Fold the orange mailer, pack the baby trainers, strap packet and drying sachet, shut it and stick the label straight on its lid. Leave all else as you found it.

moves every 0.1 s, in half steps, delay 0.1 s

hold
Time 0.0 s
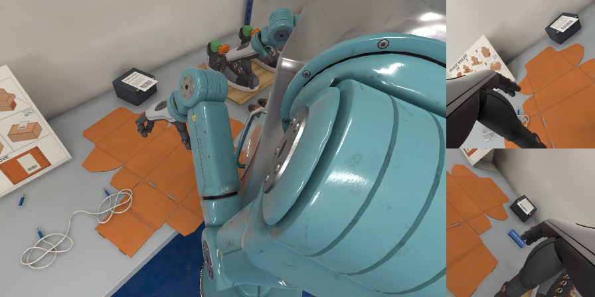C550 R516624425500600500407500538096t515488623i521606624m504606625e612579415 L472619354500600500593500462096t515512623i521394624m504394625e511604282

Le490500497
Le477498493
hold
hold
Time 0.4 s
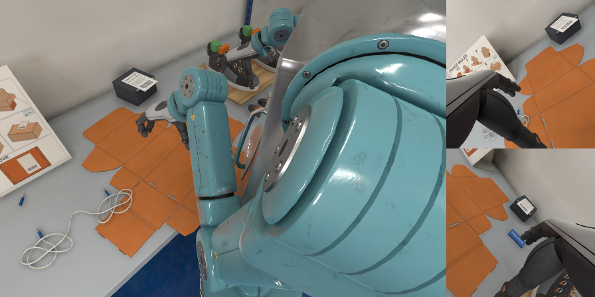C550 R516624425500600500407500538096t515488623i521606624m504606625e612580415 L472619354500600500593500462096t515512623i521394624m504394625e509604281

hold
B499500499
B492502492
B480506481
B467510468
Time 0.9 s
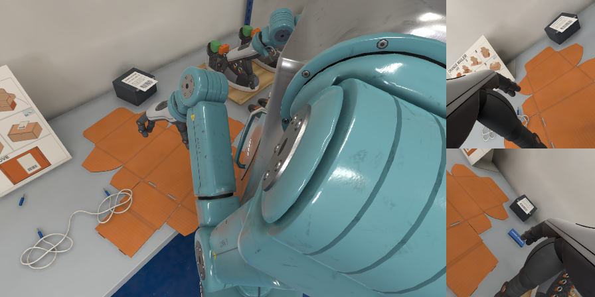C550 R518624425500600500408500539096t515488623i521606624m504606625e614580414 L473619355500600500592500461096t515512623i521394624m504394625e509604280

B456514458
B448516451
B445518447
B445518446
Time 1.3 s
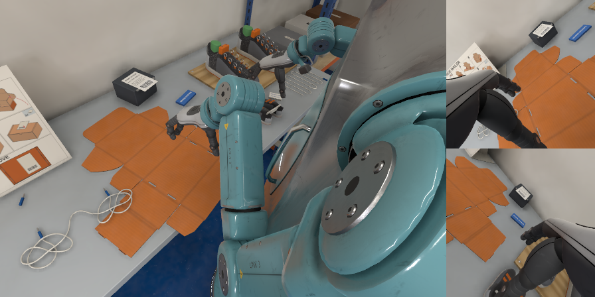C550 R546624415500600500413500550096t515488623i521606624m504606625e639579393 L493619351500600500587500450096t515512623i521394624m504394625e519604273

B447517449
B453515454
B462512463
B473508474
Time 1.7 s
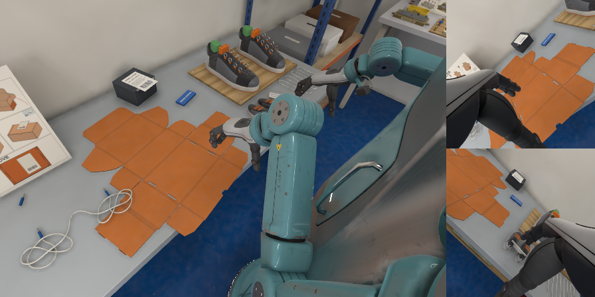C550 R580624398500600500422500563096t515488623i521606624m504606625e668579362 L518619343500600500578500437096t515512623i521394624m504394625e530604263

B486504486
hold
hold
hold
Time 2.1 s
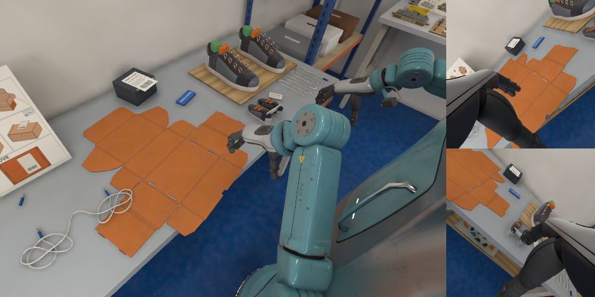C550 R590624391500600500426500567096t515488623i521606624m504606625e677579350 L525619340500600500574500433096t515512623i521394624m504394625e533604259

hold
hold
hold
hold
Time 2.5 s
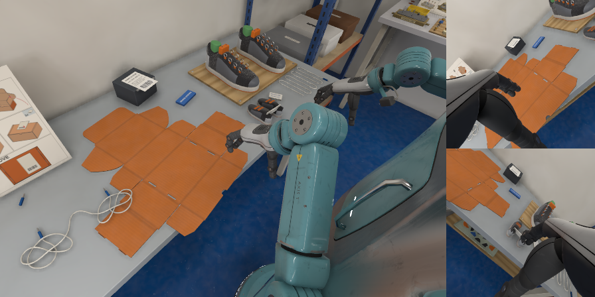C550 R590624392500600500426500567096t515488623i521606624m504606625e676580351 L524619340500600500574500433096t515512623i521394624m504394625e533604259

R451494495500486500500 L450496497498514504500t500498501i500502501m500503500
R402490486500472500500 L402490495498526508500t500492501i500508501m500508500e419490479
R377486487500466500500 L374488496499532511500t500489501i500511501m500512500e374472469
R377486487500466500500 L374488496498532508500t500488500i500513500m500512500e371462466
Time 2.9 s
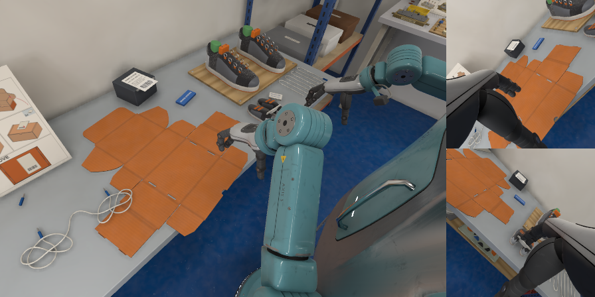C550 R580623390500600500419500559096t515488623i521606624m504606625e670583358 L515618339497600499568502427096t515509624i521397625m504397625e525603257

R382486485499464502500 L378486494498532508500t500488500i500511500m500512500e395458464
R383486483499464502500 L381484491498532508500t500488500i500511500m500512500
R380486484499466502500 L378486492497532510500t500486500i500512500m500512500
R378486485499466502500 L378488494499532511500t500487500i500512500m500512500
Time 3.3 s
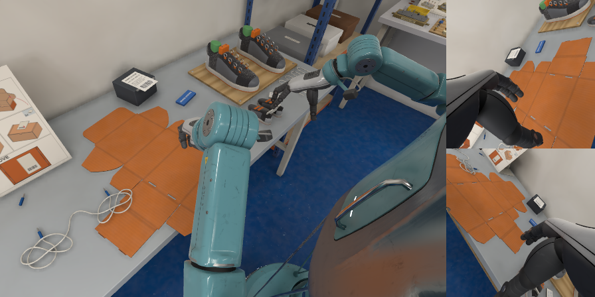C550 R555620387500600500407500537096t515488623i521606624m504606625e647590371 L488615338490599499548504412067t515494624i521413626m504412625e502594250

R379486486499466502500e382508521 L378488494500532509500t500489500i500512500m500512500
R382484485501466503500 L380486493498532508500t500491500i500505500m500507500
R380486484501466503500 L380486493497532510500t500498500i500505500m500505500
R379486486499466502500 L379488495499532511500t500498500i500503500m500503500
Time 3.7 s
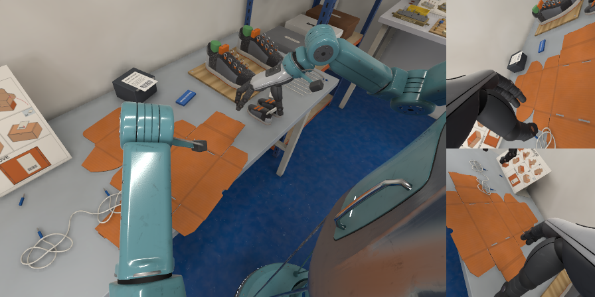C550 R529617384500600500401500512096t515488623i521606624m504606625e621591376 L462612337483599500526505404039t515481624i521426626m504426625e489584245

R381486487499466502500 L378488494500532509500t500501500i500501500m500501500
R382486485501466503500 L387488492500530509500t500493499i500505499m500503499
R380488484501466503500 L430490496499518506500t500499500i500501500m500501500
R384488486499466502500 L476496499t500495499i500504499m500502499
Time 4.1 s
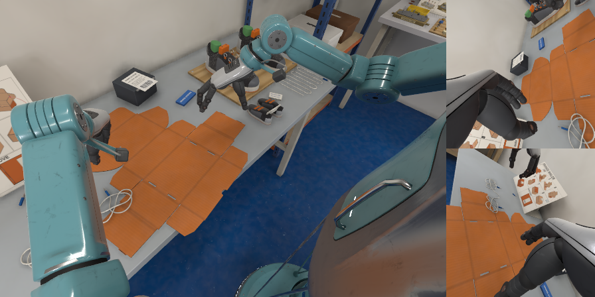C550 R504614381500600500401500487096t515488623i521606624m504606625e596584378 L437610335477597504503505400035t515479624i521429625m504429625e480573248

R401488488499472502500 Lt501490498i500507499m500504499
R418490490501478503500 Lt500501500i500499500m500500501
R427492490500480504500 Lm500499501
R450496492499486502500
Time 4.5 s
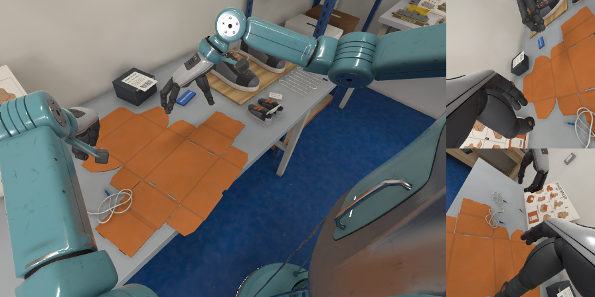C550 R484612378500600500405500468096t515488623i521606624m504606625e573570373 L433609335476597504500504400024t516472623i521434624m504432624e479572249

R479498498
hold
hold
R500502500
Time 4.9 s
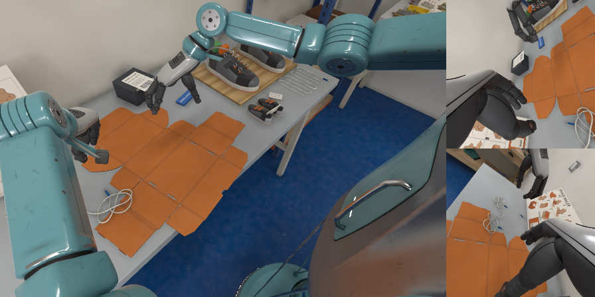C550 R476611377499600499408499460096t515488623i521606624m504606625e565562369 L433609335476597504500504400032t515477624i521430625m504430625e479572249

hold
hold
R500502500 L500502500
R502508501e503510504 L500510500e500510500
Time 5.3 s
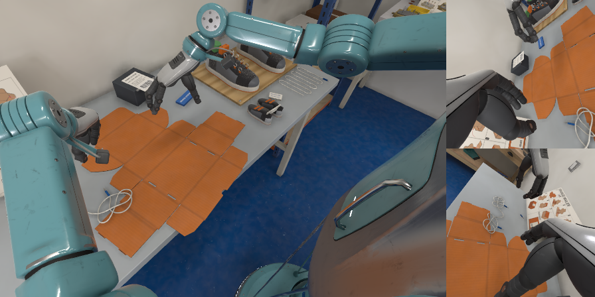C550 R475611377499600499408499460096t515488623i521606624m504606625e565562369 L433609335476597504500504400032t515477624i521430625m504430625e479572249

R500520500e502526501 L500522500e500524500
R500534500e500542500 L500532500e500536500
R498542499e500550500 L500542500e500544500
R500552500e500554500 L500552500e500550500
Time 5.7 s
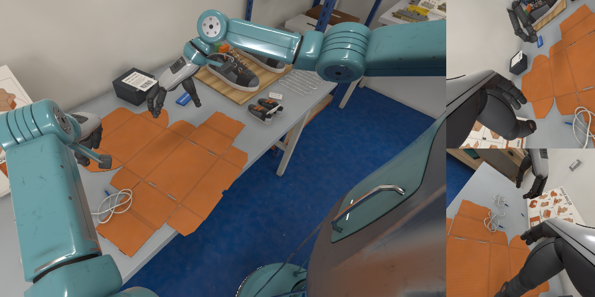C550 R476615377499600499408499460096t515488623i521606624m504606625e565567369 L433613335476597504500504400032t515477624i521430625m504430625e479576249

R500554500e498554499 L500554500e500550500
R500548500e499552502 L500548500e498546499
R500538500e500550504 L498540499e496544498
R499538502e500550504 L498538499e496544500
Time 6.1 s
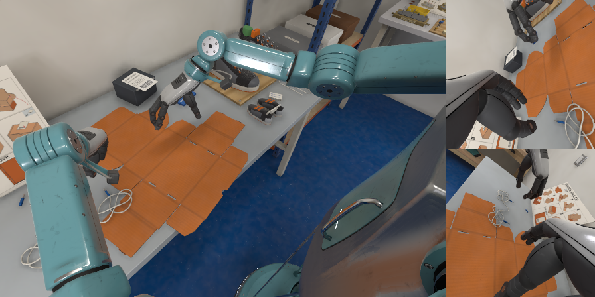C550 R476626377499600499408499460096t515488623i521606624m504606625e565578369 L434624335476597504500504400032t515477624i521430625m504430625e479587249

R499542502e500552504 L500542500e496546500
R500546500e500554504 L500544500e496546500
R500542500e500554504 L500540500e496544500
R500540500e500552504 L500540500e494544499
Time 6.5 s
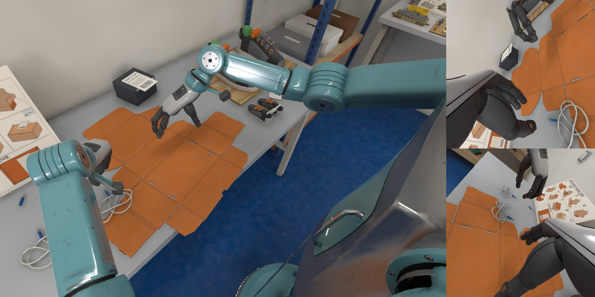C550 R475635377499600499408499460096t515488623i521606624m504606625e565589370 L433633335476597504500504400032t515477624i521430625m504430625e478597249

R500542500e500554504 L500542500e494544499
R500542500e502554505 L500542500e494546499
R500540500e501554507 L500540500e494546499
R500538500e501554507 L500540500e494546499
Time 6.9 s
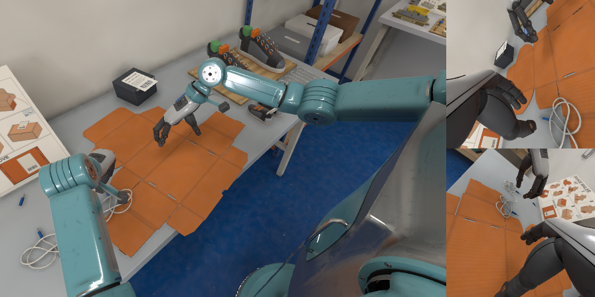C550 R475644377499600499408499460096t515488623i521606624m504606625e565601371 L433642335476597504500504400032t515477624i521430625m504430625e477606248

R500540500e501554507 L500540500e494546499
R500542500e501554507 L500542500e495546497
R500540500e499554506 L500538500e493544496
R500530500e498552508 L500530500e490542497
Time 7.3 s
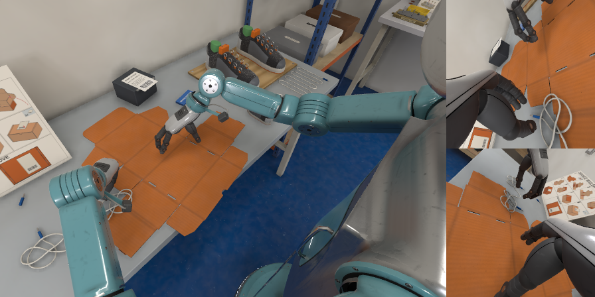C550 R475652377499600500408499460096t515488623i521606624m504606625e565612373 L433651335476597504500504400032t515477624i521430625m504430625e476616248

R500518500e499540506 L500518500e490530497
L500506500
R501498498
hold
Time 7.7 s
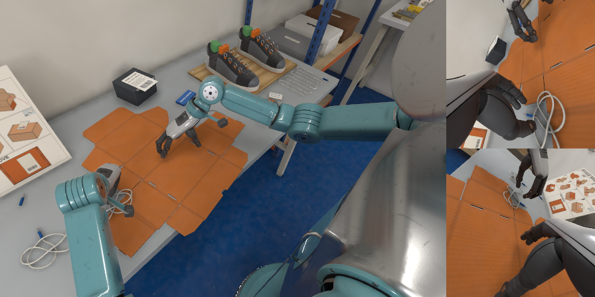C550 R475657377499600499408499460096t515488623i521606624m504606625e565620374 L433655335476597504500504400032t515477624i521430625m504430625e474622247

hold
hold
R500502500
R500514500500498500500 L500514500
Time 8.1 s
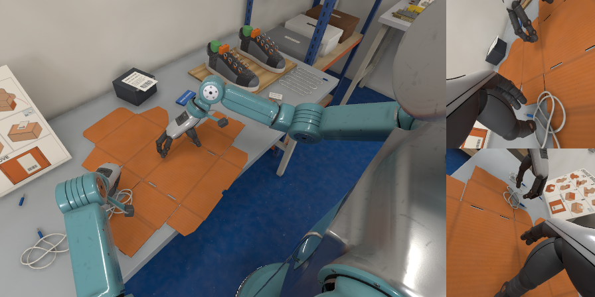C550 R476656377499600499408499460096t515488623i521606624m504606625e565620374 L433655335476597504500504400032t515477624i521430625m504430625e474622247

R499536502e504502505 L500538500
R499544502e505502507 L500546500
R499530502 L500532500
R500516500 L500516500
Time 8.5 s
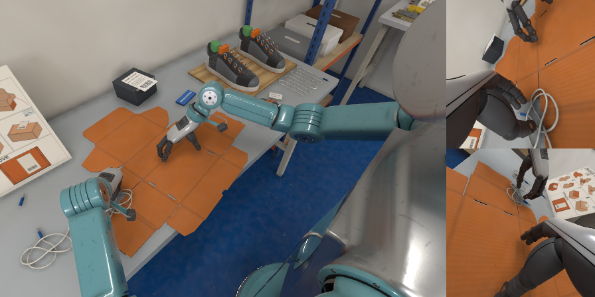C550 R475662377499600500409499459096t515488623i521606624m504606625e566620375 L433661335476597504500504400032t515477624i521430625m504430625e476624247

R500514500 L500514500502500501500
R500512500 L500512500
hold
R502506501500500500500 Lt500500501
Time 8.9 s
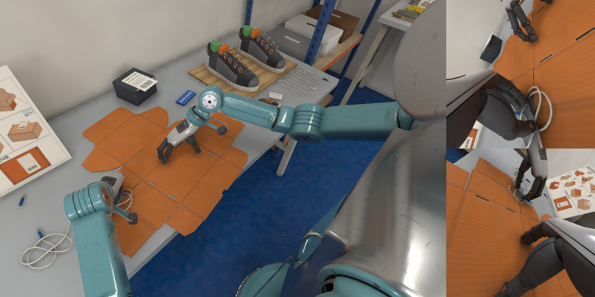C550 R475665377499600499409498459096t515488623i521606624m504606625e566621374 L433663335476597505500505400032t515477624i521430625m504430625e477625247

hold
hold
R500508500m500501500
R503508499
R519508494499502497500
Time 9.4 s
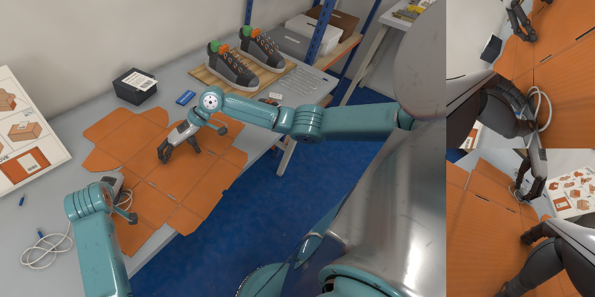C550 R475665377498600499409498459096t515488623i521606624m504606625e566621374 L433664335476597505500505400032t515476625i521430625m504430625e477625247

R536508487499506497500
R545508482501508498500 L500504500i500499501
R548508482501508498500t502500500m501498501 Lt501501500
R547508483499508497500e548528511 L500506500
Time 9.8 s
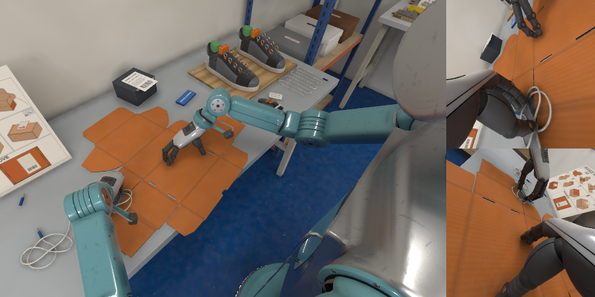C550 R481665375497600500407497463096t514488623i521606624m504609625e573627375 L433664335476597505500505400032t515476625i521430625m504430625e477625247

R547508483499508497500m501497501e550518521 L500508500
R548508482499506497500e549514523 Li500499500
R548508482499506497500t503499500m500495501e546516515 Lt501501500
R545508482499508497500
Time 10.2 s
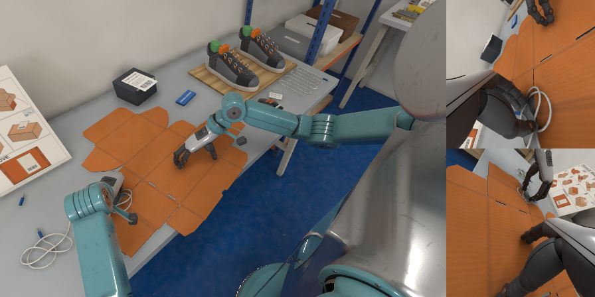C550 R490665371497600500405498468096t514488623i521606624m504609625e583631378 L433664335476597505500505400032t515477625i521430626m504430625e477625247

R545508482497508496500m500494501
R548508482497508496500
R545508482499508497500 Lt502501500
R530508490m501495501 Li500498500
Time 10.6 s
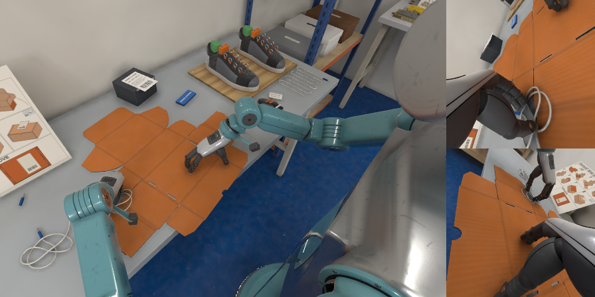C550 R499665368497600499404497473096t515488623i521606624m504608625e592635379 L433664335476597505500505400032t515477624i521430626m504430625e477625247

hold
R504508500
Rm501496501
Li501498500
R504494505500502496500 L500494500
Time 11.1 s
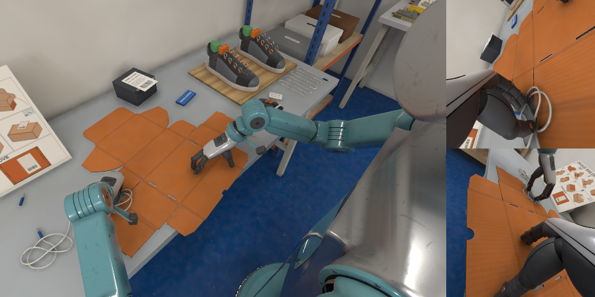C550 R502665366497600500403497475096t516488623i521606624m504606625e595637379 L433664335476597505500505400032t515477624i521430625m504430625e477625247

R505468512500506496500 L502474501497496496500
R506458541500522496500t500499500 L507464504496482491500
R511474584498544490500t499500500m500502500 L516470508491460482500t499500500i499501500
R515494616497562487500t498500500m499503499 L523486512488446476500
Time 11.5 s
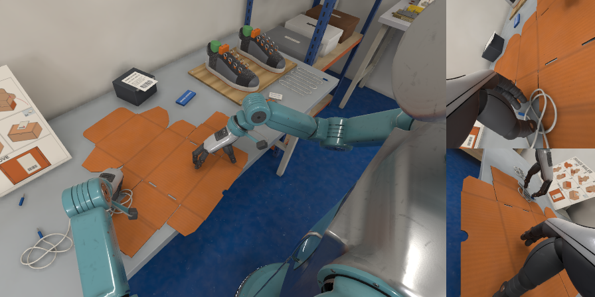C550 R503660370500600500402500482096t517487623i521606624m505603626e594635381 L434660335478598502506503400034t516477624i522428625m504430625e476624248

R519504626498568486500m499503499 L523498512487440473500
R519506626498568486500 L522502509487440473500
R519504626498568486500m500501500 L523502507487440473500
R514502599499554488500 L519502507490452479500
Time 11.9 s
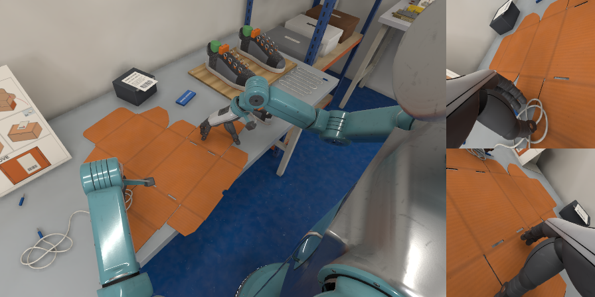C550 R507660395509600495405510528096t515487623i521606624m504606625e594632384 L440658337500599488545490411033t515477624i521429625m504430625e477625257

R507502548 L509502505494476490500
R501500512503506499500
R500500500
hold
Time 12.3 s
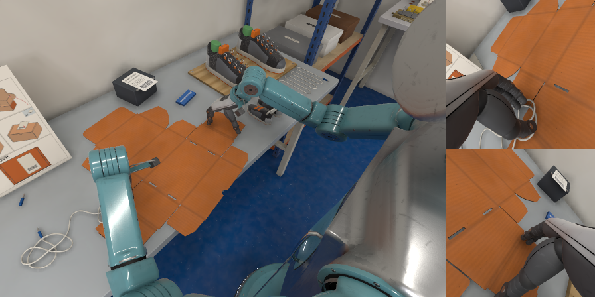C550 R509660408512599492415515550096t515487623i521606624m504606625e592630386 L443658338512598485562481424033t515477624i521429625m504430625e478625262

R500502500500500500500 L500500500
hold
Lt504498500i500496501m500499500
Lt528484498i501480500m500488503
Lt548464485i504452491m500457501
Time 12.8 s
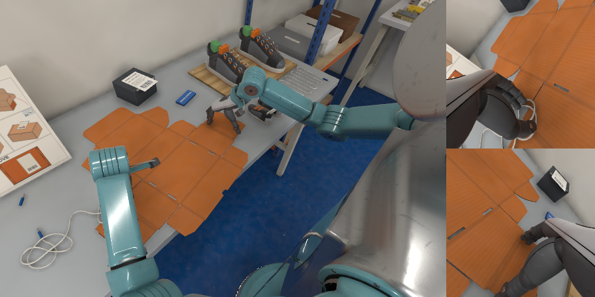C550 R509660408512599493415514550096t515487623i521606624m504606625e592630386 L443658338512598485562481424033t516477624i521429625m504430625e478625262

Lt548446469i505441479m500437491
Lt522438456i505450474m500437479
Lt496449461i503472480
Lt487469476i501488489
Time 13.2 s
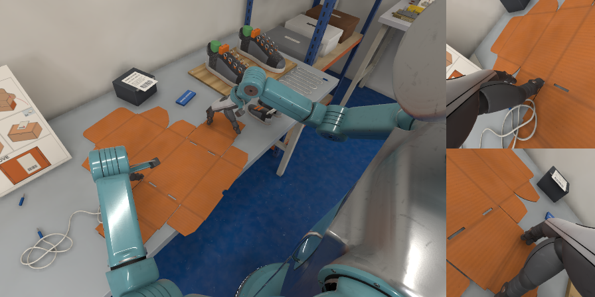C550 R509660408512599493415514550096t515487623i521606624m504606625e592630386 L443658338512598485562481424043t571428598i525370609m504369620e478625262

Lt491487490i500495494m500490490
Lt493496498
Rt505503501i500503499m500501500 Lt496498500
Rt533524502i501513494m500508499
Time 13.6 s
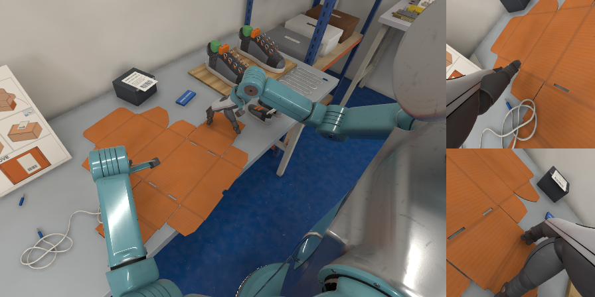C550 R509660408512599493415514550096t515487623i521606624m504606625e592630386 L443658338512598485562481424030t559397574i527357597m504349604e478625262

Rt557554489i503522488m500522494 Lt494498500
Rt554581469i505532477m500535486 Lt497499500
Rt519591453i505526479m500533484 Lt501500500
Rt489569460m500522486
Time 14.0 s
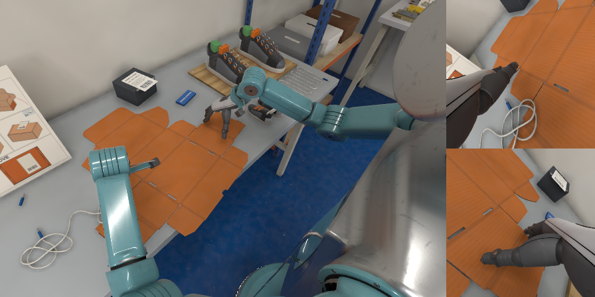C550 R509660408512599493415514550078t570533616i524625614m504627620e592630386 L443658338512598485562481424028t553395574i527357596m504347602e478625262

Rt478539477i501506493m501512489 Lt502501500
Rt484514493i500504495m501507493 Lt499500500
Rt491505498 Lt497499500
R500512500m500502498 L500512500t500499500
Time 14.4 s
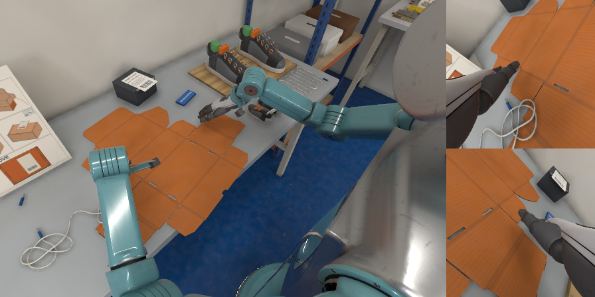C550 R509660408512599493415514550029t560601576i526639602m504651604e592630386 L443658338512598485562481424030t557397574i527357596m504347602e478625262

R499536502t497501500 L500536500t499500500
R499544502 L502546501t501501500
R500534500t500501499 L500536500t494498500
R500522500 L499522502t498499500
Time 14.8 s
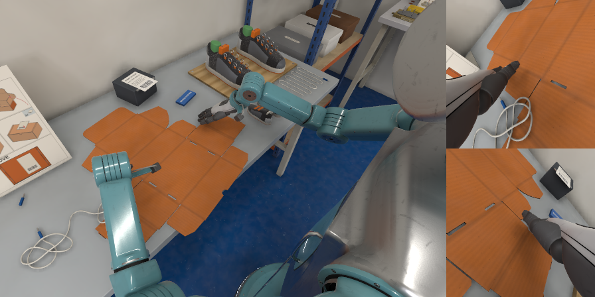C550 R509666408512599493415514550028t555603575i526639602m505653602e593631385 L443664338512598484561480424030t557397574i527357596m504347602e479626261

R500520500 L500518500t499499500
R500518500 L502516501
Lt499499500m501501501
Ri501503496 L500510500t500501500
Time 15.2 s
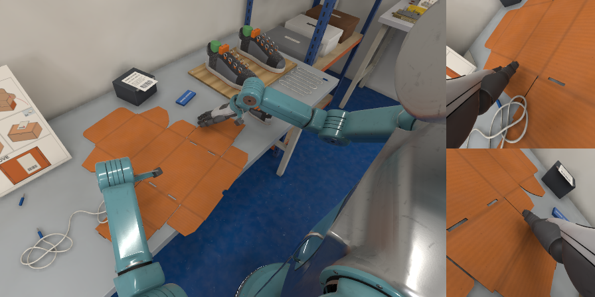C550 R509669408511599494415512550028t556604574i526640601m504655600e594632384 L443667338511598486562482423030t555396574i527357596m504346600e480627261

Ri501504495m500498502 Lt501500500
Rm500498503 Lt497499500
R503508499i501504495m500497503 L501508503t499499500m502502503
R513506493i501504494m500496504 L508506506t496498500
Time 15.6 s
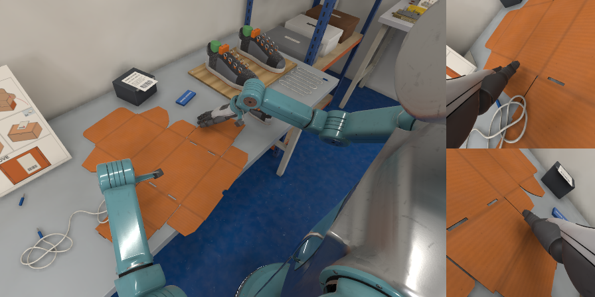C550 R509669408510599494414512550029t556604574i526641600m504655600e594633384 L443668338510599486562483423031t556396574i527357596m504345600e481628260

R525506486i501504494 L518504509t499500500
R539504482i500502498 L529504506t499500500m502503505
R547504479496502494500i500501498m500496505 L534504499497504496500t502501500m503505506
R549504478i500501498 L534504495
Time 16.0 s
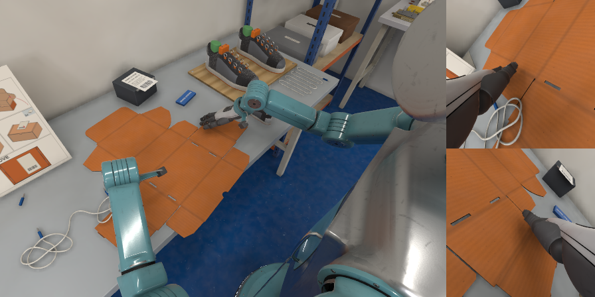C550 R513669406510599494414512550031t556604574i527644597m504656599e598634383 L445668339510599486562483424030t553395574i526357596m503344599e481629261

R548504477496502494500i500501498m500496505 L533506492497504496500m503504505
R549504478i500499500m500495506 L535506493496504495500m503505506
R546504481496502495500i500499501 L532506494495506497500
R531504487i500499502m500494507 L522506496m503505506
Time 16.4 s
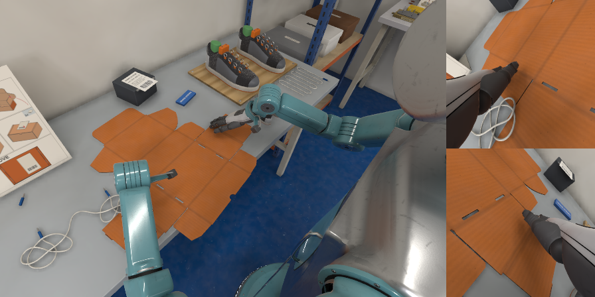C550 R523669402512599493415513551031t556604574i527645595m504656598e607637382 L452668338510599486561483422031t555396574i526357596m504344599e483631258

Rm500494508 L511506497497502496500m503505506
Rm500493508 Lm503506507
Rm500492509
Rm500494507
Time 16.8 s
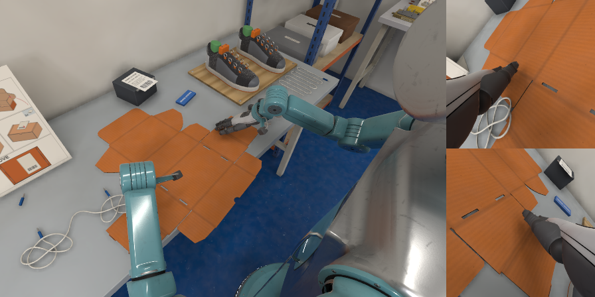C550 R526669400511599493416514552031t556604574i527644596m504656599e611637382 L454668338510599486560483422031t555396574i526357596m504344599e484632258

R505506498m500492509 L505506498m502507508
R528506489496502494500 L520506497
R554506478 L535506493496504498500
R569506470495504493500 L546506490495506497500m502508508
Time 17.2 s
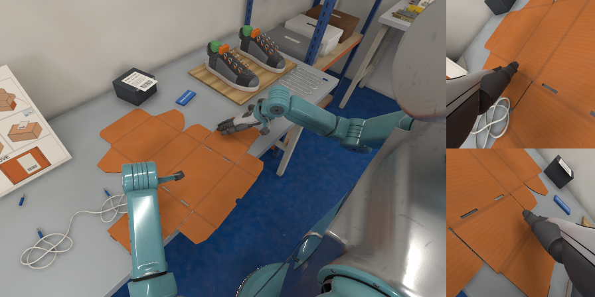C550 R529668399512599493416514552030t556604574i527644597m505655600e612638382 L456668338510599486560483421031t555396574i526357596m504344600e484632257

R571504471m499492509 L548506489496506495500m502508508
R571504471495504493500 L547508491496506495500m502508508
R567502469495502493500 L546506490497506496500m502509509
R541482465500490500500 L522486487501506498500
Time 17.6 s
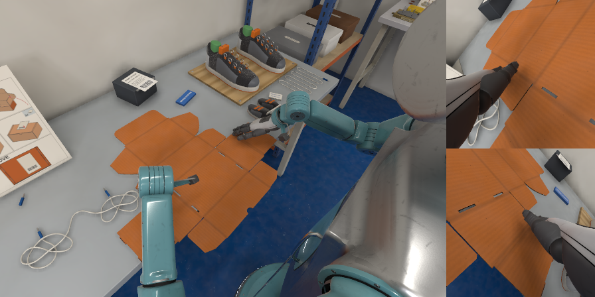C550 R543668393513599491417515554030t556604574i527644597m505654601e625638380 L465667336509599486557484419030t555396574i526357596m504346601e487635254

R510460458504476509500m499493507 L493462487510506498500
R493464434503458511500m500496503 L476448485523498482500m501506505
R494486410501446507500m500504496 L478450482531488462500m499495495
R498500398502440505500m500506494 L484460483533484449500m498493493
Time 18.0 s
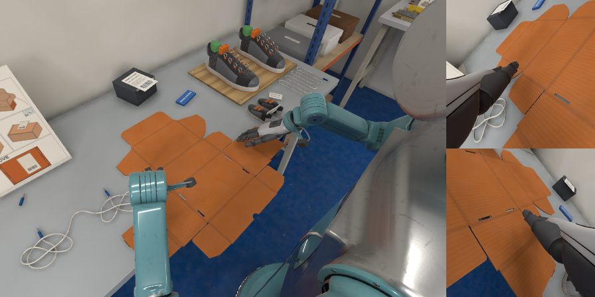C550 R546662381508600496406509534026t556604574i527644597m504647609e632637379 L465659334517599498556489418025t555396574i526357596m506356610e486634249

R499504396501440507500m500506494 L488468485534482446500m498492493
R495508401499444506500 L490472484535480444500m499496496
R490516405500450504500 L490474484534478443500
R482526421501460503500 L489476486532480442500
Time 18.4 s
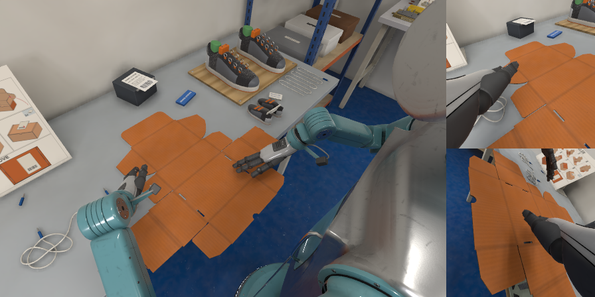C550 R545663360504600500400504493029t556604574i527644597m504653602e634637378 L464652331552581527562486423029t555396574i526357596m504347602e488636243

R479534440499472502500 L488476487530480441500
R483524467497484501500 L488478487526480441500
R493510487 L486482488522480439500
L481484493518482438500
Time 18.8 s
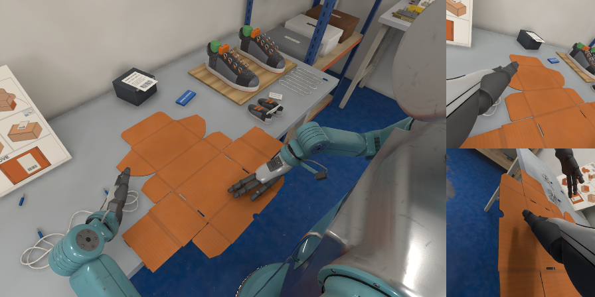C550 R541668349503600501403503475030t556604574i527644597m504654602e629640375 L462645329574546550564474428029t555396574i526357596m504347602e493639241

L478484495515482436500
L473486495509484435500
L470488498505488433500
L464490500501492433500
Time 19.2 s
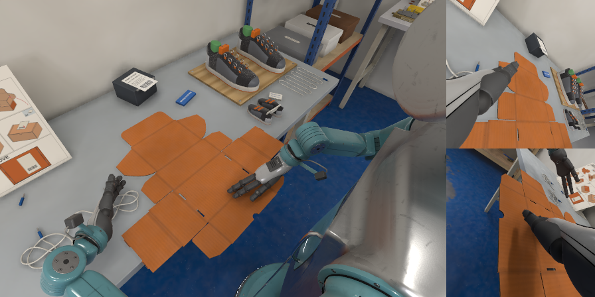C550 R541668349503600501403503475030t556604574i527644597m504654602e629641375 L457640328578503562555452432029t555396574i526357596m504347602e495640244

L462492501496494433500
L461492502492494433500
L461492502492496433500
L463490501493496434500
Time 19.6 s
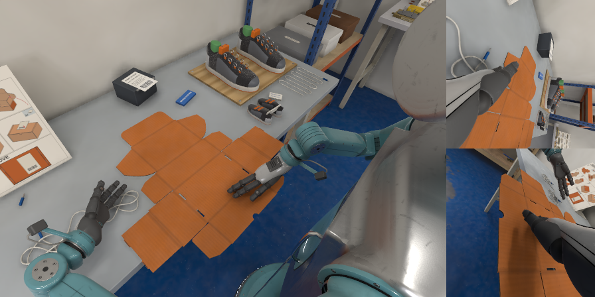C550 R541668349503600501403503475030t556604574i527644597m504654602e629640375 L448637329567467566528428436029t555396574i526357596m504347602e490637249

L463490501493496434500
L463490501492496433500
L465490502492496436500
L477492502495496457500
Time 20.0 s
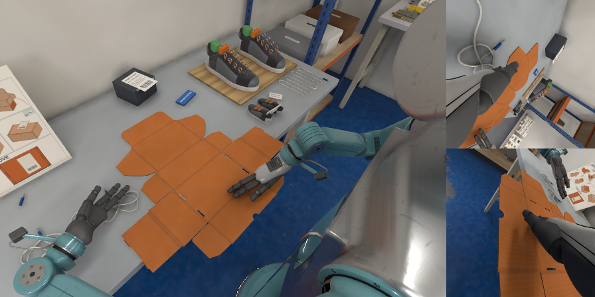C550 R541668349503600501403503475030t556604574i527644597m504654602e629640375 L439634329543443570491420440029t555396574i526357596m504347602e485633254

hold
hold
hold
R502506492
R503510486
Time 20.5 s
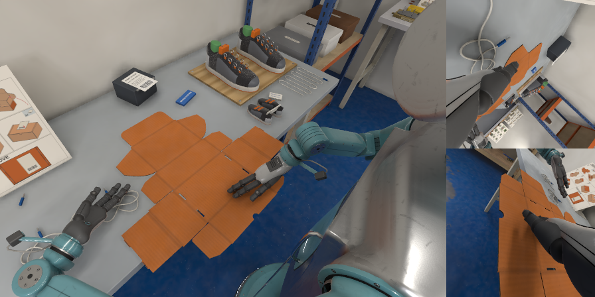C550 R541668349503600501403503475030t556604574i527644597m504654602e629640375 L437633329534439571482421441029t555396574i526357596m504347602e484633255

R501514489
R500518496
R500520500m501501499
R500520500m501500500
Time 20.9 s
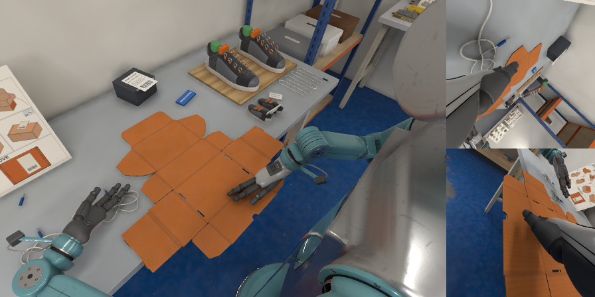C550 R542671347502600501403502475030t556604574i527644597m504655600e630641374 L437633329534439571482421441029t555396574i526357596m504347602e484633255

R500514500m501500500
hold
Rm501499501
Rm501498502
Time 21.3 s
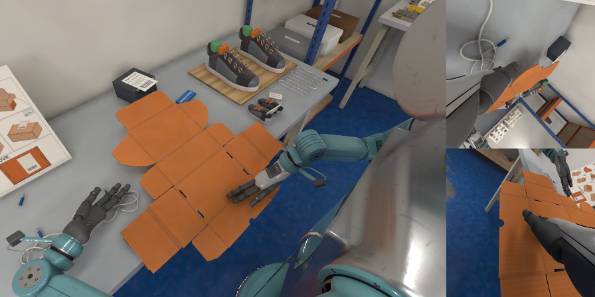C550 R542674347502600500403502475031t556604574i527644597m504656599e631641373 L437633329534439571482421441029t555396574i526357596m504347602e484633255

Rm501497503
Rm501496505
Rm501495505 L504502509
Rm501495506 L524510541
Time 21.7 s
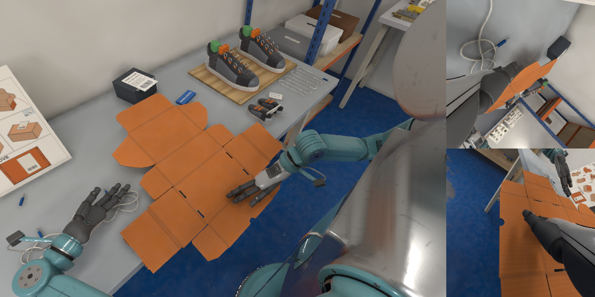C550 R542673347502600500403502475031t556604574i527644597m504656599e631641373 L437633329534439571482421441029t555396574i526357596m504347602e484633255

Rm501494506 L545518575499500497500
L555522591
Rm500495505 L556522593499498497500
Rm499495505 L554522593
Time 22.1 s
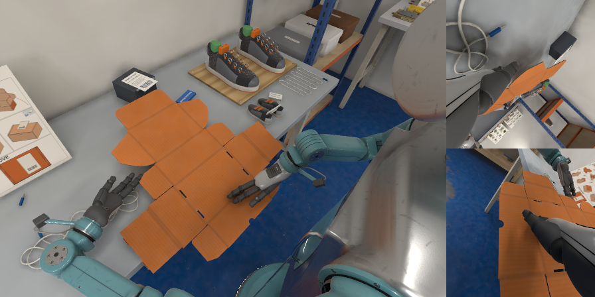C550 R542673347502600500403502475029t556604574i527644597m505653602e631641373 L445636343534439571481421441029t555396574i526357596m504347602e489636261

R502500501m499495505 L549520584
R502492501501500498500m499495505 L528512550
R500482500m499496504 L510504516498500499500
R498478499 L500500500
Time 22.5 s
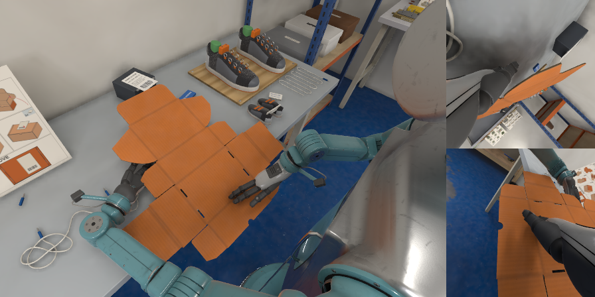C550 R542673347502600501403502475027t556604574i527644597m505649605e631641373 L454640359533438572481422441029t555396574i526357596m504347602e494637270

R491478500500504500500m499503498
R460484500499514506500m500504496
R431494499499526511500m500505496
R431512499499526511500m500503497
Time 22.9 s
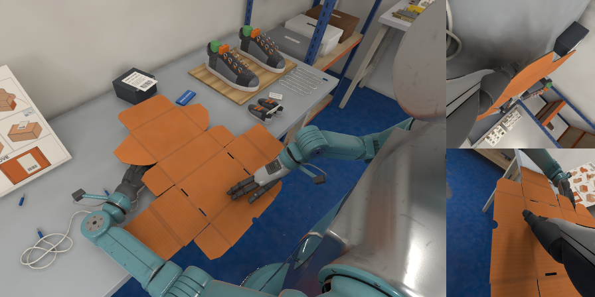C550 R538669348501600501402501479028t556604574i527644597m504650605e627642373 L454640359533439572481421442029t555396574i526357596m504347602e495637270

R449524499500520509500m500502498 L503498499501500503500
R473526500499510506500m500501498 L512490499505506512500
R491524500m499500500 L521484499511510522500
R499524502m499498502 L524480501513512527500
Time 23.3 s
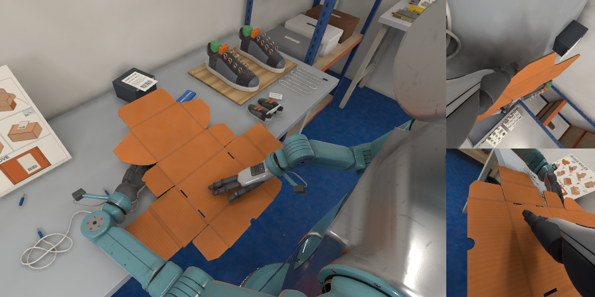C550 R527671347495600500400495493030t556604574i527644597m505654601e621646366 L455640359534439571482421441029t555396574i526357596m504347602e494637270

R502524501m498497503 L528480498514516530500
R502520501 L534476486519520541500
Rm497492510 L541476476527524552500
Rm497491512 L542478470533528555500e482492491
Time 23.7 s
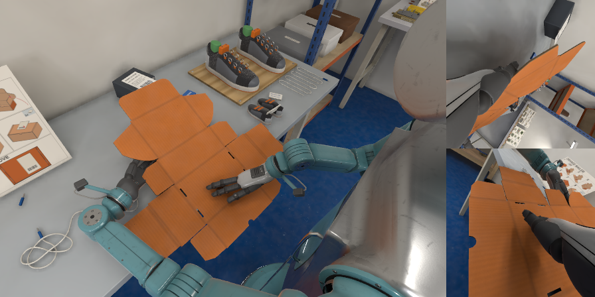C550 R526674347490600500401490493033t556604574i527644597m506660593e623646365 L462635357558443558494426433029t555396574i526357596m504347602e493635270

Rm497490513 L542482465534528556500e480490487
Rm497489514 L542490461535528554500e485494486
Rm496488515 L543498455535530554500e490496488
Rm496488515 L538506452536530552500
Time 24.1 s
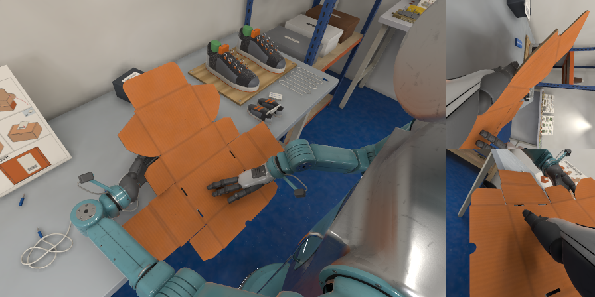C550 R527673347488599500401488493032t556604574i527644597m506659594e624646365 L473632348587462532506445417029t555396574i526357596m504347602e490634268

Rm495487516 L533512452539530551500t500500501
Rm495487514 L532518451540530550500
Rm495486516 L535522448540528550500e495506466
Rm494485516 L544530444541522548500t500501501e508520445
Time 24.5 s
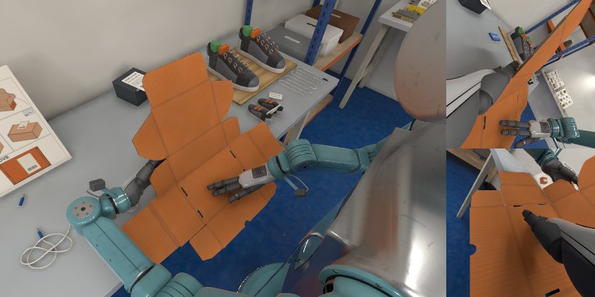C550 R526673347487599500401487493032t556604574i527644597m506658596e625646365 L481635337600493505503472404030t557396574i526357596m504347602e488634265

Rm494486515 L555538441539516547500t500501501
L556552443535510545500
Rm495485516 L550562449531508540500t500500501
Rm495484516 L539568459525506531500
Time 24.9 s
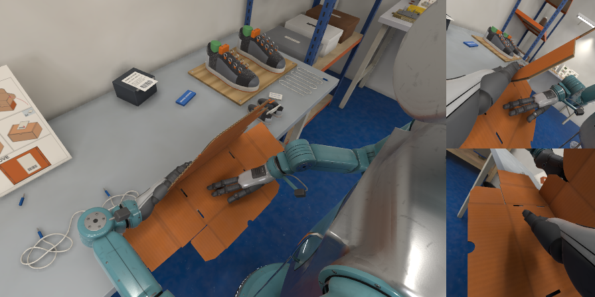C550 R526673346488599500401488492031t556604574i527644597m505657598e624646365 L492644324596528496496499400031t555397575i526357596m504346601e493640252

Rm494483517 L531562471518506523500t499499500
L517538484t500499499m500503505
Rm495485513 L505514496503502504500m500504505
Rm495486512 Lt499499499
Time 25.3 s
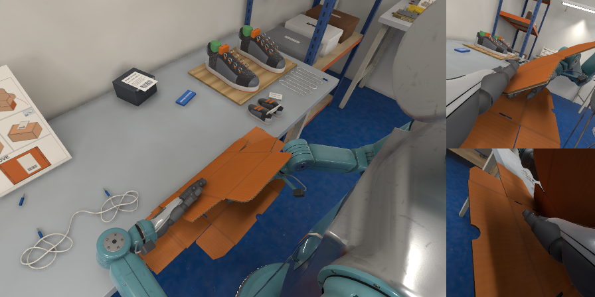C550 R526674346489599500401489492029t556604574i527644597m504652603e623647365 L498656318589545498492512401032t555396575i526357596m505343597e500644244

Lt500500499
Rm495487511 Lt501500500m499506508
Rm495488511 L489476512489500490500m499507508
L471438530477498475500t500500501m499507509
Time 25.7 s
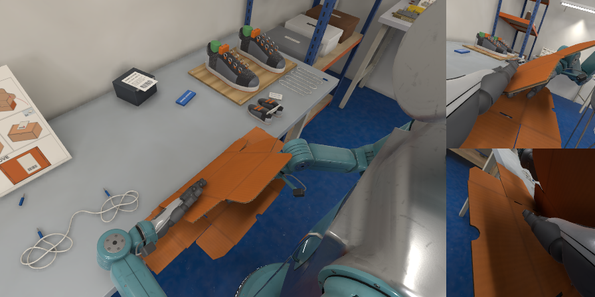C550 R526673346489599500401489492029t556604574i527644597m504652603e623647365 L498657318589545499492513401031t555396574i526357596m505343597e500644244

L453420548468494461500m500505505
L442428560463492454500t499500500m500504504
L444444561462488451500m500501500
Rm496488511 L449460557461482453500m500497497
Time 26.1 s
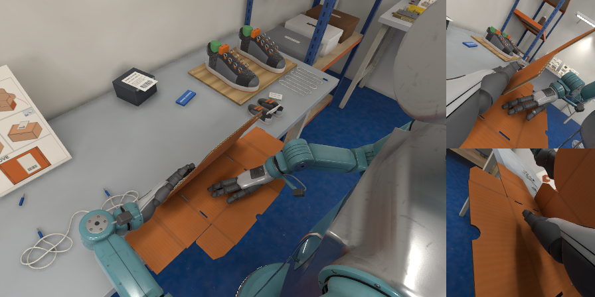C550 R526674346490599500401490492029t556604574i527644597m504653603e623647365 L490642326598521495496494400028t555396575i526357596m504350606e491638255

L451476547461478453500t501500500m500496495
L452488536461474453500t499500500
R499498520501494489500m496489511 L446506513467474468500t500499500
R489474539505476491500 L438524484475478492500m500499499
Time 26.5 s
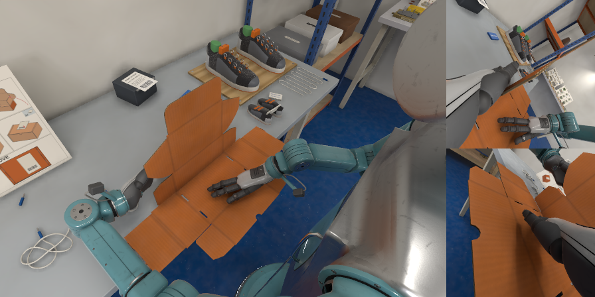C550 R526674346490599500401490492029t556604574i527644597m504653602e623647365 L479634337599487509504466406029t556396574i526357596m504348603e487633263

R480470557508458493500 L439540462485484521500t501500500
R476480564509444496500m498493506 L449548447497494546500
R475488566510438498500m502505496 L472558441503504560500
R474492568509436500500m504508493 L495570444501510564500t501501500
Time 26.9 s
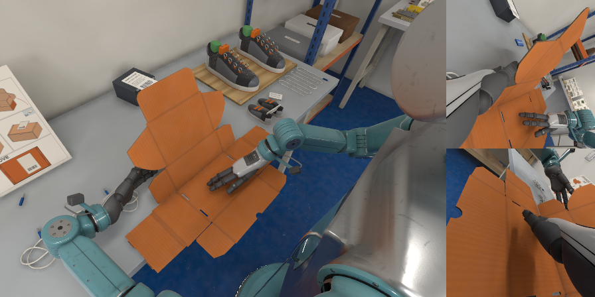C550 R522669357492600503407494464024t556604574i527644597m500642613e616639380 L467642331598499521519457412030t556396574i526357596m504346602e483631256

R476494569508436502500m504509492 L507558461498508548500
R476492569509436505500m502505494 L505528482499504524500t499500500
R475504566510440503500m501504495 Lt499500500
R473520562508446502500m500503496
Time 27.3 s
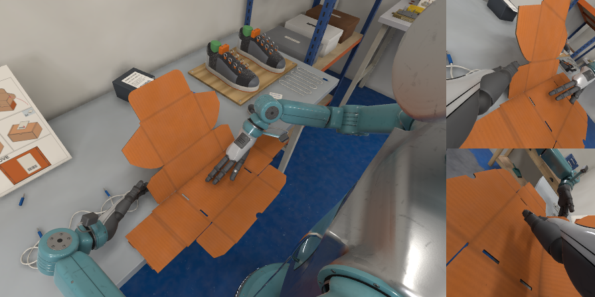C550 R517667371488599506433496425028t556604574i527644597m504650606e607629392 L467654322594531517528465410030t556397574i526357596m504347602e484632248

R478522543505462503500
R490512520504482502500
hold
hold
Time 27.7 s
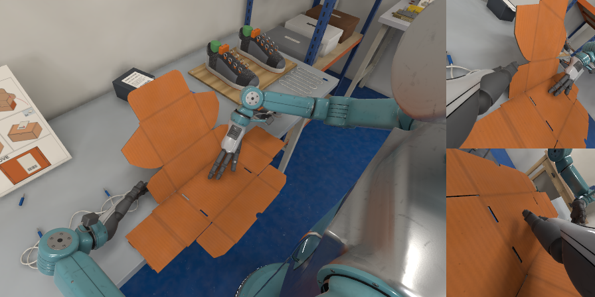C550 R513670380485599506457499410029t556604574i527644597m504653602e597625393 L466654322594531516527465410030t555396574i526357596m504347602e484632248

hold
R506500501500500500500 L504502502
R512500504500498500500 L506502501
R510506503 L507502499500498500500
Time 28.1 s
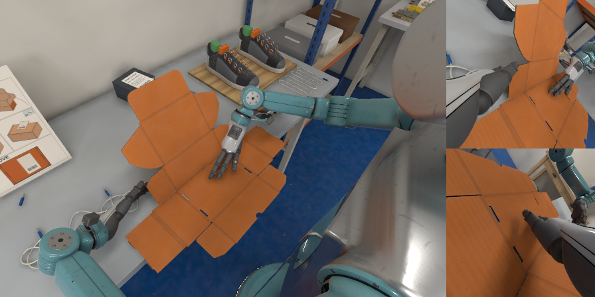C550 R513670381485599506457499410029t556604574i527644597m504653602e598625393 L467654322594531516527465410030t555396574i526357596m504347602e484632248

R504516502 L507502499
R500522500 L508502497
R500522500 L512502495
R501520498 L528496476500498500500
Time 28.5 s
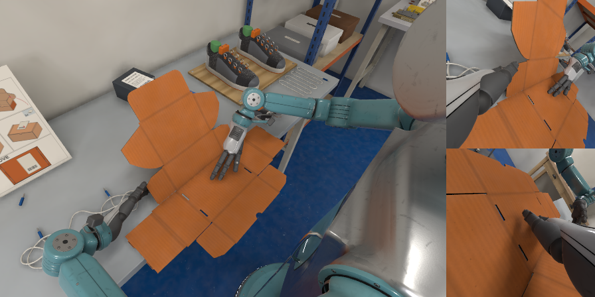C550 R514673381484599505458498409031t556604574i527645595m504656599e599625393 L469655322593531517528465411030t555396574i526357596m504347602e485634246

Ri500498502m501497504 L545488456
R501512498i500497503m501496505 L560480452501496498500i500501502
Ri500496504m501495506 L568478463
Ri500496505m501494507 L575478484501496498500i501501502
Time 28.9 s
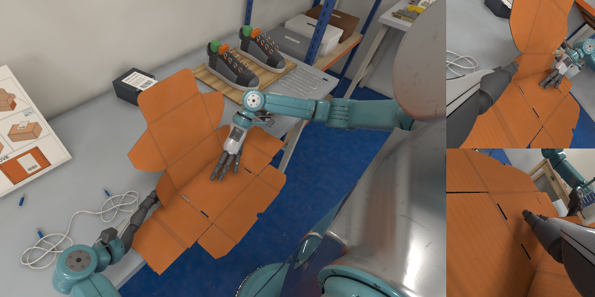C550 R514673381483599503458496409032t556604574i527646593m504657598e599626393 L479652314593531520531465411030t555396574i526356596m504347602e492637235

Ri500496504m501494507 L573480506500496500500
Rm501493508 L564486533500496500500i502501501
Ri500496505m501493508 L551492558501496498500i502500500
Rm501493509 L538502571501494498500i502500500
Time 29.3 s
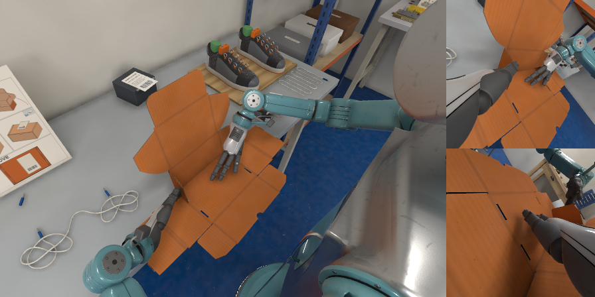C550 R514673380483599503458496409031t556604574i527645594m504656599e599626392 L493648317592532523534465413030t555396574i526356596m504347602e500641228

Ri501497504m501492509 L527512574500492500500i502502502
Ri500495506m501491510 L513522567500490500500i500501501m501501501
Ri500494507m501493508 L501522547500492500500
Ri500494507m501492509 L488498487500502500500
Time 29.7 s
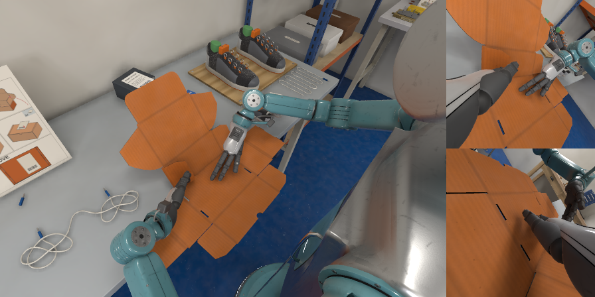C550 R514673380483598503458495409031t556604574i527645595m504655600e599626392 L498651332591531529539465415029t555396574i528357597m504347602e502644237

R503512504507500495500m501491509 L479474426501512498500i499500500
Ri500494507 L470472392503512499500m500500501
Ri500494507m501491509 L472482387506508496500m500499500
Ri500494506m501491509 L500494386512504495500e541490415
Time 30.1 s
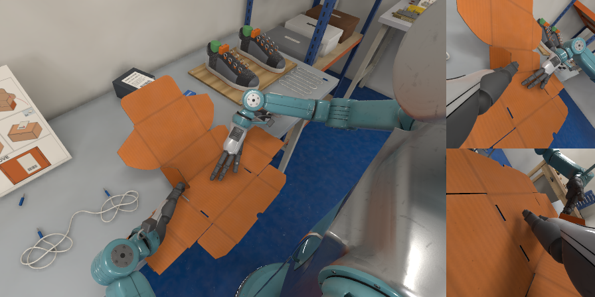C550 R514673380483598503459495409030t556604574i527644596m504654601e599626392 L493647316592531524534466412030t555396574i527357597m505347602e500641230

L535504388517500493500e579496412
Rm501491510 L571516404518498491500m500499498e606500419
L593526428521498490500
L609534463521496490500
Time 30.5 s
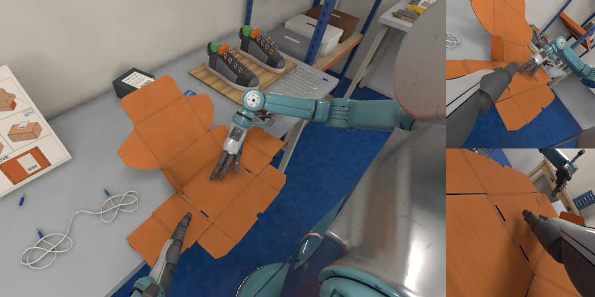C550 R514673380483598502459495409029t556604574i527643597m504654601e599626392 L503648295593523528534475409030t555396574i527357597m505347603e515640212

L616540492521496490500m500499498
L619544505520496492500m500499498
Rm502491509 L618544506520496492500m500498497
L617546508520496492500
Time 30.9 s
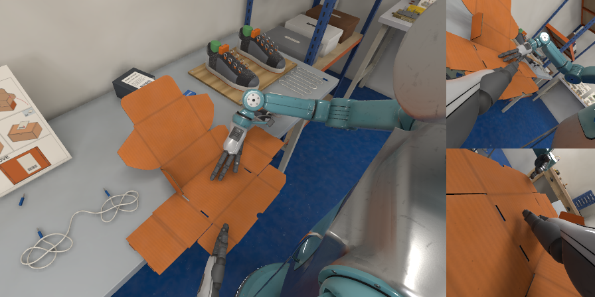C550 R514673380483598502459495409029t556604574i527643597m504654601e599626392 L528656293593512535536487408028t555396574i527357597m505349605e541640207

L610552513517496493500m500497496e565482500
Rm502490509 L579572529512498495500e511500505
L542588546506500496500e474524525
R502516505m502490510 L505562565e457536541
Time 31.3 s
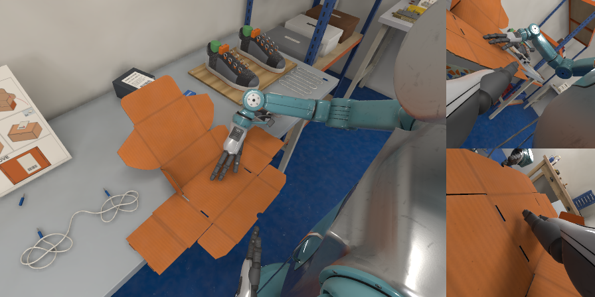C550 R514673380483598503458495409029t556604574i527643597m504653602e599626392 L548669298593503538538496407028t555396574i527357597m505349606e555638208

Ri500495506m502490510 L485522573e462532544
L484502550e477518528
Ri500495506 L492500521
Rm501490511
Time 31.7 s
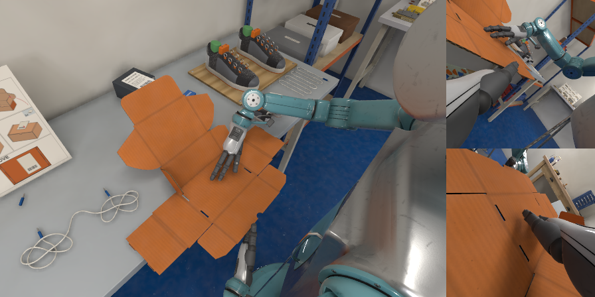C550 R514673380483598502459495409029t556604574i527643597m505654601e598626392 L546675310593503537537497407028t555396574i527357597m505349606e548644217

Ri500495505
Ri500496505
hold
Ri500496504m501491510
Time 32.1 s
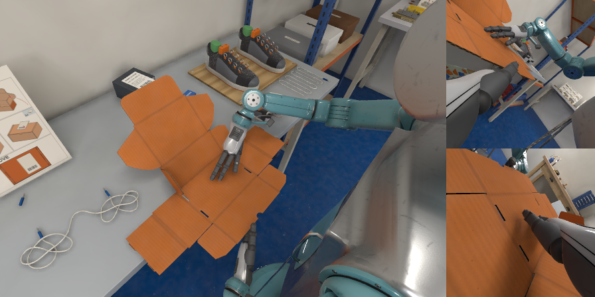C550 R514673380483598502459495409030t556604574i527644597m505654602e598626392 L546675310593503537538496407028t555396574i527357597m505349606e547644217

Rm501490510
Rm501489511
Rm501487512 L497502501
Ri500497503m501489510
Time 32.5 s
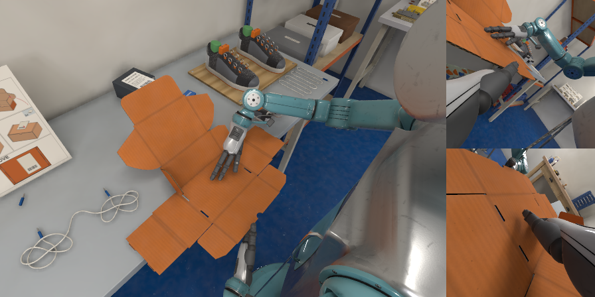C550 R514673380482598502459494409028t556604574i527642598m505653603e598626392 L546675309593503537538496407028t555396574i527357597m505349606e547644217

Ri500497502m501490509 L499500502
Ri500497502m501491508
Ri500498501m501492508 L502480501497500501500
Ri500498501 L504444500494500504500
Ri500498500m501492508 L498420504488502505500
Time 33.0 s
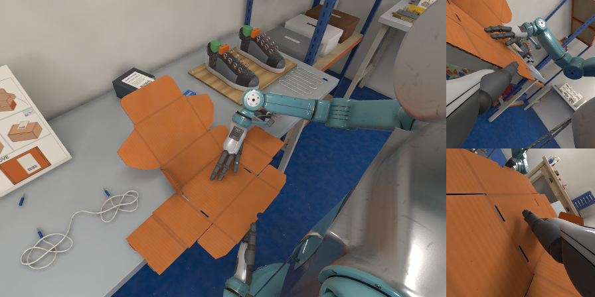C550 R514673380482598502459494409028t556604574i527642599m504652603e598626392 L546673310593504537538496407028t555396574i527357597m505349606e547644216

Ri500499499m501492508 L483412511487504507500i501500500
Ri500499499 L466418523488508510500
Ri500497501 L451430535490510515500i503500499
Ri501497501 L436450542494516526500i504499498
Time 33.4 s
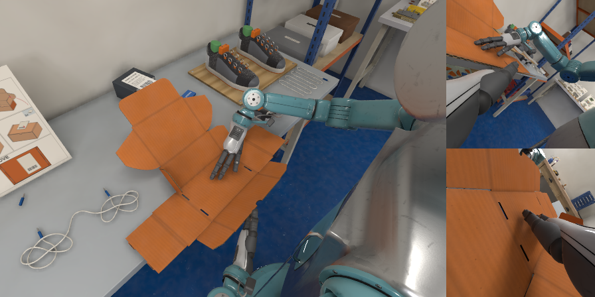C550 R514672380482598502458494409030t556604574i526645594m504654601e599626392 L543657311593512534535489407028t555396574i524358598m505349606e541642211

Ri501496503 L429474542500522540500i505497497e395522561
Rm502489511 L426498539507526548500i505496496e404514565
Ri501497505 L431516534513526549500i504497497m500497496e416506558
Ri501497504m504489511 L435528530516524548500i502499498
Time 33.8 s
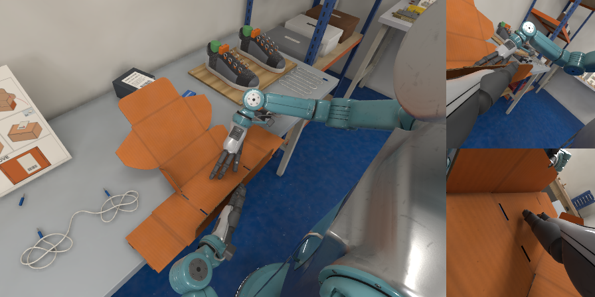C550 R514673381482598502458494409029t556604574i526643594m502654601e599626392 L530651318591536519523494403027t555396574i528357597m504353609e521646221

Ri501499504 L439532527517522547500i499500500m500493492
Ri501502499m505490510 L468516515509508522500i498501501m499492490
Ri501498503 L521488490494486481500m498491489
Ri501498503m505490510 L559474472485472450500m497491489
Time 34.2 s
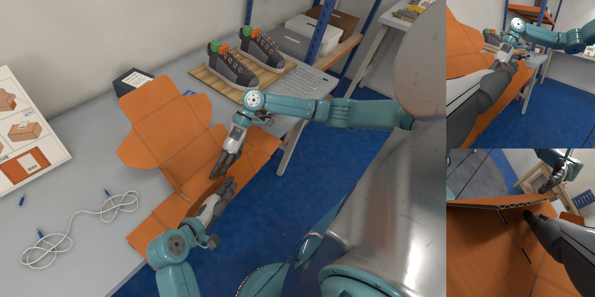C550 R514673381482598503458495410029t556604574i527643596m502653602e599626392 L519657323580559511508507401026t555396574i529356596m507354611e509645229

Ri501498503m506490511 L573474463483466440500i499500500m496492489
L556496448491470444500m496493490
Ri501497503 L522526421500476455500m497494490e597472419
Ri500497503m506491509 L483542401496484473500m498495490
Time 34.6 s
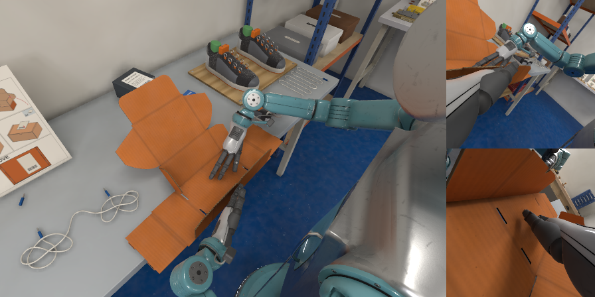C550 R514673381482598502458495410029t556604574i527644596m503653602e599626392 L533651315593527525528491405029t555396574i527357597m504347603e526644216

L452536397484494492500m501497495
Ri500497503m507491509 L427520402470504505500m502500500
Ri500497504 L411506405458510512500m502503505
L426498429461510514500
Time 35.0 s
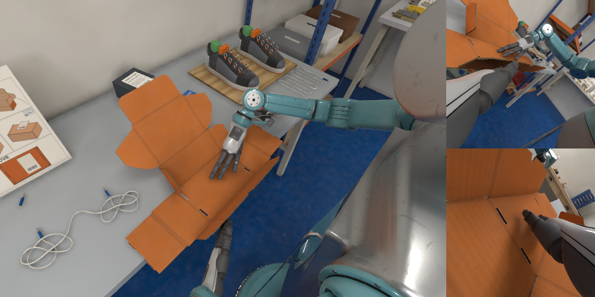C550 R514673381482598502457494410029t556604574i527643597m503653602e599626392 L525658295593521530534479408032t555396574i527357597m504343596e530635200

Rm507491508 L461498467480506508500m500503504
Ri499498503
hold
Ri499499502
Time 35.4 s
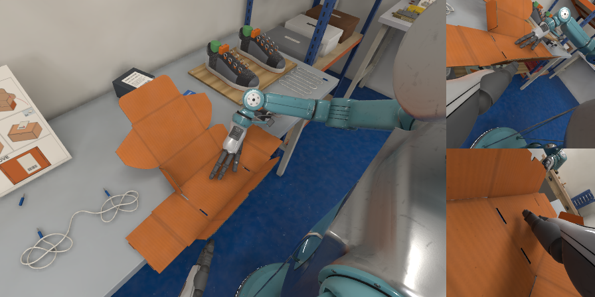C550 R514673381482598502457494410029t556604574i527643597m504653602e599626392 L515658285593531521532465412030t555396574i527357597m504346602e520628195

L495498502
Ri499497503m507491509 L472488515500504500500
Ri500498502 L446476531500506500500
Ri500498502m507491509 L433470542500512500500
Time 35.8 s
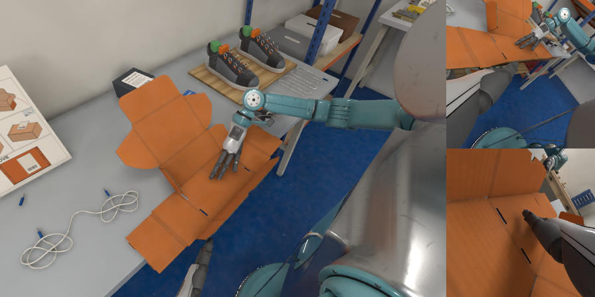C550 R514673381482598502457495410029t556604574i527643598m504653602e599626392 L513657286593531520531465412030t555396574i527357597m504346602e517629196

Ri500499501 L439470550500518500500
Ri500499500m507492508 L455470562501524503500
L479474572501528503500
Ri500499500 L514484570502534501500i502498498
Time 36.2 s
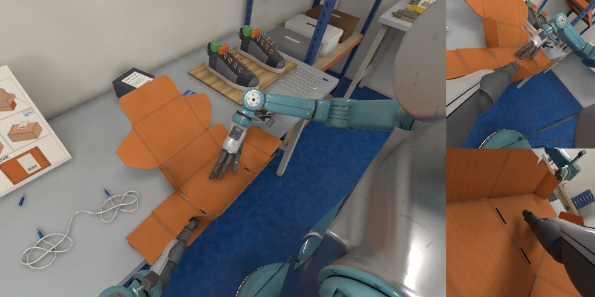C550 R514673381482598502457494410028t556604574i527643598m504653603e599626392 L501651296595531508519465408029t555396574i525358598m504346602e500632210

Ri500499499 L543496560500536500500
Ri499499499 L556512540500528500500i502499498
Ri499500498m507493507 L548518516502518501500i500501500
Ri499500498 L498502486502494501500m501501500
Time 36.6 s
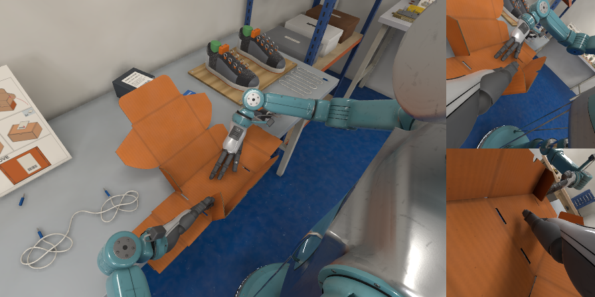C550 R513673381483598502457494410029t556604574i527643597m504653602e599626392 L507649307594531485497465406030t555396574i527356596m504346602e492635227

Ri500499499 L448484462501472498500m501501500e512484441
Ri500501497 L441496432508462493500e537482409
Ri501502497 L461524408517462489500e570488399
Ri500499501 L482548399526468484500
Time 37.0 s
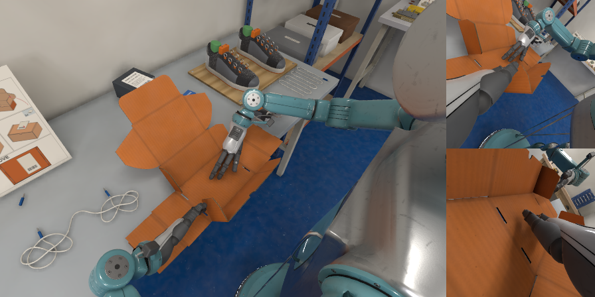C550 R513673381483598503457495410030t556604574i526643595m505654601e599626392 L502649300595530500510468406029t555396574i527357596m505347602e496634217

Ri500501500m506491509 L493560400534474481500
Ri500501501 L497568404537476481500
Ri500501501m506490510 L497574413532478481500
Ri500498503 L491586446523486485500
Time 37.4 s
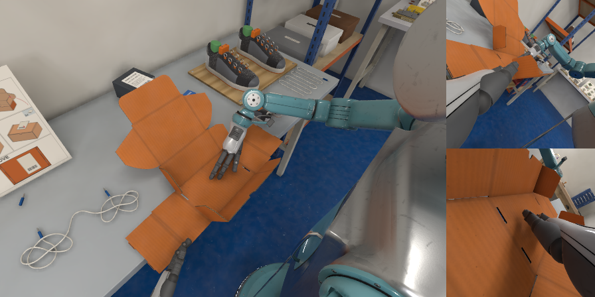C550 R514673381483598503457495410031t556604574i527645593m505654601e599626392 L499660280595515526528487405029t555396574i527357596m505347602e515634204

L482588486513494493500
L464556522
Ri500499502m506490510 L453520539500500500500
Ri500500501 L465502529
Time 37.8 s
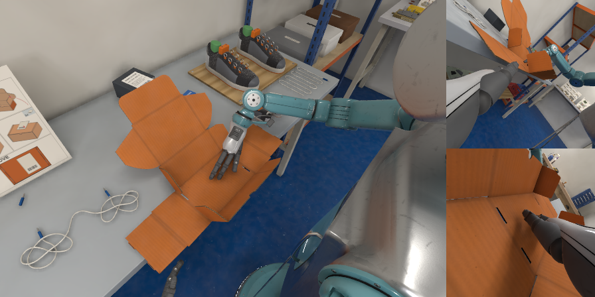C550 R514673381483598503457495410030t556604574i527644595m505654601e599626392 L495675275594505534534496406029t555396574i527357596m505347602e514640212

Ri500499502
Ri500498503m506490511
Rm506489511 L500500500500500500500
hold
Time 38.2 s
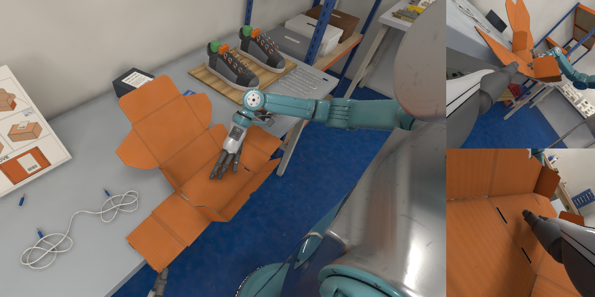C550 R514673381482598503457495410030t556604574i527645596m505654601e599626392 L491675279594505534534495406029t555396574i527357596m505347602e510640216

Ri500496504m506491509
Ri500495504m506490510 L497486501504502513500
Ri500496503 L494462504510504539500
Ri501499501 L490450506515504555500
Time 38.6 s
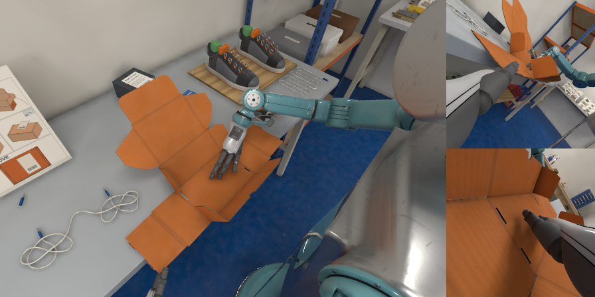C550 R513673381482598502457494410029t556604574i526643597m505653602e599626392 L490673279594511533533500406029t555396574i527357596m505347602e511640215

Ri501498502 L489456512518506561500i500501501
Rm506490509 L490464520520506562500
Ri500499501m506491509 L490466524521508560500i501501502
Ri500498502m505490509 L492468529519508559500
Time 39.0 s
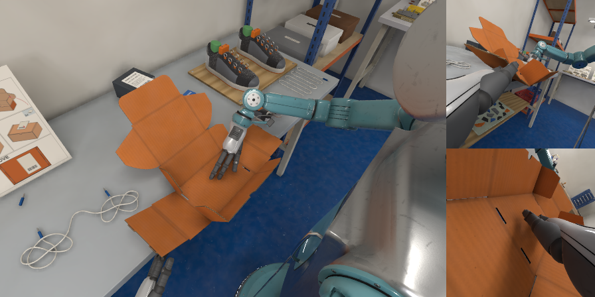C550 R513673381482598502457494410029t556604574i527643597m505653602e599626392 L488666282582547533524525406029t555396574i525358597m505347602e512638210

Ri500499501 L492470534519508559500i502500501
Ri500498503 L492468538521508560500i502499499
L493468541521510560500i503498498
L497466550520510557500
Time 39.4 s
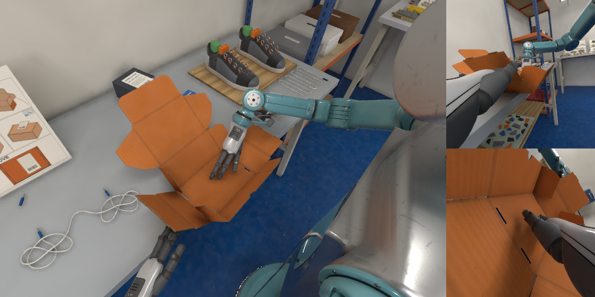C550 R513673381482598502457495410029t556604574i527643597m505653602e599626392 L485660290557573537502544410029t555396574i526358599m505347602e513638210

Ri501498502 L509462561517510554500i502498498
Rm505490510 L524464571510506541500i501498498
L540472572502504523500i500500499m500501501
L545480539499502511500i499500500
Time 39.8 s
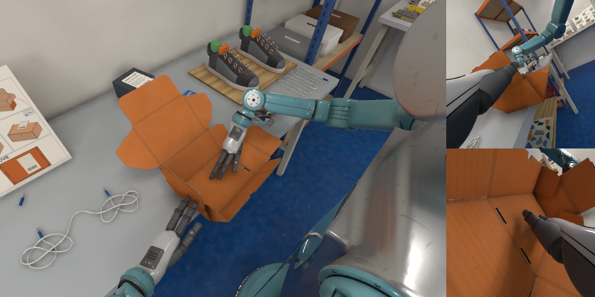C550 R513673381482598502457495410029t556604574i527643597m505653602e599626392 L487653303531585542480549415030t555396574i528355596m505348602e512640214

L543488477m500501501
Rm505490510 L544486448499502502500i499500501m500500501
L552478464495506506500
R511496510 L539472511491516513500i499500500e463484493
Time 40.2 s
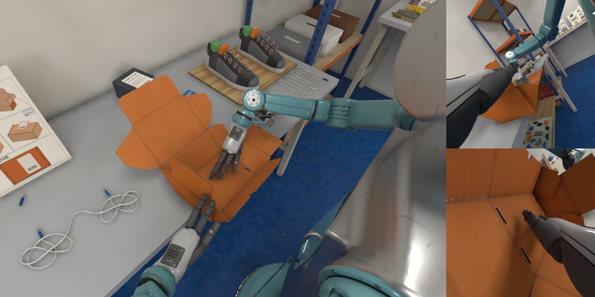C550 R513673381482598502457495410029t556604574i527643597m505653602e599626392 L497649300528587540477547415030t555396574i527356596m504348603e517639209

R521460529508496493500i500499502 L508470560485526524500i500501500m501498498
R530432542504498493500i500500501m503492508 L479470590480530530500e361492604
R552434540488514487500i500501499m499501500 L470476604476530537500e382500653
R580456532475532478500m496507493 L471480609477532545500i500501500e406490672
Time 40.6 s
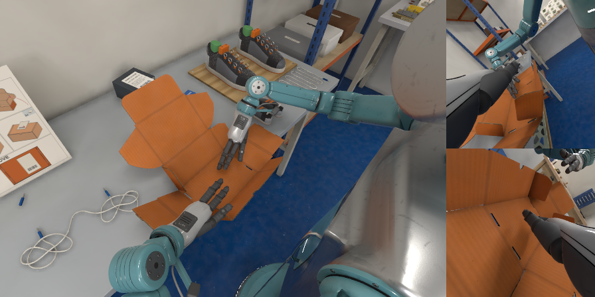C550 R519663387486599503457497410024t556604574i527643598m509644611e601622396 L497644312517595525454530416029t555396574i527359600m504347602e500637218

R595472528466544474500i500502497m496507493 L475488615476530551500i500501500e424470668
R602480525463548472500i500503497m497505494 L476498613476528555500i500497496e442454654
R603486523461550471500i500503497m498503496 L479526599480524553500
R602486520459550470500i500502497 L482558583484518544500
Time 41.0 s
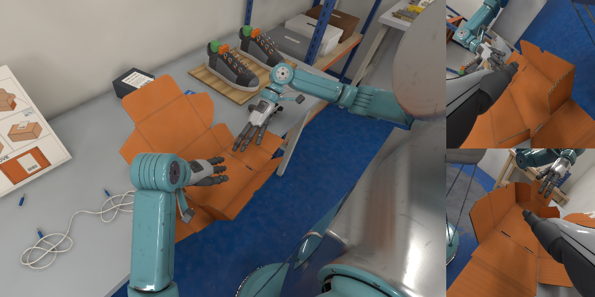C550 R540657392502598480429488431028t556604574i527643598m505652604e618619400 L490643335484598507433494426028t555396574i526361602m505346602e483631253

R591486511457548469500i500502498 L490592551491512527500
R579488500458546467500 L494614520
R567490487457544465500i500501498 L500588500
R559490476455542466500i500502498 L500540496502500501500
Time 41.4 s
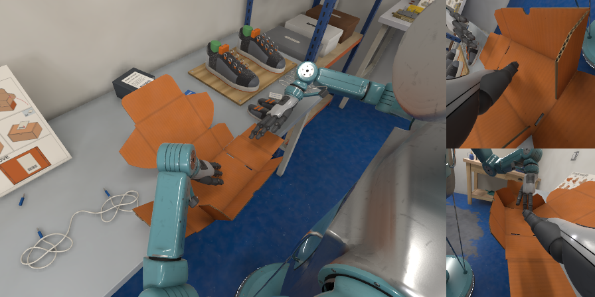C550 R559654392511585449407491464029t556604574i527644597m504653602e637615399 L488662344468595501430477433029t555396574i526360601m505346602e484631263

R553492471455542466500 L501510498502500501500
R549492466456540464500i500501498
R549496462456540464500i500502498
R551502457455540466500
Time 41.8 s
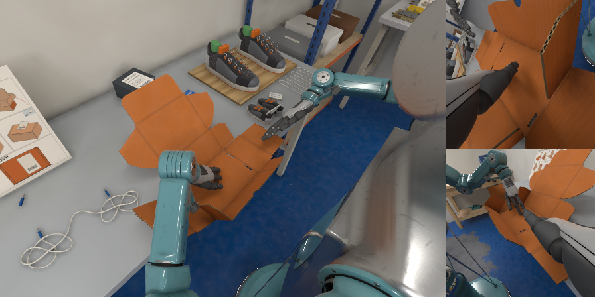C550 R570651384510561421401509494029t556604574i527643598m504653602e650608396 L488664344468595502430478432029t555396574i526360601m505346602e486632261

R556526443457536469500i500501498
R554550424463532472500i500502498
R516548407474522480500
R468528400487510491500i500501498
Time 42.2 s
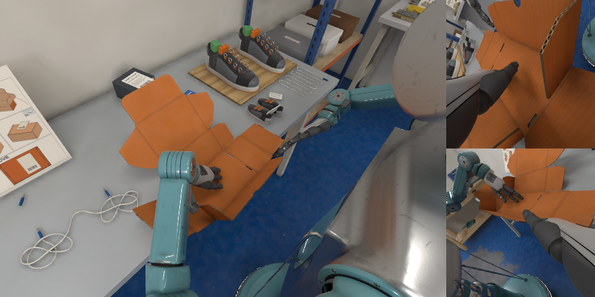C550 R580657370498534406406532513029t556604574i527643598m504653602e662598393 L488664344468595503430478432029t555396574i526360601m505346602e486633261

R459510430i500502498 L500500500
R481502472
Ri500501498
Ri500502498
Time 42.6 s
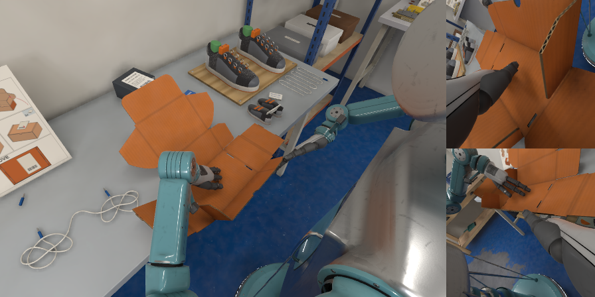C550 R574659358497531405407535514029t556604574i527643597m504653602e661604391 L488664344468595502430478432029t555396574i526359601m505346602e486633261

hold
Ri500501498
Ri500502498
R501500503 L507500504
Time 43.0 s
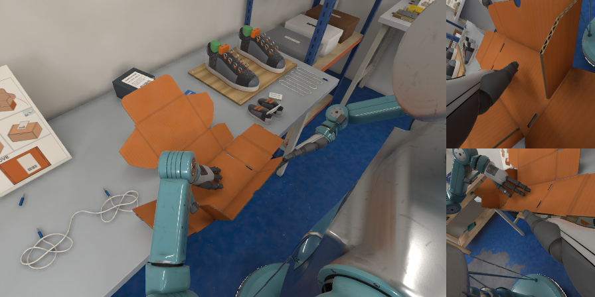C550 R574659358497531405407534514029t556604574i526643598m504653602e662604391 L488664344468595502430478432029t555396574i526359601m505346602e486633261

R504498505i500501498 L515500505498498499500
R506498505498500499500i501502498 L513506505
R506498505 L505514503i500501500
R506498505499498497500i500501498 L500520500i500497496
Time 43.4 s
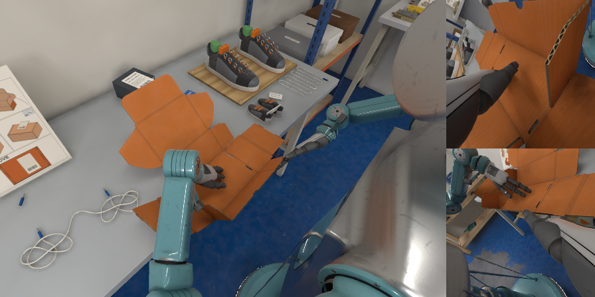C550 R575658359497531405407535514029t556604574i527643598m504653602e662603391 L490665344468595501430478432029t555396574i526359601m505346602e486633262

R505498507i500502498 L500522500i500498497
R493486523500496500500 L498522499
R476472542500494500500i500501498 Li502498497
R462466552500490500500i500502498 L499514497i502498497
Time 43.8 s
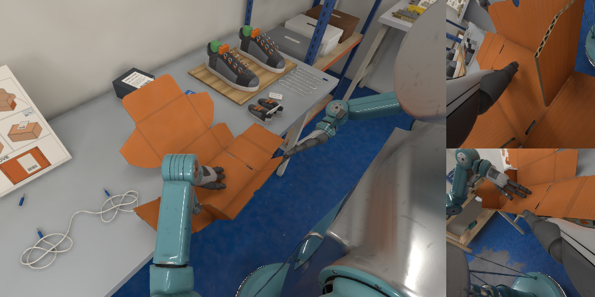C550 R575657361499531405407536513029t556604574i527643598m504653602e661603391 L490666345470595504430481432030t555396574i525358599m504345600e487634261

R454468551500486500500i500500499 Li503498497
R442470538500480500500 Li503498497m501502502
R435472523500476500500i502502497 Li504498496
R434478498499472502500i503503495 L499512497494500504500i504498496m501503503
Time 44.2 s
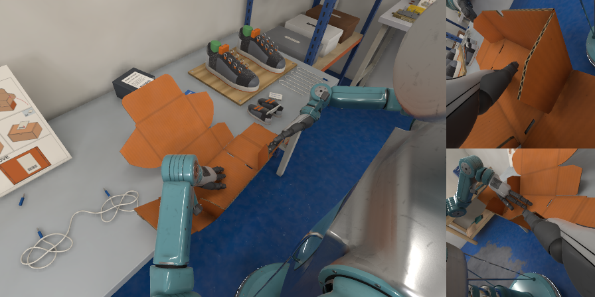C550 R565649372511530405407536500027t556604574i524640601m504653602e651611394 L490667345470595504430481431031t555396574i525357597m504344599e487634261

R439484469501468503500i504504494 Li504499496m501504505
R457498447501470503500i504504494 Li504498495
R475512438500474500500i503504493 Li504498495m502504505
R495524444500480500500i501504493e473518495 Li503500496m502506507
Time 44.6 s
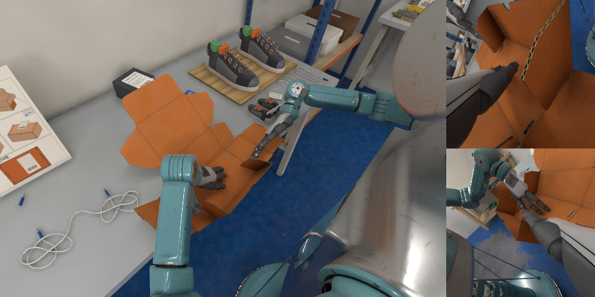C550 R555648365531530410409536480028t556604574i528641600m504653602e633620397 L490667345471596504430481431032t555396574i528355593m503344599e487634261

R506526458500488500500i499503496m501500501 Li500501501
R510502507499504502500 Li498502504m503507508
R510474559500522500500i499501498 Li497502505m503507508
R520468584503540504500i500502497 Lm503508508
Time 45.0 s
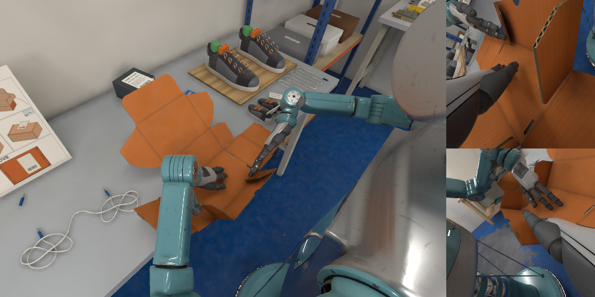C550 R556649361534531411409535478029t556604574i527642599m505654602e631622396 L490667345471596504430482431032t555396574i529355593m503344599e487634261

R531482581507550508500 Li498502503m503508509
R523494570513554514500 Li499501503
R502500562519554516500m500500499 Li499500501m504508508
R489500557521554520500 Li499501502m504508508
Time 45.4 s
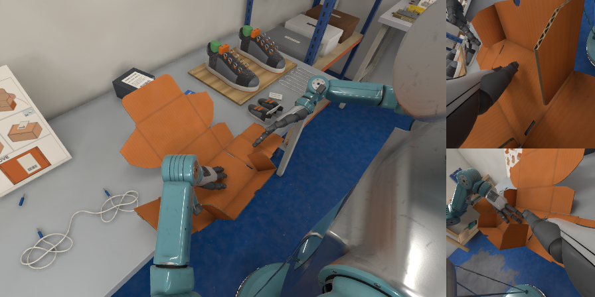C550 R559646377498538408405528514028t556604574i527641600m505653603e648612396 L490667345471596504430482431031t555396574i527355596m503346601e487634261

R488500554521552520500 Li499503504
R488502554521552520500 Li500501501m504508509
R485502551521552520500 Li499505505m504509509
R489502535516536513500 Li500501500m504508509
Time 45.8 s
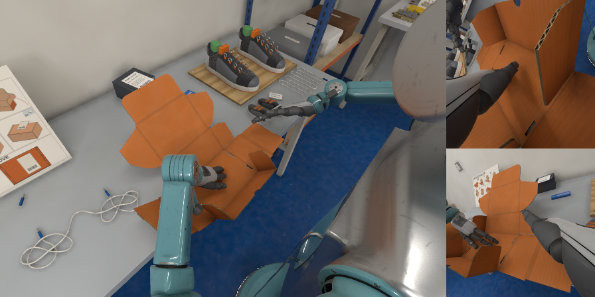C550 R555647390458549423415510553028t556604574i527641600m505653602e660603393 L491667345471596505430482431030t555396574i526356597m504346601e487634261

R495502515506516505500
Li500499498m505507508
Lm505507507
R500500500 Li500500498
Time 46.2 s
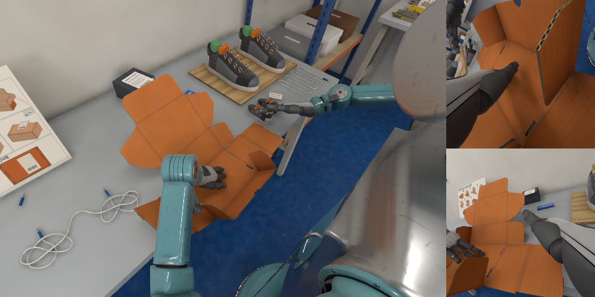C550 R553647393447550431422503562028t556604574i527641600m505653602e663601391 L491667345471596505430482431029t555396574i526357598m504347602e487634261

Li500500497m504506507
Lm504507507
Li500503501
Li500499498m504507507
R497500501 Li501497497m504508508
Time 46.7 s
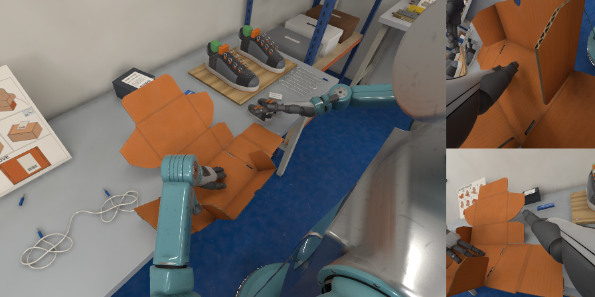C550 R553647393447550431422504562028t556604574i527641600m505653602e663601391 L490667345471596505430482431030t555396574i526358596m504346601e487634261

hold
Li500500502m505509509
Li500501503
hold
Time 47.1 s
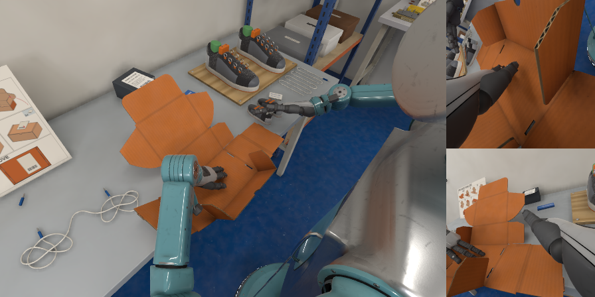C550 R553647393447550431422504562028t556604574i527641600m505653602e663601391 L490667345471596505430482431031t555396574i527355594m504346601e487634261

hold
Rt501499501i500502498 Lm504509509
Rt515486508i499495505m499496505
Rt523459526i497484515m499482515
Rt508429542i495473521m499474518 Lm504509509
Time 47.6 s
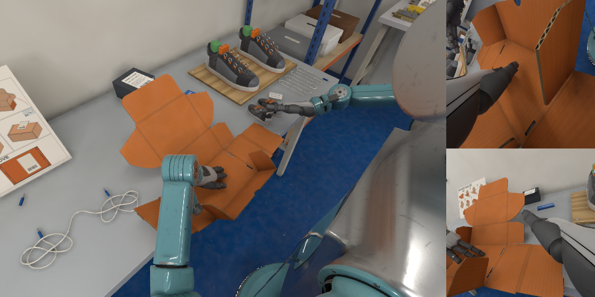C550 R553647393447550431422504562030t558602576i527641600m505653602e663601391 L490667345471596505430482431031t555396574i527356596m504346601e487634261

Rt468410544i496471519m500467517
Rt445420528i497479511m500470510 Lm504510510
Rt453449510i499489505m500479506
Rt470474498m500489502
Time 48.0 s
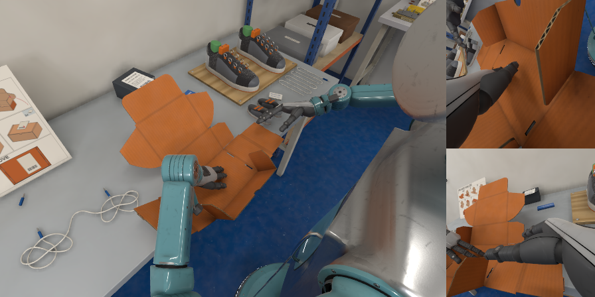C550 R553647393447550431422503562084t547514625i522609623m504618623e663601391 L490667345471596505430482431030t555396574i527356596m504346601e487634261

Rt487489497
R491502504t492503500i500495501m500494500
R474504516t496511501i500489501m500489500
R460508527t498515501i500488501m500488500e462526517
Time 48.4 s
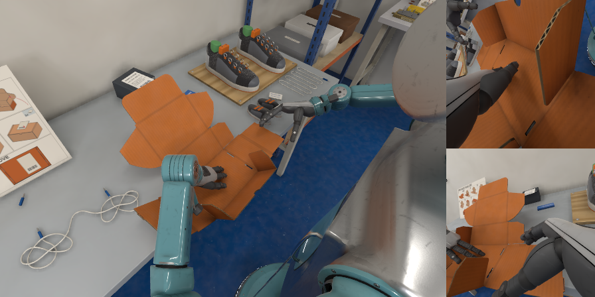C550 R552647393447550431422504562096t517490624i521604625m504606625e662602391 L490667345471596505430482431030t555396574i527356596m504346601e487634261

R451508529t499512500i500489500m500488500 Li499501500
R451506529t500509500i500490500m500488500
R451506529t500504500i500490500m500488500 Li499502501
R451506531t500505500i500497500m500495500 Li500502502m504510511
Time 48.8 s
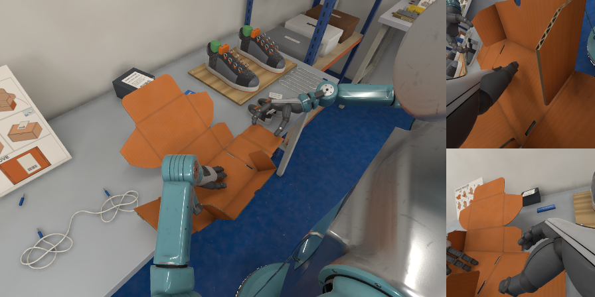C550 R543648399448550431422504562069t515506625i521589626m504591625e654609394 L490667345471596505430482431030t555396574i526356596m504346601e487634261

R451506529500500500500i500497500m500496500 Li501500500
R453506530m500498500
R453508530t500500499i500499500m500499500
R451510531501500498500t500508499i500494499m500496499 Li500500501m504511511
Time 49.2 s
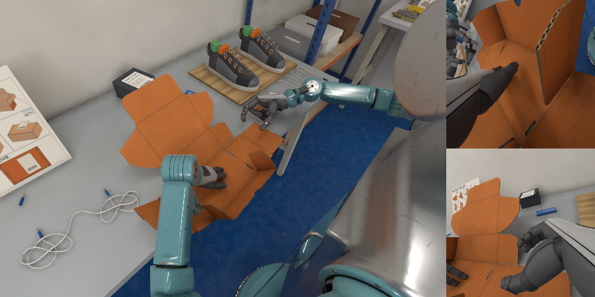C550 R533650405448550431421504562058t515510625i521583626m504583625e643615396 L490667345471596505430482431030t555396574i527357596m505346602e487634261

R450512533t500499500i500500499m500499500
R449516534t500500501i500500499 Li500500501
R449522539t500497500i500502500 Lm504511510
R445526542
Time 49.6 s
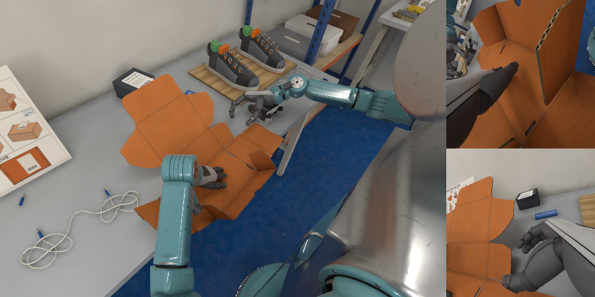C550 R522652412449550430421504561055t515512624i521582625m504582625e630620397 L490667345471596505430482431030t555396574i527356597m504347602e487634261

R442526542 Li500500499
R441526537 Li500501500m504510509
R440524521 Li500500499
R442520500 Li500500501m503509509
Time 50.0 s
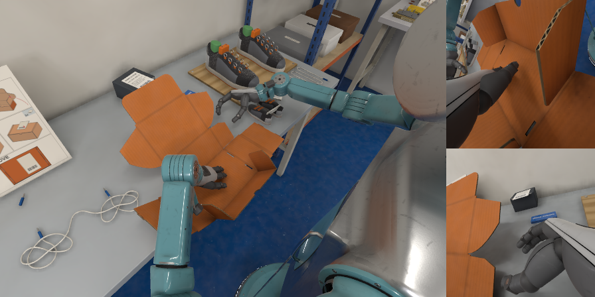C550 R510657420449550430421504561056t515511624i521582625m504582625e611623397 L491667345471596505430482431030t555396574i527357596m504347602e488634261

R452516471 Li500501501m503510510
R476512454e508512493 Li500501501
R516506452499502502500e553514498 Li500501500
R546500454496500500500 Li500500501
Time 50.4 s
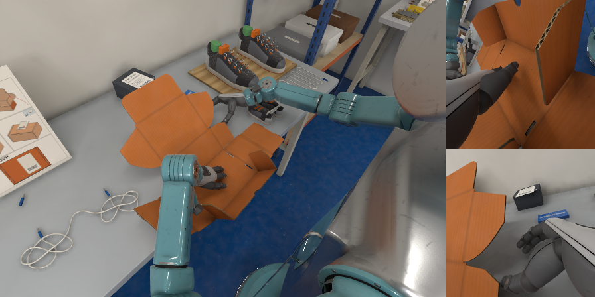C550 R501661416449550431421504561056t515511624i521582625m504582625e603624395 L490667345471596505430482431030t555396574i527356596m504347602e487634261

R557498450490500497500 Li500501502
R550496447485500495500 Li500501501m504510510
R541496442477500488500 Li500500499
R525496438472502484500 Li501500500
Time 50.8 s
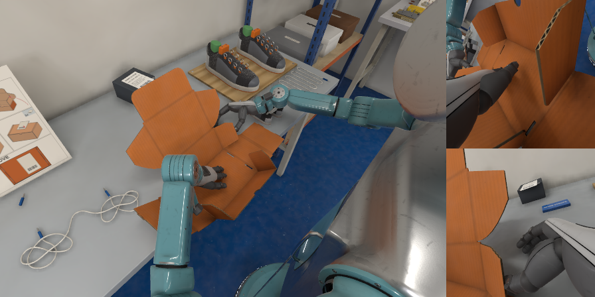C550 R511660405449547428422509562055t515512624i521582625m504582625e619625395 L491667345471596505430482431030t555396574i527356597m504347602e487634261

R502492438472502479500t500498501 Li500501501
R478486446475500478500 Li500501501
R457482460480500481500
R447484473486500484500t501498500
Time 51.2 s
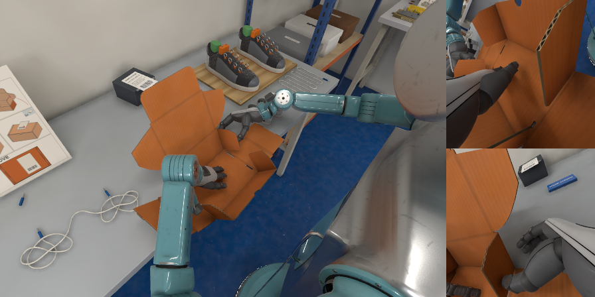C550 R513658393454539420425531559055t514512625i521582625m504582625e623622397 L491667345471596505430482431030t555396574i527357597m505347602e487634261

R443488484489500486500 Li500501501
R451492491492500489500t502499500 Lm503509510
R472498497t502500500 Li500501502
R491500500t502501500
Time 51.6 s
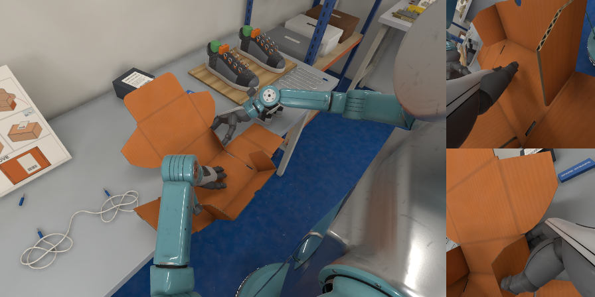C550 R502655388458536417429544555057t514510625i521582625m504582625e611621399 L490667345471596505430482431030t555396574i527357597m505347602e487634261

Rt501502500i500498500m500499500 Lm503508509
Rt500506500i500496500m500498500 Li500500501m503510510
Rt500506500i500496500 Li500500499m503511510
Rt500507499i500496500m500497499 Li500501501m503513512
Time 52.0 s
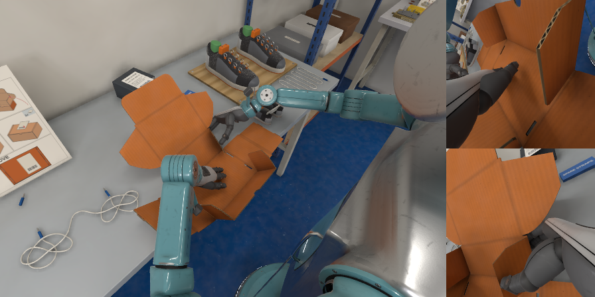C550 R501655388458536417429545555055t515510625i521580625m504581625e610621398 L490667345471596505430482431029t555396574i527357598m504347603e487634260

R497502501t500506499i500496500m500497499 Li500504504m503510509
R495502502499498497500t500506499i500496500m500496500 Li500499498m504508507
R493502501t500505500i500496500m500496500 Li501498496
Rt501505500i500496500 Li501497495m504506505
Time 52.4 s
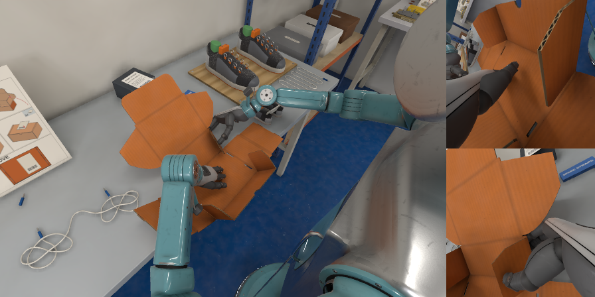C550 R501655388459536417430545555045t515516624i521576625m504578625e609621398 L491666345471596505430483431027t555396574i526359600m504349605e487634261

R498502499498500499500t501505500i500496500m500497500 Li501497496
R498500499t500505500i500496500m500497500 Li501498496
Rt500506499i500495499m500496500 Li501498496m504506506
Rt500507499i500494499m500496500 Li501498495
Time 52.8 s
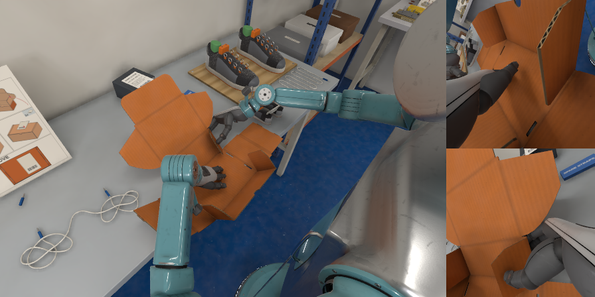C550 R500656388459536416430546554038t515520624i521573625m504574625e608621398 L490667345471596505430482431029t555396574i526358598m504348603e487634261

Rt501508499i500493499m500496500
Rt501508499i500493499m500496500 Li501502499m504506507
Rt501508499i500492499m500496500 Li500500499
Rt500508499i500492499m500496500 L499494497i500502503m504508508
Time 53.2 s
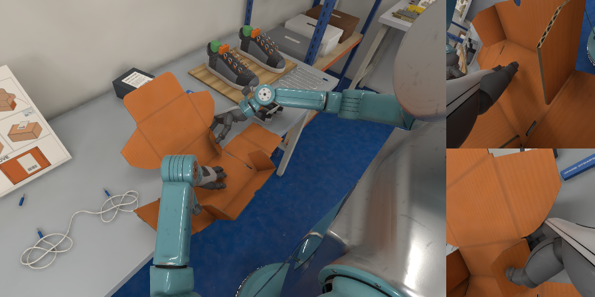C550 R500655388459536416430546554027t515526623i521568625m504569625e608621398 L490667345471596505430482431030t555396574i527357595m504347602e487634261

Rt500507499i500493499 L499450497493498505500m504507508
Rt500507499i500493499m500496499 L495406493496500498500i499502503
Rt500507498m500496499 L483388476508506484500i499500501m499497498
Ri500494498m500496499 L469396455520512474500m497495494e472482463
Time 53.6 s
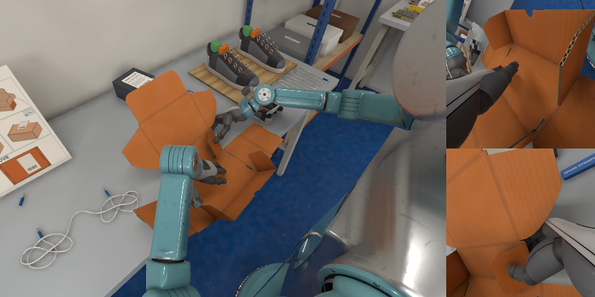C550 R500656388459536416430546554017t515531623i521563624m504565625e608621398 L490657344471596503430481431026t555396574i527358598m508353609e485631263

Rt500506499i500494499m500497500e500494504 L457406440527516469500m497496495e478490442
L446422430534522473500i500499499m498499499e483492428
L431446420538524488500m499497496e489492416
Rt500505499i500494499m500498500 L420470414539524502500
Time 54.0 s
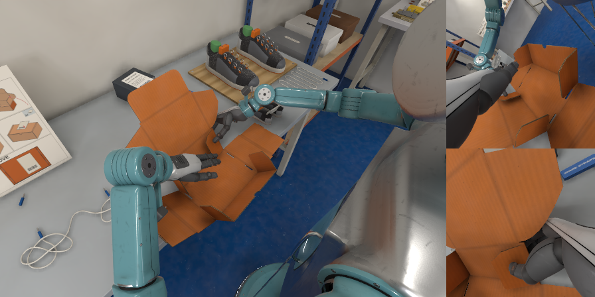C550 R500656388459536416430546554010t515535623i521559624m504561624e608620399 L482636334492597524421508439027t555396574i526358598m505351607e480628252

Rt500506499m500497500 L414484413541526512500m500497496
R500496500506500505500 L411492414543526517500m500501500
R498484499519502521500t501506498i499495498m500497499 L410494416544524520500m500497496
R499472497527502534500t501506498i499494498 L410496416543522522500m500496495
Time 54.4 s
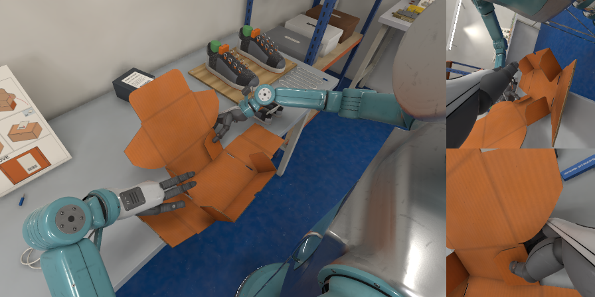C550 R500655388459537417429545555005t515537623i521557624m504558624e609620399 L465631317494585553411519459028t555396574i526357597m505350607e480627234

R500468496532502539500 L409498415543522522500
R499468497534502540500t500507498m500498500 L414508422545518518500e496482469
R499468497534502540500t500506498 L424528441546504512500e506498479
R498466499532500539500 L442550464545490505500e522522493
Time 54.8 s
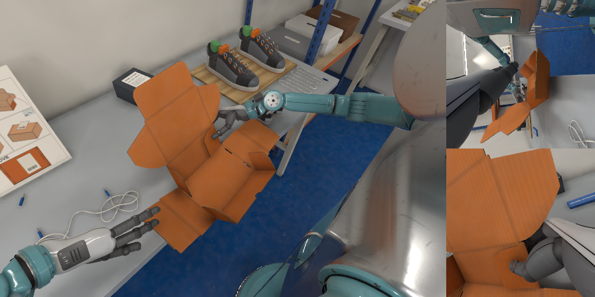C550 R500649388447542426423511562004t516538623i520557624m504556623e616623397 L447630301494562578403516480028t555396574i526357597m505350606e480624225

R496464498532498539500i500493498 L463568488542478497500m500501500
R494460499532496539500 L480564503532476494500m500497496
R495458502535494536500 L491538504517484497500
R495454504536492534500t500507498i500492497
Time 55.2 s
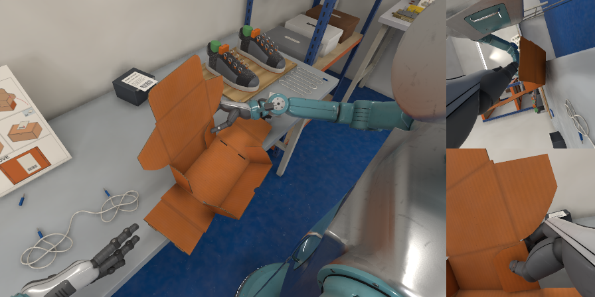C550 R498641388436542436424475560003t516538623i521557625m504555624e619628393 L438641297484537592406523475027t555396574i526357597m505352608e487631226

R495452506536490534500m500499500 L500504500500498500500
R493454505538490535500t499506498
R495458502539490533500t500508498i499491497
R497462501540492532500t500511496i499489496m500497499
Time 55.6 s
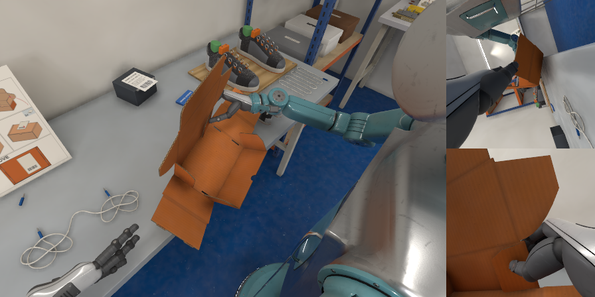C550 R497631389429541442431442544003t516538623i521557625m504555624e614636385 L438642297482535592407523473028t555396574i526357597m505350606e488632226

R501468498540492532500t500513496 Lm500501500
R502472496540494532500i500488495 Lm500497496
R502474496543494531500t500513495m500497498
R505476496543494531500t499515494i499485494
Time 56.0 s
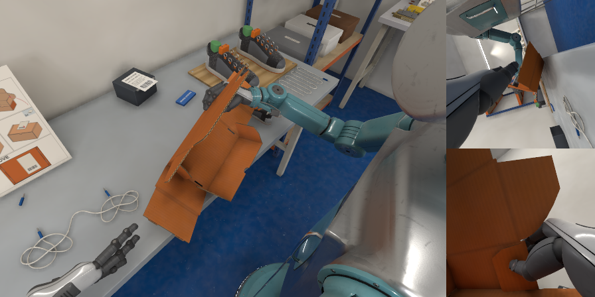C550 R497624389423539450446418520002t516539623i521557625m504554624e608639379 L438642297482535592407523472027t555396574i526357597m505352608e488632226

R505482494543494531500t499518492i498483492m500496498e479502492
R506500492536496527500t499519491e488504489
R509532491t499521491i499481492m500495498
R510552489502500501500
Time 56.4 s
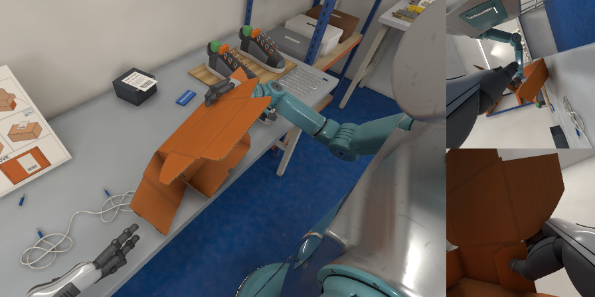C550 R498620389416535458465407493001t517539623i520557625m504552623e604640377 L438642297482535592407523472028t555396574i526357597m505350607e488632226

R509554491495500493500
R505540494493500492500t498522491i496484493m501497499
R501522498t498524490i496487494
hold
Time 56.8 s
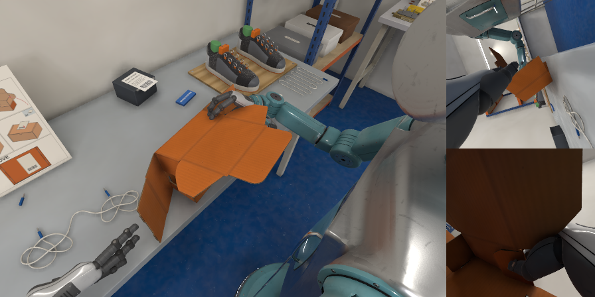C550 R500630387417535457464407495001t517537624i523554624m504552623e605643373 L438642297482535592407523472028t555396574i526357597m505350606e488632226

Rt500521490i499484493m500495497
hold
hold
R498508499501506498500 L484500496
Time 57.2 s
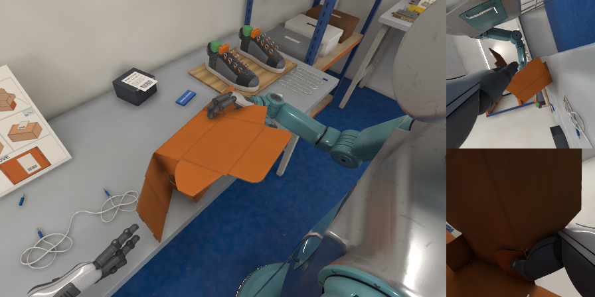C550 R500630387417535456464407495001t515539623i521556625m504554623e605643373 L438642297482535592407523472028t555396574i526357597m505350606e488632226

R499508497501514498500 L468500493
R499506497501518498500 L461506493504500505500
R499504497501518498500 L462514496512500513500
R501504498501518498500 L477522502517500520500
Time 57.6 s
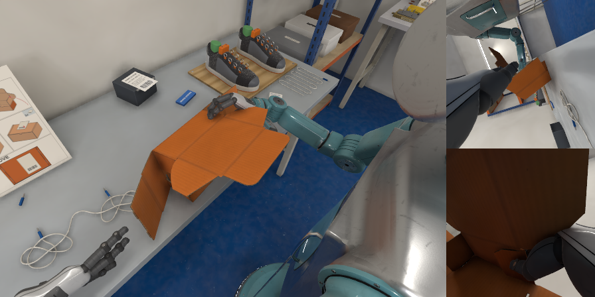C550 R500630387413535464463407498001t515539623i520556625m504554623e607645370 L431643296481532593406522473028t555396574i526357597m505350606e484629229

R501504498501518498500 L493528505521500524500
R512506490506514501500 L502522505517498520500
R524510479513506505500
R532512472519502507500
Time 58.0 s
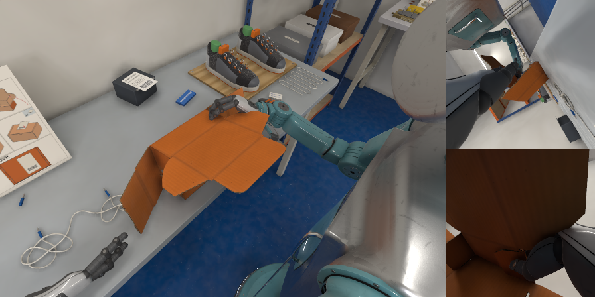C550 R501630385410534473465406499001t515539623i520555625m504554623e611647365 L429647297477517596404511475028t555396574i526357597m505350606e483630233

R533514470521502508500t500520491m501493497 L499500502
R532514472523500507500
R530512473525500508500e528504481
R521504481510500503500
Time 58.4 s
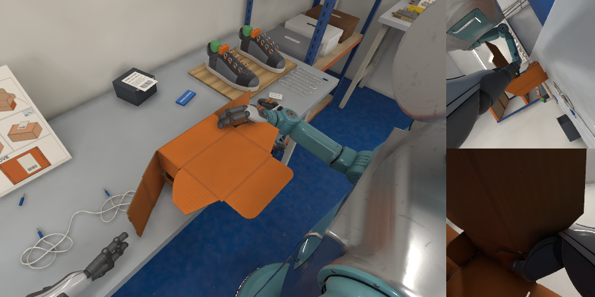C550 R508632379407531479472405485001t514538623i520555624m504554623e616649358 L429647297477517596404511475028t555396574i526357597m505350606e484630233

R508494493492500494500
R500488500481500488500
R499488502480500487500t500520492i500486494
R500492500487500491500t500518493i500488495m500495498
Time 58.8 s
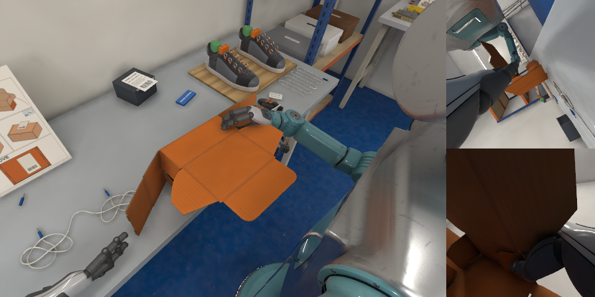C550 R510631378408533477469406490001t514538623i520554624m505554623e620649357 L429647297477517596404511475028t555396574i526357597m505350606e484630233

R502496501t499516494i500489496m500496499
Rt499515494i500491496
hold
hold
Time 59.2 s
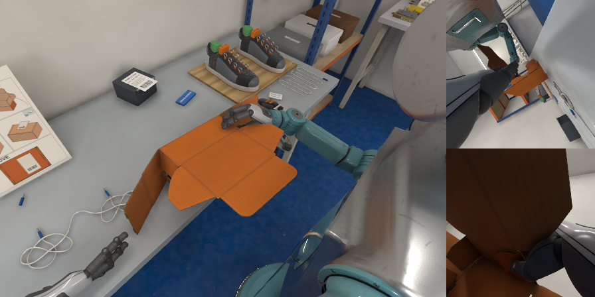C550 R510630378409534476466406494002t514537624i520554624m504553624e621649359 L429647297477517596404511475028t555396574i526357597m505350606e484630233

R500500500500500500500 Lt502501501i500501501
Lt516513508i499507508m500501500
Lt523541526i497515515m500510508
Lt507570543i496531524m500527516
Lt468590544i496531520m500537515
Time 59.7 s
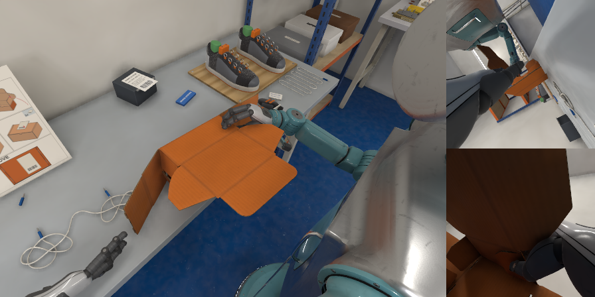C550 R510630378409534476466406494002t514537623i520554624m504553624e621649359 L429647297477517596404511475035t569408582i525363604m505354611e484630233

Lt442581527
Lt449553509
Lt474526498m499506500
Lt489510497
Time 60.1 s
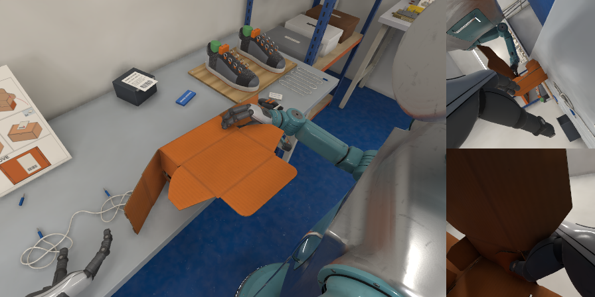C550 R510630378409534476466406494002t514537623i520554624m504553623e621649359 L429647297477517596404511475096t527502626i521393624m505390626e484630233

Lt494504499
R500502500 L502500510499504497500t495495501i500510502m500506500
R504504497504500502500 L510500534495512493500t498488501i500515502m500511500
R505504494505500503500 L516500557492518489500i500516501m500512500
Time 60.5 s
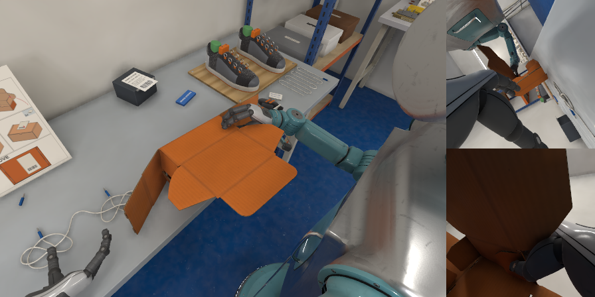C550 R510630378409534476467406494002t514537623i520554624m504553623e621649359 L430647298478517596404512476096t516512623i521396624m504394625e483630233

R506506492504500505500 L520500566492520489500t500489500i500512500m500512500
R506504492504500505500 L528500559494520490500i500504500m500512500
L545498539498518495500i500504500m500505500
L559498521504516500500t500498498i500501500m500504500
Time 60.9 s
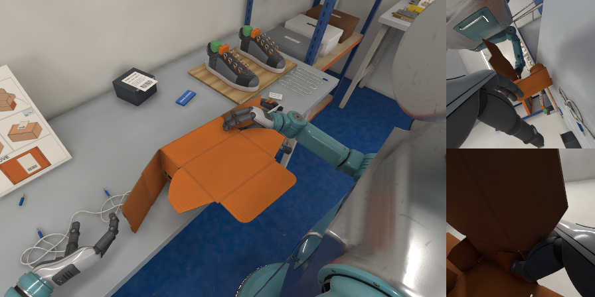C550 R511631376408532477470405491002t514537623i520554624m504553624e621650356 L434647310493523597402518489070t515496626i521413626m504409625e479627243

Rt500517494m500496498 L564500510510514503500t500502500i500503500m500502500
R500502500t500515495i500491497 L568500508511512505500t500492501i500507500m500505500
L568498508511512505500t501483500i500512499m500507499e540530480
Rt500515494 L568498508512512506500t501480499i499512499m500507499
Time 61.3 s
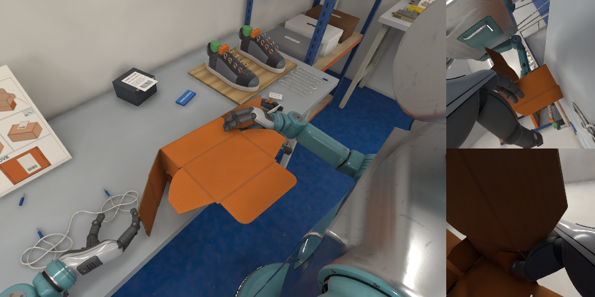C550 R511631376408531477470405491002t514537624i520554624m504553623e621650356 L448646314503519598401517499066t515496625i521416626m504414625e486634242

R500500500 L568498508512512506500t500503499i500494500m500497500
L567498509512512508500t499511500i500488501m500494501
L566498516511512505500t499513500
L562500523509514505500i500495500m500496500
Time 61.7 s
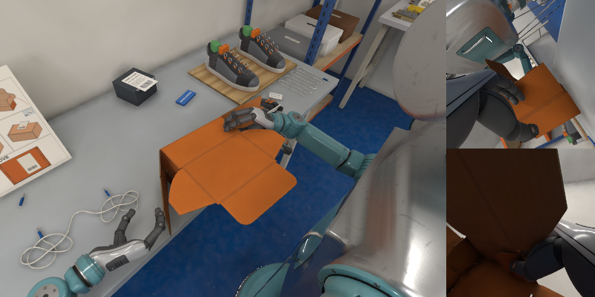C550 R511631376408531477470405491002t515537624i521554625m504553623e621650356 L463646316510511599401511509056t515488625i521417626m504416625e494639239

L559500534507514504500
L553500541504512502500t500504500i500497500m500494500
L552500542503510499500
L548500547503508499500i500497500m500498500
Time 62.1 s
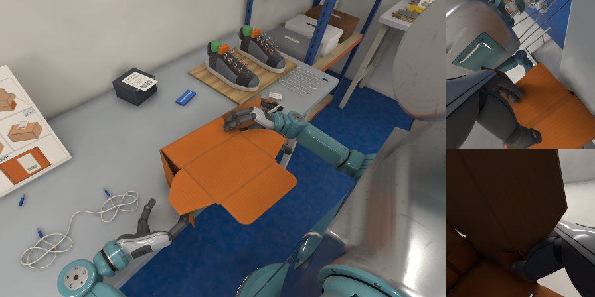C550 R511631376408531477470405491002t515537624i521554625m504553623e621650356 L476645322519506598402508518067t515494625i521413626m504412625e499643242

R500502500504500502500 L539500551502502501500i500497500
R500504500507500504500 L524500546499496502500i500498499
R500506500506500505500 L511500526i500498499
R499506497504500505500t500516494 L503500508500498500500i500500499
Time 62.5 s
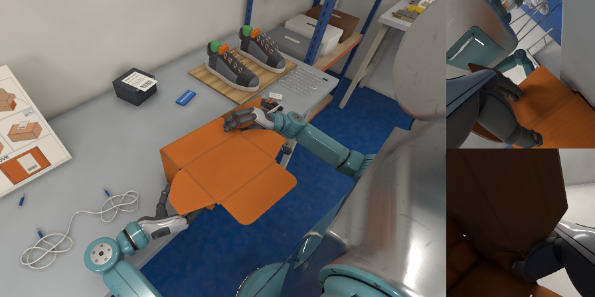C550 R512631376407530478471405489002t515537624i521554625m504553623e621650355 L484645332521505598402507521072t515497625i521409626m504410625e503645247

Rt501518493i499489496
Rt501521491i499488494m500495497 Li500501500
Rt502523490i499486494m501494497 L499500502
hold
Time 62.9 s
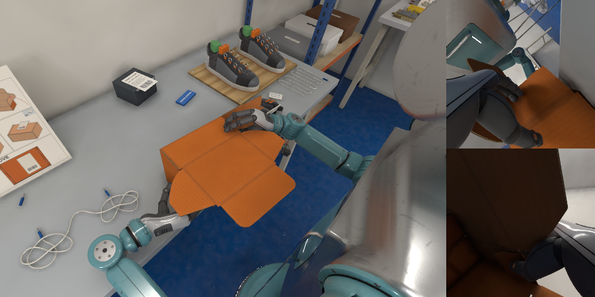C550 R512632376407529478474404487001t515537623i521554624m504553623e620650354 L484645333520505598402507520072t515497625i521410625m504410625e503645247

Lt500502500i500499501m500498501
L495494513499506497500t500505500i500496501m501494501
L492490529498514495500t500502500i500499500m500496500
L489488539498516495500i500499500m500496500
L491488540497514496500t500499500m499500500
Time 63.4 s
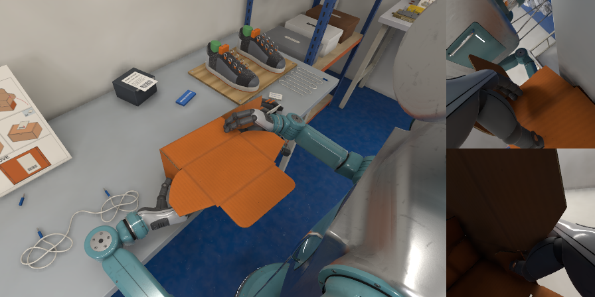C550 R512632376407529478474404487001t515537623i521554625m505553623e620650354 L483644337527505596404510526079t515500625i521408626m505405625e500643251

L499492533496498498500t500496500i500505500m499504500
L507498526496478500500i500504500
L511500519496468503500t500501500i500504500m500505500
R499502497 L507500517496466503500i500504500m500505500
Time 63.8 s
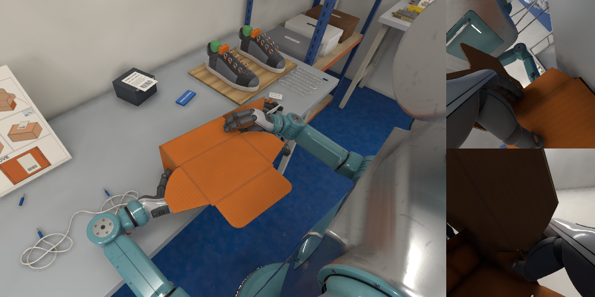C550 R512632376407529479474404487001t515537624i521554625m505553623e620650354 L483643343521507597403511521076t515500624i521411625m504408625e498642256

L505502516496466503500i500504500m500505500
L503502513498464504500i500504500m500505500e545520469
L501502512498464504500i500503500m500505500e539516464
L501502512496466503500i500504500m500505500e531512462
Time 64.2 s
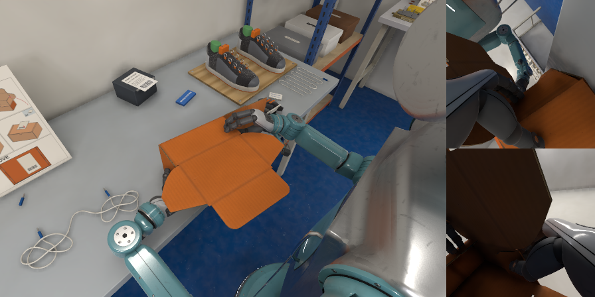C550 R512632376407529478474404487001t515537624i521554625m505553623e620650354 L483643346496510599400509495073t515502624i521415625m504413625e508647251

L502502510496466503500i500501500m500500501e534512468
L503502511495466504500t500493501i500503500m500502500e543512477
L504502513495464504500e540510480
R496500491 L503502517495464504500e531506475
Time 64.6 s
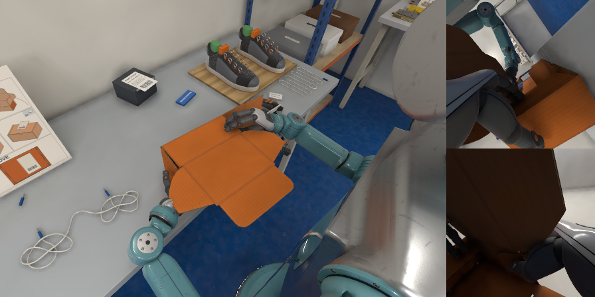C550 R512632377407529479473404487001t514537624i521553624m505553623e620650354 L482644347473511596404507472068t515499625i521418625m504413625e515649244

L498502513495462504500t500497500e525502472
L498502508495464504500t500496500i500502500m500503500e523500473
L499502506495464504500i500502500e523502481
L496500507495466504500e527504491
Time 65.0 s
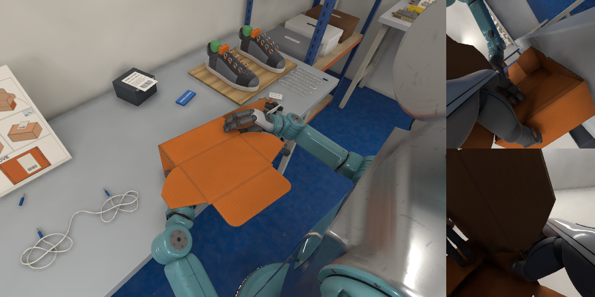C550 R511632376407529478474404487001t515537624i521554625m505553623e620650354 L481644349449513585414503448061t515494625i521420626m504415625e521650239

L497500505496476503500e521504499
hold
Lt500496500i500504500m500504500
Lt500495499i500505499m500505499
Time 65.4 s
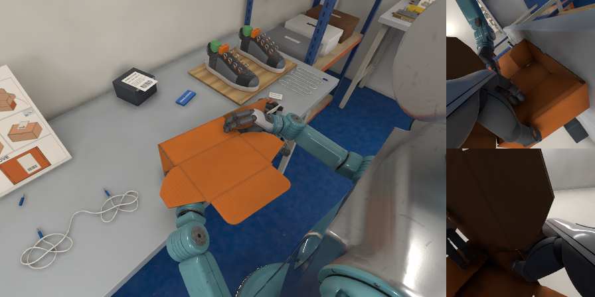C550 R511632376407529478474404487001t515537623i521554625m505553623e620650354 L480644350438513577422501437059t515492625i521421626m504416625e524651237

Lt500494499i500506499
Lt500492499i500506499m500507499
Lt501489499i500507499m500507500
Lm500507500
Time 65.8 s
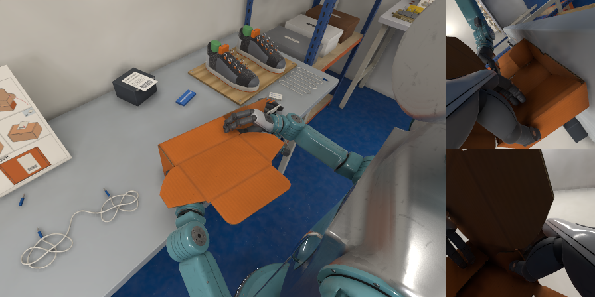C550 R511632376407529478474404487001t515537623i521554625m505553623e620650354 L480644350438513577422501437051t515489624i521426625m504421624e524651238

Lt501488499i500506500m500506500
Lt501486499i500506500m500506500
Lt501485498i500506499m500506499
Lt501484498i500507499m500506499
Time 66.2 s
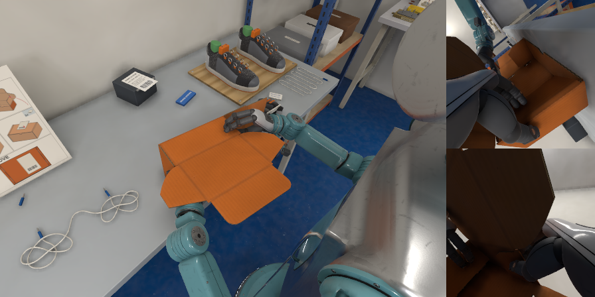C550 R512632376407529478474404487001t515537623i521554625m505553623e620650354 L480644350437513577422501437043t515487624i521432625m504426625e524651238

L502500501
Lt500490499i500502500m500502500
Lt500494499i500499500
Lt500496500m500499501
L502500501500500500500t500493499
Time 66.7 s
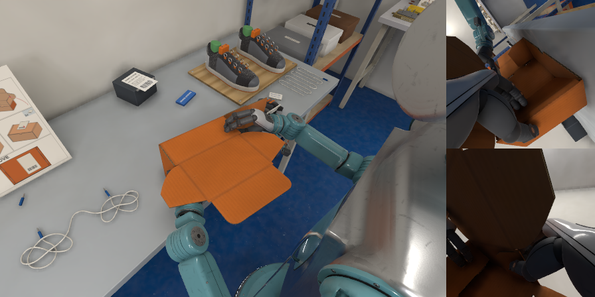C550 R512632376407529478474404487001t515537623i521554625m505553623e620650354 L480644350437513577423501437038t515485624i521435624m504430624e524651238

Rt503523490 L496500500501502503500t500488499i500502500m500500501
L489500499502504505500t501482497i500506499m500503499
L487500498t501476495i499511497m500507498
L488500496t501478495i499512496
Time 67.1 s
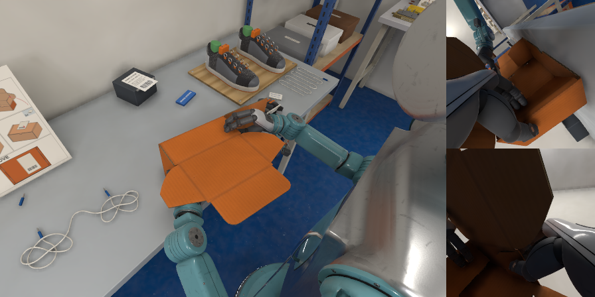C550 R512632376407529478474404487001t515537623i521554625m505553623e620650354 L479644349438511578422500438036t516482624i521434625m504429625e522650237

L493500496500504500500t501477494i499515495m501509498
L493500496t501479494i500514496m501508498
L493500496500506500500t501479494i500513496
L493500496499506497500t501481494i500512496m500505499
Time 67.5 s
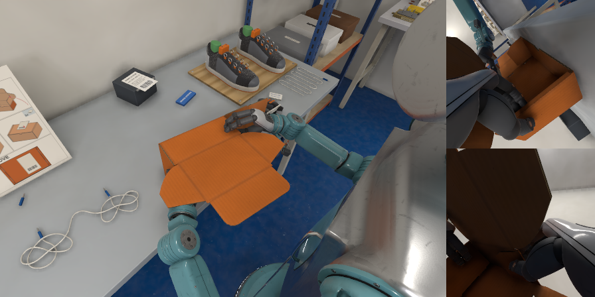C550 R512632376407529478474404487001t515537624i521554625m505553623e620650354 L476644348440510579420500439016t516471622i520442623m505439623e519649235

L491502495498508499500t500481495i499513496m500505500
L491502495500508500500t500481494i499515495
L493500496500506500500t501481494i499517494m500507498
L495500497t501480493i500519493m500509497
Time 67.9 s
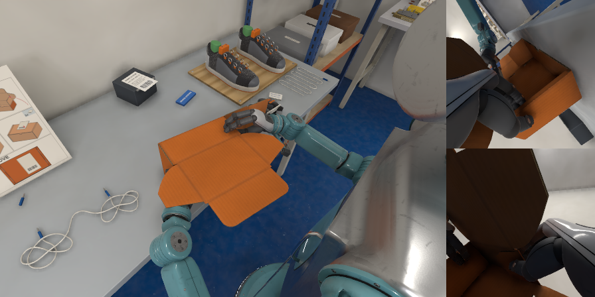C550 R512632376407529478474404487001t515537623i521554625m505553623e620650354 L475644348444510582417500444012t516469623i520442624m505441624e515648234

L495500497500502500500m500509497
L493500496
L493502496498502499500
L493502496
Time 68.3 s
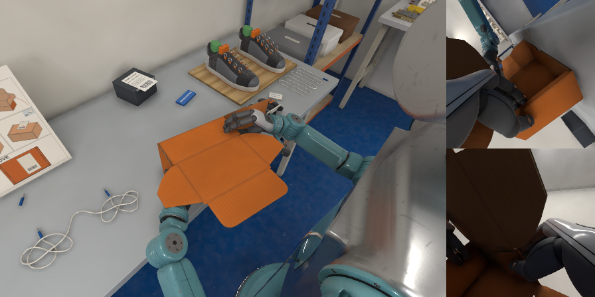C550 R511632376407529478474404487001t515537623i521554625m505553623e620650354 L475644347446510584416501446011t516469623i524444625m505442624e514648234

L493502496
L493502496499500502500
L493502496
Lt500479493m500509496
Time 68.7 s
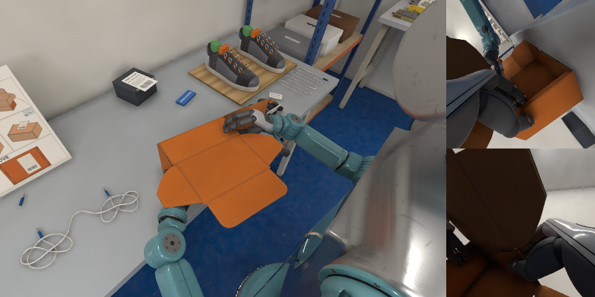C550 R511632376407529478474404487001t516537623i521554625m505553623e620650354 L475644347447510584415501447011t516469623i524444625m504442624e513648234

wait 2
R503496504t501515494i500491496m500495498
R503494504t500504499i500498499m500499499
R503494504t500499500i500501500m500501500
Rt500499500i499502500m500502500 Lm501510495
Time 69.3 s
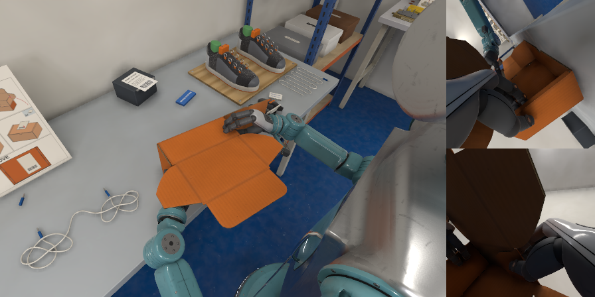C550 R511632376407529478473405487002t516537624i521554625m505553623e620650354 L475644347448510585415501447011t516469623i524444625m504442624e513648233

Rt500499499i500502500m500503500
R506496505t500498499i500503500m500503500
R530496520t500494500i500508500m500508501
R556494535t500497500i500505500m500505501
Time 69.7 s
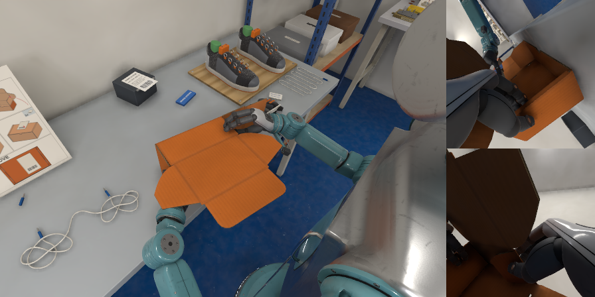C550 R512631376407529478473405487008t516533624i521557625m505556623e620650355 L474644347447510584415501447011t516470624i524445625m505444624e513647233

R567488545t499492500i500509500m499510501
R558474545501500498500t500489500i500512500m499513501e544484529
R522444536504498493500t500485501i500516501m499515501e529476557
R483420525506496483500t500483501i500518501m500516501e509462592 L500502500
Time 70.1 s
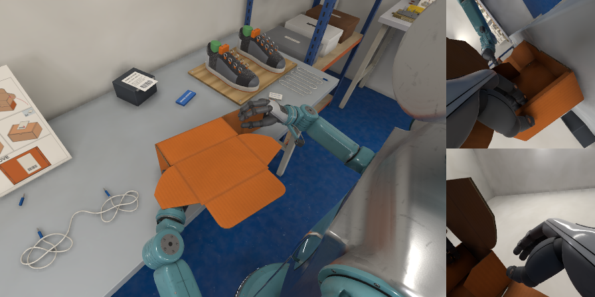C550 R524628385407530479473405486026t515525624i521567625m505567624e629648358 L474644347447510584415501447011t516470624i524445625m505444624e513647233

R451438513513492466500t500482500i500518500m500517500e497440624
R437470504518490451500t500481500i500518500m500519501
R432490501520490443500t500483500i500518500m500521500
R429498502521490441500t500488500i500515499m500517500
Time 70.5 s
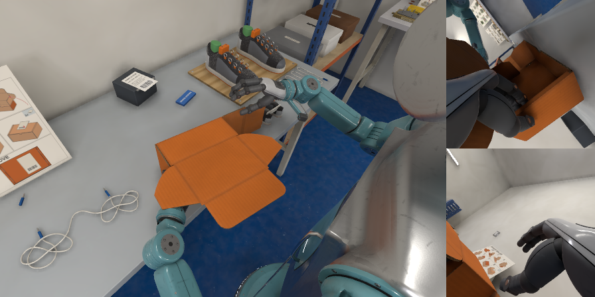C550 R517617388418552477453415476069t515505625i521589626m504588625e628636382 L474644347447510584415501447011t516470624i524445625m505444624e513647233

R428502504522490439500t500491499i500508499 Lt502478493m500509495
R427502503522490439500
R425502502522490439500
R422502498523490442500
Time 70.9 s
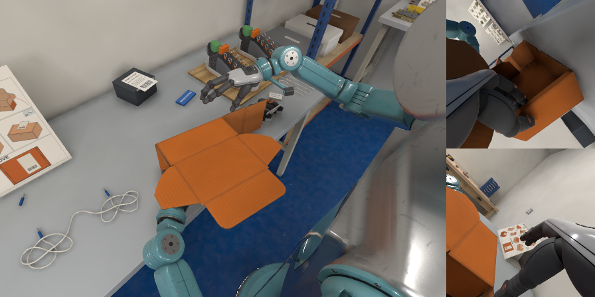C550 R503618388449584482425447460096t515491624i521603625m504604626e610617401 L474644347447510584416501446011t516471624i524445624m505444623e513647233

R420506490521490446500
R415510481517490453500
R419516470514494469500
R426520460507498486500
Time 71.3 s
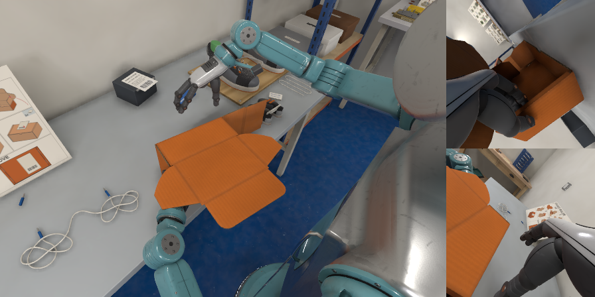C550 R487620387488599493415486449096t515489624i521604625m504604625e579600400 L474644347447510584416501446011t516471624i524445624m505444623e513647233

R431524456
R434524457
R457516474
R485506490
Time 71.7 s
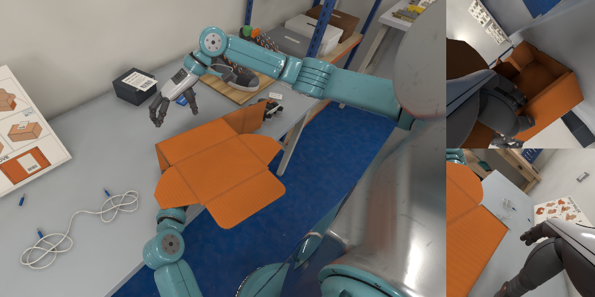C550 R473625378495600496415493448096t515489624i521604625m504604625e563595389 L474644347447510584416501447011t516471624i524445624m505445623e513647233

hold
hold
hold
R499520497
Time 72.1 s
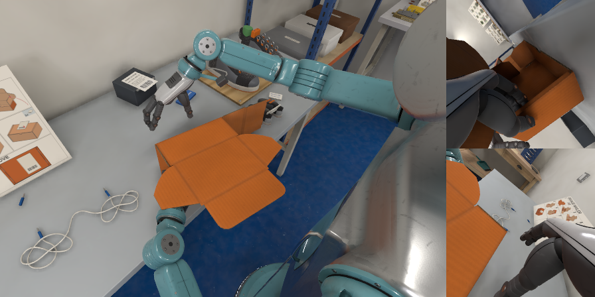C550 R471625377494600496415493448096t515489624i521604625m504604625e562595388 L474644347447510584415501447011t516471624i524446624m505445623e513647233

R498542495
R499552493 Lt503477492i496516493m499509495
R500548491
R505538487
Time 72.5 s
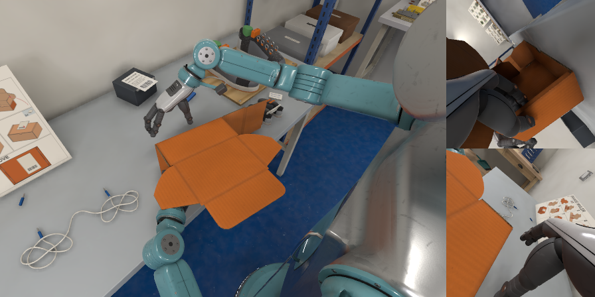C550 R471632376494600496415493448096t515489624i521604625m504604625e562598387 L474644347447510584415501447011t516471624i524446624m505445623e513647233

R507528481
R513518480
R514510480 Lt502482495i496513494m501507496
R509504487 L496502503t501494499i498504499m500502499
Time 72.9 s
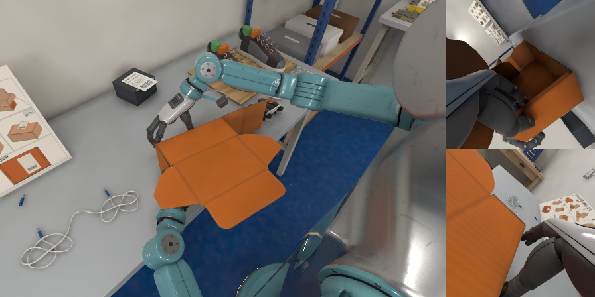C550 R472639372494600496415493448096t515489624i521604625m504604625e565603387 L474644347447510584415501447011t516471624i524446625m504445623e513647233

R504500493500500500500 L495502506t500501500i501500500m500499500
L493498510t500501500i502499500m500498500
R499502497 L491498513t500501500i501498500m500497501
Ri502501500 L483498520500502500500t500501500i501497500
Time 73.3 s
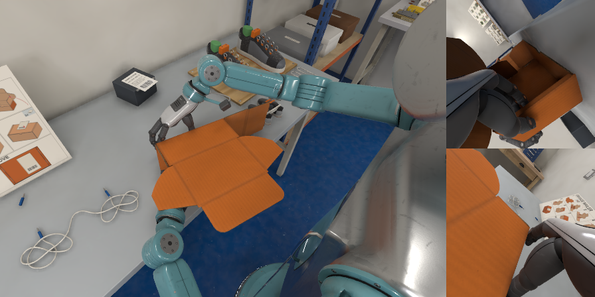C550 R474639371493600496415492449096t515489623i520604625m504604625e566605388 L473644347447510584415500447015t516474625i524445625m504444623e513647234

L478498525500504500500t500501499m500498500
Ri503500500 L475500528500506500500
L476500526t500491499i496502499m500498501
L481500515500502500500t501480496i496509497m500502500
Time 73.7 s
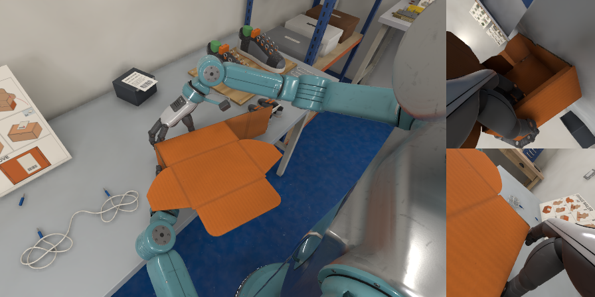C550 R473639371493600496414492449096t515489623i520605624m504604625e566605387 L470644352450510586414501449021t516477624i525441625m504440623e509647239

L487498504t502471492i496517494m501507498
Ri504500500 L489498499t503470490i498520492m501511496
L489498499
Ri505500500 L489498499i497520492m500511496
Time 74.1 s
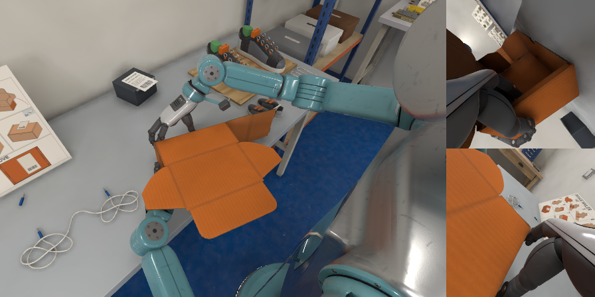C550 R473639371493600496414492449096t515489623i519604625m504604625e566604387 L468644353451511587413501451019t515472624i523440626m504438625e507646241

L496500500t502479492m500505498
Ri503503499 L496500500i497515494
Ri503504499 Li498516493
Lt503482493m500505498
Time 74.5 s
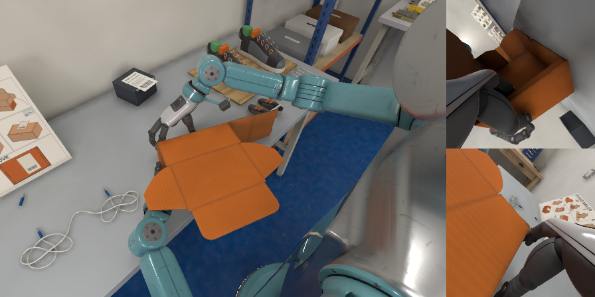C550 R473639371493600496414492449096t515489623i522601626m504604625e566605387 L467644353451511586413501450004t515464622i521445624m504444623e506646241

Ri502504499
Ri502503499 L499496502
R504488502500506500500t500508501i500496500m500496500
R505462512501522498500i499495501
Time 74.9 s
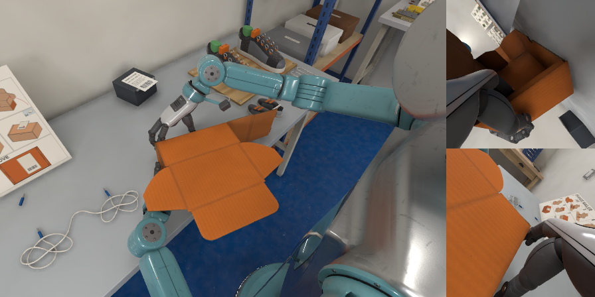C550 R473639371493600496414492449096t515489623i522604625m504604625e566605387 L467645353450511586413500450004t514464623i518446624m504445623e506646240

R515432523502526501500m500495500 Li502517492
R528406528499514506500t500504500m500495500e528468541
R548414533494506521500t500504500m500495500
R569444535487504543500t500504500i500504498m500495500
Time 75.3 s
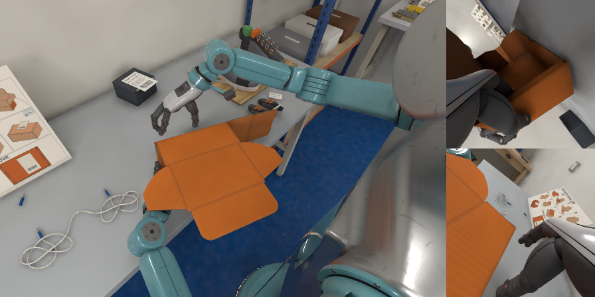C550 R477626375491600497408491461084t515498625i521595627m504599625e570601393 L467644353450511586413501450004t513464623i517446624m504445623e506646241

R583476536483504556500t500504500m500495500 L502500501500496500500
R587492533482502562500t500504500m500495500 L502500501498492499500
R583500531481502564500t500504500i500509498m500495500 L502502501496488498500
R581502530481504564500t500504500m500495500 L502502501496486498500
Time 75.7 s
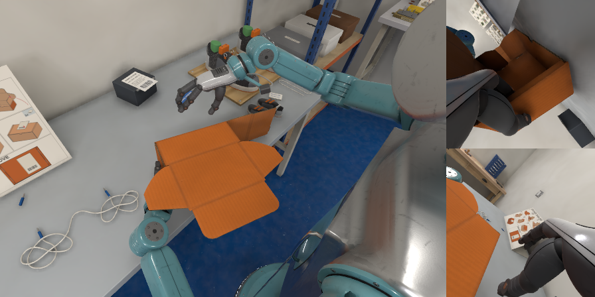C550 R491617382456589488418454467077t515502625i521595627m504593625e597613401 L467644353448511585415500448004t513464623i517446624m504445623e507647240

R580502532482504562500t500504500m500495500 L502502501496486498500
R578504531482504562500t500504500m500495500e587590412 L502500501498488499500t503482494i503518492
R577510530492502559500t500504500m500495500 L502500501499488497500
R579520527514494552500t500504500m500495500 L502500501497486496500
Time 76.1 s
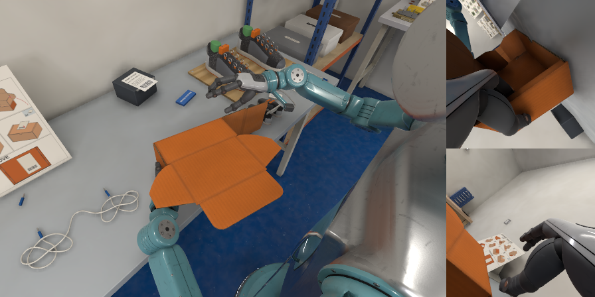C550 R507616388421558479447419477072t515507625i521602625m504587625e622630391 L467645353440514579420500440004t513465623i517446624m504445623e510647240

R571524516536486539500m500495500 L502500501498488499500t504478492i503519491m501506497
R554526505552482522500t500503500m500495500
R540526496560482506500t500503500m500495500
R535526493564484499500t500503500m500495500 Li501517493m500506498
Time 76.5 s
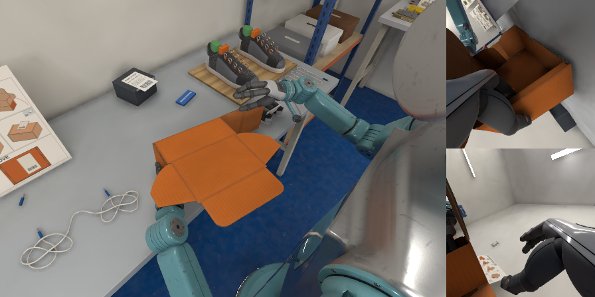C550 R521619391409538481474415455066t515511625i521602625m504581625e627640377 L467645353435515574425500434004t513466623i518447624m505446622e513649241

R531526491564482497500t500503500m500495500e527472532
R531526491564482497500t500503500m500495500e527470532 Li500516493
R531526491564482497500t500503500m500495500 Li497512494
R531524489563482496500t500503500m500495500 L498502499498500499500i497510495
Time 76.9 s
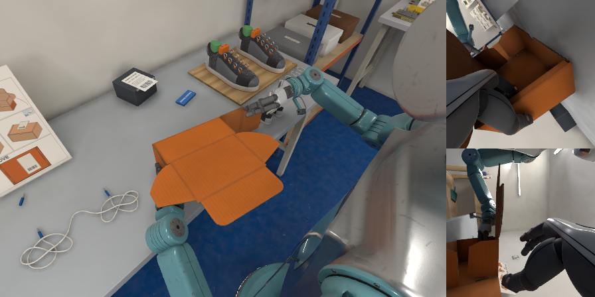C550 R528625389412546490481445418060t515514625i521602625m505575625e632634383 L467645353435515575425500434004t515466624i524448625m504447623e513649241

R531524489563484496500m500495500
R532526490563484496500t500503500m500495500 L499500502i498514493m500506497
R524520492549486496500m500495500
R512510495524492497500t500503500m500495500
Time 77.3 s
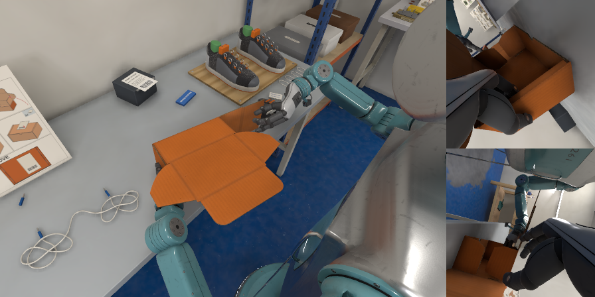C550 R535630388413549502492489401054t515517625i521602625m505569625e638629387 L467645353435516574425500434004t515465624i522447625m504446623e513649241

R503502499507498499500t500503500m500495500 Li500516493
Rt500503500m500495500 Li500517492
Rt500503500m500495500 Li499516493
Rt500503500m500494500 Li495509496
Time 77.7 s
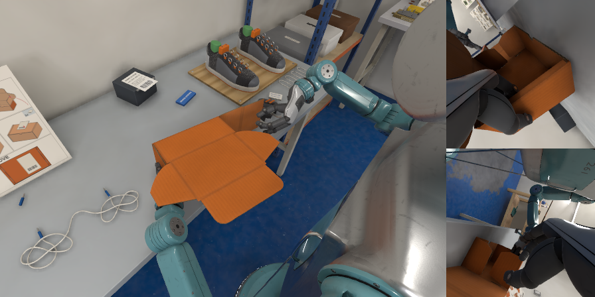C550 R536632387413550505495501400048t515520625i521602625m505563626e639627388 L467645353435516575425500434004t515466624i525447625m504446623e513649242

Rt500503500
Rt500503500 Li498514494
Rt500503500
Rt500504500
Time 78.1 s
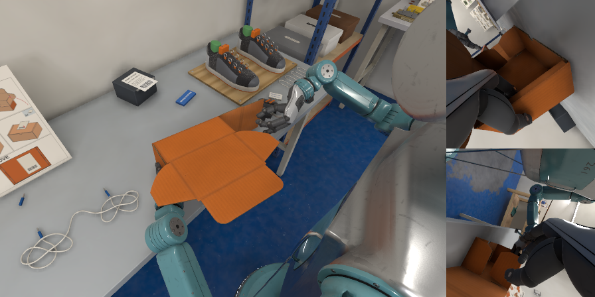C550 R536631387414550505495501400041t516524625i521602625m505557626e639627388 L467645353435516574425500434004t514465624i522447625m504446623e513649241

hold
Rt500504500
Rt500504500
Rt499504500
Rt499504500
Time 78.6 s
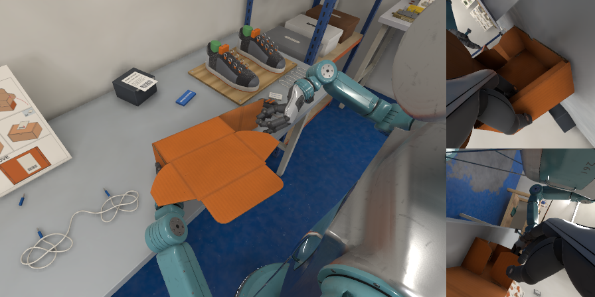C550 R536631387413550505495501400036t516529625i521602625m505557626e639627388 L467645353435516574425500434004t514465624i522447625m504446623e513649241

Rt500503500
Rt500503500
Rt500504500
hold
Rt500504500
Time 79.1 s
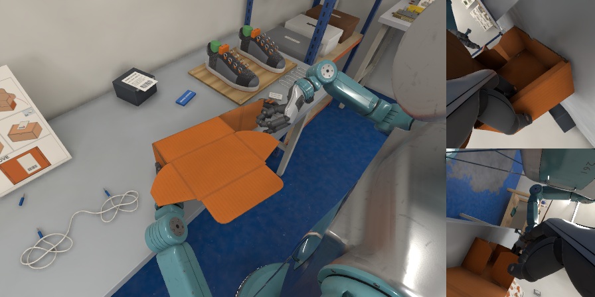C550 R536631387413550505495501400031t515533625i521602625m505557626e639627388 L467645353435516574425500434004t514465624i522447625m504446623e513649241

Rt500505498i500497501m500497499
Rt500501500i501500500m500499500
Rt500501500i500497500
Ri500499499
hold
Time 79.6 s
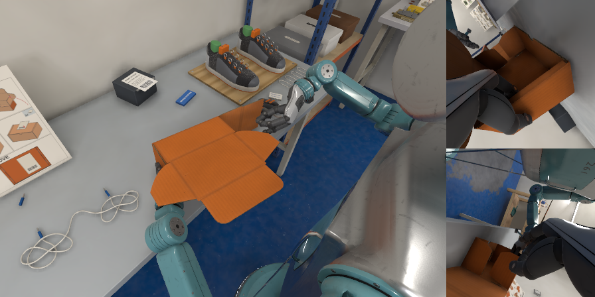C550 R536631387413550505495501400025t515537624i521600626m505556625e639627388 L467645353435516574425500434004t514465624i522447625m504446623e513649241

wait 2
Rt500502499i500506498m500499499
Rt501512495i500499500m500496498
Rt500499500i501504498m500501500
hold
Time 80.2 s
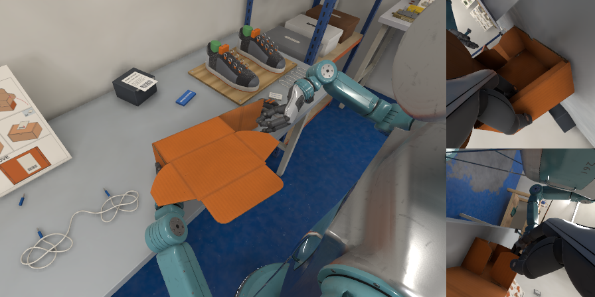C550 R536631387414550505495501400015t516543622i520594628m505554624e639627388 L467645353435516574425500434004t514465624i522447625m504446623e513649241

Lt503479492
Ri500505498
hold
Ri500504498
Rt501507498i500503500m500497499
Rt502517493i500496501m500494497
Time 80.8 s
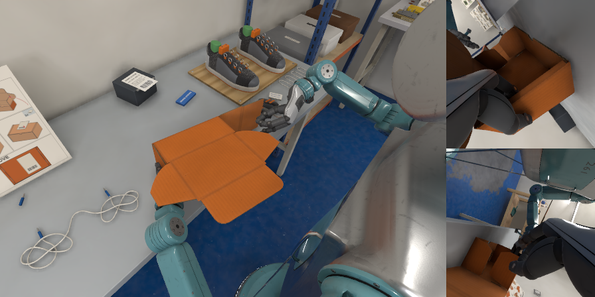C550 R536631387413550505495501400023t515537624i521595627m505556625e639627388 L467645353435516574425500434004t514465624i522447625m504446623e513649241

Rt503524489i500488502m500491496
R498518495
R497566483500502500500t501510495
R493604474500506500500t500502499i500496500
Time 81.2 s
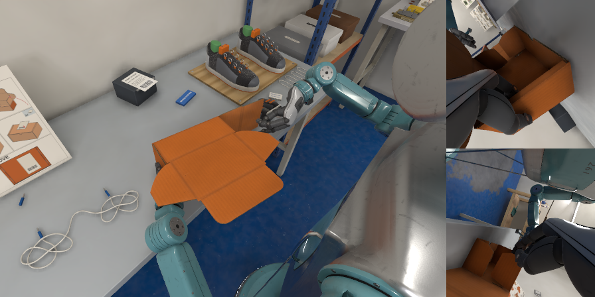C550 R536634387413550505495501400000t518559615i521585629m505548622e639628387 L467645353435516574425500434004t514465624i522447625m504446623e513649241

R485616472500506500500
R469602482500504500500
R445564499500502500500t497478510i500516497m500509504
R426526509500502500500i500515497
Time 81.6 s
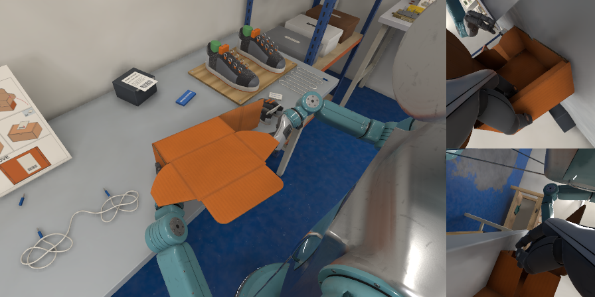C550 R531657382414550507491500400000t518559615i521582629m505548621e639636378 L467645353435516574425500434004t514465624i522447625m504446623e513649241

R423502506i500512497
R429492490i500503498
R435492474i500499499
R442500464i500497500
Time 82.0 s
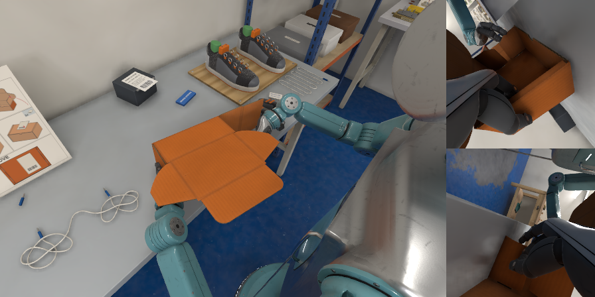C550 R515657382414550508491500400023t515538625i521596626m505556625e624639379 L467645353435516574425500434004t514465624i522447625m504446623e513649242

R450512466i500495500
R461524471i500495500
R471534478i500496500
Ri500496500
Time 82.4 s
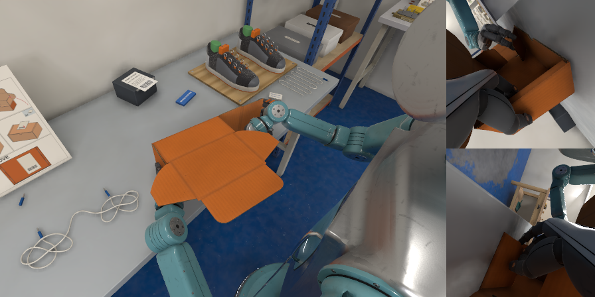C550 R505661375414550508491500400021t515538625i521591625m505556625e615641377 L467645353435516574425500434004t514465624i522447625m504446623e513649241

R510488507i500495500
R533464524t500485499i500480500m500512500
R548468533t501480499i500485500
R560484533t500484500m500513500
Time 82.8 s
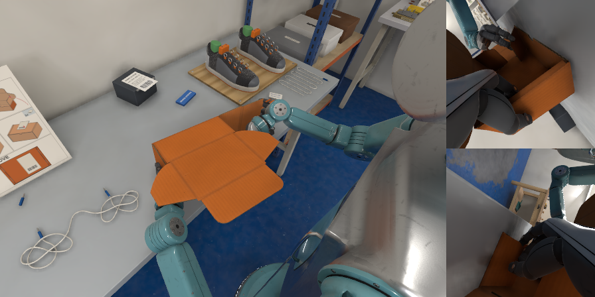C550 R508658377414550508491500400023t515532625i521580626m504560625e616641377 L467645353435516575425500434004t514465624i522447625m504446623e513649241

R577498526t500493500i500491499m500514501 L498500499
R590506517i501489498m499516501 Lt504480493i498515493m501507496
R597508509t500501500i500498500m500505500
R583508504i500501500m500499500
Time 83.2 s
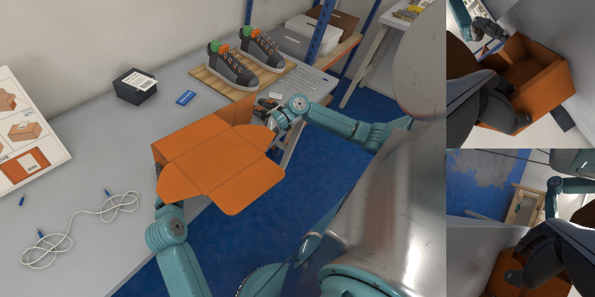C550 R525657382414550508490500400037t515520624i521570625m504576625e630638379 L467645353435516574425500434004t515465624i523447625m504446623e513649241

R544504502 Lt503480493i497513494
R511502501
hold
R500500500
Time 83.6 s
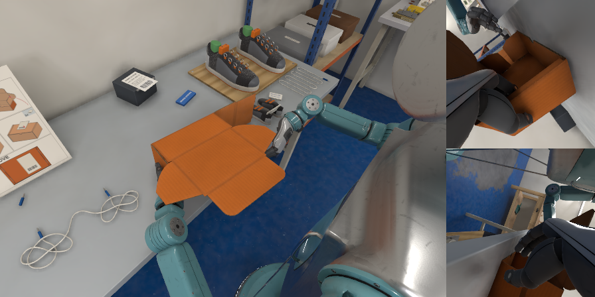C550 R534658382414550508491500400036t515521624i521572625m504573625e640636377 L467645353435516574425500434004t515465624i524447625m504446623e513649241

R497500501
R479500519501504498500
R454502542499508497500
R439502554500510496500
R436502555500512496500
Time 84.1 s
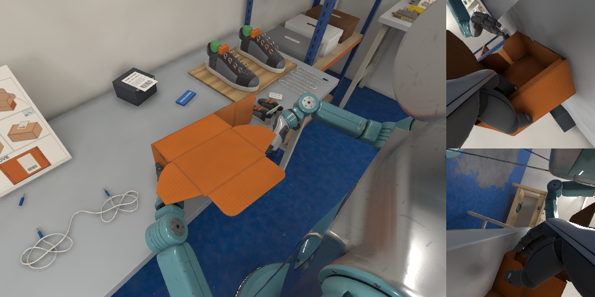C550 R529658387414550510488500401036t515521624i521572625m504573625e635637379 L467645353435516574425500434004t515465624i524447625m504446623e513649241

R441496533499510497500
R444490505499506497500
R448488483
R453488469
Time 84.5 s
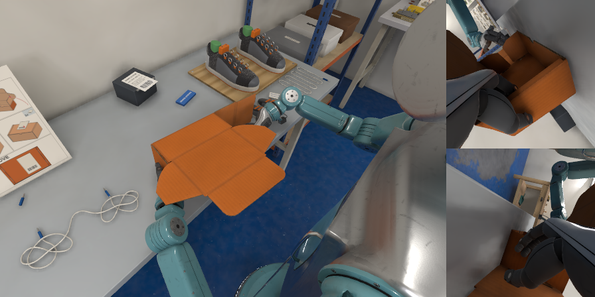C550 R516658394416553515482500402036t515521624i521572625m504573625e622637382 L467645353435516574425500434004t515465624i524447625m504446623e513649241

R456494464
R456504464m500500501
R464514468
R475520478
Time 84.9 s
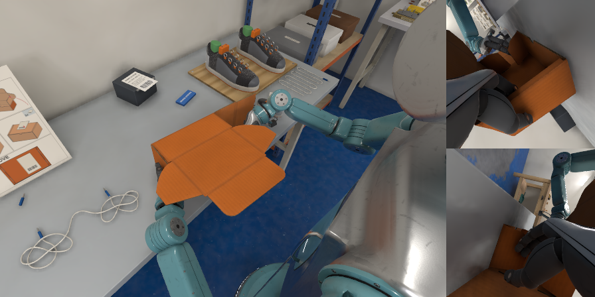C550 R506657387417553516482500402036t515521624i521571625m504573625e615638381 L467645353435516574425500434004t515465624i524447625m504446623e513649241

R483522485
R488524489i500502501
R491526491
R492526494 Lm500508495
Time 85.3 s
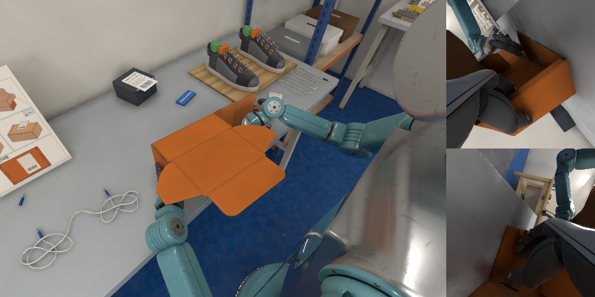C550 R502661383417553516482500402036t515521624i521571625m504573626e611640379 L467645353435516574425500434004t515465624i524447625m504446623e513649241

R496520495i501502500
hold
Ri502505501
Ri502506502 Lm501507496
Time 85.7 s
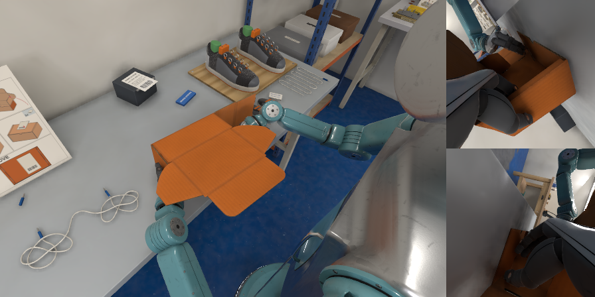C550 R501663382416552515482499402035t515521624i519569624m504573626e611641377 L467645353435516574425500434004t515465624i524447625m503446623e513649241

Ri503507502
R505504507
R519478521i503508502
R537460532i504506501
R553462545
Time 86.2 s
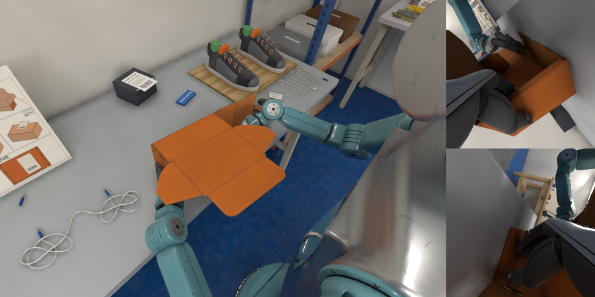C550 R503661383417553515482500402038t515521624i521575626m504573626e612640379 L467645353435516574425500434004t515465624i524447625m504446623e513649241

R570480547i501500499
R593488538i498497499
R608482530500504509500i498496499
R611468525497508528500 L500500500500504500500
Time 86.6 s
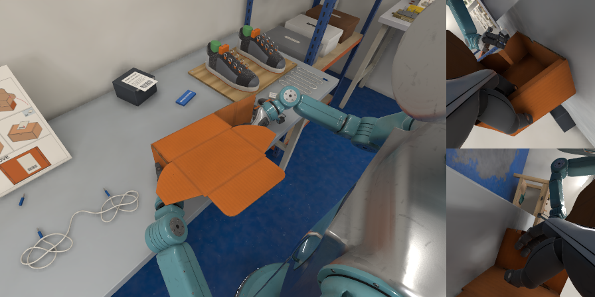C550 R518656392417553516481500402038t515521624i523576626m504573626e625636383 L467645353435516574425500434004t515465624i524447625m504446623e513649241

R605456527495512545500i499498500 L498500499500506500500
R602450529494518555500e580518409 L498500499500508500500
R587456528494518551500 L498500499500508500500
R550476516498510530500 L500500500500508500500
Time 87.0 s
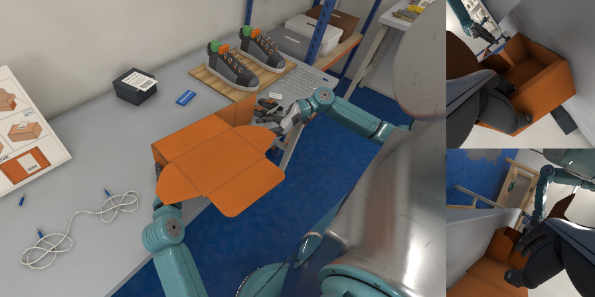C550 R540646399407529522474491404037t515521624i521573626m504573626e647637371 L467645353438516577422500437004t515465624i524447625m504446623e511648241

L500502500500506500500
R499500502
hold
hold
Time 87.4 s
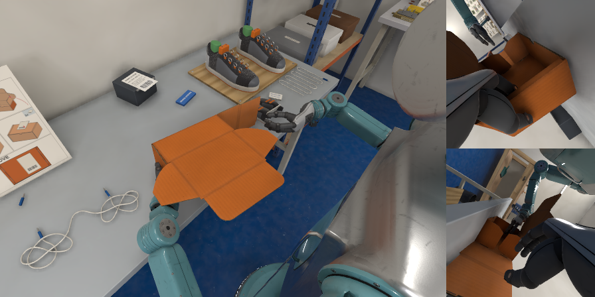C550 R547642401405517526472486405036t515521624i521573626m504573626e649638364 L467645353441516579420500440004t515465624i524447625m504446623e509647240

R494504551
R486508598500496500500 L500500500
R462506593
R443502550
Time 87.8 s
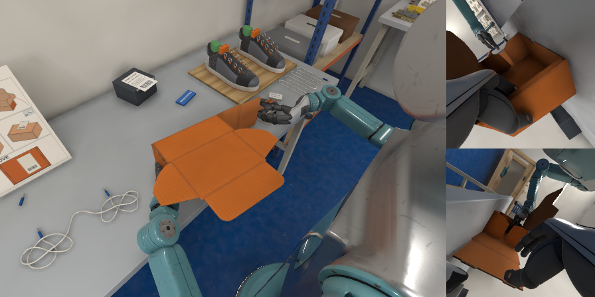C550 R544643413404516524473486405036t515521624i521573626m504573626e644638371 L467645353441516579420500440004t515465624i524447625m504446623e509647240

R453500496501500498500
R478500455501498498500e506506488 L500500500500498500500
R512500428500496500500e541508465 L502502501500486500500
R536498413499492502500e556506448 L505502503500472500500
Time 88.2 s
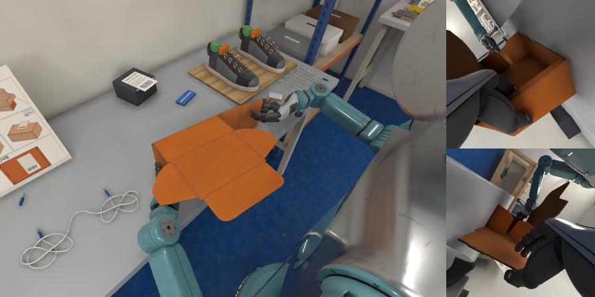C550 R537644411404517523475487404037t515521624i521573626m504573626e636638375 L467645353440516578421500439004t515465624i524447625m504446623e509647240

R540498404502490505500e555506441 L505500503500470500500e560518519
R531500399504490506500e547506439 L503500504500474500500e547512517
R515502395505488507500t500501500e535506439 L499500502502484501500
R502502395507488508500e522508444 Lt504478492i497511495e504500497
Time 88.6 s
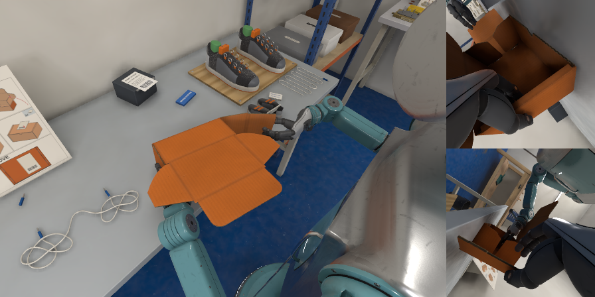C550 R544643390402514517481488403037t515520624i521573626m504573626e648640363 L467645353426516565434500425005t515467624i523448624m504446622e519650244

R487502397507488508500e509510451 L500500500500498500500
R473502399505490507500e499512459
R461502408504492505500t500502500
R452500417503494504500 Li497512495
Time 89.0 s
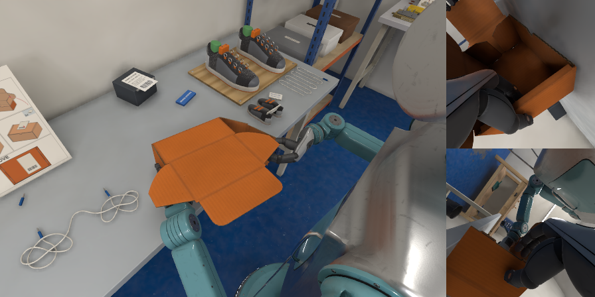C550 R541643368401508510489491401037t515520625i521573626m504573626e651642353 L467645353425516565435500424005t515467624i523448624m504446622e519650243

R446500425
R451500441 Li498513494
R495500497 L500500500500504500500i499515493
R543500553499500497500 L500500500500508500500
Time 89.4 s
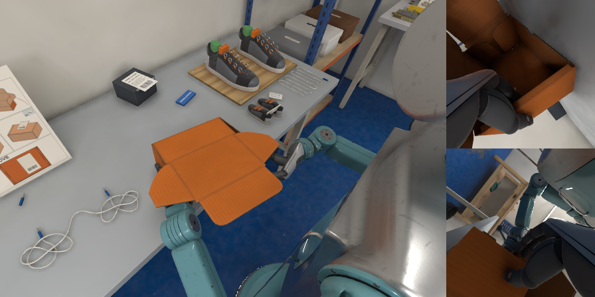C550 R531643354401506509491492401036t515521625i521573626m504573626e645645347 L467645353426516565434500425005t515467624i522448625m504446622e519650243

R562500585499502497500 L500500500500510500500i498512494
R557500594497504496500 L500502500500514500500t503477491i496510495
R546500600496508495500 L496502498500522500500
R541500600494510495500 L496502495500528500500
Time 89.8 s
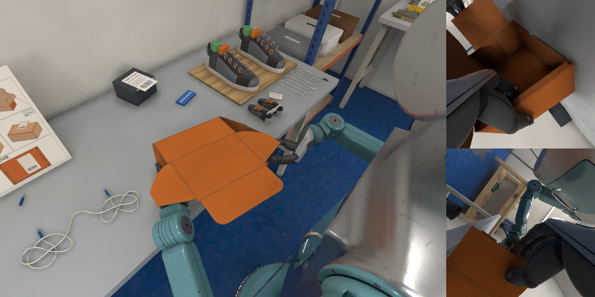C550 R543643372401509511489491401036t515522625i521573626m504573626e651642353 L467645353432516572427500431004t515466624i522448624m504447622e512648240

R558504584492510494500t500499500 L496500495500520500500t504479492i499515493
R577508569492508494500t500497500i500502500m500502500e540472509 L496500498500510500500
R569508571494506495500
R540506584496504495500 Lt502479493i494508497
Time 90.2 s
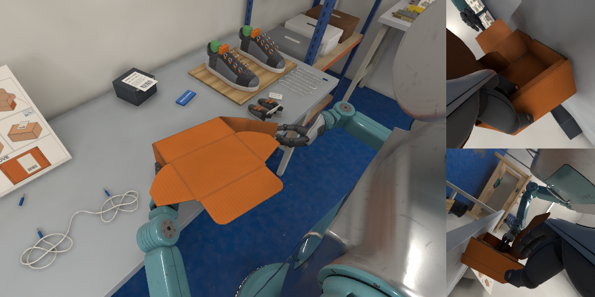C550 R556645389402514516482486403038t515520625i521573626m504573626e656637357 L467644353441515580420501441004t517466624i527448624m504447622e500643235

R495506576t500497500i500502500m500503500 Lt501478492i493506497
R463504560498500499500i500502500
R466502532500498500500 Lt502478492i496516493m501509496
R486500511
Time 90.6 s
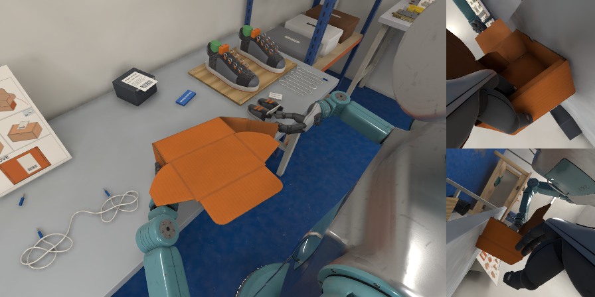C550 R554646404403516516482485403043t515518625i521576626m504576626e651636367 L467645353441516580420500441004t515465624i522446625m504446623e500642235

Li498519492
Li501520490
hold
R496500498t500498500i500502500m500502500 L500502500500498500500t503476491i497514493
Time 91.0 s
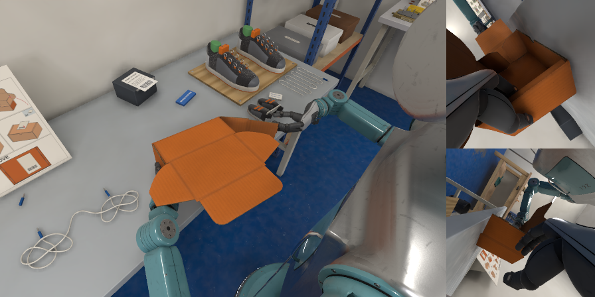C550 R553646404402516516482485403044t515517625i521576626m504577626e649637368 L467645353442516580419500441004t515466624i523448625m504447623e500642235

R476502485499496502500t500493500i500508500m500507500 L500502500500494500500
R456502471501492503500t500491500i500509500m500508500e478508509 L502502501500490500500e513508500
R457500458503490504500 L502500501500488500500i500518491e516510504
R467498445504492505500 L502498501500490500500
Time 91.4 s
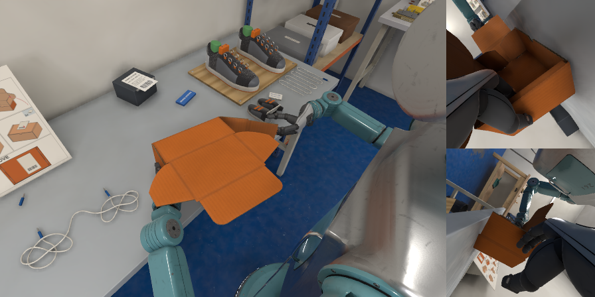C550 R547646400402514512486485402058t515511625i521584626m504583626e647638369 L467645353437516576423500437004t514466624i518448624m504447623e502643235

R471498438505492507500 L500500500500492500500
R472500436505492507500t501498500i500502500m500503500 L500500500500492500500t503476491i498515493
R470500440506492505500 L500502500500492500500i498513494m500507497
R464500443506490505500 L502502501500492500500
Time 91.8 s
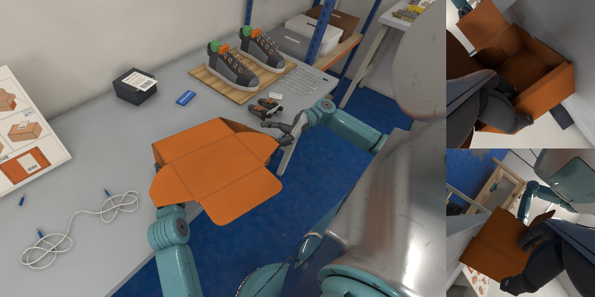C550 R541646386401509507492488401063t515508625i521586626m504586626e645641365 L467645353433516572427500432004t515467625i522449625m504448622e506646237

R456500450504488505500t500499500m500502499
R450500457501488503500t500497500i500503500m500505499
R447500459501490503500t500496500m500505499e460508509
R445500463501492503500t500497500i500504500m500503500 L500500500500502500500
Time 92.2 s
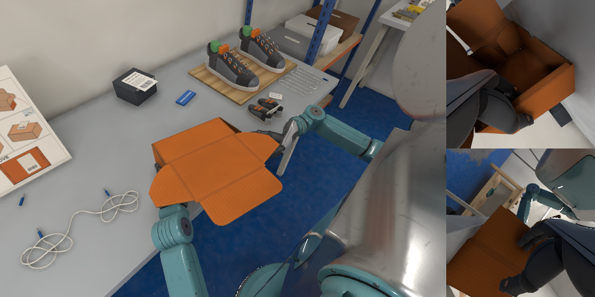C550 R531645376400506499500491400068t515506625i521588626m504589625e638644363 L467645353431515571429500430004t515467625i523449625m504448623e509647238

R443500471502498501500 L500500500500516500500t502475491i497512495m501506497
R446500482m500499501 L496502498500526500500
R463500493500504500500 L493502496500520500500
hold
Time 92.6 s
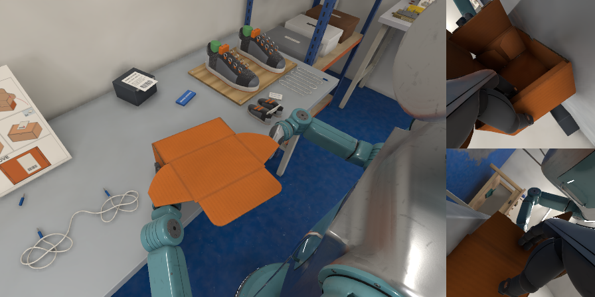C550 R520645370400505497502492400072t515503625i521591626m504591625e630646364 L466645353440515578421500439004t515467625i522448625m505448623e500642234

Li498514493m500507496
Ri500499500
Li497513494
R488498501501502498500i500500499 Lt502475490i495509496
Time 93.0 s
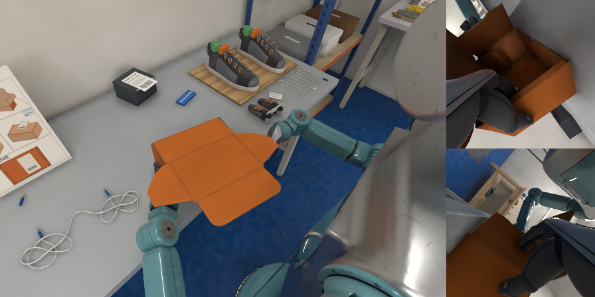C550 R520645370400505498501491400072t515503625i521591626m504590625e629646363 L466644353441515579420500440004t515467625i526449625m504448623e497640233

R471494503501506498500m500501500 L503502499498502499500
R460490504502510501500t500504500i500496500m500495500 Li497512495
R459490501502516501500 L502500501500504500500i498514494
R466494501501524498500i500495501 Lt503476491i498515493
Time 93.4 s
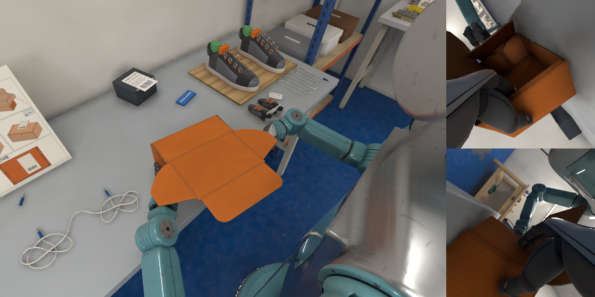C550 R514644371400505503497492400069t515504625i521589625m504588625e625647364 L466645353442516580419500441004t514466624i522447625m504447623e496640233

R476500499502530496500t500505500i500497500m500499500 L504500500500506500500
R480500499502532496500t500508500i500497500 L506500501500508500500i497513494
R483500498502532496500 L506500501500510500500i496511495
R485500499501532498500 L504500500500508500500
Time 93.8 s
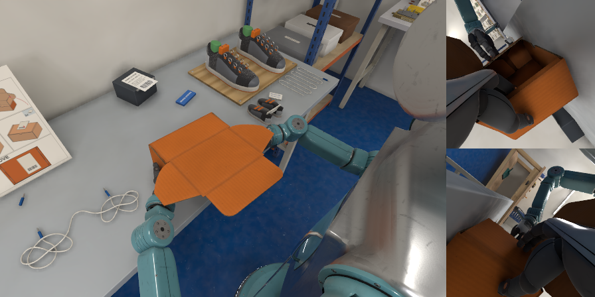C550 R510644372403507522478494403067t515503624i521584625m504586625e625648358 L466645353444516581418500443004t515467625i524448625m504448623e495639233

R485500499501534498500 L506500501500508500500
R487502500502534496500e499510459 L505500503i498514493
R487500498502532496500e494508459 L505500503500506500500
R487500498501532498500e486508448 L504500502500506500500
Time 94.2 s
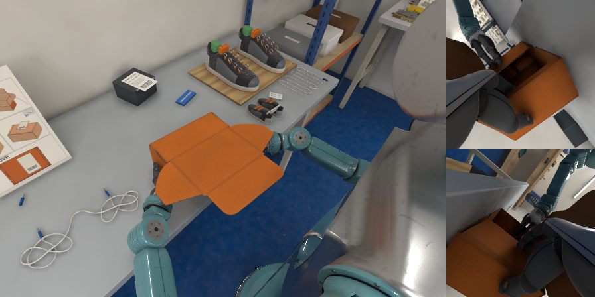C550 R507644373411508545455496411066t515504624i521583626m504586625e626650350 L466645353448516584415500447004t515467625i522448625m504447623e494638233

R488500501501534498500e477508430 L504502502500506500500i496511495
R492500503501528498500e485504454
R495500502501514498500t500511500i500496500m500497500e503500511
Rt500512500i500495500m500496500e517494551 Li497514494
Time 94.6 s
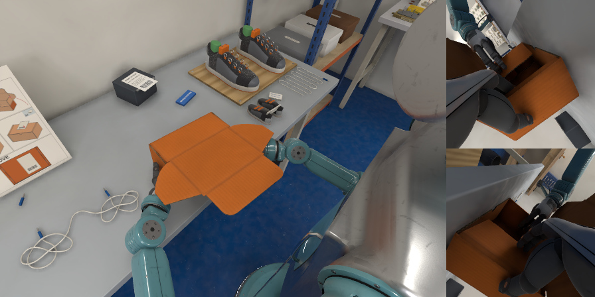C550 R506644374424509564435497424065t516505624i521583626m504586625e623652339 L466645353450515585414500449004t515466625i523447625m504447623e494638234

Rt500513500i500494500e517492563
Rt500514500i500495500m500495500e515490559
Rt500515500e512488556 Li496512495
Rt500516499i500495499e509486552
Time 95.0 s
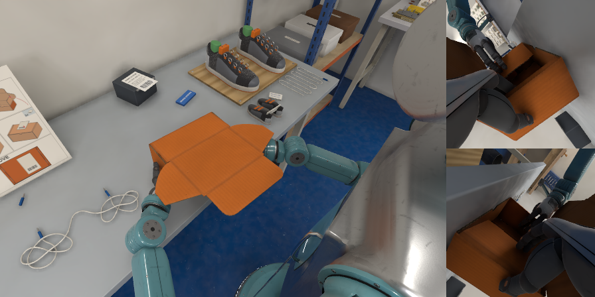C550 R506644375424509565435498424060t516506624i521579626m504584625e627650351 L466645353450515585414500449004t515467625i525448625m504447623e494639234

Rt500517499i500495499m500496500e507486548
Rt500518499i500495499e504486545 L506500501t503476491i496513494
Rt500518498m500496499e502484544
Rt501522498i500493499m500493499e501484543 Li497515493
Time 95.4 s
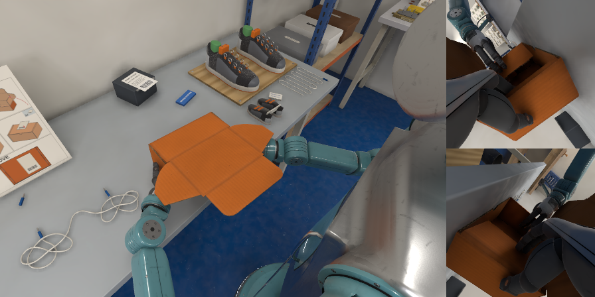C550 R506644375424509565435498424056t515508625i521576625m504582625e628647361 L466645353450515585414500449004t515467625i522448625m504447623e494638234

R499500497500502500500t501522497i500492499e497486537 Li499516492
R495500497500512500500t501523497e489506495
R491500500501524498500 L507498504501504498500i500517492
R488500501501532498500t501518498i500497500 L508498502t504474490i501518491m500505497
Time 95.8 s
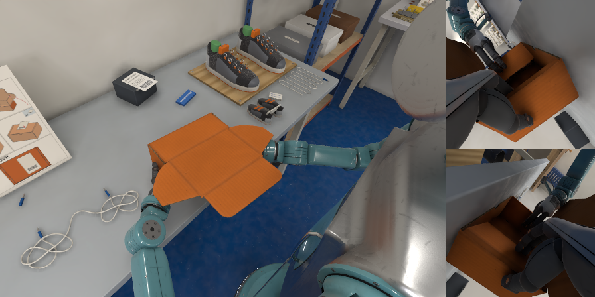C550 R505644375429509569430498428046t515513624i521571624m504576624e628645366 L466645353450516585414500449004t514468625i518449624m504449623e494638234

R490500502501532498500t500512499i500501500m500501500
R495500502501522498500t500507500i500504501m500503501 Li500515492
Rt500504500i500506501 Lt503473490i499513494m501504498
Rt500502500i500506501m500503501
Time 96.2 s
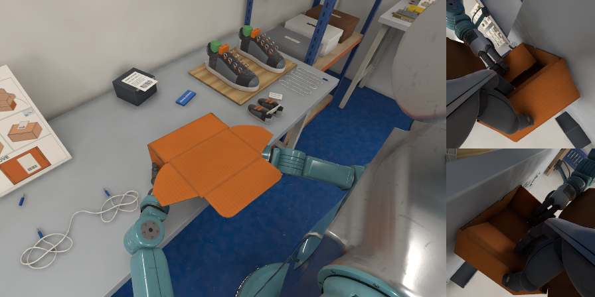C550 R505644376442509581418500442046t516514624i521573625m504577625e622651350 L466645352450515585414500450004t515468625i522450624m503449622e494638234

Rt499501500m500502500 Lt502473490i497511495
Rt498501500i500503500m500502500 Li495506497
hold
Rt499507499i500499499m499500500 Li498514493m500506496
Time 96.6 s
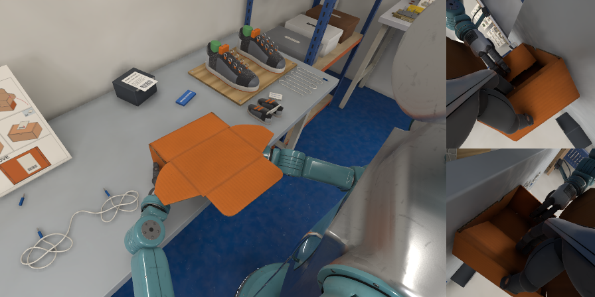C550 R505644376443509581418500442055t516509625i521578626m504580625e622651349 L466645353451515586413501450005t515467625i522448625m504447623e494639234

Rt500514499i500495499m500498500
Rt501522497i499490498m500495499
Rt502528496i499487498m500492499 Li496511495m501506497
Rt501524496i500491499m500494499
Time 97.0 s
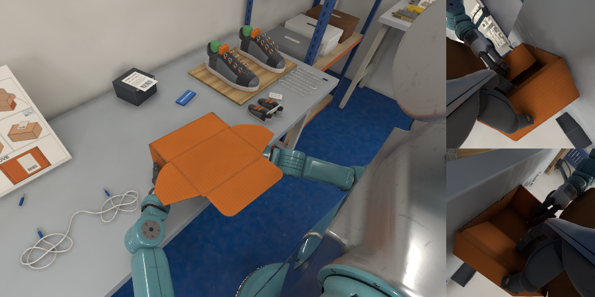C550 R505644376443509582418500443048t516513624i521572624m504578625e622651349 L466645353451515586413500450004t515467625i525449625m504448622e494639234

Rt501522496i500492499m500494499
Rt500517497i500498500m500498500 Li497513494
Rt500512499i500501501m500500501
Rt500508499i500504501m500503501 Lt503474490i498514493
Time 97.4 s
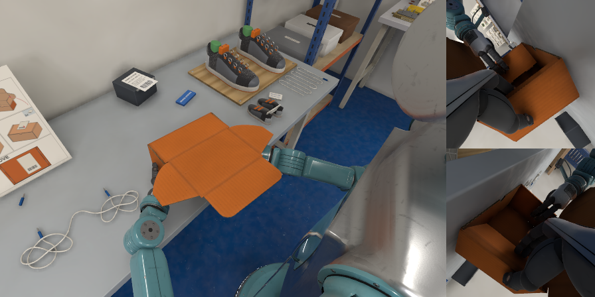C550 R505644377443509582418500443038t516516624i521567624m504572624e622651349 L465645352450515585414500450004t515467625i521448625m504448623e494638234

Rt500506500i500505501
Rt499505500i500505501m500503501 Li499515493
Rt499504499 L507500504500502500500
Rt499505499i500502500
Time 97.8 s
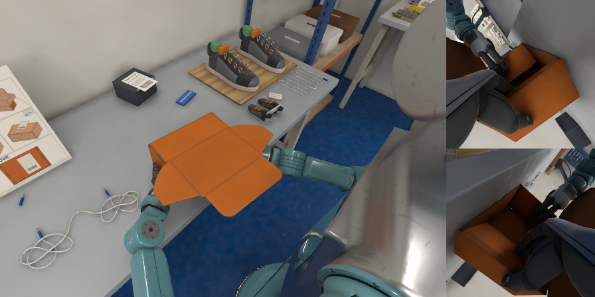C550 R505644376443509582418500443046t515512625i521572625m504575625e622651349 L466645352451516586413500450004t514467625i522449625m505448623e494638234

Rt500504500m500501500 Li497512494
R493500510499494497500t500502500 L505502503500506500500
R488500523499488497500t500506500i500503500 L504500502500512500500
R490500524499494497500i500498500m500499500 L504500502500510500500i498514493
R496500516499502497500t500516499i500493499m500497500 L504500502
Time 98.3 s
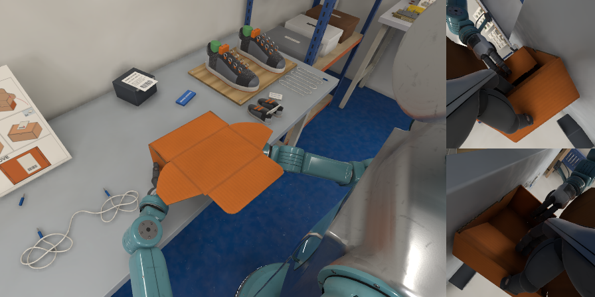C550 R504644378439510579421501439051t515509625i521574625m504576625e622650355 L466645353454515587412500453005t515467625i522447625m505447623e493638234

R501500507501504498500t501524497i500487498m500493499
R503500508t501531494i500484496m500490498
R504500506500500500500
R503498504499498502500t501528493i500487496m500492498
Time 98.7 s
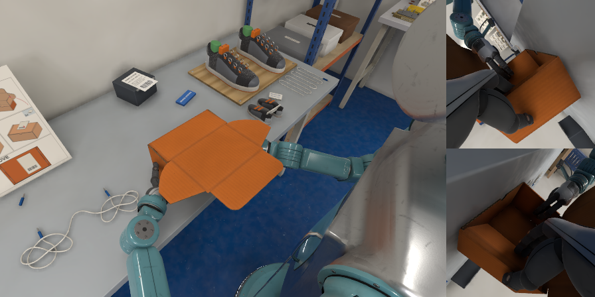C550 R504644381441510580420502440035t516518624i521565624m504571624e622649357 L466645353455515588411500454005t515467624i523447625m505447623e493638235

R502500501497496501500t501526493i500489497m500493499
R503500504498494499500i499489497m500494499
R503500504500492500500t502524493m500495500 Li497514494
R504500502499490502500t502524492i499490497m500496499
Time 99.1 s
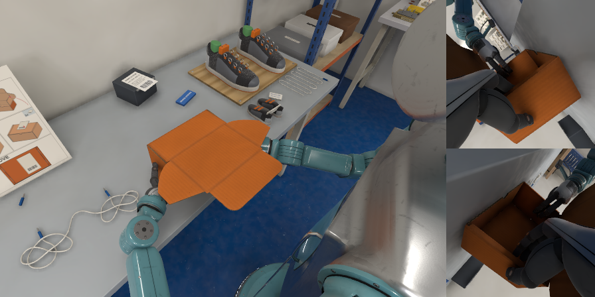C550 R505644382439510578421501438018t516526623i521558622m504562623e623648360 L465645352454515588411500454005t515467625i523447625m505447623e493638235

R505500503499490502500i500489497m500496500
R505500503500490500500t502523493i500489497m500496499
R504500502498492499500i500488496m500496499 Li498515493
R502500501t502523493i499486495m501495499
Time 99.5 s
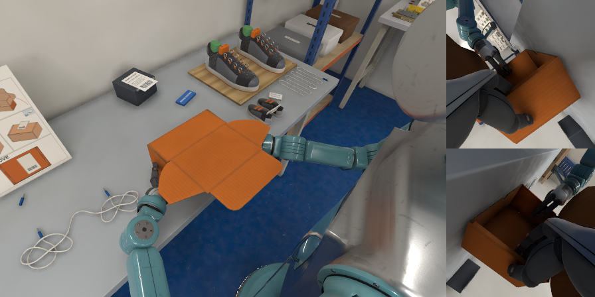C550 R506644383434510574425501433011t516531623i521556623m504558623e626646366 L466645352455515588411500454005t515467624i522447625m505447623e493638235

R502500501500498500500
R504500502500498500500 Li497513494
R504500502500496500500m500495498
R503500504i500485494m500494497
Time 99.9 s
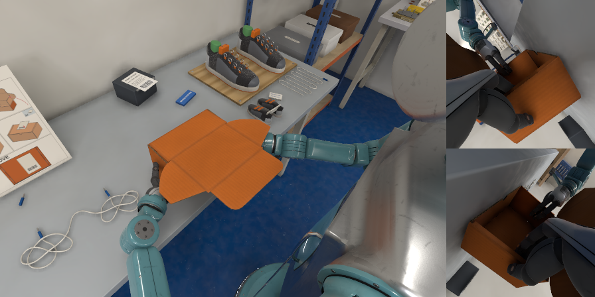C550 R506644383432510573427500432011t516531623i520557624m505558624e628645368 L466645353455515588411500454005t515467624i524447625m505447623e493638235

R503500504500498500500
R503500504500498500500
R503500504
hold
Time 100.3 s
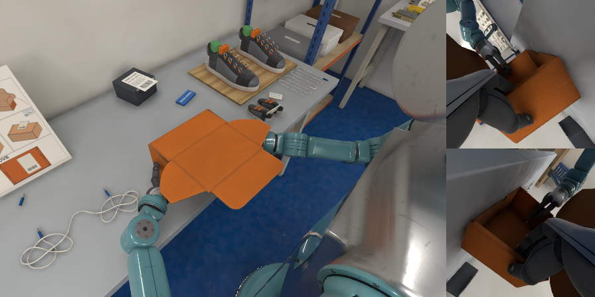C550 R507644384430510571428500430010t516532623i521556624m505558623e629643370 L466645353455515588411500454005t515467624i523447625m505447623e493638235

R499500502500500500500
R500500500
hold
R497492501494500495500 L500496500492500494500
R491476504480498481500 L496486500480498481500
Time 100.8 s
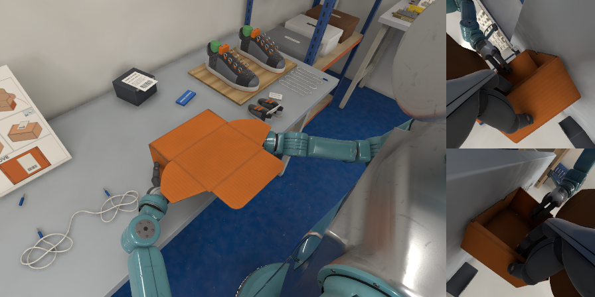C550 R507644384430511571429500430010t516532623i521556624m505558623e629643371 L466645353455516588411501454005t515467624i523447625m505447623e493638235

R487466504470496471500 L491478500472496472500
R484468505468496466500 L490478502467494468500
R484474505466496465500e444452566 L490482502465492467500
R484480505466496465500t501521492m500493496e442454551 L488488501465492467500
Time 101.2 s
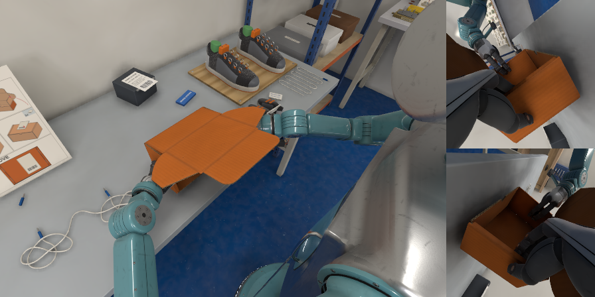C550 R505639385434538565430500428010t516532623i521556624m505558623e622635385 L465642353457542580414508449005t515466624i523447625m505447623e484631235

R481486506465496467500 L488494501465492467500
R478490507465496467500 L487500503464492468500t502476491i496515493
R480494508465496467500 L487504503464494468500
R480498508465498467500 L487506503464494468500
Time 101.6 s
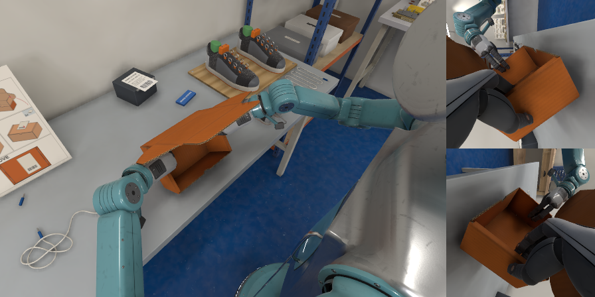C550 R501637386446568550432500427010t516532623i521556624m504557623e610626395 L462642352466570563420514441004t515466624i521447625m505447623e477625242

R480504508465498467500 L490510502462494469500i500519491m500508496
R480508508467496468500 L491514500462494469500
R480514508466496469500 L491518500464496470500
R481518506464498468500 L492522498463496472500
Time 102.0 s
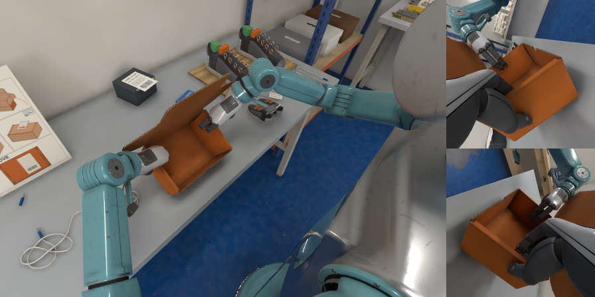C550 R498639387464589529433498425009t516532623i521556624m504557623e598619398 L461646351483590540426515434004t514466624i519448625m504447623e472619252

R484522505465498467500 L493526496463496472500m501506497
R485528503467498468500 L494532495463496472500
R486536502466500469500 L496538494463496472500
R488542501466500469500 L497542492463498472500
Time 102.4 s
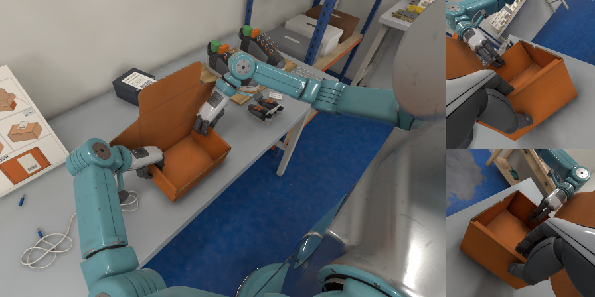C550 R495645386487599505434495425009t516533623i521556625m504557623e585614396 L460652350502599513431511429004t514466624i519448625m505447623e471614264

R491536500472500475500 L499534493469498477500
R496520500487500486500 L500518496483500489500
L501504498495500497500
hold
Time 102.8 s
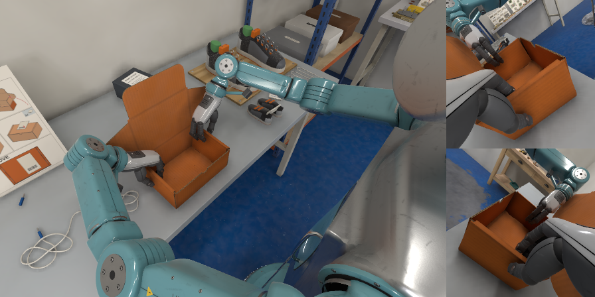C550 R494650386501599488433492426009t516533623i521556625m504557623e575610392 L461658348516599496433508427004t514467625i519448625m505448623e473610276

hold
Rt501515495i499488495m500494497
Rt500506498i500495498m500498499
Rt500499500i500501500m500501500
Rt500499500
R502508501i500501500m500501500
R503512499509500509500
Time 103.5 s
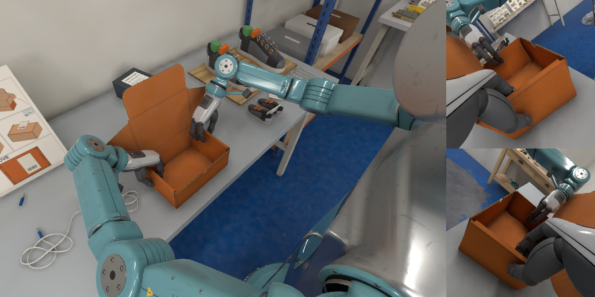C550 R494651386501599489433492426012t516530623i521558625m504558623e574610391 L461658348515599496433507426004t514467625i519448625m505448623e473610276

R505518498520500519500
R506522496524500523500
R506522496525500526500
R506524496525500526500
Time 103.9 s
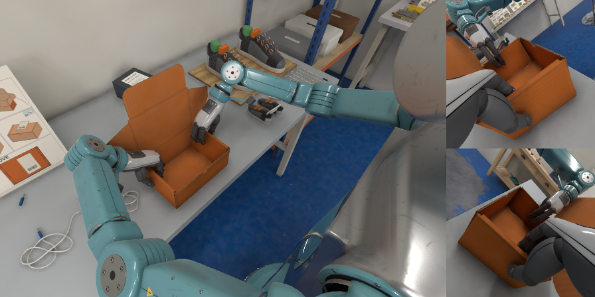C550 R494653385490600499434493425015t515529623i521559625m504559623e581615393 L461658348515599496433507426004t514467625i519448625m505448623e473610276

R508524497525500526500t500503499i500498499
R508526497526500524500i500497499
R508526497526500524500t501504499
R508528497525500526500t501502501i500498500m500503502
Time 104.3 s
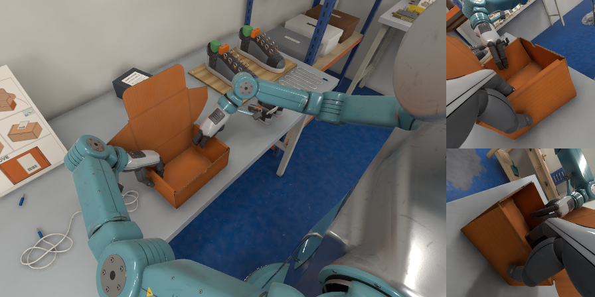C550 R494656385472595516435494424017t515529623i521561625m504560623e591622393 L461658348516599496433507426004t514467625i519448625m505448623e473610276

R507528499526500524500t501508499i499494498m500501501
R506522501517500515500t502516496i499488496m500498500
R507512504508500506500t503525491i499481493m500492497
R505510507t503526491i499480493
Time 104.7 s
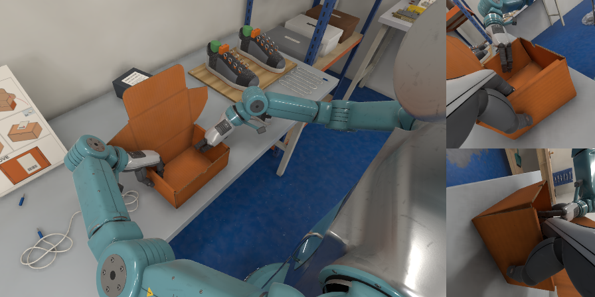C550 R494659384457585530436495423019t515529624i521563626m504562624e599627391 L461658348515599496433507426004t514467624i519448625m505448623e473610276

R507510508i499480492m501492496
Ri499481493m501493497
R506510505t503521492i500483494
R502508501m500497500
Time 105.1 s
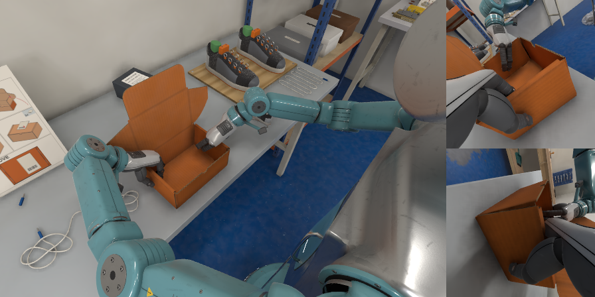C550 R495660386457585531436496423004t515537622i520555623m505557622e600627392 L461658348515599496433507426004t514467625i519448625m505448623e473610276

R500508500t503515495i500488496
R501510498t503512496i499491497m500498500
R499514497t502509498i499493498m500499500
R499522497501500498500t502505499i500496499m500501501
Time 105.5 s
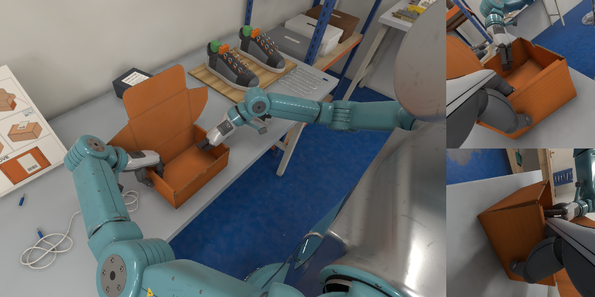C550 R495660386456584531436495423004t515537622i521555624m505557623e600627391 L461658348515599496433507426004t514467625i519448625m505448623e473610276

R499530497502502496500t502502500i500499500m500502501
R501532498t502500500i500500499
R501538498t502500500i500501500m500503501
R502540501t501499500
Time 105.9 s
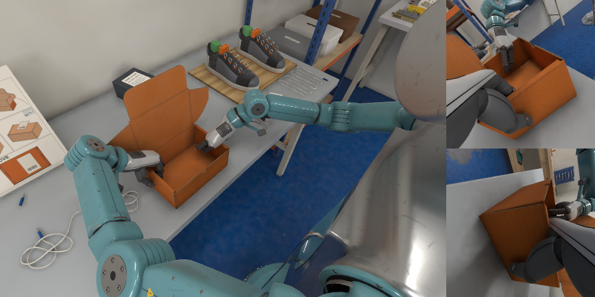C550 R495662385458585532435496424008t515534624i521555624m505558624e599628391 L461658347515599496433507426004t514467625i519448625m505448623e473610276

R504542502t500501500i500505501
R504542505t500502501i500504501
Rt501504501
R506530505t501505500
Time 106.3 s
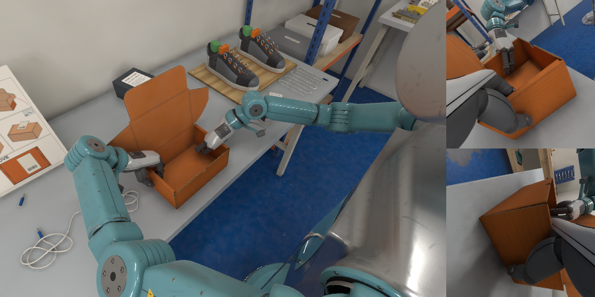C550 R494663384459586531435496424015t514530625i521559625m505560625e598628390 L461658347515599496433507426004t514467625i519448625m505448623e473610276

R506520505t501506499
R505518507
R504518505t502506498
R504518505
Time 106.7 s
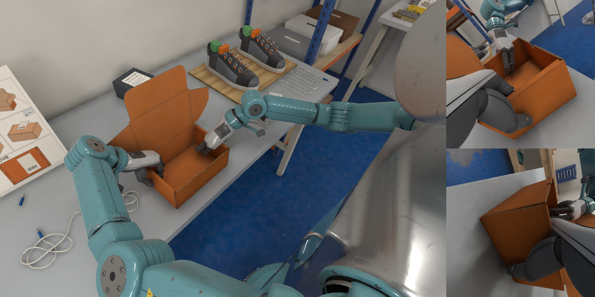C550 R495663385460586531435497424014t514531625i521560625m505560625e598628391 L461658347515599496433507426004t514467625i519448625m505448623e473610276

Rt501506498
Rt501507498
L497504501t501486496i501510496m500503499
Rt501507498 Lt500499500i500501500m500501500
Rt501508498 Lt500501500i500499500m500499500
Lt500501500i499499500m500498500
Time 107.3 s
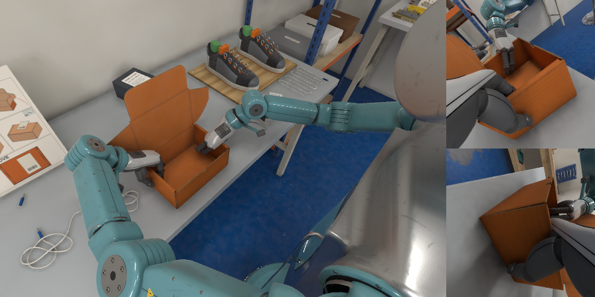C550 R495663385460586532435497424013t515532625i521560625m505560625e598628391 L461658348515599496433507426006t514468625i520447625m505447623e473610276

Lt500502499i499498499m500498499
R504518502t501508498 Lt500502500i499498500m500497500
Lt500502500
Rt501509498 Lt500501500i500498500
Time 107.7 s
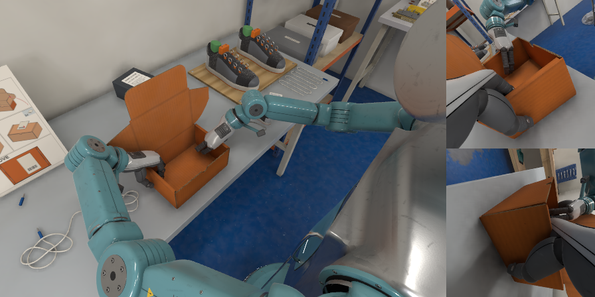C550 R495663385460586532435497424013t515532625i521560625m505560625e598628391 L461658348515599496433507426011t514470625i519444625m505444623e473610276

hold
Li500500499m500501500
L500502500504500505500t500499500i500499500m500500501
Rt500509497 L501504498514500516500t501498500i501497500m500498501
L503504495521498524500i502496501m500497501
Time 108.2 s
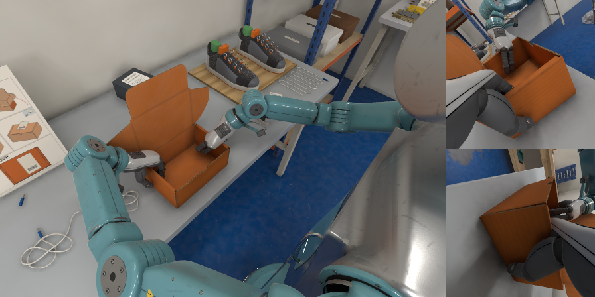C550 R495663385460586532435497424012t515533625i521560625m505560625e599627391 L461658348514599497433507426012t514470624i519443624m505444623e473611275

L505504496524498528500t501498500m500497501
L505506496526498529500m500498501
L505508496527500527500m500498501
L505508496525500526500
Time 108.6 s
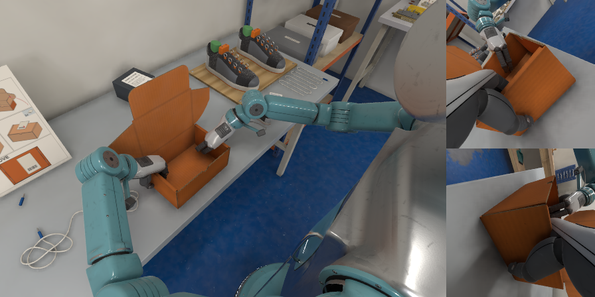C550 R495663385459586531435497424011t515534624i521560625m505560625e599627391 L461659347493599514432505427013t515468624i521440625m505440625e472617261

L505506496524498528500
L505506496526498529500
L503508495526500529500
L503508495520500522500t500494500i500505500m500505500
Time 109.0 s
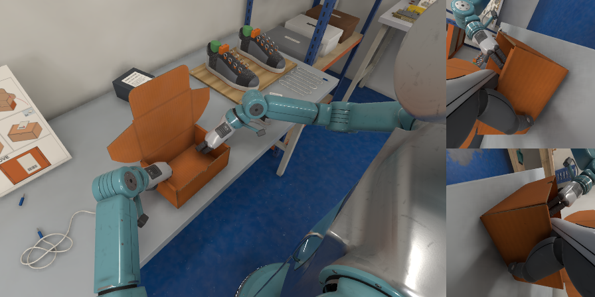C550 R495663385459586531435497424011t515534624i521560625m505560625e599627391 L461660347473591531432505427014t515468624i521440625m505439625e475622249

Rt500507498 L501506498510500512500
L498504499t500499500i500506500m500505500
L497502501i500506500m500505500
Li500501500m500505500
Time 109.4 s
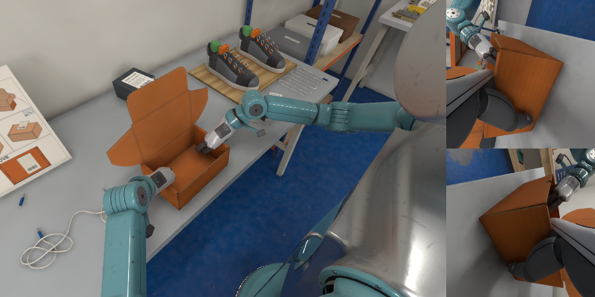C550 R495663385460586532435497424011t515534624i521560625m505560625e598628391 L461660346464585539431504427008t515466625i521443626m505444625e477624243

L496502498t500496499i500502499m500501500
Rt501506498 Lt500497499i500501499m500499499
Rt501506499 L497506501t500499500i500501500m500499499
Lt500502500i500499500m500499499
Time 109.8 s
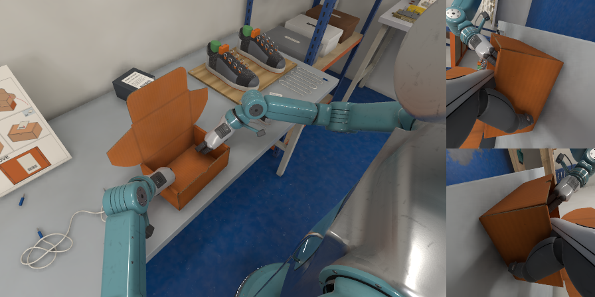C550 R495663385460586532435497424011t515534624i521560625m505560625e598628391 L461660346464585539431504427007t515466625i521444626m504445626e476624243

Rt501505499 L500506504t500503500i500498500m500498500
L500512504t500504500i500497500m500497500
L501520503499498502500i500497500
L499526502t500501500i500496500m500497500
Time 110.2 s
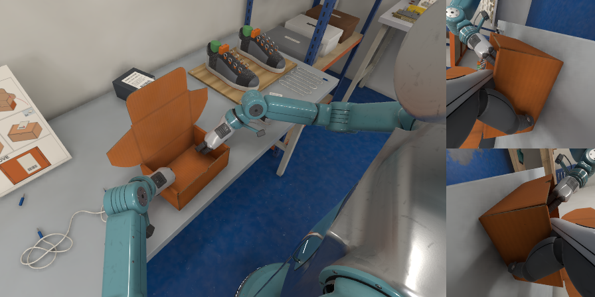C550 R495663385460586532435497424011t515534624i521560625m505560625e598628391 L461661346464585539431504427012t515469625i521442626m504443625e477625243

L500534500t500498500
L498538499t500497500
L496540498t500497500i500500499
L496542498t500496499
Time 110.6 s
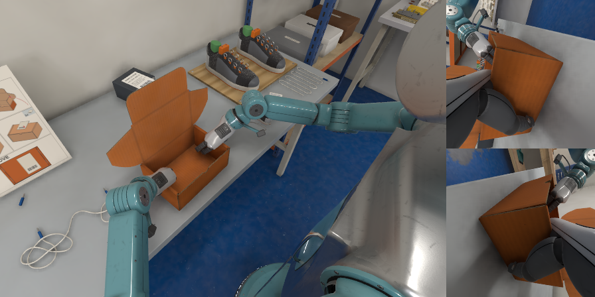C550 R495663385460586532434497424011t515534624i521560625m505560625e598627390 L462662347464585538432504426016t515470625i521439626m504440625e477625244

Rt501505498
Rt501504498 L496536495t501495499
L496526495t501494499
Rt501504499 L495520497
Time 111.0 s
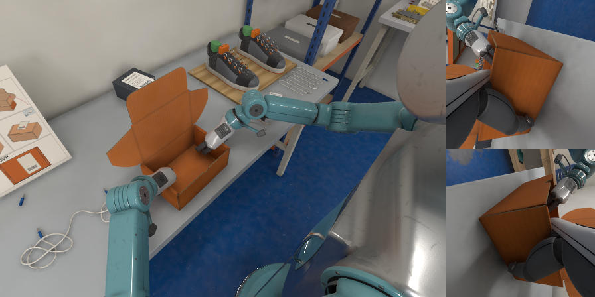C550 R495663385460586532434497425011t515534624i521560625m505560625e598628390 L462663347464586537433504426016t514470625i521439625m504440625e477625245

L496520498t502494499
Lt502494499
hold
Lt501493498
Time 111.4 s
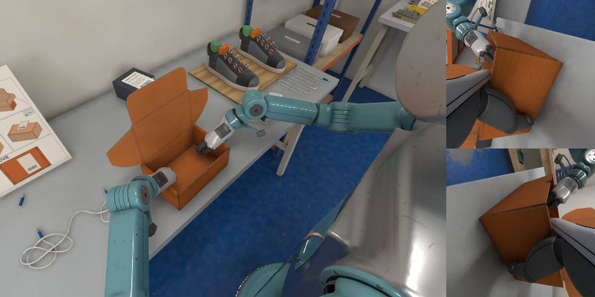C550 R495663385460586532435497424011t515534624i521560625m505560625e598628391 L461662347463586536433503426014t515469625i521439625m504440625e477625245

Rt501501499i500503500m500503500 L497520496t501495498i500498500m500498500
R500512500502494505500t501494499i500509500m500508500 L501514498504500502500t501502498i500492500m500492500
R497506496501490507500t501487499i500514500m500514500 L507508499504500500500t501509499i500487501m500487500
R494498495501490507500t501485499 L512500499507500499500t501512499i500488500m500488500
R495492493499492506500t500489500 L513494497507500499500t500511500i500493500
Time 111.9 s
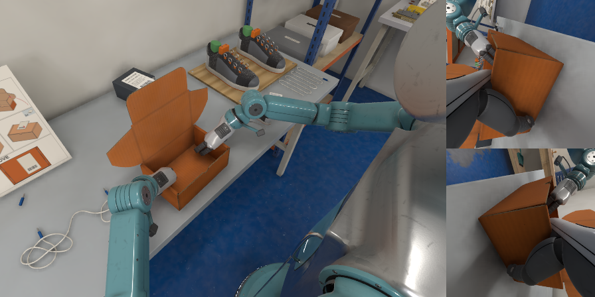C550 R494662384458586530437496422024t516528623i521567625m504567625e598627391 L462662347463586536434503425023t516471624i521433625m504433625e477625244

R498490495499494506500t499495501 L508492497t499506501
R500490500t499500501 L504492497t499502501
R504494502 L501492498
R504492502 L499492497
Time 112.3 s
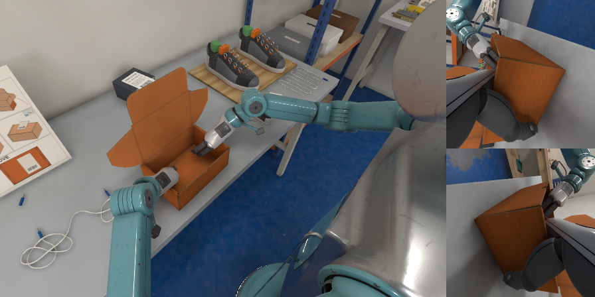C550 R494661383455585528440494420041t515518624i521574625m504575625e598627391 L464661346463585539434506425041t515481624i521426625m504426625e478626242

R504492502 L499492497
R502494501 L499492497
R502498501
L498500499
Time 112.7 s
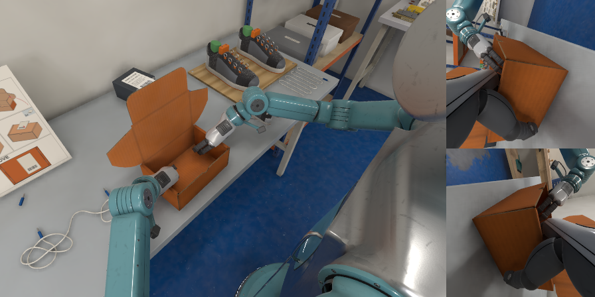C550 R494659384454584528440494420040t515519624i521574625m504575625e599626392 L464659346463585539434506425041t515481625i521426625m504425625e477625241

R500500500
hold
hold
R506478501496498498500 L500478491500500496500
R514452503490496497500 L501452485501502489500
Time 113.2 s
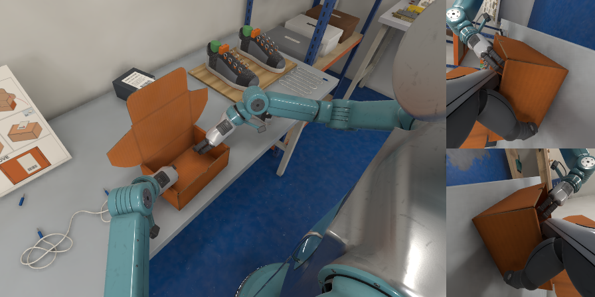C550 R494659384454584528440494420040t515519624i521574625m504575625e599626392 L463659345463584539434506425041t515481625i521426625m504425625e477625241

R521430502485494499500 L503430481501506485500
R524424501480492499500 L505422478503508481500
R530420499480492499500 L508418471503508481500e478464477
R541422499481492497500t500497500i500503500m500503500 L509422460503508481500
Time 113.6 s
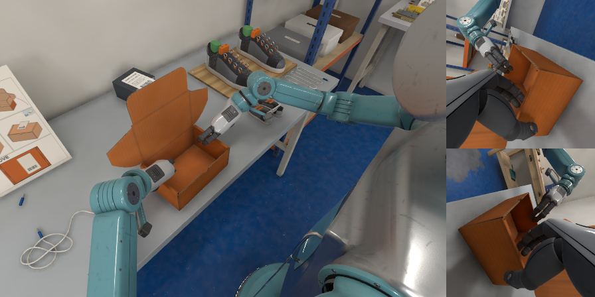C550 R498646384454587517444486419040t515519624i521574625m504575625e601622396 L464645342473587541432513428041t515481625i521426625m504425625e474620239

R565430509481494497500t500491500i500509500m500509500 L513428439503506481500
R587446524482498495500t500486500i500514500m500514500 L514440424501502480500t500496500i500502500m500503500
R589474554488502487500t500482500i500517500m500517500 L496458437491482478500t500495500i500505500m500505500
R576498584496506482500t500481500i500518500m500518500 L473474460481462472500
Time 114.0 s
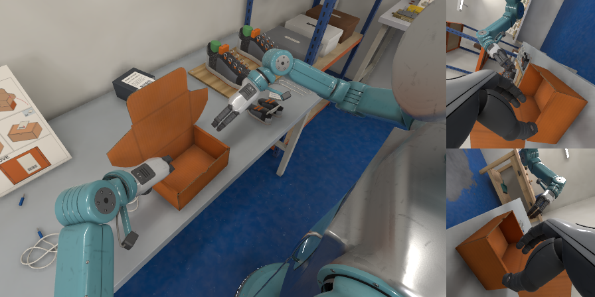C550 R511631385455589504446477419055t515512624i521582625m504582625e610617401 L467630330487589544432524431040t515480625i521426625m504426625e471613228

R564510602498510481500t500482499i500514500m500517500 L459484475474450471500t500493498i500504499m500502499
R563514606501512480500t500487498i500509499m500513500 L458486476473448473500t500499500i500501500m500501500
R564514604502512479500t500493499i500506499 L459484475475448474500
R564514602502510479500i500504499 L461484476477450475500
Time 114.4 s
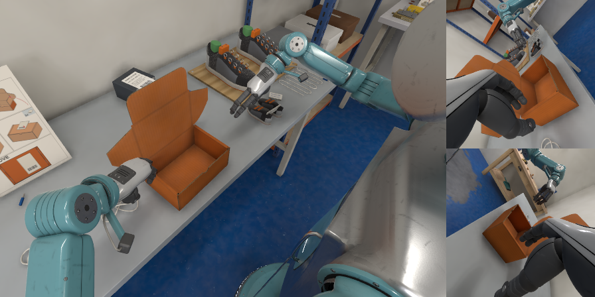C550 R527632405467594505439483423096t515490624i521602625m504603625e619611405 L461626322494597525463522410028t515474624i521431625m504430625e470606223

R562514603502510479500 L476490485486468484500
R562514603501512480500 L492498494495488493500
R560522598501512480500
R555536586503510481500
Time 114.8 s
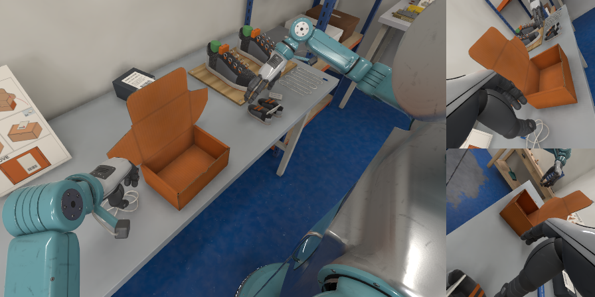C550 R541635427482598507431492428096t515488623i521606624m504606625e621605407 L456624318502599514488514402031t515476625i521431625m504430625e468603223

R536558557
R516570526503502495500
R504552506
R499520502
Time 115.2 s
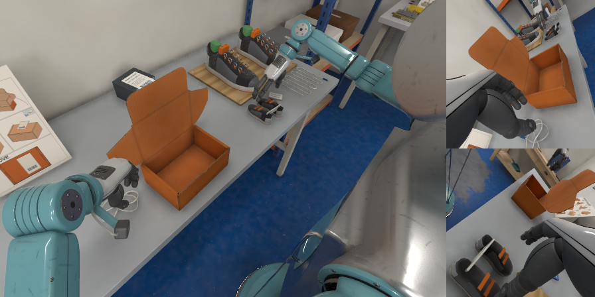C550 R549645440490599508428499431096t515488623i521606624m504606625e619605407 L456624318502599514488514402031t515476625i521431625m504430625e468603223

hold
hold
hold
Rt500497499i500504498m500502499
Rt499489495i500512494m500508496
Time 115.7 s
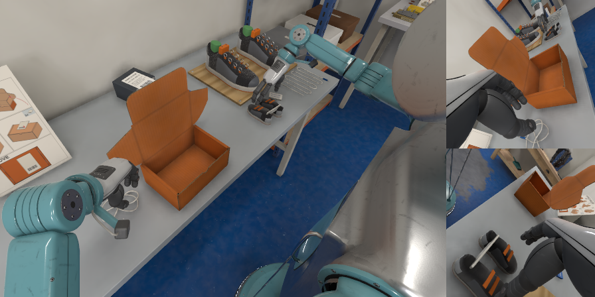C550 R549648440491599509428500431096t515488623i521606624m504606625e619606407 L456624318502599514488514402031t515476625i521431625m504430625e468603223

Rt499483490i500520487m500513492
Rt501481486i500522485m500519486
Rt500486488m500514489
Rt498492492i500508492m500510492
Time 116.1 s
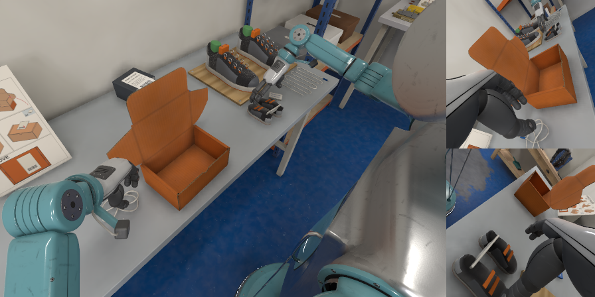C550 R549648440491599509428500431096t515469612i521625612m504622615e619606407 L456624318502599514488514402031t515476625i521431625m504430625e468603223

Rt499497496m500506495
Rt501499498
R500504500t502502502i500497502m500499501
R505524496m500498501
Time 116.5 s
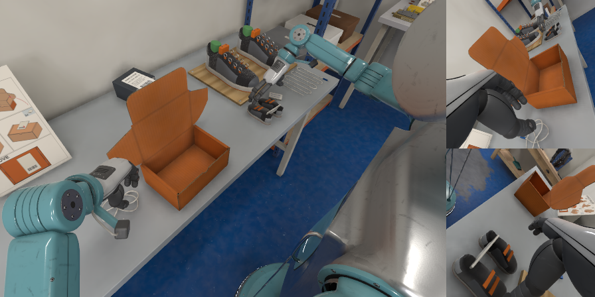C550 R549648440491599509428500431096t515464606i521630607m504630608e619606407 L456624318502599514488514402031t515476625i521431625m504430625e468603223

R508546493m500498502e512512495
R507554495t500503502i500498502
R503554499t500507504i500495503m500497501
R500552500t500501500i500499500m500499500
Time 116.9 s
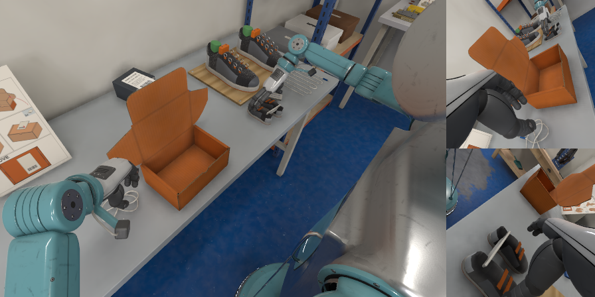C550 R550657439491599509428500431096t515467609i521626610m504628610e621608406 L456624318502599514488514402031t515476625i521431625m504430625e468603223

R500548500t500498499i500501499
R500530500i500503498m500501500
R500512500t500498499i500502499
hold
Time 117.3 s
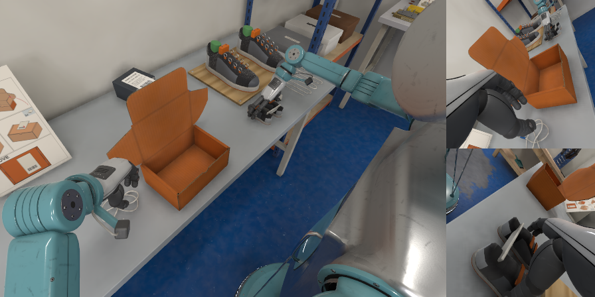C550 R550665439491599509428500431096t515467609i521626610m504627610e619611405 L456624318502599514488514402031t515476625i521431625m504430625e468603223

Rt500502503i500498502m500498502
Rt500508506i500493506m500493506
Rt500511508i500489509m500489509
Rt500510507i500488509m500489509
Rt500507504i500487508m500488508
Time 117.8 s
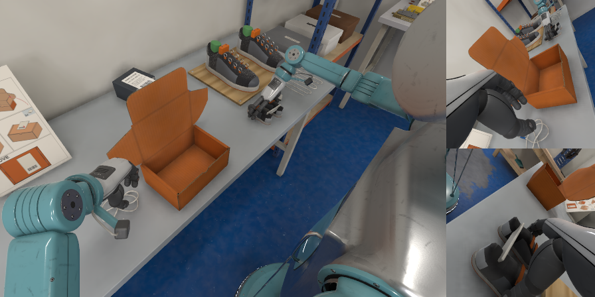C550 R550665439491599509428500431096t515473614i521621615m504621616e619612404 L456624318502599514488514402031t515476625i521431625m504430625e468603223

Rt500504502i500486507m500488506
Rt500503501i500487505m500487504
Rt500504502i500499500m500488502
Rt500507504i500504498m500490501
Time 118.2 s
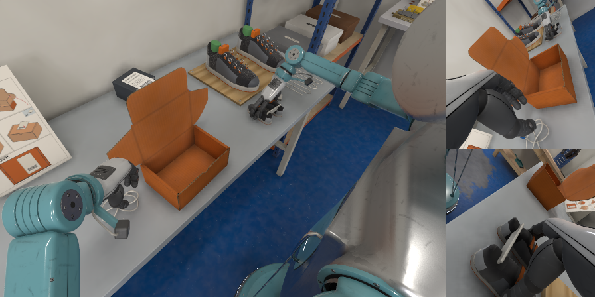C550 R550665439491599509428500431096t515481619i521605624m504607624e619611405 L456624318502599514488514402031t515476625i521431625m504430625e468603223

Rt500508504m500499500
Rt500502500i500489504m500497501
Rt500509502i500482505m500494501
R500498500t500513502i500478504m500489501
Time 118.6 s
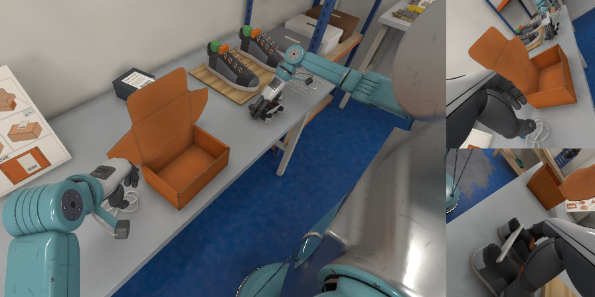C550 R550665439491599509428500431096t515484621i521607623m504604625e619611405 L456624318502599514488514402031t515476625i521431625m504430625e468603223

R500476500t500515503i500486502
R500450500t500517503i500487501m500490500
R499436497t499515503m500489500
R497434492
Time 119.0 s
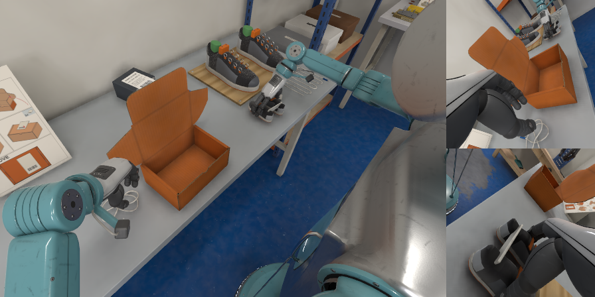C550 R550660439491599509428500431096t516486621i521599625m504601625e620610405 L456624318502599514488514402031t515476625i521431625m504430625e468603223

R490430479t498514502
R482430464500498500500
R473432443500494500500t497511501i499483502m500485500
R466432426500494500500e504486505
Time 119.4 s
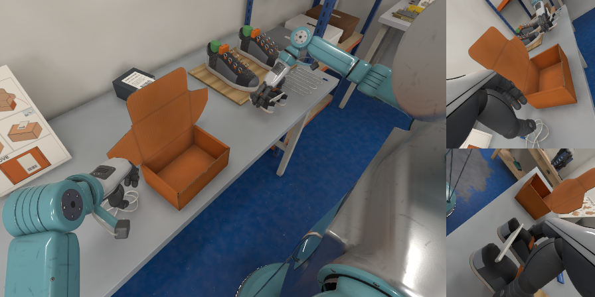C550 R549647436491599509428500431096t517488622i521602624m504603625e623606407 L456624318502599514488514402031t515476625i521431625m504430625e468603223

R463434418501494503500e502486505
R462436416501494503500
R462438416501492503500
R466442422t496511502m501485501
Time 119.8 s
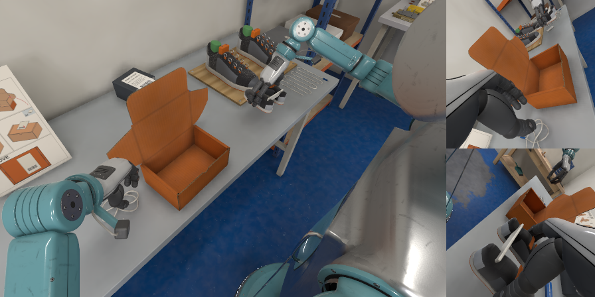C550 R541632418490599511431500428096t517488622i521601624m504603625e622604408 L456624318502599514488514402031t515476625i521431625m504430625e468603223

R478462451499496502500
hold
Ri500486502m500488501
hold
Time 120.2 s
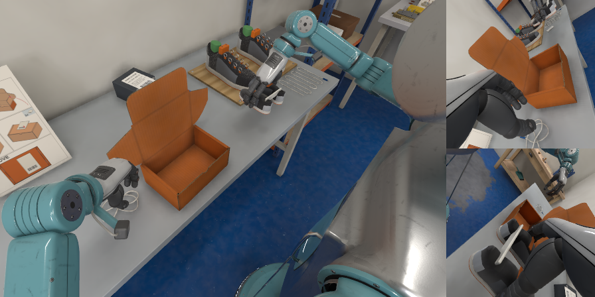C550 R536624407488599511433500425096t515486621i521599625m505601625e619603408 L456624318502599514488514402031t515476625i521431625m504430625e468603223

hold
R460508464498498499500
R420516428
R401518412
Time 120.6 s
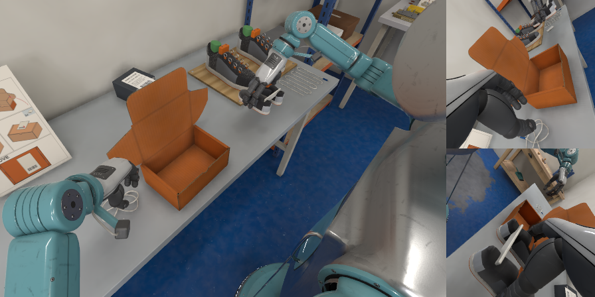C550 R533624405488599510434499425096t515486621i522599625m505601625e616604408 L456624318502599514488514402031t515476625i521431625m504430625e468603223

R402516414500498500500
R404518415498496499500
R405518413
R405520413500498500500
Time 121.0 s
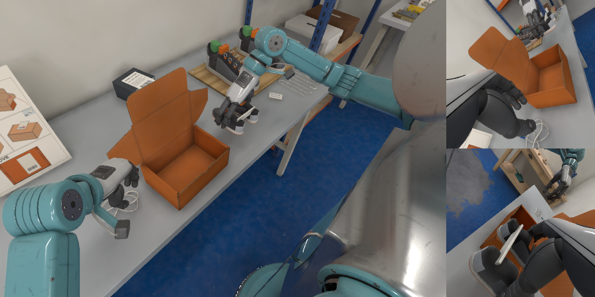C550 R513629386489599509435500424096t515486621i522599625m505602625e596608404 L456624318502599514488514402031t515476625i521431625m504430625e468603223

R404518415500498500500t499513502i499486502
R404520415
R407524419499498502500
R423542440499498502500
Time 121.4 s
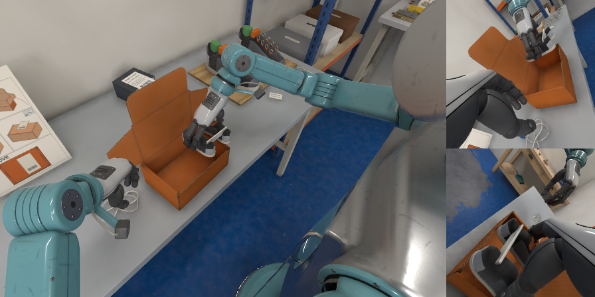C550 R492633368491599508436500423096t515487622i521600625m505602625e576608394 L456624318502599514488514402031t515476625i521431625m504430625e468603223

R443558466500498500500
R467570490
R483572503499500502500
R495570506
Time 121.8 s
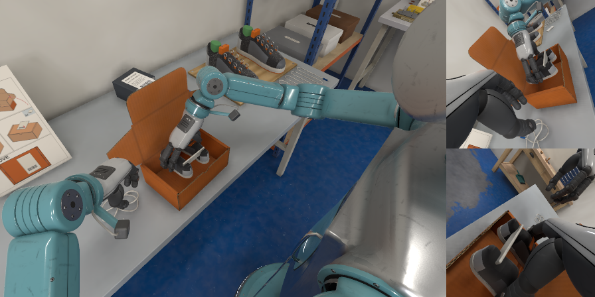C550 R480644359491599508438500422096t515486621i521600625m504602625e566610384 L456624318502599514488514402031t515476625i521431625m504430625e468603223

R499564502
R500560500
R500556500
R502542501
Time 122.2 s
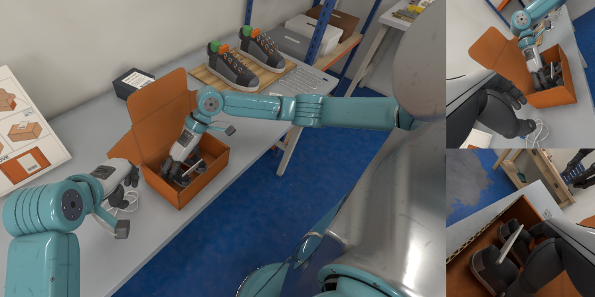C550 R479658360490599507438500422096t515486621i521600625m504602625e567615381 L456624318502599514488514402031t515476625i521431625m504430625e468603223

R502526501t499509502i499489502m500490501
R500512500t500503501i500496501m500497501
Rt500499500i500501500m500501500
Rt500499499i500502500m500502500
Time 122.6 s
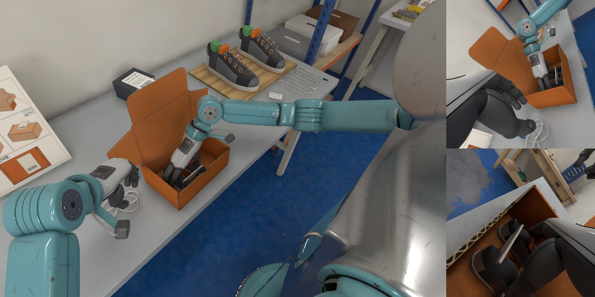C550 R479664360490599507437500422096t515485621i521600625m504602626e567617379 L456624318502599514488514402031t515476625i521431625m504430625e468603223

Rt500499499i500502500m500502500
Rt500498498i500502500m500502500
Rt500497498i500502500m500503499
Ri500502500m500503499
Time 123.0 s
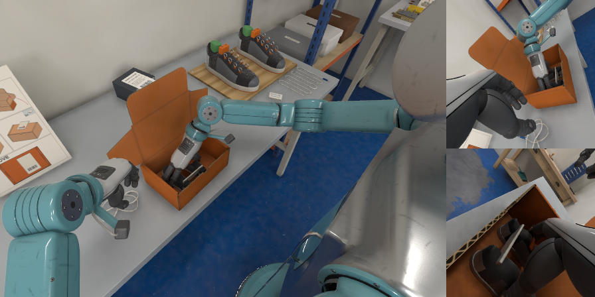C550 R479664360490599507437500422096t515483620i521603624m504604626e567617379 L456624318502599514488514402031t515476625i521431625m504430625e468603223

Rt500500499
Rt500502501m500501500
Rt500504502
Rt500500501i500501500m500504498
Ri500498501m500499500
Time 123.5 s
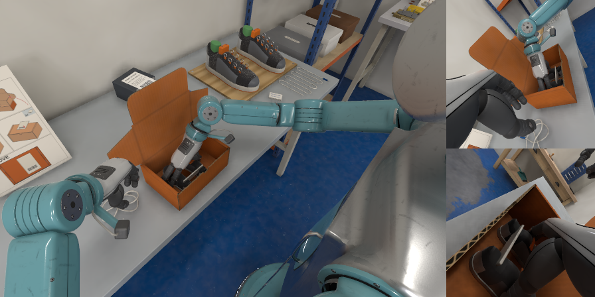C550 R479665360490599507437500422096t515482619i521607624m504608625e567618379 L456624318502599514488514402031t515476625i521431625m504430625e468603223

Rt500503501i500494502m500497501
R500486500t500503501
R500460500t500504501i500496501e499482515
R499438502t500503501m500498500
R500432500t500501501i500501500m500502499
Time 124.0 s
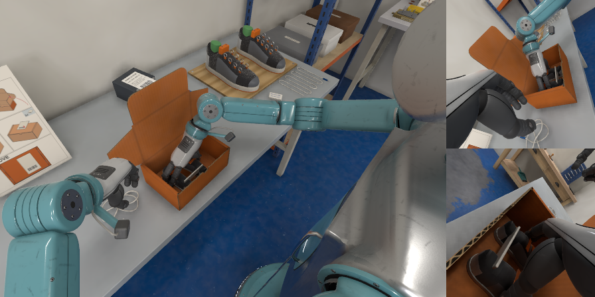C550 R479661360490599507437500422096t515483620i521602625m504605625e567616381 L456624318502599514488514402031t515476625i521431625m504430625e468603223

R505428496i500508497m500506498
R512422490t500499501
R523416481
R534410473
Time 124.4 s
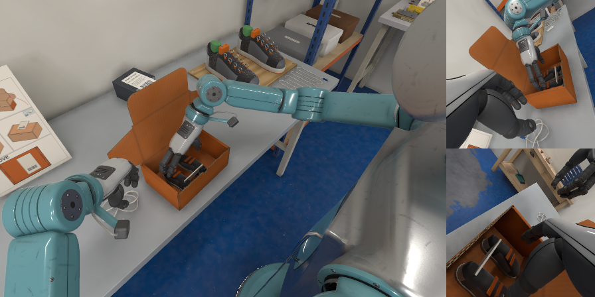C550 R480645359490599507437500422096t515484621i521607623m504609624e567611384 L456624318502599514488514402031t515476625i521431625m504430625e468603223

R549424496500502500500t500498498i500503498m500502498
R565456549499508497500t500498498
R576482588496512495500m500502499
R581492602496514495500
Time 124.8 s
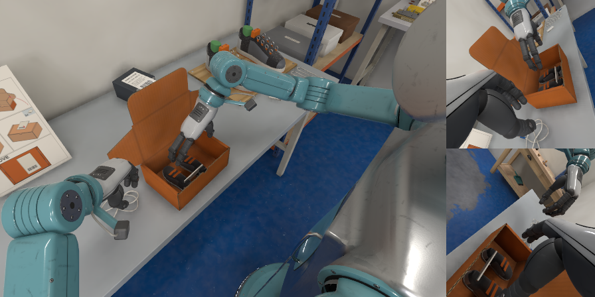C550 R490630360490599508435500424096t515483620i521611621m504611622e573608392 L456624318502599514488515402031t515476625i521431625m504430625e468603223

R581490602496514498500
R581490602497514496500
R581490602496512495500e586486537
R579490601496512495500
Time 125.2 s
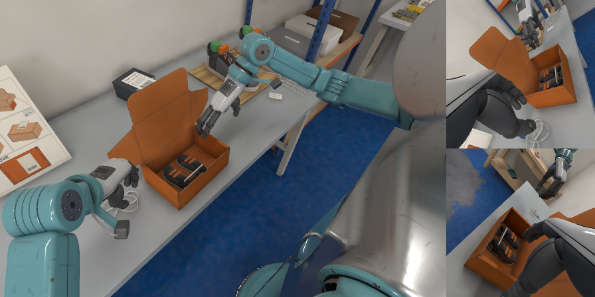C550 R507628381492600506428499431096t515482619i521612621m504613622e591608402 L456624318502599514488515402031t515476625i521431625m504430625e468603223

R579490601497514496500
R580490599497514496500
R580490599497514496500
R579490601497514496500
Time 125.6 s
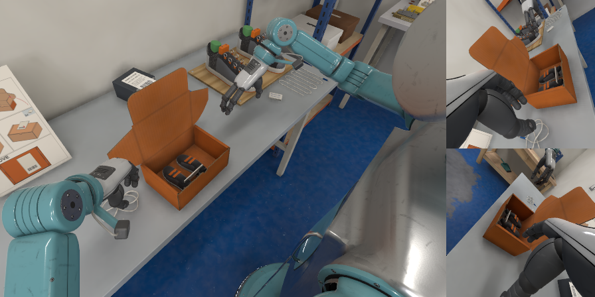C550 R524626403495600504422499438096t515482619i521612621m504613622e608605407 L456624318502599514488515402031t515476625i521431625m504430625e469603223

R579490601497514496500
R579490601497512496500
R580488599497512496500
R580488599499514497500
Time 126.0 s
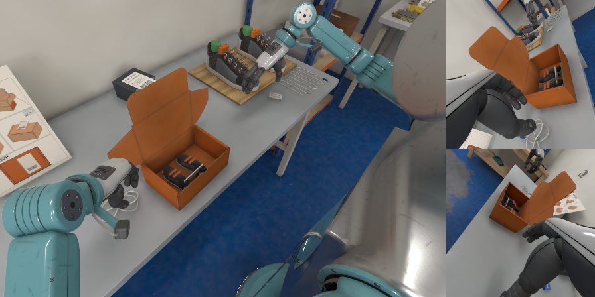C550 R541624424497600502416499446096t515482619i521612621m504613622e620601409 L456624318502599514488515402031t515476625i521431625m504430625e469603223

R579490601499514497500
R579490601497514496500
R562490577497510496500
R530496538
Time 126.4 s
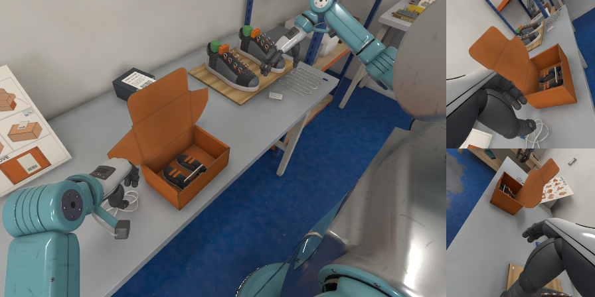C550 R558621445499600500411499455096t515482619i521612621m504613622e624595410 L456624318502599514488514402031t515476625i521431625m504430625e469603223

R506500510503502499500
hold
hold
R498500499 B501499501
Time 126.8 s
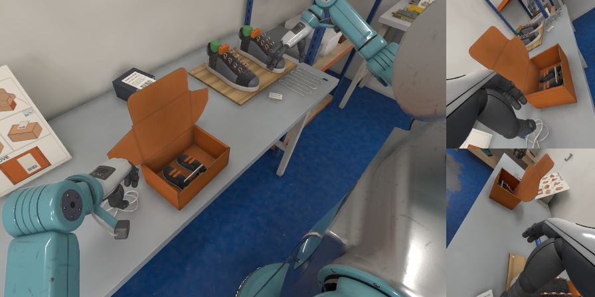C550 R562621450499600500410499457096t515482619i521612621m504613622e623593411 L456624318502599514488514402031t515476625i521431625m504430625e468603223

B502496507
B504491518
B506484531
B509477543
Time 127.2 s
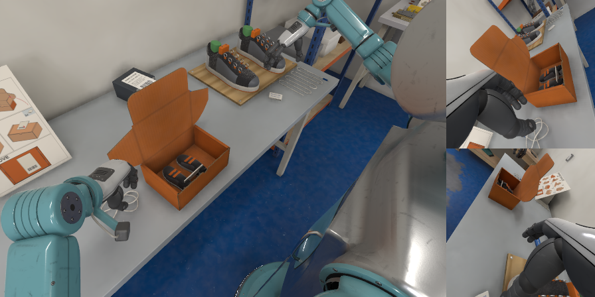C550 R558620451499600500411499455096t515482619i521612621m504613622e621593414 L456624316501599514491515402031t515476625i521431625m504430625e471603222

B511471554
B513467562
B515465568
B516463571
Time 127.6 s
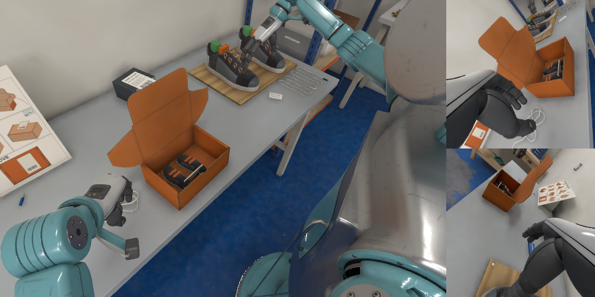C550 R539621456499600500418499443096t515482619i521612621m504613622e603593430 L456624308499599515504515401031t515476625i521431625m504430625e486603216

B517462573
B516463573
B515464569
B514467563
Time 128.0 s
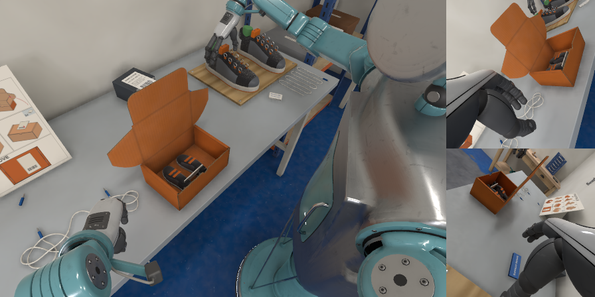C550 R502621458499600500435499424096t515482619i521612621m504613622e574593447 L459624294496599514529515405031t515476625i521431625m504430625e508603212

R500500500500500500500 B513471556
R500500500 B510476547
B507482535
B504488523
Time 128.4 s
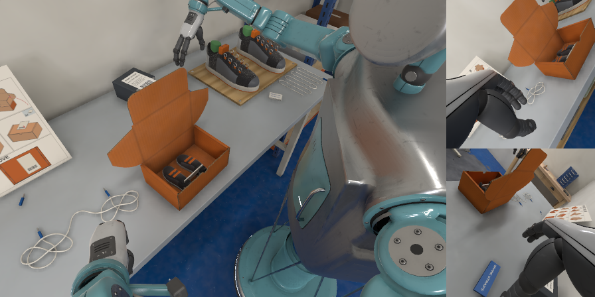C550 R476621454500600500449500414096t515482619i521612621m504613622e549593456 L462624285493599513545515412031t515476625i521431625m504430625e526603213

B502495510
hold
hold
hold
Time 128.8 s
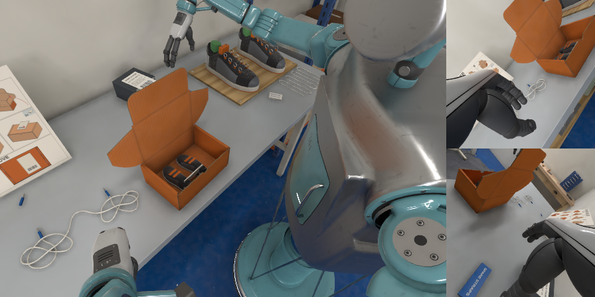C550 R470621452500600500453500412096t515482619i521612621m504613622e543593457 L464624283493599513549514414031t515476625i521431625m504430625e530603214

hold
hold
hold
R504540505
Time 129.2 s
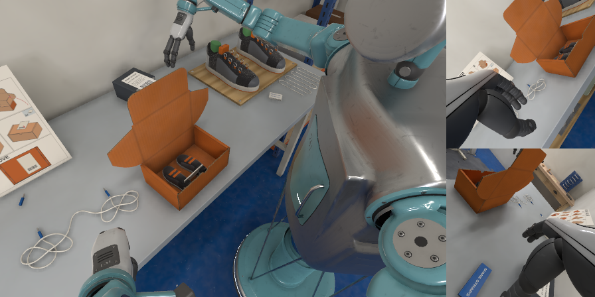C550 R471621452500600500453499412096t515482619i521612621m504613622e543593457 L464624283493599513549514414031t515476625i521431625m504430625e530603214

R508578511500502500500
R506588510
R503576504
R502572501
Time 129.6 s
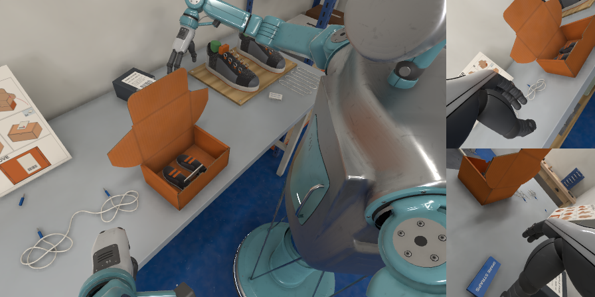C550 R472635454500600499452499412096t515482619i521612621m504613622e546598457 L464624283493599513549514414031t515476625i521431625m504430625e530603214

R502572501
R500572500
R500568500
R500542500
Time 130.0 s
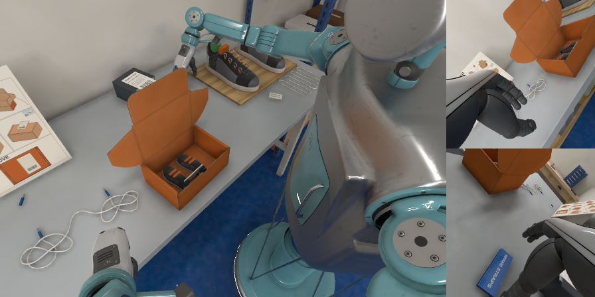C550 R472650454500600499452499412096t515482619i521612621m504613622e547604455 L464624283493599513549514414031t515476625i521431625m504430625e530603214

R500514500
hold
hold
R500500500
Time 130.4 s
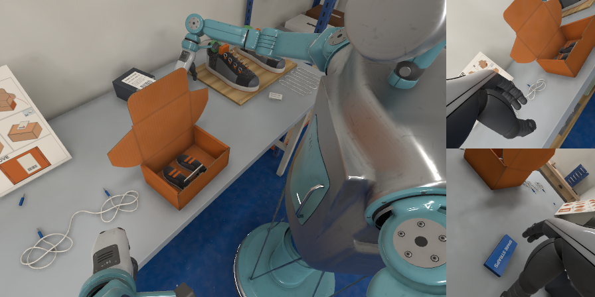C550 R472654454500600500452499412096t515482619i521612621m504613622e547606454 L464624283493599513549514414031t515476625i521431625m504430625e530603214

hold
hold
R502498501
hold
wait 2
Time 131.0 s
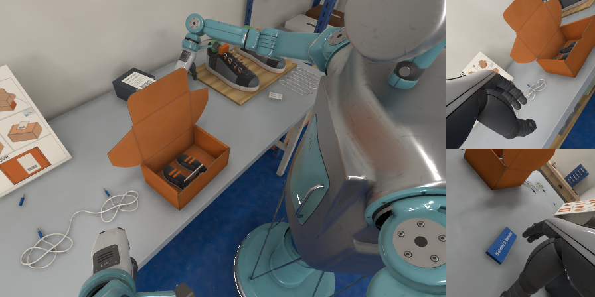C550 R472654454500600500452499412096t515482619i521612621m504613622e547606454 L464624283493599513549514414031t515476625i521431625m504430625e530603214

R500506469
R500514437
R502526434501500498500
R502534447
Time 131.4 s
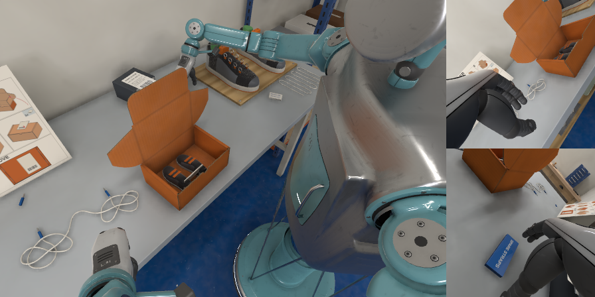C550 R472656446500600500452500412096t515482619i521612621m504613622e549608454 L464624283493599513549514414031t515476625i521431625m504430625e530603214

R502544470e507516495
R501546489e501512494
R500532500
hold
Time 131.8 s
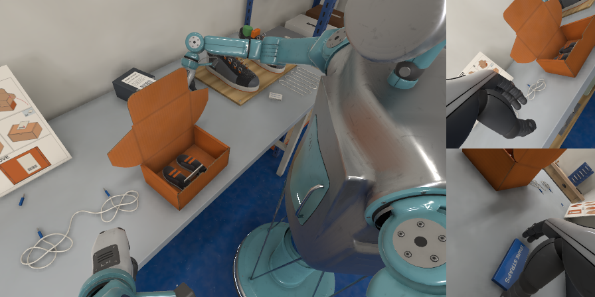C550 R473665440500600500452500412096t515482619i521612621m504613622e550612453 L464624283493599513549514414031t515476625i521431625m504430625e530603214

hold
Rt500501501i500498501m500497501
Rt500507504i500492504m500491503
Rt500510505i500489505m500488503
Rt500511504i500489504m500489502
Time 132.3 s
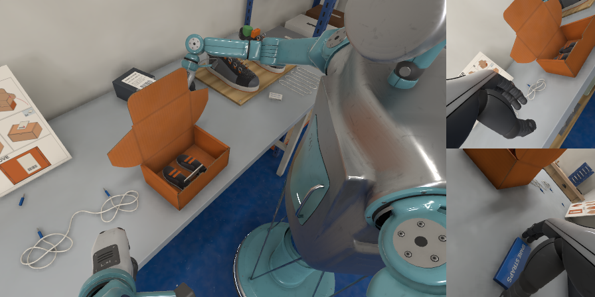C550 R472665440500600500452500412096t515483620i521610622m504610623e550612453 L464624283493599513549514414031t515476625i521431625m504430625e530603214

Rt500511502i500491502m500490501
Rt500508501i500490500m500487500
Ri500490499m500494500
Rt500502501i500502500m500501500
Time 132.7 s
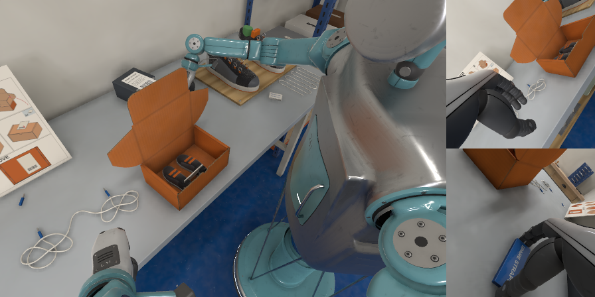C550 R472665440500600500452500412087t515495624i521597626m504597625e550612453 L464624283493599513549514414031t515476625i521431625m504430625e530603214

Rt500509502i500502501m500502500
Rt500514502i500499501m500501500
R500496500i500494501m500497500
R498470499t500509501m500495500
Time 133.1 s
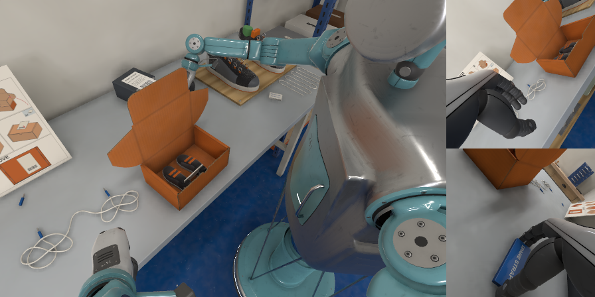C550 R472665441500600500452500412086t515497625i521598626m504598625e550612453 L464624283493599513549514414031t515476625i521431625m504430625e530603214

R498440499i499493501m500494500
R500424500
R502422501
R500422500
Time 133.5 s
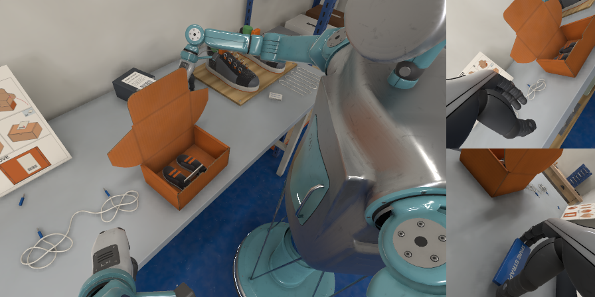C550 R472655440500600500452500412085t515497625i521597626m504598625e551609455 L464624283493599513549514414031t515476625i521431625m504430625e530603214

R501424498
R505420498497500501500
R513414497495498502500
R522408496491496504500
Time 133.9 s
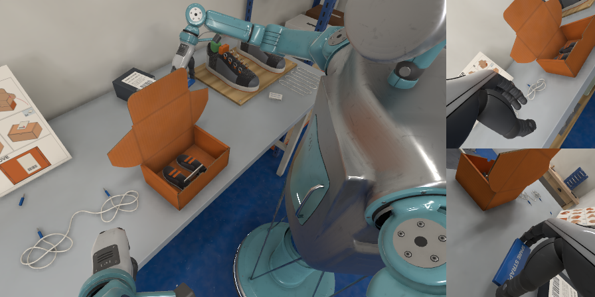C550 R473638440500600500452500412085t515497625i521597626m504597625e550603457 L464624283493599513549514414031t515476625i521431625m504430625e530603214

R526408493490494506500
R518442496494496504500
R505478498
R500498500
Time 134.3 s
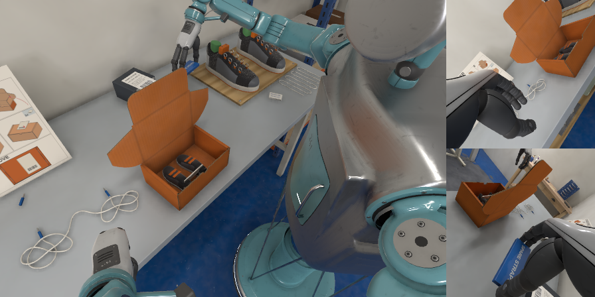C550 R477621439496600495455493411085t515497625i521597626m504597625e553598460 L464624283493599513549515414031t515476625i521431625m504430625e530603214

hold
hold
B499502497
B496508487
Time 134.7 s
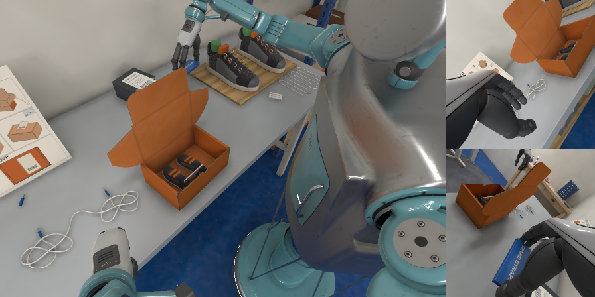C550 R477621439497600494455493411085t515497625i521597626m504597625e553598460 L464624283493599513548514414031t515476625i521431625m504430625e530603214

B492516474
B489524461
B486530449
B483536440
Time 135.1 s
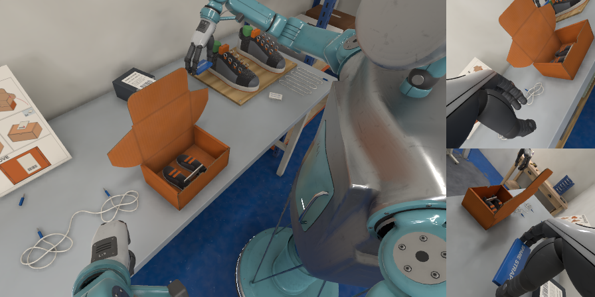C550 R491621441496600494447493416085t515497625i521597626m504597625e565598456 L463624287494599513540514410031t515476625i521431625m504430625e524603212

B481540434
B481543430
B481543428
B481542429
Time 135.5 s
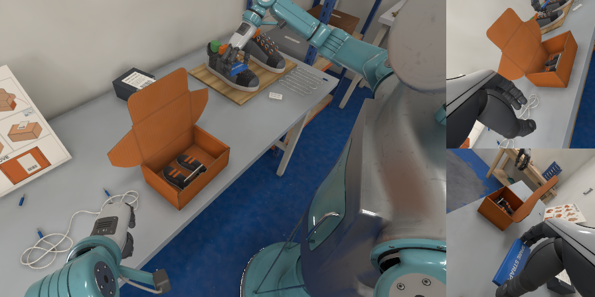C550 R522621440495600495430493429085t515497625i521597626m504597625e596598440 L462624295497599514520514403031t515476625i521431625m504430625e507603210

B482540434
B484536441
B486530450
Rt499509501i501495501m500496501 B489523461
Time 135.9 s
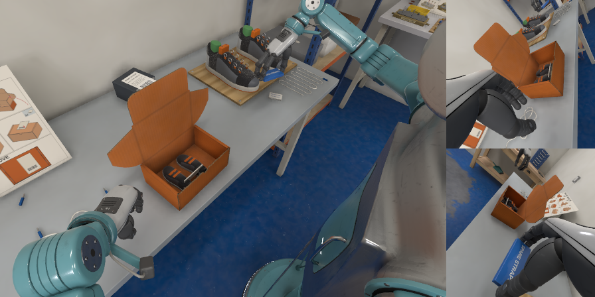C550 R550620434494600497417493444085t515497625i521597626m504597625e624598418 L463624303500599514501514401031t515476625i521431625m504430625e489603211

B493516473
B496508486
hold
hold
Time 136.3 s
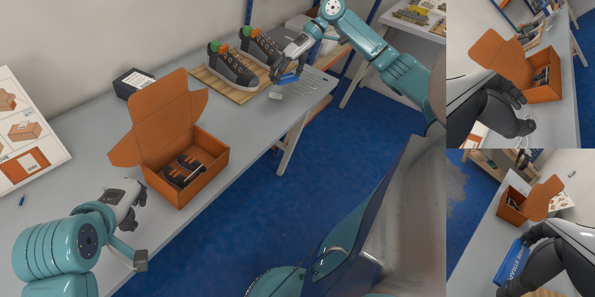C550 R560621430494600497414493450085t514497625i522597626m504598625e634598407 L463624306501599514494514401031t515476625i521431625m504430625e481603213

hold
hold
hold
hold
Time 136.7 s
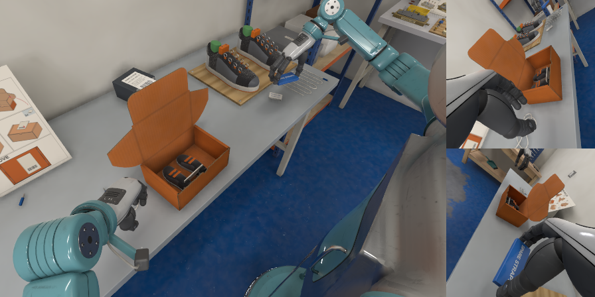C550 R559621430494600497414493450085t514497625i522597626m504598625e634598407 L463624307501599514494514401031t515476625i521431625m504430625e481603213

R494502495500504500500
R460508464501522498500
R425516432499540497500
R406520416499550497500
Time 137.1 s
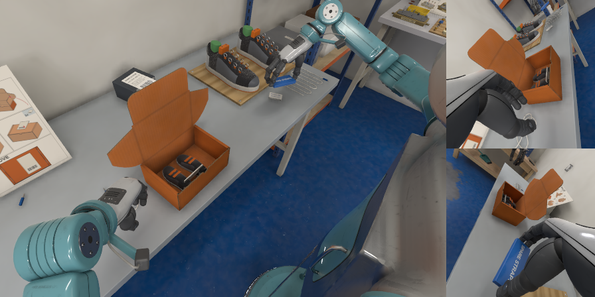C550 R554622426495600498409494459085t514497625i522597626m504598625e635599407 L463624307501599514494514401031t515476625i521431625m504430625e481603213

R403522412499552497500
R403520412500552500500t501509501i499494501
R401520412500552500500
R401520412500554500500
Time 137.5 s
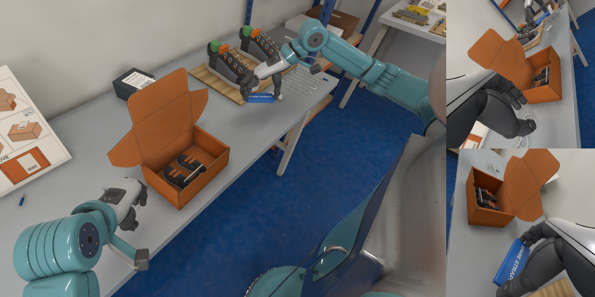C550 R534626407497600499400497496085t515497625i521597626m504598625e628605406 L463624307501599514494514401031t515476625i521431625m504430625e481603213

R401520412500554500500
R403518412501552498500
R402518414501552498500
R402522414501552498500
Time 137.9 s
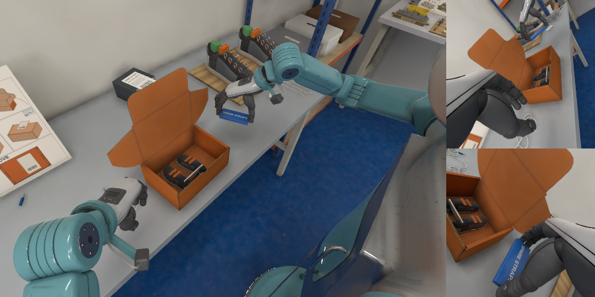C550 R514631389499600500406499534085t515497625i521597626m504597626e605612401 L463624307501599514494514401031t515476625i521431625m504430625e481603213

R407530419501550498500
R428546443501536498500
R449562472500522500500
R474574494500510500500
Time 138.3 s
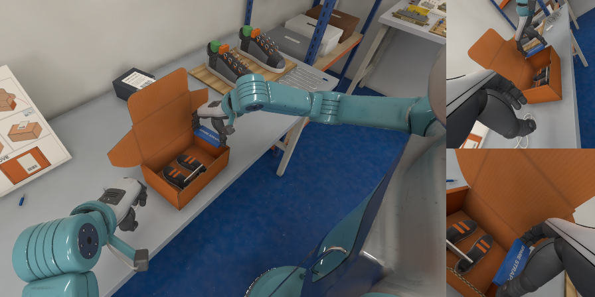C550 R497639375500600500421500561085t515497625i521597626m504597626e581616387 L463624306501599514494514401031t515476625i521431625m504430625e481603213

R487574503
R495570504
R498564504
R501562503e513516496
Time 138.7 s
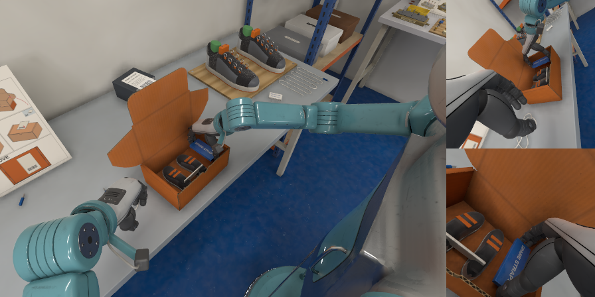C550 R494654375500600500422500563085t515497625i521597626m504597626e581621382 L463624307501599514494514401031t515476625i521431625m504430625e481603213

R502558501
R500542500
R501526498t500507501i500496501m500497500
R500512500t500502500i500499500m500499500
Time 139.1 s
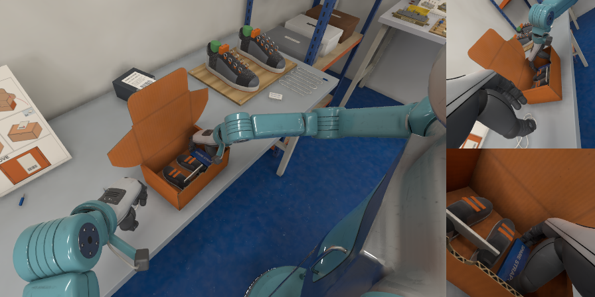C550 R494664375500600500422500563085t515497625i521597626m504597626e583624381 L463624307501599514494514401031t515476625i521431625m504430625e481603213

Rt500499500i500501500m500501500
Rt500499500i500501500m500502500
Rt500499500i500502500m500503500
Rt500499500i500503500m500504500
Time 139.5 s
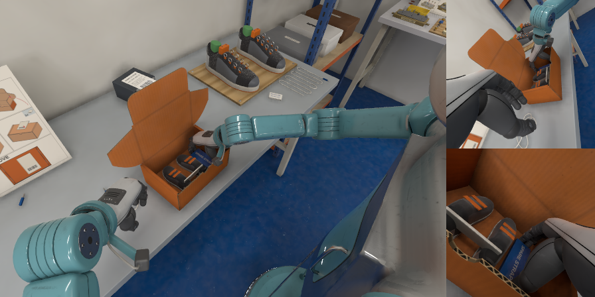C550 R494664375499600500422499563089t515494624i521598626m504598625e583625380 L463624306501599514494514401031t515476625i521431625m504430625e481603213

Rt500497500i500504500m500506501
Rt500497500m500507501
Rm500507501
Rm500506500
Rm500505500
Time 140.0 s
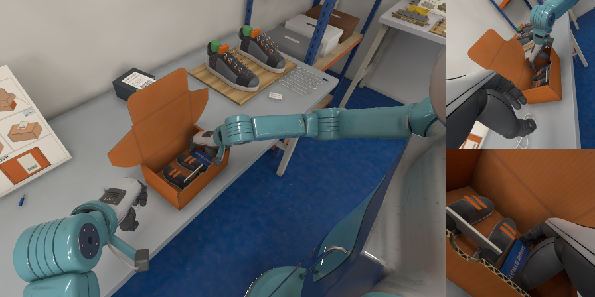C550 R494664375499600501422499563096t515491624i521601626m504602626e583625380 L463624306501599514494514401031t515476625i521431625m504430625e481603213

Rm500505500
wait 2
R501476503
R502448501m501502499
R500428500m500498499
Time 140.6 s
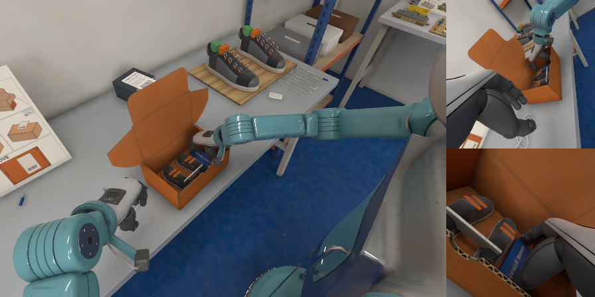C550 R494663375500600500422499563096t515491624i521601626m504606626e583624381 L463624307501599514494514401031t515476625i521431625m504430625e481603213

R501428498i500502499
R505424494t500499500i500503499m500498500
R517420489t500504500i500501499m500497500e487472516
R534412486t500509500i500496499m500492500e495470522
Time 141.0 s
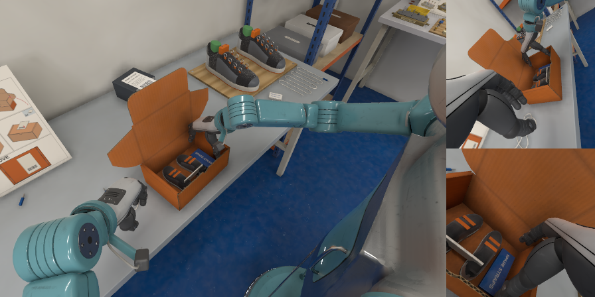C550 R494648374500600500422500563096t515491624i521600626m504605625e580620383 L463624307501599514494514401031t515476625i521431625m504430625e481603213

R551414492500498500500t500511500i500492499m500488500
R562448532500492500500i500493499m500490500
R567488575499488497500t500500499i500499499
R569508598499488497500t500501500i500499500m500499500
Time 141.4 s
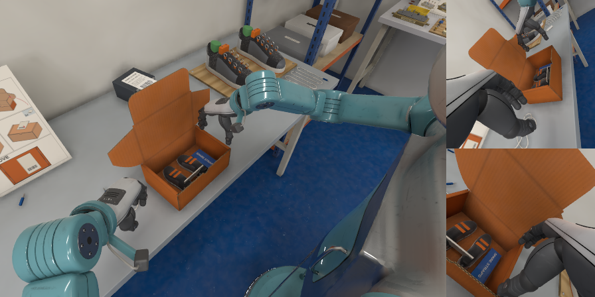C550 R504632375499600500421499561076t515502625i521592625m504594625e584615389 L463624306501599515494515401031t515476625i521431625m504430625e481603213

R568510600500488500500m500499500
R569510598500486500500
R569510598501486498500
R568510600501486498500
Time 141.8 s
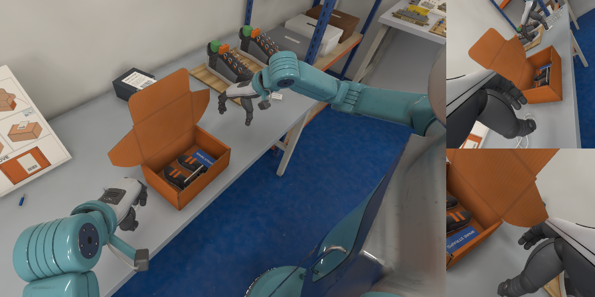C550 R517633393499600500416499554075t515502624i521592625m504592625e605615399 L463624307501599515494515401031t515476625i521431625m504430625e481603213

R568510600500488500500e592470522
R568510600498488499500
R568510600500488500500
R566510599500486500500
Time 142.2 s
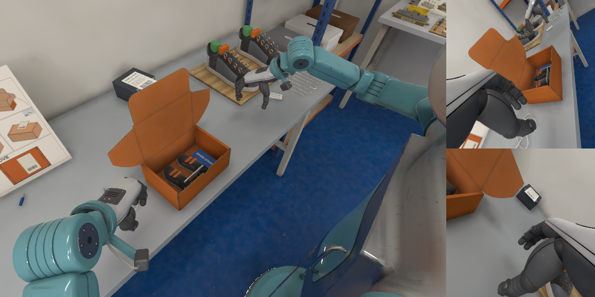C550 R533635417500600500410500544074t515502625i521592625m504592625e624609404 L463624307501599515494515401031t515476625i521431625m504430625e481603213

R567508597500486500500
R569508598500488500500
R568510600500488500500
R568512600500486500500
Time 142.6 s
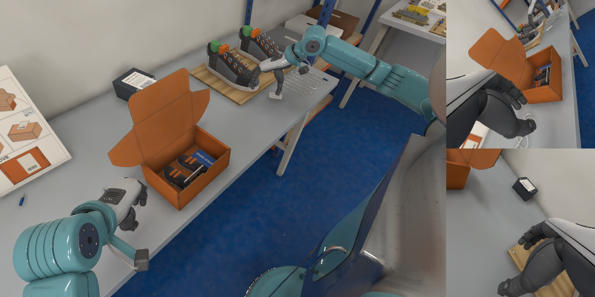C550 R547637438500600500406500535074t515502625i521592625m504592625e636604405 L463624307501599515494515401031t515476625i521431625m504430625e481603213

R565514596502486501500
R559528586503488499500
R548546569501490498500
R528566541
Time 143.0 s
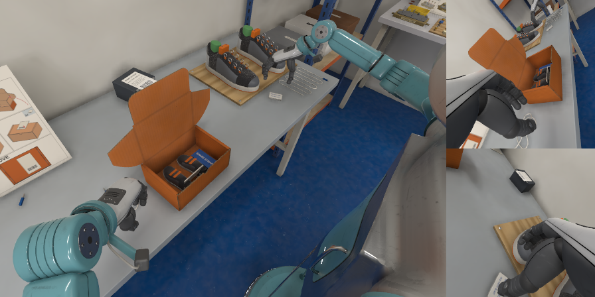C550 R561641458499600500403499526074t515502625i521592625m504592625e636602405 L463624307501599514494514401031t515476625i521431625m504430625e481603213

R510574516
R503550504
hold
hold
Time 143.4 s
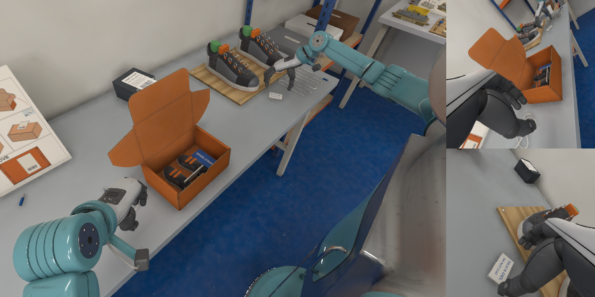C550 R565654464500600499403500524074t515502625i521592625m504592625e632606405 L463624307501599514494514401031t515476625i521431625m504430625e481603213

hold
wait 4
R499500502
hold
hold
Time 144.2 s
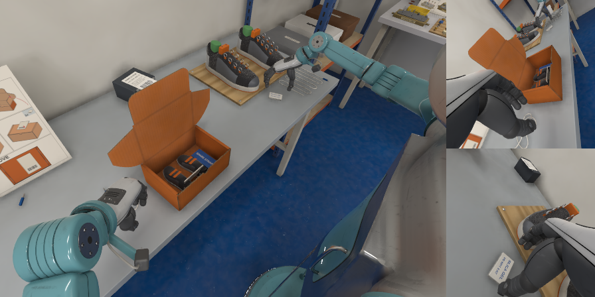C550 R565654464500600500403500524074t515502625i521592625m504592625e632606405 L463624307501599514494514401031t515476625i521431625m504430625e481603213

hold
R500522500
R501544498
R501554498
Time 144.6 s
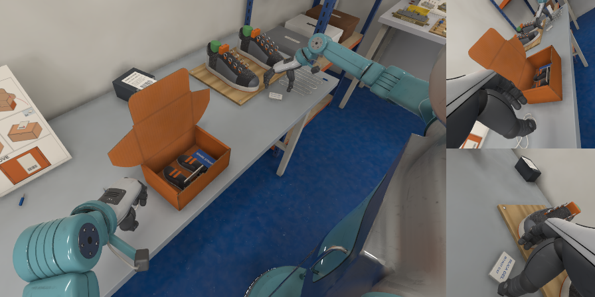C550 R565657464500600500403500524074t515502625i521592625m504592625e631606405 L463624306501599514494514401031t515476625i521431625m504430625e481603213

R502548501t500502500i500497500m500497500
R500530500t500508500i500492500m500492500
Rt500511500i500488500m500488500
Rt500511500i500488500m500488500
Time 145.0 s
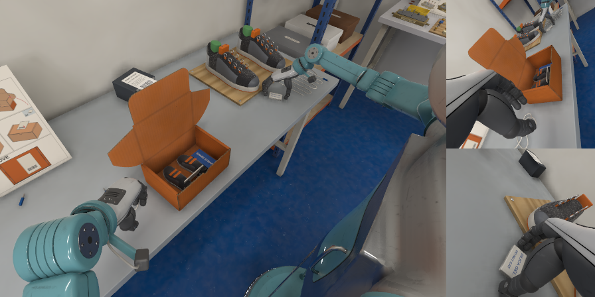C550 R565665464500600500403500524065t515506625i521587625m504587625e629610403 L463624307501599514494514401031t515476625i521431625m504430625e481603213

Rt500510500i500488500m500488500
Rt500505500i500495500m500495500
Rt500502500i500499500m500501500
Rt500507499i500499499m500501499
Rt501510499i500496499m500499499
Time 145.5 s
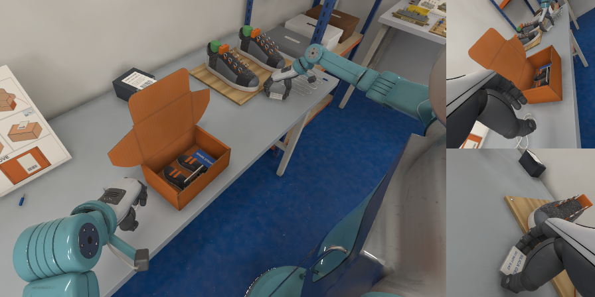C550 R565665464500600500403500524051t515512625i521578626m504578625e629610403 L463624307501599514494514401031t515476625i521431625m504430625e481603213

Ri500495499
R500494500t501510499i500491499m500494499
R500462500
R500426500t500510499
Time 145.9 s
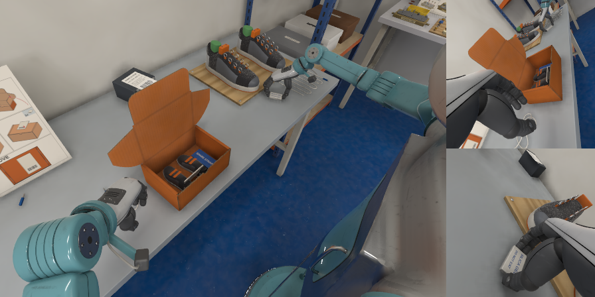C550 R565664464500600500403500524048t515515624i521577625m504578625e630610403 L463624307501599514494514401031t515476625i521431625m504430625e481603213

R500410500m500496500
R498408499
R492412489
R484418474500502500500e521470506
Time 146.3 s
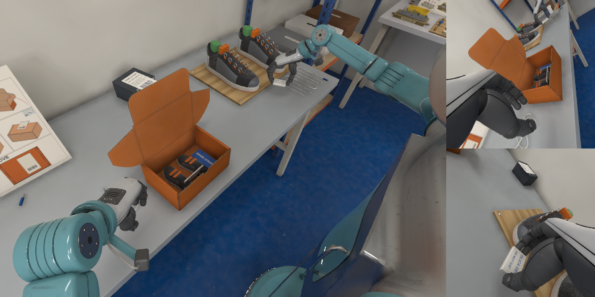C550 R564645463500600500403500524046t515515624i521576625m504576625e633604405 L463624307501599514494514401031t515476625i521431625m504430625e481603213

R465442442501508503500
R445466409501512503500
R436484393501514503500
R434490392500514504500
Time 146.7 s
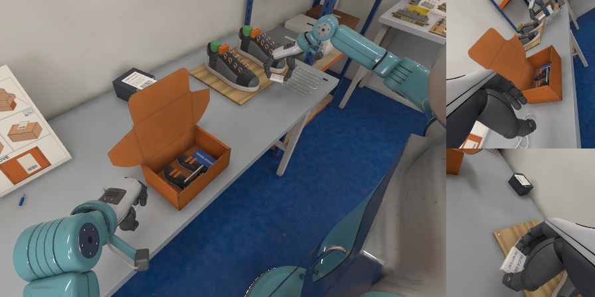C550 R556634449499600501405499530045t515515624i521576625m504576625e638600406 L463624307501599514494514401031t515476625i521431625m504430625e481603213

R432494391500514504500
R432494391498512504500
R432492391498512504500
R432494391500514504500
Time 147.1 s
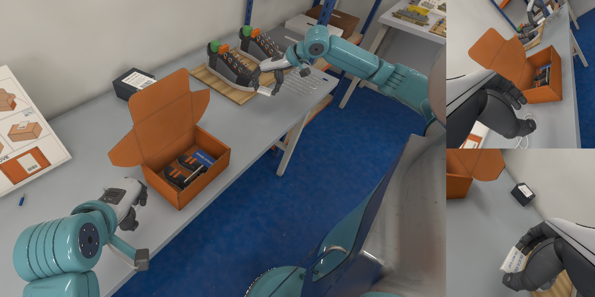C550 R542633426497600502408497539045t515515624i521576625m504576625e636604405 L463624307501599514494514401031t515476625i521431625m504430625e481603213

R434494392500514504500
R434494392501514503500
R432494391501514503500
R437494398501512503500
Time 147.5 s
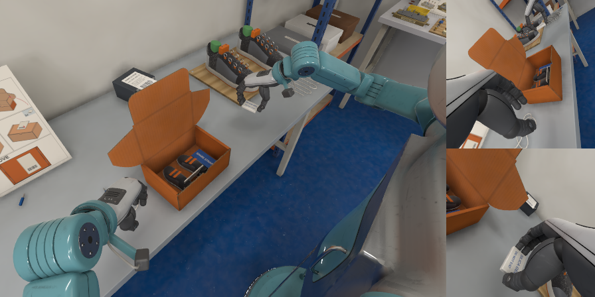C550 R529632406495600503412494547045t515515624i521576625m504576625e621611403 L463624307501599514494514401031t515476625i521431625m504430625e481603213

R461496435499508502500
hold
R499500497500500500500
hold
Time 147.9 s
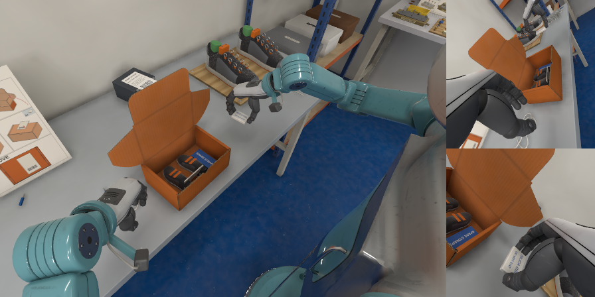C550 R521631392494600503416493553045t515515624i521576625m504576625e607615399 L463624307501599514494514401031t515476625i521431625m504430625e481603213

R500500500
R479504485498502499500
R441510457497510496500
R413514433496514494500
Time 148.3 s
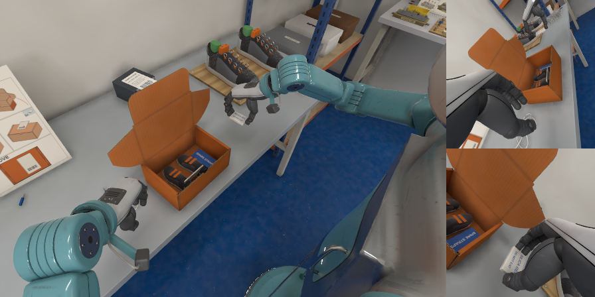C550 R518631389495600503416494554045t515515624i521576625m504576625e605616399 L463624307501599514494514401031t515476625i521431625m504430625e481603213

R404514424496514494500e384494445
R414524436496514495500
R431542456497510496500t502509499m500497499
R452560475498506499500
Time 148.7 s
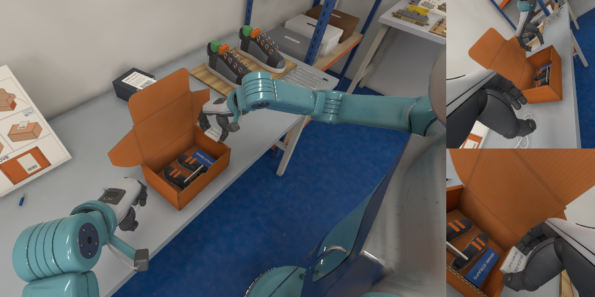C550 R499636375500600500422500563045t515515624i521576625m504576625e583616388 L463624306501599514494514401031t515476625i521431625m504430625e481603213

R471568494
R488568505
R497564505
R499558502
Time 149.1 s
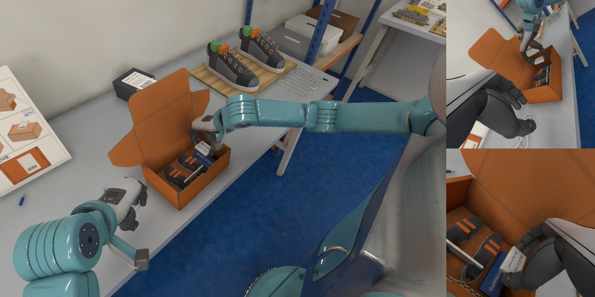C550 R494650374500600500423500564045t516515624i521576625m504576625e579620382 L463624307501599514494514401031t515476625i521431625m504430625e481603213

R500558500
R500548500e509512496
R500532500t499509499
R500518500t500505500i500497500m500499500
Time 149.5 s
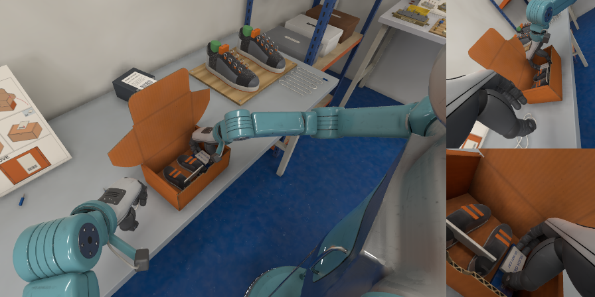C550 R494660374500600500423500564045t516516624i521576625m504576625e582624380 L463624307501599514494514401031t515476625i521431625m504430625e481603213

Rt501500500i500499500m500499500
Rt501499500i500501500m500501500
Rt501498500i500502500m500502500
Rt500498500i500503500m500503500
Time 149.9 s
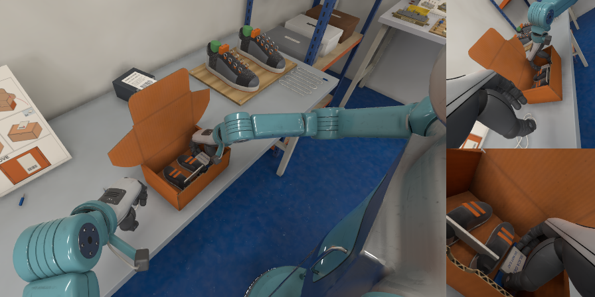C550 R493662374500600500423500564048t516514624i521577625m504577625e582624380 L463624307501599514494514401031t515476625i521431625m504430625e481603213

R502502501t500497500i500503500m500503500
Rt500496500i500504500m500504500
Rt500496500m500504500
Rt500496500i500502500
hold
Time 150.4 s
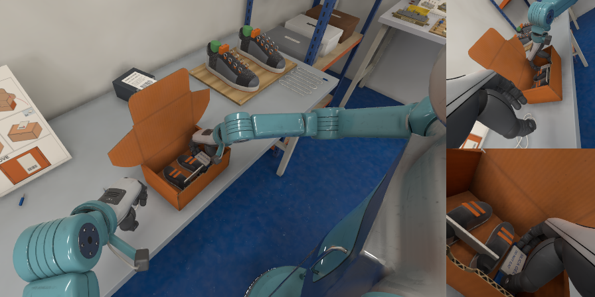C550 R494662374500600500423500564056t516510624i521581625m504581625e583624380 L463624307501599514494514401031t515476625i521431625m504430625e481603213

R500502500m500502500
Ri500499500m500501500
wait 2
R500476500 L486498506505480482500t500497500i500501500m500501500
R500450500t500501500 L470498510511460465500t500493498i500504499m500502499
R499436502t500502500i500501500 L465498511514452455500t500498500i500501500m500501500
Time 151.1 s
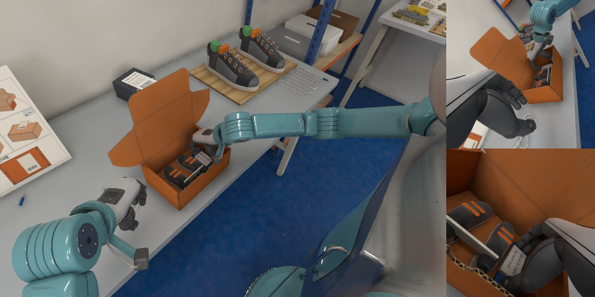C550 R494660374500600500423500564058t516508624i521581625m504582625e582624380 L462623307505599516500516401030t515476625i521431625m504431625e481603213

R501434498t499503500 L465498511516452456500t500501500
R509428491501500498500t499502500 L467498512515452458500
R518424482 L467498512513450457500
R529418474e486474513 L466498514513450457500
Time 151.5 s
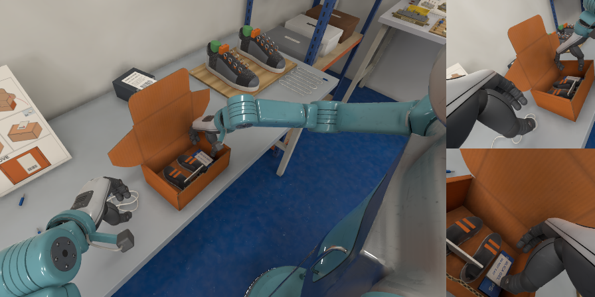C550 R494646373500600500423500564056t516511624i521582625m504582625e580619382 L456623310527591532540519410027t515474624i521432625m504431625e483606212

R538418479496502503500t500503500i500497500m500498500e495476518 L463498519515452458500
R547438522483504516500t500508500i500491500m500492500 L459500528515452458500
R556464571466508532500t500512500i500488500m500488500 L457500541514454460500
R563480597458508539500t499511500i500490500m500488500 L458500557508466471500
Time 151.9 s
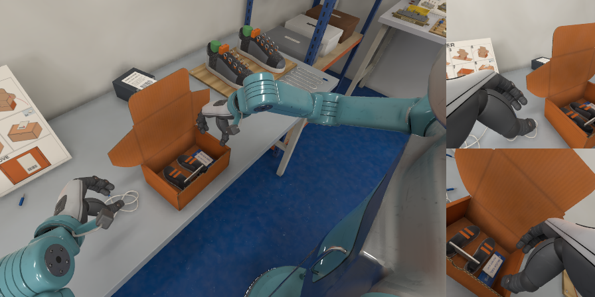C550 R502630371495600495424499565051t516513624i521579625m504580625e581616387 L448622315539576552573509432028t515474624i521432625m504432625e483608214

R564482600457508541500t499505500i500495500m500496500 L457498570504480484500
R562480599457510541500t500503500i500497500m500497500 L456500577503492495500
R556480598457510541500t500499500i500499500m500500501 L460500574
R534484596460510538500t500504499i500497500m500498500 L478500547
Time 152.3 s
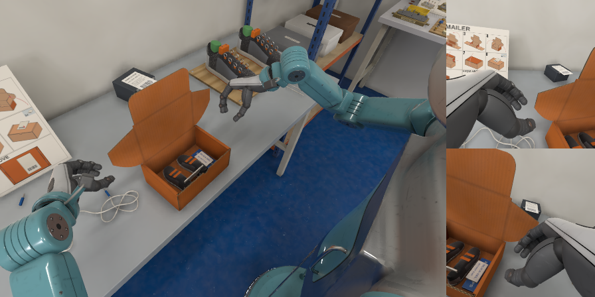C550 R514625391466588466429499570032t515523625i521569625m504570625e609624394 L439621329540567563584500446028t515474624i521432625m504432625e480611229

R505488588468508531500t500502500i500499500 L494500517
R467492564481506520500t500503500i500499500 L497500501500498500500
R439496541t501506499i500497499m500498499 L498500499
R425500529499500502500t500501500i500501500m500499500
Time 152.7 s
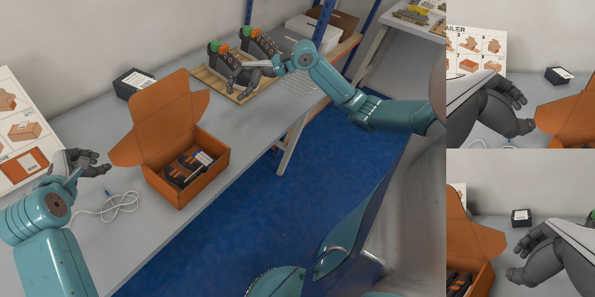C550 R515621408446568450433500574028t515525624i521567625m504569625e618625393 L436621335540567563584500446028t515474624i521432625m504432625e479611236

R428502522t500499500
R453500512m500501501
hold
hold
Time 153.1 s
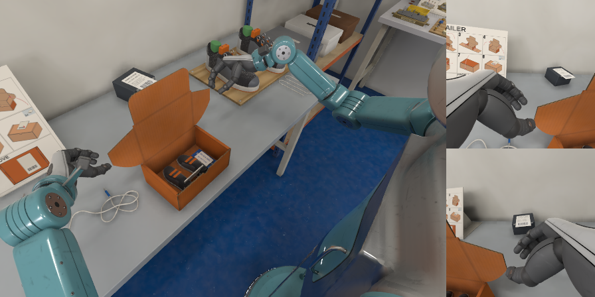C550 R501621413445567450432500574027t515526624i521568625m504568625e605622394 L436621335540567563585500447028t515474624i521432625m504432625e479611236

hold
hold
R483502480t500502500i500498500m500498500 L516500517t500498500i500502500m500502500
R467502463t500504499m500498499 L531500536t500497500m500501500
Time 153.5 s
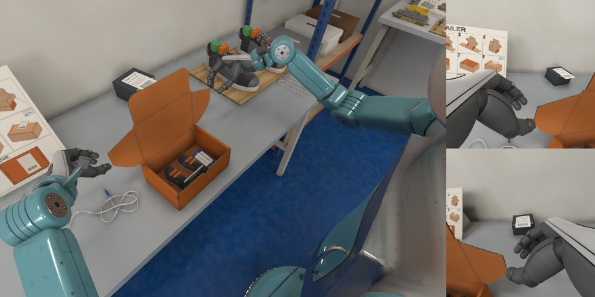C550 R501621413445567450433500574028t515525624i521568625m504569626e604622394 L436621335540567563584500447028t515474624i521432625m504432625e479611236

R460500455t500502500m500498500 L538500544t500499500m500502500
R465498459t500503500i500499500m500499500 L535500541t500497500i500502500
R478498473t500500501i500498500m500498500 L523498525t500499500m500502500
Rt500503500i500496500m500495500 Lt500496500i500504500m500505500
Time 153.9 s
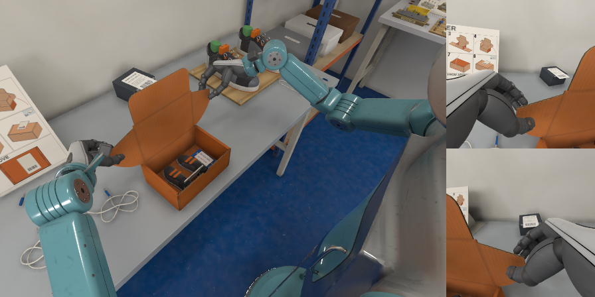C550 R494621404445567450433500574023t515528624i521566625m504567625e599623391 L443621343540567563585500447024t515472624i521434625m504433625e479612240

Rt500504500i500496500m500495500 L502500501t500496500i500504500
Rt500505500i500495500m500495500 Li500504500m500505500
Ri500495500m500495500 Lt500496500i500505500m500505500
Rt500504500i500495500m500495500 Lt500496500i500505500m500505500
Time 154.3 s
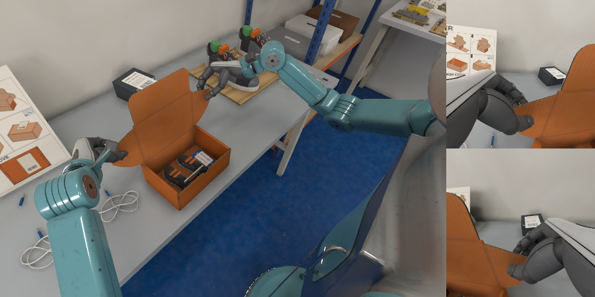C550 R493621403445567450433500574015t515532624i521562625m504561625e598623391 L444621344540567563584500446015t515468624i521438625m505438625e479613240

Rt500504500i500495500m500495500 Lt500496500i500505500m500505500
Rt500504500i500495500m500495500 Lt500496500i500505500m500505500
Rt500504500i500495500m500495500 Lt500496500i500505500m500505500
Rt499504500i500495500m500495500 Lt500496500i500505500m500506500
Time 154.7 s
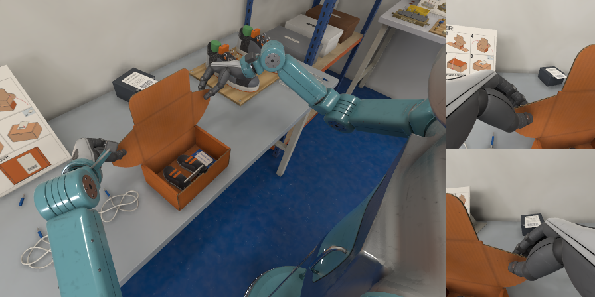C550 R493621403445567450433500574005t516536624i521556625m504556625e598623391 L444621344540567563584500446005t516464624i521444625m505444626e479613240

Rt500501500i500498500m500499500 Lt499496500i500504500m500501500
Rt500504499i500498499m500499499 Lt500497499i500502499m500501499
Rt501509497i499496498m500498498 Lt500493497i500504498m500502498
Rt501511496i499495497m500496497 L500502500500498500500t501490496i499506497m500504497
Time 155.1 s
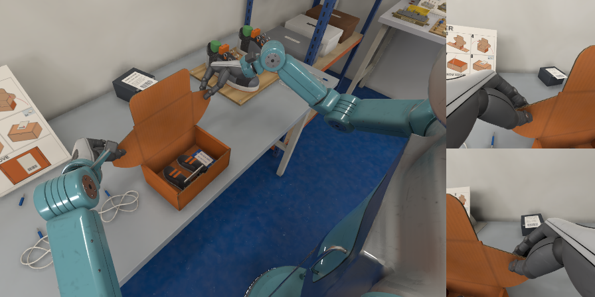C550 R493621403445567450433500574001t515537625i521552626m504554626e598623391 L444621344540567563584500446000t515462625i521447626m504446626e479613240

L505500498500482500500
R500500500500504500500t501510497i500494498m500495498 L510500494498466499500t501490497m500505498
R505500496500520500500 L513500491500458500500
R510500489500538500500 L514500494500458500500
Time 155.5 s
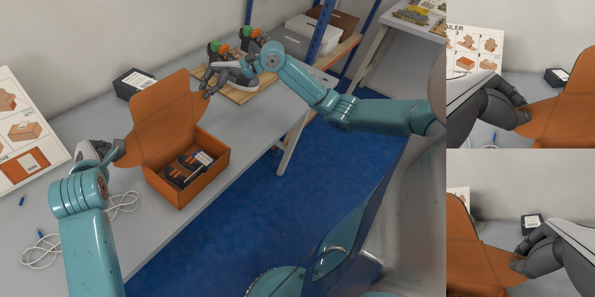C550 R493621403445567451433500575000t515539624i521552625m504554625e598624390 L445621344532567567590500457000t515461624i521448625m504446625e480614238

R510500485500546500500 L516500495502458501500
R508500484499548502500 L519500494503458499500
R509500482498550504500 L521500495505456498500e520530517
R509500478499550506500 L524500497507456499500
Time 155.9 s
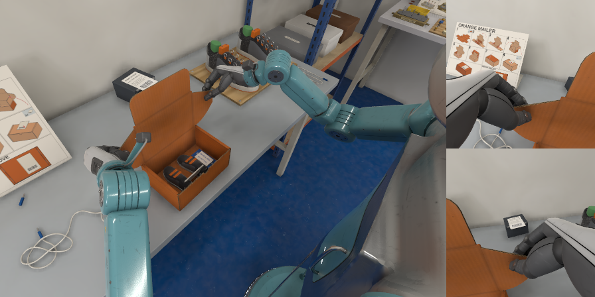C550 R494621401432567470459500591000t515538624i521551625m504554626e598630385 L447621342509566574599500487000t514461624i521448625m504445626e484620239

R509500473498548508500 L528502498511458501500
R509502469498546513500i499495498m501492496e479526449 L531502500515462501500t504491497m500509496
R507502463500544518500e486518461 L537502503519464503500
R504502457500542522500e490512475 L542502506522466505500
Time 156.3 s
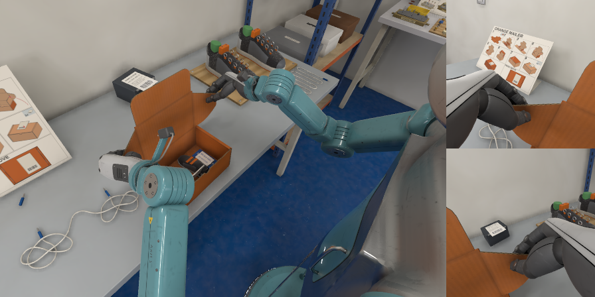C550 R497621398422562495494499600000t514539624i521552625m504555626e595636374 L451621341485560579598501518000t514460624i521448625m504444627e490627244

R499502445501538525500e486506479 L552502513523470507500
R493502434502530526500e482504477 L560502519521478506500
R484502431504518522500e479504471 L560502528517488506500m501504498
R476504436503506515500t503510497i500493497m500496499e476506468 L553504534512496504500
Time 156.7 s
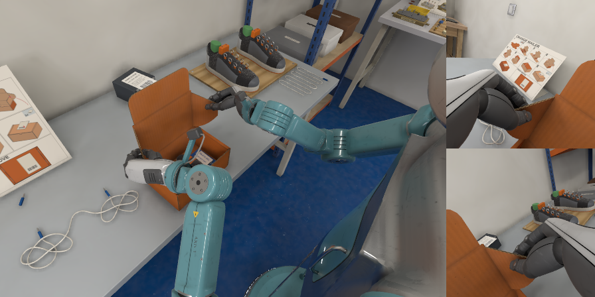C550 R497621389414547519521500598000t515539624i521553625m504552625e592638369 L460621343465546582592500539000t515461624i521447625m503448625e499635251

R479504458e484504478 L534504526505500503500
L518504518t499490497i500510497
Rt497509497 Lt496491497
hold
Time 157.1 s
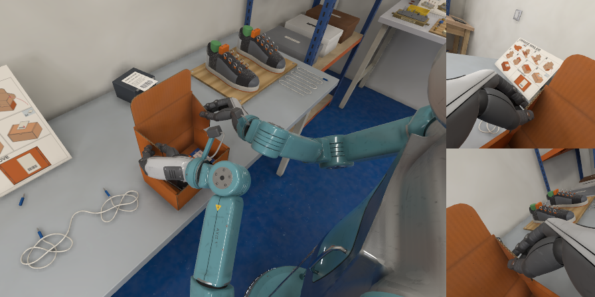C550 R494621381412541524526500597003t519539624i522558627m504556627e589639365 L466621346460541582590501543004t519461624i521441627m504444627e504638255

hold
R504516484499490502500 L517516497501510498500t495492497m501508496
R515530474501486503500 L528530485503512499500
R523538469501484503500 L532536481502512501500
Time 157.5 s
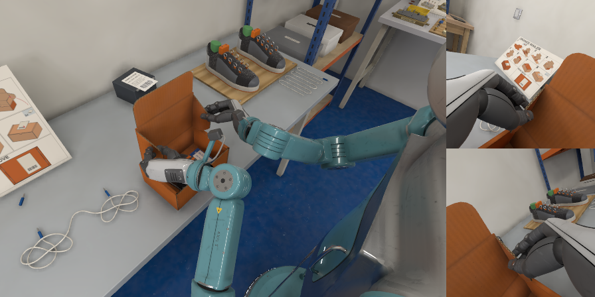C550 R496623380411540522525500597003t518539624i522558627m504556627e591639365 L467623345462541583591500542004t518462624i521441627m504444627e504638254

R523540472501486503500 L531540482502512501500e510512449
R521546477499488502500 L528544485502512501500e509510451
R518550478499490502500 L525550486503510499500e513510453
R515550483499492502500 L522550489503510499500t500489497i498513495m500505498
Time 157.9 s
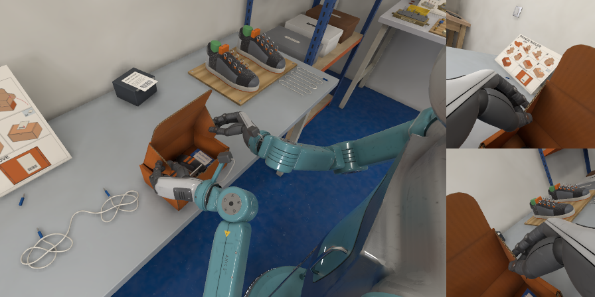C550 R502630375409537518519500598004t516537625i522558627m504555626e601644364 L473630340464537586592501538005t514463624i522442627m505445626e507641244

R511546488499490502500 L515548492503510499500
R509546491499490502500e537502510 L511548492502510501500
R507542495499490502500 L508544493502510501500
R504528497 L505530498t502487496
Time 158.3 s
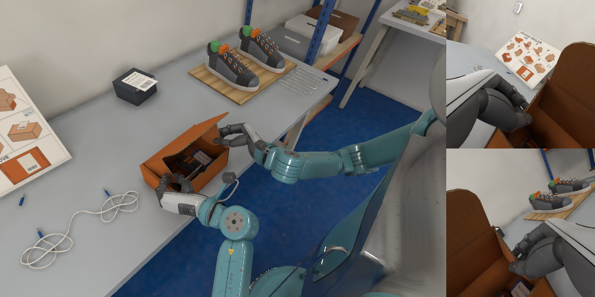C550 R505639374407534514515500599004t514536625i522557626m504554626e609645364 L475638337467534588594501535004t513464625i521444626m505446625e510643235

Rt502512496 L504516502
hold
R496506495
hold
R496504498t503519493i498483493m501493496 L501506503t504480493i499516494m500506498
R502500501t505528488i497478490m501490494 L499506497t505472488i499522490m500509496
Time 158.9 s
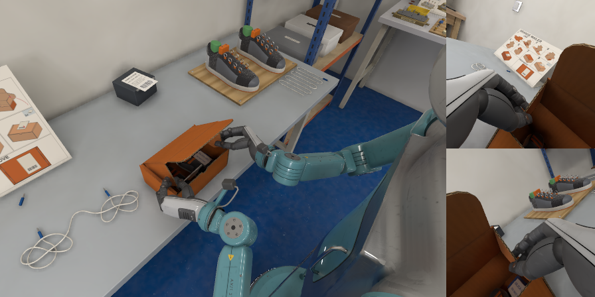C550 R506641374407534513514500599004t514536625i522556626m504554626e612646365 L475640336468533589594501534004t514464625i521444626m505446625e511643232

R502498501t502514495i498489496m500495497 L499508497t506471488
Rt499499500i499501500m499500500 L502508501t505472488
R497500496500496500500t499497500i499502500m500501500 Lm500510495
Rt500497500i500503500m500502500
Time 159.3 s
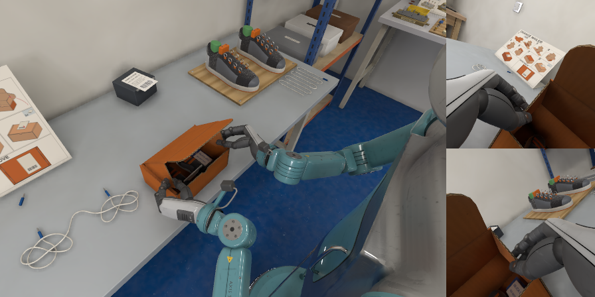C550 R506640374407534513514500599003t514537624i522556626m504554626e612645366 L475640335468533589594501534001t514462624i520446626m504446626e511643231

Rt500498500i500503500m500503500
Rt500497500i500503500m500503500
R497502501t501494500i500507499m500508500
Rt501496500i499506499
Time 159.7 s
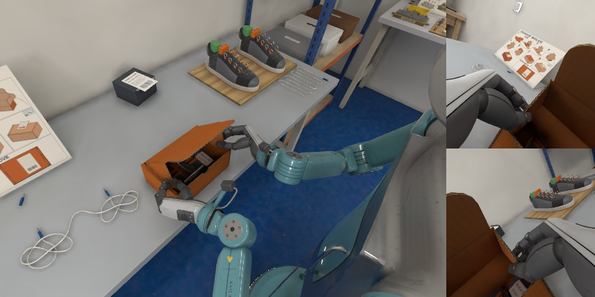C550 R506640374407534512513500599010t514533624i522560626m504557626e613645366 L475640335468533589594501534000t515461624i520446626m503447625e511643231

Rt501499500m500505500
hold
R510498494i499499500
R529496479
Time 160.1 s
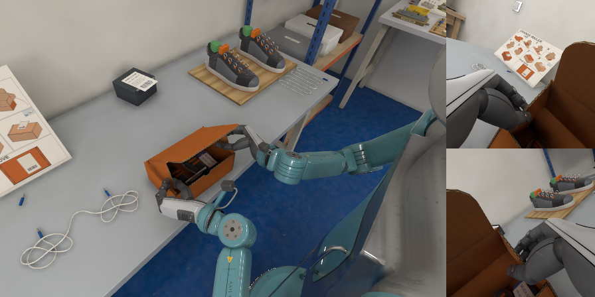C550 R506640374407534512513500599019t515530624i521566625m504563626e613645366 L475640335468533589594501533000t515461624i520446626m503447625e511643231

R547492483i500497500
R560488506e553494520
R564482537e562482541
R565472567498500499500e568468557 Lt503474488m501505497
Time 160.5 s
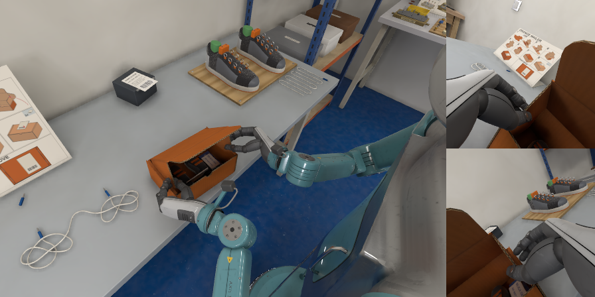C550 R515639372407534511512500599023t515526625i521564625m504563626e620646366 L476641336470533589595500532000t516462624i520448625m503449624e511643231

R549466575487494495500t499514498e559456568 Li500514493m501502499
R516468553464482491500t500506499e531450572 Lt501471487
R491474536451476486500t500501500e503450569
R478478520446472486500t500499500e489452562
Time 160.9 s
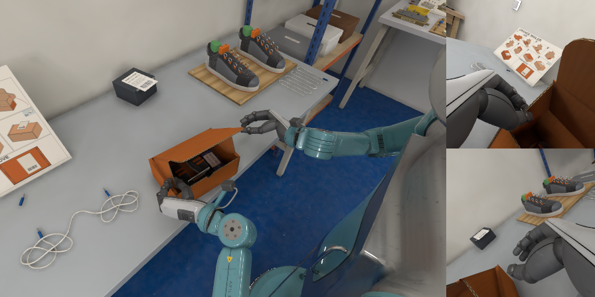C550 R524633384408538502507512599016t515532624i521563625m504563626e630637379 L475641336469534589595500532000t517462624i519449624m504450624e511643231

R476484512445472485500e483454554
R475486510446472483500
R472486511446472483500
R472488511445472485500
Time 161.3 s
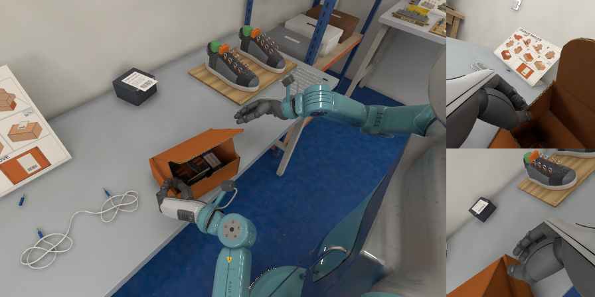C550 R520630386414542472493545589017t515531624i521563625m504563626e627628391 L475641336469534589595500532000t516462624i519449625m504449624e511643231

R473488509445472485500
R471488508445472485500
R478490504456478489500 Lt500473487i500516492
R488494501478488495500
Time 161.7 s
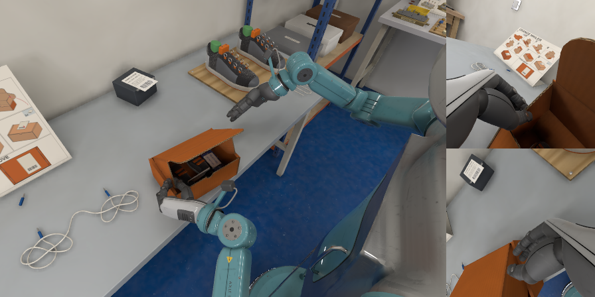C550 R514626387429531437484580558017t515531624i521563625m504563626e618622396 L475641336469534589595500532000t516461624i519449625m504449624e511643231

R498498499
L500502500
hold
R500502500
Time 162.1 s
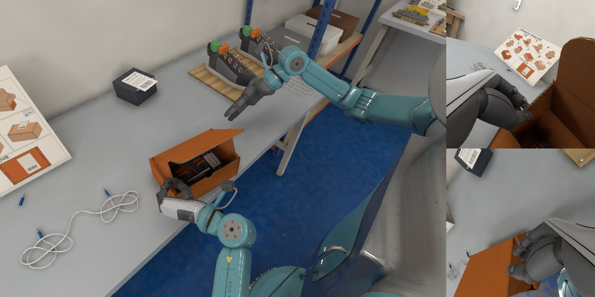C550 R513625387433526431483586549017t515531624i521563625m504563626e615621397 L475641336469534589595500532000t517461624i522449625m504449624e511643231

hold
R500502500
R500502500
R500502500
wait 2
Rt500497500i500502500m500502500
Rt500492500i500508500m500508500
Rt500486500i500513500m500513500
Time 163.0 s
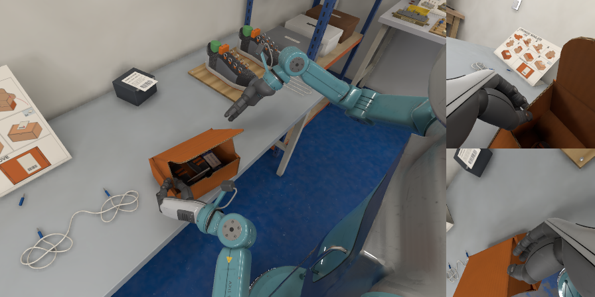C550 R513625387433526431483586549018t515530624i521563625m504564626e615621396 L475641336469534589595500532000t517461624i522449625m504449624e511643231

Rt500483500i500517500m500517500
Rt500481500i500518500m500518500
Rt500481500i500518500m500517500 Lt498473488
Rt500481500i500518500m500518500
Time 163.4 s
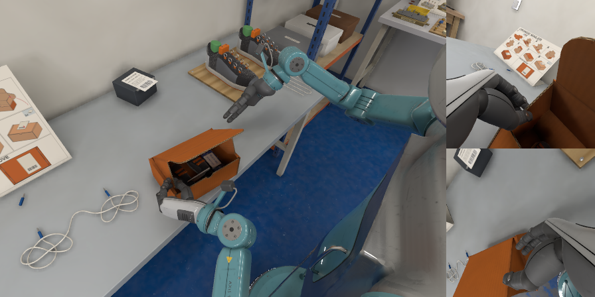C550 R513625387433526431483586549053t515513625i521581625m504581626e615621396 L475641336469534589595500532000t517461624i522449625m504449624e511643231

Rt500483499i500515500m500518499
Rt500482496i500517496m500519497
Rt501483494i500517493m500516495
Rt501483491i500519489m500515492
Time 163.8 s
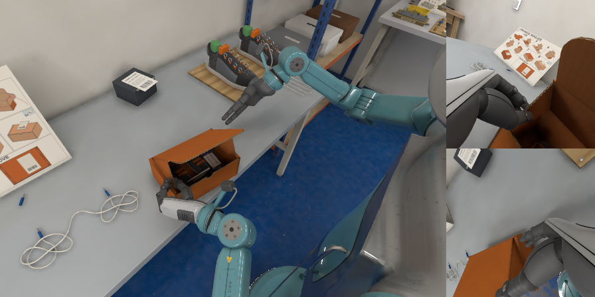C550 R513625387433526431483586549096t515491624i521602625m504603625e615621396 L475641336469534589595500532000t516462624i522449625m504449624e511643231

Rt500482489i500516489m500517488 Lt498472487m500503499
Rt498484488i500513490m500517488
Rt499489490i500511491m500513490
Rt500495494
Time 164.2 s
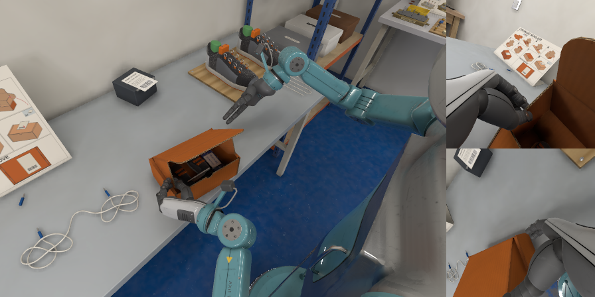C550 R513625387433526431483586549096t515469612i521622613m504624613e615621396 L475641336469534589595500532000t516461624i522449625m504449624e511643231

Rt501498497
R499500497t501503502i500498502m500498502
R498500474500508500500t500509508i500491508m500492508
R495502448500516500500t500511510i500488510m500488510
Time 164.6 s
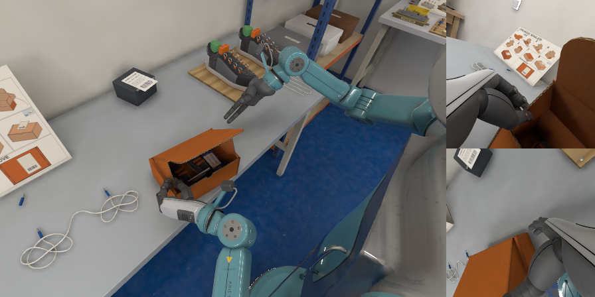C550 R513625387433526431483586549096t515464607i521629607m504630608e615621396 L475641336469534589595500532000t516461624i522449625m504449624e511643231

R493502434500520500500t500510508i500491507m500489509
R492502433502520501500t500504504i500499500m500499500
R492504436501520503500t500496497i500503497
R493508438501518503500
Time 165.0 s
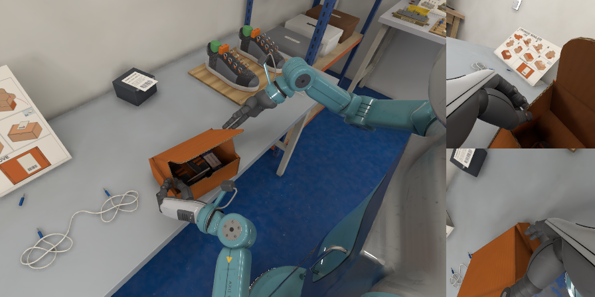C550 R511626375424526440489585551096t515476617i521619616m504619618e615626393 L475641336469534589595500532000t516461624i522449625m504449624e511643231

R496518455500510504500t500496497
R498526474502502505500t500500499i500499501m500498501
R503526486507498508500t500502501m500500501
R505524487513498509500t499510505i500493503m498498501
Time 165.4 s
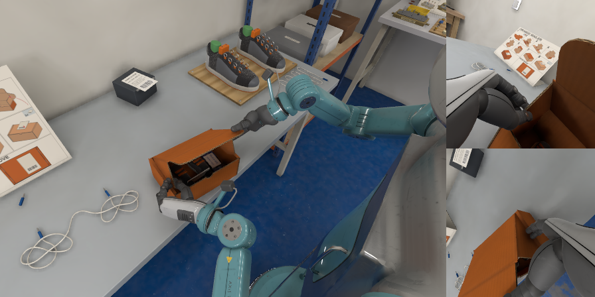C550 R510628366418524448491584554096t516471613i521622613m506619615e614631388 L475641335469534589595500533000t516461624i522448625m504449625e511643231

R505524487515498510500t499520508i500487505m497496502
R504524488515498510500t499524509i499485506m497495502
R505524491513498509500 L499500502500510500500
R504522493513498509500t498516505i500493503m497498502 L497500501500522500500
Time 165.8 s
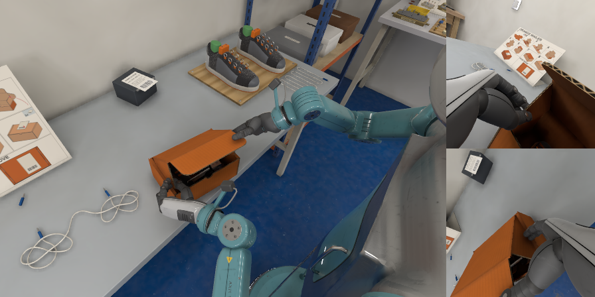C550 R512631365417525451485576564096t518483619i521611618m507613617e618633386 L475641335469534589595500533000t516461624i522448625m504449625e511643231

R503522495512498508500t498508502i500496502m497500502 L497500501501528498500e462468460
R503522495511500505500t496507502i500496502m497500502 L497500501501528498500
R502522496511500505500t495509501i500495502m497500502 L496498503500530500500
R502520496509498505500t494513502i500492503m497498503 L498498504500530500500
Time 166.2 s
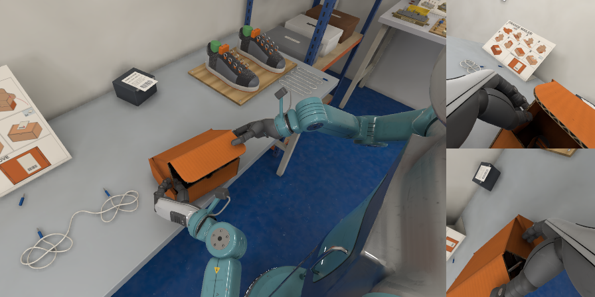C550 R513633365415525455482567572096t522491622i521607621m507608619e622635384 L475641335484535592599500517000t516462625i522448625m504448624e505637225

R503522499509498505500t494514502i500492503m497498503 L499498502502522501500
R501522498510500503500t494515502i500490504m497496504e513504496
R499522497510500503500t495521504i500485506m498493505
R498522499510500503500t496527500i500478503m498483502 Lt498475489i498515493m500503499
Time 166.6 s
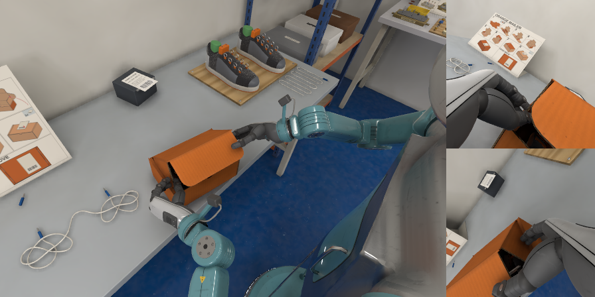C550 R514634365413526459481560578088t521498624i521600624m507602622e624636382 L475641335495534594600500505002t516464625i522447625m504448625e501634220

R496522498508500502500t496518500i500485501m498488501 Lt499490497i499506498m500501500
R495520497508502502500t495490498i500507498m497499500 L503496504t500501500i500499500m500499500
R496516500508504502500t495489499i500512498m498499501 L504496502t500501500
R496516503509504500500t497497499i500508499m498499501 L504496500t500502500i501498500m500498500
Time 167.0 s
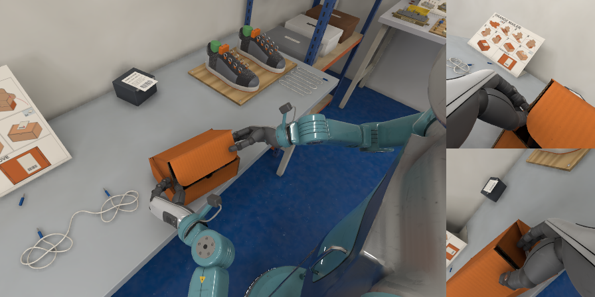C550 R513636365411527463481553583060t519511626i521586627m506587625e625638380 L475641336496534594600500504003t517465625i521446625m504447625e501633220

R495518504507504499500t498497499i500502499m498505500 L511496483t500502500i501499500m500497500
R495516502i500497500 L519494463t500505499i500496499m500494500
R495516502504502497500t498502500i500501500m499500501 L502492443t499505499i500495499m500493500e496468442
R495516504504502497500t499509501i500497501m499498501 L470488435t499497499i499501499m500500501
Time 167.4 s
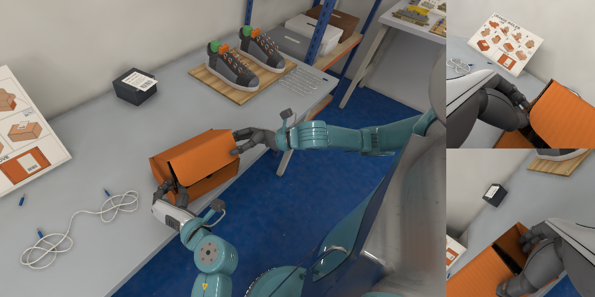C550 R513637366410527467483548586076t517499624i521595626m505584624e625639378 L478640332497534594600500503010t517467625i522442626m504444625e502632216

R495516504502504496500t499511501 L438474441497502501500t499494500i500503500m500502500
R495514502502504496500i500497500 L422460456494508504500
R495514502502504496500 L440450503483524511500
R494516504502502496500t499507500i500499499m498501500 L470448554472538519500
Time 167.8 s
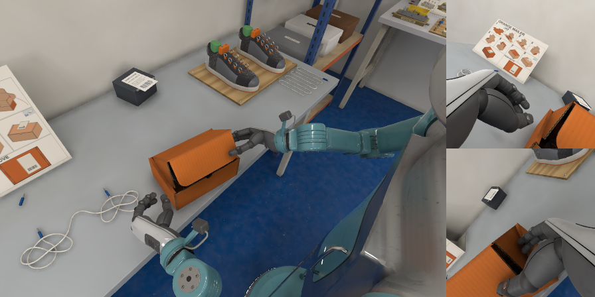C550 R513638366409529470486545588069t516502625i521592626m506580625e624640377 L468634320499536593600502500007t516465625i522443625m504443625e496619203

R495516506502504496500t499507500i500499500m498500500 L489446587467546526500
R495516506503508495500t499507500i500498500 L499446594466548527500
R492516507499514488500t499508500i500497500m499501501 L512452596467548526500e435434593
R488516510497518480500t499508500 L525462596469544525500e447438599
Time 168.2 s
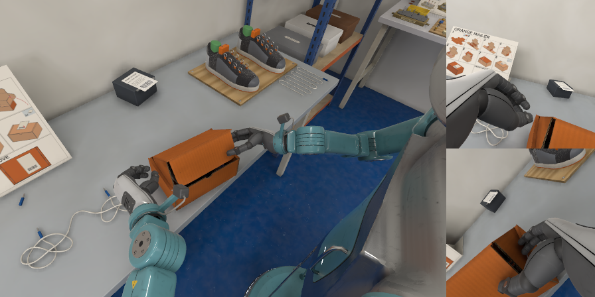C550 R512639367408530475490543590064t516505625i521591626m505576624e623641375 L465624334518557580594514468005t516463625i522444625m504443625e481606215

R487516512494518477500 L555492582478530516500
R487516512494518477500t500508500i500497500m499503502 L580520563
R494516508495512484500 L562524536497502501500
R495516504496506491500 L524510515
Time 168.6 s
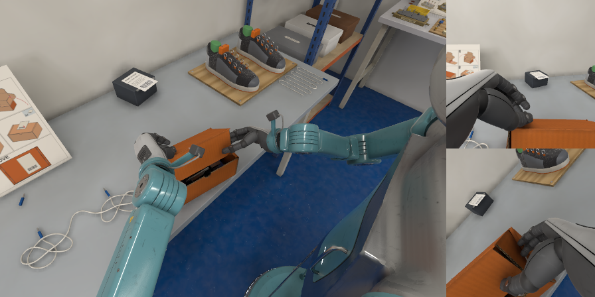C550 R510639369410541486506545589057t514508624i521588626m506571623e613643372 L476622350527571565582518446005t516463625i522444625m504443625e475601233

Rt504508500 Lt499501500
R495516504498502495500 Lt498502500
Lt498503500
R495516504499502497500t506507500i500499500m498505501 L500508500500502500500t498504501
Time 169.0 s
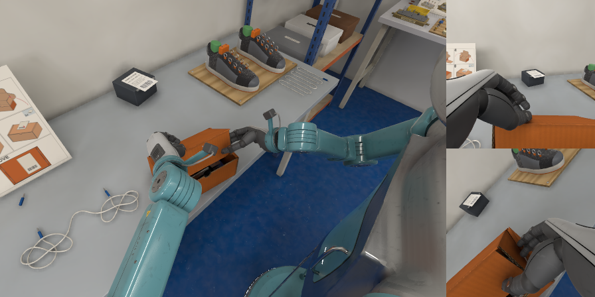C550 R510639369411543487509546588055t512509624i521586626m506570623e611643371 L479623352527571566583518447001t516460623i522444625m504443625e475603235

R493516505501502498500 L501520494500504500500t498505501
R492516503505502503500e508500502 L503530490t498506502
R496518500512498511500e525502504 L504530488t496508502
R499518497514492516500t507507500 L505528489
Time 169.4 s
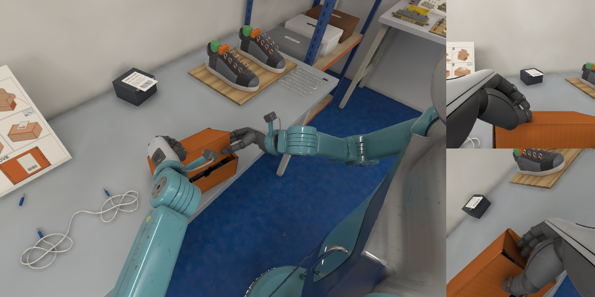C550 R510640369409540489508542590053t512509624i521585626m506570622e611643371 L480626350528570565582519445000t518459623i522444625m504443625e476604234

R502518496514488516500 L507526490t495508502
R503518495512488515500t503503500m499503501 L505524489t495508502
R504516493509486513500t498499500m500499500 L504520493t495509502
R503514495505486512500t498498500i500501500m500499500 L503516495
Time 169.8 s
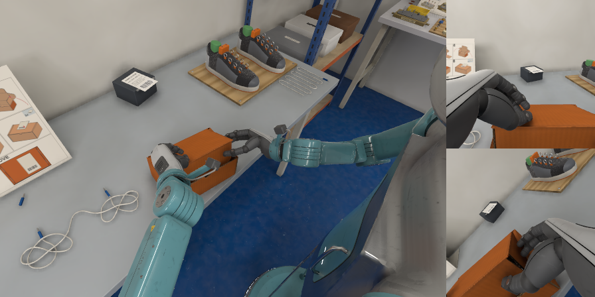C550 R511640367405530486496531595053t514510624i521585626m506572623e620643372 L481630348528570565582519445003t517461624i522444625m504443625e477606231

R501512494501490507500t499498500i500502500m500499500 Lt495508501
R501510494500492504500t500497500i500503500m499501500 Lt496506501
R501508494501492503500t500497500i500503500m499502500
R506502501504494505500t500495500i500504500m499504500
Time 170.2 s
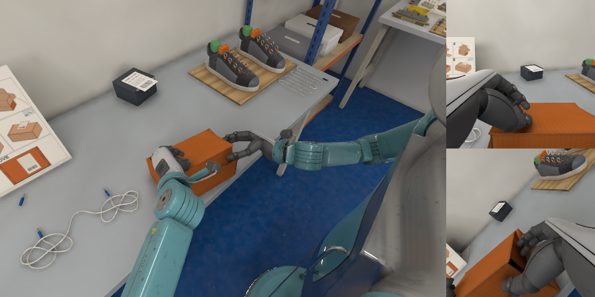C550 R512640366405524480487528595057t512508624i521587626m507572622e626642373 L481631348528570565582518445007t514465625i522444625m504443625e477607231

R518488509514496512500t501497500i500504500m498514502e532488512 Lt498503500
R536476527518496514500t502498500i500502500m498518502
R557470551i500500499m498515502 Lt499501500
R563466570t502500500i500498499m499506501e578454536 L501510498
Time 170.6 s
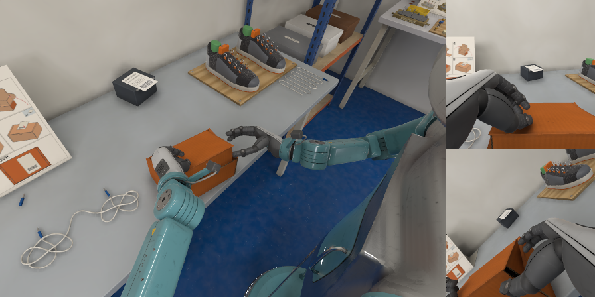C550 R517637370404519479483518597070t514504624i521591626m505587624e632639376 L481631348528570565582518445007t514466625i522444625m504443625e478607231

R553458581i500498500m500500501e568450535 L504522493t499500500
R543454587e555444537 L505532489
R537450591e548438538 L505534489t499500500
R528458573e536452527 L505534491t499500501
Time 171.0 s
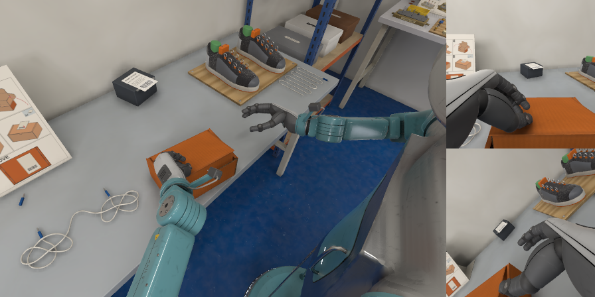C550 R528628387404519479482518597070t515504624i521589626m504589625e647628384 L482635346528571565582518445006t515464624i522444625m504443625e479609229

R514476539e517478511 L503530495
Re504496500 L502528496
L502526496t501494498i499503499m500502499
L502522496t501498499i499500500m500501500
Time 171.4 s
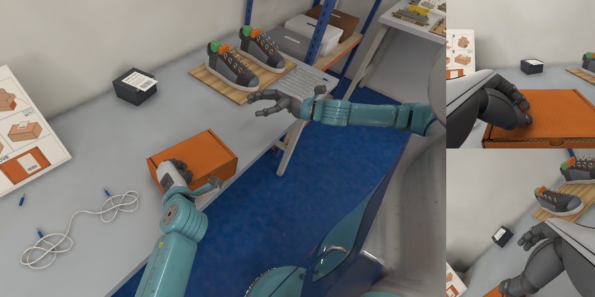C550 R531623395404519479482518597070t515504624i521589626m504589625e652622388 L483641345528571565582518445006t514465625i522444625m504443625e480612228

L501512498500502500500
Li500499501m500501501
hold
hold
R490500497526500493500t500503500i500499500m500498500 L493474492
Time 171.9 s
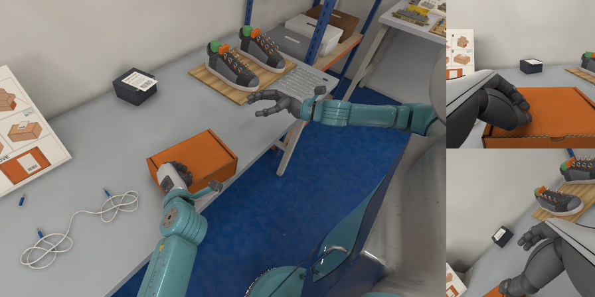C550 R531623394404519479482518597070t515504624i521589626m504589625e652622388 L483642345528570565581519444004t515462624i521444625m504443625e481612227

R479498492552498486500t500509500i500493500m500492500 L485440481
R474494489562498484500t500513500i500489500m500488500 L467426463e482438461
R474494489562498484500t500512500i500489500m500488500 L455440443e489432443
R474496489560496483500t500511500i500489500m500488500 L450446436500500500500e498434434
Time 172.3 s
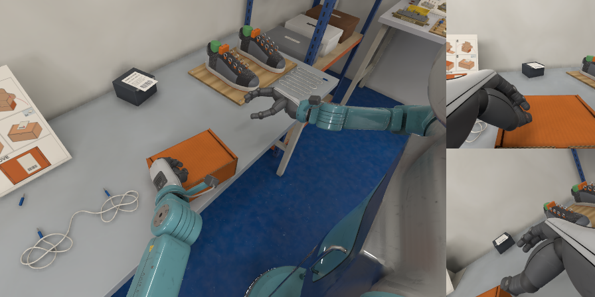C550 R528623393406532486482490598056t515511624i521583626m504582625e647625388 L480633341528571565581518445004t515462624i521444626m504444626e478605223

R474498489560496483500t500510500i500488500m500488500 L450452439499502502500e502436438
R477498488560498483500t500509500i500489500m500493500 L464470448492520516500e503438454
R475496487562498484500t500507500i500494500m500495500 L480486456483536529500
R475496487562496484500t500502500i500496500m500497500e470502510 L486492461481544537500m500499500
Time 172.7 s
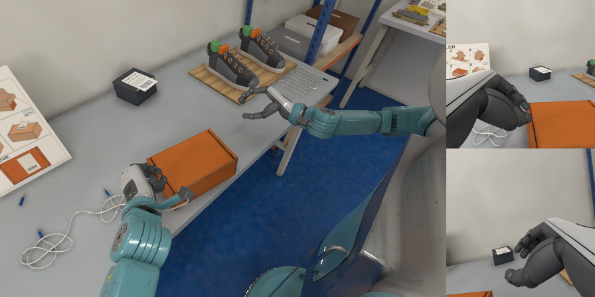C550 R523623392411546502476451584030t515524624i521569626m504568625e640627389 L470624328528574561577521440004t515462624i521444626m504444626e479592211

R475500487560496483500m500499500e472500511 L488496462480546539500
R474500489560496483500t500504499i500495499m500498499e473498509 L490498463480548539500
R475500487560496483500t500501500i500500499m500499500e474498507 L490498461478548538500
R475500487560496483500t500503499i500498499m500498499e474498507 L492498462478548538500
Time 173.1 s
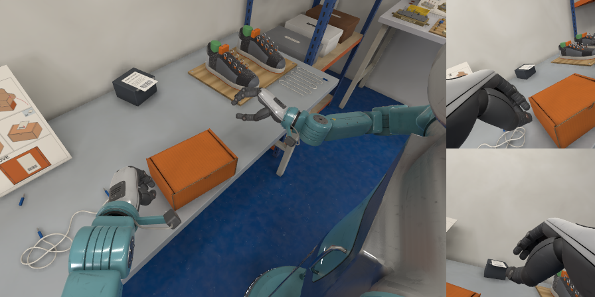C550 R517623390417551522467423554024t515527624i521565626m504566625e634627390 L467623319522588541546528416004t515463624i521444626m504443626e479583207

R477500488556496486500t501507498i500496498m500497499e477498506 L492498462478548538500
R486500493536498491500t501510498i500493499m500496499e487498504 L492498462480548539500
Ri500495499e495498502 L494500463481544537500
Rt499495502i500505502m500502501 L494500477488528523500
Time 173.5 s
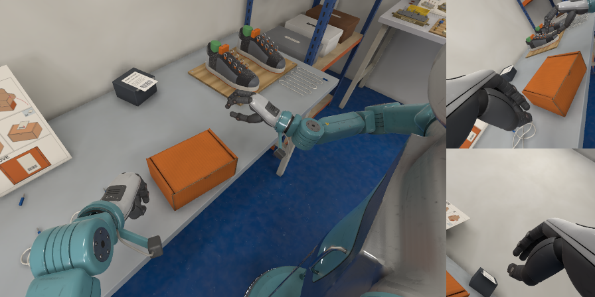C550 R513623388421547539458412521013t516533622i521560624m504563624e630627392 L465623310507597522507521403004t515462624i521444626m504443626e479580207

L497500492
R500502500 L500500500497502501500
hold
hold
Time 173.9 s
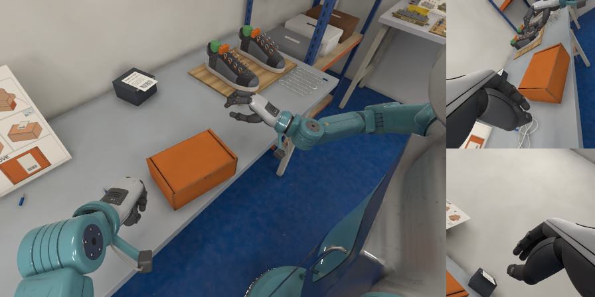C550 R513623388421547539458412521020t515530624i521564626m504565625e630627392 L464623307499599516493516401004t515462624i521444626m504443626e479580207

B504500499
B515502497
B529506494
B542508491
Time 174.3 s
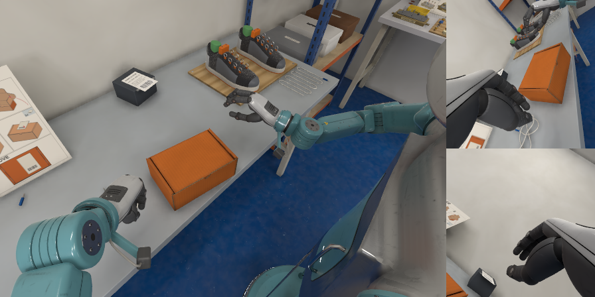C550 R512622389421547539458412521021t515529624i521565626m504565625e628627393 L462623308499599516493515401004t515462624i521444626m504443626e476579209

B551509489
B554510489
B551509489
B543508491
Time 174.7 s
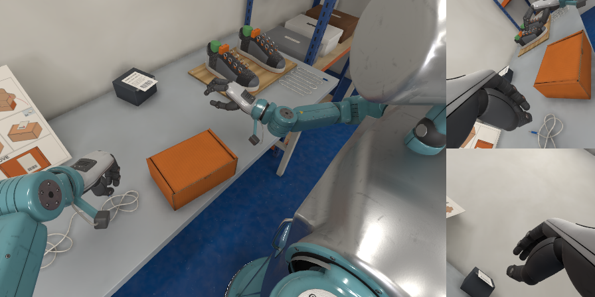C550 R496623403422547542459412523021t515529624i521565626m504565625e612627402 L444623323499599515490515402004t515462624i521444626m504443626e455580223

B531506493
L504498497 B516503496
hold
hold
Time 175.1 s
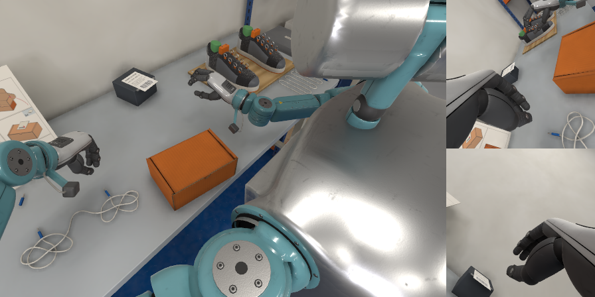C550 R485623412423547543459412524021t515529624i521565626m504565625e602627409 L431624334500599515487515402004t515462624i521444626m504443626e441580233

hold
hold
hold
hold
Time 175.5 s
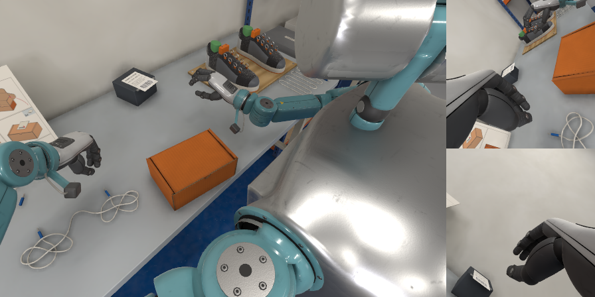C550 R486623412423547544459412523021t515529624i521565626m504565625e602627408 L432623333500599515488515402004t515462624i521444626m504443626e441580233

hold
R461508532
R425516563
R409520577500498500500e427500507
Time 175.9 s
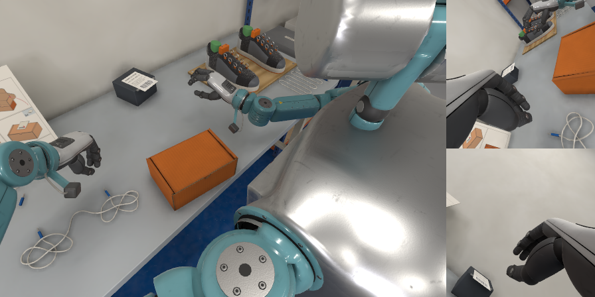C550 R483623414423547544459412523021t515529624i521565626m504565625e600627409 L432623333500599515488515402004t515462624i521444626m504443626e441580233

R411520578e423496506
R411520578e418496498
R413524574e413498489
R425538563500498500500e421504480
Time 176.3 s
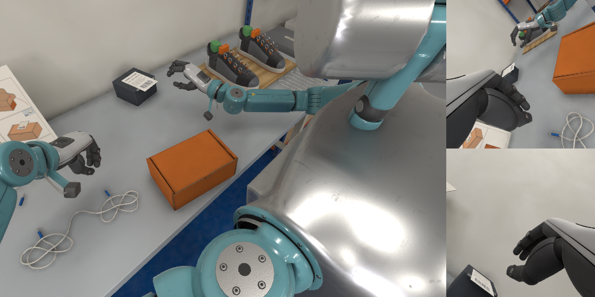C550 R464628430423547543459412523021t515529624i521565626m504565625e584627409 L432623333500599515488515402004t515462624i521444626m504443626e441579233

R444558548e435508474
R470574527e455510475
R491578509
R500552500
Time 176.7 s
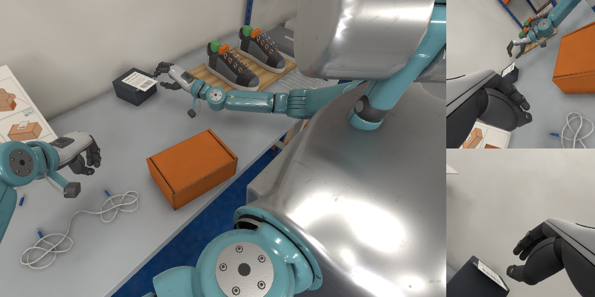C550 R451639440422547542459412523021t515529624i521565626m504565625e570628404 L432623333500599515488515402004t515462624i521444626m504443626e441580233

hold
hold
hold
hold
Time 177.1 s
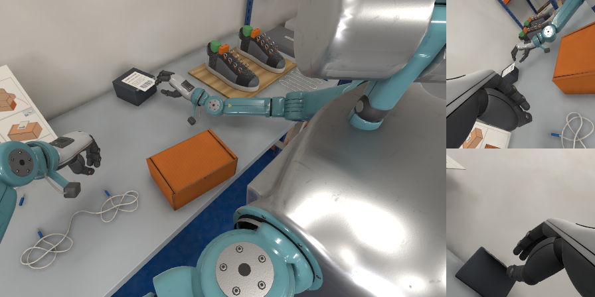C550 R451646440422547542459412523021t515529624i521565626m504565625e568629403 L432623333500599515488515402004t515462624i521444626m504443626e441580233

hold
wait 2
R486510506
R472520515
R465520520
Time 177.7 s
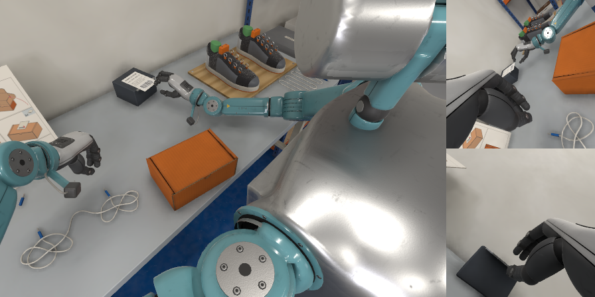C550 R449647441422547542459412523021t515529624i521565626m504565625e567629403 L432623333500599515488515402004t515462624i521444626m504443626e441580233

R465514520
R466506519
R467502517
R479500510
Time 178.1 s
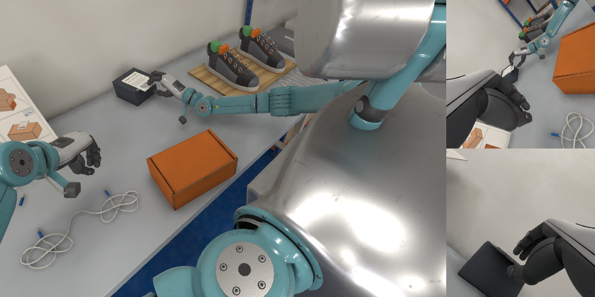C550 R442650445422547542459412522021t515529624i521565626m504565625e554623401 L432623333500599515488515402004t515462624i521444626m504443626e441580233

hold
hold
Rt500504500i500496500m500498500
R499500502t500506500i500494500m500495500
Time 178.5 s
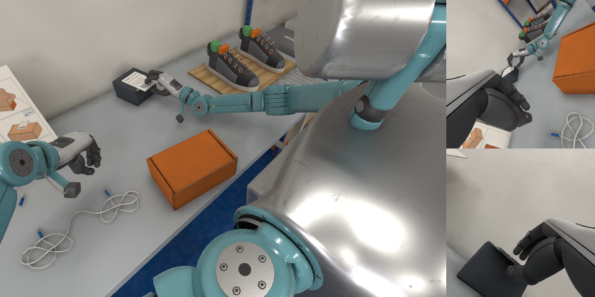C550 R440649446422547542459412523021t515529624i521565626m504565625e550621399 L432623333500599515488515402004t515462624i521444626m504443626e441580233

Ri500494500
Rt500505500i500494500m500495500
Rt500505500i500494500m500495500
Rt500505500i500493500m500495500
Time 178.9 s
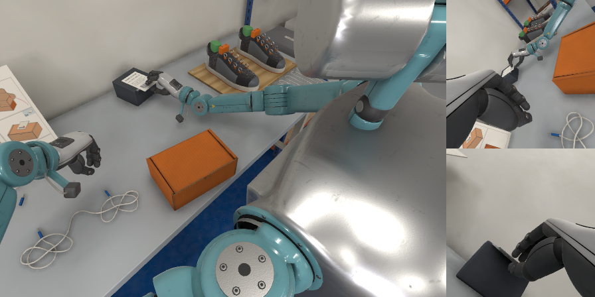C550 R440649446422547542459412523008t515535625i521558626m504559625e550621399 L432623333500599515488515402004t515462624i521444626m504443626e441580233

Rt500505500i500493499m500495500
Rt500505500i500498499m500495500
Rt500506500m500495500
Rt501508497i500493498m500499499
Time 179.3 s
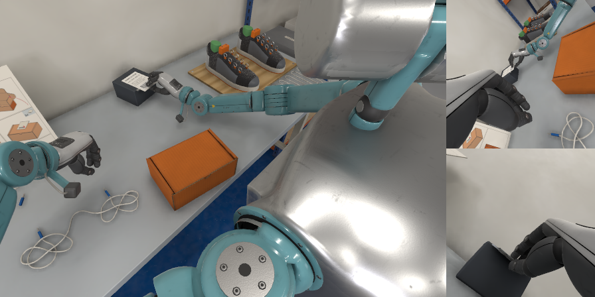C550 R440649446422547542459412523001t515538625i521554626m504554626e550621399 L432623333500599515488515402004t515462624i521444626m504443626e441580233

Rt502517493i499486495m500496497
Rt503526487i498480492m500492495
Rt503527487i498480491m500491495
R500494500
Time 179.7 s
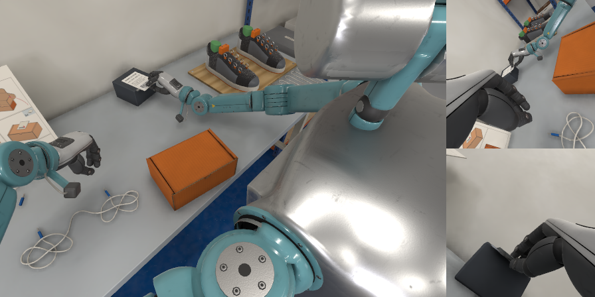C550 R440649446422546542460411522000t515541624i522552626m504554625e550621399 L432623333500599515488515402004t515462624i521444626m504443626e441580233

R500484500i498480491
R499474502t504524489
R496464503
R494452504
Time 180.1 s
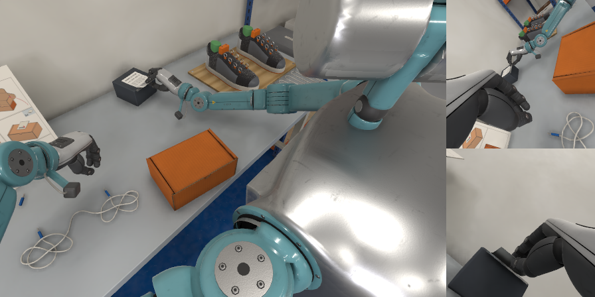C550 R440645447422547542459412523000t514542624i520551626m504552624e552621401 L432623334500599515488515402004t515462624i521444626m504443626e441580233

R493444505
R492436507
R493428505
R495422502
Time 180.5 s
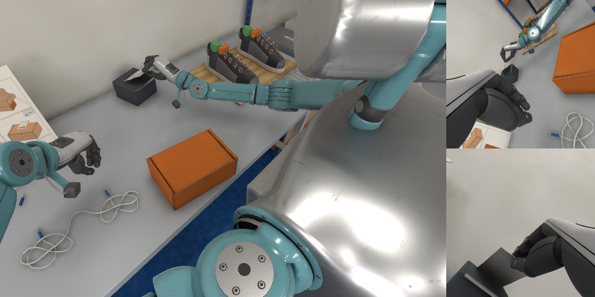C550 R438632448423547542459412523000t514542624i520551626m504552624e554620403 L432623334500599515488515402004t515462624i521444626m504443626e441580233

R497422496502502501500
R507432477502504501500
R523448451502506501500e536498523
R535472426500508500500e545510518
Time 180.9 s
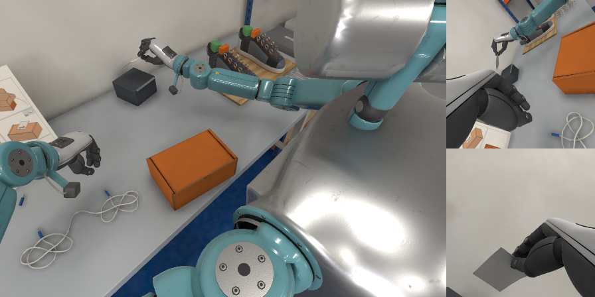C550 R439617445423546544460411523000t514542624i520551626m504552624e556620405 L432623333500599515488515402004t515462624i521444626m504443626e441580233

R544490410498510499500e541524503
R545498404499510497500e532532490
R546496405500512500500e523532481
R547496403500512500500e515534474
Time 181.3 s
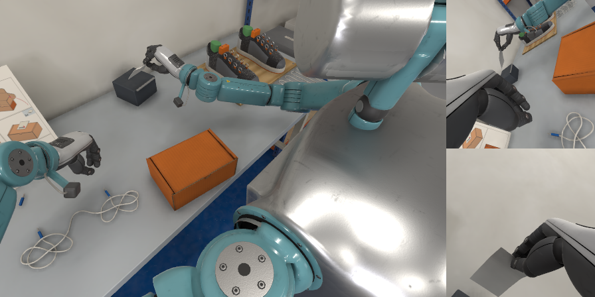C550 R448614426427547549461412526000t514542624i520551626m504552624e564623407 L432623333500599515488515402004t515462624i521444626m504443626e441580233

R545496402500512500500e509536469
R545496404500512500500e501536462
R544494406502512501500e497536458
R545492404502512501500e493536452
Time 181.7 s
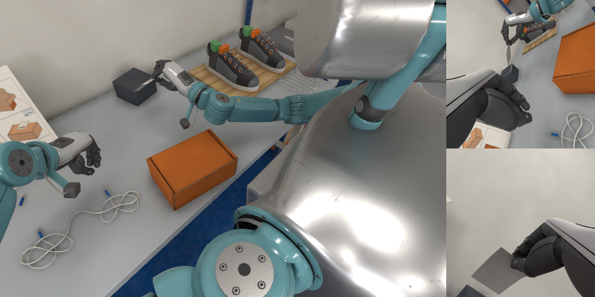C550 R458613406431547555463412529000t514542624i520551626m504552624e567631401 L432623333500599515488515402004t515462624i521444626m504443626e441580233

R544494410499510502500e490532450
R526496444499508502500
R510498480
hold
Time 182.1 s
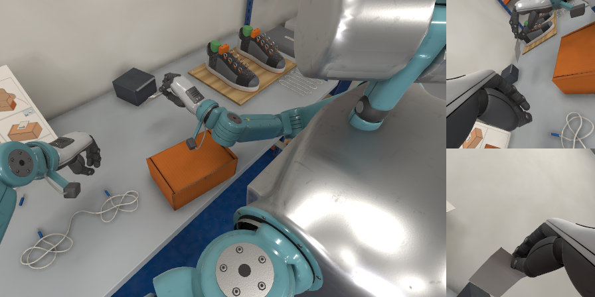C550 R466612391434547559465412531000t514542624i520551626m504552624e566637392 L432623333500599515488515402004t515462624i521444626m504443626e441580233

R500502500500500500500
hold
hold
R499500502 B499500500
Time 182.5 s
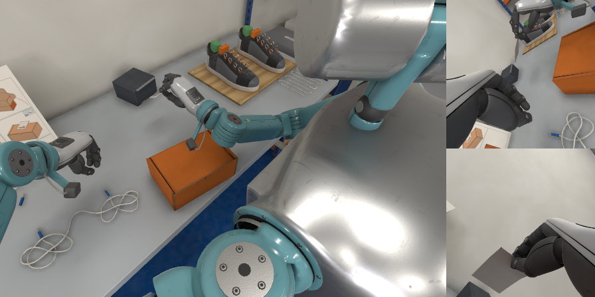C550 R466612391434547559465412531000t514542624i520551626m504552624e565637391 L432623333500599515488515402004t515462624i521444626m504443626e441580233

B493504496
R500498500 B483511489
B472519482
B462526476
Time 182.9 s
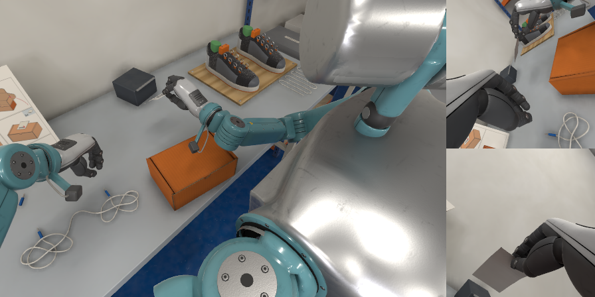C550 R469612388436547560466412532000t514542624i520551626m504552624e568637388 L434623331500599515485515402004t515462624i521444626m504443626e441580231

B456530471
B453532469
B452533469
B454531470
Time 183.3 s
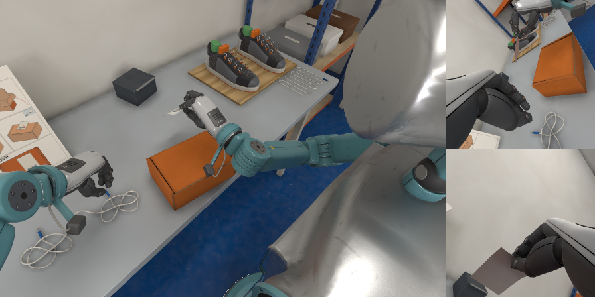C550 R484612372441547566469412535000t514542624i520551626m504552624e581637365 L443623319501599515477515404004t515462624i521444626m504443626e441580219

B460527473
B469522479
B479515486
B490507493
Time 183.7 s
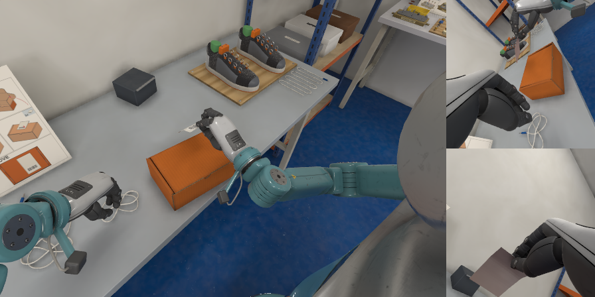C550 R494612358446547570472412537000t514542624i520551626m504552624e591637341 L450623308503599515469515406004t515462624i521444626m504443626e440580208

hold
hold
hold
hold
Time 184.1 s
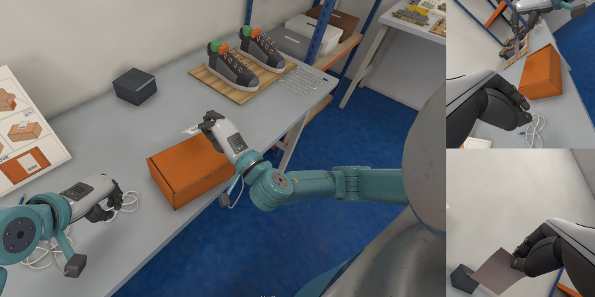C550 R495612358447547571472412538000t514542624i520551626m504552624e592637338 L450623308503599515469515406004t515462624i521444626m504443626e440580207

hold
hold
R499522502499500502500 L510502525503488490500
R497544501495500504500t503523489i499481490 L519504550506474479500
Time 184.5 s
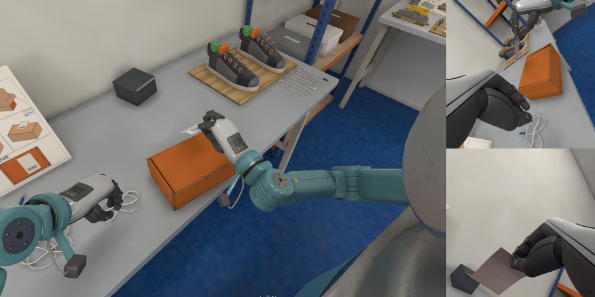C550 R495612358447547571472412537000t514542624i520551626m504552624e592637338 L450623308503599516470516406004t515463624i521444626m504443626e440580207

R498554504495498504500 L523508561506470474500
R498550504497498505500 L523506561506470474500
R500538500498500504500 L524506559506470474500
R500528500 L524506559507468472500
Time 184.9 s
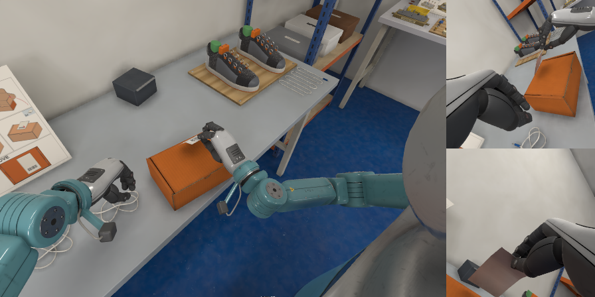C550 R494623358445547569475412540000t514542623i520551625m504553624e596640335 L456624321518596522494523403004t515462624i521444626m504443626e439582214

R498522499e504500502 L524508559509468473500
R500522500 L524508559508468475500
R505522496 L524508559506470474500
R507526490 L524506559506470474500
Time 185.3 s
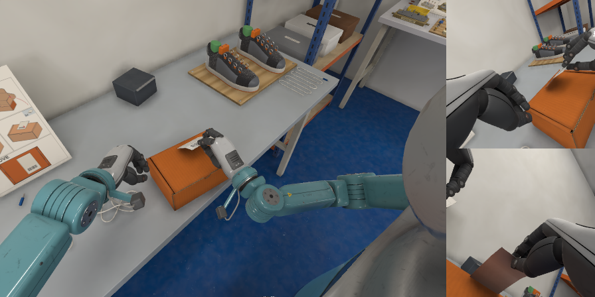C550 R494628358445547569475412540000t514542623i520551625m504553624e597640335 L461626334529590532521527406004t515463624i521444626m504443626e438586223

R508528488 L524506559507468472500
R508528488 L524508559509468473500
R508526488 L524508559508468475500
R507528490 L524506555506470476500e520544548
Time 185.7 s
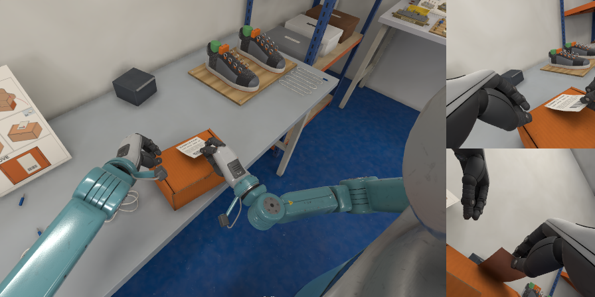C550 R496633355445547569475412540000t514542623i520551625m504553624e599642333 L467627347538581544546525415004t515463624i521444626m504443626e440594233

R506526492 L514504534504480484500e514524530
R505524494
R503516495 L500500500
hold
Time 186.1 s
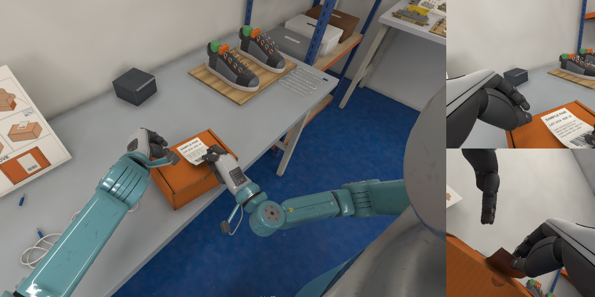C550 R497639354445547569475412540000t514542623i520551625m504553624e601643331 L469627353540577551558522422004t515463624i521444626m504443626e443600240

hold
hold
hold
hold
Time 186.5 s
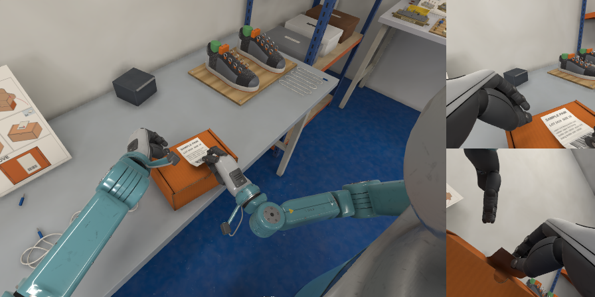C550 R497639354445547569475412540000t514542623i520551625m504553624e601643330 L469628353540577551558522422004t515463624i521444626m504443626e443600240

hold
R499498502
hold
hold
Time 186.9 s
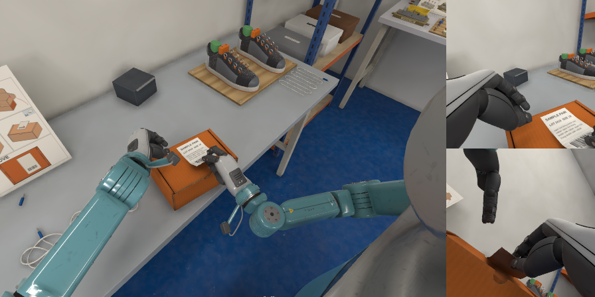C550 R497639354445547569475412540000t514542623i520551625m504553624e601643330 L469628353540577551558522422004t515463624i521444626m504443626e443600240

hold
L522502523
R497500501500502500500 L546506546
R497502501500504500500 L556508558
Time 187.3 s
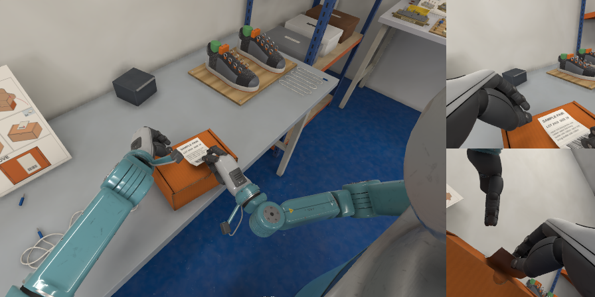C550 R497639354445547569475412540000t514542623i520551625m504553624e601643331 L472628356540577551558522421004t515463624i521444626m504443626e444600241

L555506555
R500500500500502500500 L551510550
L547516544e531514549
L528526528e521514529
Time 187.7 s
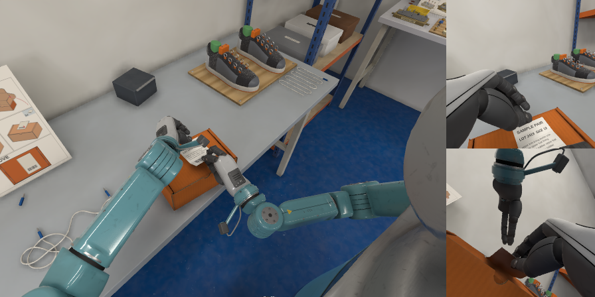C550 R497639354446547570476412541000t514542623i520551625m504553624e600643330 L484630368540577550558522421004t515463624i521444626m504443626e451605255

L512532513e513516509
L502540501
L500538500
L500532500
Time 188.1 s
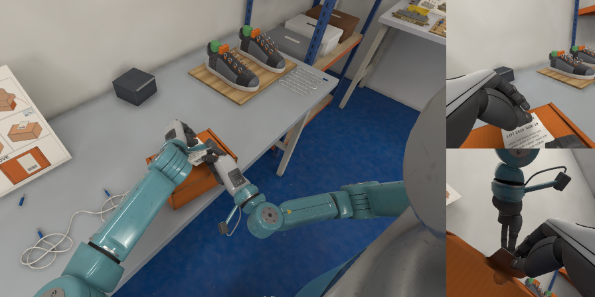C550 R497639354446547570476412541000t514542623i520551625m504553624e600643330 L486637370540577550558522421004t515463624i521444626m504443626e454608259

L500522500
L500520500
Rt503517493i499485494m501494497 L500518500
Rt501506498i500495498m500498499 L501516498
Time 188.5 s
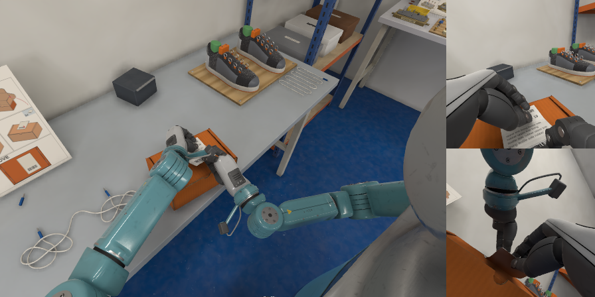C550 R497639354446547570476412541000t514542623i520551625m504553624e600643330 L486641370540576551558522422004t515463624i521444626m504444625e456611258

Rt500499500i500501500m500501500
Rt500499500m500501500
Rt500498500i500502500m500502500 Lm500500501
Rt500498500i500502500m500502500
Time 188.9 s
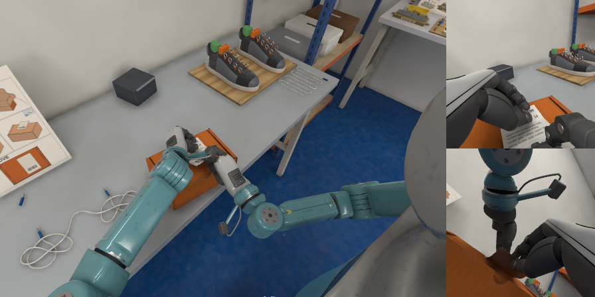C550 R497639354446547570476412541000t514540624i520553626m504554625e600643330 L486642370539576551558523422004t515463624i521444626m504443625e456612258

Rt500494500i500507500m500506500
Rt501490500i500509500m500507500
Rt501489501
Rt502491501i501504500
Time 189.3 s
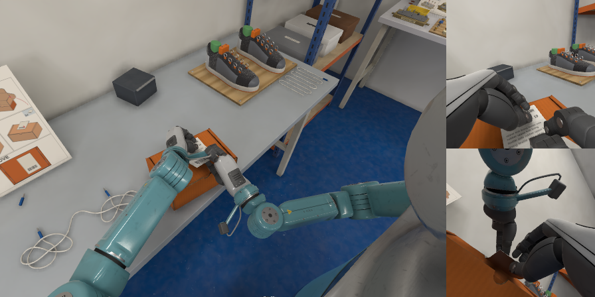C550 R497639354446547570476412541011t514534624i520560625m504560625e600643330 L486642370539576551558523422004t515462624i521444626m504444625e456612258

R501500498t502494501
R507500490t502497500 Lm499500502
R514500480
R522498471t501500500
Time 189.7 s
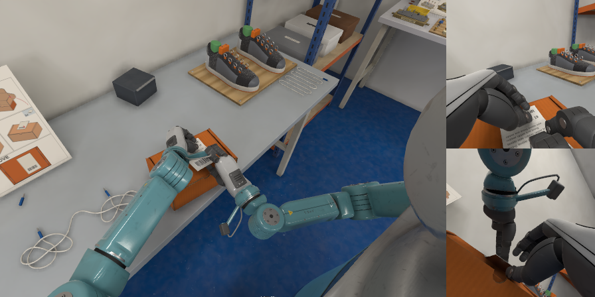C550 R498639353446547570476412541020t515526625i521562625m504562625e600644329 L486642370539576551558523422003t515462624i521444626m504445624e456612258

R527496464t500501500e520506492 Lm499495503
R542492470t499504500e530504498
R557486480t499500500i500505500m501505501 Lm499494503
R580476507t499497500i500507500m501507501 Lm499493503
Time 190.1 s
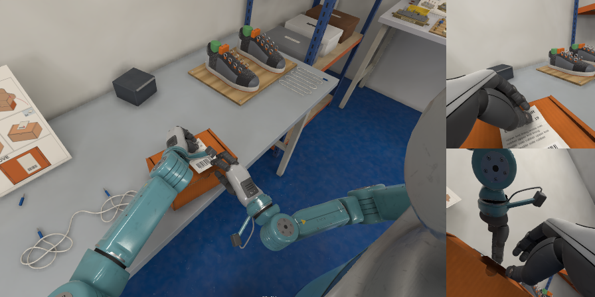C550 R506637346446547570476412541019t516528625i521562625m504562625e605645328 L486642370540576551558523422002t515463624i521444626m504447624e456612258

R591468537
R589468568e594460550 L497514501m500492504
R578470585e589444559
R571470594e586434555 Lm500491504
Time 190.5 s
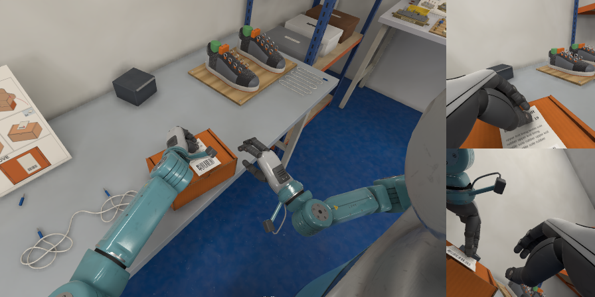C550 R524631355446547570476412541029t515525625i521569625m505569626e623640334 L487642370540576551558523422002t515463624i521444626m504447624e456612258

R565474589e580432545 Lm499490505
R542484555
R514494521 Lm499489505
R500500504
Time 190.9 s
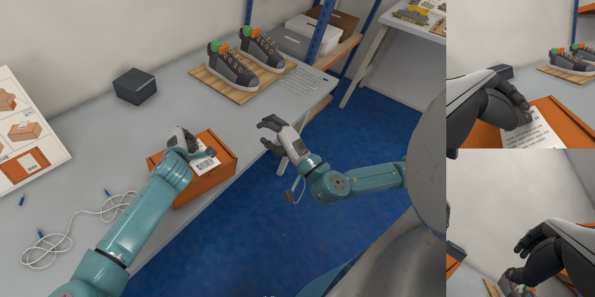C550 R535626370446547570476412541029t515525625i521569625m505569626e638628344 L487642370540576551558523422002t515463624i521444626m504446624e456612258

Lm499488505
hold
Lm499488505
Lm499488505
R498504504
Lm499489505
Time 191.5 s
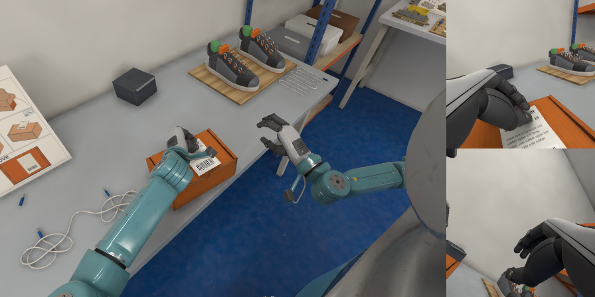C550 R535626370446547570476412541029t515525625i521569625m505569626e639628344 L487642370540576551558523422004t515463624i521444626m504444625e456612258

hold
R499502502
Lm499490505
hold
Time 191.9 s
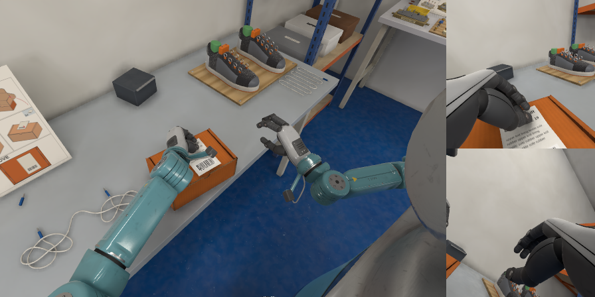C550 R535627370446547570476412541029t515525625i521569625m505569626e639628344 L487641370540576551558523422004t515462624i521444626m504443625e456612258

Rt500496500i500505500m500505500 L498504499
Rt500490500i500510500m500510500 L499486497
Rt500485500i500515500m500515500 L509478487
Ri500511500 L526482466m500503498e489500481
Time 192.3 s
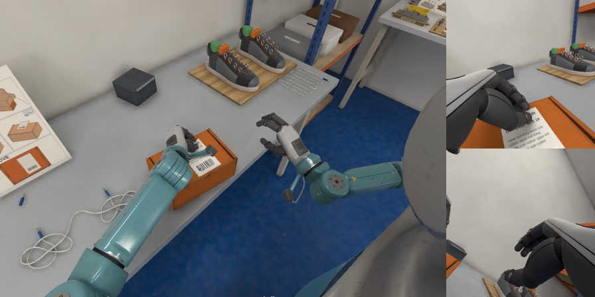C550 R535627370446547570476412541041t515519625i521575626m505576626e639628344 L487640370539577551558522422008t515462624i521444626m503434630e455611258

L532500456m501509496e493510474
L528516463m501509496e498518477
L518520478
L507518490
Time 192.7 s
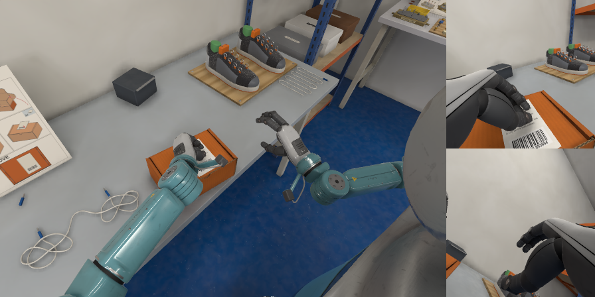C550 R535627370446547570476412541060t515509625i521584626m504585626e639628344 L493640362539577551558522422005t515463624i521444626m504442626e454613253

L502514496
L501514498
L501504498
L503486499m500501500
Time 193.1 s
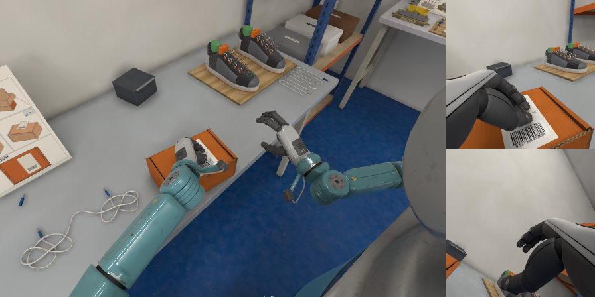C550 R535627370446547570476412541060t515509625i521584626m504585626e639628344 L493642361539576551558523422004t515463624i521444626m504443625e455615252

L509478491
L520480474
L524498465
L522512471
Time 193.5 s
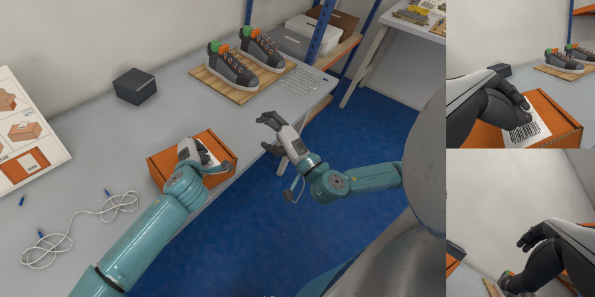C550 R535627370446547570476412541060t515509625i521584626m504585626e639628344 L496639357540577551558522422004t515463624i521444626m504444625e454614251

L514518482e502510487
L506518492e501504494
L501514498
L500514500
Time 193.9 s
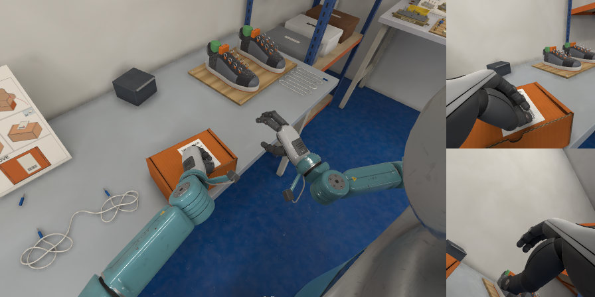C550 R535627370446547570476412541060t515509625i521584626m504585626e639628344 L498642354539577551558522422004t515463624i521444626m504444625e454617248

L500496500
L500472500
L496446495t500506500i500494500m500494500
L488436485t500511500i500489500m500489500
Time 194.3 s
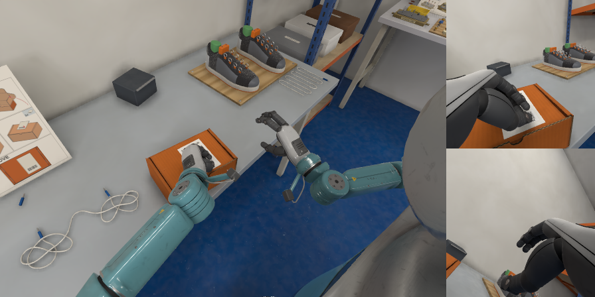C550 R535627370446547570476412541060t515509625i521584626m504585626e639628344 L498639354540577551558522422004t515463624i521444626m504444625e454616249

L467440463t500516500i500485500m500485500e464458468
L441448439t500518500i500482500m500484500e452450431
L425452422t500519500i500481500m500483500e451446403
L420454414m500486500e457442391
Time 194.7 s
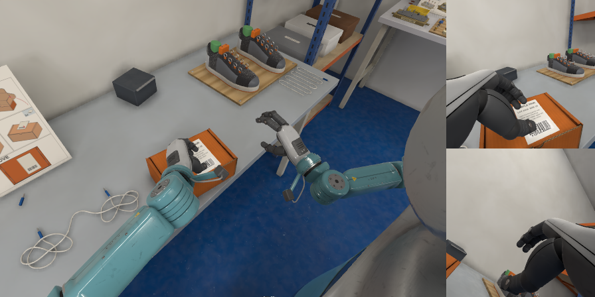C550 R535627370446547570476412541060t515509625i521584626m504585626e639627344 L489626344539577551558522422039t515480625i521426626m504427625e447608242

L421454413
L422454415
L440462433m500499500
L470480467
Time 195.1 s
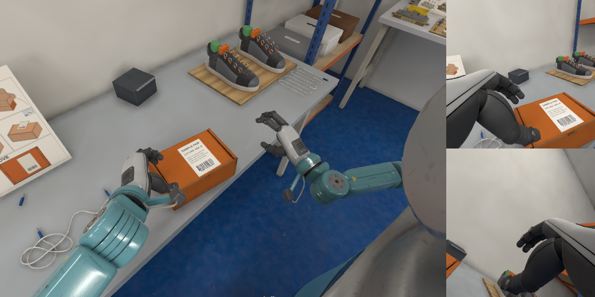C550 R535627370446547570476412541060t515509625i521584626m504585626e639628344 L473617326539577551558522422060t515490624i521416626m504416625e440595218

hold
hold
hold
hold
hold
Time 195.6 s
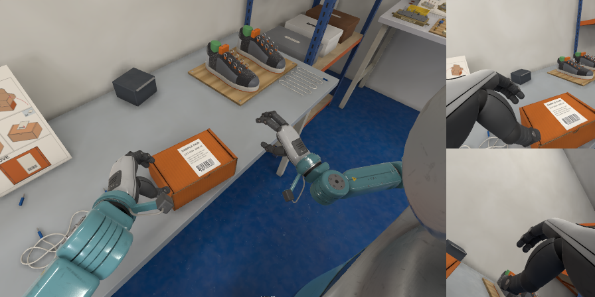C550 R535627370446547570476412541060t515509625i521584626m504585626e639628344 L471615324540577551558522422060t515491624i521416626m504416625e440592212

R500500500
R501498498
hold
hold
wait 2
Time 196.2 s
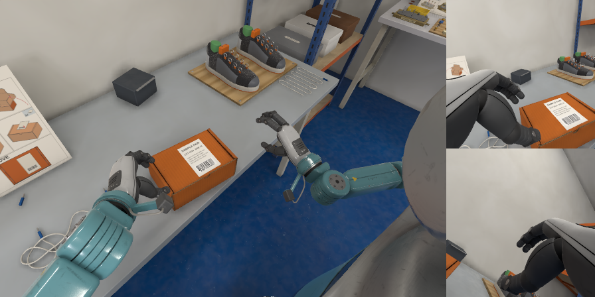C550 R535626370446547570476412541060t515509625i521584626m504585626e639628344 L471615324540577551558522422060t515491624i521416626m504416625e440592212

hold
hold
hold
hold
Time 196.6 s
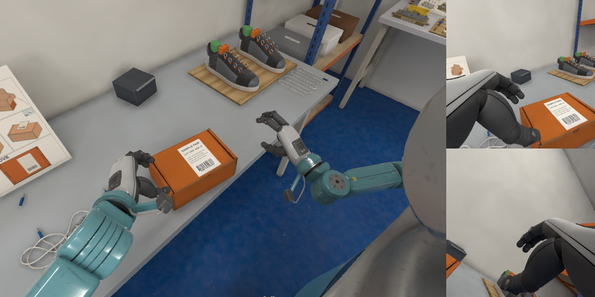C550 R535627370446547570476412541060t515509625i521584626m504585626e639628344 L471615324540577551558522422060t515491624i521416626m504416625e440592212

done
